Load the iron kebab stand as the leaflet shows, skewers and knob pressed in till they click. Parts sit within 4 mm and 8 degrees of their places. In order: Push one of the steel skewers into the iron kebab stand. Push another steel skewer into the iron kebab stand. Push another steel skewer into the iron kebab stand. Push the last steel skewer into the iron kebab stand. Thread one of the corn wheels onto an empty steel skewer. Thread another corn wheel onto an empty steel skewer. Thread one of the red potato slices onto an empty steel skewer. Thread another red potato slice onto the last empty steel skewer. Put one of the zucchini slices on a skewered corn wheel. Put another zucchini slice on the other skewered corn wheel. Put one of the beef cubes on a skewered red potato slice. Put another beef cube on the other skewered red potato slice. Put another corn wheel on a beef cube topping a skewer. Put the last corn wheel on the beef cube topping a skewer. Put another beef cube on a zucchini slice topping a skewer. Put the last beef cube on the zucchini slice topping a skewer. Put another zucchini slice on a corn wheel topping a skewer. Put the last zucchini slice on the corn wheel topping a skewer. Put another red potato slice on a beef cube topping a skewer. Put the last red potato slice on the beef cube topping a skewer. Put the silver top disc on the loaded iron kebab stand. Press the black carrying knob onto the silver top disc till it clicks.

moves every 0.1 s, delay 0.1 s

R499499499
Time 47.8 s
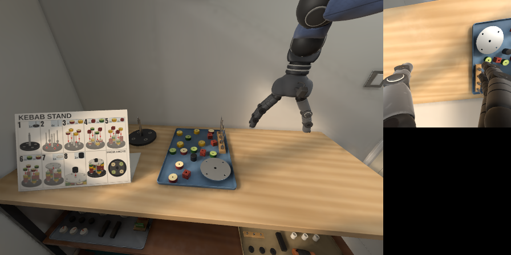C530 R578559366500600500404500529152t500408677i515590678m485590678e635456271

B500504502
B499513507
R496498500 B498526513
B498538519
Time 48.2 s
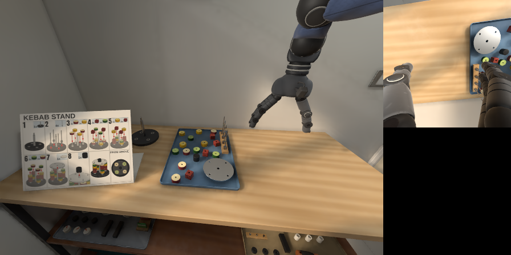C530 R577559366499600500404499529152t500408677i515590678m485590678e635456270

B497548525
B496555529
B495559530
B495560531
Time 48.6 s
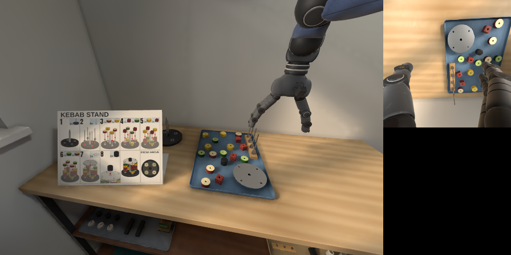C530 R577559366500600500404500529152t500408677i515590678m485590678e638456268

B496560531
B496554528
B496547525
B498536519
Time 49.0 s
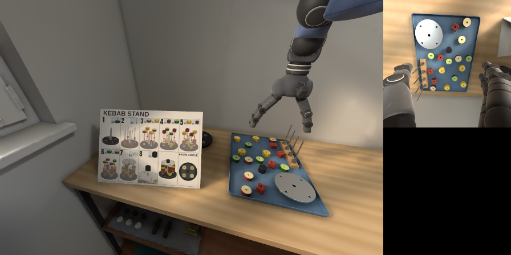C530 R578559365500600500404500529152t500408677i515590678m485590678e639456268

B499525513
B499512506
hold
hold
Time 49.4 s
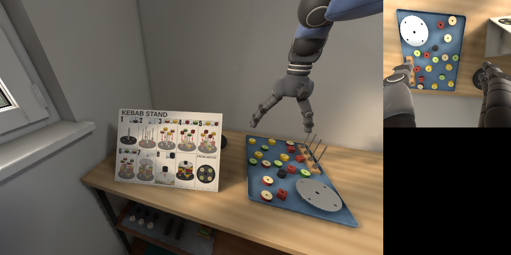C530 R579559365500600500404500529152t500408677i515590678m485590678e636456270

hold
hold
hold
hold
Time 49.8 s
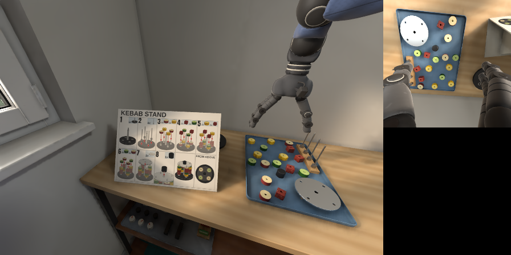C530 R578559366500600500404500529152t500408677i515590678m485590678e635456271

hold
hold
hold
R509499499t500502500i500498500m500498500
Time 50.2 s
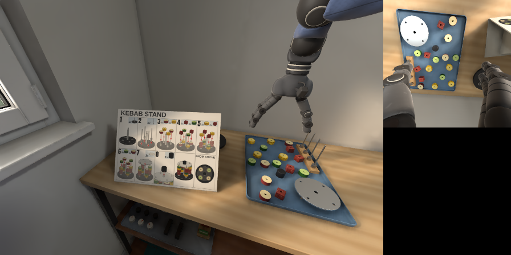C530 R578559366500600500404500529152t500408677i515590678m485590678e635456271

R520500499t500511500i500489500m500489500
R528501499t500512500i500488500m500488500
R531501499t500511499i500489499m500489499e512505490
R533501499t500508499i500490499m500490499e511505490
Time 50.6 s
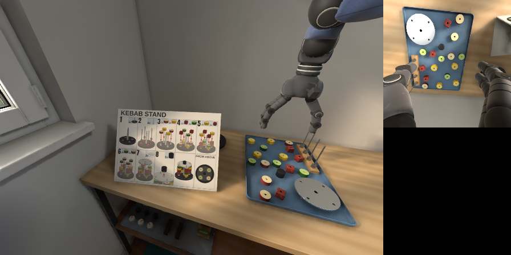C530 R588560365500600500404500529137t500419677i515579679m485579679e639458268

R532501499t500506500i500489500m500489500e511506491
R532502499t500506500i500488500m500488500e512506492
R532501499t500506500i500488500m500488500e511506492
R532501499t500507500i500488500m500488500e510506492
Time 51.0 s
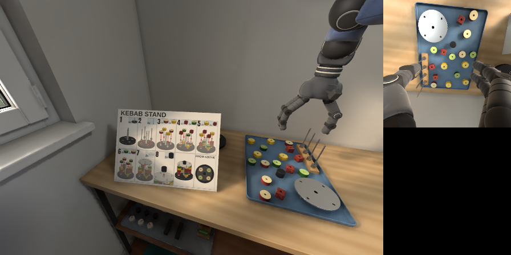C530 R603561365499600500404499529116t500427677i515566678m485566678e644460263

R532502499500501499500t500508500i500488500m500488500e510507493
R531501499t500508500i500488500m500488500e509506494
R533501499t500509500i500488500m500488500e509506494
R532501499t500509500i500488500m500488500e508506494
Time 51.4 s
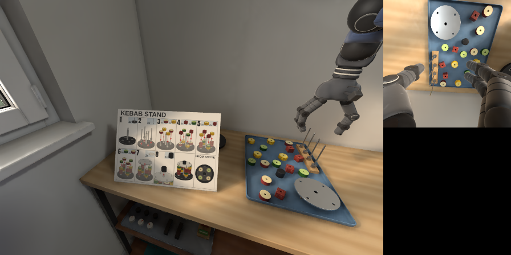C530 R618562365499600500404499530093t500437677i515552678m485552678e648462259

R531501499t500510500i500488500m500488500e508506495
R527501499t500510500i500488500m500488500e506505497
R521500499t500510500i500488500m500488500
R511499499t500512500i500488500m500488500
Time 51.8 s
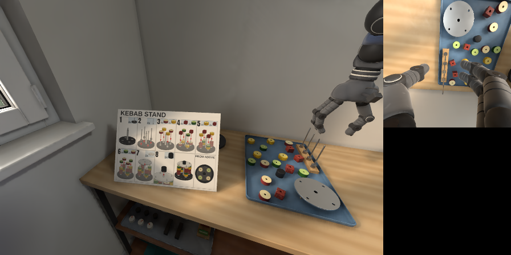C530 R632563365499600500404499530067t500448677i515538678m485538678e651464256

R503498499t500512500i500488500m500488500
Rt500512500i500488500m500488500
Rt500512500i500494500m500494500
Rt500512500i500495500m500495500
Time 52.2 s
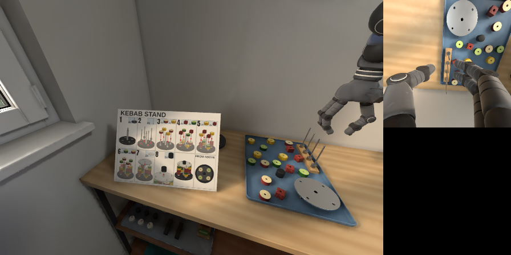C530 R634563365500600500404500530039t500462677i515524678m485524678e652465255

Rt500513500i500496500m500496500
R498498499i500499500m500499500
R497497499t500507498i500493498m500493498
R497497499t500504500i500499500m500499500
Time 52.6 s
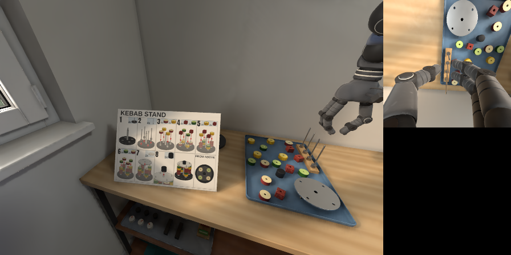C530 R634563365500600500404500530022t500476677i515520678m485520678e651465255

Rt500508497i500494498m500494498
Rt500500501i500502501m500502501
Rt500500501
R498504499
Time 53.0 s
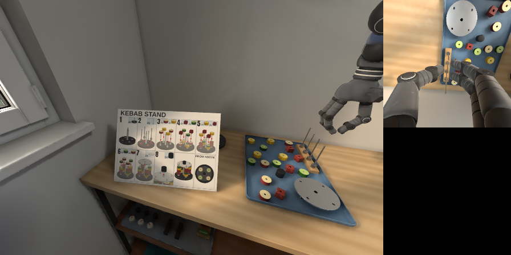C530 R634563365500600500404500530014t500481676i515517677m485517677e651464256

R498515498500501500500
R498527498
R498536498e513518506
R498540499e513519507
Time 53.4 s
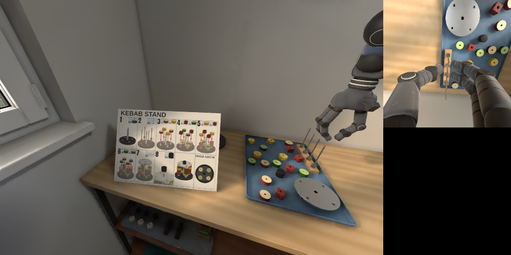C530 R633572364500600500405500530017t500480677i515519678m485519678e654468257

R497541498e514522508
R498541499e518529509
R498542499e522537509
R499539499
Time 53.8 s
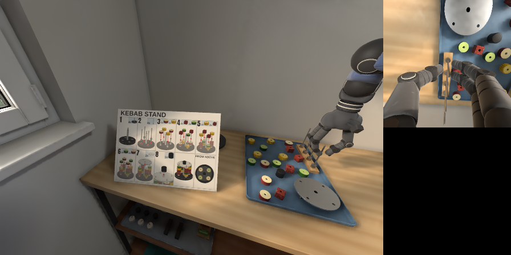C530 R633591364500600500405500530017t500480677i515519678m485519678e660477260

R499530499
R498518499
R498507499
hold
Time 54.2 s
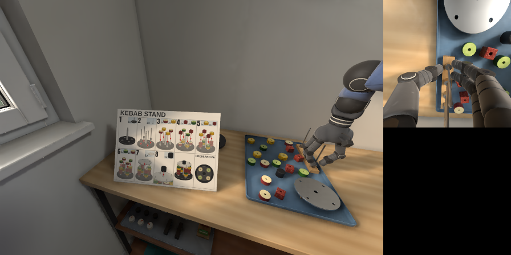C530 R633603364500600500405500530017t500480677i515519678m485519678e665486263

R499498499
hold
R499500500
R499502500
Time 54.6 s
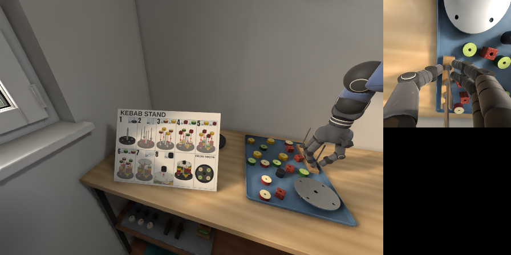C530 R633603364500600500405500530017t500480677i515519678m485519678e665487263

R499503500500501500500
R499502500
R499502500
R499502500
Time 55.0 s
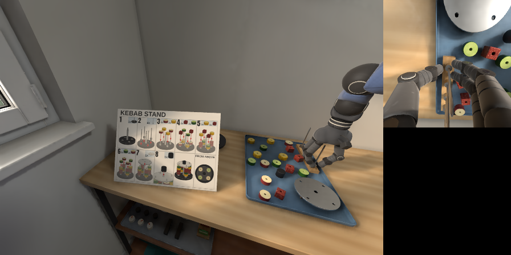C530 R633605364500600500405500531017t500480677i515519678m485519678e665488264

R498501499
R498501499
R499502499e506511501
R499502500e509515501
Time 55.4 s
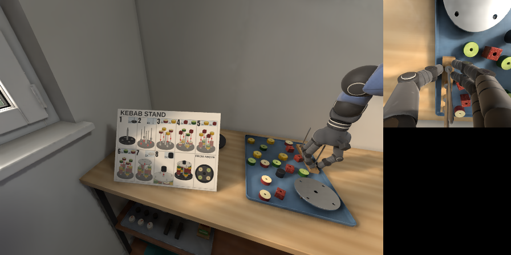C530 R633607364500600500405500531017t500480677i515519678m485519678e666489264

R500502500e507513501
R499501499
R498498499
hold
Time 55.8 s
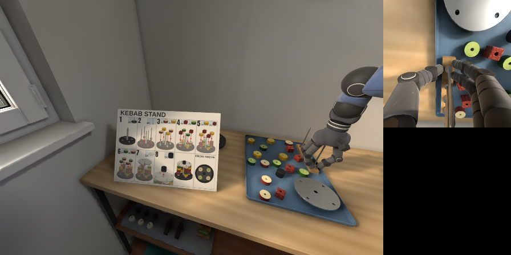C530 R633607364500600500405500531017t500480677i515519678m485519678e668493264

hold
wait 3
R499497499
R499496498t500505500i500496500m500496500
Rt500506500i500495500m500495500
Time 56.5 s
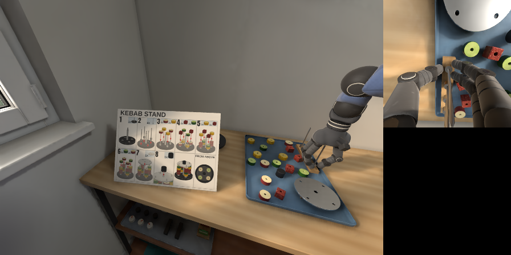C530 R633607364500600500405500531017t500480677i515519678m485519678e668493264

Ri500495500m500495500
Rt500506500i500495500m500495500
Rt500501500i500495500m500499500
Rt500502499i500499499m500498499
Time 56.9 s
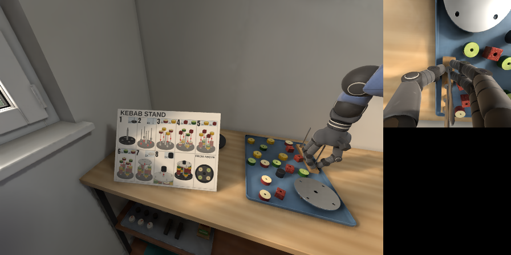C530 R633607364500600500405500531007t500485677i515514678m485515679e668492264

Rt500505497i500497498m500496498
Rt500509496i500496497m500493497
Ri500495498
hold
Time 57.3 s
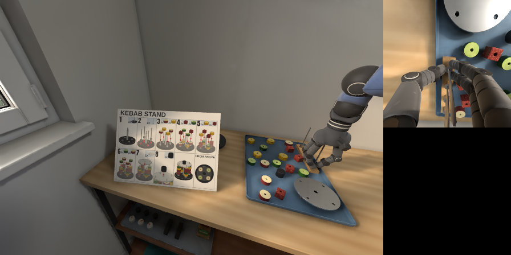C530 R633607364500600500405500531005t500486676i515513677m485515678e668492264

hold
Rm500493498
R498497500
R498492500
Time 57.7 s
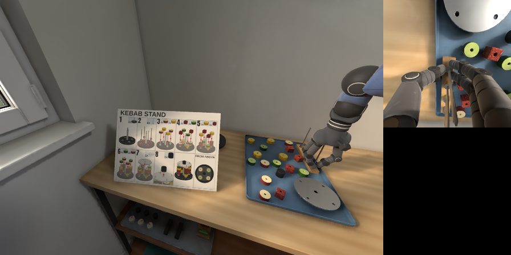C530 R633607364500600500405500531005t500486676i515512677m485515678e668492264

R499486499t500508497
R499479499m500492497
R497474500500498500500e495489497
R489469505500490500500t500508497i500495499e489483503
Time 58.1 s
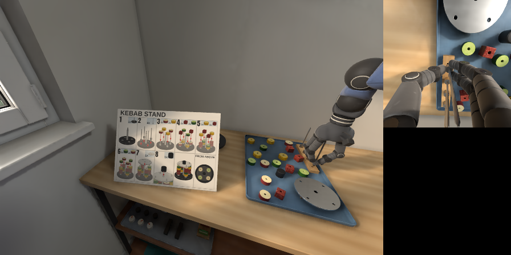C530 R633600364500600500405500531005t500487676i515512677m485514678e667491263

R480469511500482500500e484481511
R472476517500475500500i500495498e480482519
R467487519500470500500t500510496i500494497e479486524
R465491520500468500500i500493497e478488525
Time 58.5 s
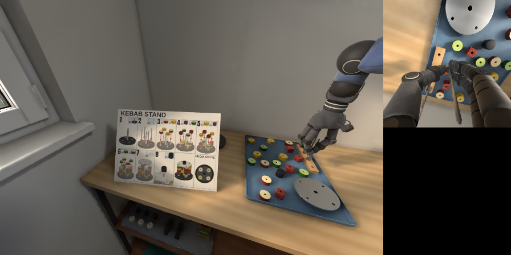C530 R623590370500600500400500500004t500487676i515512678m485514678e660482267

R466491519500469500500e477488524
R465490519500469500500e477489524
R465490520501468500500e476489523
R465491519501468500500e475489522
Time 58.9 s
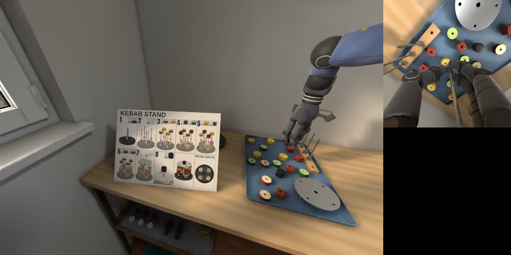C530 R608586379500600500412500453004t500487676i515512677m485514678e649475278

R466491519501468500500e474490522
R466491520500469501500e473490522
R465491519500469501500
R465491519501468500500e478499522
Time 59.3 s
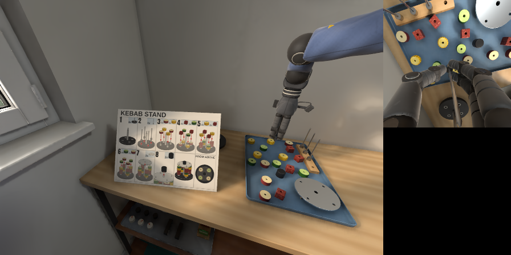C530 R594583388500600499445499417004t500487676i515512677m485514678e637469287

R466491519501468500500e481505523
R466491520501468500500
R466490520501469500500
R465490519500469500500
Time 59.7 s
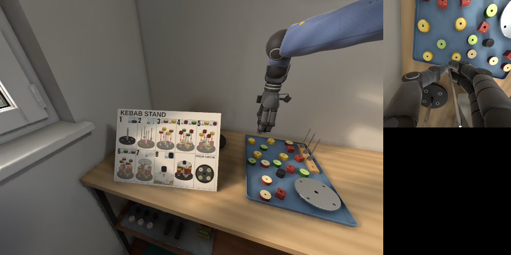C530 R579579397500600500492500400004t500487676i515512677m485514678e625468297

R465490519500468501500
R465491520501468501500e474502521
R466491519501469500500e474503520
R466492519501469500500
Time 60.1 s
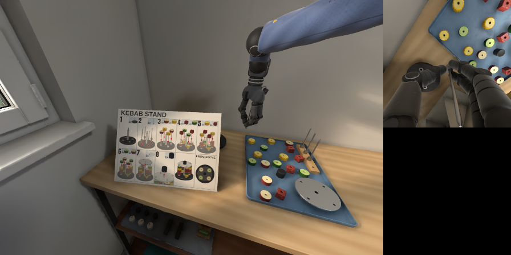C530 R564576407500600500540500408004t500487676i515512677m485514678e611465305

R465491520501469500500
R465490519500468500500
R465490519500468500500e466504518
R465491520501468501500e468506518
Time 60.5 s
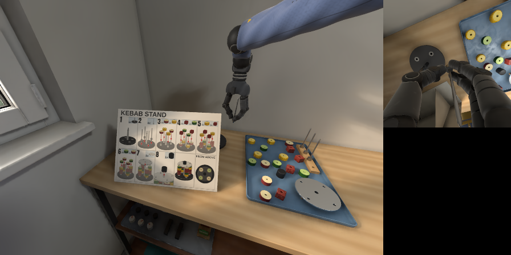C530 R549572416500600499579499438004t500487676i515512677m485514678e594463312

R466493520501468501500
R465491519501468500500
R465490519501469500500e458504513
R465490519501468500500e461509515
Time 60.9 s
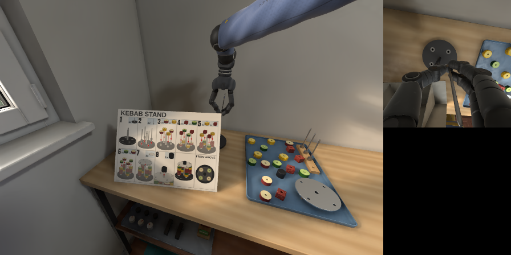C530 R534569425500600500598500483004t500487676i515512677m485514678e577463317

R467492519501470500500
R473494515501476500500
R481495510500482500500
R490496504500491500500
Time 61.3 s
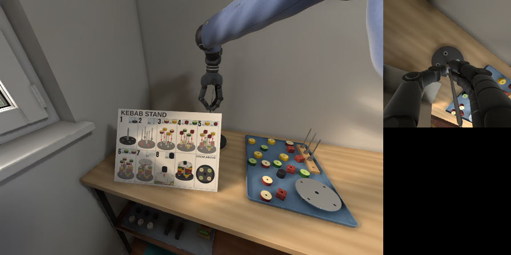C530 R522566432500600500597500524004t500487676i515512677m485514678e560464321

hold
R500498499501500501500
hold
hold
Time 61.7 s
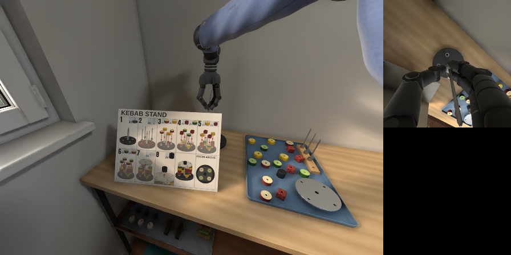C530 R520566433500600500596500529004t500487676i515512677m485514678e557465322

R498508498
R497519496
R498528496
R499532497
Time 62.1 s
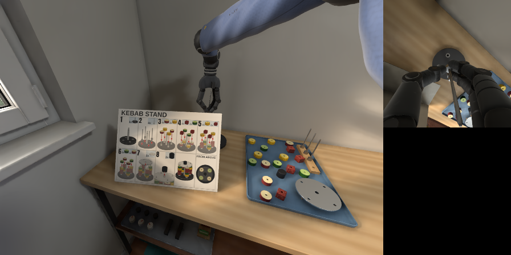C530 R520572433499600500596501529004t500487676i515512677m485514678e560466323

R498536498
R498539498
R499539499e511525517
R499537499e514530519
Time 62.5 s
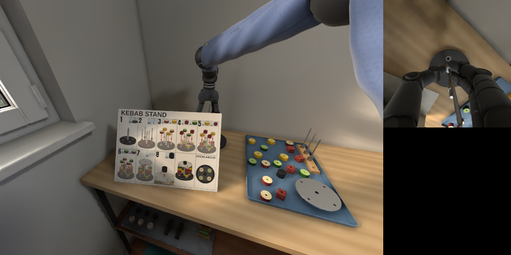C530 R519589432500600500596500529004t500487676i515512677m485514678e564473328

R499531499e511527517
R499522499e505518511
R499510499e501510506
Re499506504
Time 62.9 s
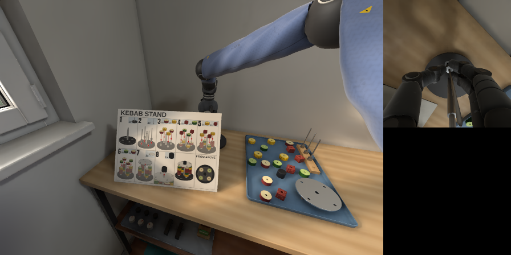C530 R519602432499600500596501529004t500487676i515512677m485514678e569482333

hold
hold
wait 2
R499500499
R499502499
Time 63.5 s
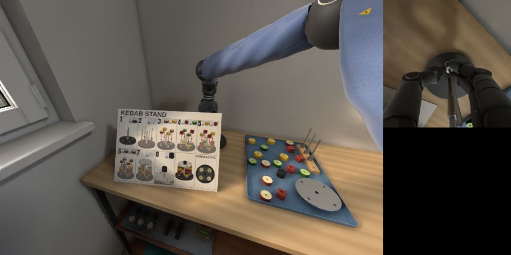C530 R520602432499600500596501529004t500487676i515512677m485514678e569482333

R499503499500500499500
R498504499
R498504499
R499504499
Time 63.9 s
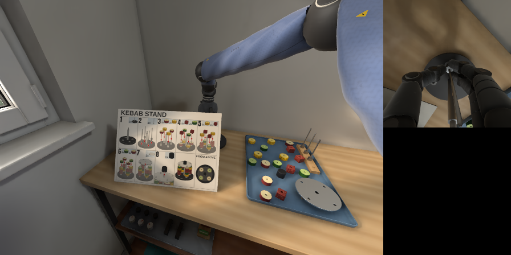C530 R520604432500600500596500529004t500487676i515512677m485514678e569483334

R499504499
R498504498
R497502499
R498500499
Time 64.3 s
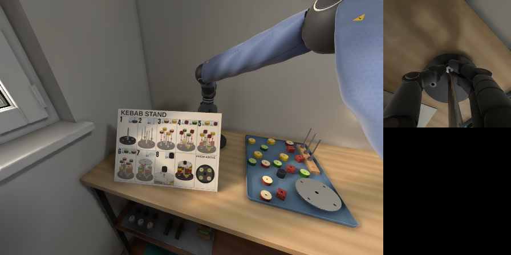C530 R519606432500600500596500529004t500487676i515512677m485514678e569484335

Rt500506498i500496499m500494498
hold
hold
R499501499t500509496i500494498m500492497
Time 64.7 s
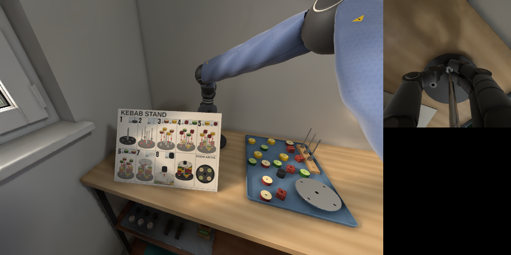C530 R519606432500600500596500529004t500487677i515512678m485514678e569484335

R499503499t500510496m500491497
R499504499i500493498
R499505499t500512495i500492497m500490496
R499507500t500513494i500491496m500489496
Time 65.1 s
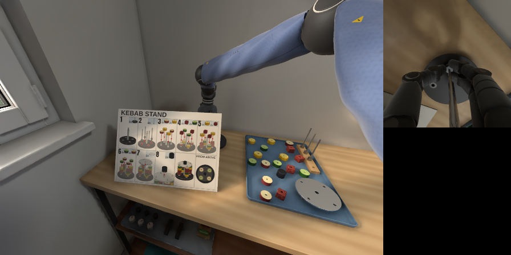C530 R519607432500600500596500529003t500487676i515512678m485514678e569485335

R499509500t500514493i500490496m500488495
R499508499t500514494
hold
Rm500489496
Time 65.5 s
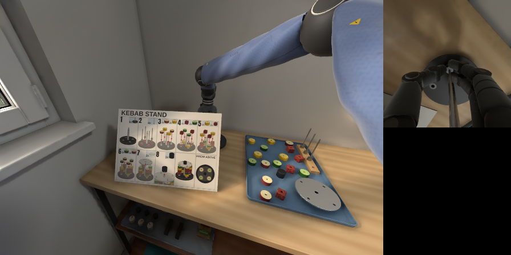C530 R519608432500600500596500529002t500488676i515511677m485513677e569485336

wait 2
R499503499t500508496i500495498m500493497
R499498499t500499499i500502500m500500499
R499488499t500493501i500507501m500505501
R499474499t500492501i500508501m500505501
R499454498t500493501i500507501m500505501
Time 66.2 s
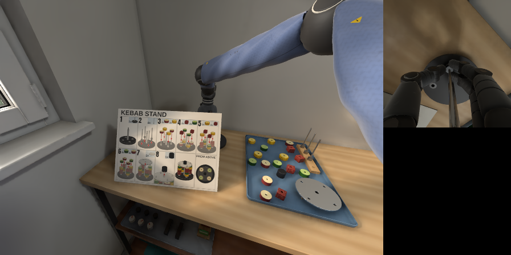C530 R519606432500600500596500529007t500485676i515514677m485515678e569484334

R499443498t500497500i500503500m500502500
R499438499
R502440499
R520457492500503500500
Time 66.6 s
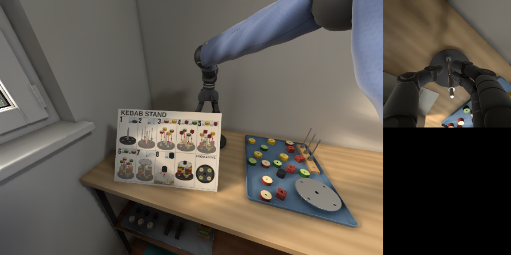C530 R519583432500600500596500529018t500479676i515520678m485519678e565473328

R541475485500506500500
R556489480499508500500
R559497478499509500500
R559499478499509500500e553501486
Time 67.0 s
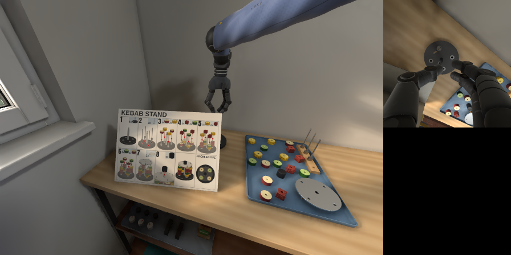C530 R535570426500600501598500521017t500479676i515519678m485519678e576464319

R556499478499508500500e554508489
R557500478499508499500e549507486
R557500478499508499500e541502482
R558499478500509499500
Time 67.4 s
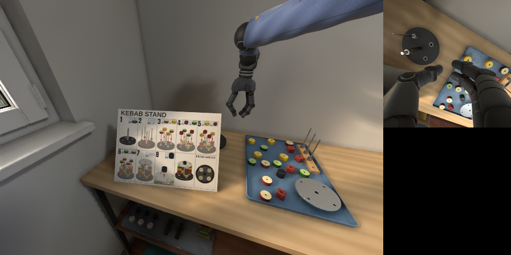C530 R561570417499600501600501508017t500479676i515519678m485519678e600464311

R557499478500509499500
R558499478499509499500
R557499479499508500500
R557500478499508500500
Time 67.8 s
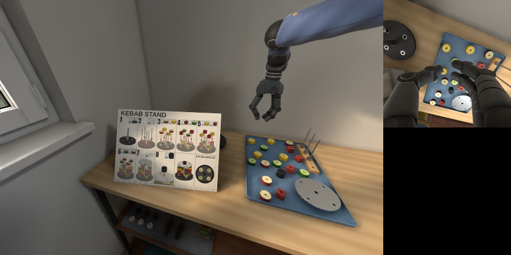C530 R588571407500600501600500495017t500479676i515519678m485519678e618464299

R558499478500509499500
R557498479500509499500e525503478
R558499478499509499500
R557500478499508499500
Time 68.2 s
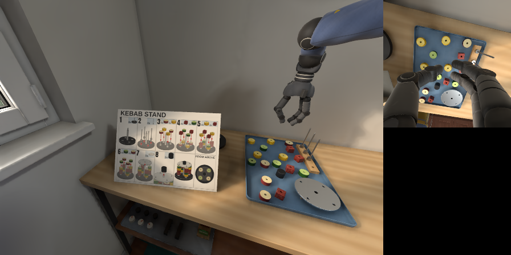C530 R614571398499600501598501481017t500479676i515519678m485519678e632465287

R554502480500508499500
R539514485500506499500
R522529491500503499500e522524500
R508538497e524532507
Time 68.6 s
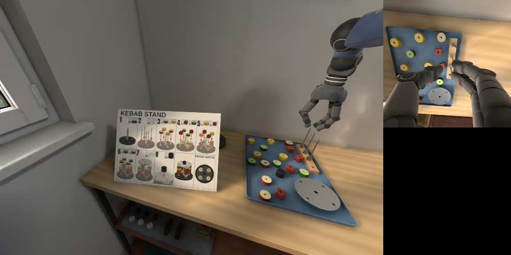C530 R636574389499600500595501470017t500479676i515519678m485519678e643469278

R501541499e519529509
R499541499e515526509
R498539499e519534509
R498533499e517532508
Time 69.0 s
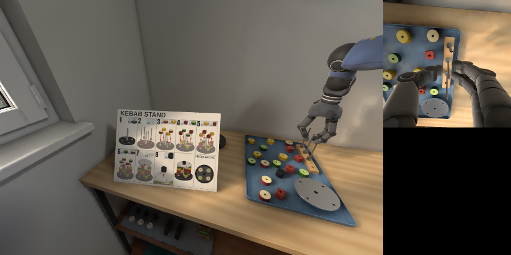C530 R639593388500600500595500469017t500479676i515519678m485519678e651481280

R499525499
R499512499
hold
R498498499
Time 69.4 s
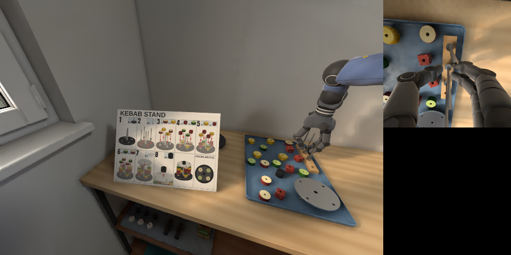C530 R639604388500600500595500470017t500479676i515519678m485519678e656489282

hold
hold
R498502499
R497504499
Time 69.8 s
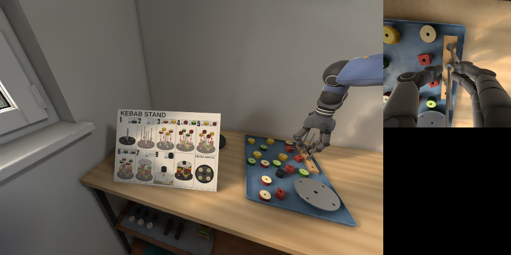C530 R639604388500600500595500470017t500479676i515519678m485519678e656489282

R498505499
R499504499t500503500i500496500m500496500
R499502499t500504500m500495500
Rt500504500i500496500m500495500
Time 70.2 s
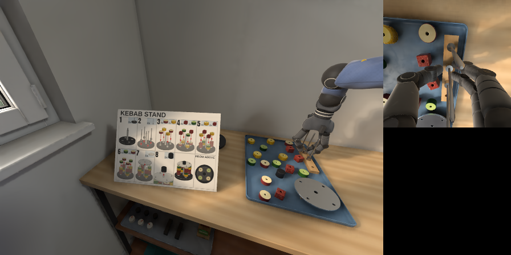C530 R639607388500600500595500470016t500480676i515519678m485518678e657491283

Rt500504500i500495500m500495500
Rt500504500i500495500m500495500
Rt500499500i500501500m500495500
Rt500499500i500501500m500494500
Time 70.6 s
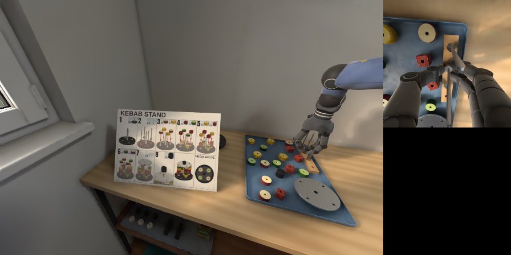C530 R639607388500600500595500470007t500484677i515515678m485513678e657491283

Rt500503499i500497499m500498499
Rt500507498i500494498m500496497
Rt500508497i500493498m500495497
hold
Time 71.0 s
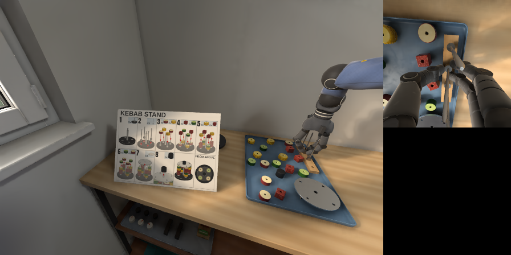C530 R639607388500600500595500470006t500484676i515515678m485511678e657491283

hold
Ri500493498
hold
R499497499
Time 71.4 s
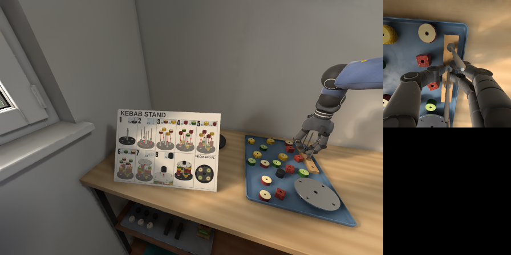C530 R638607388500600500595500470005t500485676i515514678m485510678e657491283

R499492499t500507497
R498485500i500493497
R498478500t500508497
R496473500500501500500
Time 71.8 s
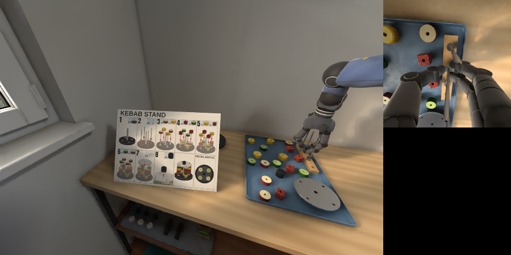C530 R638604388500600500595500470004t500485676i515514678m485510677e656490282

R483468505499503500500
R467467512499506500500i500492497
R453474517500508500500t500509497i500491497m500495498e476489522
R445482520500509500500e473492527
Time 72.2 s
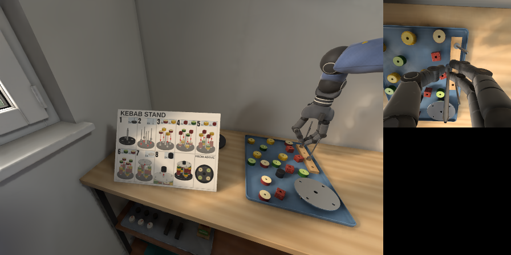C530 R631592391500600500594500465004t500485676i515514678m485510678e651484284

R441486521500509500500e471495531
R442486521500510500500t500509496
R442486521500510500500
R441485521500510500500e461491529
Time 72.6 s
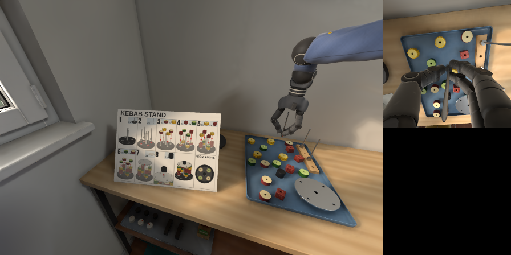C530 R607585400500600500588500452004t500486676i515514678m485509677e639480296

R441486520500510500500e455485526
R441485520500509500500e458491525
R442485521501509500500e461499527
R443486521501510501500e456496524
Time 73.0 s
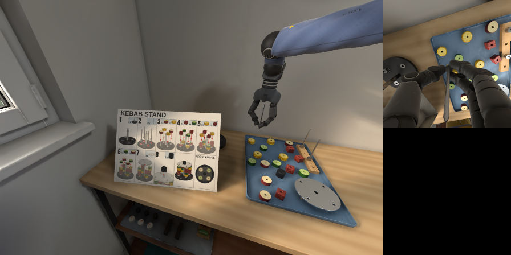C530 R581579410501600499579499439004t500486676i515514678m485509677e620475308

R443486521500510501500e450492522
R441485520500510500500e449497523
R442486520501509500500e452502523
R448488518501508500500e453502519
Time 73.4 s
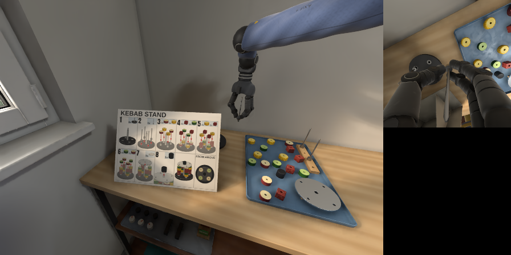C530 R555573420500600499569499427004t500486676i515514678m485509677e599472318

R460489514501507500500i500490496m500496499e459498512
R473492509501505500500e471499508
R487496504e487502505
hold
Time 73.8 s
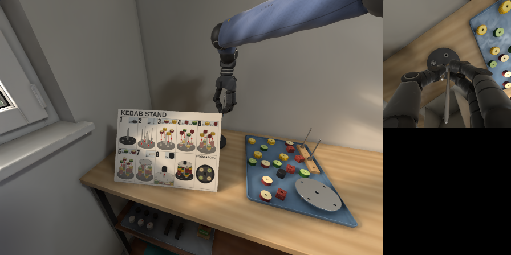C530 R538569427501600500561499420004t500486676i515514678m485509678e582470323

hold
R499498499
R498500499
R498507499
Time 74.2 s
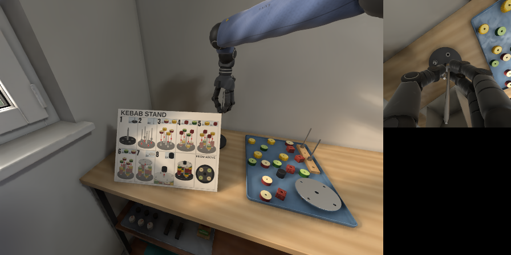C530 R537569427500600500560500420004t500486676i515514678m485509678e581470323

R498516499
R499525499
R499532499
R499536499
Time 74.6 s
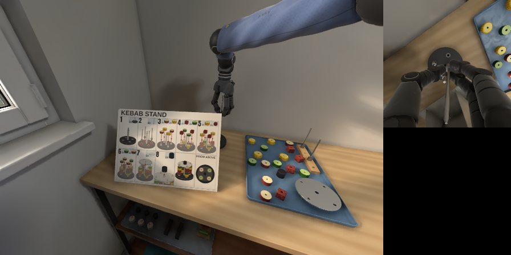C530 R537576427500600500561500420004t500486676i515514678m485509678e583474325

R499535499
R499534499
R498533499
R498527499
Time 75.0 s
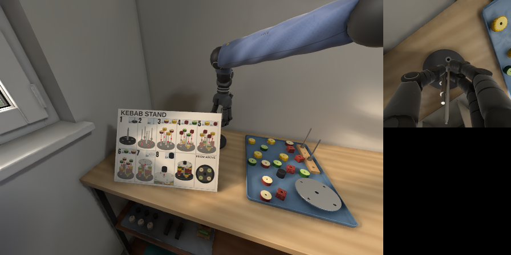C530 R537593427500600500561500420004t500486676i515514678m485509678e588482329

R499519499
R499509499i500489495m500497499
hold
hold
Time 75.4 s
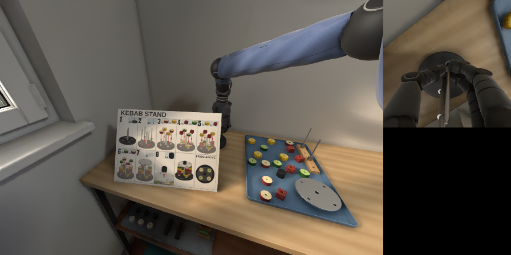C530 R537602427500600500561500420004t500486676i515514678m485509678e590487332

Rt500508497i500491497m500498500
R498501499t500506497i500492497m500499499
R498503499
R498503499
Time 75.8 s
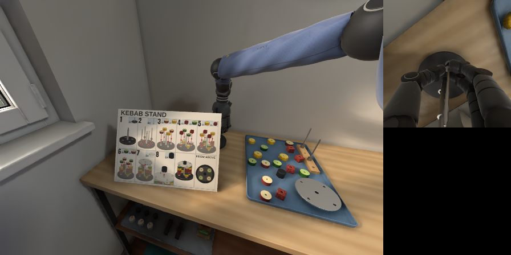C530 R537602427500600500561500420004t500485676i515514678m485510678e590487332

R498503499i500492497
R499504499
R499504499
R499504499
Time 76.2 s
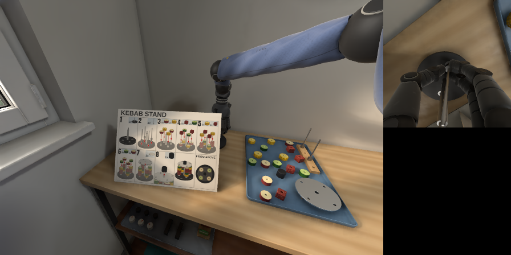C530 R537605427500600500561500420004t500485676i515514678m485510678e590489332

R499503498
hold
R499499499
hold
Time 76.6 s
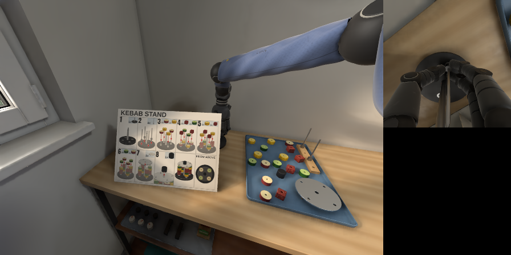C530 R537606427500600500561500420004t500485676i515514678m485510678e591489333

hold
R499500499t500509496i500490496m500497499
R499502499t500510496m500496499
R499504500
R498505499t500510496i500489496m500496499
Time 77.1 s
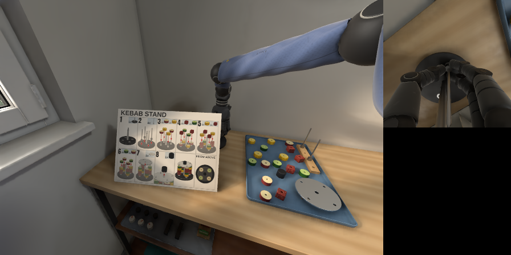C530 R537607427500600500561500420004t500486676i515514678m485510678e591490333

R498506499t500512495i500488495m500495498
R499507499t500513495i500487495m500495498
R499507499t500514494i500486494m500494498
Rm500495498
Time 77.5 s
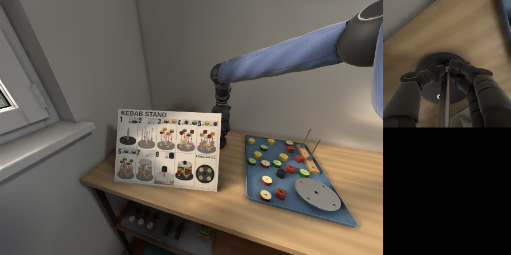C530 R537608427500600501560500420002t500486675i515513677m485509677e591490334

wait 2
R498503498t500506498i500493498m500498499
R498498498t500499500i500499500m500500501
R498488498t500498500i500501500m500501500e495494498
R498475498t500497500i500502500m500503500
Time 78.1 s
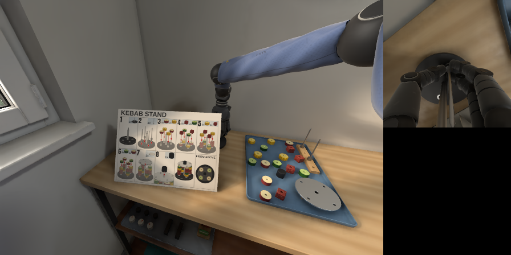C530 R537608427500600501560500420003t500486675i515515678m485509678e591490333

R498456499t500497500i500503499m500504499
R499445499i500503500m500508500
R499439499499500500500t500497501m500507501
R502441499499502500500i500501501m500506501
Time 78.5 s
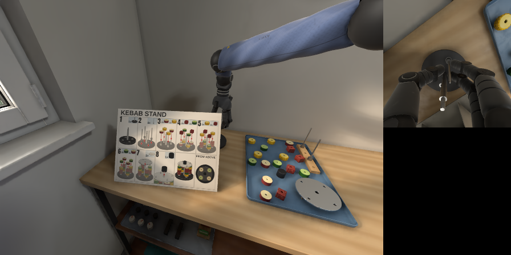C530 R537591427500600501561501420010t500483675i515517677m485513677e588481328

R516455496499512500500t500498501i500501501
R532471491499522500500
R543488488500528500500t500499500e526493487
R547497488500531499500e528494486
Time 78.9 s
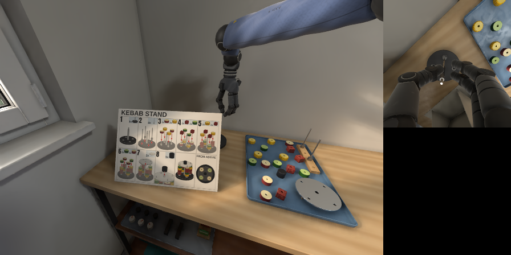C530 R545571425500600500546500411016t500480676i515519678m485519678e590472322

R546498487499532499500e531502489
R545499487499533500500e533506490
R546500487500532500500e528501487
R547500487500532499500e527500485
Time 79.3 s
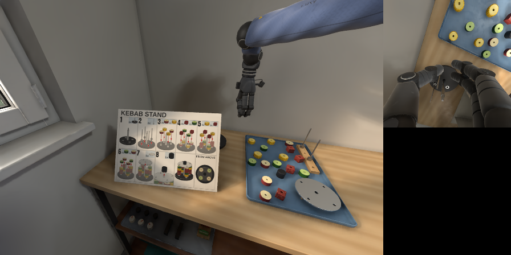C530 R565570420499600500498500400016t500480676i515519678m485519678e604471315

R546499487500532499500e528506488
R546499487499532500500e525504487
R547499488499532500500e521501486
R546498488500532499500e523504487
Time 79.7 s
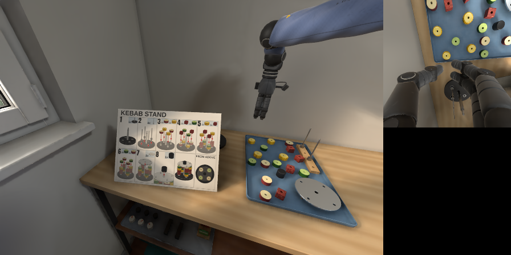C530 R587571414499600500450500413017t500480676i515519678m485519678e617471307

R546499487500532499500e526509488
R547500487499532500500e525510489
R546500488499532500500e517503488
R545499488500532499500e515502488
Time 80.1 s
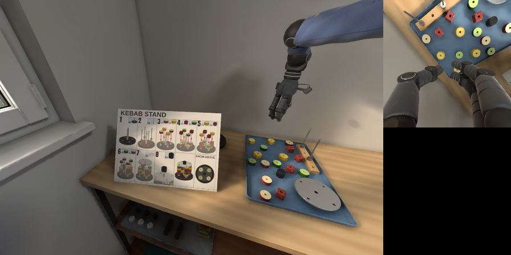C530 R608571409499600500415499448017t500480676i515519678m485519678e629473299

R545498487500531499500e519508489
R546499487500531499500e521512491
R547500487500532499500e519511492
R544503488500531499500e512505492
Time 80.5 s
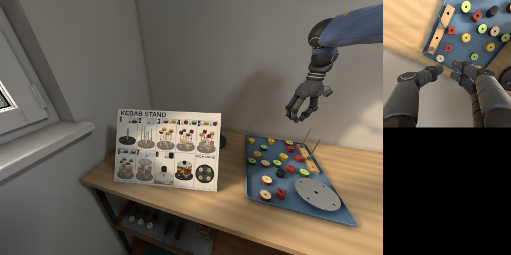C530 R629571403499600500400499495017t500480676i515519678m485519678e638475292

R531515491499522499500e510508496
R517528494500513499500e514517501
R506538498500506499500e515522504
R501542499e517528507
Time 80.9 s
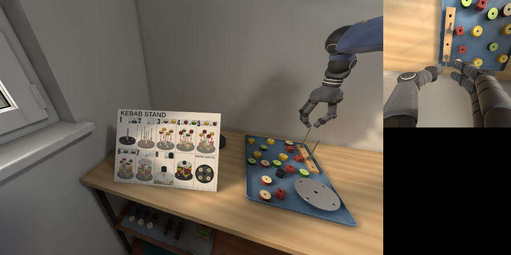C530 R644578400500600500404500530017t500480676i515519678m485519678e644479289

R499541499
R499539498
R498532499
R497523499
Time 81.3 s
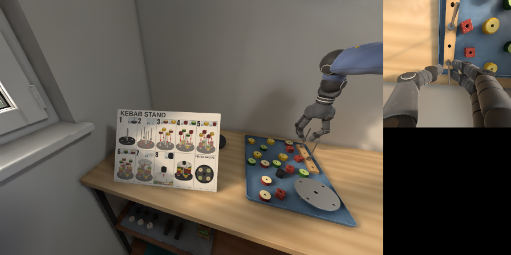C530 R644598399500600499405501531017t500480676i515519678m485519678e650489291

R498512499
hold
hold
R500501499
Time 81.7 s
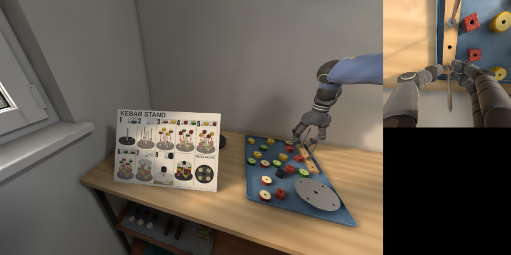C530 R644604399500600500405500531017t500480676i515519678m485519678e652493291

R500505500
R500506500
R499504500t500504500i500496500m500496500
Ri500495500m500495500
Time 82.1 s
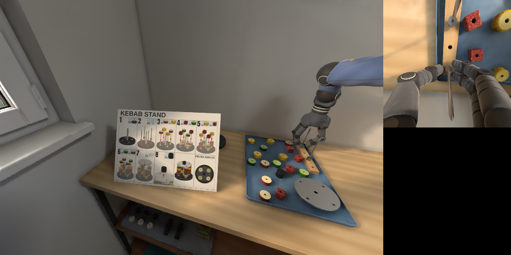C530 R645607400500600500405500531017t500480676i515519678m485519678e653494292

Rt500504500i500495500m500495500
R499498499t500504500i500495500m500495500
Rt500502500i500494500m500494500
Ri500498499m500498499
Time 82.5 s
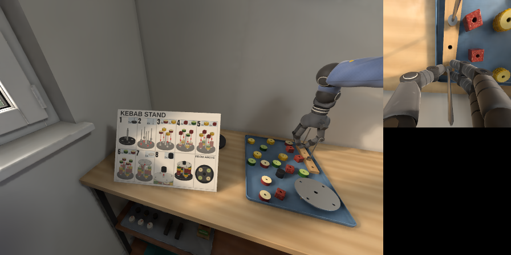C530 R644607400500600500405500531008t500484677i515514678m485514678e653495292

Rt500504498i500496498m500496498
Rt500509496i500495497m500495497
Rt500510496i500493497m500494497
Ri500493497m500493497
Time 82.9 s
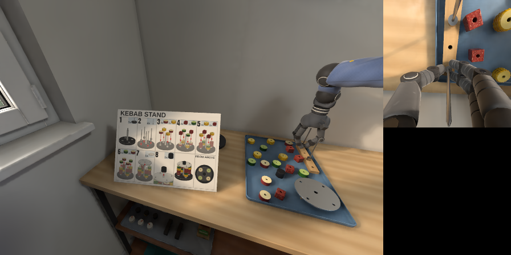C530 R645607400500600500405500531006t500484676i515513678m485513678e653495292

Ri500493497
hold
R499497499
R499492499
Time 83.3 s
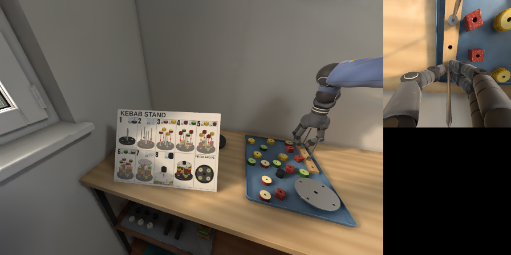C530 R645607400500600500405500531004t500485676i515512678m485512678e653495292

R499486499
R498479500e494492501
R496475500e492489501
R484469501500502500500e489487503
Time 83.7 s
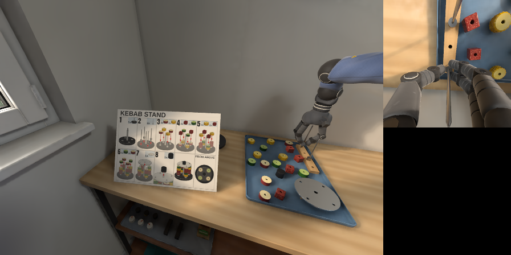C530 R645602400500600500405500531004t500485676i515512678m485512678e652492291

R470467502500504500500e486487506
R455475503499505500500e484491511
R444483505499507500500e483494515
R439488506500508500500e481496518
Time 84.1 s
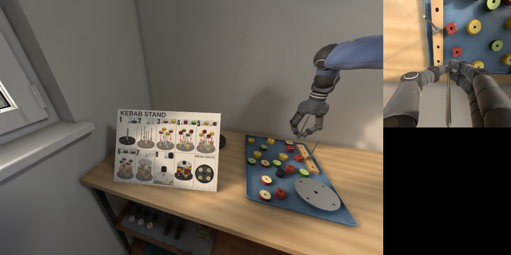C530 R633590401500600500407500536004t500485676i515512678m485512678e647485292

R439488506500508500500e481497518
R439488505500508500500e476492518
R441488505500508501500e470484516
R440488505500508501500e470488517
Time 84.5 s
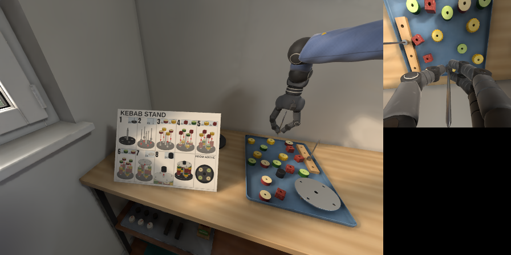C530 R606585404501600500412501547004t500485676i515512678m485512678e637481299

R439487505500508501500e473495519
R440488506500508501500e473497520
R440488506500508501500e464488517
R439488505500508500500e461487516
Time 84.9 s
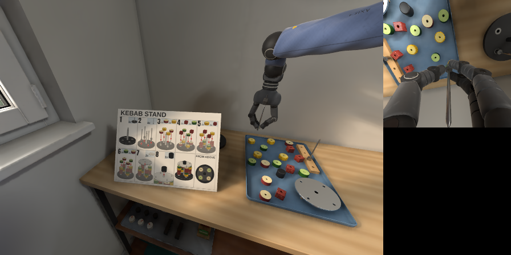C530 R580580407500600500419500558004t500485676i515512678m485512678e624476306

R440487504500508500500e465494518
R440488505500508501500e467500519
R441489506500507501500e461495516
R440489506500507500500e455490513
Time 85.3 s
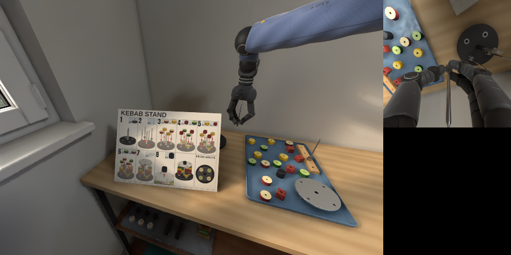C530 R554576409501600500427501568004t500485676i515512678m485512678e607471313

R439487505501508500500e457494514
R441488505501508501500e461501515
R448490505500507501500e464503514
R460492503500505500500e471503511
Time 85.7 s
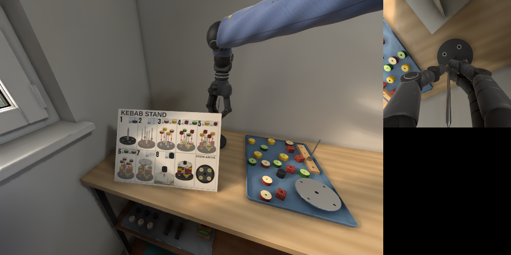C530 R528571412500600500435500576004t500485676i515512678m485512678e588468319

R472494501500503500500e478499505
R486496500500502501500e488498501
hold
hold
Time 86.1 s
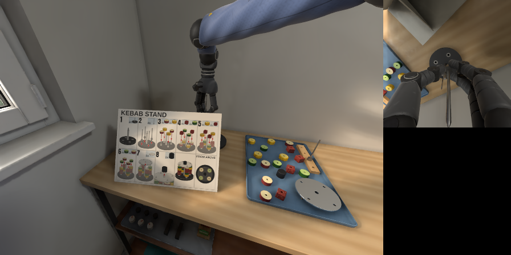C530 R515569413500600499440501580004t500485676i515512678m485512678e578467321

hold
hold
hold
R498508499
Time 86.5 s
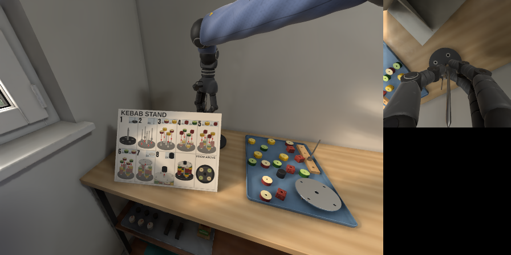C530 R515569413500600500440500580004t500485676i515512678m485512678e578467321

R498517499
R499526499
R499532499
R499535499e506519513
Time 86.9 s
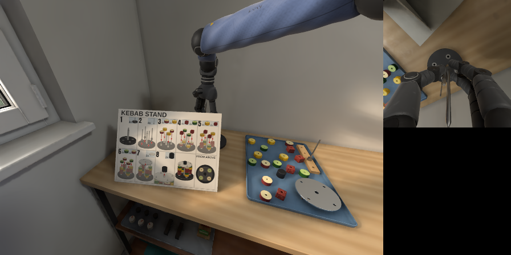C530 R515578413500600499440500580004t500485676i515512678m485512678e580471324

R499536499e505519512
R498535499501500500500
R498533499
R499527499
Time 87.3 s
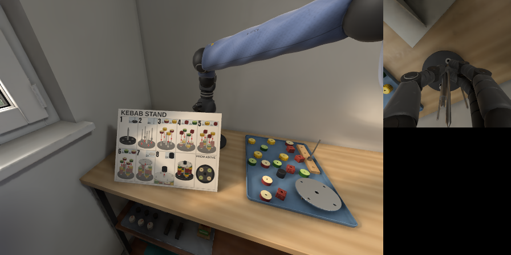C530 R515594413500600500440500580004t500485676i515512678m485512678e583479328

R499519499
R499508499
R499502499
hold
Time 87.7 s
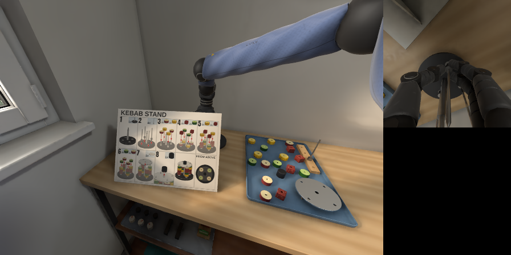C530 R515602413500600500440500580004t500485676i515512678m485512678e585484331

hold
R499500499
R499502499
R499503499
R499503500
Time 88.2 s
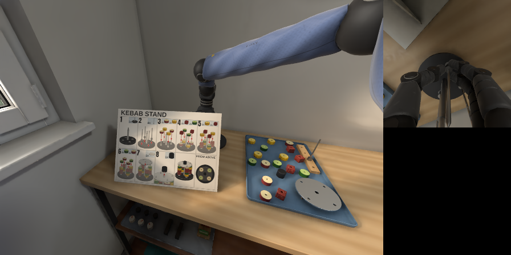C530 R515603413500600500440500580004t500485676i515512678m485512678e585485332

R499503500
R499504499
R499504499e496502503
R498504500
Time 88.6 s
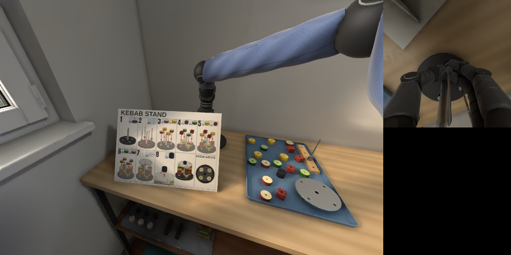C530 R515605413500600500440500580004t500485676i515512678m485512678e586486332

R498502500
R499501499
hold
hold
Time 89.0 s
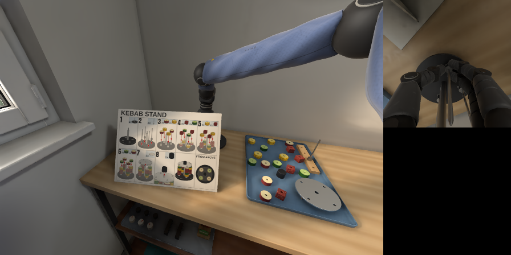C530 R515607414500600500440500580004t500485676i515512678m485512678e585486333

hold
R499501499t500512495i500490496m500490496
R499503499t500513494
R499504499
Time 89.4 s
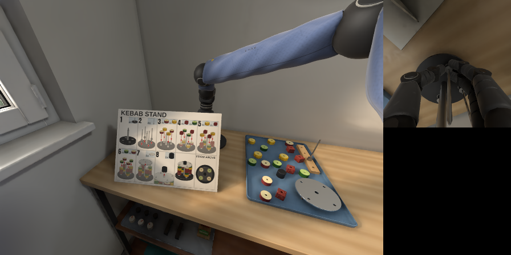C530 R515607414500600500440500580004t500486676i515512678m485512677e585486333

R499504499i500490496m500490496
R498506499
R498507499
R499507499
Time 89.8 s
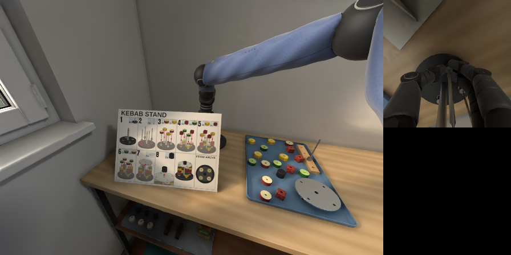C530 R515608414500600500440499580003t500486675i515511677m485511677e585487333

hold
hold
R498502499t500511496i500492497m500492497
R498498499t500504498i500499499m500498499
R498488499t500496501i500506501m500505501
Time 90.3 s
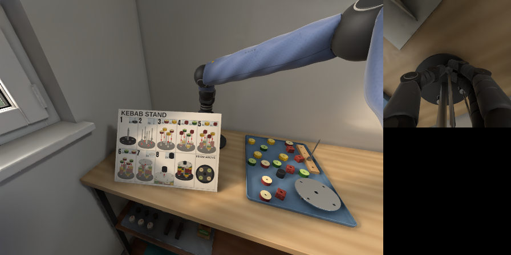C530 R515608414500600500440499580003t500486675i515511677m485511677e585487334

R498474499t500494501i500508501m500507501
R498455498t500493501i500508501m500508501e492477488
R499442498t500496501i500504501m500505501e488470484
R499437499i500501500m500502500e486470483
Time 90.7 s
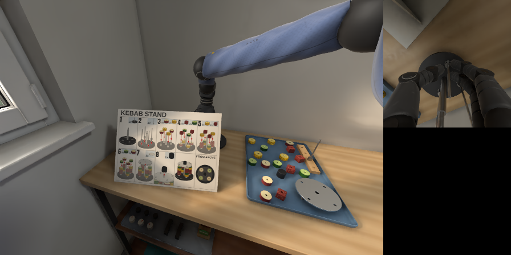C530 R515597413499600500440500580014t500481676i515518678m485517678e584481329

R503440499
R521457493499497499500
R541475487499493499500
R554488483500492500500e538488477
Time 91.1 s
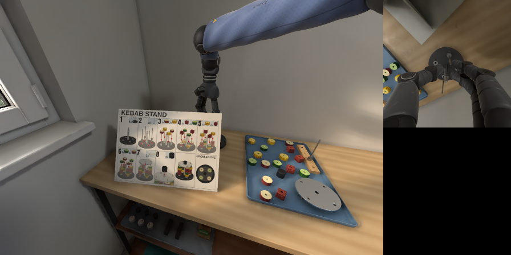C530 R519573412500600500438500579017t500479677i515519678m485519678e583468321

R559495481500492500500e542490476
R560499480499491500500e542494477
R558500481499491500500e539496476
R557500481500492499500e537497475
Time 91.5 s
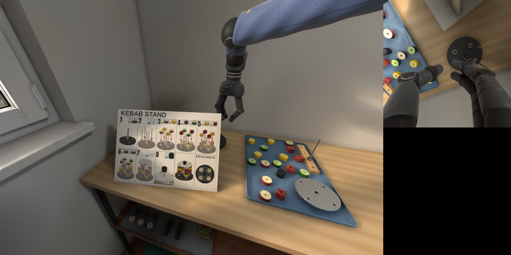C530 R545570405499600500428499570017t500479677i515519678m485519678e602463309

R558499481500492499500e535498475
R559498481500491499500e533498474
R559499481499491499500e531499474
R558499482499492500500e529500474
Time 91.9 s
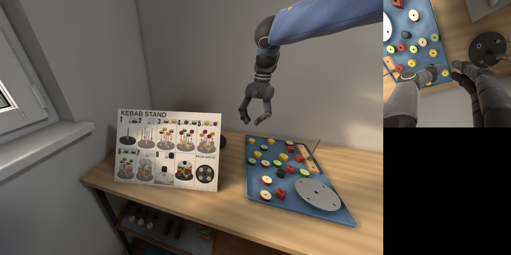C530 R571570396500600501420499560017t500479677i515519678m485519678e619462296

R558500482500492500500e528501474
R558499481500492499500e534510477
R558499481500491499500e535515479
R559500481500491499500e528510477
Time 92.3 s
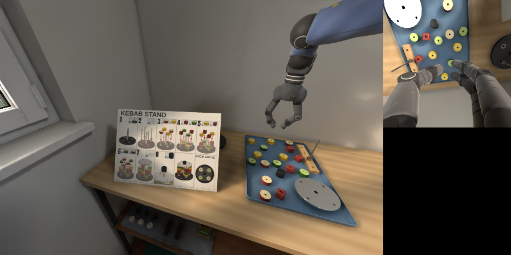C530 R598571388499600501413499549017t500479677i515519678m485519678e634463283

R559499481499492499500e522505477
R557498481500492499500e519504478
R555502482500492499500e517505480
R540514487500494499500
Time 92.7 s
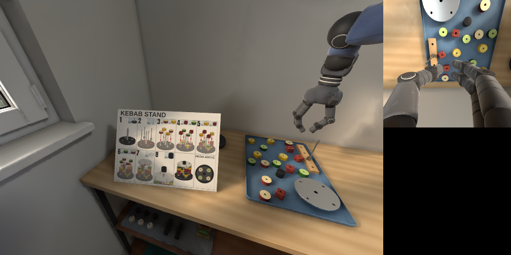C530 R624571380499600500407499536017t500479677i515519678m485519678e645466271

R522528493500497498500e521523501
R508538498e523532509
R501541499500500499500e518530510
R498541499e514527510
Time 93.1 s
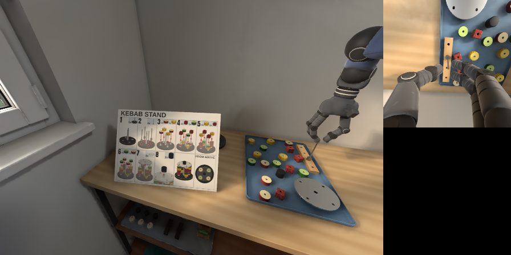C530 R637583376500600500405500531017t500479677i515519678m485519678e654475268

R498539499e519534510
R499532499e517531508
R500525499e510521506
R498512499
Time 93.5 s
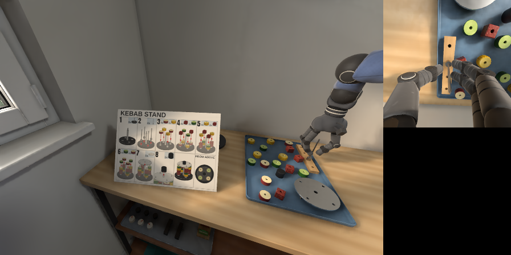C530 R637600376500600500405500531017t500479677i515519678m485519678e661486272

R497502499
R498498499
hold
hold
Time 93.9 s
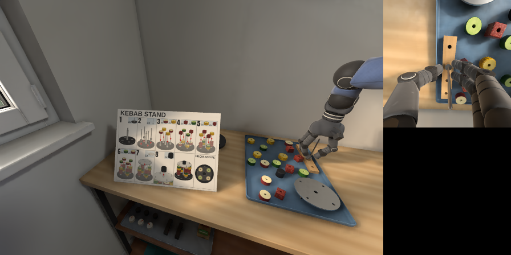C530 R637604376500600500405500531017t500479677i515519678m485519678e662488272

hold
R499502499
R499505499
R499505499
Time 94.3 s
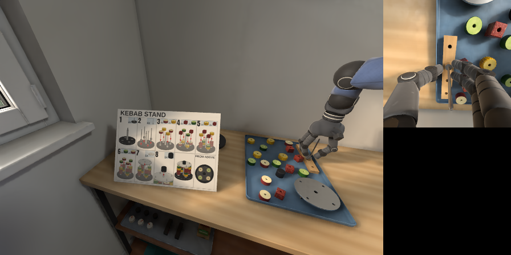C530 R637604376500600500405500531017t500479677i515519678m485519678e662489272

R499504500t500505500i500496500m500496500
Ri500495500m500495500
R499499499t500505500m500495500
Rt500505500i500495500m500495500
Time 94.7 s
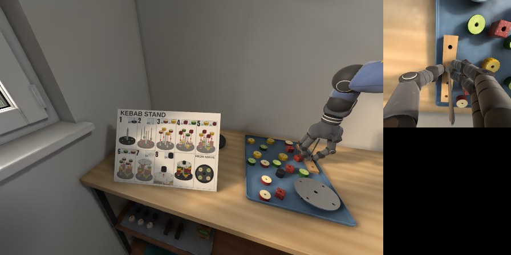C530 R637607376500600500405500531011t500483677i515516678m485517678e662490273

Rt500501500i500499500m500495500
Rt500502499i500499499m500499499
Rt500506497i500496498m500496498
Rt500510496i500493497m500495497
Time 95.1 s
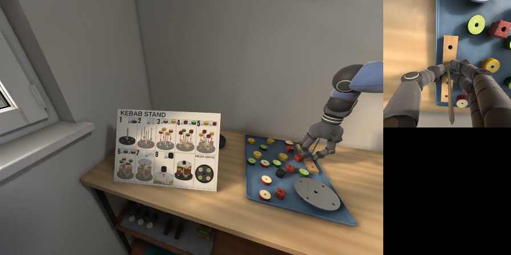C530 R637607376500600500405500531008t500484677i515514678m485514679e662490273

Rt500507497i500495498m500495498
hold
hold
Rt500506497i500495498
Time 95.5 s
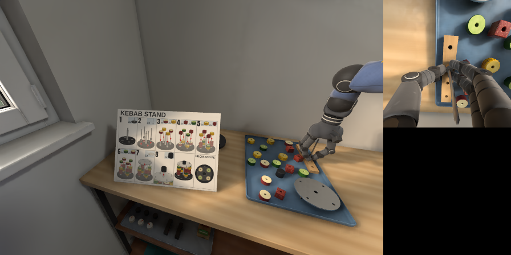C530 R637607376500600500405500531005t500486676i515514678m485513678e662490273

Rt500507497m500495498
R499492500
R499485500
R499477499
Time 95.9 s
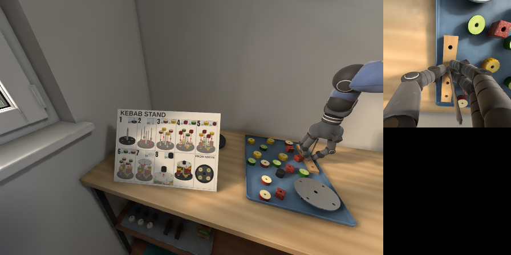C530 R637606376500600500405500531005t500486676i515513678m485513678e662490272

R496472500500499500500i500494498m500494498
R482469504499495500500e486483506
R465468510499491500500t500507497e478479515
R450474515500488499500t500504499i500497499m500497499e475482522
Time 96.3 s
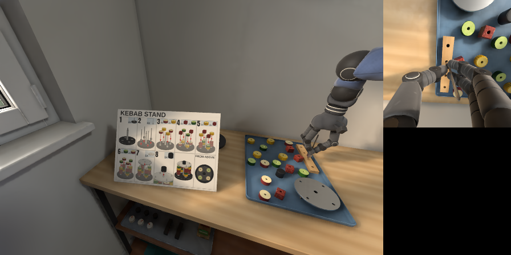C530 R634595377500600500404499528000t500491674i515509676m485509676e659484272

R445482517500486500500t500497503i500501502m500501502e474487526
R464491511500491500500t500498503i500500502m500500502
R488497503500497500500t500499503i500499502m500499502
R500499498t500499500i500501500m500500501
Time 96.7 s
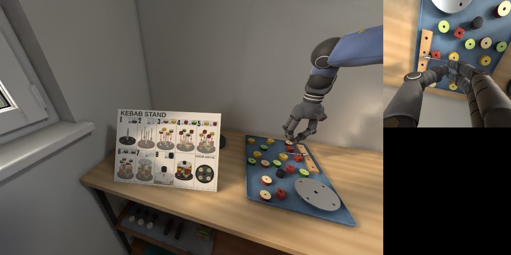C530 R615587383501600500401501511000t500491676i515509677m485509677e649477280

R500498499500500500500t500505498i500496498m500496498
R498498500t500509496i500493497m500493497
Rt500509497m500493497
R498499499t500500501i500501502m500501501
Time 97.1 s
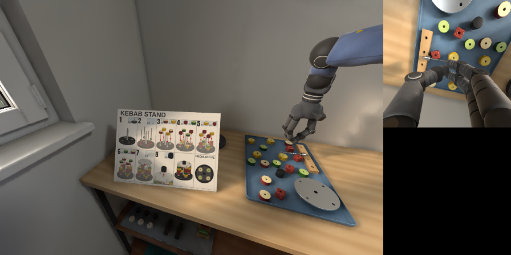C530 R615587383501600500401501511000t500493675i515507677m485507677e648477281

Rt500480508i500519507m500514505
Rt500443510i500545509m500545509
Rt500425502i500570502m500571503
Rt500444497i500557498
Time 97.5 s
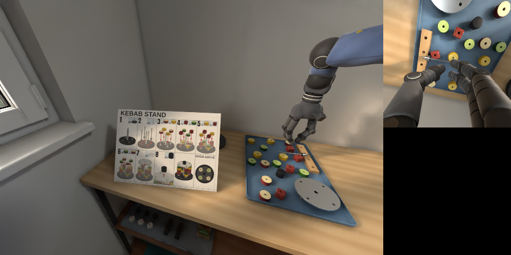C530 R615587383501600500401501511026t500474683i515523684m485521683e649477281

Rt500468493i500535495m500536495
Rt500483494i500522493m500523493
Rt500488495
Rt500495497i500507496m500507496
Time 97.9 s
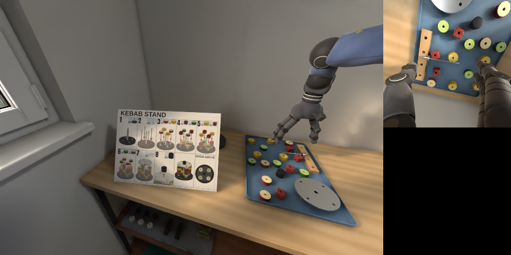C530 R615587383501600500401501511144t500415679i515581681m485581682e649477281

R499499499500505500500t500507499i500493499m500493499
R500501500500513500500t500512500i500488500m500489500
R501503500500519500500t500514500i500488500m500489500
R501504500500523500500t500509500i500489500m500489500
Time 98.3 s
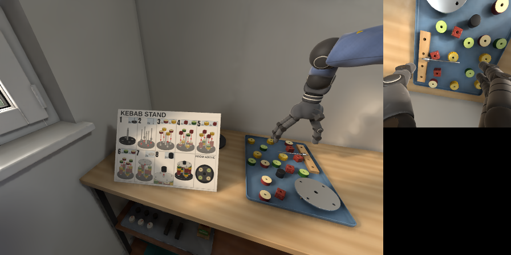C530 R615588383501600500402501520142t500417677i515581678m485581679e649478281

R501503499501526500500t500506500i500489500m500489500e505509502
R501503500501526500500t500504500i500489500m500489500
R500503500500526500500t500505500i500489500m500489500
R500504500500526500500t500507500i500489500m500489500
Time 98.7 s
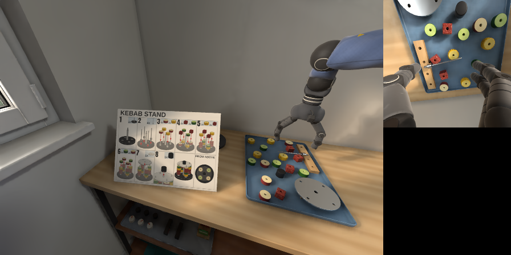C530 R616590384500600500417500555118t500427677i515567678m485568679e652482281

R501504500500526500500t500508500i500489500m500489500e505510503
R501503499500526500500t500509500i500488500m500489500e504508503
R501503499500525500500t500509499i500488498m500489499
R501504500500526500500t500509499i500488493m500489495
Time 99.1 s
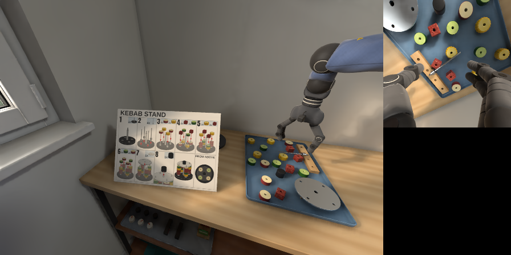C530 R617592384500600500445500584097t500435677i515554678m485555678e654485282

R501504500500526500500t500509499i500488487m500488489e504509503
R501504500500526500500t500509500i500487484m500487483e498497501
R501503499500525500500t500510498i500489489m500488487e497496500
R500502500500525500500t500512491i500490494m500489492
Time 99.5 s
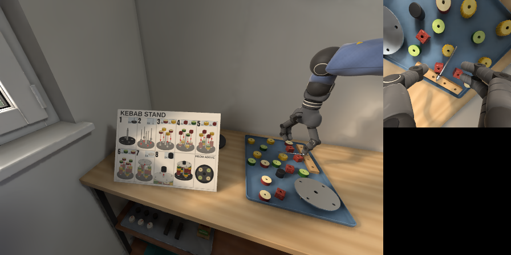C530 R618595384500600500483500599069t500446676i515537666m485539668e655487283

R501503500500522500500t500512486i500492498m500491497
R501503500500518500500t500512485m500495499
R500501499501511500500t500511490m500497500e502504501
R498499499501504499500t500509495i500499500m500498500
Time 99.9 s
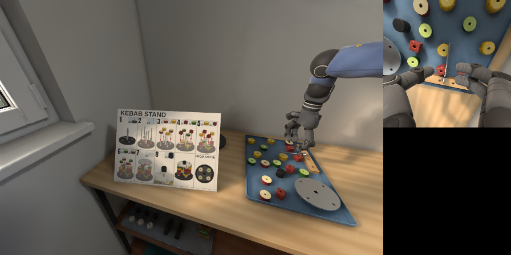C530 R619596384500600500517500599043t500462663i515527660m485527660e656489283

Rt500507499
Rt500497503
Rt500498501
Rt500503499
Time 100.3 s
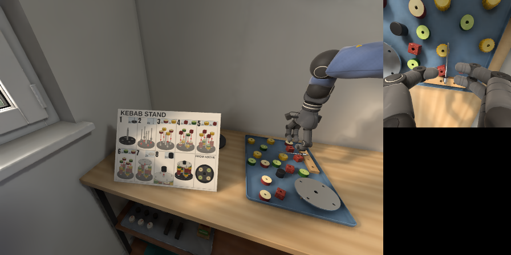C530 R619596384500600501521499598033t500470659i515526660m485526660e656488283

Rt500505498
R500498498t500504499
hold
hold
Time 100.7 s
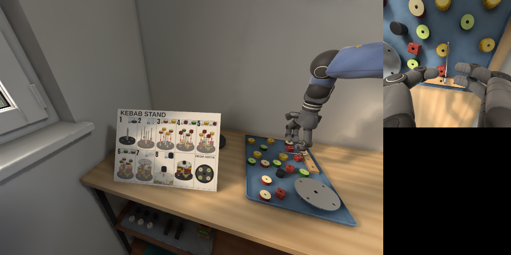C530 R619596384500600500521500598031t500472658i515526660m485525660e656488282

hold
R499505500t500504500i500495500m500495500
R499511499
R499515499t500504500i500495500m500495500
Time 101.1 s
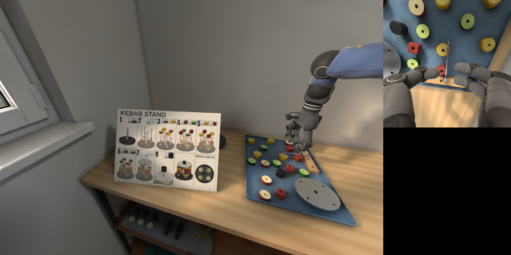C530 R619597384500600500521499598029t500473659i515525660m485525660e656489283

R498514499500500500500t500503500i500496500m500496500
R498512499t500503500
R498510499t500499500i500499500m500500501
R499508499t500501499i500498499m500498499
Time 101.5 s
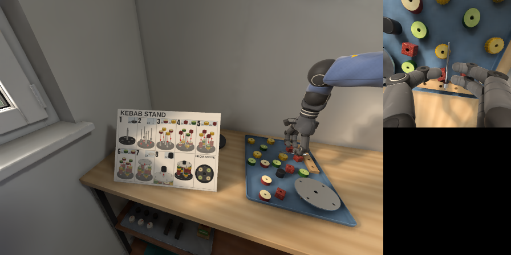C530 R619604384500600500521500598019t500478659i515519660m485519660e657493284

R499507499t500502500i500499500m500499500e501505503
R499508499t500502499e501504503
R499507499500500500500t500503499i500498499m500498499
R499503500t500501500i500501500m500501500
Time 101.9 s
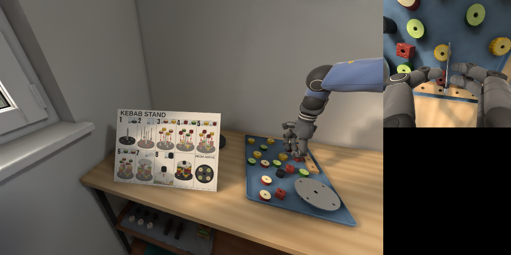C530 R619609384500600500520500598016t500479658i515518660m485518660e658495285

Ri500501500m500501500
Ri500501501
Rt500503501i500496501m500496501
Rt500505500
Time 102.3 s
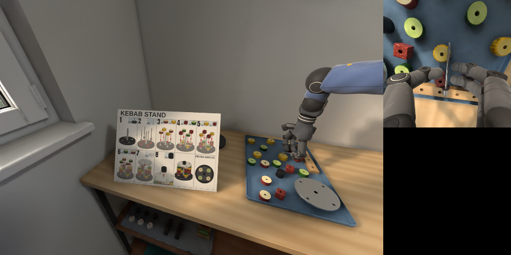C530 R619610384500600500521500598016t500480658i515519660m485518660e658495285

R499499499t500505500i500495500m500495500
Rt500504500i500495500m500495500
Rt500503501i500495500m500495500
Rt500503500i500495500m500495500
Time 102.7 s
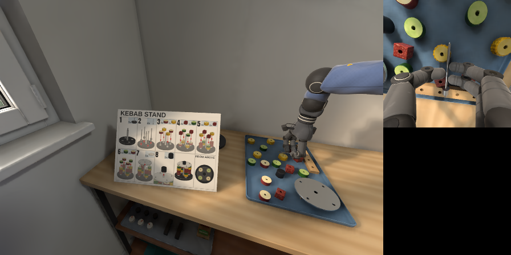C530 R619610384500600500521500598004t500486659i515513660m485513660e658495285

Rt500504500i500495500m500495500
Rt500504500
Rt500500499i500499499m500499499
Rt500502498i500498498m500498498
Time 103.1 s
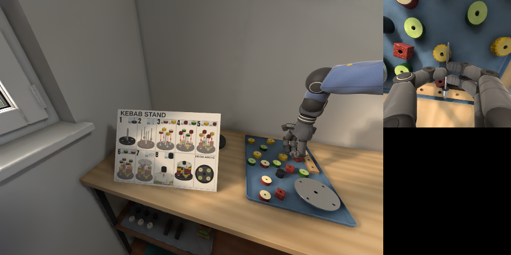C530 R619610384500600500521500598000t500489660i515509661m485509661e658495285

hold
Rt500503498m500497498
Ri500498499m500497499
hold
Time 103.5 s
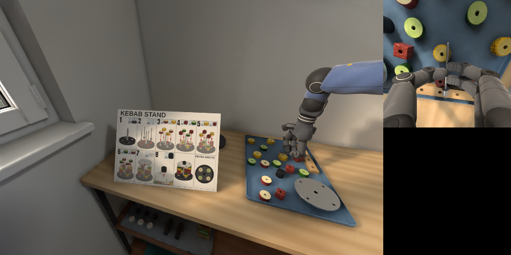C530 R619610384500600500521500598000t500488658i515508660m485509660e658495285

Ri500497499
Rt500504498
R499496499
R499493499i500496498m500496498
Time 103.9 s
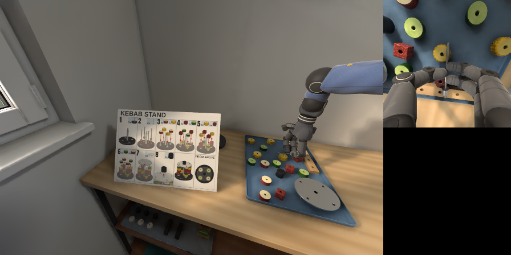C530 R619610384500600500521500598000t500488658i515508660m485508660e658495285

R498491500
R498490500
R499485499
R499480499
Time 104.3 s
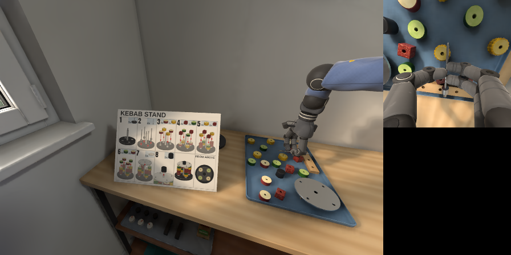C530 R619607384500600500521500598000t500488659i515508660m485508660e658494285

R499480499
R499482500e496493499
R499489500e497495500
hold
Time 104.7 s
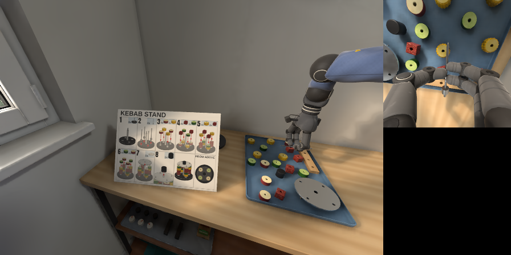C530 R619599384500600500520500598000t500488659i515508660m485508660e657491283

hold
hold
R492490501
R483480503500501500500
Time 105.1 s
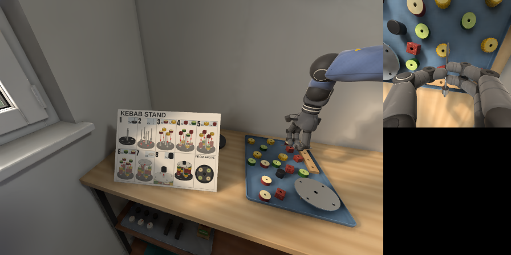C530 R618599384500600500521500598000t500488659i515508660m485508660e656490283

R475470505500502500500
R470465508500503500500e477476508
R466465509501503503500e476472504
R462467509502503508500e488485500
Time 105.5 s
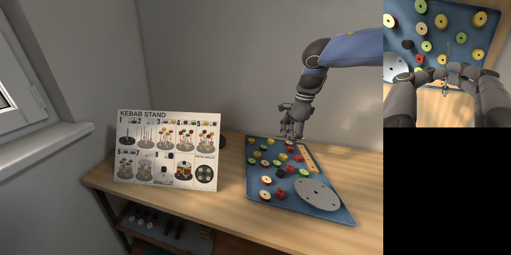C530 R607586387499600500524500597000t500488659i515508660m485508660e650483285

R460474509503503514500e508507496
R458483511505503521500e528531493
R458490511508504527500e545551486
R459495510510504530500e551563481
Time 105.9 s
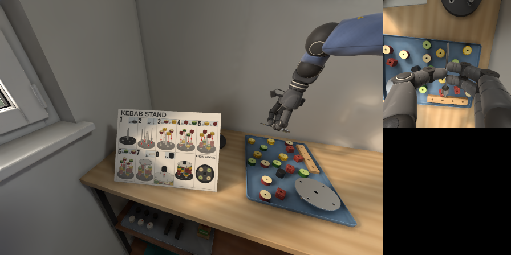C530 R589576392476597507528500596000t500488659i515508660m485508660e651483284

R462499509510503531500e550568478
R465501508510503531500t500505497e545571477
R469503507510503529500e538570478
R471505506510502526500e530567482
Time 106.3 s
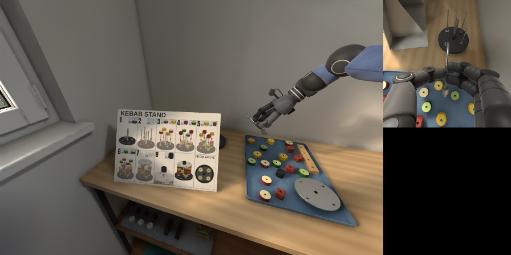C530 R572576397439576522533500594000t500489659i515508660m485508660e669508276

R472506506509502525500e524563485
R474507506509502525500e518561488
R475507505509501524500
R475509505509501523500
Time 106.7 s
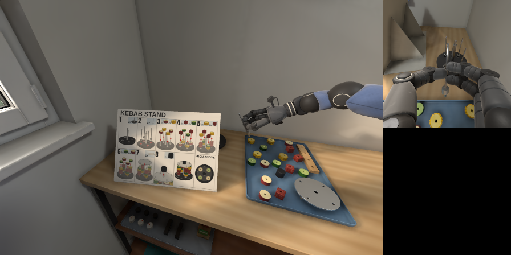C530 R559578401418547531535500594000t500489659i515508660m485508660e679533272

R475509506508501522500
R474510507508501522500
R474511506508501521500e497553506
R477512505507501517500
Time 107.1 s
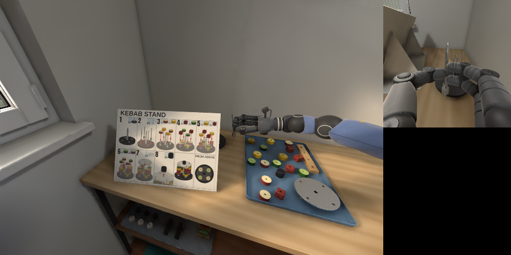C530 R547581404408516535535500594000t500489659i515508660m485508660e680555273

R480512505505501512500
R481512505503501507500
R483513505501501504500
R484512505
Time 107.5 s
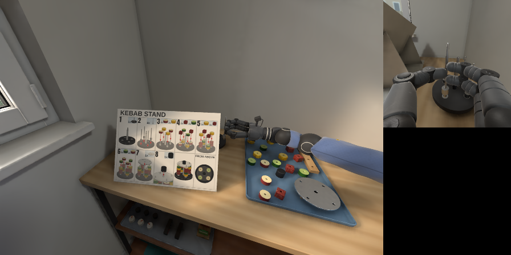C530 R539586407407501536536500593000t500489659i515508660m485508660e677569278

R485512505e493510510
R485510505e493506511
R486509504
hold
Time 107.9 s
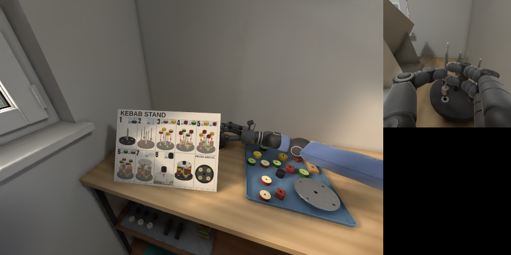C530 R532592409407500536536501593000t500489659i515508660m485508660e674573283

hold
R499499499
hold
hold
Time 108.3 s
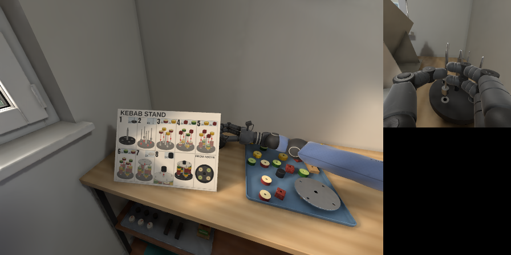C530 R531593410407500536536501593000t500489659i515508660m485508660e673574284

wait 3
R498499500
R498502500
R499504500
R499504500
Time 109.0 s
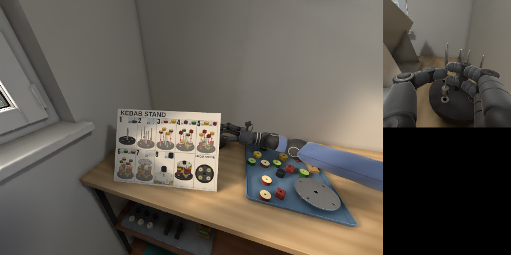C530 R531594410407500536536501593000t500489659i515508660m485508660e673575285

R499504500
R499504499
R499499499
hold
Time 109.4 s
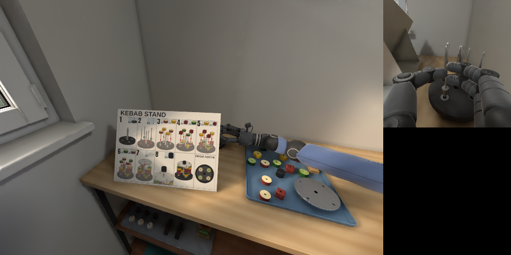C530 R531595410407500536536500593000t500489659i515508660m485508660e672576285

hold
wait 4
R500498499
R500496499
R500496499
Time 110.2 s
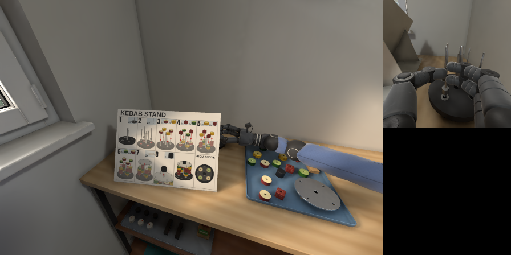C530 R532595410407500536536501593000t500489659i515508660m485508660e673576285

R500499499
R500502499
R499504499
R498504499
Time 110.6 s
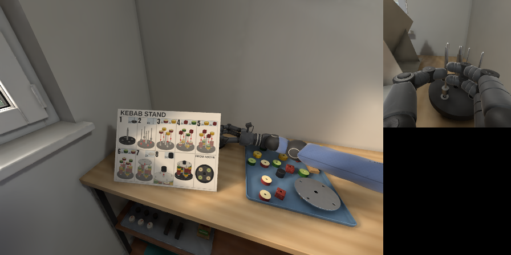C530 R532595410407500536536501593000t500489659i515508660m485508660e673576284

R498504499
R499503499
R499504499
R499504499
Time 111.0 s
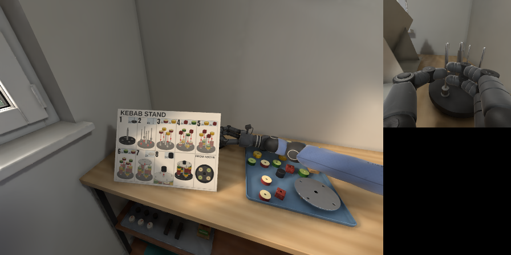C530 R532597410407500536536501593000t500489659i515508660m485508660e673577284

R499504500
R499499499
hold
hold
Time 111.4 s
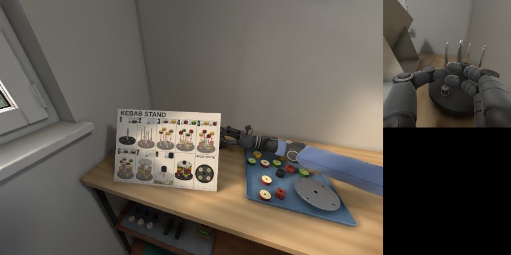C530 R532598410407500536536501593000t500489659i515508660m485508660e672578284

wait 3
R499499500t500507496i500495497m500495497
R499501500t500511493i500491495m500491495
R499503499t500513491i500490494m500490494
R499505499i500489494
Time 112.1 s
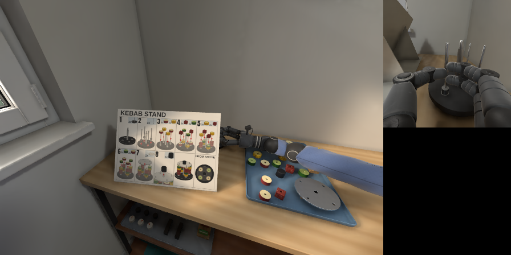C530 R532598410407500536536500593000t500489659i515508660m485508660e672578284

R499506500
R499507500
hold
hold
R499502499t500509495i500493496m500493496
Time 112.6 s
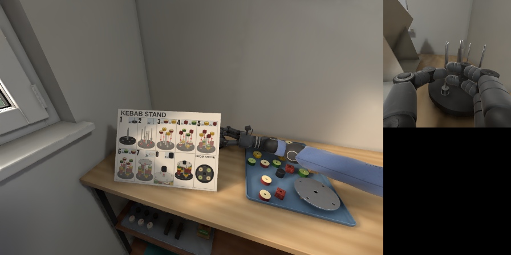C530 R532599410407499536536500593000t500489659i515508660m485508660e672579285

R499499499t500502499i500498499m500498499
Rt500499500i500501500m500501500
R500499499t500497500i500503500m500503500
R506499497t500496500i500504500m500504500
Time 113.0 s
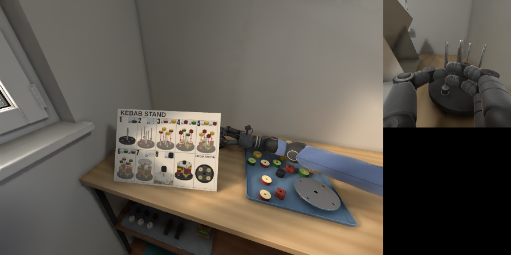C530 R532599410407500536536501593000t500488659i515508660m485508660e672578284

R512497494t500494500i500507500m500507500
R515493492t500490500i500512500m500512500
R516489493t500498500i500504500m500504500e508491488
R517482493t500493500i500509500m500509500
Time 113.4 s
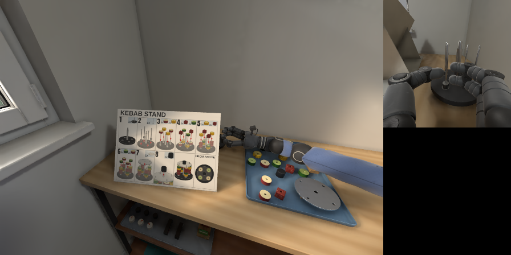C530 R538597407407500537537501593015t500480659i515517660m485517660e675578280

R518476492t500493500i500508500m500507500
R516477492t500493500
R511482494i500504500m500504500
R505491498
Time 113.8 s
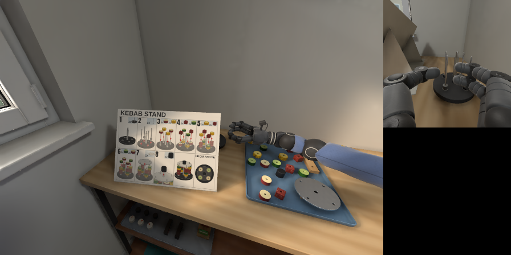C530 R546588404407500537537501593029t500474659i515525660m485524660e679573274

hold
hold
hold
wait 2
R498499499
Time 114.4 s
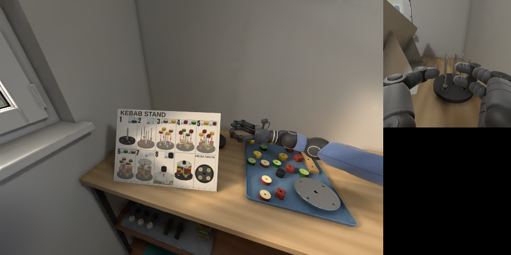C530 R546587404407500536536501593030t500473659i515526660m485525660e679572272

hold
R498499499
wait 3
Rt500493507i500508507m500508507
Rt500474517i500528517m500528517
Rt500455520i500550519m500550519
Rt500449511i500555510m500555510
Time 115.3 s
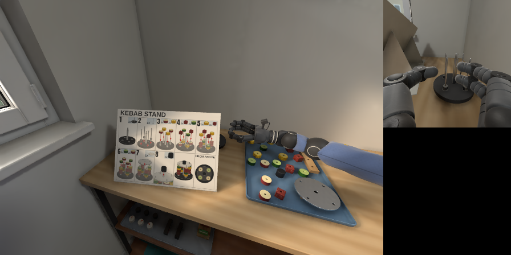C530 R546587404407500536536501593048t500465667i515535668m485534668e679572272

hold
Rt500479497i500519497m500519497
Rt500489497
hold
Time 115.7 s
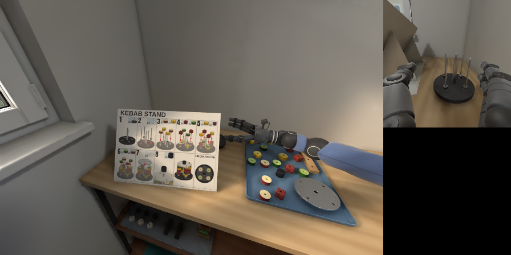C530 R546587404407500536536501593152t500414678i515588679m485588679e679572273

R500497499500500498500t500503500i500496500m500496500
R506491495498500492500t500512500i500488500m500488500
R512484490495500485500t500513500i500488500m500488500
R515481488493499481500t500510499i500489499m500489499
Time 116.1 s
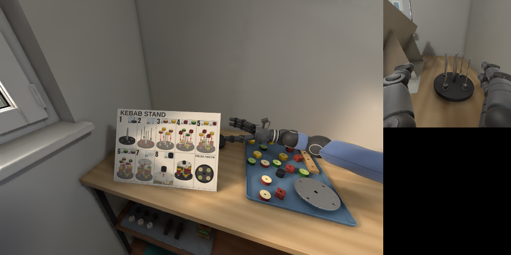C530 R547586403407505536536500593149t500414677i515585679m485585679e680568271

R515482488493498480500t500507500i500489500m500489500e504463495
R516482490494498479500t500506500i500489500m500489500e501467499
R516484490494495478500t500506500i500488500m500488500
R515486490495491477500t500506500i500489500m500488500
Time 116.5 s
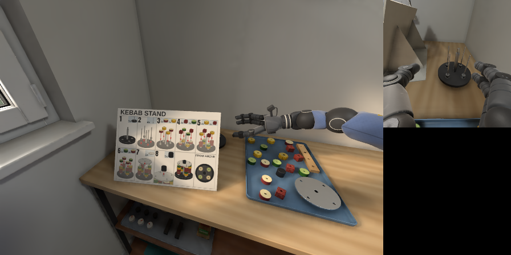C530 R555579398412534533535499594122t500426677i515570678m485570678e682551268

R514489490496489477500t500507500i500488500m500488500
R514490490497486477500t500508500i500488500m500488500
R515492490497482477500t500509500i500488500m500488500e472437528
R515493490498479476500t500509500i500488500m500488500e464430530
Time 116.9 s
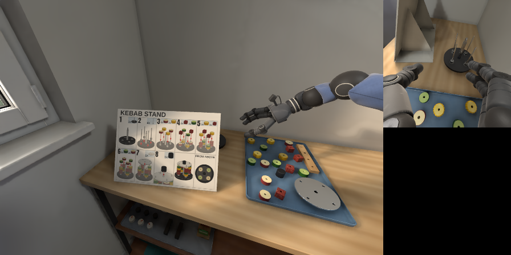C530 R563576393424562518519495598100t500434677i515556678m485556678e677530275

R515493489500478476500t500509500i500488500m500488500e459429528
R515494488502477476500t500509500i500488500m500488500e455430524
R516495487503476475500t500509500i500488500m500488500
R517495487505475475500t500511500i500488500m500488500
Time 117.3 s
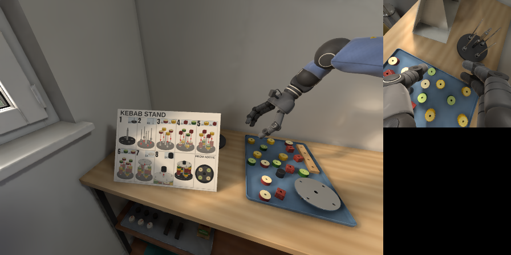C530 R571575388446584498485493599075t500445677i515542678m485542678e662502285

R518495486507473477500t500512500i500489500m500489500
R520494485508471479500t500512500i500495500m500495500e464452499
R521493484509470481500t500512500i500496500m500496500e473459491
R522491482509469485500t500513500e484467483
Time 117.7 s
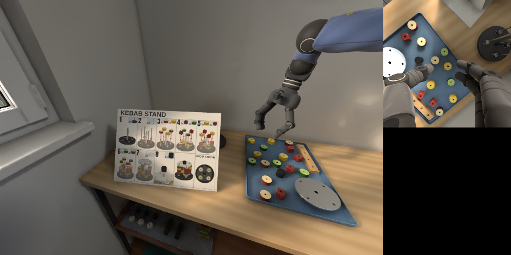C530 R581573382478597493446494584049t500458677i515530678m485529678e646478286

R523490481508467488500t500503499i500495499m500496499
R525489482506465492500t500502500i500499500m500499500
R526490482503465495500t500504499i500498499m500498499
R522491485501471497500t500512497i500494498m500494498e503490480
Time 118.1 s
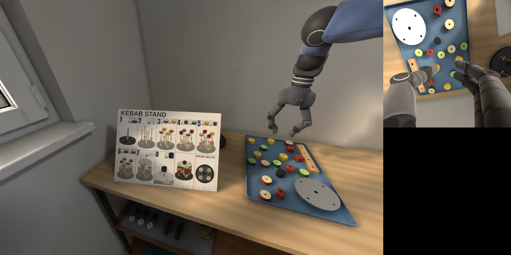C530 R593569374497600500411498546038t500467677i515526678m485527678e643467276

R515492489500479499500t500503500i500501500m500501500e502492485
R507495493500488499500
R502498497500495499500
R499499499
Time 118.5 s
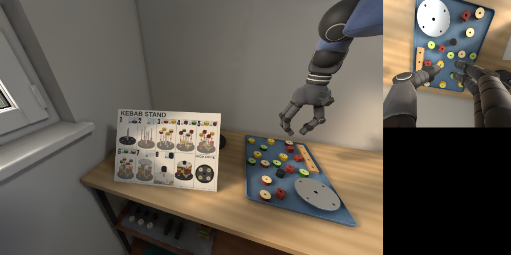C530 R600567369500600501401499514031t500472676i515526677m485526677e645464268

hold
Rt500498500i500503500m500503500
R495503502500499500500
R491510506500497500500
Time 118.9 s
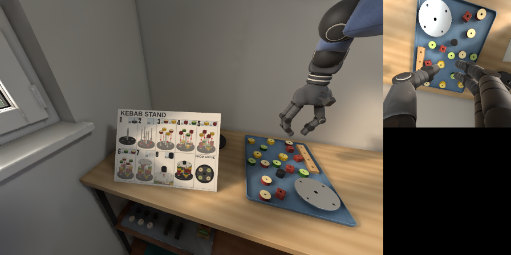C530 R600567369500600500401500513035t500471677i515528678m485528678e645464268

R485520512500495500500
R479527517500493500500
R475533520500492500500e489513532
R473536521500491500500e487514534
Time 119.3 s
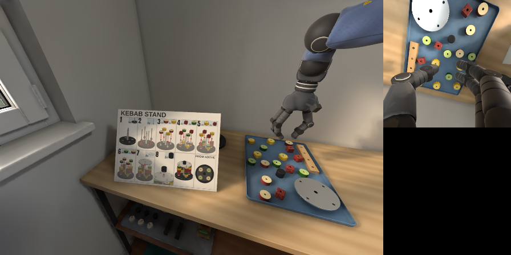C530 R595576375500600500400500506038t500469677i515530678m485530678e642467277

R474534521501490500500e488516533
R476531519501491500500e490516530
R481525514501493500500e492514524
R487517510501496500500e500516517
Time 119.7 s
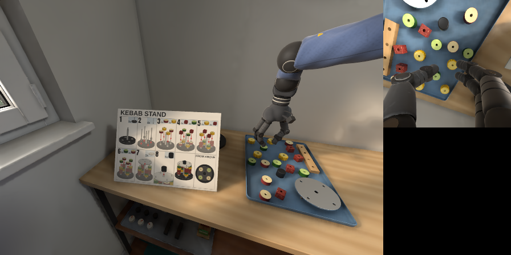C530 R584591384500600499400500492038t500469677i515530678m485530678e635472292

R492508505501498501500e505515510
hold
hold
hold
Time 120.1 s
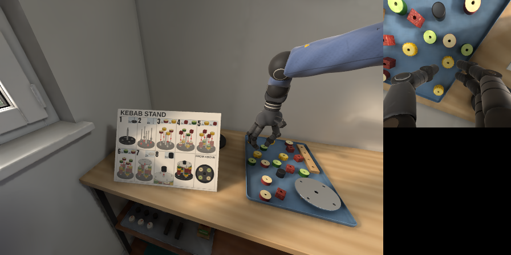C530 R580597387500600499401500488038t500469677i515530678m485530678e635476296

R498507500
R498517500
R499522500
R499521500
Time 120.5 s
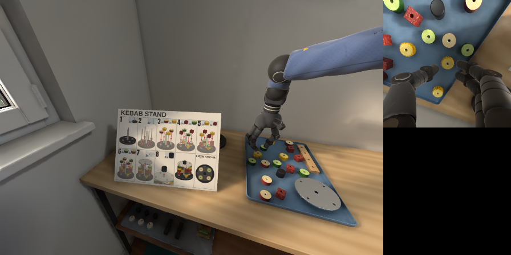C530 R580600387500600500401500488038t500469677i515530678m485530678e636479298

R498519499
R498516499t500504500i500497500m500497500
R499508499t500505500i500496500m500496500
Rt500505500i500496500
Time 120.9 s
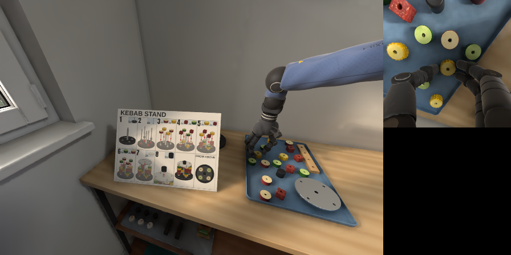C530 R580610387500600500401500488038t500470677i515530678m485530678e637484301

Rt500504500i500496500m500496500
Rt500502499i500499500m500499500
Rt500506498i500496499m500496499
Rt500510496i500493498m500493498
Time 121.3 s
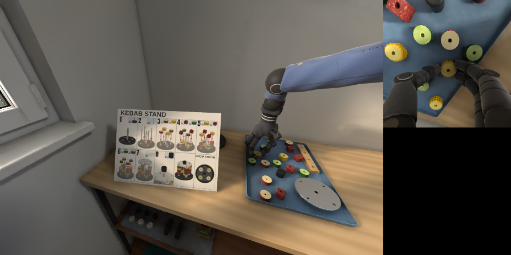C530 R580610387500600500401500488031t500473677i515526678m485527678e638484301

Rt500511496i500492497m500491497
Rt500509497i500493498m500492498
Rt500507498i500495498m500493498
Ri500495499
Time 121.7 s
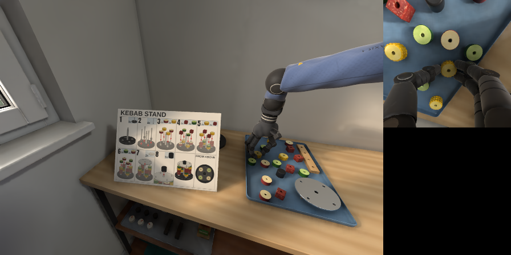C530 R580610387500600500401500488029t500475676i515525677m485527678e638484301

hold
R498497499e498498500
R498488499
R497477500500499500500
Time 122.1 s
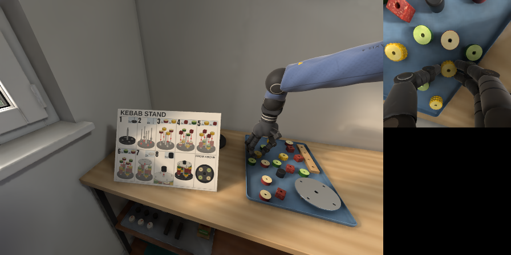C530 R580610387500600500401500488029t500475676i515526678m485527678e637483301

R490464504500498500500
R481456508500496499500e480478500
R470455512500494499500e471476506
R463457516500493500500e466479510
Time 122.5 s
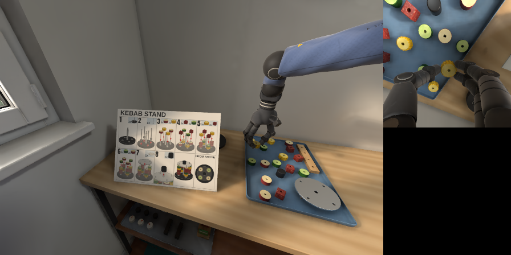C530 R574594390500600500401500483029t500475676i515526678m485527678e632476299

R460461518500492500500t500508498i500494498m500492498e463482513
R457463519500491500500t500507498m500493498e460484515
R454470520500491500500e457488517
R451476521500490500500i500495499e455492520
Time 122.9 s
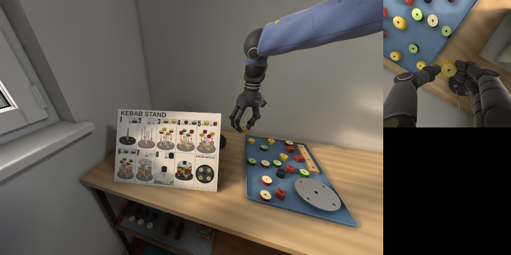C530 R557577398500600500404500471029t500475676i515525677m485526678e616467304

R451485521500490500500t500509498i500494499e455496522
R455492520500491500500t500508498i500495499e459500521
R465497515501493500500t500509497i500493498m500492498e469503516
R476498509501496500500t500507498i500495499m500493499
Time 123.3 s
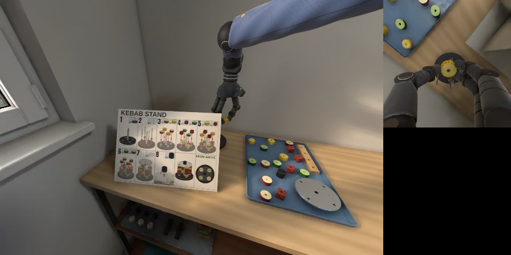C530 R537572407500600499410500457029t500475676i515525678m485526678e596464312

R489498504501498500500t500508497i500494498m500493498
Rt500507498i500495498
R499499499
hold
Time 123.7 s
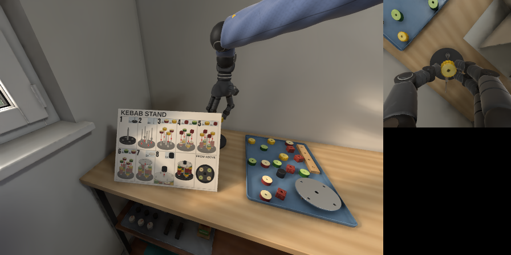C530 R533572409500600500411500455029t500475676i515525678m485526678e591464314

R498500499
R498504500
R499509501
R499511501
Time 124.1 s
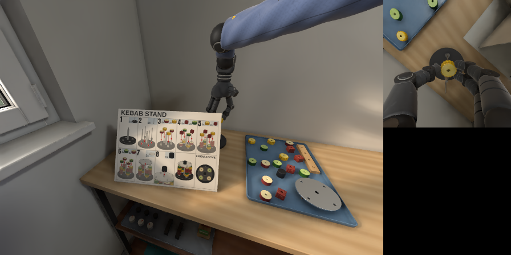C530 R533573409500600500411500455029t500475676i515525677m485526678e591464315

R499511500
R499511499
R499512499
R499517499
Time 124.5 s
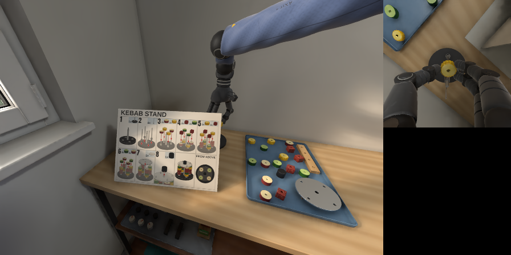C530 R533579410500600500411500455029t500475676i515525677m485526678e592467317

R498523499
R498528500e504516511
R498529500e504516511
R499529499e505517511
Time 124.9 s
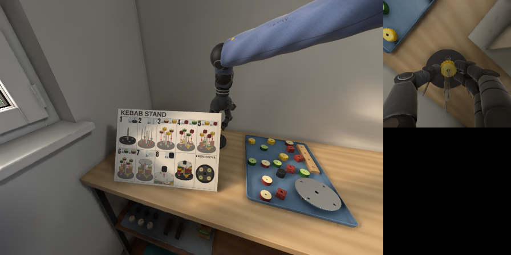C530 R533590410500600500411500455029t500474676i515525677m485526678e594472320

R499527499e505517511
R499522499e504515509
R499515500t500506499i500496500m500495499e503512507
R499507500t500502500i500499500m500498500e501507504
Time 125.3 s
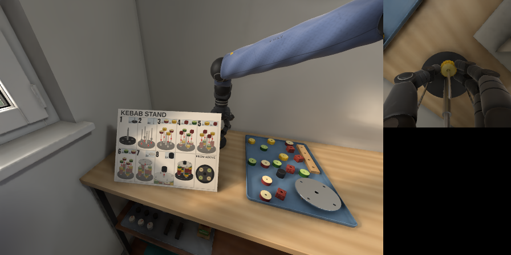C530 R533602410500600500411500455029t500475676i515525677m485526678e596479324

R499502500t500499500i500501500m500501500
Rt500498500i500502500m500502500
Rt500497500i500503500m500503500
Rt500497500i500503500m500503500
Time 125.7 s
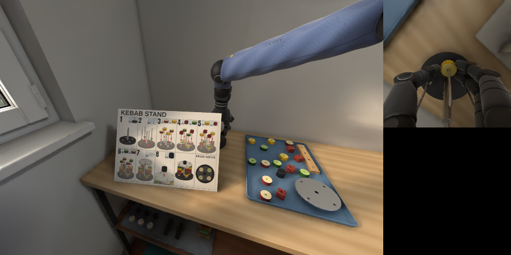C530 R533603410500600500411500455033t500473677i515528678m485528678e596480325

Rm500502500
Rt500497500
R498497499
R498488499
R499476499i500501500
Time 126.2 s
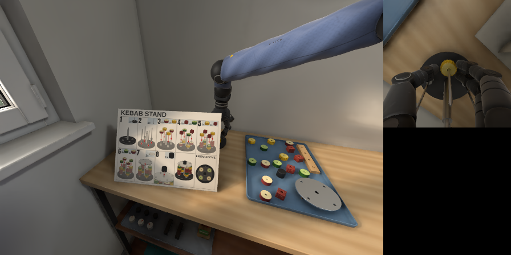C530 R533603410500600500411500455039t500469677i515530678m485530678e596480325

R499461499
R499448499e491476485
R500442499500499500500e488472483
R505447500499496500500e489475484
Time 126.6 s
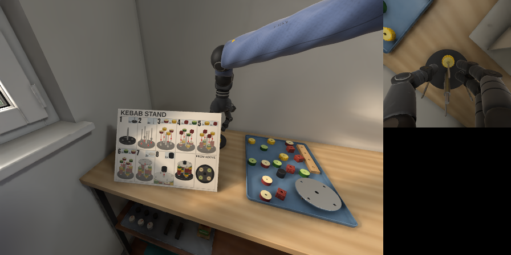C530 R533587410500600501411500455040t500468677i515531678m485530678e595472319

R523473503499487500500e500486488
R543505506500478500500i500499500e513499493
R552522508500474500500e523510498
R552526507500473500500e531521504
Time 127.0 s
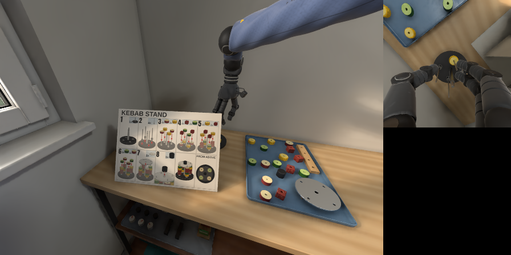C530 R543576411500600500421500438040t500468677i515531678m485530678e596464313

R550527506500473500500e535528507
R550526506501473499500e534529506
R548525506501474499500e529525504
R544523505500476499500e524523504
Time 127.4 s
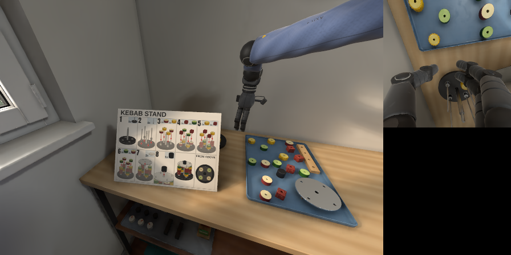C530 R566588414499600500453500412040t500468677i515530678m485530678e610474314

R533517504500482499500e520522505
R521511502501488499500e513515503
R509504501501494499500
hold
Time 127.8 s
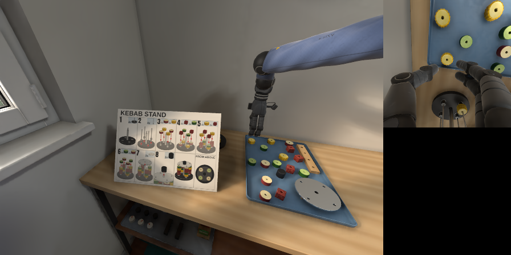C530 R582597416500600500480500402040t500468677i515530678m485530678e619482314

hold
R499499499
hold
hold
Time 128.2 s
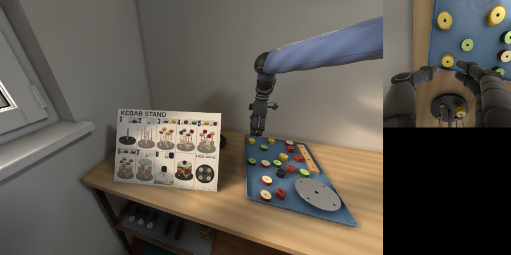C530 R583597416500600500482500402040t500468677i515530678m485530678e620482314

R499507500500495500500
R499516500500491500500
R500522499500493500500e507519508
R500522499500496500500e512526509
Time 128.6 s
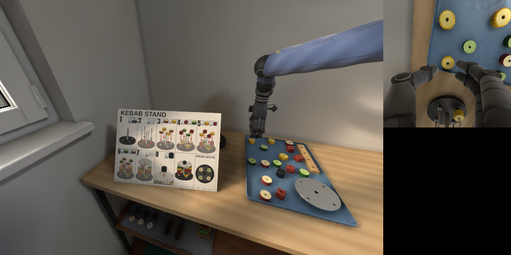C530 R583600417500600500489500401040t500468677i515530678m485530678e620484315

R500520499e510523508
R499515499t500505500i500496500m500496500
R498507499t500506500m500495500
R498501499t500506500i500496500m500495500
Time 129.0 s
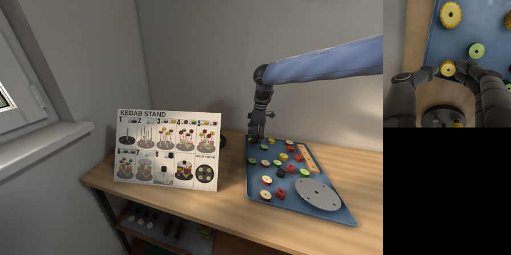C530 R583610416500600500492500400038t500469677i515529678m485530678e623491317

Ri500496500m500495500
Rt500504498i500498499m500497499
Rt500509497i500495499m500494498
Rt500512495i500493497m500492497
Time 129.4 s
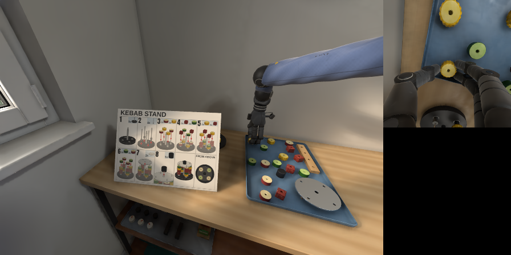C530 R583610417500600500492500400031t500473677i515526678m485526679e624492318

hold
Rt500512496i500491497m500490497
Rt500511497i500491498
R499497499
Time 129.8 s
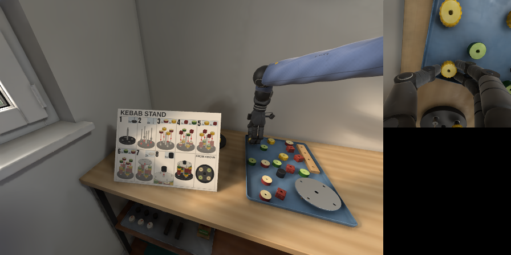C530 R583610417500600500492500400029t500475676i515526677m485526678e624492318

R499488499
R497477500500501500500
R489465502500503500500
R480456504500506500500
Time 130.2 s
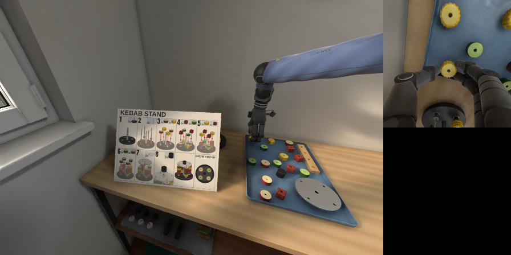C530 R583606417500600500491500400029t500475676i515525678m485526678e623489316

R470454507500510499500
R462457508500513499500
R457460510500515500500e460483511
R455464510499515500500e452478509
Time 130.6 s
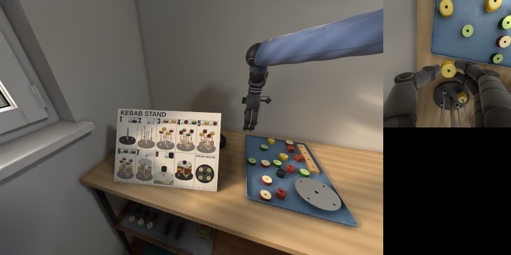C530 R571587420500600501477501403028t500475676i515525678m485526678e614482318

R452470511499516500500e452486512
R448476512500518500500e451490513
R446485513500518500500e451496515
R445491513500518500500e451501516
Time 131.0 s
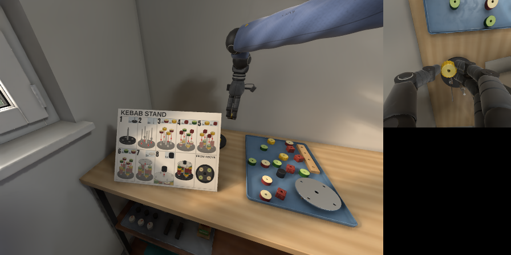C530 R550574425500600500453500412028t500475676i515525678m485526678e593473322

R446497512500518500500e453505515
R451498511501517500500e459509515
R463499508501512500500
R475499505501508500500
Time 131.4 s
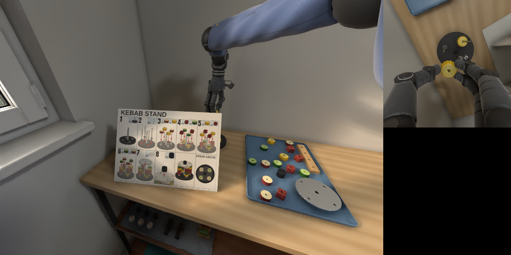C530 R527572431500600500431500428028t500475676i515525678m485526678e573474327

R488499502
hold
hold
R499498499
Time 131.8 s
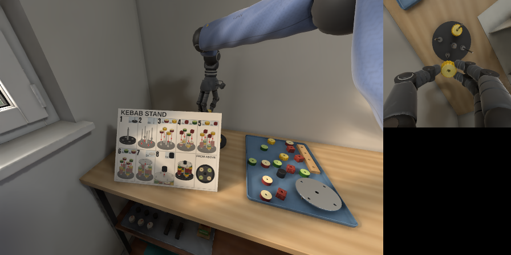C530 R521572432500600500426500433028t500475676i515525678m485526678e568476329

R499498499500500500500
R499501499
R499507499
R499511500
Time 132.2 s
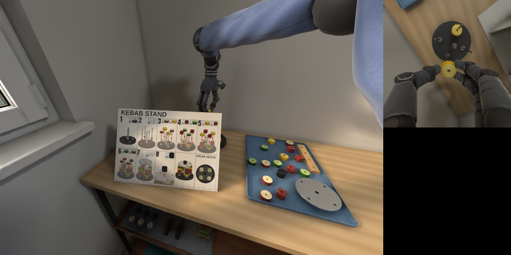C530 R521572432500600500426500433028t500475676i515525678m485526678e568476330

R499511500
R499511499
R499511498
R499515499
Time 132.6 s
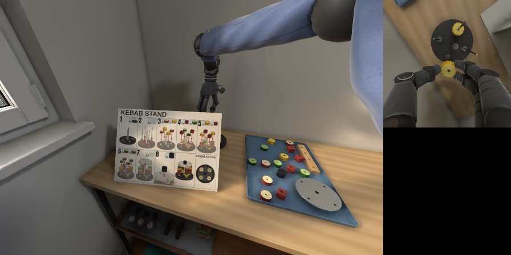C530 R521578433500600500426500433028t500475676i515525678m485526678e570479331

R498521499
R498526499
R499528499
R499529499
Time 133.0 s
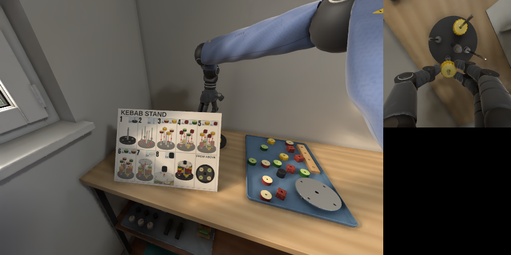C530 R521588433500600500426500433028t500475676i515525678m485526678e573483334

R498530499
R499525500e502515508
R499518499
R498511499t500506499i500496499m500495499
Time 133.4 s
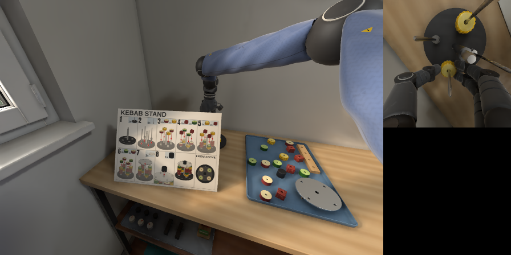C530 R521601433500600500426500433028t500475676i515525678m485526678e575490337

Rt500499500i500499500m500499500
R499500499t500499500i500502500m500502500
Rt500498500i500503500m500503500
Rt500497500i500504500m500504500
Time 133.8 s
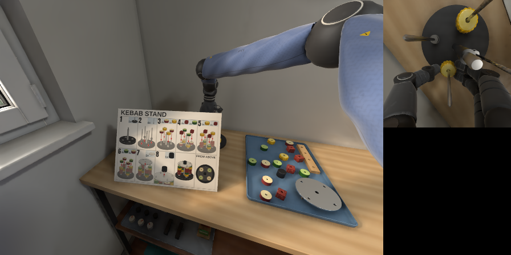C530 R521603433500600500426500433032t500473677i515526678m485527678e576492338

hold
Rt500497500
Rt500497500i500501500
R499493499i500501500
R499481499
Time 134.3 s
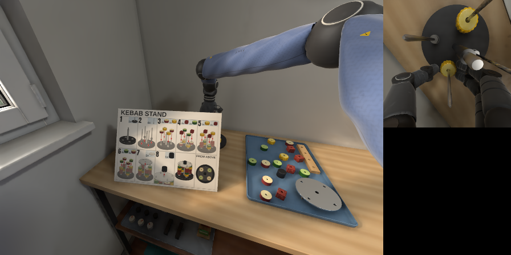C530 R521603433500600500426500433039t500469677i515530678m485531678e576492337

R498465499
R498449500
R501440497
R505438493e484469484
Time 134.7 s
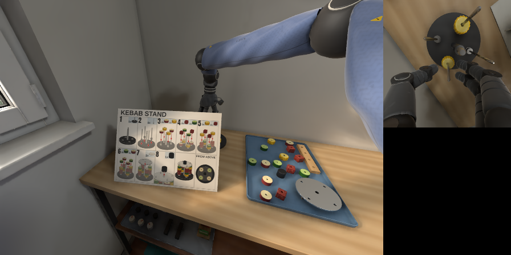C530 R521589432500600500426500433041t500468677i515530678m485531678e574485334

R516454483499499500500t500503499i500499500m500498500e501468478
R531478468499498500500t500506498i500496499m500495499e533475476
R543497457499498500500t500502500i500499500m500498500e556485475
R546507455500498500500t500505499i500496499m500496499e561492475
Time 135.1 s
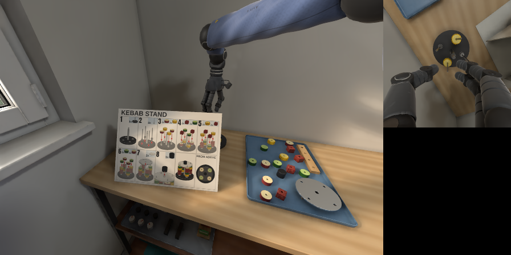C530 R529570425500600500427500432037t500470676i515530678m485529678e580470323

R544514456499497500500t500500501i500499500m500499500e558498476
R541519457499497500500t500499500m500501500e554503477
R540523457499498500500t500498501i500501501m500501501e553507477
R540524458499498500500e550509477
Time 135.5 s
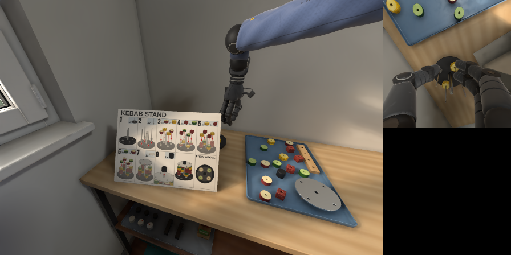C530 R548576406500600501430501429033t500472676i515527677m485527678e606468311

R540524459499497500500e547510476
R541525458499497500500e546511474
R539523459499498500500e543512473
R538522460499498500500e540513473
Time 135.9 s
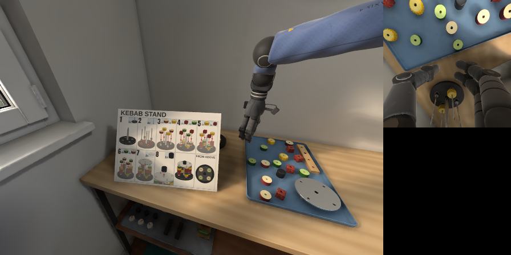C530 R567587387500600501433500426035t500471677i515528678m485528679e628471298

R532519466499498500500e533512476
R522513476
R512507486500499499500
R504502494
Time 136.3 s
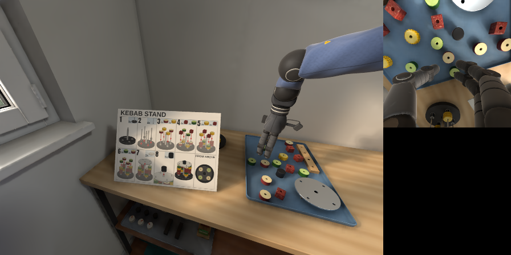C530 R581596373499600500434500425035t500471677i515528678m485528679e642475287

hold
hold
R499507499t500499500m500501500
R499517499
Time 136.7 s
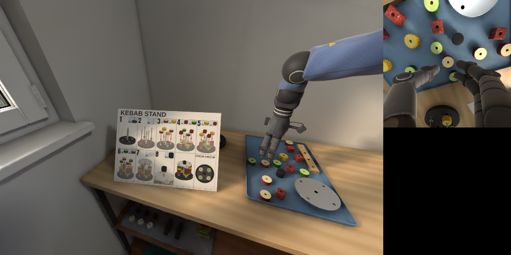C530 R582597372500600500435500424035t500471677i515528678m485528679e644476286

R499521499
R498522499
R498519499500500500500e502510508
R498516499t500505500i500495500m500494500
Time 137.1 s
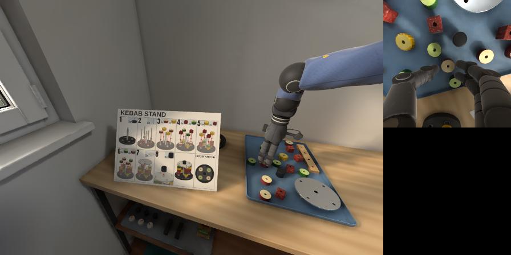C530 R582606372500600500435500424036t500470677i515528678m485529679e645481290

R498508499t500506500
Ri500494500m500494500
Rt500502499i500498499m500498499
Rt500507497i500494498m500496498
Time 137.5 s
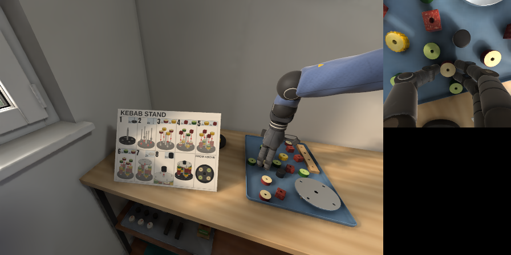C530 R582611371500600500435500424029t500473677i515526679m485524679e645483291

Rt500511496i500492497m500493497
Rt500511496
Ri500491497
Rt500511497i500490497m500492498
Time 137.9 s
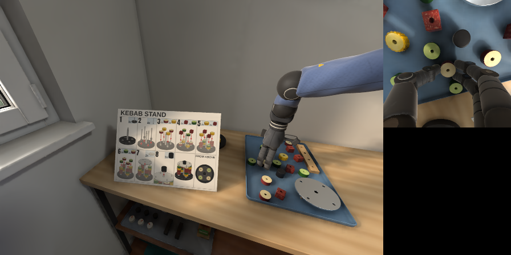C530 R582611371500600500435500424027t500475676i515525678m485523678e645483291

hold
R499497499
R499488499
R497477502
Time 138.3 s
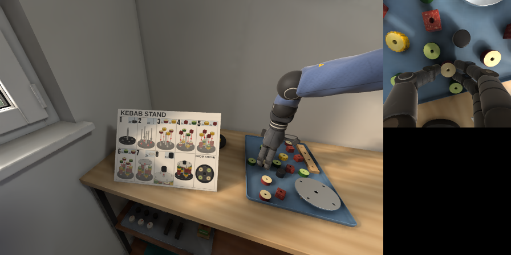C530 R582610371500600500435500424026t500475676i515525678m485523678e645483291

R490468512
R481464523500499500500e476483511
R473466534500498500500e466483521
R468472540500497499500e461489528
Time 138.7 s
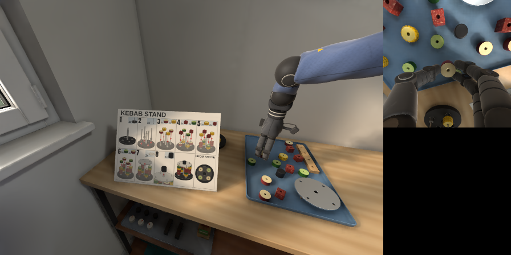C530 R578598377499600500435500424026t500475676i515525678m485523678e639476292

R467475542e459493530
R467474542500498500500e458493528
R465474539501497500500e457493526
R461474535501497500500e455494525
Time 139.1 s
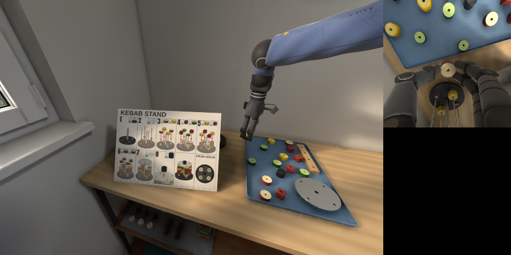C530 R564586395500600499438499421026t500475676i515525678m485523678e621471304

R455474527501498500500e456494521
R449475519501498500500e456493518
R446480514501497500500
R444486512501497500500
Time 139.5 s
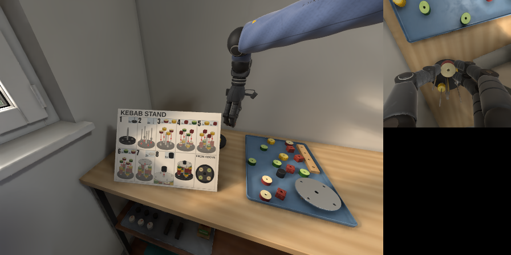C530 R545575408500600499441499419026t500475676i515525678m485523678e601467313

R444493511501498500500
R449498510500498500500
R461499508500498500500
R474499505e478503507
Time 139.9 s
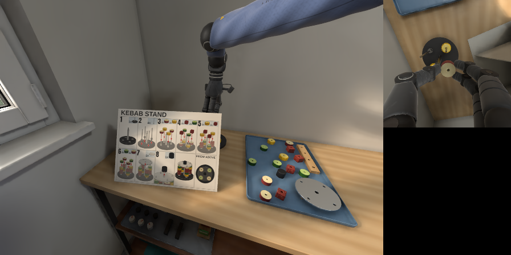C530 R522572413500600499445499417026t500475676i515525678m485523678e583468321

R488499501
R497498499
hold
hold
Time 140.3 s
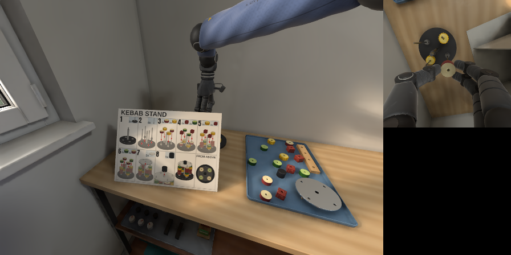C530 R515572415500600500445500416026t500475676i515525678m485523678e577468322

R498505500
R497510500
R498511499
R499511499
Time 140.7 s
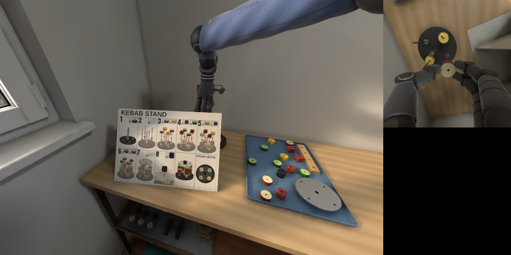C530 R515574415500600500445500416026t500475676i515525678m485523678e577469323

R499511499
R498512499
R499517499
R499524499
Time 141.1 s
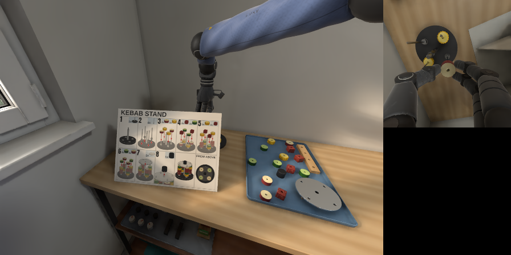C530 R515580415500600500445500416026t500475676i515525678m485523678e579472325

R499528499
R499529500
R499529499e503516511
R499528499
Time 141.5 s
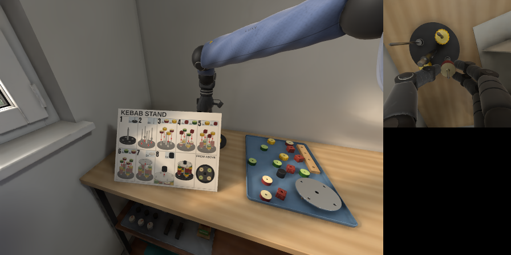C530 R515592415500600500445500416026t500475676i515525678m485523678e581479329

R498522499
R499515499t500508497i500492498m500494498
R499507499t500503499i500497499m500498499
R499502499t500499500i500501500m500501500
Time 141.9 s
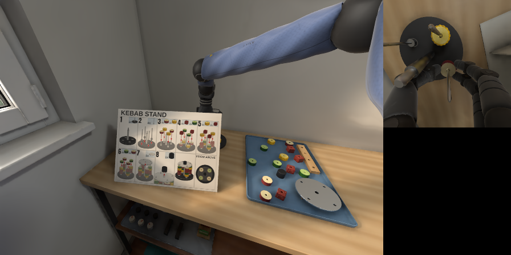C530 R515603415500600500445500416026t500475676i515525678m485523678e583484332

Rt500498500i500502500m500502500
Rt500497500i500503500m500503500
Rt500497500i500503500m500503500
Rm500503500
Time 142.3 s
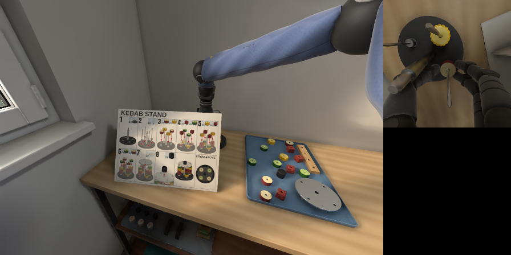C530 R515604415500600500445500416031t500473677i515527678m485525678e583484332

R498497499i500501500m500503500
R498488499t500499500
R499475499
R499459499
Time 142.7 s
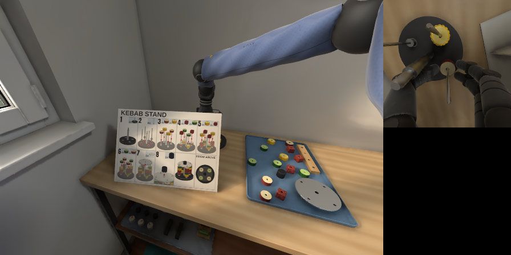C530 R515602415500600500445500416036t500470677i515529678m485528678e583483331

R499447499e488474485
R502441499e486471482
R508445498500499500500t500501500i500499500m500499500
R528471493500498500500
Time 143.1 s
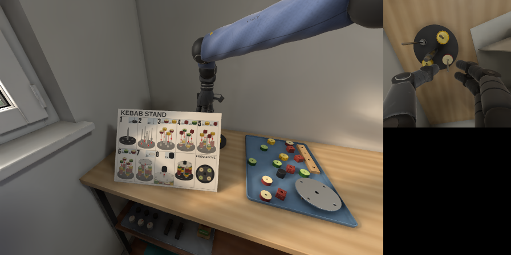C530 R515580415500600500445500416036t500470677i515529678m485529678e580472324

R548497489499498500500
R557512485499497500500e543501487
R555515482500496500500e544501484
R550515474500497499500e546502481
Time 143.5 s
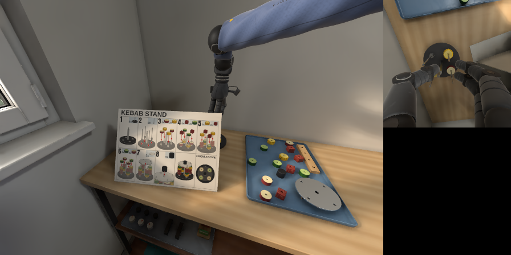C530 R533575411499600500449500414035t500471677i515528678m485528678e593467317

R545515466500497499500e547503478
R537515458500497500500e546503475
R531516450499497500500
R524515447499497499500
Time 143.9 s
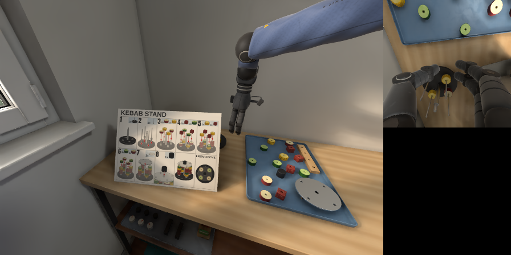C530 R554583396500600501453500412035t500471677i515528678m485528678e615468305

R520514446499497499500
R519515444499497500500e538504470
R518515445499497500500e535505470
R518514446499497500500e534507469
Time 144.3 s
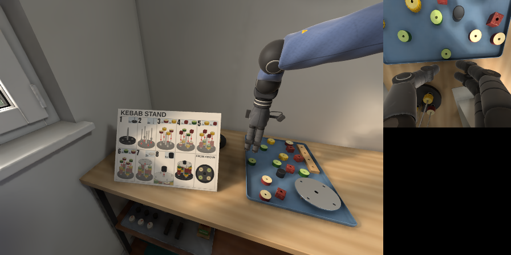C530 R564590372500600501457501410035t500471677i515528678m485528678e633469291

R517512450499497500500e531508471
R512509462499498500500e523507478
R507506475499499500500
R503502488
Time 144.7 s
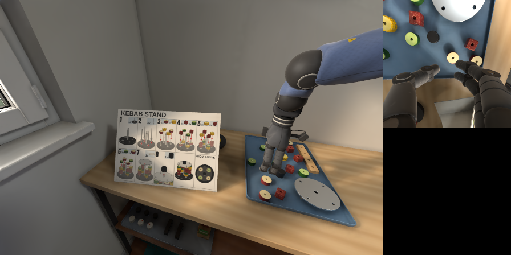C530 R571596352500600501461501408035t500471677i515528678m485528678e645471279

hold
hold
hold
R499508499
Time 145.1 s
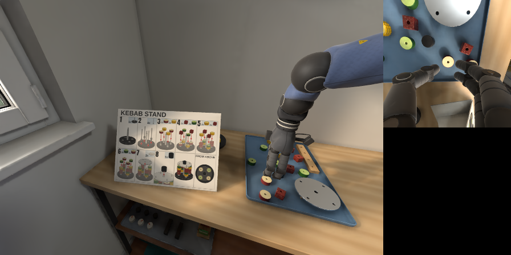C530 R573597349500600500461500408035t500471677i515528678m485528678e647472277

R499517498
R499521499
R498521500e502511511
R498519500e501509509
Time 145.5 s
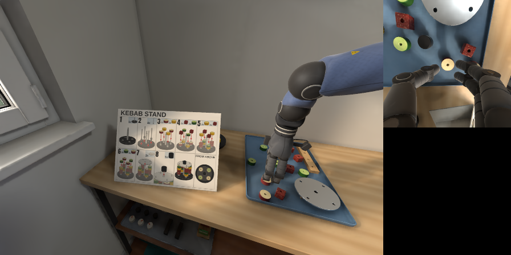C530 R573603348500600500461500408035t500471677i515528678m485528678e648476280

R498515499500499500500t500504500i500496500m500496500
R499508499t500505500i500495500m500495500
Rt500505500i500495500m500495500
Rt500501499i500498499m500499499
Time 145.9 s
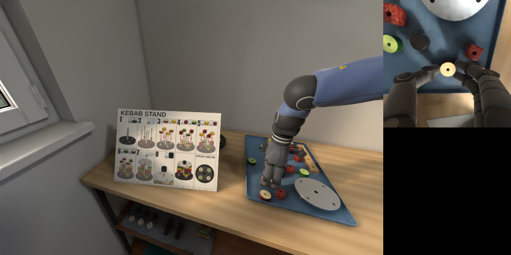C530 R572611348500600500462500408030t500473677i515526678m485525678e648478283

Rt500505498i500496498m500498499
R499499499t500508497i500494498m500496498
hold
Ri500493498m500495499
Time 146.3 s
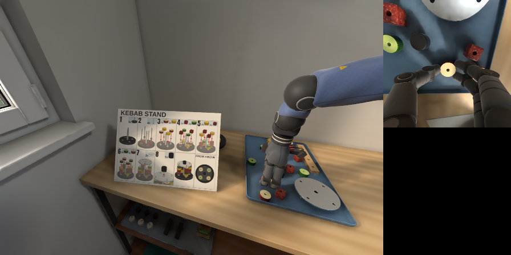C530 R573611348500600500462500408028t500475676i515526678m485524678e648478283

hold
hold
R499497499
R499488500
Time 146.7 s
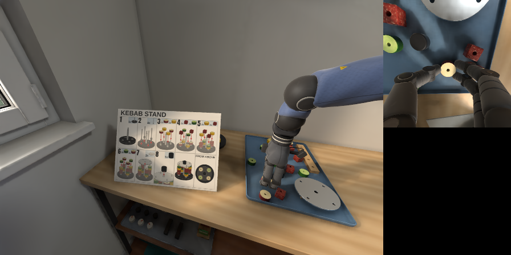C530 R573611348500600500462500408027t500475676i515525678m485523678e648478283

R497477502
R492470514500496499500
R486468528500492499500e479483509
R480472541500489500500e471484519
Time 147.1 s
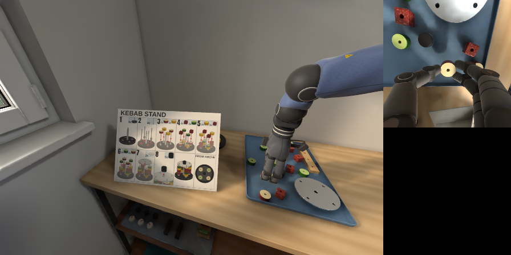C530 R571602351500600500464500407027t500475676i515525678m485523678e646475282

R477478547500486500500e467489527
R476481550500485500500t500508498i500493498e464492530
R475481551501486500500t500509497i500492498m500494498e462493529
R476480550501486500500t500510497i500491498m500493498e461494527
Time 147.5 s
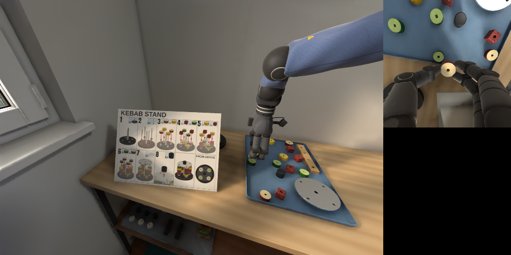C530 R562592371500600499483499401026t500475676i515525678m485523678e631468293

R476480549501486500500i500490498e460495527
R476481550501485500500t500510497i500490497e457496527
R476482550501485500500m500493498e455497526
R475481551502486500500e452499526
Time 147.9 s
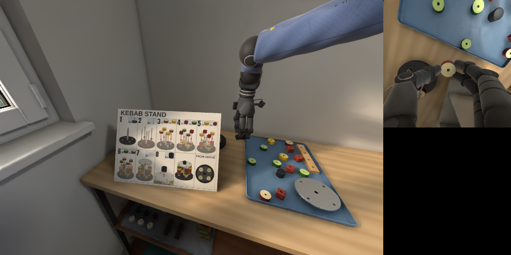C530 R552584394500600499506499400026t500476676i515525678m485523677e612465305

R476481549502486500500
R477482548501486500500
R479483544501488500500
R483486533502491500500e465509519
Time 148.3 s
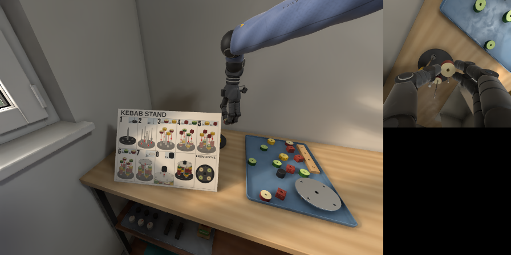C530 R542576416500600499528499404025t500476676i515524678m485523677e589464316

R490491520502494499500e482512515
R496495509e493510510
R498498502501499500500t500507498i500494498m500496499
hold
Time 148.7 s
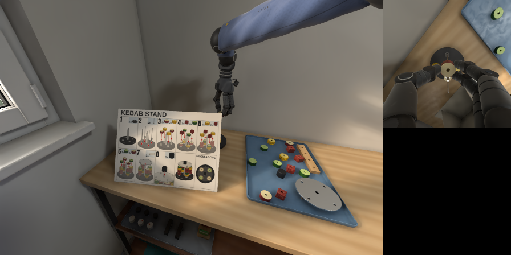C530 R538572427500600499537499407025t500476676i515524678m485523677e579468321

hold
R498504499
R498510499
R499512499
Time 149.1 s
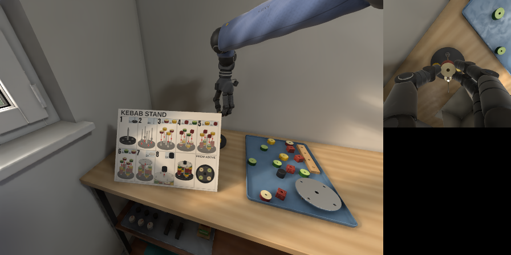C530 R537573427500600500538500407026t500475676i515525678m485523678e579468321

R499511499
R499511498
R498512498
R498517499
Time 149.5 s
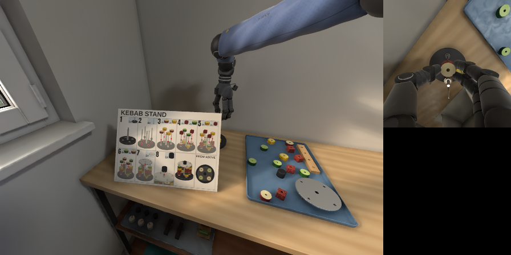C530 R537579427500600500537500407026t500475676i515525678m485523678e581470323

R498523499
R499528499t500508497i500492498m500495498
R499530499t500510497i500491498m500494498
R499529499t500511497m500493498
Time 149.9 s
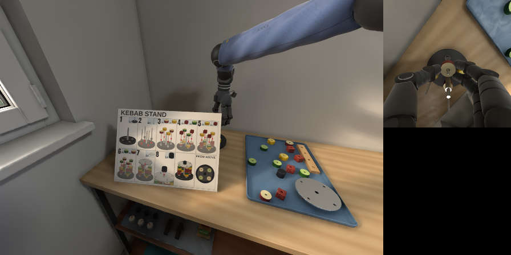C530 R537589427500600500538500407026t500475676i515525678m485523678e584476326

R499527499t500507498i500493498m500496499
R498522499t500508498i500492498m500495499
R498515499t500507498i500494498m500496499
R499508499t500502499i500498499m500498499
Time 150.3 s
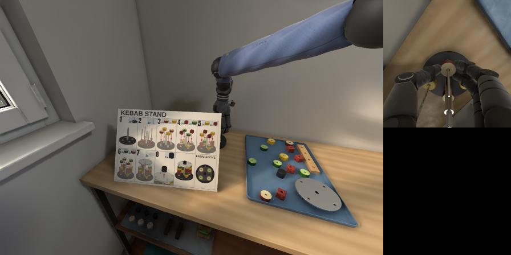C530 R537601427500600500537500407026t500476676i515525678m485523678e587482330

Rt500499500i500501500m500501500
Rt500498500i500502500m500502500
Rt500497500i500503500m500503500
Rt500497500i500503500m500504500
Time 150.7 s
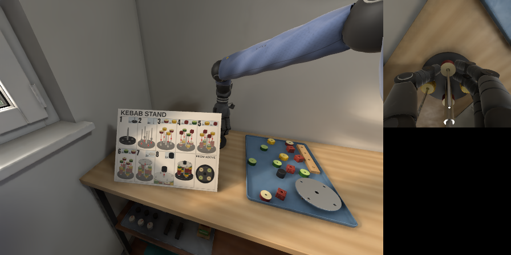C530 R537603427500600500538500407029t500474677i515526678m485524678e587483330

Ri500503500m500503500
R499499499t500498500i500501500
R499497499m500501500
R499488499m500501500
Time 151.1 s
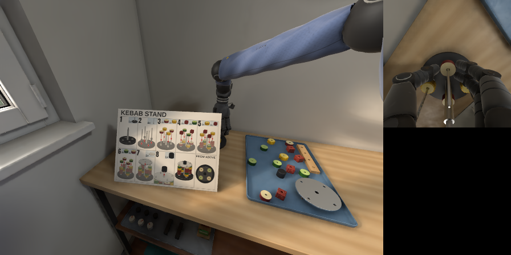C530 R537603427500600500538500407035t500471677i515529678m485528678e587483330

R499475499
R498459499e488481491
R498448499
R500442498500501500500
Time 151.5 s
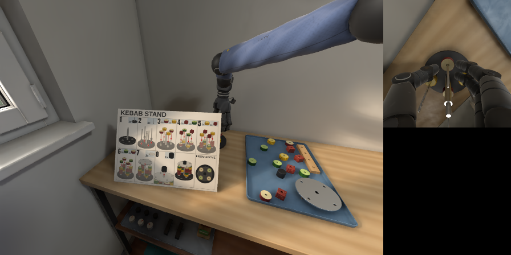C530 R537593426500600500538500407036t500470677i515529678m485529678e585478327

R505445495499504500500t500501500
R519470481499515500500t500504499i500497499m500498499
R533498467500526499500t500501500i500499500m500501500
R542514461500530500500t500503500i500498500m500498500e559506482
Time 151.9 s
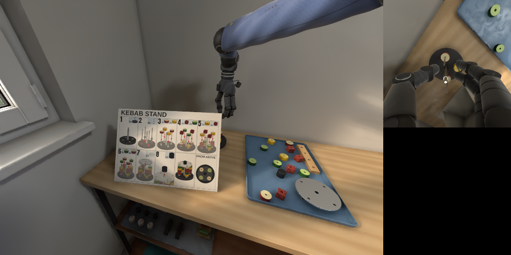C530 R541573423500600500527500404035t500471676i515529678m485528678e587468319

R542518460499531500500t500499501i500500501m500500501
R540518460499531500500t500499500
R539518460499531500500
R540518459499530500500
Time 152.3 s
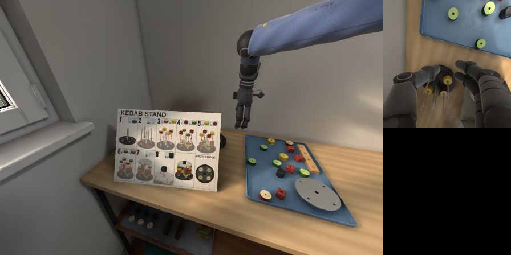C530 R559580406500600501481501402033t500472677i515528678m485528678e614471309

R541518459499530500500e548516475
R541518460498531500500e545515473
R540517460498531500500e544518472
R537517463499529499500e541519472
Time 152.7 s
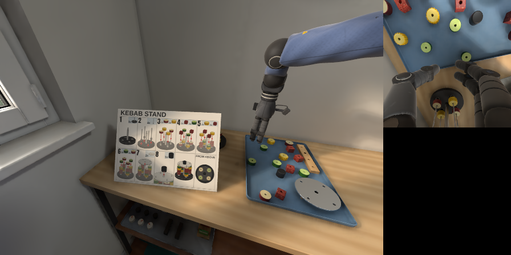C530 R578589388499600501438500422034t500471676i515528679m485528678e637478296

R535516465499527499500e537519472
R526511474499520500500e526514479
R517506483499513500500
R507502491499507499500
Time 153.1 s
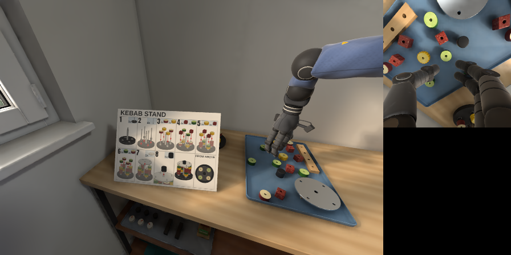C530 R593596374499600501412500452034t500471676i515528679m485528678e652485284

hold
hold
hold
R500507499
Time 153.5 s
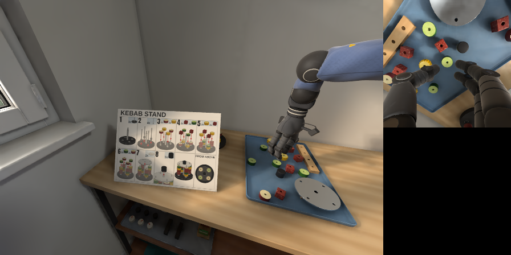C530 R595597371500600500409500458034t500471676i515528679m485528678e654486282

R500517499
R500522500
R499521500
R498519499
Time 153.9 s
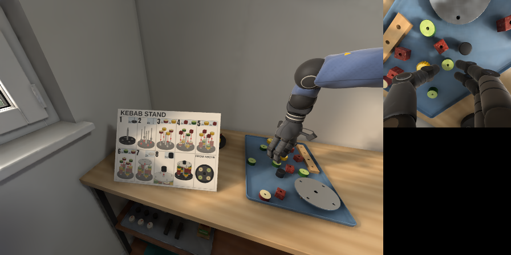C530 R596603371500600500410500457034t500471676i515528679m485528678e655489284

R498516499t500504500i500495499m500495499e504509503
R499508499i500494499m500494499e502504501
Rt500505500i500494500m500495500
Rt500501500i500499500m500501500
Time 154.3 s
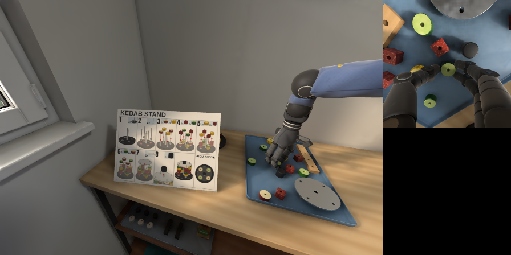C530 R596611371500600500410500457029t500474676i515525678m485525678e656493286

Rt500505498i500497499m500498499
Rt500509497i500494498m500494498
Rt500511496i500491497m500491498
Rm500492498
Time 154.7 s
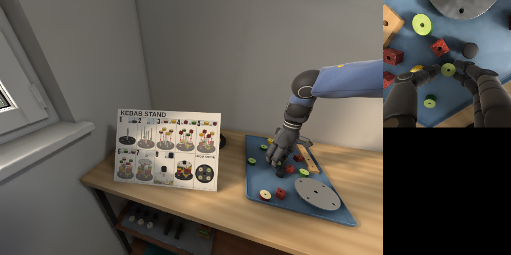C530 R596611371500600500410500457027t500475676i515524678m485524678e656493286

Rt500511497i500490497m500492498
hold
R499497500
R499487500
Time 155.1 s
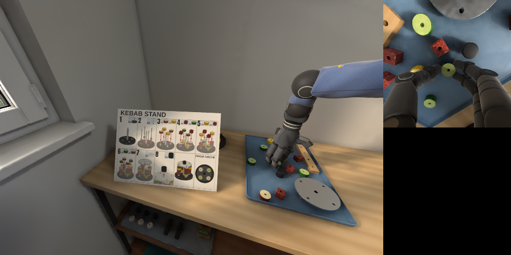C530 R596611371500600500410500457025t500476676i515523678m485523678e656493286

R496475501500499500500
R487465510500497500500
R475461521500496500500e476479514
R465463530500494500500e466478524
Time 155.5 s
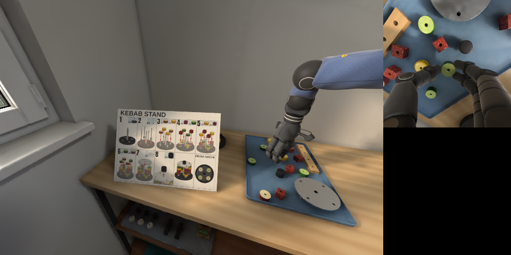C530 R593601373500600500410500455025t500476676i515523678m485523678e653488286

R460467534500493500500e461482529
R460470535500492499500e459485530
R459469534500492500500e456482528
R455468532501492500500e448472521
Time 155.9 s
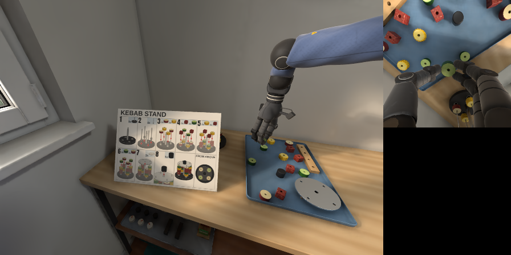C530 R578586388500600499416500446025t500476676i515523678m485523678e636479297

R453470527501492500500e447474518
R448474522501492500500e452485520
R445482520501492500500e455493523
R445491519501492500500e457499524
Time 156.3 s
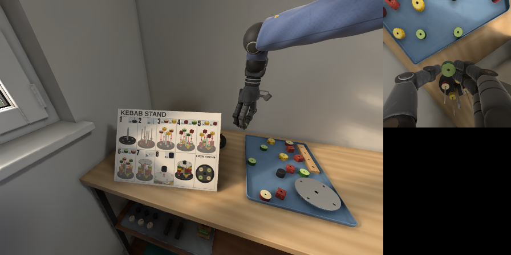C530 R557574401500600500423500436025t500476676i515523678m485523678e614468306

R448497517500492500500e459502523
R460499512500494500500
R472499508501496500500
R487499503
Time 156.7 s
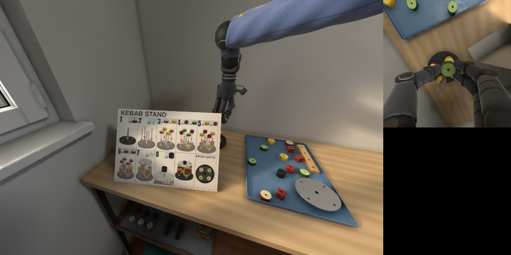C530 R536572408501600499431500428025t500476676i515523678m485523678e595467315

R496498500
hold
hold
R498505500
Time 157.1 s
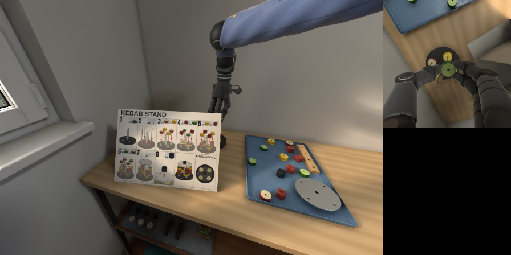C530 R533572409500600500432500427025t500476676i515523678m485523678e593467317

R498510501
R498512501
R498512500
R498512499
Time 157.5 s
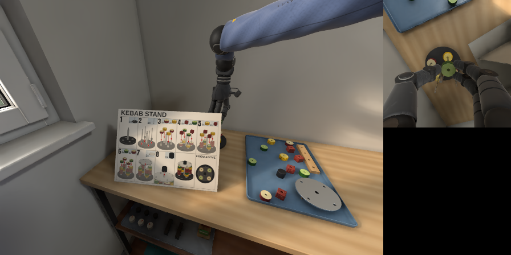C530 R532576410500600500432500427025t500476676i515523678m485523678e594470318

R499513499
R499520499
R498527500e505515509
R498530500e505516510
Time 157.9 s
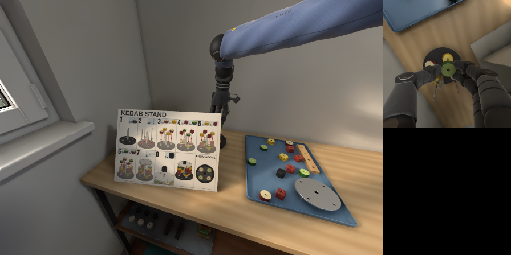C530 R532583410500600500432500427025t500476676i515523678m485523678e596474321

R498528499e505517510
R499523499e505516509
R499517499t500508497i500493498m500494498e504512507
R498508499t500503499i500498499m500498499
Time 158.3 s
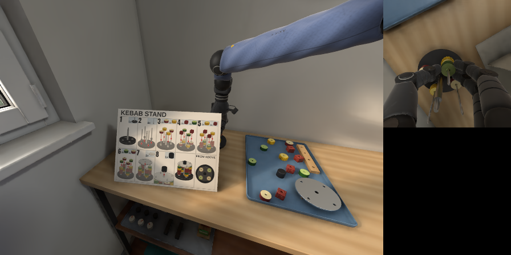C530 R532596410500600500432500427025t500476676i515523678m485523678e597480324

Rt500499500i500501500m500501500
Rt500498500i500502500m500502500
Rt500497500i500503500m500503500
R499499500i500503500m500503500
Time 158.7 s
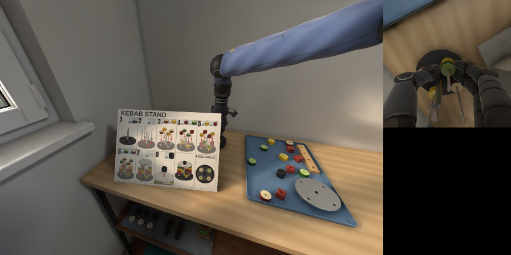C530 R532599410500600500432500427028t500474677i515525678m485524678e598481325

Rt500498500
hold
Rm500501500
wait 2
R499487499
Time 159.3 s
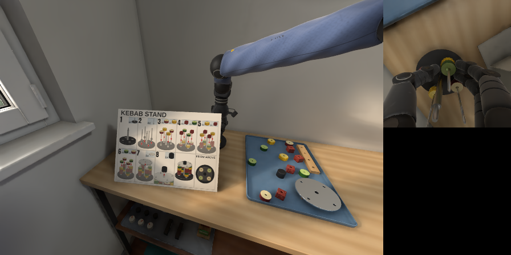C530 R532599410500600500432500427034t500471677i515528678m485528678e598481325

R499473499
R498456499
R501447499e490476485
R513454497e498478483
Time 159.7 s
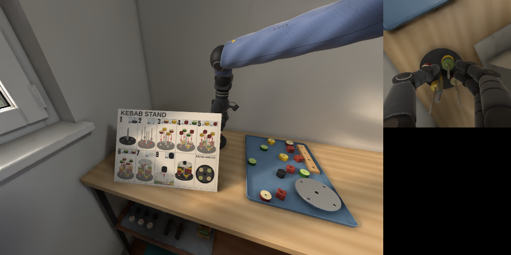C530 R532588410500600500432500427034t500471677i515528678m485528678e597476322

R527469495499501500500e510486484
R543494494e526498487
R553516493500501500500e536509489
R556524492500502500500e540513489
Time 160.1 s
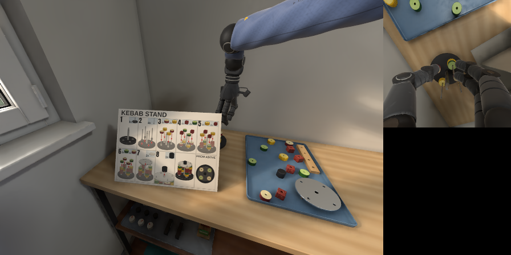C530 R544575408500600500431500427034t500471677i515528678m485528678e603469314

R556524491
R555523491500502499500
R554523491
R554522491500502499500e532514487
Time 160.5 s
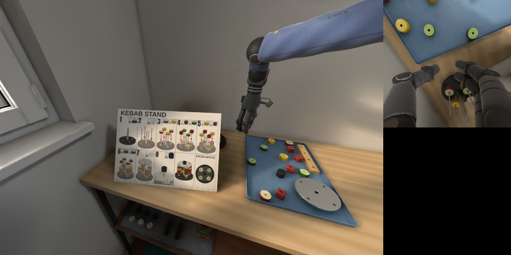C530 R569586405500600500429500429034t500471677i515528678m485528678e620474308

R550521492e527512488
R538516493500501500500e520511492
R524509495
R511503498
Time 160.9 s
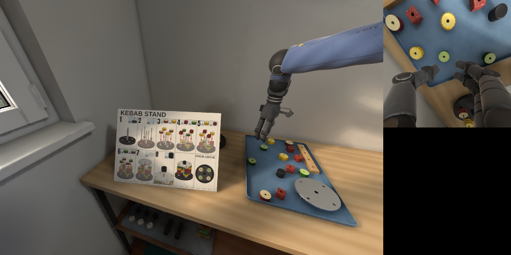C530 R591595401499600500428499431034t500471677i515528678m485528678e632479302

hold
hold
R499508499
R500517499
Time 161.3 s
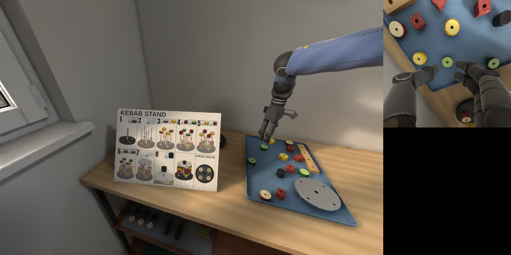C530 R594597401499600500428500431034t500471677i515528678m485528678e634480301

R500521500
R499521500e508520509
R499520499e512525509
R499515499t500504500i500496500m500496500e509521507
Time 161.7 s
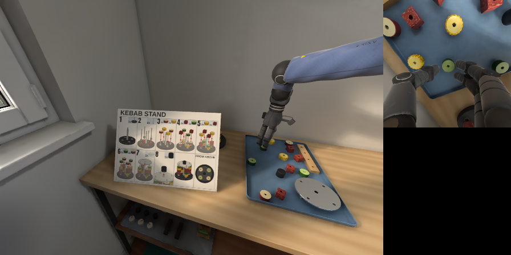C530 R594606401500600500428500431034t500471677i515528678m485528678e636486304

R499508499t500505500i500495500m500495500
R498501499t500505500i500495500
Rt500501500i500499500m500499500
Rt500504498i500497499m500498499
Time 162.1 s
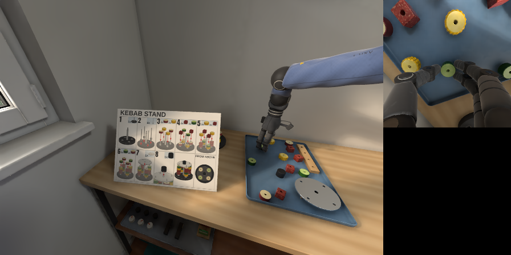C530 R594610401500600500428500431028t500474677i515524678m485524678e639491305

Rt500509497i500494498m500494498
Rt500512496i500491497m500492497
hold
Ri500491497m500491497
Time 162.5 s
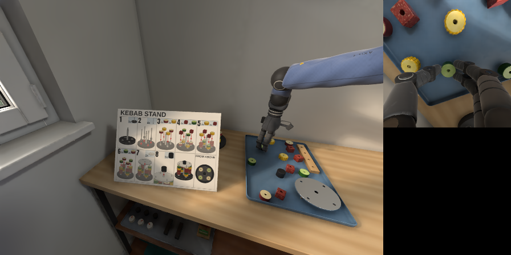C530 R594611401500600500428500431025t500476676i515523678m485524678e639491305

hold
R499496499i500493498m500491498
R499486499
R495474501
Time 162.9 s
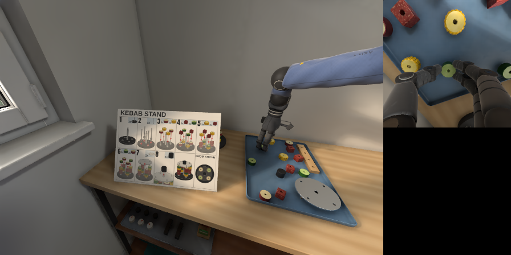C530 R594610401500600500428500431023t500477676i515521677m485524677e639490305

R482465507
R466461513500501499500
R454464518e462484520
R448469521e457486523
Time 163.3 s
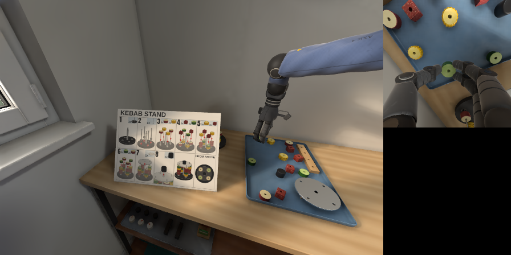C530 R587596404500600500427500432023t500477676i515521677m485524678e632484306

R447470522e455489524
R447470521e454491523
R446472521500501500500e449489520
R445474522e442485517
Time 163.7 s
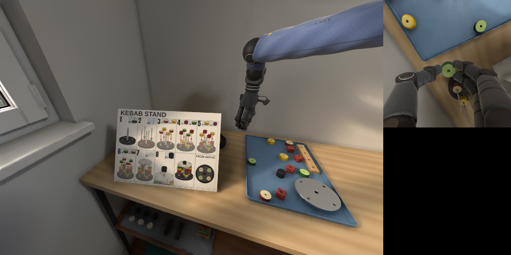C530 R564583414500600500427500432023t500477676i515520677m485524678e612478315

R443477523e441490518
R442481523e443499520
R444489523e445507521
R447493522501501500500e447510520
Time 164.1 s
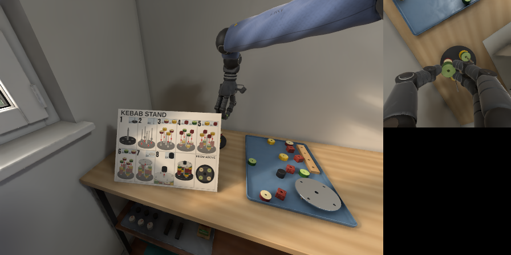C530 R540574424500600499426500432023t500477676i515521677m485524678e587473323

R458496516e458510515
R472497510
R487498504
Ri500495499m500490497
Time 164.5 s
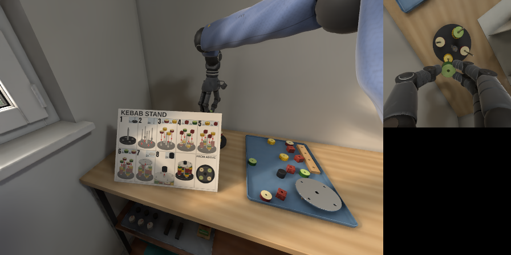C530 R522572432501600500426500433023t500477676i515521677m485524678e568476329

hold
hold
R499504499
R500510499
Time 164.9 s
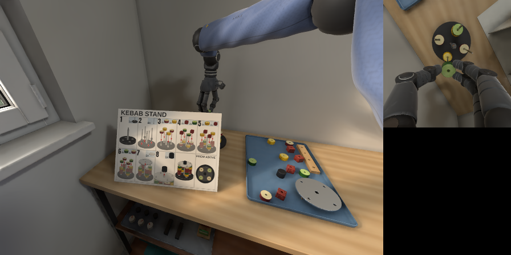C530 R521572432500600500426500433023t500477676i515521678m485524678e567476329

R500512499
R499512499
R499512499
R499514499
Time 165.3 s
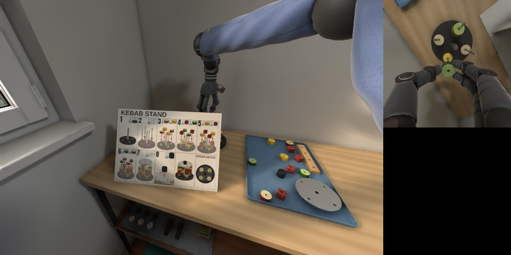C530 R521577432500600500426500433023t500477676i515521678m485524678e570478331

R499519499
R499526499
R499530499
R499529499
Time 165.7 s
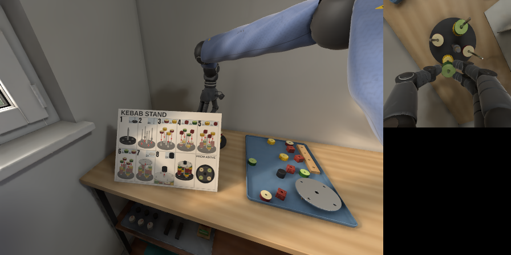C530 R521587432500600500426500433023t500477676i515521678m485523678e573483334

R499523499
R498515499t500508498i500496499m500492498e501510505
R498508499t500503499i500499499m500497499e499506503
R498503499t500499500i500501500m500501500
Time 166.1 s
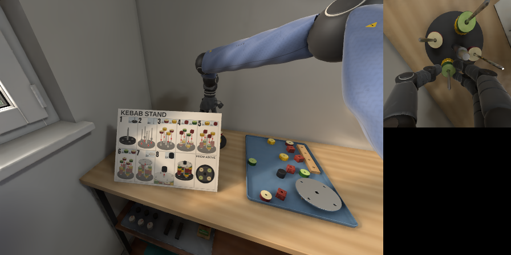C530 R521597432500600500426500433023t500477676i515521678m485524678e575488336

Rt500498500i500502500m500502500
Rt500497500i500504500m500503500
Rt500497500m500503500
Ri500503500
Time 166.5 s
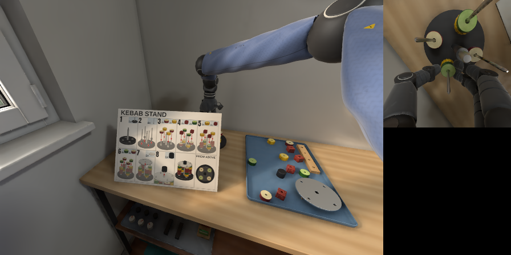C530 R521599432500600500426500433028t500474676i515524678m485526678e575489336

Ri500502500m500501500
Rt500499500i500502500
Rt500499500
hold
Rt500499500
hold
R499497499
R499486499
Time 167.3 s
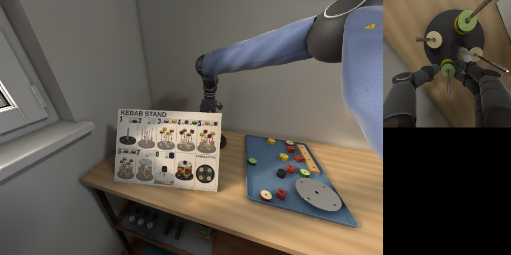C530 R521598432500600500426500433034t500471677i515527678m485528678e575489336

R499472499
R499456499
R501445498i500501500
R514451494500497500500t500503499i500498500m500497499
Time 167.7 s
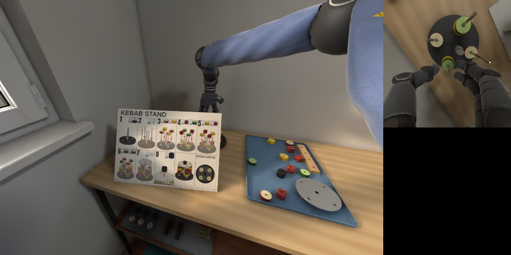C530 R521587432500600500426500433035t500471677i515527678m485528678e573483333

R530468489499494500500t500502500m500498500e512480484
R547489484499491500500t500504499m500497499e531485483
R556506480500489500500t500508498i500495499m500494499e546492483
R560513479500489500500t500500501i500500501m500500501
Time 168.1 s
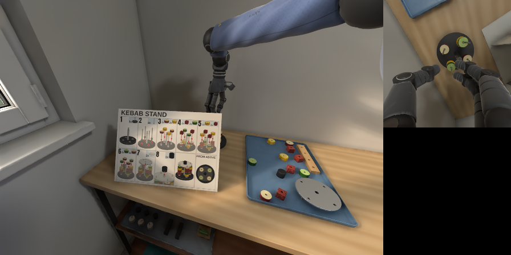C530 R534573428500600500432500427030t500473676i515526678m485526678e580473325

R559513479499489500500m500501501
R558512479499488500500i500502501
R558512478500488500500t500498500
R557512479500489500500m500501500
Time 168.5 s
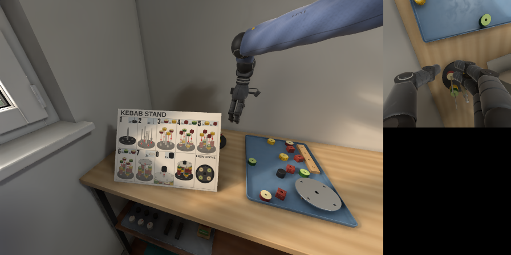C530 R560579419500600500446500416029t500474677i515525678m485525678e602471316

R559513479500489499500e544511482
R557513479500489499500
R558513479499489500500
R557512480499489500500e540517482
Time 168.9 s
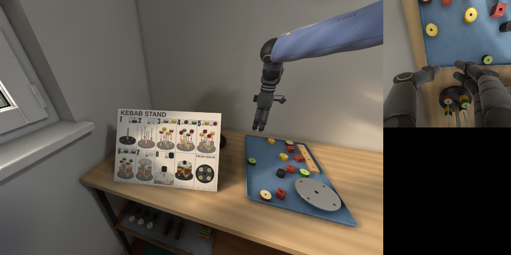C530 R587586410500600501461500408030t500473676i515526678m485526678e623474305

R557512479500489499500e540518481
R557513479500489499500e532512479
R553511481500490499500
R540508486500492499500e522513487
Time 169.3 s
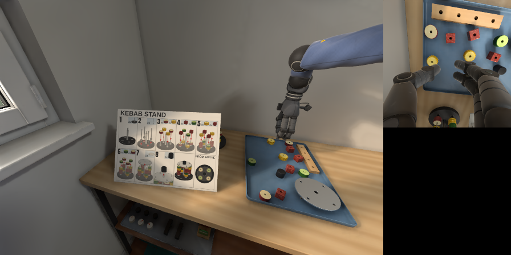C530 R613592401499600500478500402030t500473676i515526678m485526678e639479295

R526505490500495499500e519516493
R512502495500498499500e511512499
hold
hold
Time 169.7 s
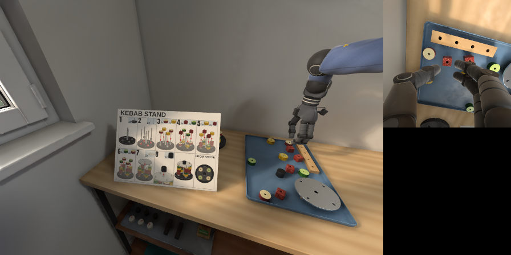C530 R626595396500600500486500401030t500473676i515526678m485526678e647484290

R498497499500500500500
hold
R499500499
R498508500
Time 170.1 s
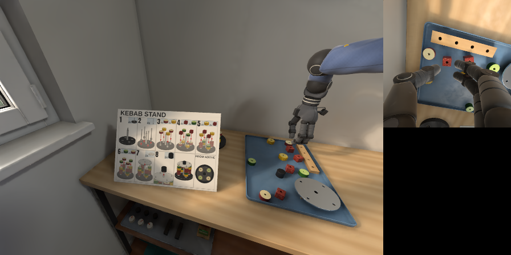C530 R626595396500600500486500401030t500473676i515526678m485526678e648484289

R498516499500501500500
R498520499
R499521499
R499519499
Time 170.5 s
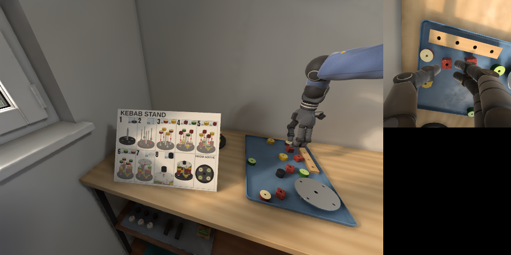C530 R626602396500600500486500401030t500473676i515526678m485526678e649487291

R499515499t500504500i500495500m500495500
R498508499t500505500
R498501499m500495500
Rt500502499i500498499m500498499
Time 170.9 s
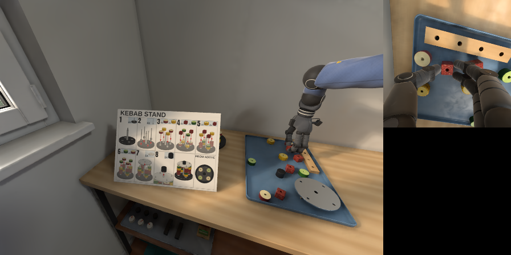C530 R626609396500600500486500401026t500475677i515523678m485523678e650491292

Rt500506498i500495498m500495498
Rt500510496i500492497m500492497
Rt500511496
Rt500511496i500491497m500491497
hold
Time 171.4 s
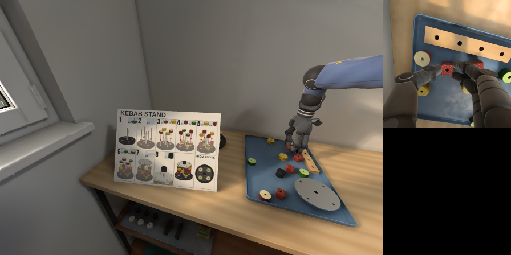C530 R626609396500600500486500401023t500477676i515522678m485522678e651491292

hold
R499496500
R499486500
R495476500e492489500
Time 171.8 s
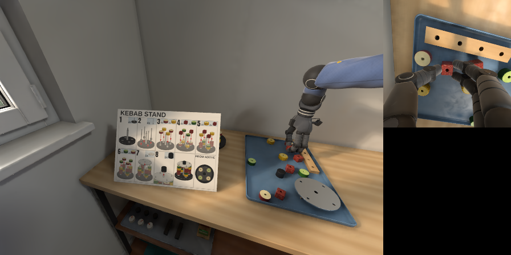C530 R626608396500600500486500401022t500477676i515522678m485522678e650491292

R480468505500501499500
R464467511500502499500
R451472516499503500500
R445479518499503500500
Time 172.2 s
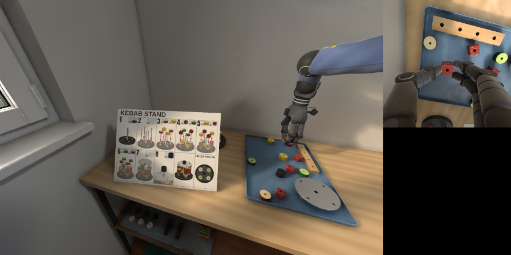C530 R615595400500600501483501401022t500477676i515522678m485522678e644484294

R443481518500503500500e467492527
R443481518500503500500e465491525
R442480518500503500500e464495526
R441481519500503500500e462497526
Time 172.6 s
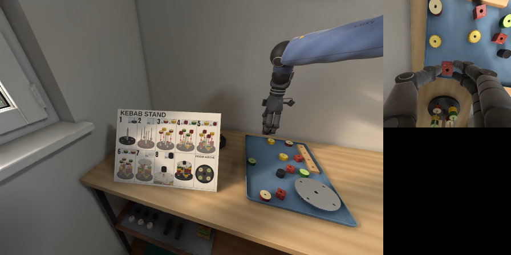C530 R590587408500600500479500402022t500477676i515522678m485522678e630480304

R442481519500503500500e460496525
R443481518500503500500e457494523
R443481518501503500500e450487518
R443481518501503500500e448489517
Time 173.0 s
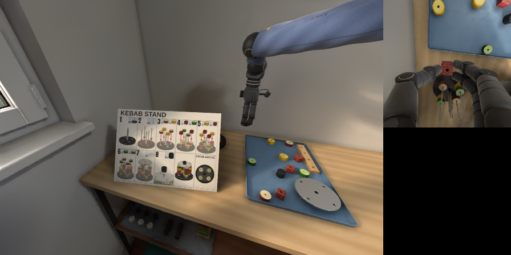C530 R565579417500600499474500403022t500477676i515521678m485522678e612476315

R444480517500503501500e451496519
R450483516500503501500
R461488512
R474492507501501500500e474500508
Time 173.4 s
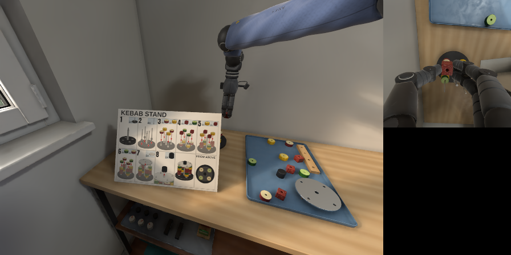C530 R543572425500600499470499405022t500477676i515521678m485522678e590472322

R487495503e483498503
R495496500
hold
hold
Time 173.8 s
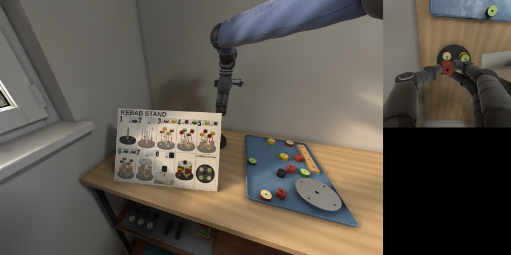C530 R538570426500600500469500405022t500477676i515521678m485522678e583471323

R498505500500501500500
R498510500
R498512500
R499512499
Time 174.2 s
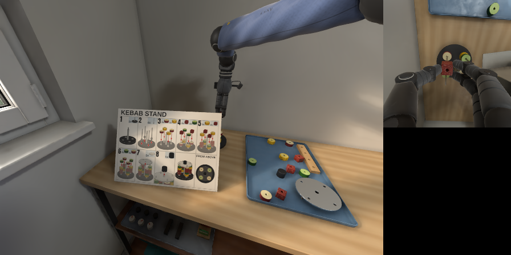C530 R538573426500600500468500405022t500477676i515521678m485522678e583472324

R499512499
R499514499
R499520499
R498527499
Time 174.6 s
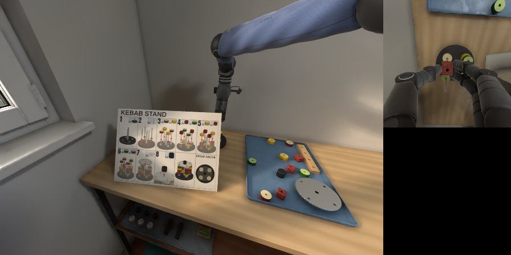C530 R538580427500600500468500405022t500477676i515521678m485522678e586475326

R498530499
R499529499
R499524499
R499516499t500508498i500494498m500493498
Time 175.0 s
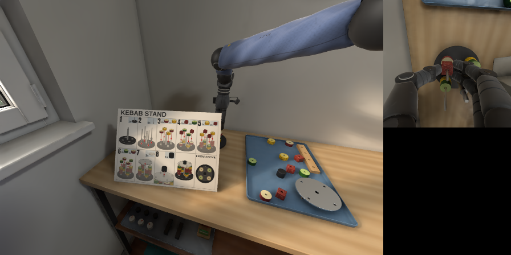C530 R538593426500600500468500405022t500477676i515521678m485522678e589482329

R499508499t500503499i500498499m500498499
R499502499t500499500i500501500m500501500
Rt500498500i500502500m500502500
Rt500498500i500502500m500502500
R499499499
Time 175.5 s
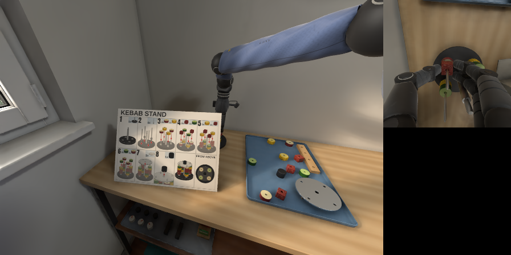C530 R538597426500600500468500405026t500475676i515523678m485523678e590485330

hold
hold
R499487499
R499474499e491487495
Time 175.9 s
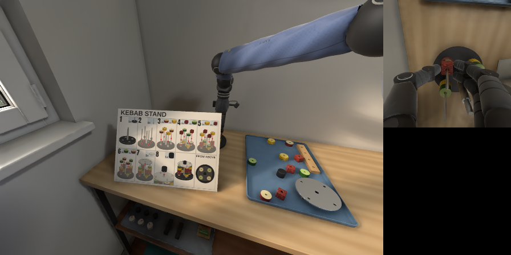C530 R538597426500600500468500405028t500474676i515524678m485524678e591485330

R498458499i500501500m500501500
R499449497
R504454486500495500500t500499500
R510467473500490500500t500498500i500502500m500502500
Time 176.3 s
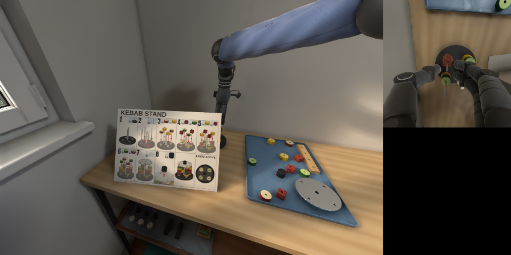C530 R538581426500600500468500405029t500474676i515525678m485525678e587476325

R518486459499485500500
R522504449499482500500
R522514446499480500500e544491471
R522514446499480500500e540492470
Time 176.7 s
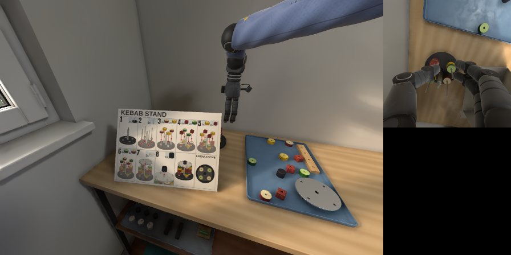C530 R545574409500600501489501401032t500472676i515527678m485527678e601467313

R522513445499480500500t500499500e541494469
R522513445499480500500
R522514444499480500500
R522513446499481500500
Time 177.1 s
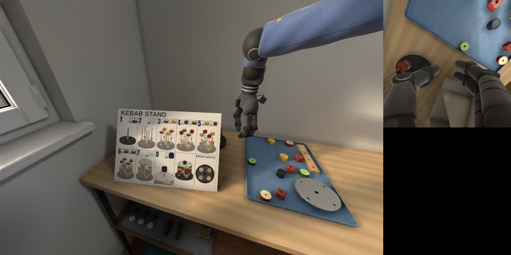C530 R555581385500600501520501402033t500472676i515527678m485527678e619464298

R523513446499480500500e534500466
R522513445499480500500e532501465
R522513446499480500500e533504465
R522513446499480500500e535509466
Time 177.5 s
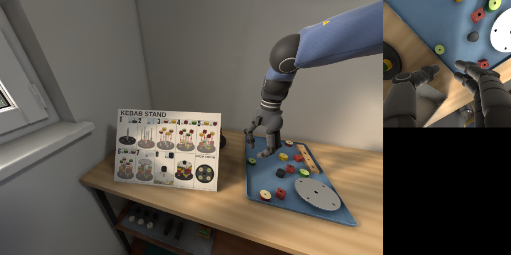C530 R565587362500600501549501413033t500471676i515527678m485527678e635463282

R521512448499481500500e542522470
R520512451499483500500e539525472
R515509463498487500500e526516477
R509505477499491499500
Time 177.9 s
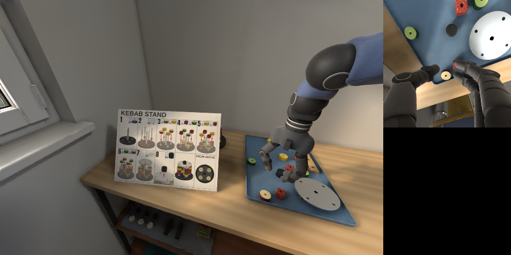C530 R575593339499600501572501431033t500471676i515527678m485527678e652470267

R503502489499496499500
hold
hold
hold
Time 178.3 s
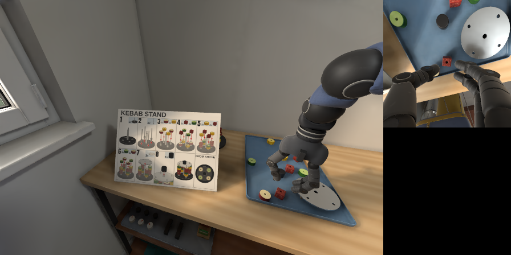C530 R578595332500600500578500437033t500471676i515527678m485527678e655472263

R498507500500502500500
R498516500500503500500
R498521500
R498521500500501500500
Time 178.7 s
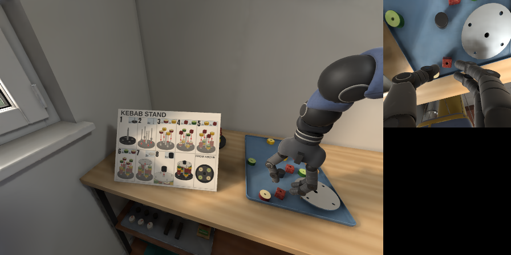C530 R578599333500600500576500435033t500471676i515527678m485527678e655474265

R498519499e508519511
R499516499t500503500i500496500m500496500e512524510
R499508499t500504500i500495500m500495500e510518506
R499502499t500504500m500495500
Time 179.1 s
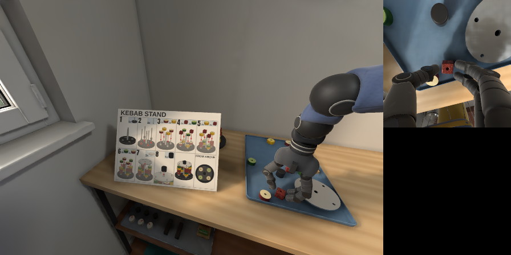C530 R578608333500600500575500434032t500472676i515526678m485526678e658481271

Rt500504500i500496500m500496500
Rt500501500i500499500m500499500
Rt500505498i500496498m500496498
Rt500509496i500493497m500492497
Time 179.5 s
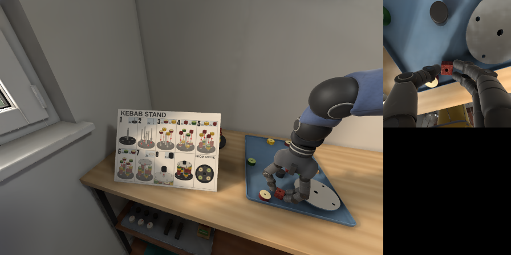C530 R578609333500600500575500434026t500475677i515523678m485523678e659483272

Rt500511496i500492497
Ri500492498m500492498
hold
hold
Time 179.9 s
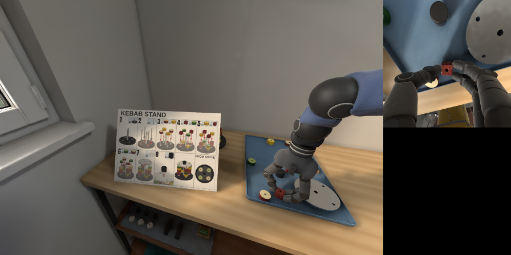C530 R578609333500600500575500434022t500477675i515521677m485522678e659483272

hold
R499496499
R499486500
R497475503
R491468519500498500500
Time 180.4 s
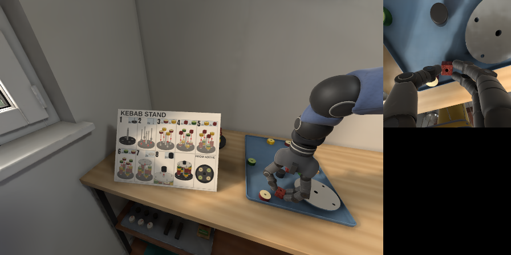C530 R578607333500600500575500434022t500477675i515521678m485521678e659482270

R485467537500496499500e477481515
R481473550500495499500e469482527
R479477556500494500500e468487533
R479479558500494500500e467490534
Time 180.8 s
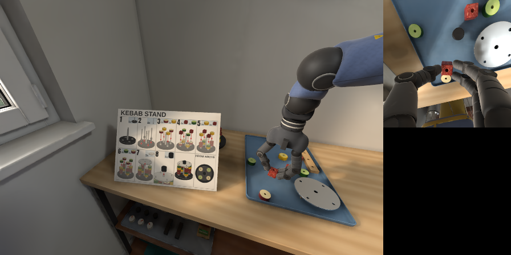C530 R572593347500600500579500438022t500477675i515521678m485521678e649474277

R479480557501494500500e465492534
R478480557501493500500e463493533
R478479558501493500500e460493533
R478479558501494500500e458494532
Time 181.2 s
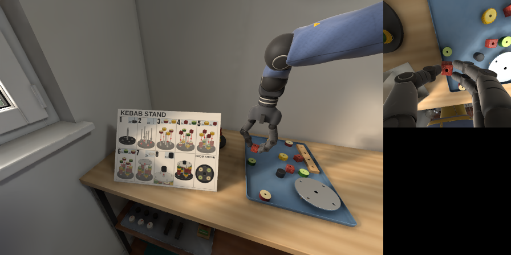C530 R563585373500600499584500446022t500477675i515521678m485521678e632469292

R476480555502494500500
R466479548502494500500
R456479540501493499500
R447482531501493499500
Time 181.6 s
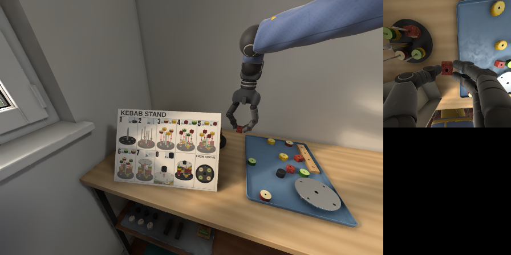C530 R552576397499600499589500455022t500477675i515521678m485521678e612466306

R441487524502494500500
R442492520502494500500e451501520
R445496518501494500500
R456499515501495500500
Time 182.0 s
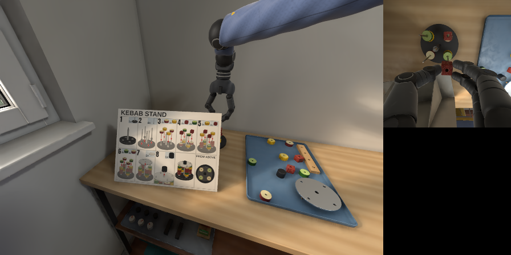C530 R528570409500600499593500464022t500477675i515521678m485521678e588465316

R471500510
R486499504501499501500
hold
hold
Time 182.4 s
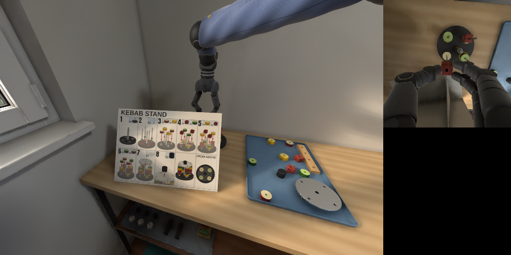C530 R515570414500600500595500469022t500477675i515521678m485521678e576466321

hold
R499505499500501500500
R499511499500502500500
R500512500500502500500
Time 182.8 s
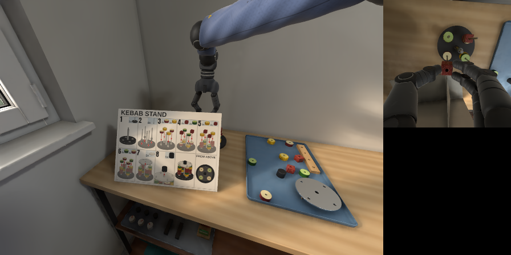C530 R515571414500600500595500468022t500477675i515521678m485521678e577467321

R500511499
R499512498
R498514499
R499520499
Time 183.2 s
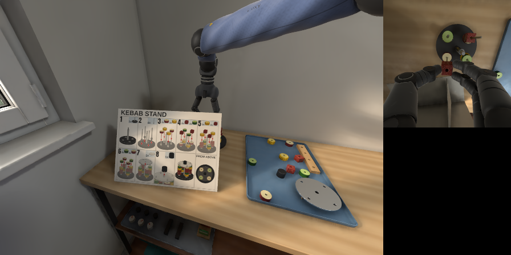C530 R515577414500600500594500467022t500477675i515521678m485521678e579470323

R499527499
R499530500
R499529499
R499523499
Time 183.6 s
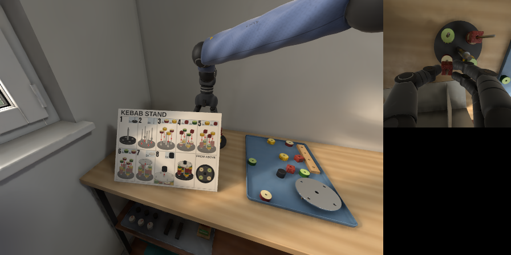C530 R515589414500600500594500467022t500477675i515521678m485521678e581476327

R499517499t500507498i500494498m500494498
R498509499t500502499i500498499m500498499
Rt500499500i500501500m500501500
R499499499t500498500i500502500m500502500
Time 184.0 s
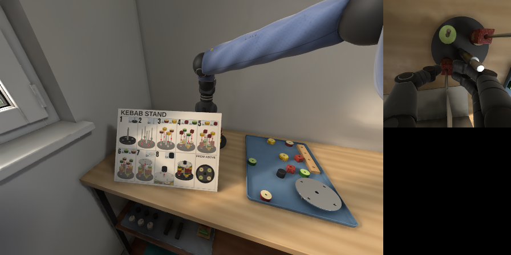C530 R515597414500600500594500467023t500476676i515521678m485522678e582480330

Rt500497500i500503500m500503500
Ri500503500m500503500
hold
Ri500503500m500503500
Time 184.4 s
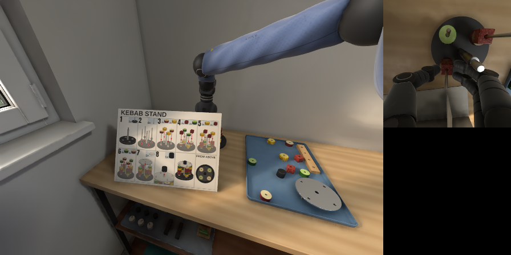C530 R515597414500600500594500467029t500473676i515524678m485525678e583480330

Rt500499500
Rt500499501
hold
Rt500499501
hold
R498497499
R498487499
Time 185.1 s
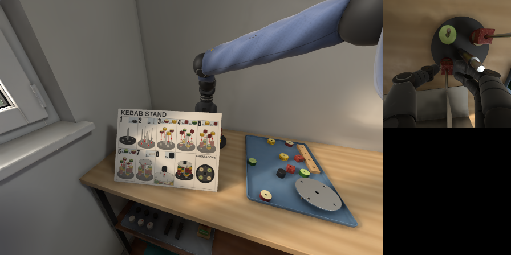C530 R515597414500600500594500467034t500471677i515527678m485527678e583480330

R499473499
R499456499
R502445499500501499500t500497500i500503500m500503500e487473484
R517450500500502499500e496476483
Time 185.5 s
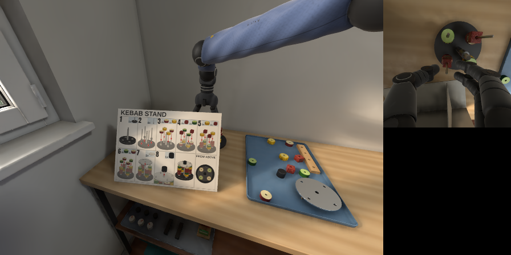C530 R515583414500600500594500466034t500471677i515527678m485527678e581475326

R534464500500503500500e511484485
R551483501499504500500
R560498501499504500500
R562509501500505500500
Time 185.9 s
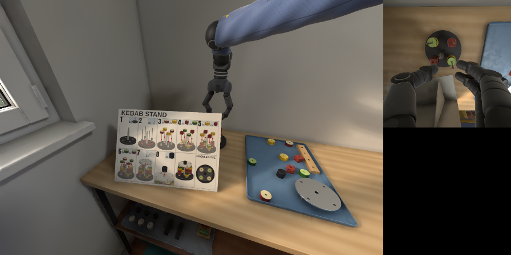C530 R533571415500600500592500462040t500468677i515530678m485530678e586466318

R561514501500505500500
R559518500500505499500
R557520500500505499500
R558522500500505499500
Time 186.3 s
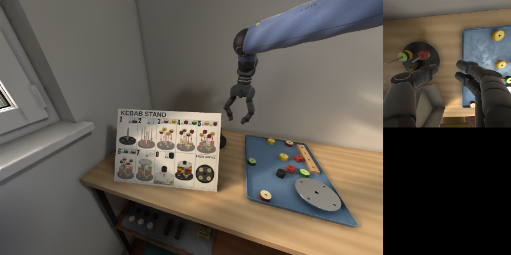C530 R560578415499600500589500455040t500468677i515530678m485530678e603470314

R559522500500505499500e528514495
R558521501500504499500
R558520500500504499500
R556520500501505499500e532526498
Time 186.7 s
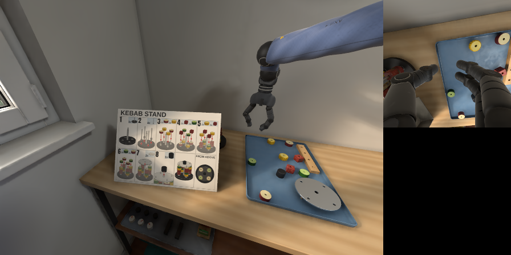C530 R587588416500600499586500449040t500468677i515530678m485530678e617475311

R552520500501505499500e532529499
R541515500
R525508500500502499500
R511502499
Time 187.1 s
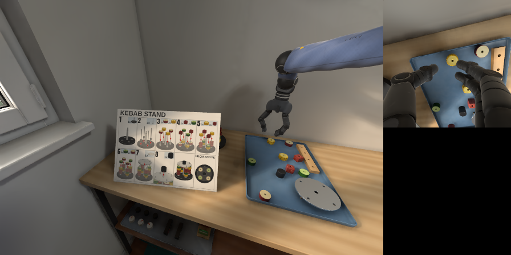C530 R607596416499600500583500444040t500468677i515530678m485530678e629484309

hold
R499499499
R499499499500500500500
R499500499
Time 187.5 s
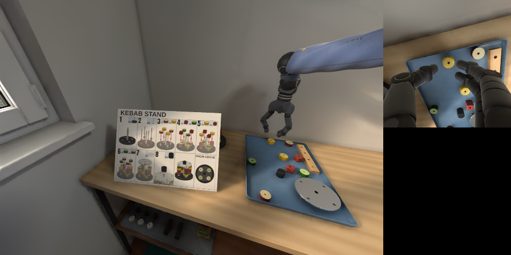C530 R610597416500600500582500443040t500468677i515530678m485530678e630485308

R499507499
R499516498
R499521498
R499521499
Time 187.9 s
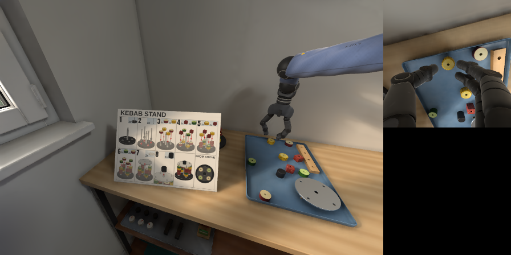C530 R610602415500600500582500443040t500468677i515530678m485530678e631487309

R498519499
R498515498t500505500i500496500m500496500e506516505
R499508498t500506500m500495500e506513504
R499501499i500496500
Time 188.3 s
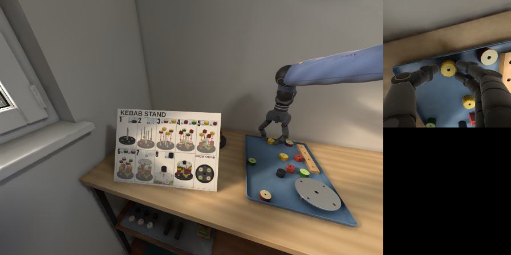C530 R610610415500600500582500443036t500470677i515529678m485529678e634493310

Rt500504500i500496500m500495500
Rt500503499i500498500m500498500
Rt500508497i500495498m500495498
Rt500512495i500492497m500492497
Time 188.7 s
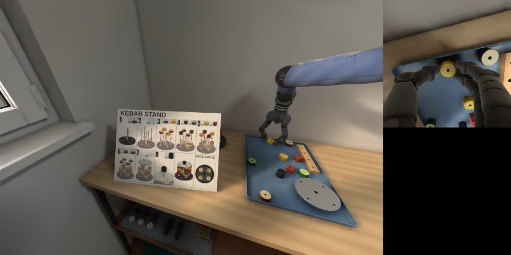C530 R609611415500600500582500443031t500473677i515526678m485526678e635494311

hold
Rt500511497i500491498m500491498
Rt500511497
hold
Rm500491497
R499497499
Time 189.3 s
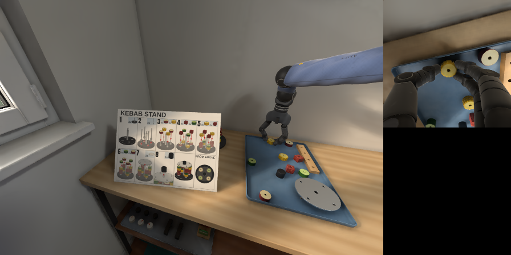C530 R609611415500600500582500443029t500475676i515526678m485526678e635494311

R499488499
R496477500
R483468502500503500500
R468465504500506500500
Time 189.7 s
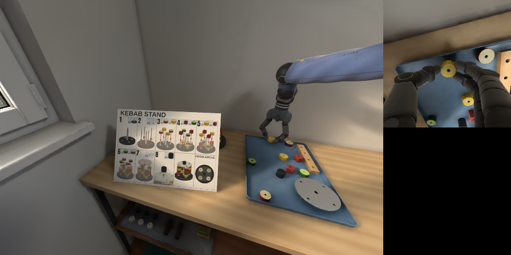C530 R609606415500600500582500443029t500475676i515526678m485525678e634492310

R454468506500509499500
R447475508500510499500
R443478509500511500500
R444478508499511500500e465492516
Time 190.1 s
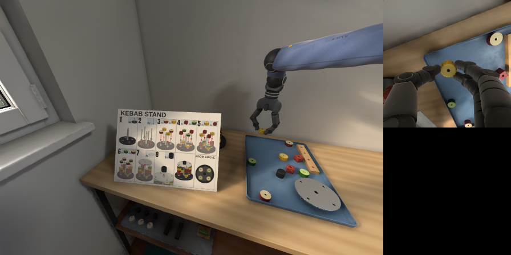C530 R591593418500600501575500433029t500475676i515526678m485525678e624486314

R445477508499510500500e457483513
R443476508500510500500e457485513
R444478507500511500500e459490513
R446479508500511500500e456488511
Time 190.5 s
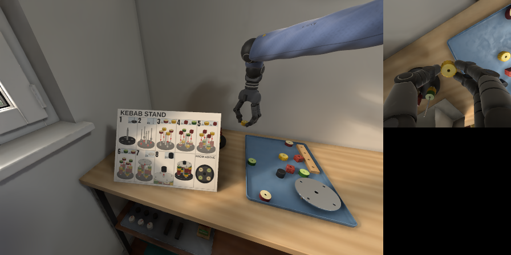C530 R566583422500600500563500422029t500475676i515526678m485525678e607479319

R447479508500510501500e457491511
R451480507500509501500e461496511
R463485505500507500500e467496507
R475489502500505500500e475494503
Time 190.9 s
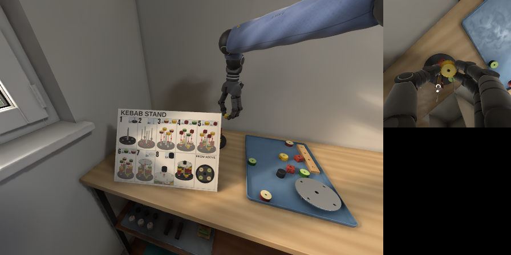C530 R544575426500600500549500413029t500475676i515526678m485525678e589474324

R487494500e487497501
hold
hold
hold
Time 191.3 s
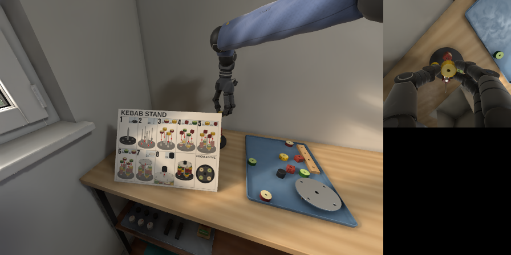C530 R538572427500600499545500411029t500475676i515526678m485525678e582472324

R498504499
R497510499
R498512499
R499512500
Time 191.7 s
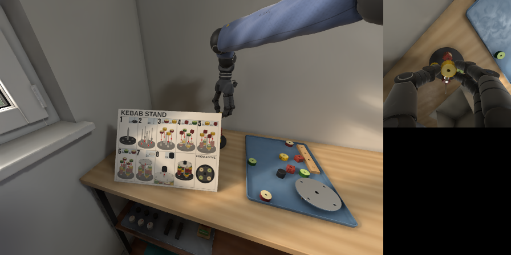C530 R537574427500600499545500411029t500475676i515526678m485525678e583473324

R499513499
R499515499
R499520499501500500500
R499526499
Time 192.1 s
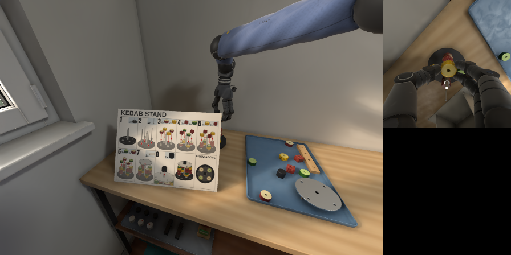C530 R537581427500600499545500411029t500475676i515526678m485525678e585476326

R499524499
R498517499t500508498i500493498m500493498
R498508499t500503499i500498499m500498499
R498502499t500499500i500501500m500501500
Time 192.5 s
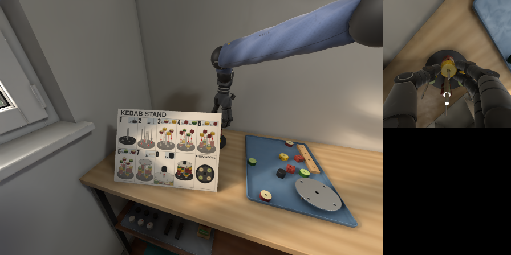C530 R537591427500600500545500411029t500475676i515526678m485525678e588481329

Rt500498500i500502500m500502500
Rt500497500i500503500m500503500
Rt500497500i500504500m500504500
Rt500497500m500503500
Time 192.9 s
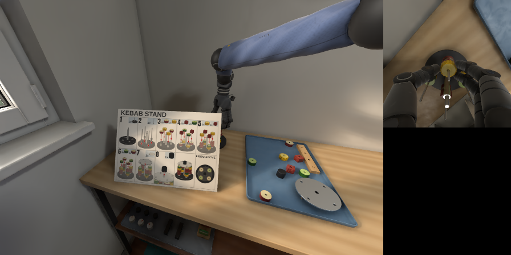C530 R537592427500600500545500411033t500472677i515528678m485528678e588482329

R499496499t500497500i500501500
R499487499
R499474499
R500458499
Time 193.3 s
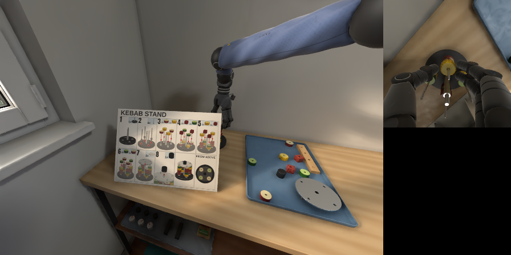C530 R537590427500600500545500411040t500468677i515531678m485530678e588481328

R503450496500501500500
R521468485500504499500
R540494475499507499500e535492481
R551511470499509500500i500501500
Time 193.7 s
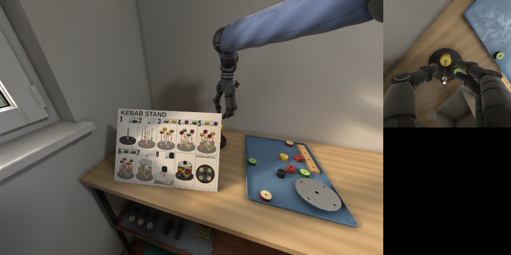C530 R542573424500600501543501410040t500468677i515530678m485530678e590472322

R551516469499509500500
R549518468499509500500
R548517468500509500500
R548517469500509500500e547509476
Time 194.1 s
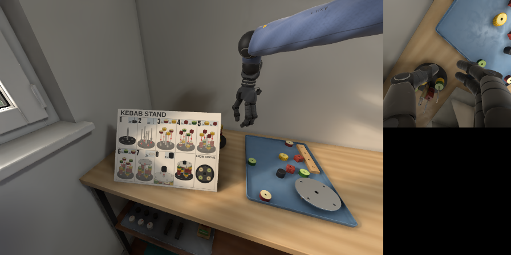C530 R564580411500600500530500405040t500468677i515531678m485530678e612473311

R549517469499509500500e542509475
R549517469499509499500
R550518468499509499500
R547517470499509500500
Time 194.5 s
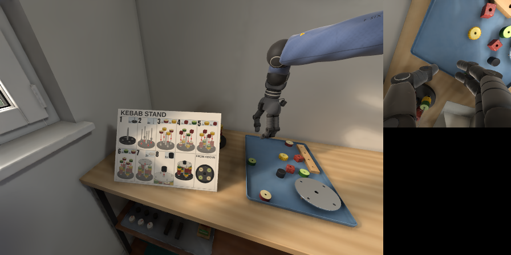C530 R586588397500600500516500401040t500468677i515531678m485530678e633477299

R544516472500508500500e534513474
R534512478500506499500
R521507485500504499500
R509503493
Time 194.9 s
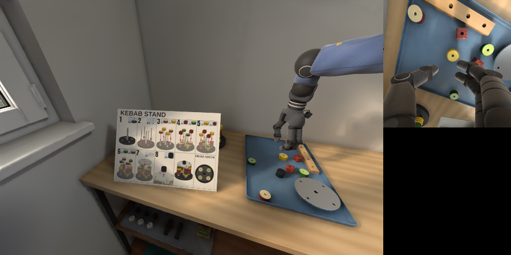C530 R605596385500600501505501400040t500468677i515531678m485530678e648482287

R501499498499501500500
hold
hold
R501507498
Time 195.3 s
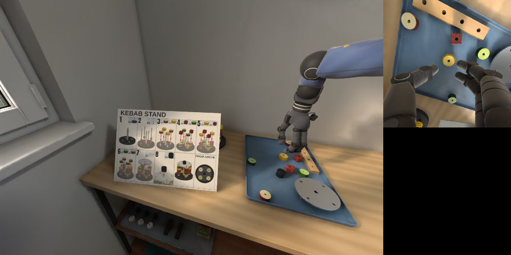C530 R608597383500600500502500400040t500468677i515531678m485530678e650483285

R503516498
R502522498
R500522499
R499519499e503510506
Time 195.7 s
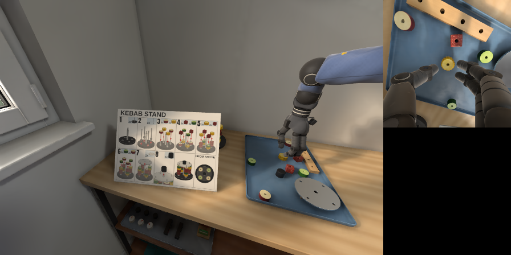C530 R609603383500600500502500400040t500468677i515531678m485530678e652486286

R499515499t500505500i500496500m500496500
R498507499i500495500m500495500
Rt500505500
Rt500504500i500495500m500495500
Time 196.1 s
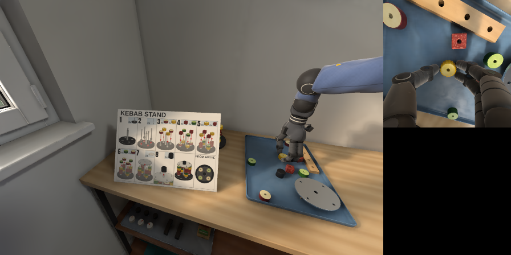C530 R609611383500600500502500400035t500471677i515529678m485528678e653490288

Rt500503499i500499499m500499499
Rt500507498i500496499m500496499
Rt500511496i500493498m500492498
Rt500511496i500492498m500491498
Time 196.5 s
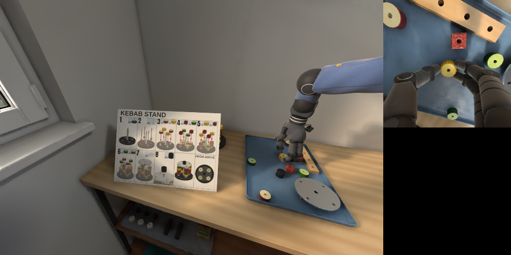C530 R609611383500600500502500400030t500474677i515526678m485527678e653490288

Rt500511496i500491497m500490497
Ri500491498
hold
hold
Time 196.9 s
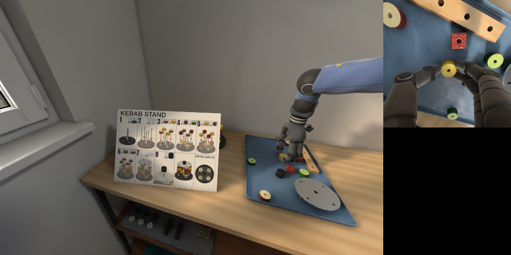C530 R609611383500600500502500400029t500475676i515526678m485526678e653490288

R499497500
R499488500
R496477500
R484468506500503499500
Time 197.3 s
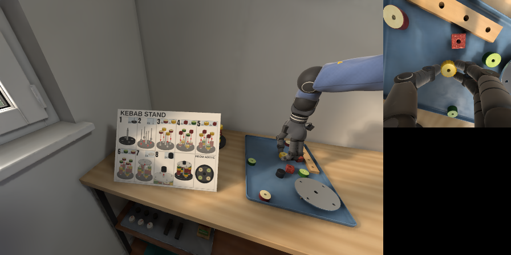C530 R609608383500600500502500400029t500475676i515525678m485526678e653489287

R470465514500506499500
R458470521500508500500e471486522
R452476525500509500500
R450478525500509500500
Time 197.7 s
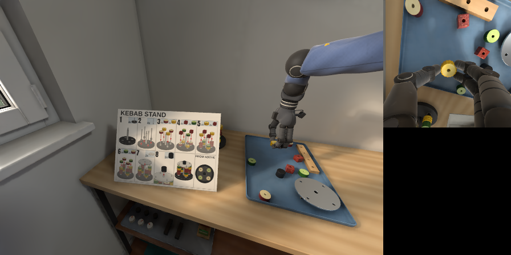C530 R595594390500600500493500400029t500475676i515525678m485526678e644482292

R449478524500509500500
R450479523500509500500e462494528
R448478523500509500500e458490526
R447477520500510500500e453483521
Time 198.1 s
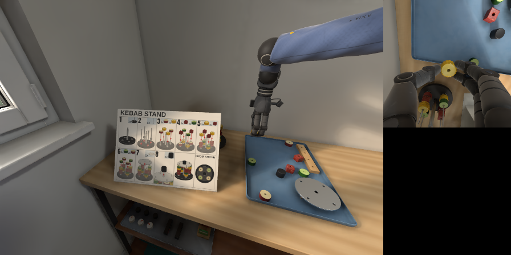C530 R573585401500600500478500402029t500475676i515525678m485526678e628478305

R446478517501510500500e454485518
R444479513501509500500e459492518
R444480510500509500500e460495517
R444484510500510500500e453490514
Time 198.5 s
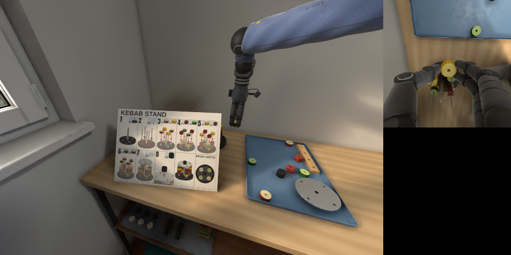C530 R549576409500600500464500407029t500475676i515525678m485526678e608471313

R441489510501510500500e452493514
R442493509501509500500e458502517
R448497508500509501500e464508518
R460499506500507501500
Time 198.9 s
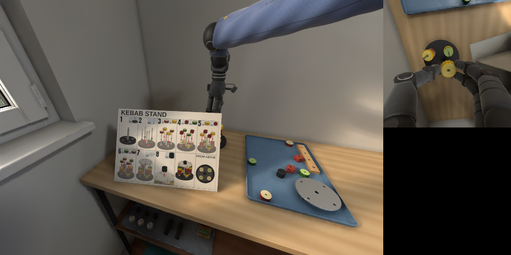C530 R524572413501600500451500413028t500475676i515525678m485526678e587468320

R474499503501504500500
R487498501501502500500
hold
hold
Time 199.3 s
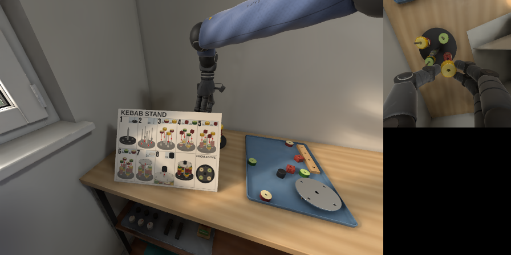C530 R515572415500600500445500416028t500475676i515525678m485526678e578470323

R499505500
R498511500
R498513500t500507498i500495498m500493498
R499512500
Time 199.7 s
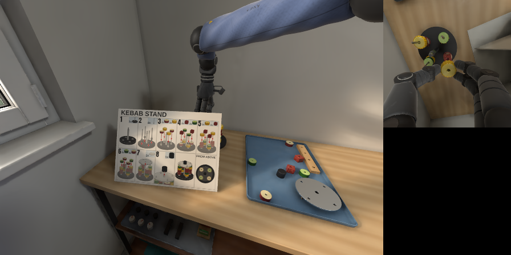C530 R515575415500600500446500416028t500475676i515525678m485526678e579471324

R499512499
R499514499
R499521499
R499526499
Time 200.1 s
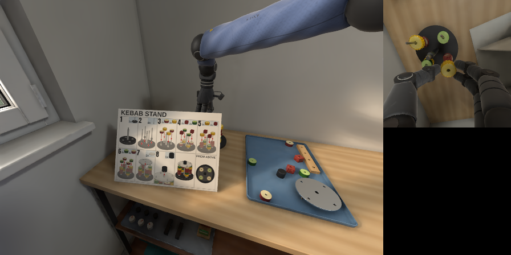C530 R515582415500600500446500416029t500474676i515525677m485526678e581475326

R498524499
R499517500t500505499i500496499m500494499
R499509499t500502500i500499500m500498500
Rt500499500i500501500m500501500
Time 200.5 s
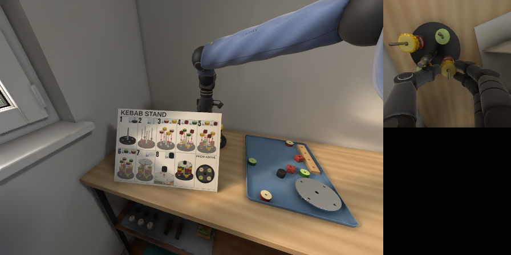C530 R515592415500600500446500416029t500474677i515525678m485526678e583480330

R498499499t500498500i500502500m500502500
Rt500497500i500504500m500503500
Rt500497500i500504500m500504500
Rt500497500i500502500m500503500
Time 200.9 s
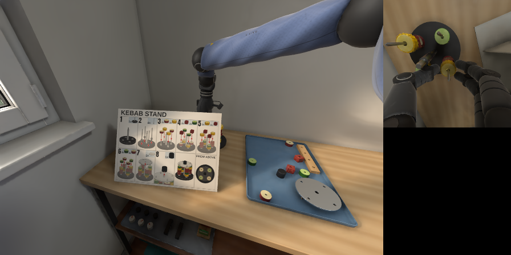C530 R515592415500600500446500416035t500471677i515528678m485528678e583481330

Ri500501500
R499497499t500498500i500501500
R499486499e495493497
R499473499
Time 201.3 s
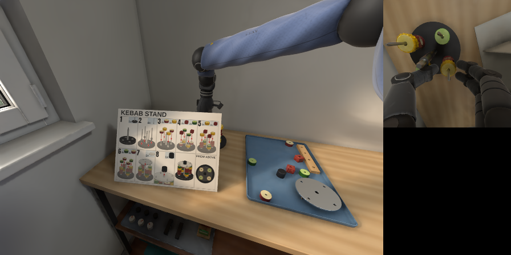C530 R515591415500600500446500416040t500468677i515530678m485531678e583481330

R500456498500501500500
R505448497500504500500t500504500i500497500m500496500e491476484
R523460492500515500500t500504499i500498500m500497499e505475479
R541481485499526500500t500503500i500497500m500497500e528486481
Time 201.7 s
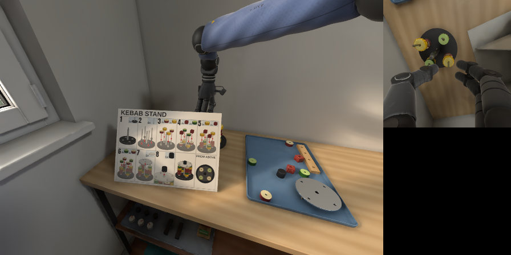C530 R517572414500600501441500419037t500470677i515529678m485529678e581471324

R551495483499532500500t500504499i500498500m500497499e543499485
R553502483500533500500t500507498i500495499m500495499e542498483
R552506482500533499500t500499500i500499500m500499500e542501482
R550508481499533499500t500498501e544508485
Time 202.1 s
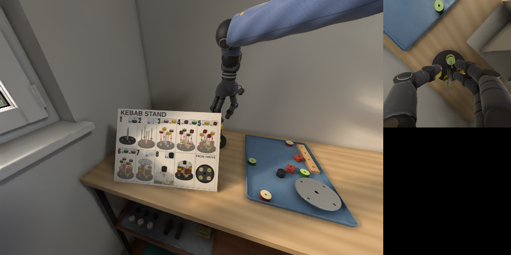C530 R540571407500600501410500457028t500475675i515526677m485525677e597467314

R550512482499533500500t500496501i500502501m500502501e546515488
R552514482499534500500e545514485
R551514482499533500500e535505480
R551513482500533499500e534506479
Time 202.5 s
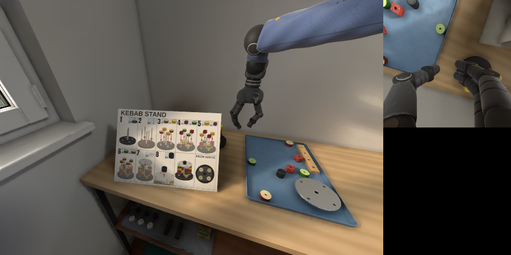C530 R563577399499600500400499507033t500472676i515527678m485527678e618471306

R551512482500533499500e538514481
R551514482499533500500e539519482
R552515482499533499500e538519481
R552514482500533499500e537520479
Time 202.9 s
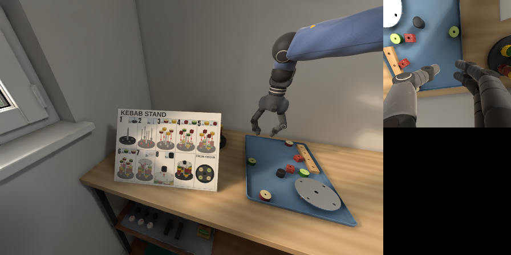C530 R587584392499600500417499555033t500471676i515527678m485527678e635475296

R551513482500533499500e535520478
R551514482500533499500e533520478
R549513483499532500500e530520479
R548513483499531500500e527520479
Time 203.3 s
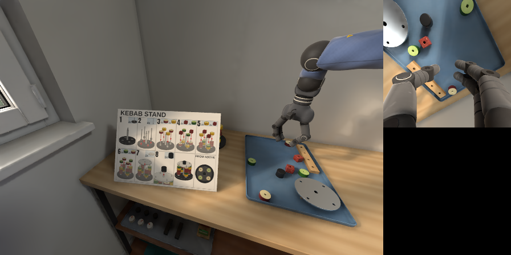C530 R610591384500600500454500589033t500471676i515527678m485527678e651484285

R538510487500525499500e521516483
R525505491500516499500e513511490
R511501495500508499500
hold
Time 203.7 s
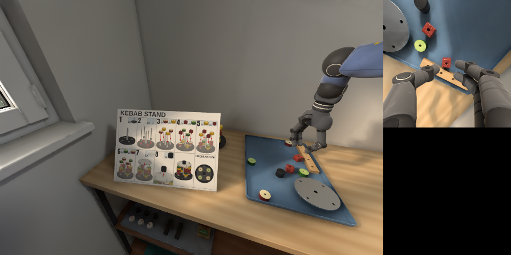C530 R625595379499600500486500599033t500471676i515527678m485527678e660490277

hold
hold
R498507500
R498516499500499500500
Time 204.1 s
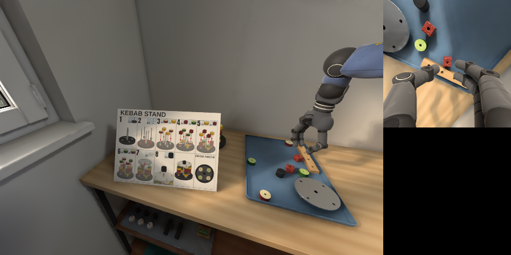C530 R625595379500600500487500599033t500471676i515527678m485527678e661490276

R498522499
R499522499
R499518500e502509505
R498515500t500504500i500495500m500496500
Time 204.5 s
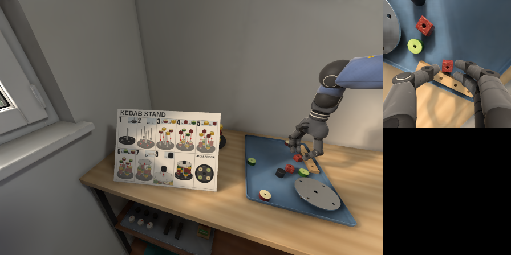C530 R625605379500600500486500599033t500471676i515527678m485527678e662495278

R498508499m500495500
Rt500504500i500494500m500495500
Rt500501500i500499500m500499500
Rt500504499i500497499m500497499
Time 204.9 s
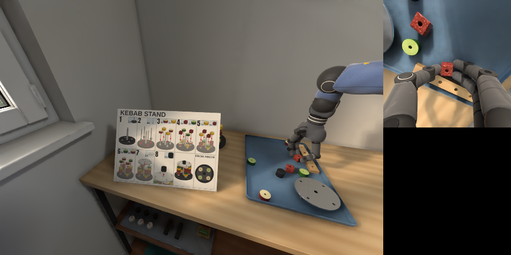C530 R625609379500600500486500599026t500474677i515523679m485523678e662496279

Rt500508497i500494498m500494498
Rt500511496i500491497m500492497
Rm500492497
Rt500511497i500491497m500491497
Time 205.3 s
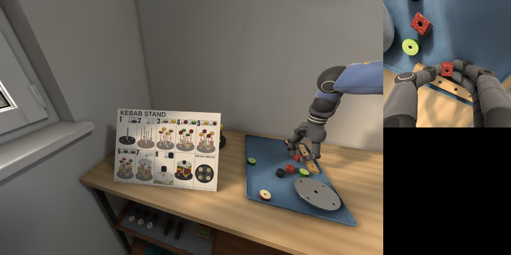C530 R625609379500600500486500599023t500477676i515522678m485522678e663496279

Rt500510497
R499496499
R499486499500499499500
R496475501500497500500
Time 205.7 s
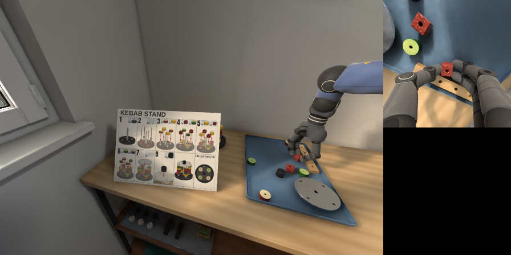C530 R625608379500600500486500599022t500477676i515521678m485521678e662496279

R482469508500488500500
R467469515500478500500e476478518
R457473521500471499500
R454480522500467499500
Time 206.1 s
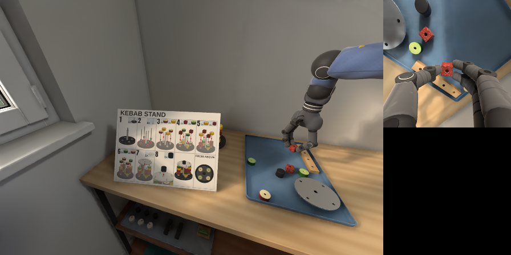C530 R615595384500600500462500593022t500477676i515521678m485521678e656489282

R454484522500467500500e467485528
R454483522500467501500e465484527
R453483522500467500500e464485526
R453483522500466500500e462486525
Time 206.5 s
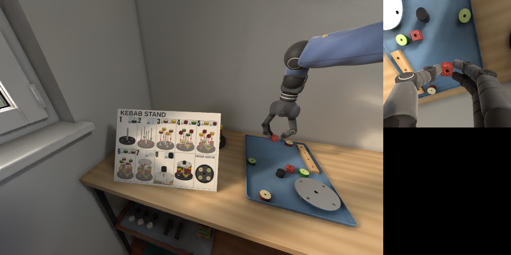C530 R595588394500600500422500562022t500477676i515521678m485521678e641480293

R452483522500466501500e461487524
R453483523501467501500e460487522
R454484522501467500500
R453483522501466500500
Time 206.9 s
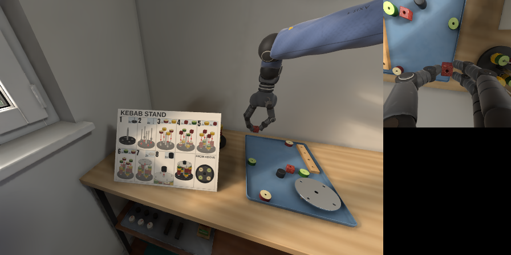C530 R575581404500600500401500515022t500477676i515521678m485521678e623473304

R453483522500466500500
R454484522500467500500e451490518
R453486522501467501500e451491516
R453488522501467501500e451494515
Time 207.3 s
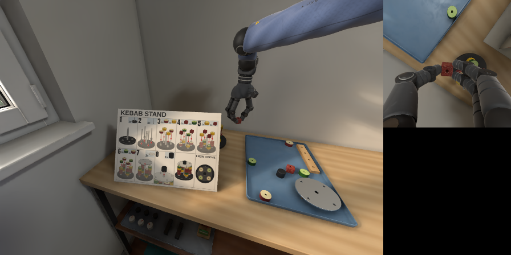C530 R555575414500600499407500463022t500477676i515521678m485521678e602467312

R453490522501467500500e448496516
R454491522501467500500e448499515
R453493522501466500500e451506517
R456496520501468500500e457512518
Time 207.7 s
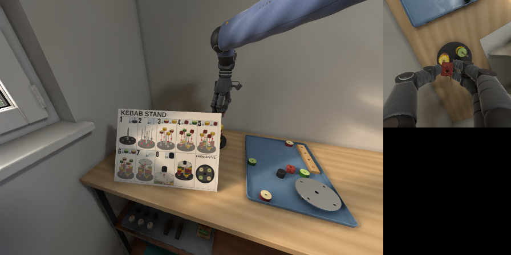C530 R534571425500600499438500422022t500477676i515521678m485521677e578464318

R465498517501475501500
R474498512501482501500e475510511
R486498505501491500500e487508508
R495499501501497500500
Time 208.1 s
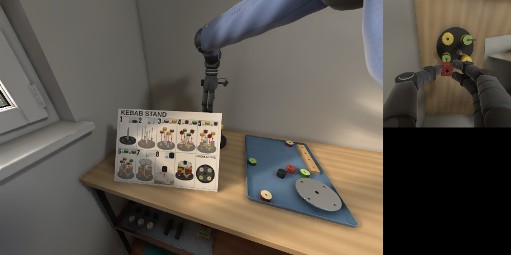C530 R521570432500600500468500405022t500477676i515521678m485521677e563467324

R500499499
hold
hold
hold
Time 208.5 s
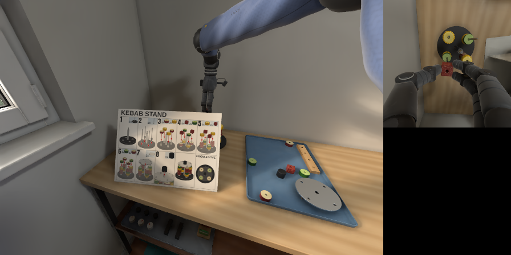C530 R520570432500600500470500405022t500477676i515521678m485521678e562468324

R499505499500501500500
R500511499
R501513499
R500512499
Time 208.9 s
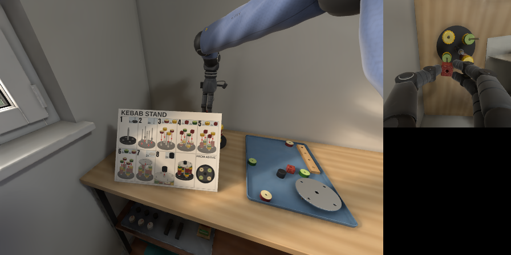C530 R521574432500600500469500405022t500477676i515521678m485521677e563469325

R499513498
R498517498
R498524499
R499529500
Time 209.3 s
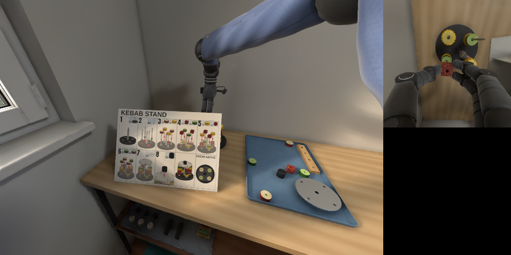C530 R521582432500600500469500405022t500477676i515521678m485521677e566472327

R499525500
R499518499t500508498i500493498m500494499
R499509498t500503499i500498499m500498499
Rt500499500i500501500m500501500
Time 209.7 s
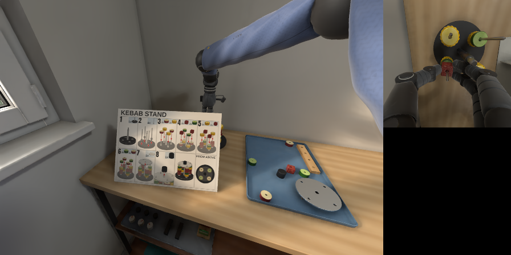C530 R521592432500600500469500405022t500477676i515521678m485522678e569478330

Rt500498500i500502500m500502500
Rt500498500i500502500m500502500
hold
hold
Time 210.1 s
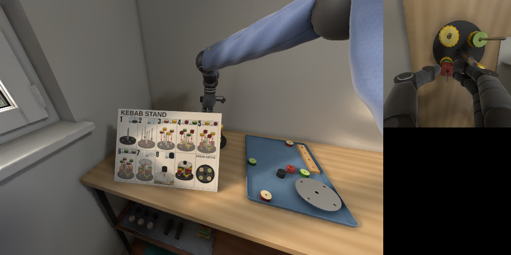C530 R521592432500600500469500405027t500474676i515524678m485524678e569478331

hold
R499488499i500501500m500501500
R499474499t500499500
R499458499i500501500m500501500
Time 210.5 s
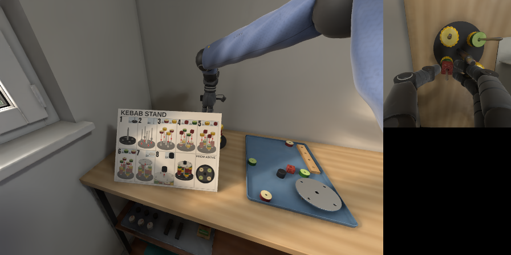C530 R521589432500600500469500405028t500474676i515524678m485525678e569477330

R502450496i500501500m500501500
R518465483499502500500e509479483
R535487470
R544503464500502500500
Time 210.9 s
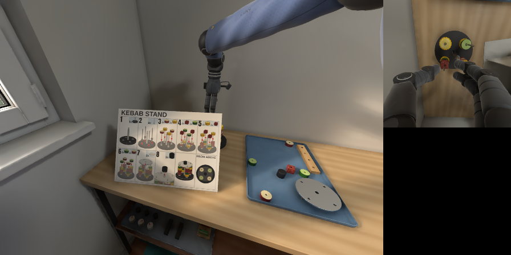C530 R527573427500600500467500406030t500473676i515525678m485525678e570468323

R547510462500503500500
R545512461499503500500
R544513461499503500500e548497477
R543513461499503499500e545498476
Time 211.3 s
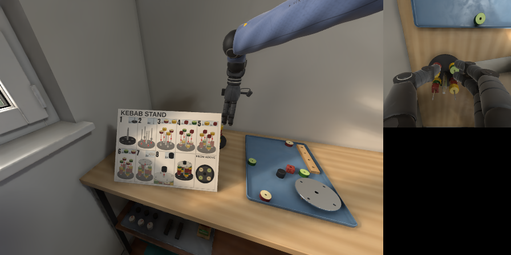C530 R547578410500600501463501407030t500473676i515526678m485526678e594463312

R544512461499502499500e546501475
R545512462499502500500e545503474
R545512462499503500500e543504472
R545512461499503500500e542505471
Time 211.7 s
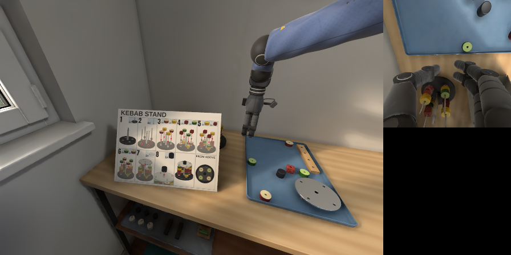C530 R567584393500600501460501409030t500473676i515526678m485526678e615462300

R544512461499503500500e540506470
R544512462e538507469
R544512462499502499500e537509468
R543511463499503499500e535509468
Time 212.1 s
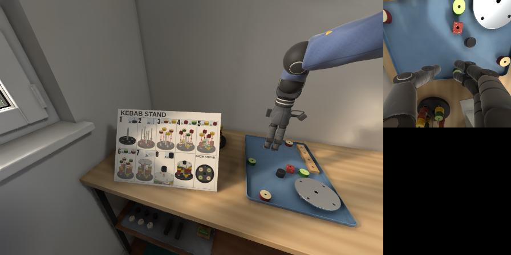C530 R588590376500600501456500410030t500473676i515526678m485526678e634464284

R539511466499503500500e531510470
R529508474e529516477
R519504483500501499500e525521487
R509502492e515514496
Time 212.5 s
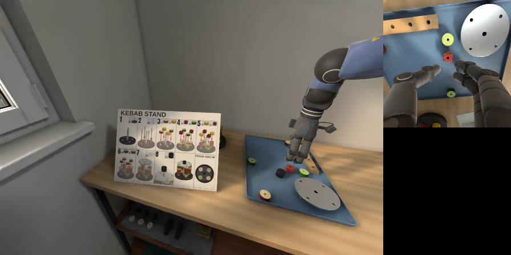C530 R603594364499600501453500412030t500473676i515526678m485526678e649469270

Re504505502
hold
R498498499
hold
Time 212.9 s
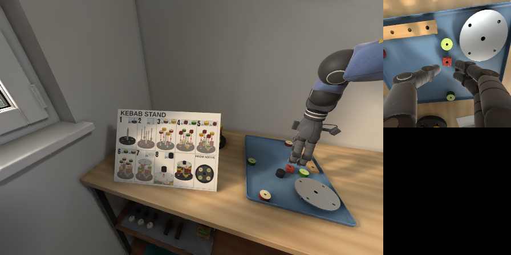C530 R605595362500600500453500412030t500473676i515526678m485526678e652472269

hold
R499508499500498500500e508514506
R499517499500496500500e515527510
R500522500500497500500e517532511
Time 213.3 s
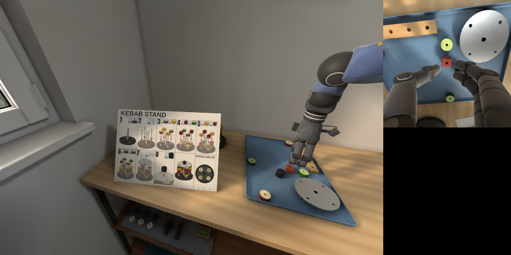C530 R605598362500600500455500411030t500473676i515526678m485526678e654474270

R500521499e516531510
R498519499e511523508
R498515499t500503500i500496500m500496500e506514506
R498508499t500504500i500495500m500495500e503508504
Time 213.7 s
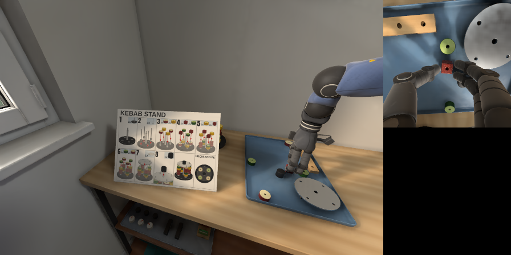C530 R605607362500600500456500410030t500473676i515526678m485526678e659486273

Rt500504500
Rt500501500i500499500m500499500
Rt500505498i500496498m500497498
Rt500510496i500493497m500493497
Rt500511496i500492497
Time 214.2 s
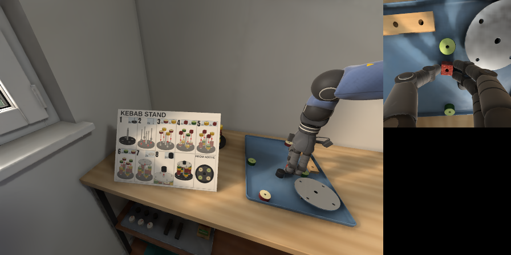C530 R605609362500600500456500410025t500475677i515523678m485523678e660487274

Ri500491498m500492498
Rt500510497
hold
R499496499i500492497
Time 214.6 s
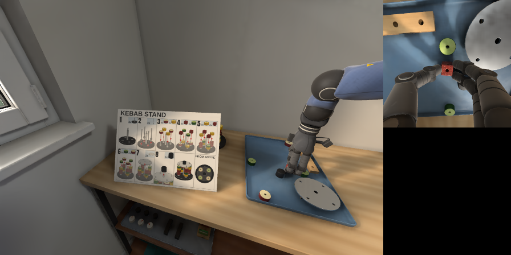C530 R605609362500600500456500410022t500477676i515522678m485522677e660487274

R499487499
R497477502
R487469513500499500500
R477468527499498500500
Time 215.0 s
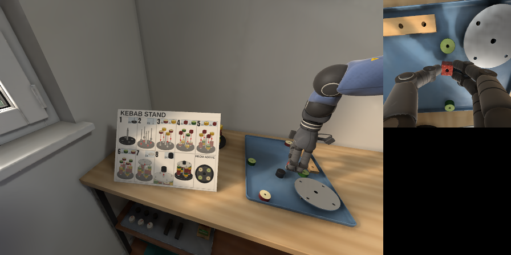C530 R605604362500600500456500410022t500477676i515521678m485521678e659485273

R469473537499498499500e466483533
R463478544500498499500e462485538
R461481543500497500500e462490538
R460481541501497500500e461492537
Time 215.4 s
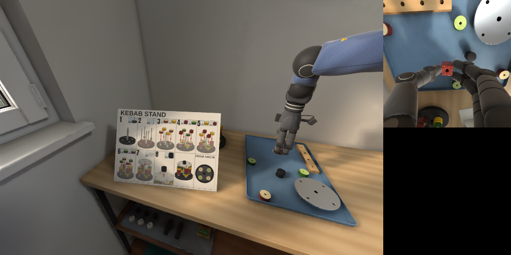C530 R592592378500600499459500409022t500477676i515521678m485521678e646477286

R457481537501498500500e461494534
R453480533501498500500e460494532
R450480529501497500500e459494529
R447480524501497500500e458494526
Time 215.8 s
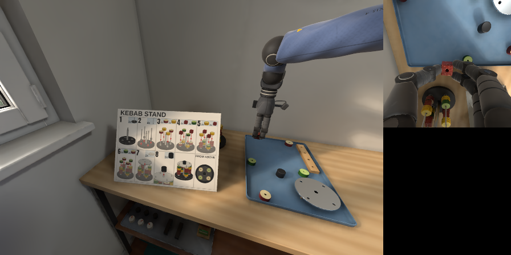C530 R574584395500600499463499407022t500477676i515521678m485521678e627473301

R444481519501498500500e458494523
R444481515501498500500
R445481512501497500500
R450483511
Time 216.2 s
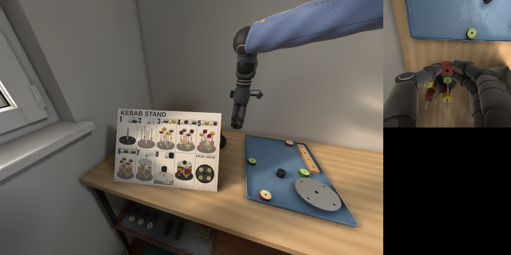C530 R550576404500600500466500406022t500477676i515521678m485521678e608469311

R460487508500498501500
R474492505
R487495502
hold
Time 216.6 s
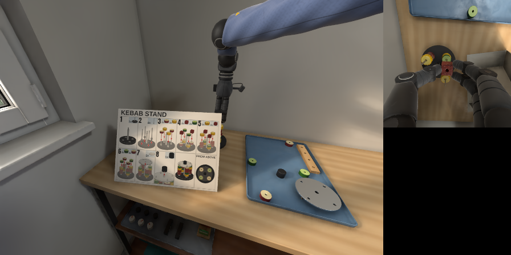C530 R533571408500600499469500405022t500477676i515521678m485521678e595468316

hold
hold
R499505500
R499511500500501500500e500506505
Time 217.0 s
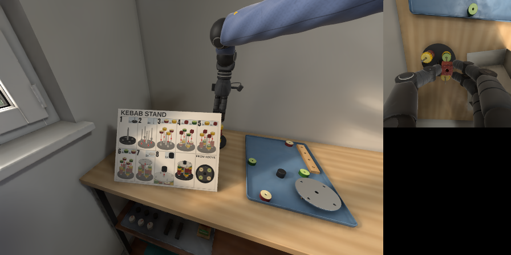C530 R532570409500600500469500405022t500477676i515521678m485521678e594468317

R499514500
R498513499
R499514498
R499516499
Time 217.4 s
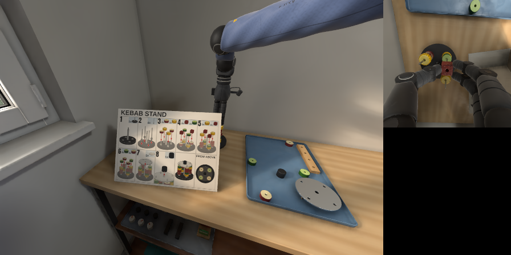C530 R532576409500600499468499405022t500477676i515521678m485521678e595470318

R499523499
R498528499
R499525499
R499518499t500507497i500494498m500494498
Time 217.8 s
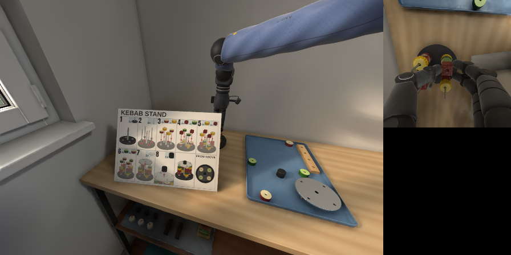C530 R532587409500600499468499405022t500477676i515521678m485521678e598476322

R499509499t500503499i500498499m500498499
R498502499t500499500i500501500m500501500
Rt500498500i500502500m500502500
Rt500497500i500503500m500503500
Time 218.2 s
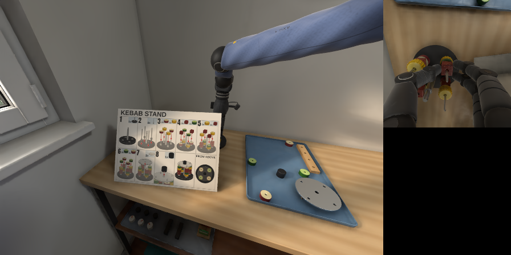C530 R532592409500600500468499405024t500476676i515523678m485522678e599479323

R499499500i500502500m500502500
Rt500499500
Ri500501500m500501500
Rt500499500i500501500m500501500
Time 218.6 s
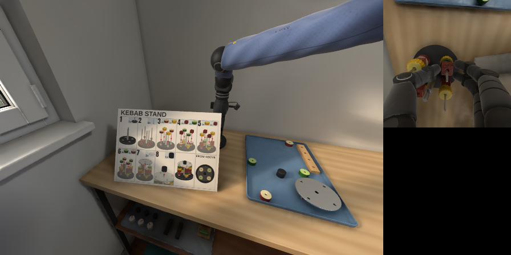C530 R532592409499600500468500405030t500473676i515526678m485525678e599479323

hold
Ri500501500m500501500
R499497499
R499487499
R499473499e492486493
R500457499
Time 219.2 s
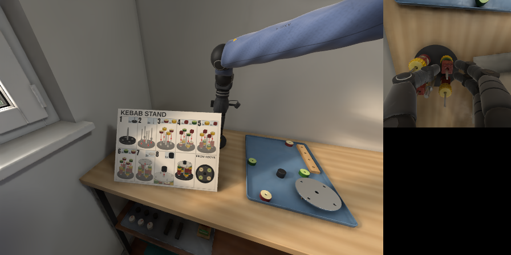C530 R532589409499600500468500405032t500472676i515526678m485526678e599478322

R505449499t500499500
R526472498500497499500t500502500i500497500m500498500
R547503496500494499500t500499500i500499500m500501500
R554523487500493500500t500502500i500498500m500498500e540507487
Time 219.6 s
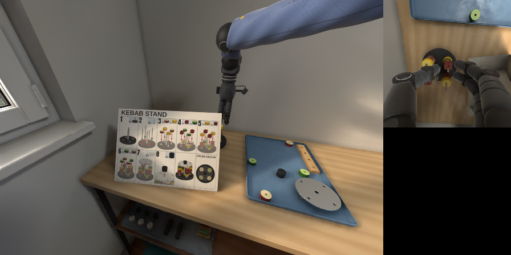C530 R541574408500600500472500404030t500473676i515525678m485526678e599469316

R549528476500492500500t500500501i500501500m500501500
R536526462500492500500
R525525452500493500500
R521524448500493499500e540507475
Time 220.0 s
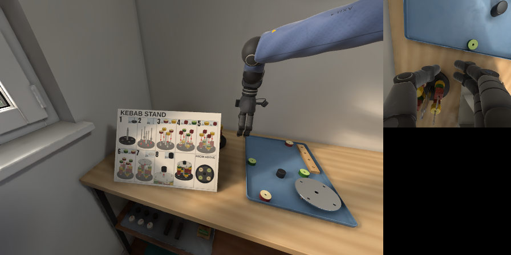C530 R560587395500600500483500401031t500473677i515525678m485526678e618472307

R519522451499494499500e534506476
R514517463499496500500e526507482
R509511476499497500500
R504505488
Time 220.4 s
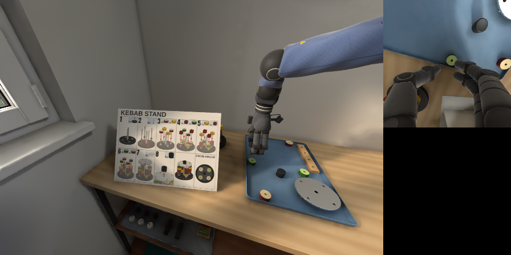C530 R567596377500600501491501400031t500473677i515526678m485526678e633474296

R500500496
hold
hold
R498507499
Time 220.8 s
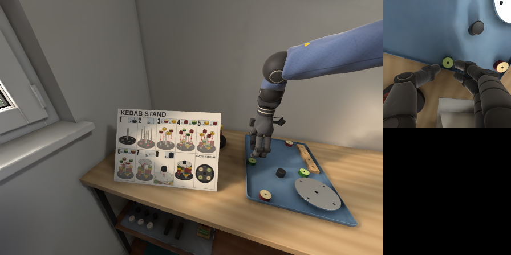C530 R568597375500600500492500400031t500473677i515526678m485526678e636475295

R498517498
R498522499
R499522500
R499519499
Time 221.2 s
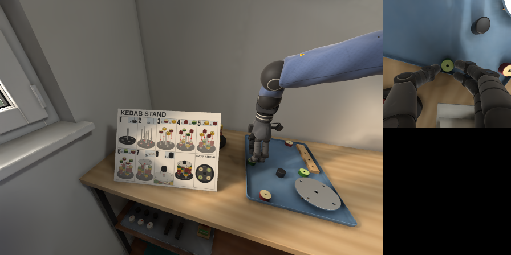C530 R568605375500600500492500400031t500473677i515526678m485526678e636478298

R499515499t500505500i500496500m500496500e502508506
R499508499i500495500
Rm500496500
Rt500503499i500498500m500499500
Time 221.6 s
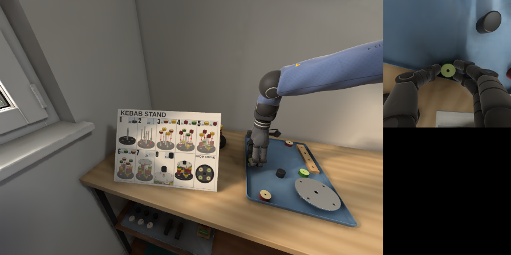C530 R568611375500600500492500400027t500475677i515524678m485524678e637482300

Rt500508497i500495498m500496499
Rt500512495i500492497m500493497
Rm500492497
Rt500512496i500491497m500491497
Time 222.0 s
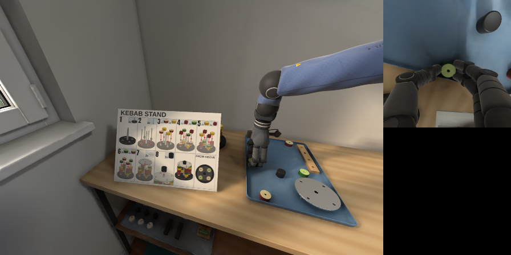C530 R568611375500600500492500400024t500477676i515523678m485524678e637482300

Rt500510497i500492498m500492498
Rt500508498i500494498m500493498
R498497499
R498487499
R497476502
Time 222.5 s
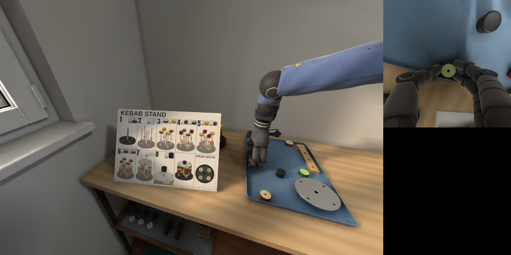C530 R568610375500600500492500400024t500477677i515523678m485524678e637482300

R491467513500501500500
R483464526500502500500
R476467538500503500500e465487519
R472472544500504500500t500509497i500493498
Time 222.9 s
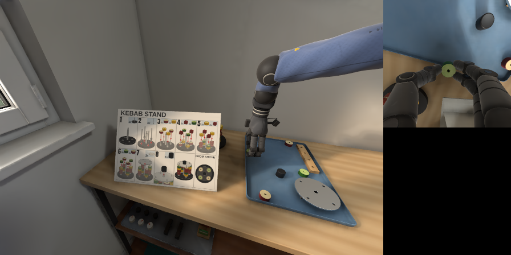C530 R564598381500600500490500400024t500477677i515523678m485524678e631477300

R471473547500504500500t500508497
R472474546500503499500t500509497
R471474546501503499500t500510497i500492498m500492498
R470474545501504500500t500511496i500491497m500491497
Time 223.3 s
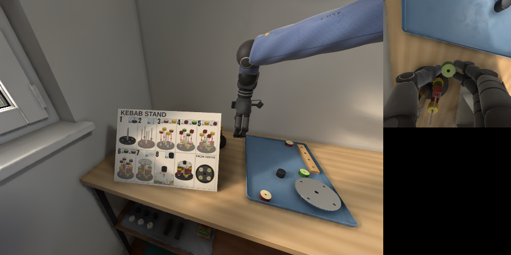C530 R553586402500600499485499401024t500477676i515523678m485524678e612473311

R471474544501504500500e448499524
R475477541501503499500e448500521
R480481532501502499500t500511496e458504517
R487488520501502500500e473505511
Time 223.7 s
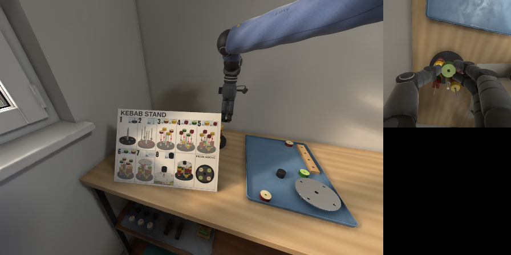C530 R541575421500600499479499402023t500477676i515523678m485524677e590472321

R494494509
Rt500508497i500494498m500493498
hold
hold
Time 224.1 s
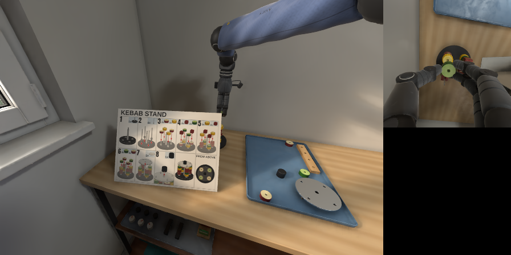C530 R538572427500600499478499403023t500477676i515523678m485524677e583472324

R498505499
R499511500
R500514500
R500513499
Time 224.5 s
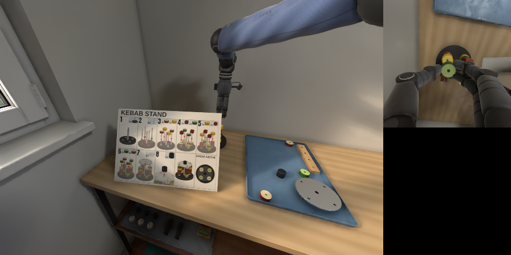C530 R538575427500600500478500403024t500477676i515523678m485524677e584473325

R499514499
R499517499
R498519499
R498517499t500506498i500495499m500495499
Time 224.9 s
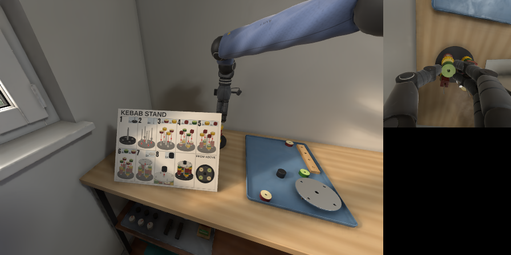C530 R538582427500600500478500403024t500477676i515523678m485524677e586477327

R499509499t500502500i500498500m500498500
R499502499t500499500i500501500m500501500
Rt500498500i500502500m500502500
R498499499t500497500i500503500m500503500
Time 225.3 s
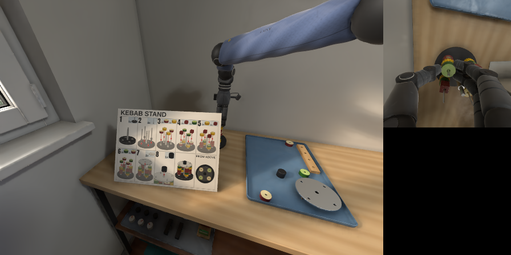C530 R538587427500600500478500403026t500476677i515523678m485524678e588480328

Rt500497500i500503500m500503500
hold
R499497499t500498500m500500499
R499487499i500501500m500499500
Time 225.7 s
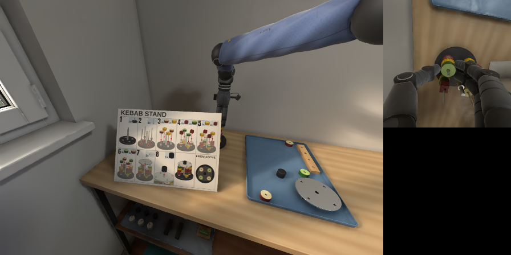C530 R538587427500600500478500403032t500473677i515526678m485528678e588480328

R500474498t500499500m500500501
R506463492500497500500m500501501
R514461485500493500500m500499500
R528480473500487500500m500499500e524480477
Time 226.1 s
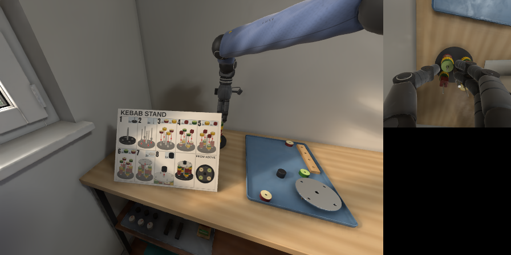C530 R540578425500600500480500402034t500471677i515527678m485528678e587475324

R540504464500483500500e542487473
R546515460500481500500
R546515458499480500500
R544514458499480500500
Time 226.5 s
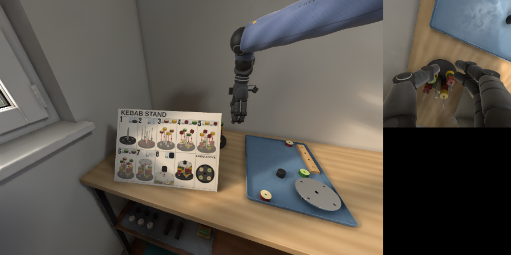C530 R556576412500600501504501400033t500471677i515527678m485527678e604467311

R544514458500480500500
R544514458500480500500e539497467
R545514459499480500500
R544513460499480500500
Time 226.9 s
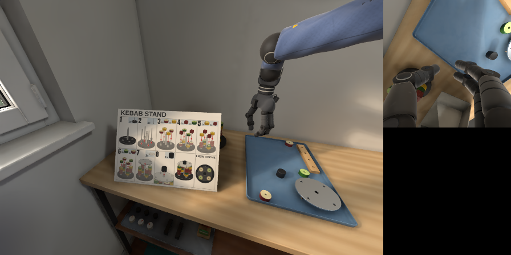C530 R576583393500600501534501406033t500471677i515527678m485527678e624465295

R546514459499480499500
R544514459499480499500e532502464
R543514459500481500500e530503463
R543513459500481500500
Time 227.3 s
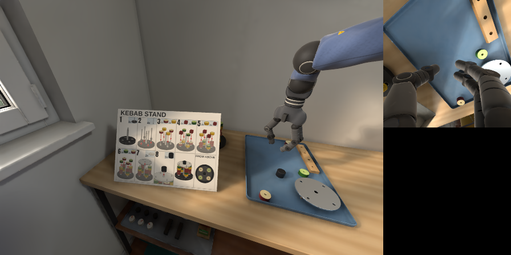C530 R596590375500600500562500421033t500471677i515527678m485527678e640465279

R540512462499482500500
R530509472499487499500e525514477
R519506482499491499500e522518486
R509503491e513513494
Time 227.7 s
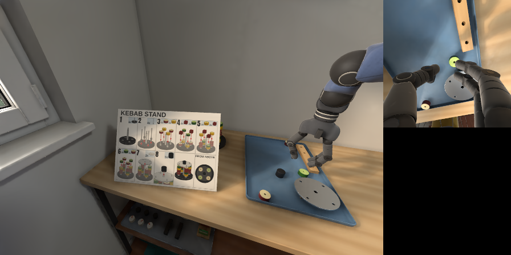C530 R613596360499600501580501440033t500471677i515527678m485527678e652469263

Re504505500
R498498500500500499500
hold
R499500499
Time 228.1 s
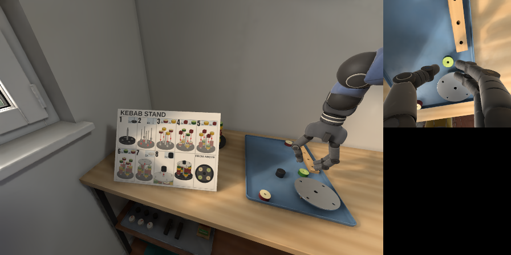C530 R616597357500600500582500443033t500471677i515527678m485527678e656472261

R499507500e509514505
R498515500e516526509
R499521500e518531510
R499522500e518532509
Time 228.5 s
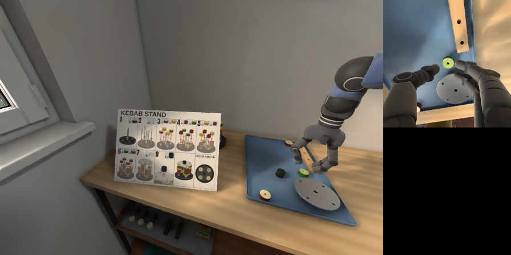C530 R616601358500600500582500443033t500471677i515527678m485527678e659477263

R499519499e517532507
R498515499t500505500i500495500m500495500e514528506
R498508499t500506500m500494500e509518503
Rt500506500i500494500
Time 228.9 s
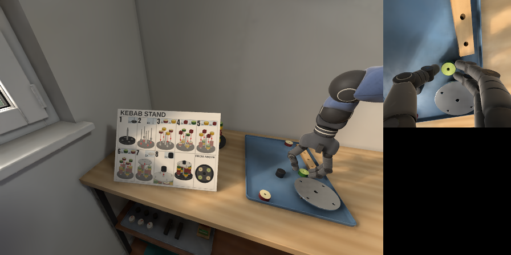C530 R616610358500600500582500443032t500472677i515527678m485526678e665490266

Rt500503499i500498499m500498499
Rt500507497i500495498m500495498
Rt500511496i500492497m500492497
Rt500511496m500492497
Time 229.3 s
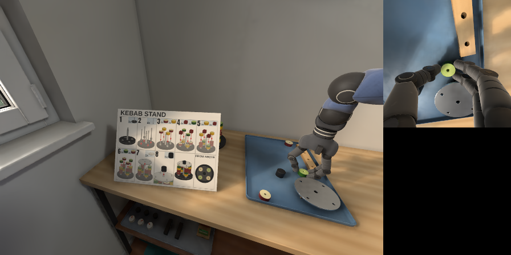C530 R616610358500600500582500443027t500475677i515524678m485523678e666491266

Ri500492497m500492497
Rt500511496i500490497m500490497
hold
R499496499
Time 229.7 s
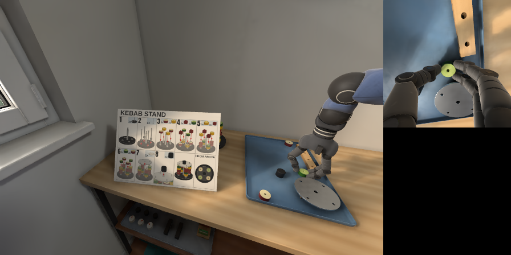C530 R616610358500600500582500443025t500476676i515524678m485523678e666491266

R499487499
R496477501
R484469510500503500500
R470467520500507500500
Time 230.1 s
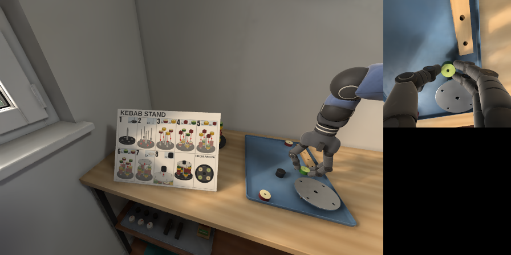C530 R615606358500600500582500443025t500476676i515523678m485522678e665489265

R459473528499509499500e472482532
R453479532499510500500e467484539
R452481533500510500500e468489538
R453482532501510500500e468492537
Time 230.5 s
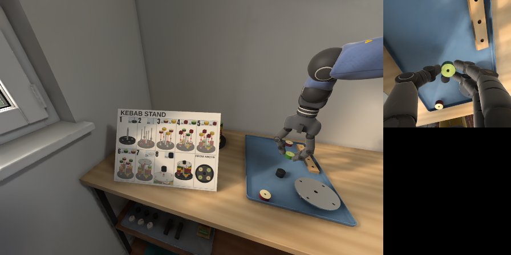C530 R599594369500600499574499433024t500476676i515523678m485522678e653481278

R451481532501511500500e466493536
R451481532500511500500e464494536
R450481532500511500500e462495535
R451482533501511500500e461496533
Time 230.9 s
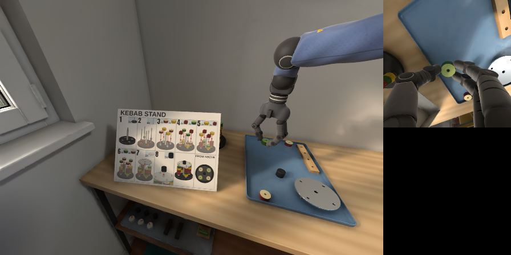C530 R578586384500600499562499422024t500476676i515523678m485522678e637476295

R451482532501510500500e456492529
R451481530501510500500e449484524
R448481527501511500500e449488523
R445482524501511500500e453496524
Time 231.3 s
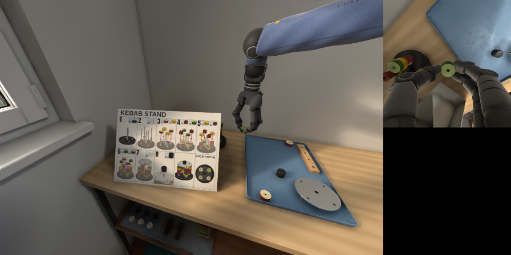C530 R557578398501600499549499413024t500476676i515523678m485522678e616471307

R444486521501511500500e450493520
R443489519501511501500e447492518
R444494518501510500500
R449497516501509500500
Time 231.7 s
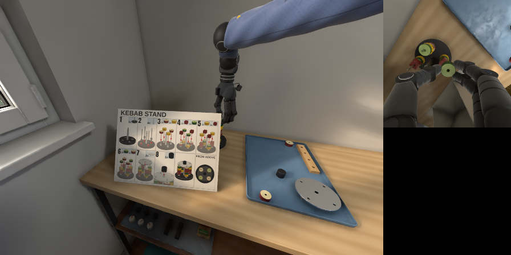C530 R533573409500600499532499405024t500476676i515523678m485522678e593467316

R461499512500507500500
R474499508500505501500
R486499503501503501500
hold
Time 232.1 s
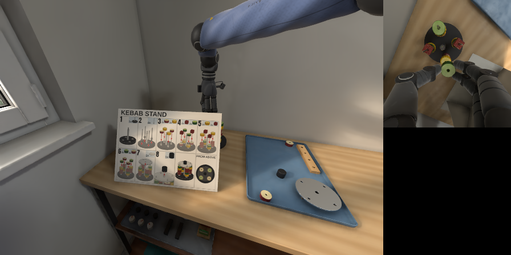C530 R516572415500600499522499402024t500476676i515523678m485522678e578470323

R499499499
hold
R499500499
R499505499
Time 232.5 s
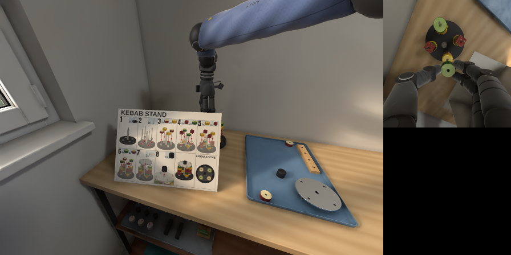C530 R514572415500600500521500402024t500476676i515523678m485522678e578470324

R499511499
R500513500
R500513500
R499515499
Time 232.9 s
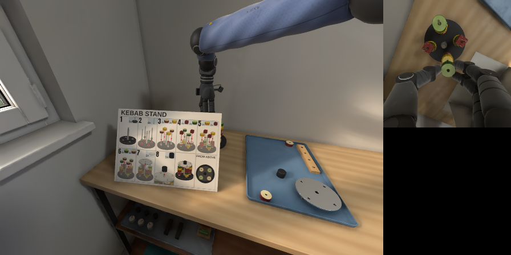C530 R515576415500600500521500402024t500476676i515523678m485522678e579472325

R498518499
R498518499
R499516499t500509497i500493498m500493498
R499510499t500503499i500498499m500498499
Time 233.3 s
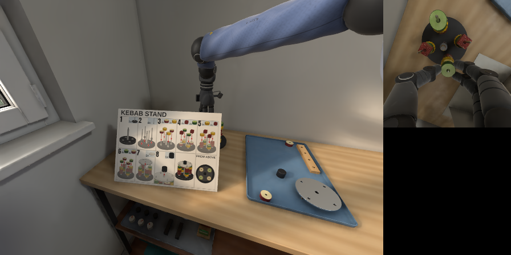C530 R514584415500600500521500402024t500476676i515523678m485522678e581476327

Rt500499500i500501500m500501500
R499499499t500498500i500502500m500502500
Rt500497500i500503500m500503500
Rt500497500
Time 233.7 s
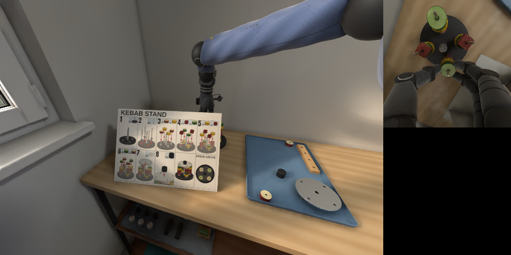C530 R515587415500600500521500402028t500474677i515525678m485524678e582478328

Ri500502500m500502500
R498497499m500502500
R498488499
R500476499e492488494
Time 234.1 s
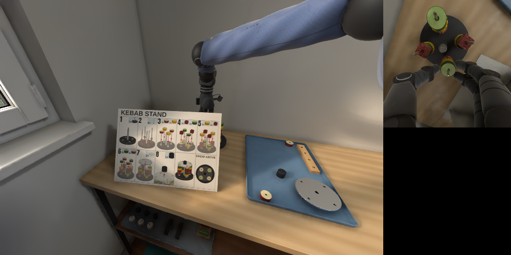C530 R515587415500600500521500402033t500471677i515528678m485527678e582478328

R506463497500498500500
R514459494500495500500i500499500
R532478489500489500500m500499500
R549501485500483500500
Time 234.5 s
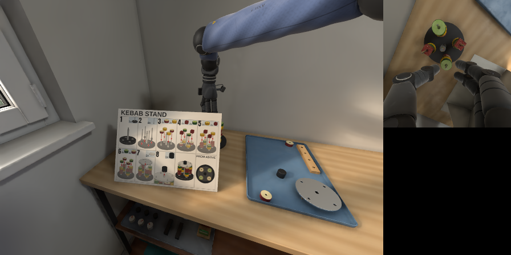C530 R518573414500600500524500403034t500471677i515528678m485528678e582470322

R556512483500481500500
R555513481500482500500e539496480
R549512474499481500500
R544513466500479499500
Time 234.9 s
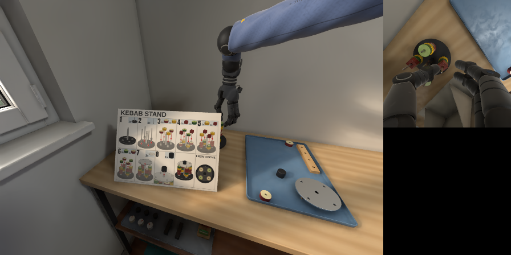C530 R541577407500600500549501413033t500471677i515527678m485527678e600466313

R537514457500478499500
R528514450499479500500
R518514445499480500500
R508512443500481500500e529495471
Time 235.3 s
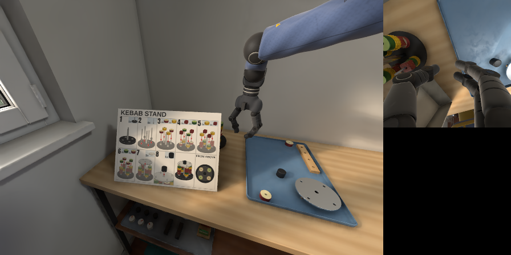C530 R558583389500600500575500434033t500471677i515527678m485527678e618464299

R503512441499481500500e525495472
R502511440499481500500e524498473
R502512442499482500500e524500474
R502512442499482500500e523501474
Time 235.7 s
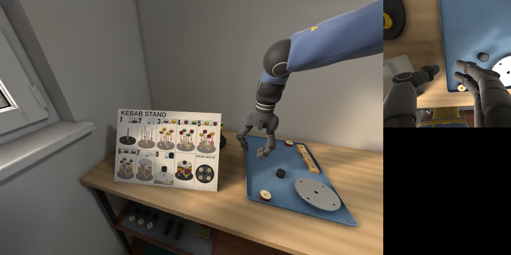C530 R561590363500600501591500459033t500471677i515527678m485527678e631462285

R502512442499483500500e522503475
R502510448499484500500e520503477
R501508459499488500500e515503483
R500504474499493500500
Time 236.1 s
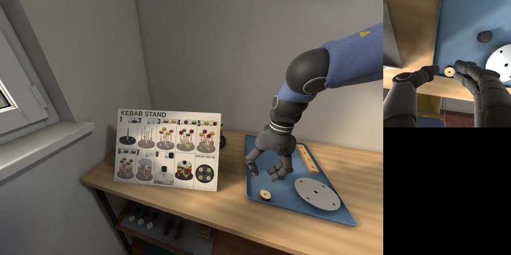C530 R562595338500600501599500485033t500471677i515527678m485527678e640462274

R499502488498496500500
hold
R498499500
hold
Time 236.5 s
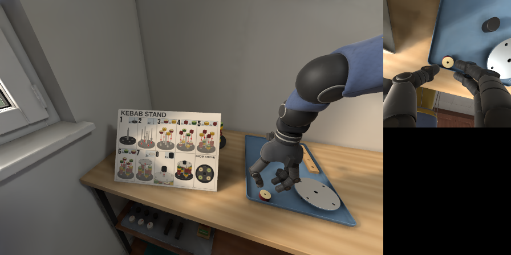C530 R563597332500600500600500492033t500471677i515527678m485527678e642462271

R499500499
R499507499
R498516500
R498521500e509520516
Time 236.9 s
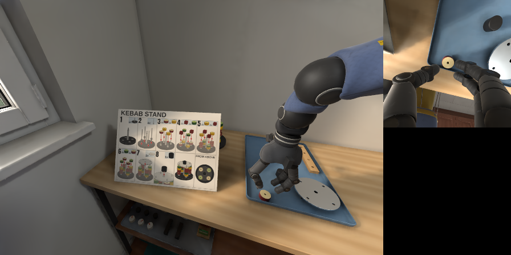C530 R563600331500600500600500492033t500471677i515527678m485527678e642463273

R499522500e515528518
R499519499e512524515
R499515499t500504500i500496500m500496500
R498508499t500505500i500495500m500495500
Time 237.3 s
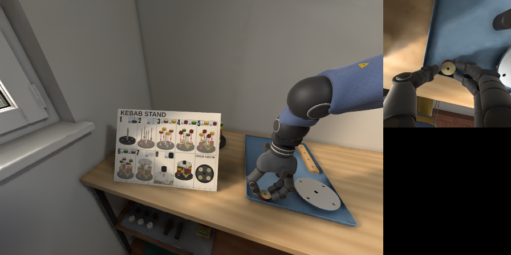C530 R562609331500600499600500492033t500471677i515527678m485527678e645472280

Rt500502500i500499500m500499500
Rt500503499i500498499m500498499
Rt500508497i500494498m500494498
Rt500511496i500491497m500491497
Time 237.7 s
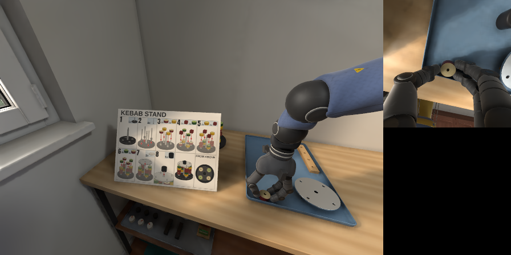C530 R562610331500600500600500492030t500473677i515525678m485525678e645473281

hold
Rt500511496i500491497m500491497
hold
Ri500491498
R499497499
R499487499
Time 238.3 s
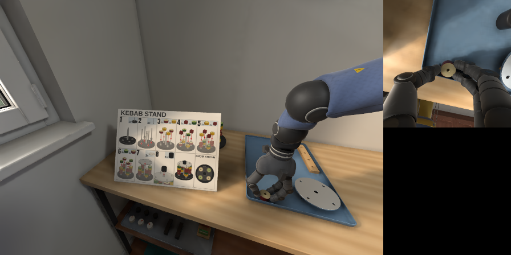C530 R562610331500600500600500492027t500475676i515524677m485524677e645473281

R499476503
R500468518500503500500e496488489
R502465536500506500500e491487496
R504469548500507500500e487491507
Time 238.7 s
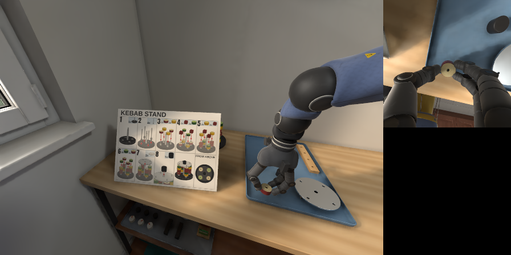C530 R563601335500600500599500490027t500475676i515524678m485524677e644469277

R505473556500508499500e484494515
R504476558500509499500e480496519
R503476558501509499500e478496521
R498475557501509499500e475495523
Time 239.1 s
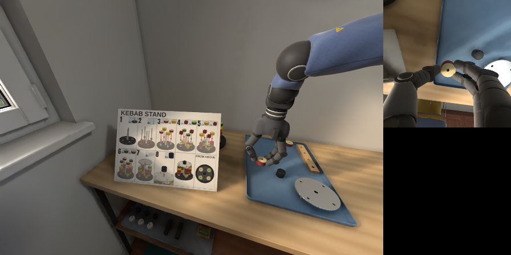C530 R565589358500600499598500478027t500475676i515524678m485524677e637466283

R491474555501509499500e469495527
R477475550501509499500e463495530
R464477543501509499500e459496531
R456481539501509499500e456499532
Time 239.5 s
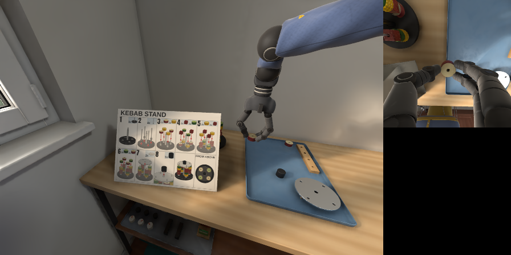C530 R561578383500600499593500465027t500475676i515524678m485524677e623463294

R452485539501509500500e454502533
R452492538501509500500
R455496535501508500500
R465499527501506500500
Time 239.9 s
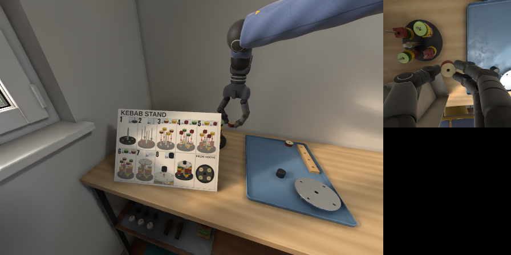C530 R542572400500600499588499452027t500475676i515524678m485524677e602463309

R477499517501505500500
R489498507
hold
hold
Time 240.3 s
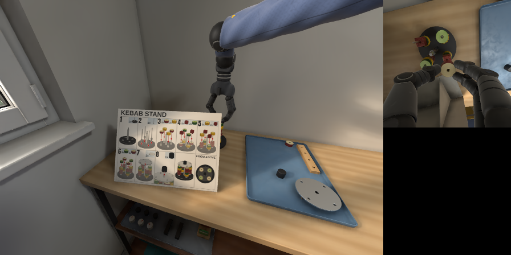C530 R532572409500600499584499445027t500475676i515524678m485524677e591466316

R499499499501500500500
hold
hold
R498506499
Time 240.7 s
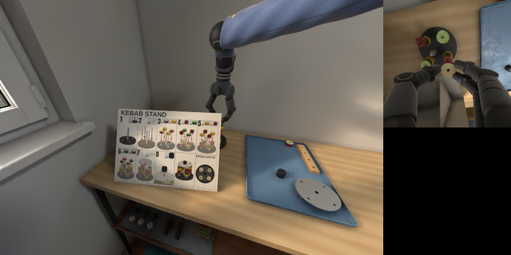C530 R532572409500600500584500445027t500475676i515524678m485524677e592466316

R499512499
R499513500
R499512500
R499515499
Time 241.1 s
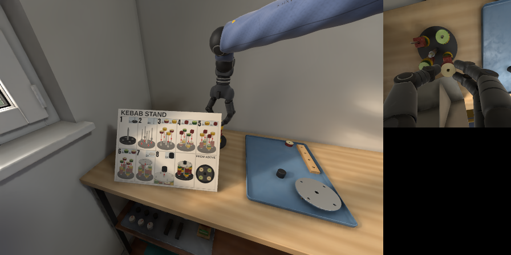C530 R532577409500600500584500445027t500475676i515524678m485524677e593468317

R499517498
R499518499
R498517499t500508498i500493498m500494499
R498510499t500503499i500498499m500498499
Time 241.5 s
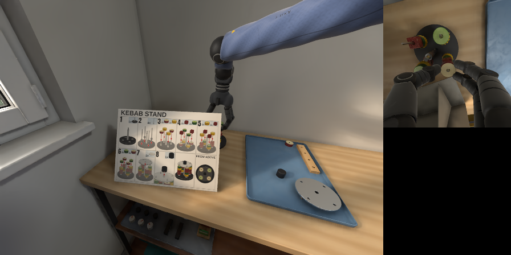C530 R532584409500600500584500445027t500475676i515524678m485524677e595472320

R499502499t500499500i500501500m500501500
R499499499t500498500i500502500m500502500
Rt500497500i500503500m500503500
Rm500503500
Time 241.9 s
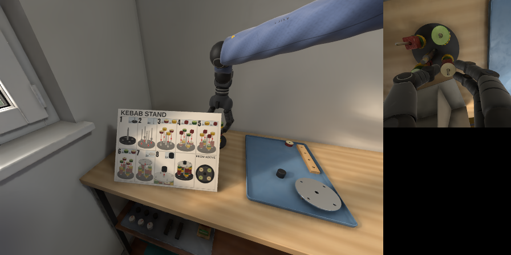C530 R532587409500600500584500445030t500473676i515526678m485525678e595473321

Rt500498500i500502500
Ri500502500
Rt500499500m500501500
Rt500499500m500501500
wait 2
R499486499
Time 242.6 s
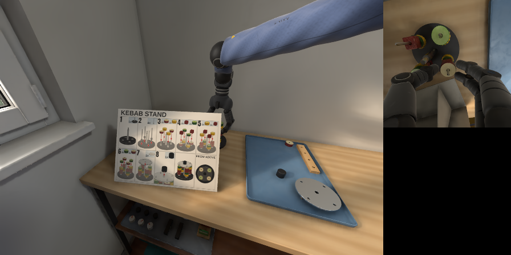C530 R532587409500600500584500445037t500470676i515529678m485529678e595474321

R500473499500501500500
R506463499500505500500e494484489
R515461499500511499500
R529478500500521499500t500503499i500497499m500498499
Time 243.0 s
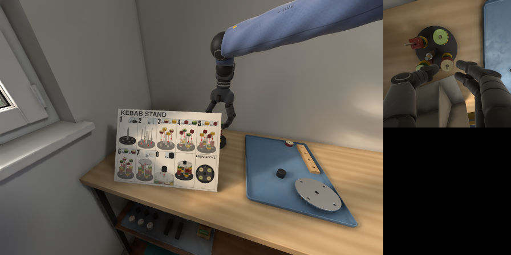C530 R533578409500600500582500443037t500470676i515529678m485529678e594468317

R540501501500530500500t500499500i500499500m500501500
R547513501499533500500t500502500i500498500m500498500
R547513500499533500500t500505499i500496499m500496499e531515498
R544511499500534499500t500508498i500495499m500494499e524506492
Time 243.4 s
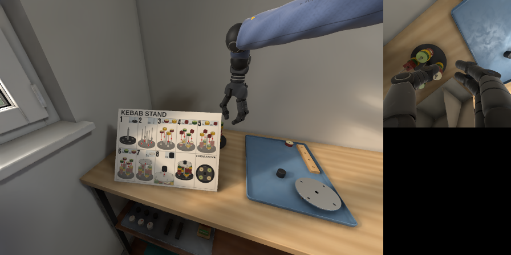C530 R550574409500600500553500415036t500470676i515528678m485529678e605471314

R544510498500534499500t500499501i500501501m500501501e522506492
R544510499500533499500i500503501m500503501e526514495
R546511501500532499500e527518497
R545511501500532499500i500502500e526518496
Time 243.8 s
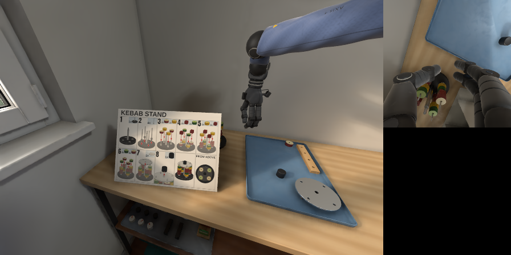C530 R570580409500600500503500400031t500473676i515526678m485527678e618474310

R544511500500532499500t500499500e526519496
R545511499500533499500e521512494
R545510499500533499500e515506493
R544509500500533499500e517511494
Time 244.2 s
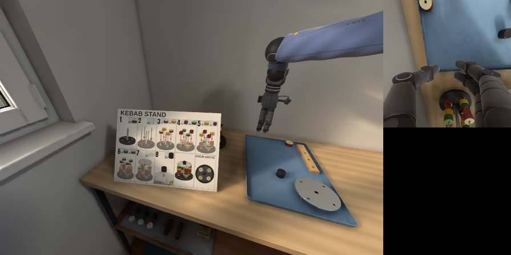C530 R591586409500600500454500411035t500471677i515528678m485528678e628481306

R544510500500533499500e520518496
R545512500500532499500e521520496
R546511500500533499500e519520497
R545510500500533499500e518521497
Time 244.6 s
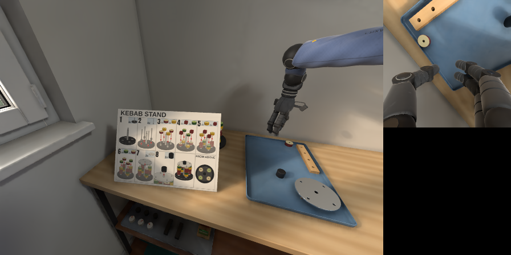C530 R612591410500600500416499446035t500470677i515528678m485528678e637487303

R542510499500531499500e516520498
R535508499500526499500e512516499
R524505500500518499500e507512501
R512502500500509499500e503508502
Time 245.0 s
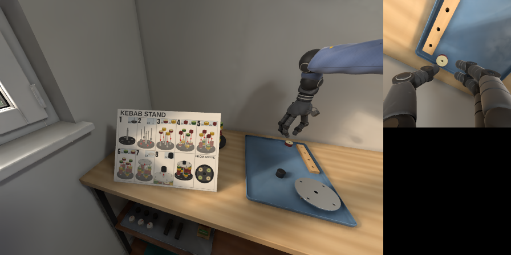C530 R630596410499600500401499489035t500470677i515528678m485528678e644494301

Re500504502
hold
hold
R498504499500500500500
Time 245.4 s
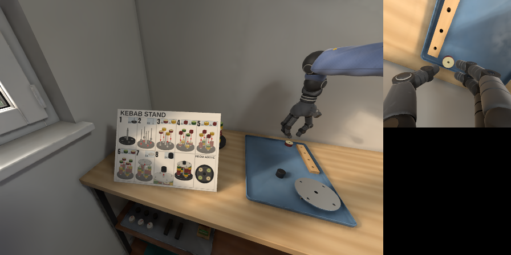C530 R634597410500600500400500497035t500470677i515528678m485528678e645495301

R497511499
R496515499
R496516499
R497513499
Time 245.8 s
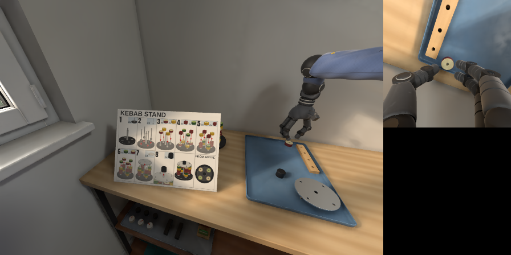C530 R633602410500600499400500497035t500470677i515528678m485528678e646497302

R498510498
R499508498
R498507499
R494504499
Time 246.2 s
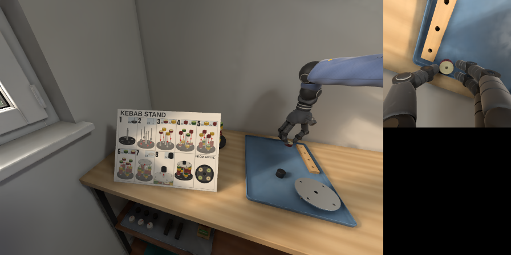C530 R633607409500600499400500497035t500470677i515528678m485528678e648501302

R490500499
R488498499e496500503
R487497499
R487498499
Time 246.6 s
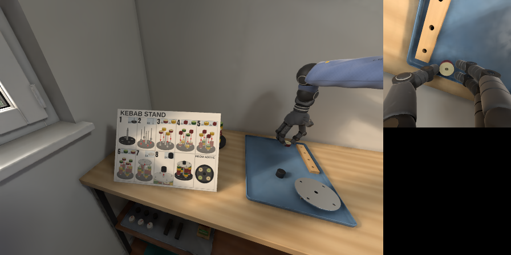C530 R629609409500600500400500497035t500470677i515528678m485528678e647500303

R488498499
R493493499
R497487499
R500485500
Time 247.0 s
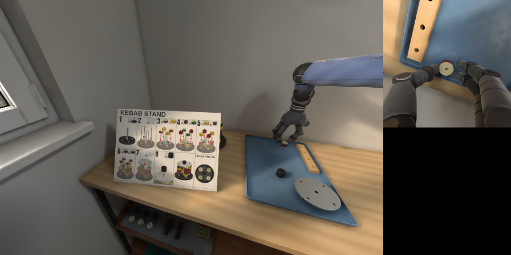C530 R625607409500600500400500497035t500470677i515528678m485528678e646499303

R501488500
R501492500
hold
hold
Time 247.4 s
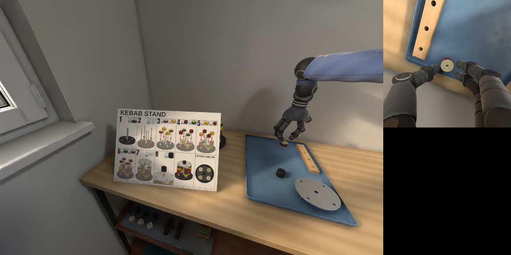C530 R626603409500600500400500497035t500470677i515528678m485528678e646498302

hold
R499506499
R500513499
R500516499
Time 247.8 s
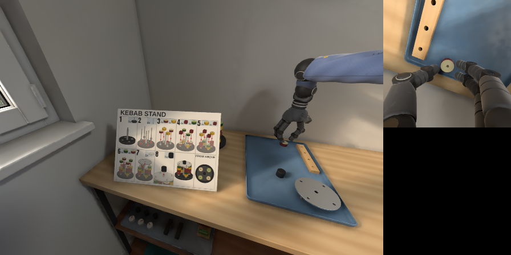C530 R626605409500600499400500497035t500470677i515528678m485528678e646498303

R499514499t500505500i500496500m500496500
R499507499i500495500m500495500
R499500499t500505500i500495500
Rt500501500i500499500m500499500
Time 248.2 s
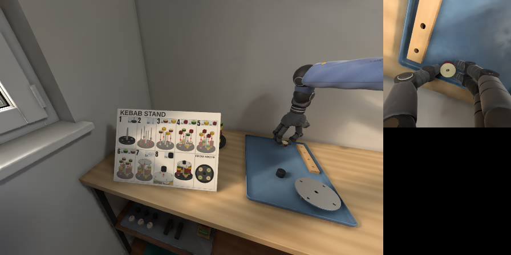C530 R626610409500600499400500497030t500474677i515525678m485526678e647502303

Rt500505498i500498499m500496499
Rt500509497i500495498m500494498
Rt500508497
Rt500508498i500494499m500492498
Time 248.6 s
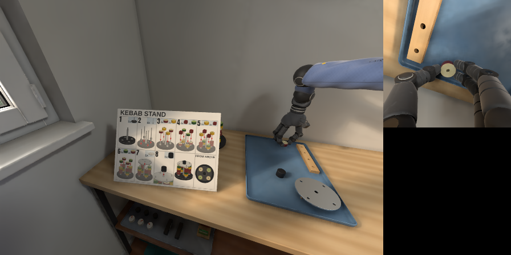C530 R626610409500600500400500497027t500475676i515524678m485526678e647502303

hold
hold
R499497499
R498487499e496494501
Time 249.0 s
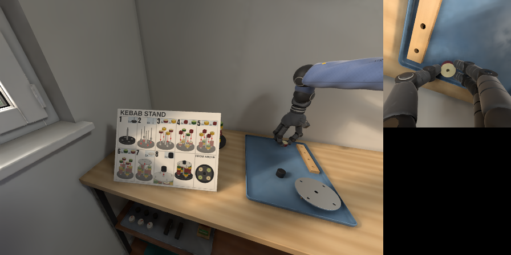C530 R626610409500600500400500497026t500475677i515523678m485525678e647502303

R495475500e492487501
R480467504501497500500e484482506
R462466508500493500500e471473510
R449470510500490499500e464474516
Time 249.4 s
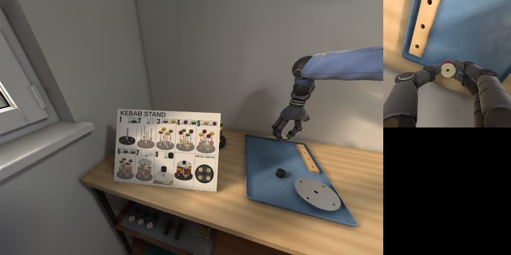C530 R620600411499600500400499494026t500475677i515523678m485525678e644496303

R443476511500489499500e466483519
R441479512500489500500e467489520
R441479512500489500500e465490520
R441479511500489501500e463490520
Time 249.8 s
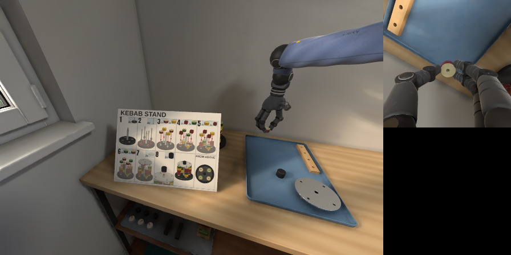C530 R596590416501600500403501477026t500475677i515523678m485525678e629485310

R441479511500489501500
R440479511500489500500
R440479512500489500500e449483515
R440480512500489500500e445481513
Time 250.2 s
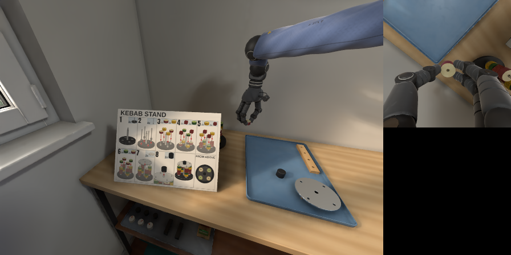C530 R570581421500600500408500461026t500475677i515523678m485525678e612480317

R439481511500488500500e449489514
R440485512500488501500e453498516
R440489512500489501500e451501516
R441492512500489500500t500508497i500495498
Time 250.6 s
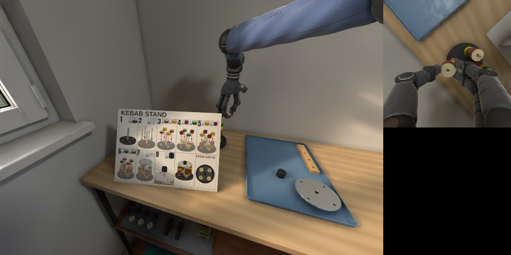C530 R544574427500600499416500445026t500475677i515523678m485525678e589473323

R445494511501490500500
R457497508501492500500
R471498504500494500500t500509497i500494498m500492497
R486498502t500507498i500495499m500493498
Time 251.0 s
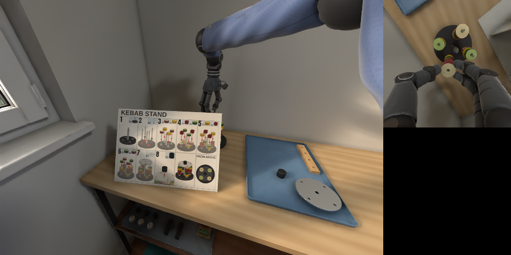C530 R523572432501600499425500434026t500476676i515523678m485525678e569474328

R496499500501500501500
hold
hold
R498505499
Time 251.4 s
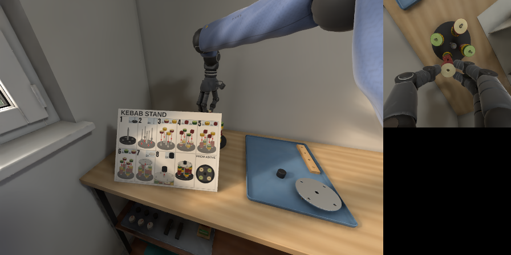C530 R521572432500600500426500433026t500475676i515523678m485525678e566475329

R498511499
R499513499
R499512499
R499515499
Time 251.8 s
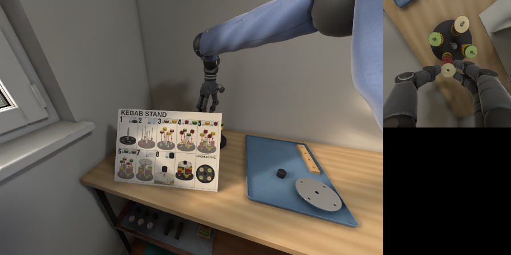C530 R521577432500600500426500433026t500475676i515523678m485525678e568477330

R499518499
R499519499
R498516499t500506498i500496498m500495498
R498510498t500502500i500499500m500498500
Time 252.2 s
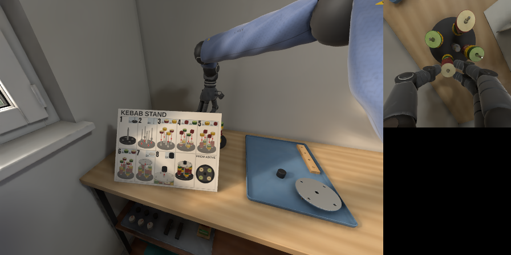C530 R521585432500600500426500433026t500475676i515523678m485525678e571481332

Rt500499500i500501500m500501500
Rt500498500i500502500m500503500
Rt500497500i500504500m500504500
R499499500t500497500i500504500m500504500
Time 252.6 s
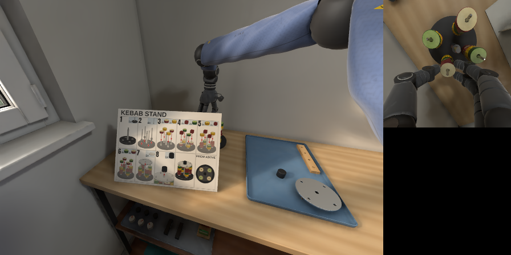C530 R521587432500600500426500433030t500473677i515525678m485526678e572482333

Rm500502500
Ri500502500
hold
hold
R499486499e491494498
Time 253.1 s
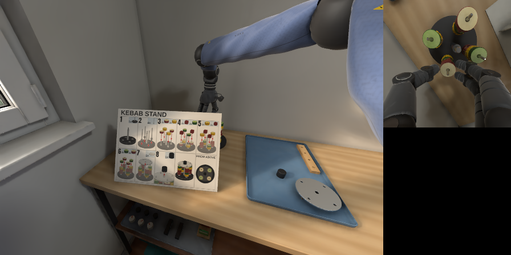C530 R521587432500600500426500433036t500470677i515528678m485529678e572482333

R500473498t500499500
R506462492
R517460486500501500500t500496500i500504500m500503500
R533478476500502500500t500488500i500512500m500512500
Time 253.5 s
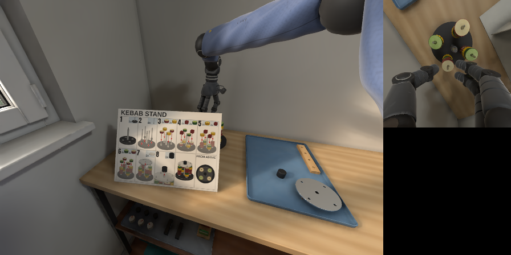C530 R523575430500600500425500433037t500470677i515529678m485529678e571476329

R546500467499503500500t500480500i500520500m500519500
R551510463499503500500t500475500i500525500m500525500e557495479
R551510463499503500500t500473500i500527500m500527500e556496476
R549509461499504500500t500474500i500528500m500528500e556500475
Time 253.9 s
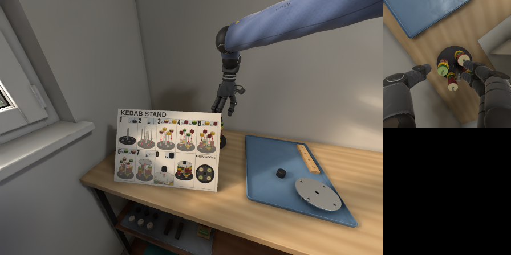C530 R543575416500600501423500437081t500447677i515550679m485550679e592470319

R548509460499504500500t500478499i500523499m500523499e553502474
R547509459499503499500t500485499i500516499m500516499e550502471
R546510458499503499500t500490499e549504469
R544510455499504500500e548505466
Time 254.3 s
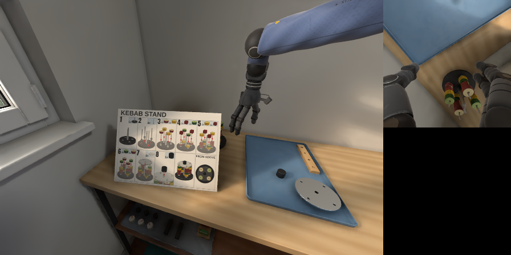C530 R565579398500600501419501441133t500422677i515577678m485577678e617469305

R541510453499504500500e546506464
R537509451499503500500t500501500e543507463
R536509449499503500500t500501500e542508461
R534509447499503499500e540509459
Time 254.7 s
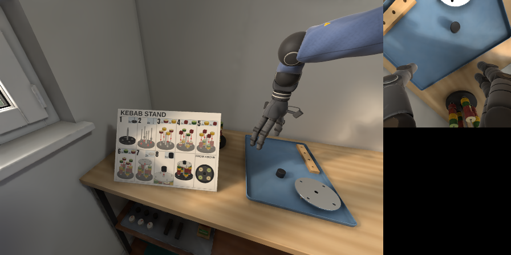C530 R583584377500600501416500445138t500419676i515579678m485579678e638471288

R531509446499504499500e538511457
R530510445499504500500e537513454
R530509444499503500500e536515452
R529508446499503500500e533517453
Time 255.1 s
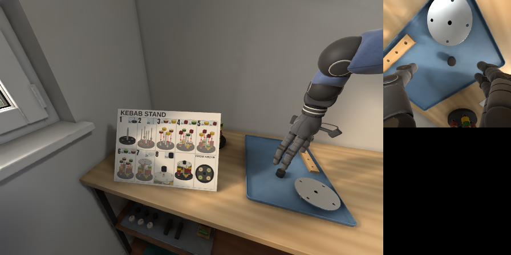C530 R598589354500600501413500450138t500419676i515579678m485579678e656476267

R527508450498503500500e529518455
R520506462498502499500
R513504475499502499500
R505501488
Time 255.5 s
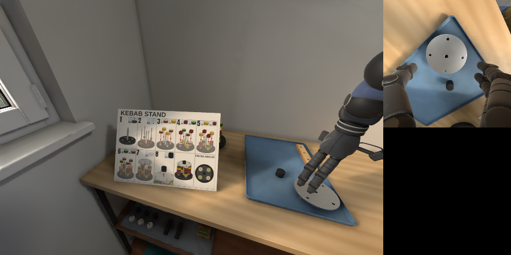C530 R608593335500600501412500453138t500419676i515579678m485579678e668483247

hold
R499498500
hold
hold
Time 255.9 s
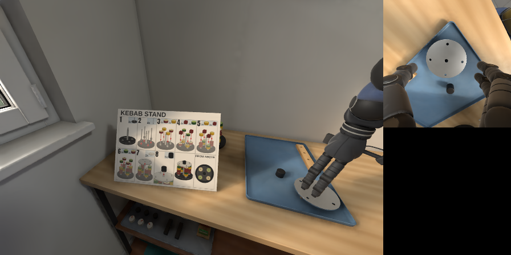C530 R609593333500600500411500454138t500419676i515579678m485579678e670484244

hold
R499505499
R500513499
R501519499
R500521500e505510505
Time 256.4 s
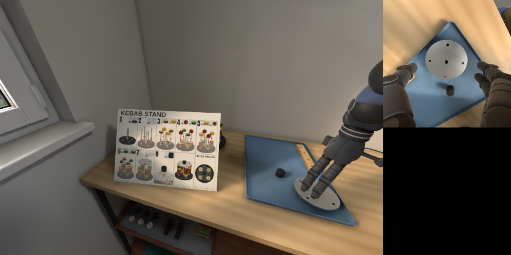C530 R610596333500600500411500454138t500419676i515579678m485579678e670485246

R499520500e504509505
R499518499e505511504
R499515499e505511503
R499511499t500505500i500496500m500495500e504509502
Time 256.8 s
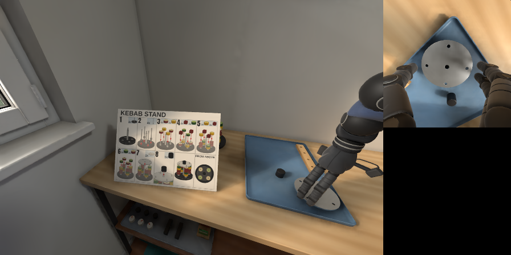C530 R610606333500600500411500454138t500419676i515579678m485579678e672489248

R499506499t500511500i500489500m500489500e503506500
Rt500505501i500496501m500496501
Rt500511502i500492502m500492502
Rt500519503i500488503m500487503
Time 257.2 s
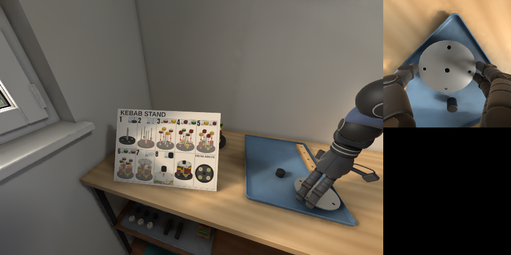C530 R610610332500600500411500454127t500424676i515573678m485574678e672490249

Rt500521502i500485502m500485502
Rt500522502i500484502m500483502
Ri500484501
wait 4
R499497500
R498487500
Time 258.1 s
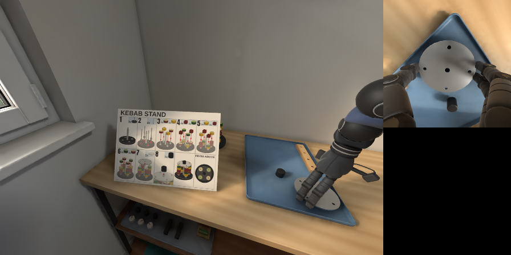C530 R610609333500600500411500454125t500426677i515572679m485573679e672490249

R496476504
R486471519
R475472535e477478532
R468477546e470477543
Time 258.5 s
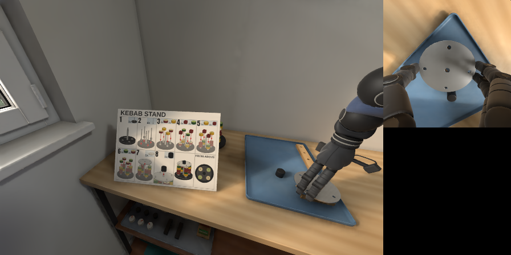C530 R607601337500600501411500454125t500426677i515572679m485573679e669486251

R466481549e468482546
R466483549e467486545
R466483549e467489543
R466482550e465491543
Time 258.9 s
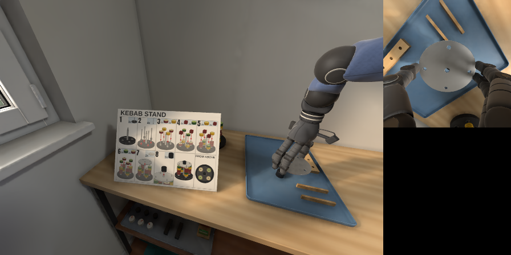C530 R594593357500600499411500454125t500426677i515572679m485573679e654477271

R466483550e464493541
R465483550e461494540
R466483550e459495539
R464482549e458497538
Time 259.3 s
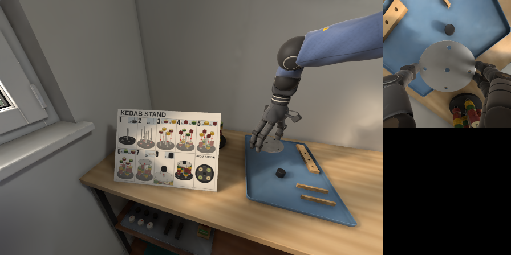C530 R579586380500600499411500454125t500426677i515572679m485573679e636472290

R462482547e456498536
R456482541e454498534
R450483535e453499531
R446486530e451500529
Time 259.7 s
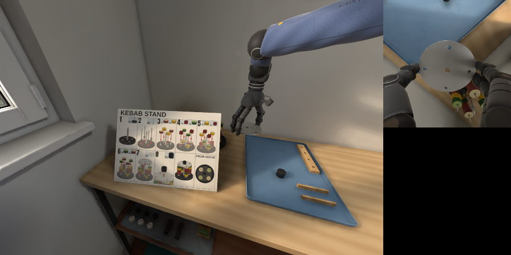C530 R562579401500600499411500454125t500425677i515572679m485573679e616470306

R444489527e451503528
R445493526e451506527
R449497524e454509525
R461499519e464509520
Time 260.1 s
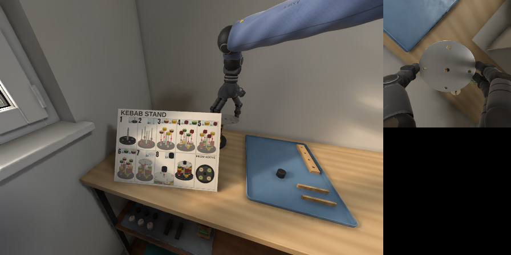C530 R538575414500600499411500454125t500425677i515572679m485573679e594470318

R474499512e475507513
R488498504
R496498500
hold
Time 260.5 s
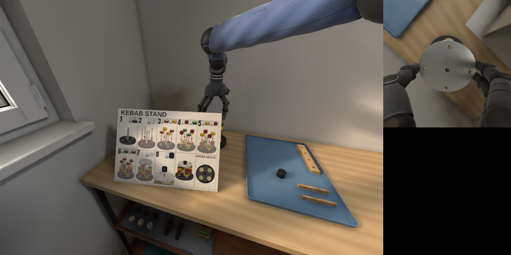C530 R526575420500600500411500454125t500425677i515572679m485573679e582472324

hold
hold
R499501499
R500503499
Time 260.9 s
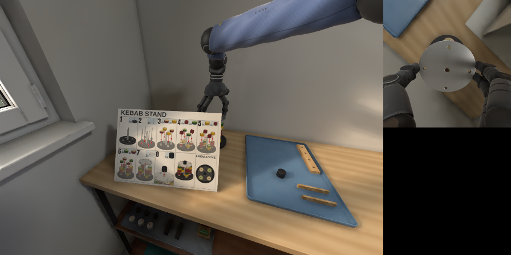C530 R526575420500600500411500454125t500425677i515572679m485573679e582472324

R500504499
R499503499
R498503499
R498503499
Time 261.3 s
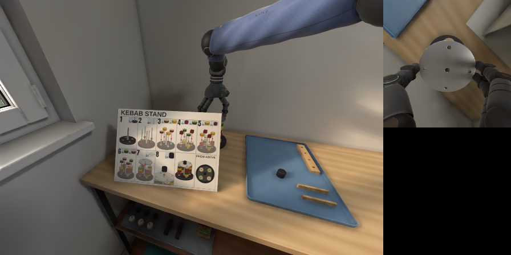C530 R526577420500600500411500454125t500425677i515572679m485573679e583473324

R499504499
R499504499
R499503499
R499503500
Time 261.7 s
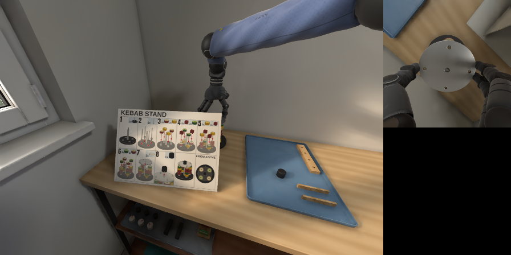C530 R526580420500600500411500454125t500425677i515572679m485573679e584474325

R499503499
R499504499
R499504499
R498504499
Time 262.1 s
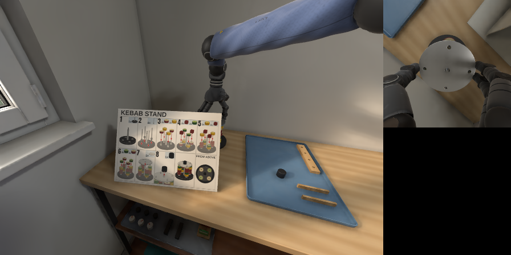C530 R526582420500600500411500454125t500425677i515572679m485573679e585476326

R498504499
R499503499
R499498499
hold
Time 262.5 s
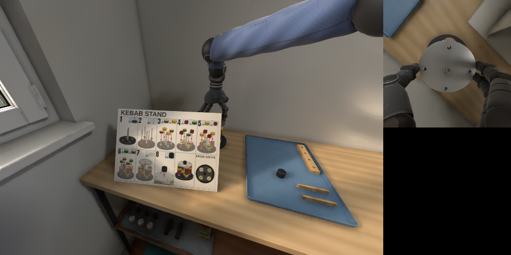C530 R526584420500600500411500454125t500425677i515572679m485573679e585477327

hold
hold
hold
hold
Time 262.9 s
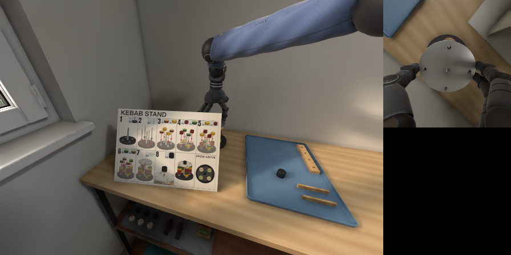C530 R526583420500600500411500454125t500425677i515572679m485573679e585477326

Rt500520501i500486501m500485501
Rt500509501i500494501m500494501
Rt500499500i500501500m500501500
Rt500498500i500502500m500502500
Rt500497500i500503500m500503500
Rt500497500i500503500m500503500
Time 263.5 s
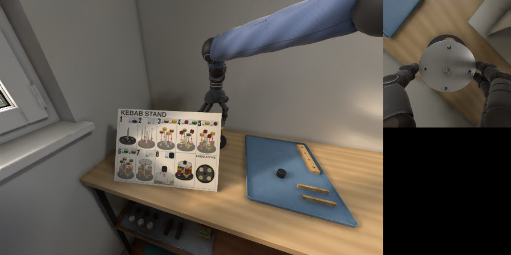C530 R526583420500600500411500454129t500423677i515574678m485575679e585477326

hold
Rt500498500i500502500m500501500
Rm500501500
hold
Ri500501500
R498490499
R499478499t500503500i500499500
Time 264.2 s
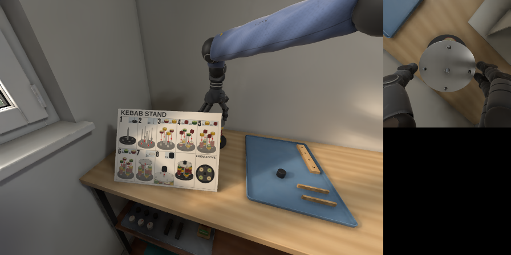C530 R526583420500600500411500454136t500420677i515578678m485578679e585477326

R510473495t500511500i500491500m500491500
R527475489t500512500i500489500m500489500
R543488484500499500500t500510500i500489500m500490500
R553505480i500489500m500490500e542498482
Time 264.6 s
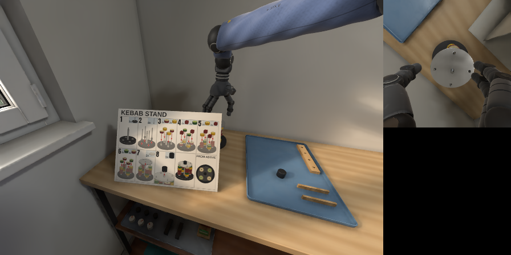C530 R535573417500600501411500454117t500430677i515570678m485569679e589471322

R555514475499499500500t500504500i500489500m500489500e547501480
R552515470499499500500t500504500i500489500m500489500e549503478
R546514463500498500500t500507500i500489500m500489500
R542514456t500508500i500489500m500489500
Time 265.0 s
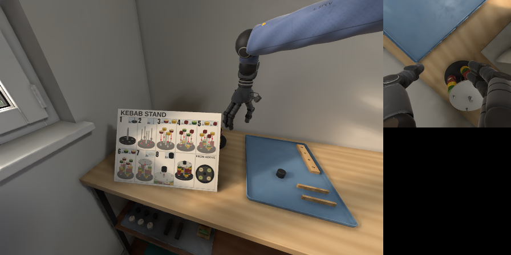C530 R559580405500600500412500452100t500435677i515557678m485558679e610471311

R537514452499499499500t500509500i500488500m500489500
R533515449499499499500t500508500i500488500m500489500e543505467
R531514448499499500500t500508500i500488500m500488500e541505464
R532514446499498500500t500508500i500488500m500488500e542508462
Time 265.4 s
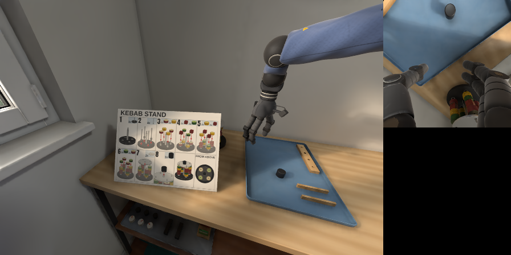C530 R575587384500600501413501450076t500445677i515543678m485545679e632472296

R530513448t500511500i500488500m500487500e539510463
R529513451499499500500t500512500i500488500m500487500e536511463
R524511460t500512500i500494500m500494500e529510469
R516507472t500513500i500495500m500495500
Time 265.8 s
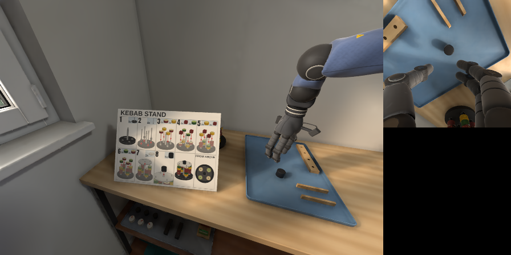C530 R589593362500600501414500448049t500458677i515529678m485530679e650476277

R508503485t500513500
R501500494t500504499i500495499m500494499
Rt500501500i500499500m500499500
Rt500502500
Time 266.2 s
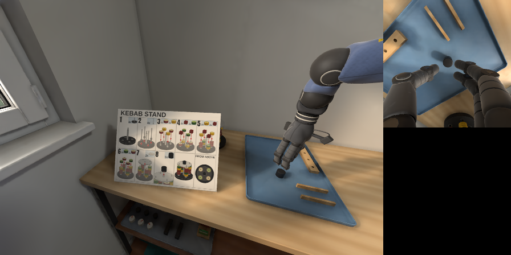C530 R592595356500600500414500448034t500469677i515525678m485525678e655478271

Rm500501500
Ri500501500
R499502500
R499509500
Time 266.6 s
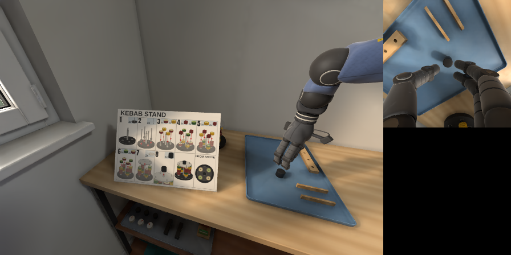C530 R592595356500600500414500448032t500472677i515526678m485526678e655478271

R499517500500499500500
R499521500
R498521500e503511508
R498519499e502509507
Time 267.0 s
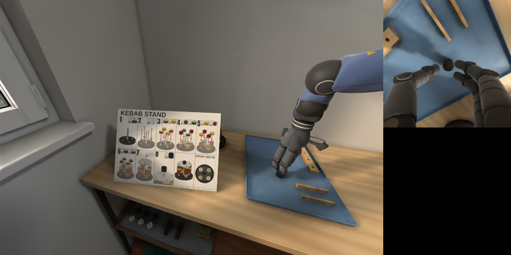C530 R592603356500600500415500448032t500472677i515526678m485526678e656482274

R499513499t500506500i500495500m500495500
R499506499
R499501499t500506500i500495500m500495500
Rt500506500i500494500m500494500
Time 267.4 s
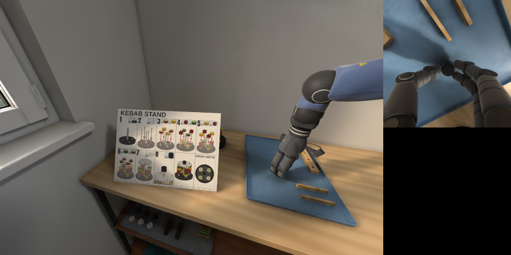C530 R592609356500600500415500448024t500476677i515522678m485523678e657484276

Rt500503499i500498499m500498499
Rt500512495i500492497m500491497
Rt500520491i500485494m500485494
Rt500523489i500483493m500482493
Ri500482493m500481493
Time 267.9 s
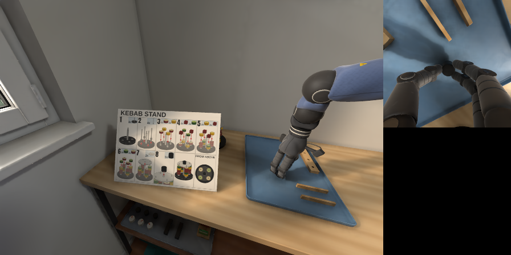C530 R592609356500600500415500448020t500479676i515521678m485521678e657484276

Rt500523490i500481493m500480492
hold
hold
R498495499
R498485499
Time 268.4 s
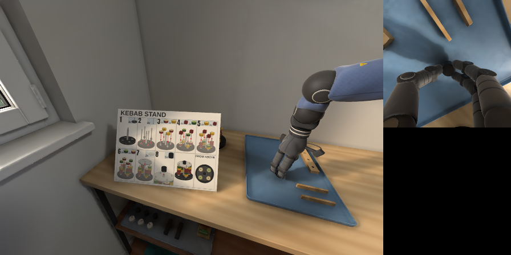C530 R592609356500600500415500448019t500480676i515520678m485521678e657484276

R495474503
R484465514
R472464526e472480520
R463470535e463480530
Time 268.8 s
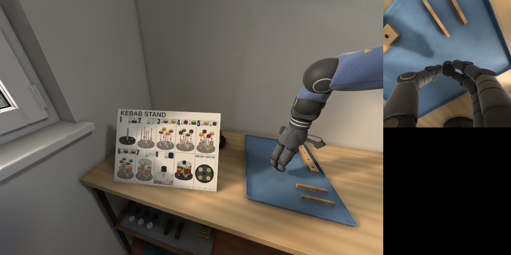C530 R589599359500600500415500448019t500480676i515520678m485521678e653480276

R459474539e461485534
R458475540e460489535
R458475539e459490533
R458475539e457491532
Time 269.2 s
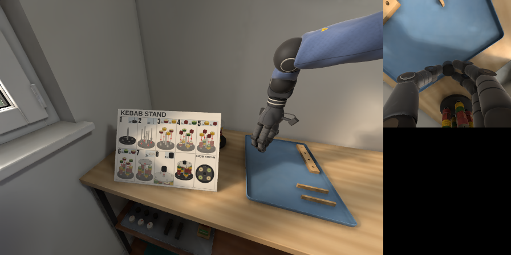C530 R572586376500600499415500448019t500480676i515520678m485521678e636471290

R457475540e456493532
R457477540e454495531
R457480540e451497531
R456483541e449500531
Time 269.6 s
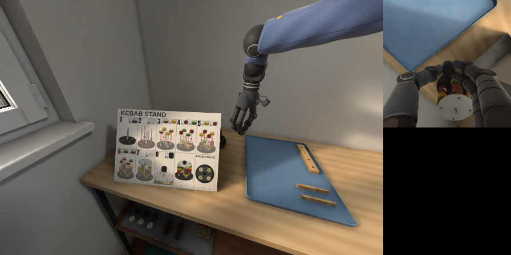C530 R554576394500600499415499448019t500480676i515520678m485521678e616467304

R456486541e447503531
R457491540e447507530
R461495536
R471497526
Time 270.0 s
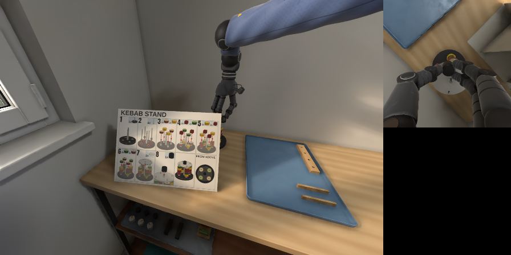C530 R535571412500600499415499448019t500480676i515520678m485521678e592467317

R483498516
R493499507
hold
hold
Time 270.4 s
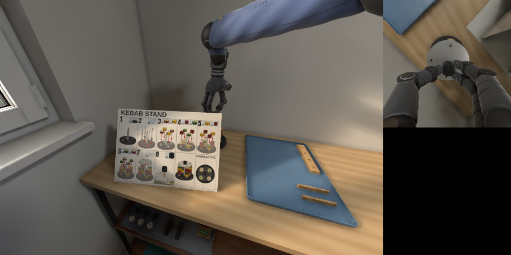C530 R527570421500600499415499448019t500480676i515520678m485521678e581470322

R498499499
hold
hold
R499500499
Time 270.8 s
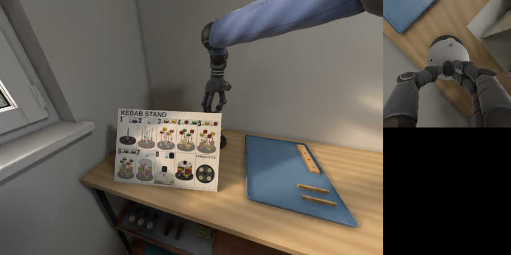C530 R527570421500600500415500448019t500480676i515520678m485521678e581470323

R499502499
R499504499
R498504499
R498504499t500522491
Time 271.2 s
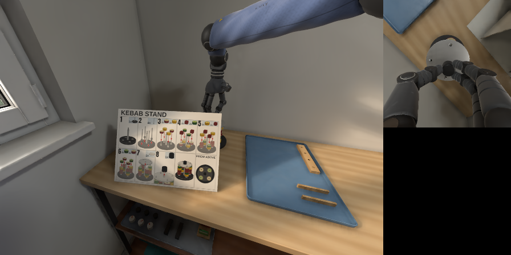C530 R527572421500600500415500448019t500480676i515520678m485521678e581470323

R499504499
R499504499
R499504499
R499504499
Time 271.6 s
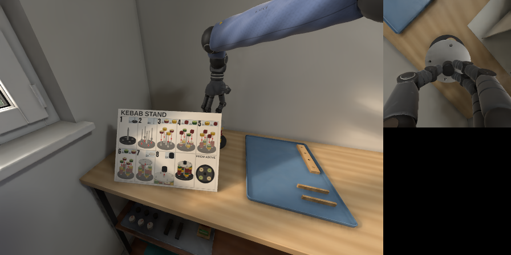C530 R527574421500600500415500448019t500479676i515520678m485521678e582472324

R498505499
R498505500
R498504499
R498504499
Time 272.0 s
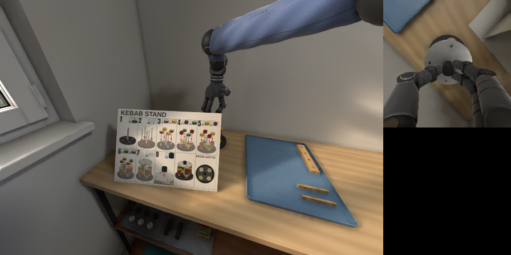C530 R527576421500600500415500448019t500479676i515520678m485521678e583473324

R498504499
R498505500
R498508500
R498510500
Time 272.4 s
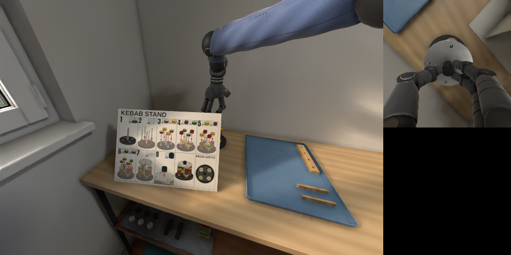C530 R527577421500600500415500448018t500479676i515520678m485520678e583474325

R498511500t500523489m500482493
hold
R498499500
R498499500
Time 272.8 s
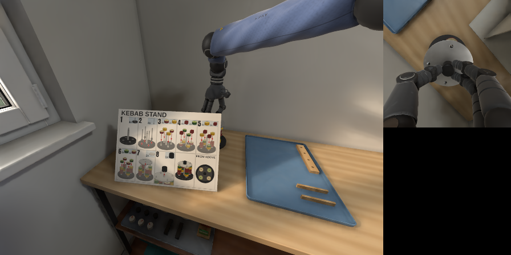C530 R527578422499600500415500448018t500479676i515519677m485520677e583474326

hold
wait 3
R499499499
hold
hold
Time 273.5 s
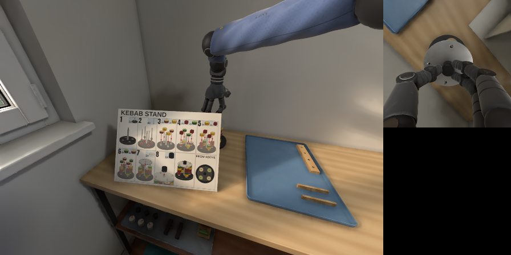C530 R527578421499600500415499448018t500479676i515519677m485520677e583474325

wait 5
R499499499t500519493i500486495m500486495
Rt500507497i500494498m500494498
Rt500499500i500501500m500501500
Rt500498500i500502500m500502500
Rt500497500i500503500m500503500
Rt500497500i500504500m500504500
Rt500497500
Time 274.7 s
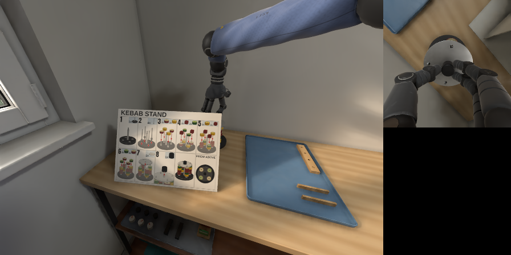C530 R527578421500600500415500448026t500475676i515523678m485523678e584474325

Rt500499500
Rt500499500i500503500m500502500
Rt500498500
R498497499t500496500i500504500m500504500
R498490500t500495500i500504500m500504500
R498481500
R497472497
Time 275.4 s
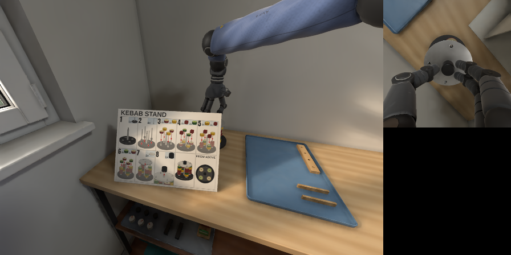C530 R527576421500600500415500448036t500470676i515528678m485528678e583473324

R496465494t500496500i500504500m500504500e484481489
R494464487t500490500i500511500m500511500e487477484
R492468478e495480484
R492473473e498477480
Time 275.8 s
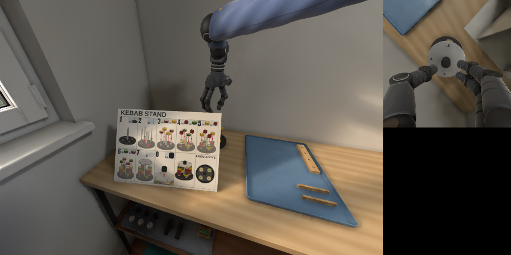C530 R526562418500600500415500448046t500465676i515533678m485533678e579464318

R491477471e497477479
R491481475e499484485
R493486482
R496493490
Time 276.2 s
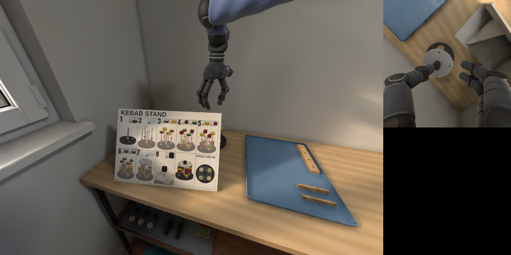C530 R522552407500600501415500448060t500459676i515541678m485541678e580454309

hold
R499499499
hold
hold
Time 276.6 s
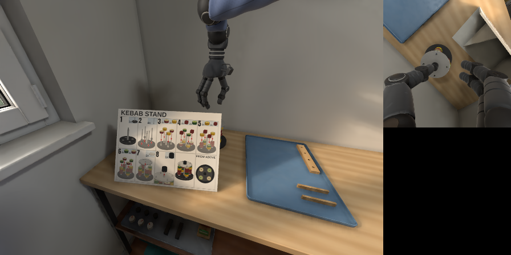C530 R522551404500600500415500448060t500458676i515541678m485541678e581453307

hold
hold
R498499500
hold
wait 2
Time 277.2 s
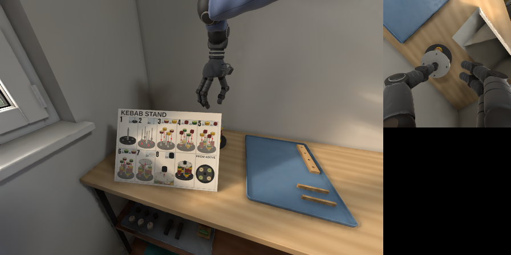C530 R521551404500600500415500448060t500458676i515541678m485541678e581453307

hold
hold
hold
hold
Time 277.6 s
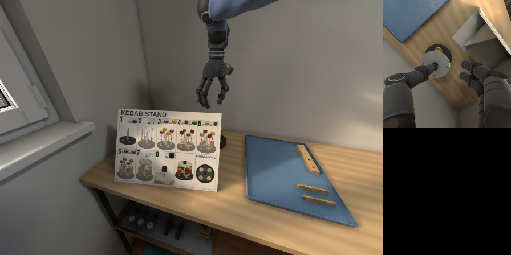C530 R521550404500600500415500448060t500458676i515541678m485541678e581453307

hold
hold
hold
hold
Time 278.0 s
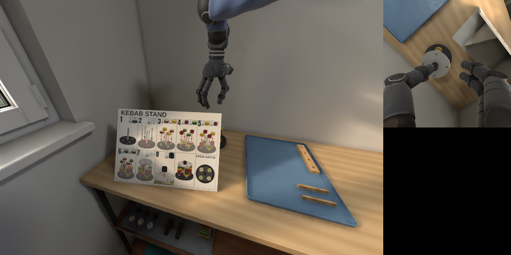C530 R521550404500600500415500448060t500458676i515541678m485541678e581453307

done
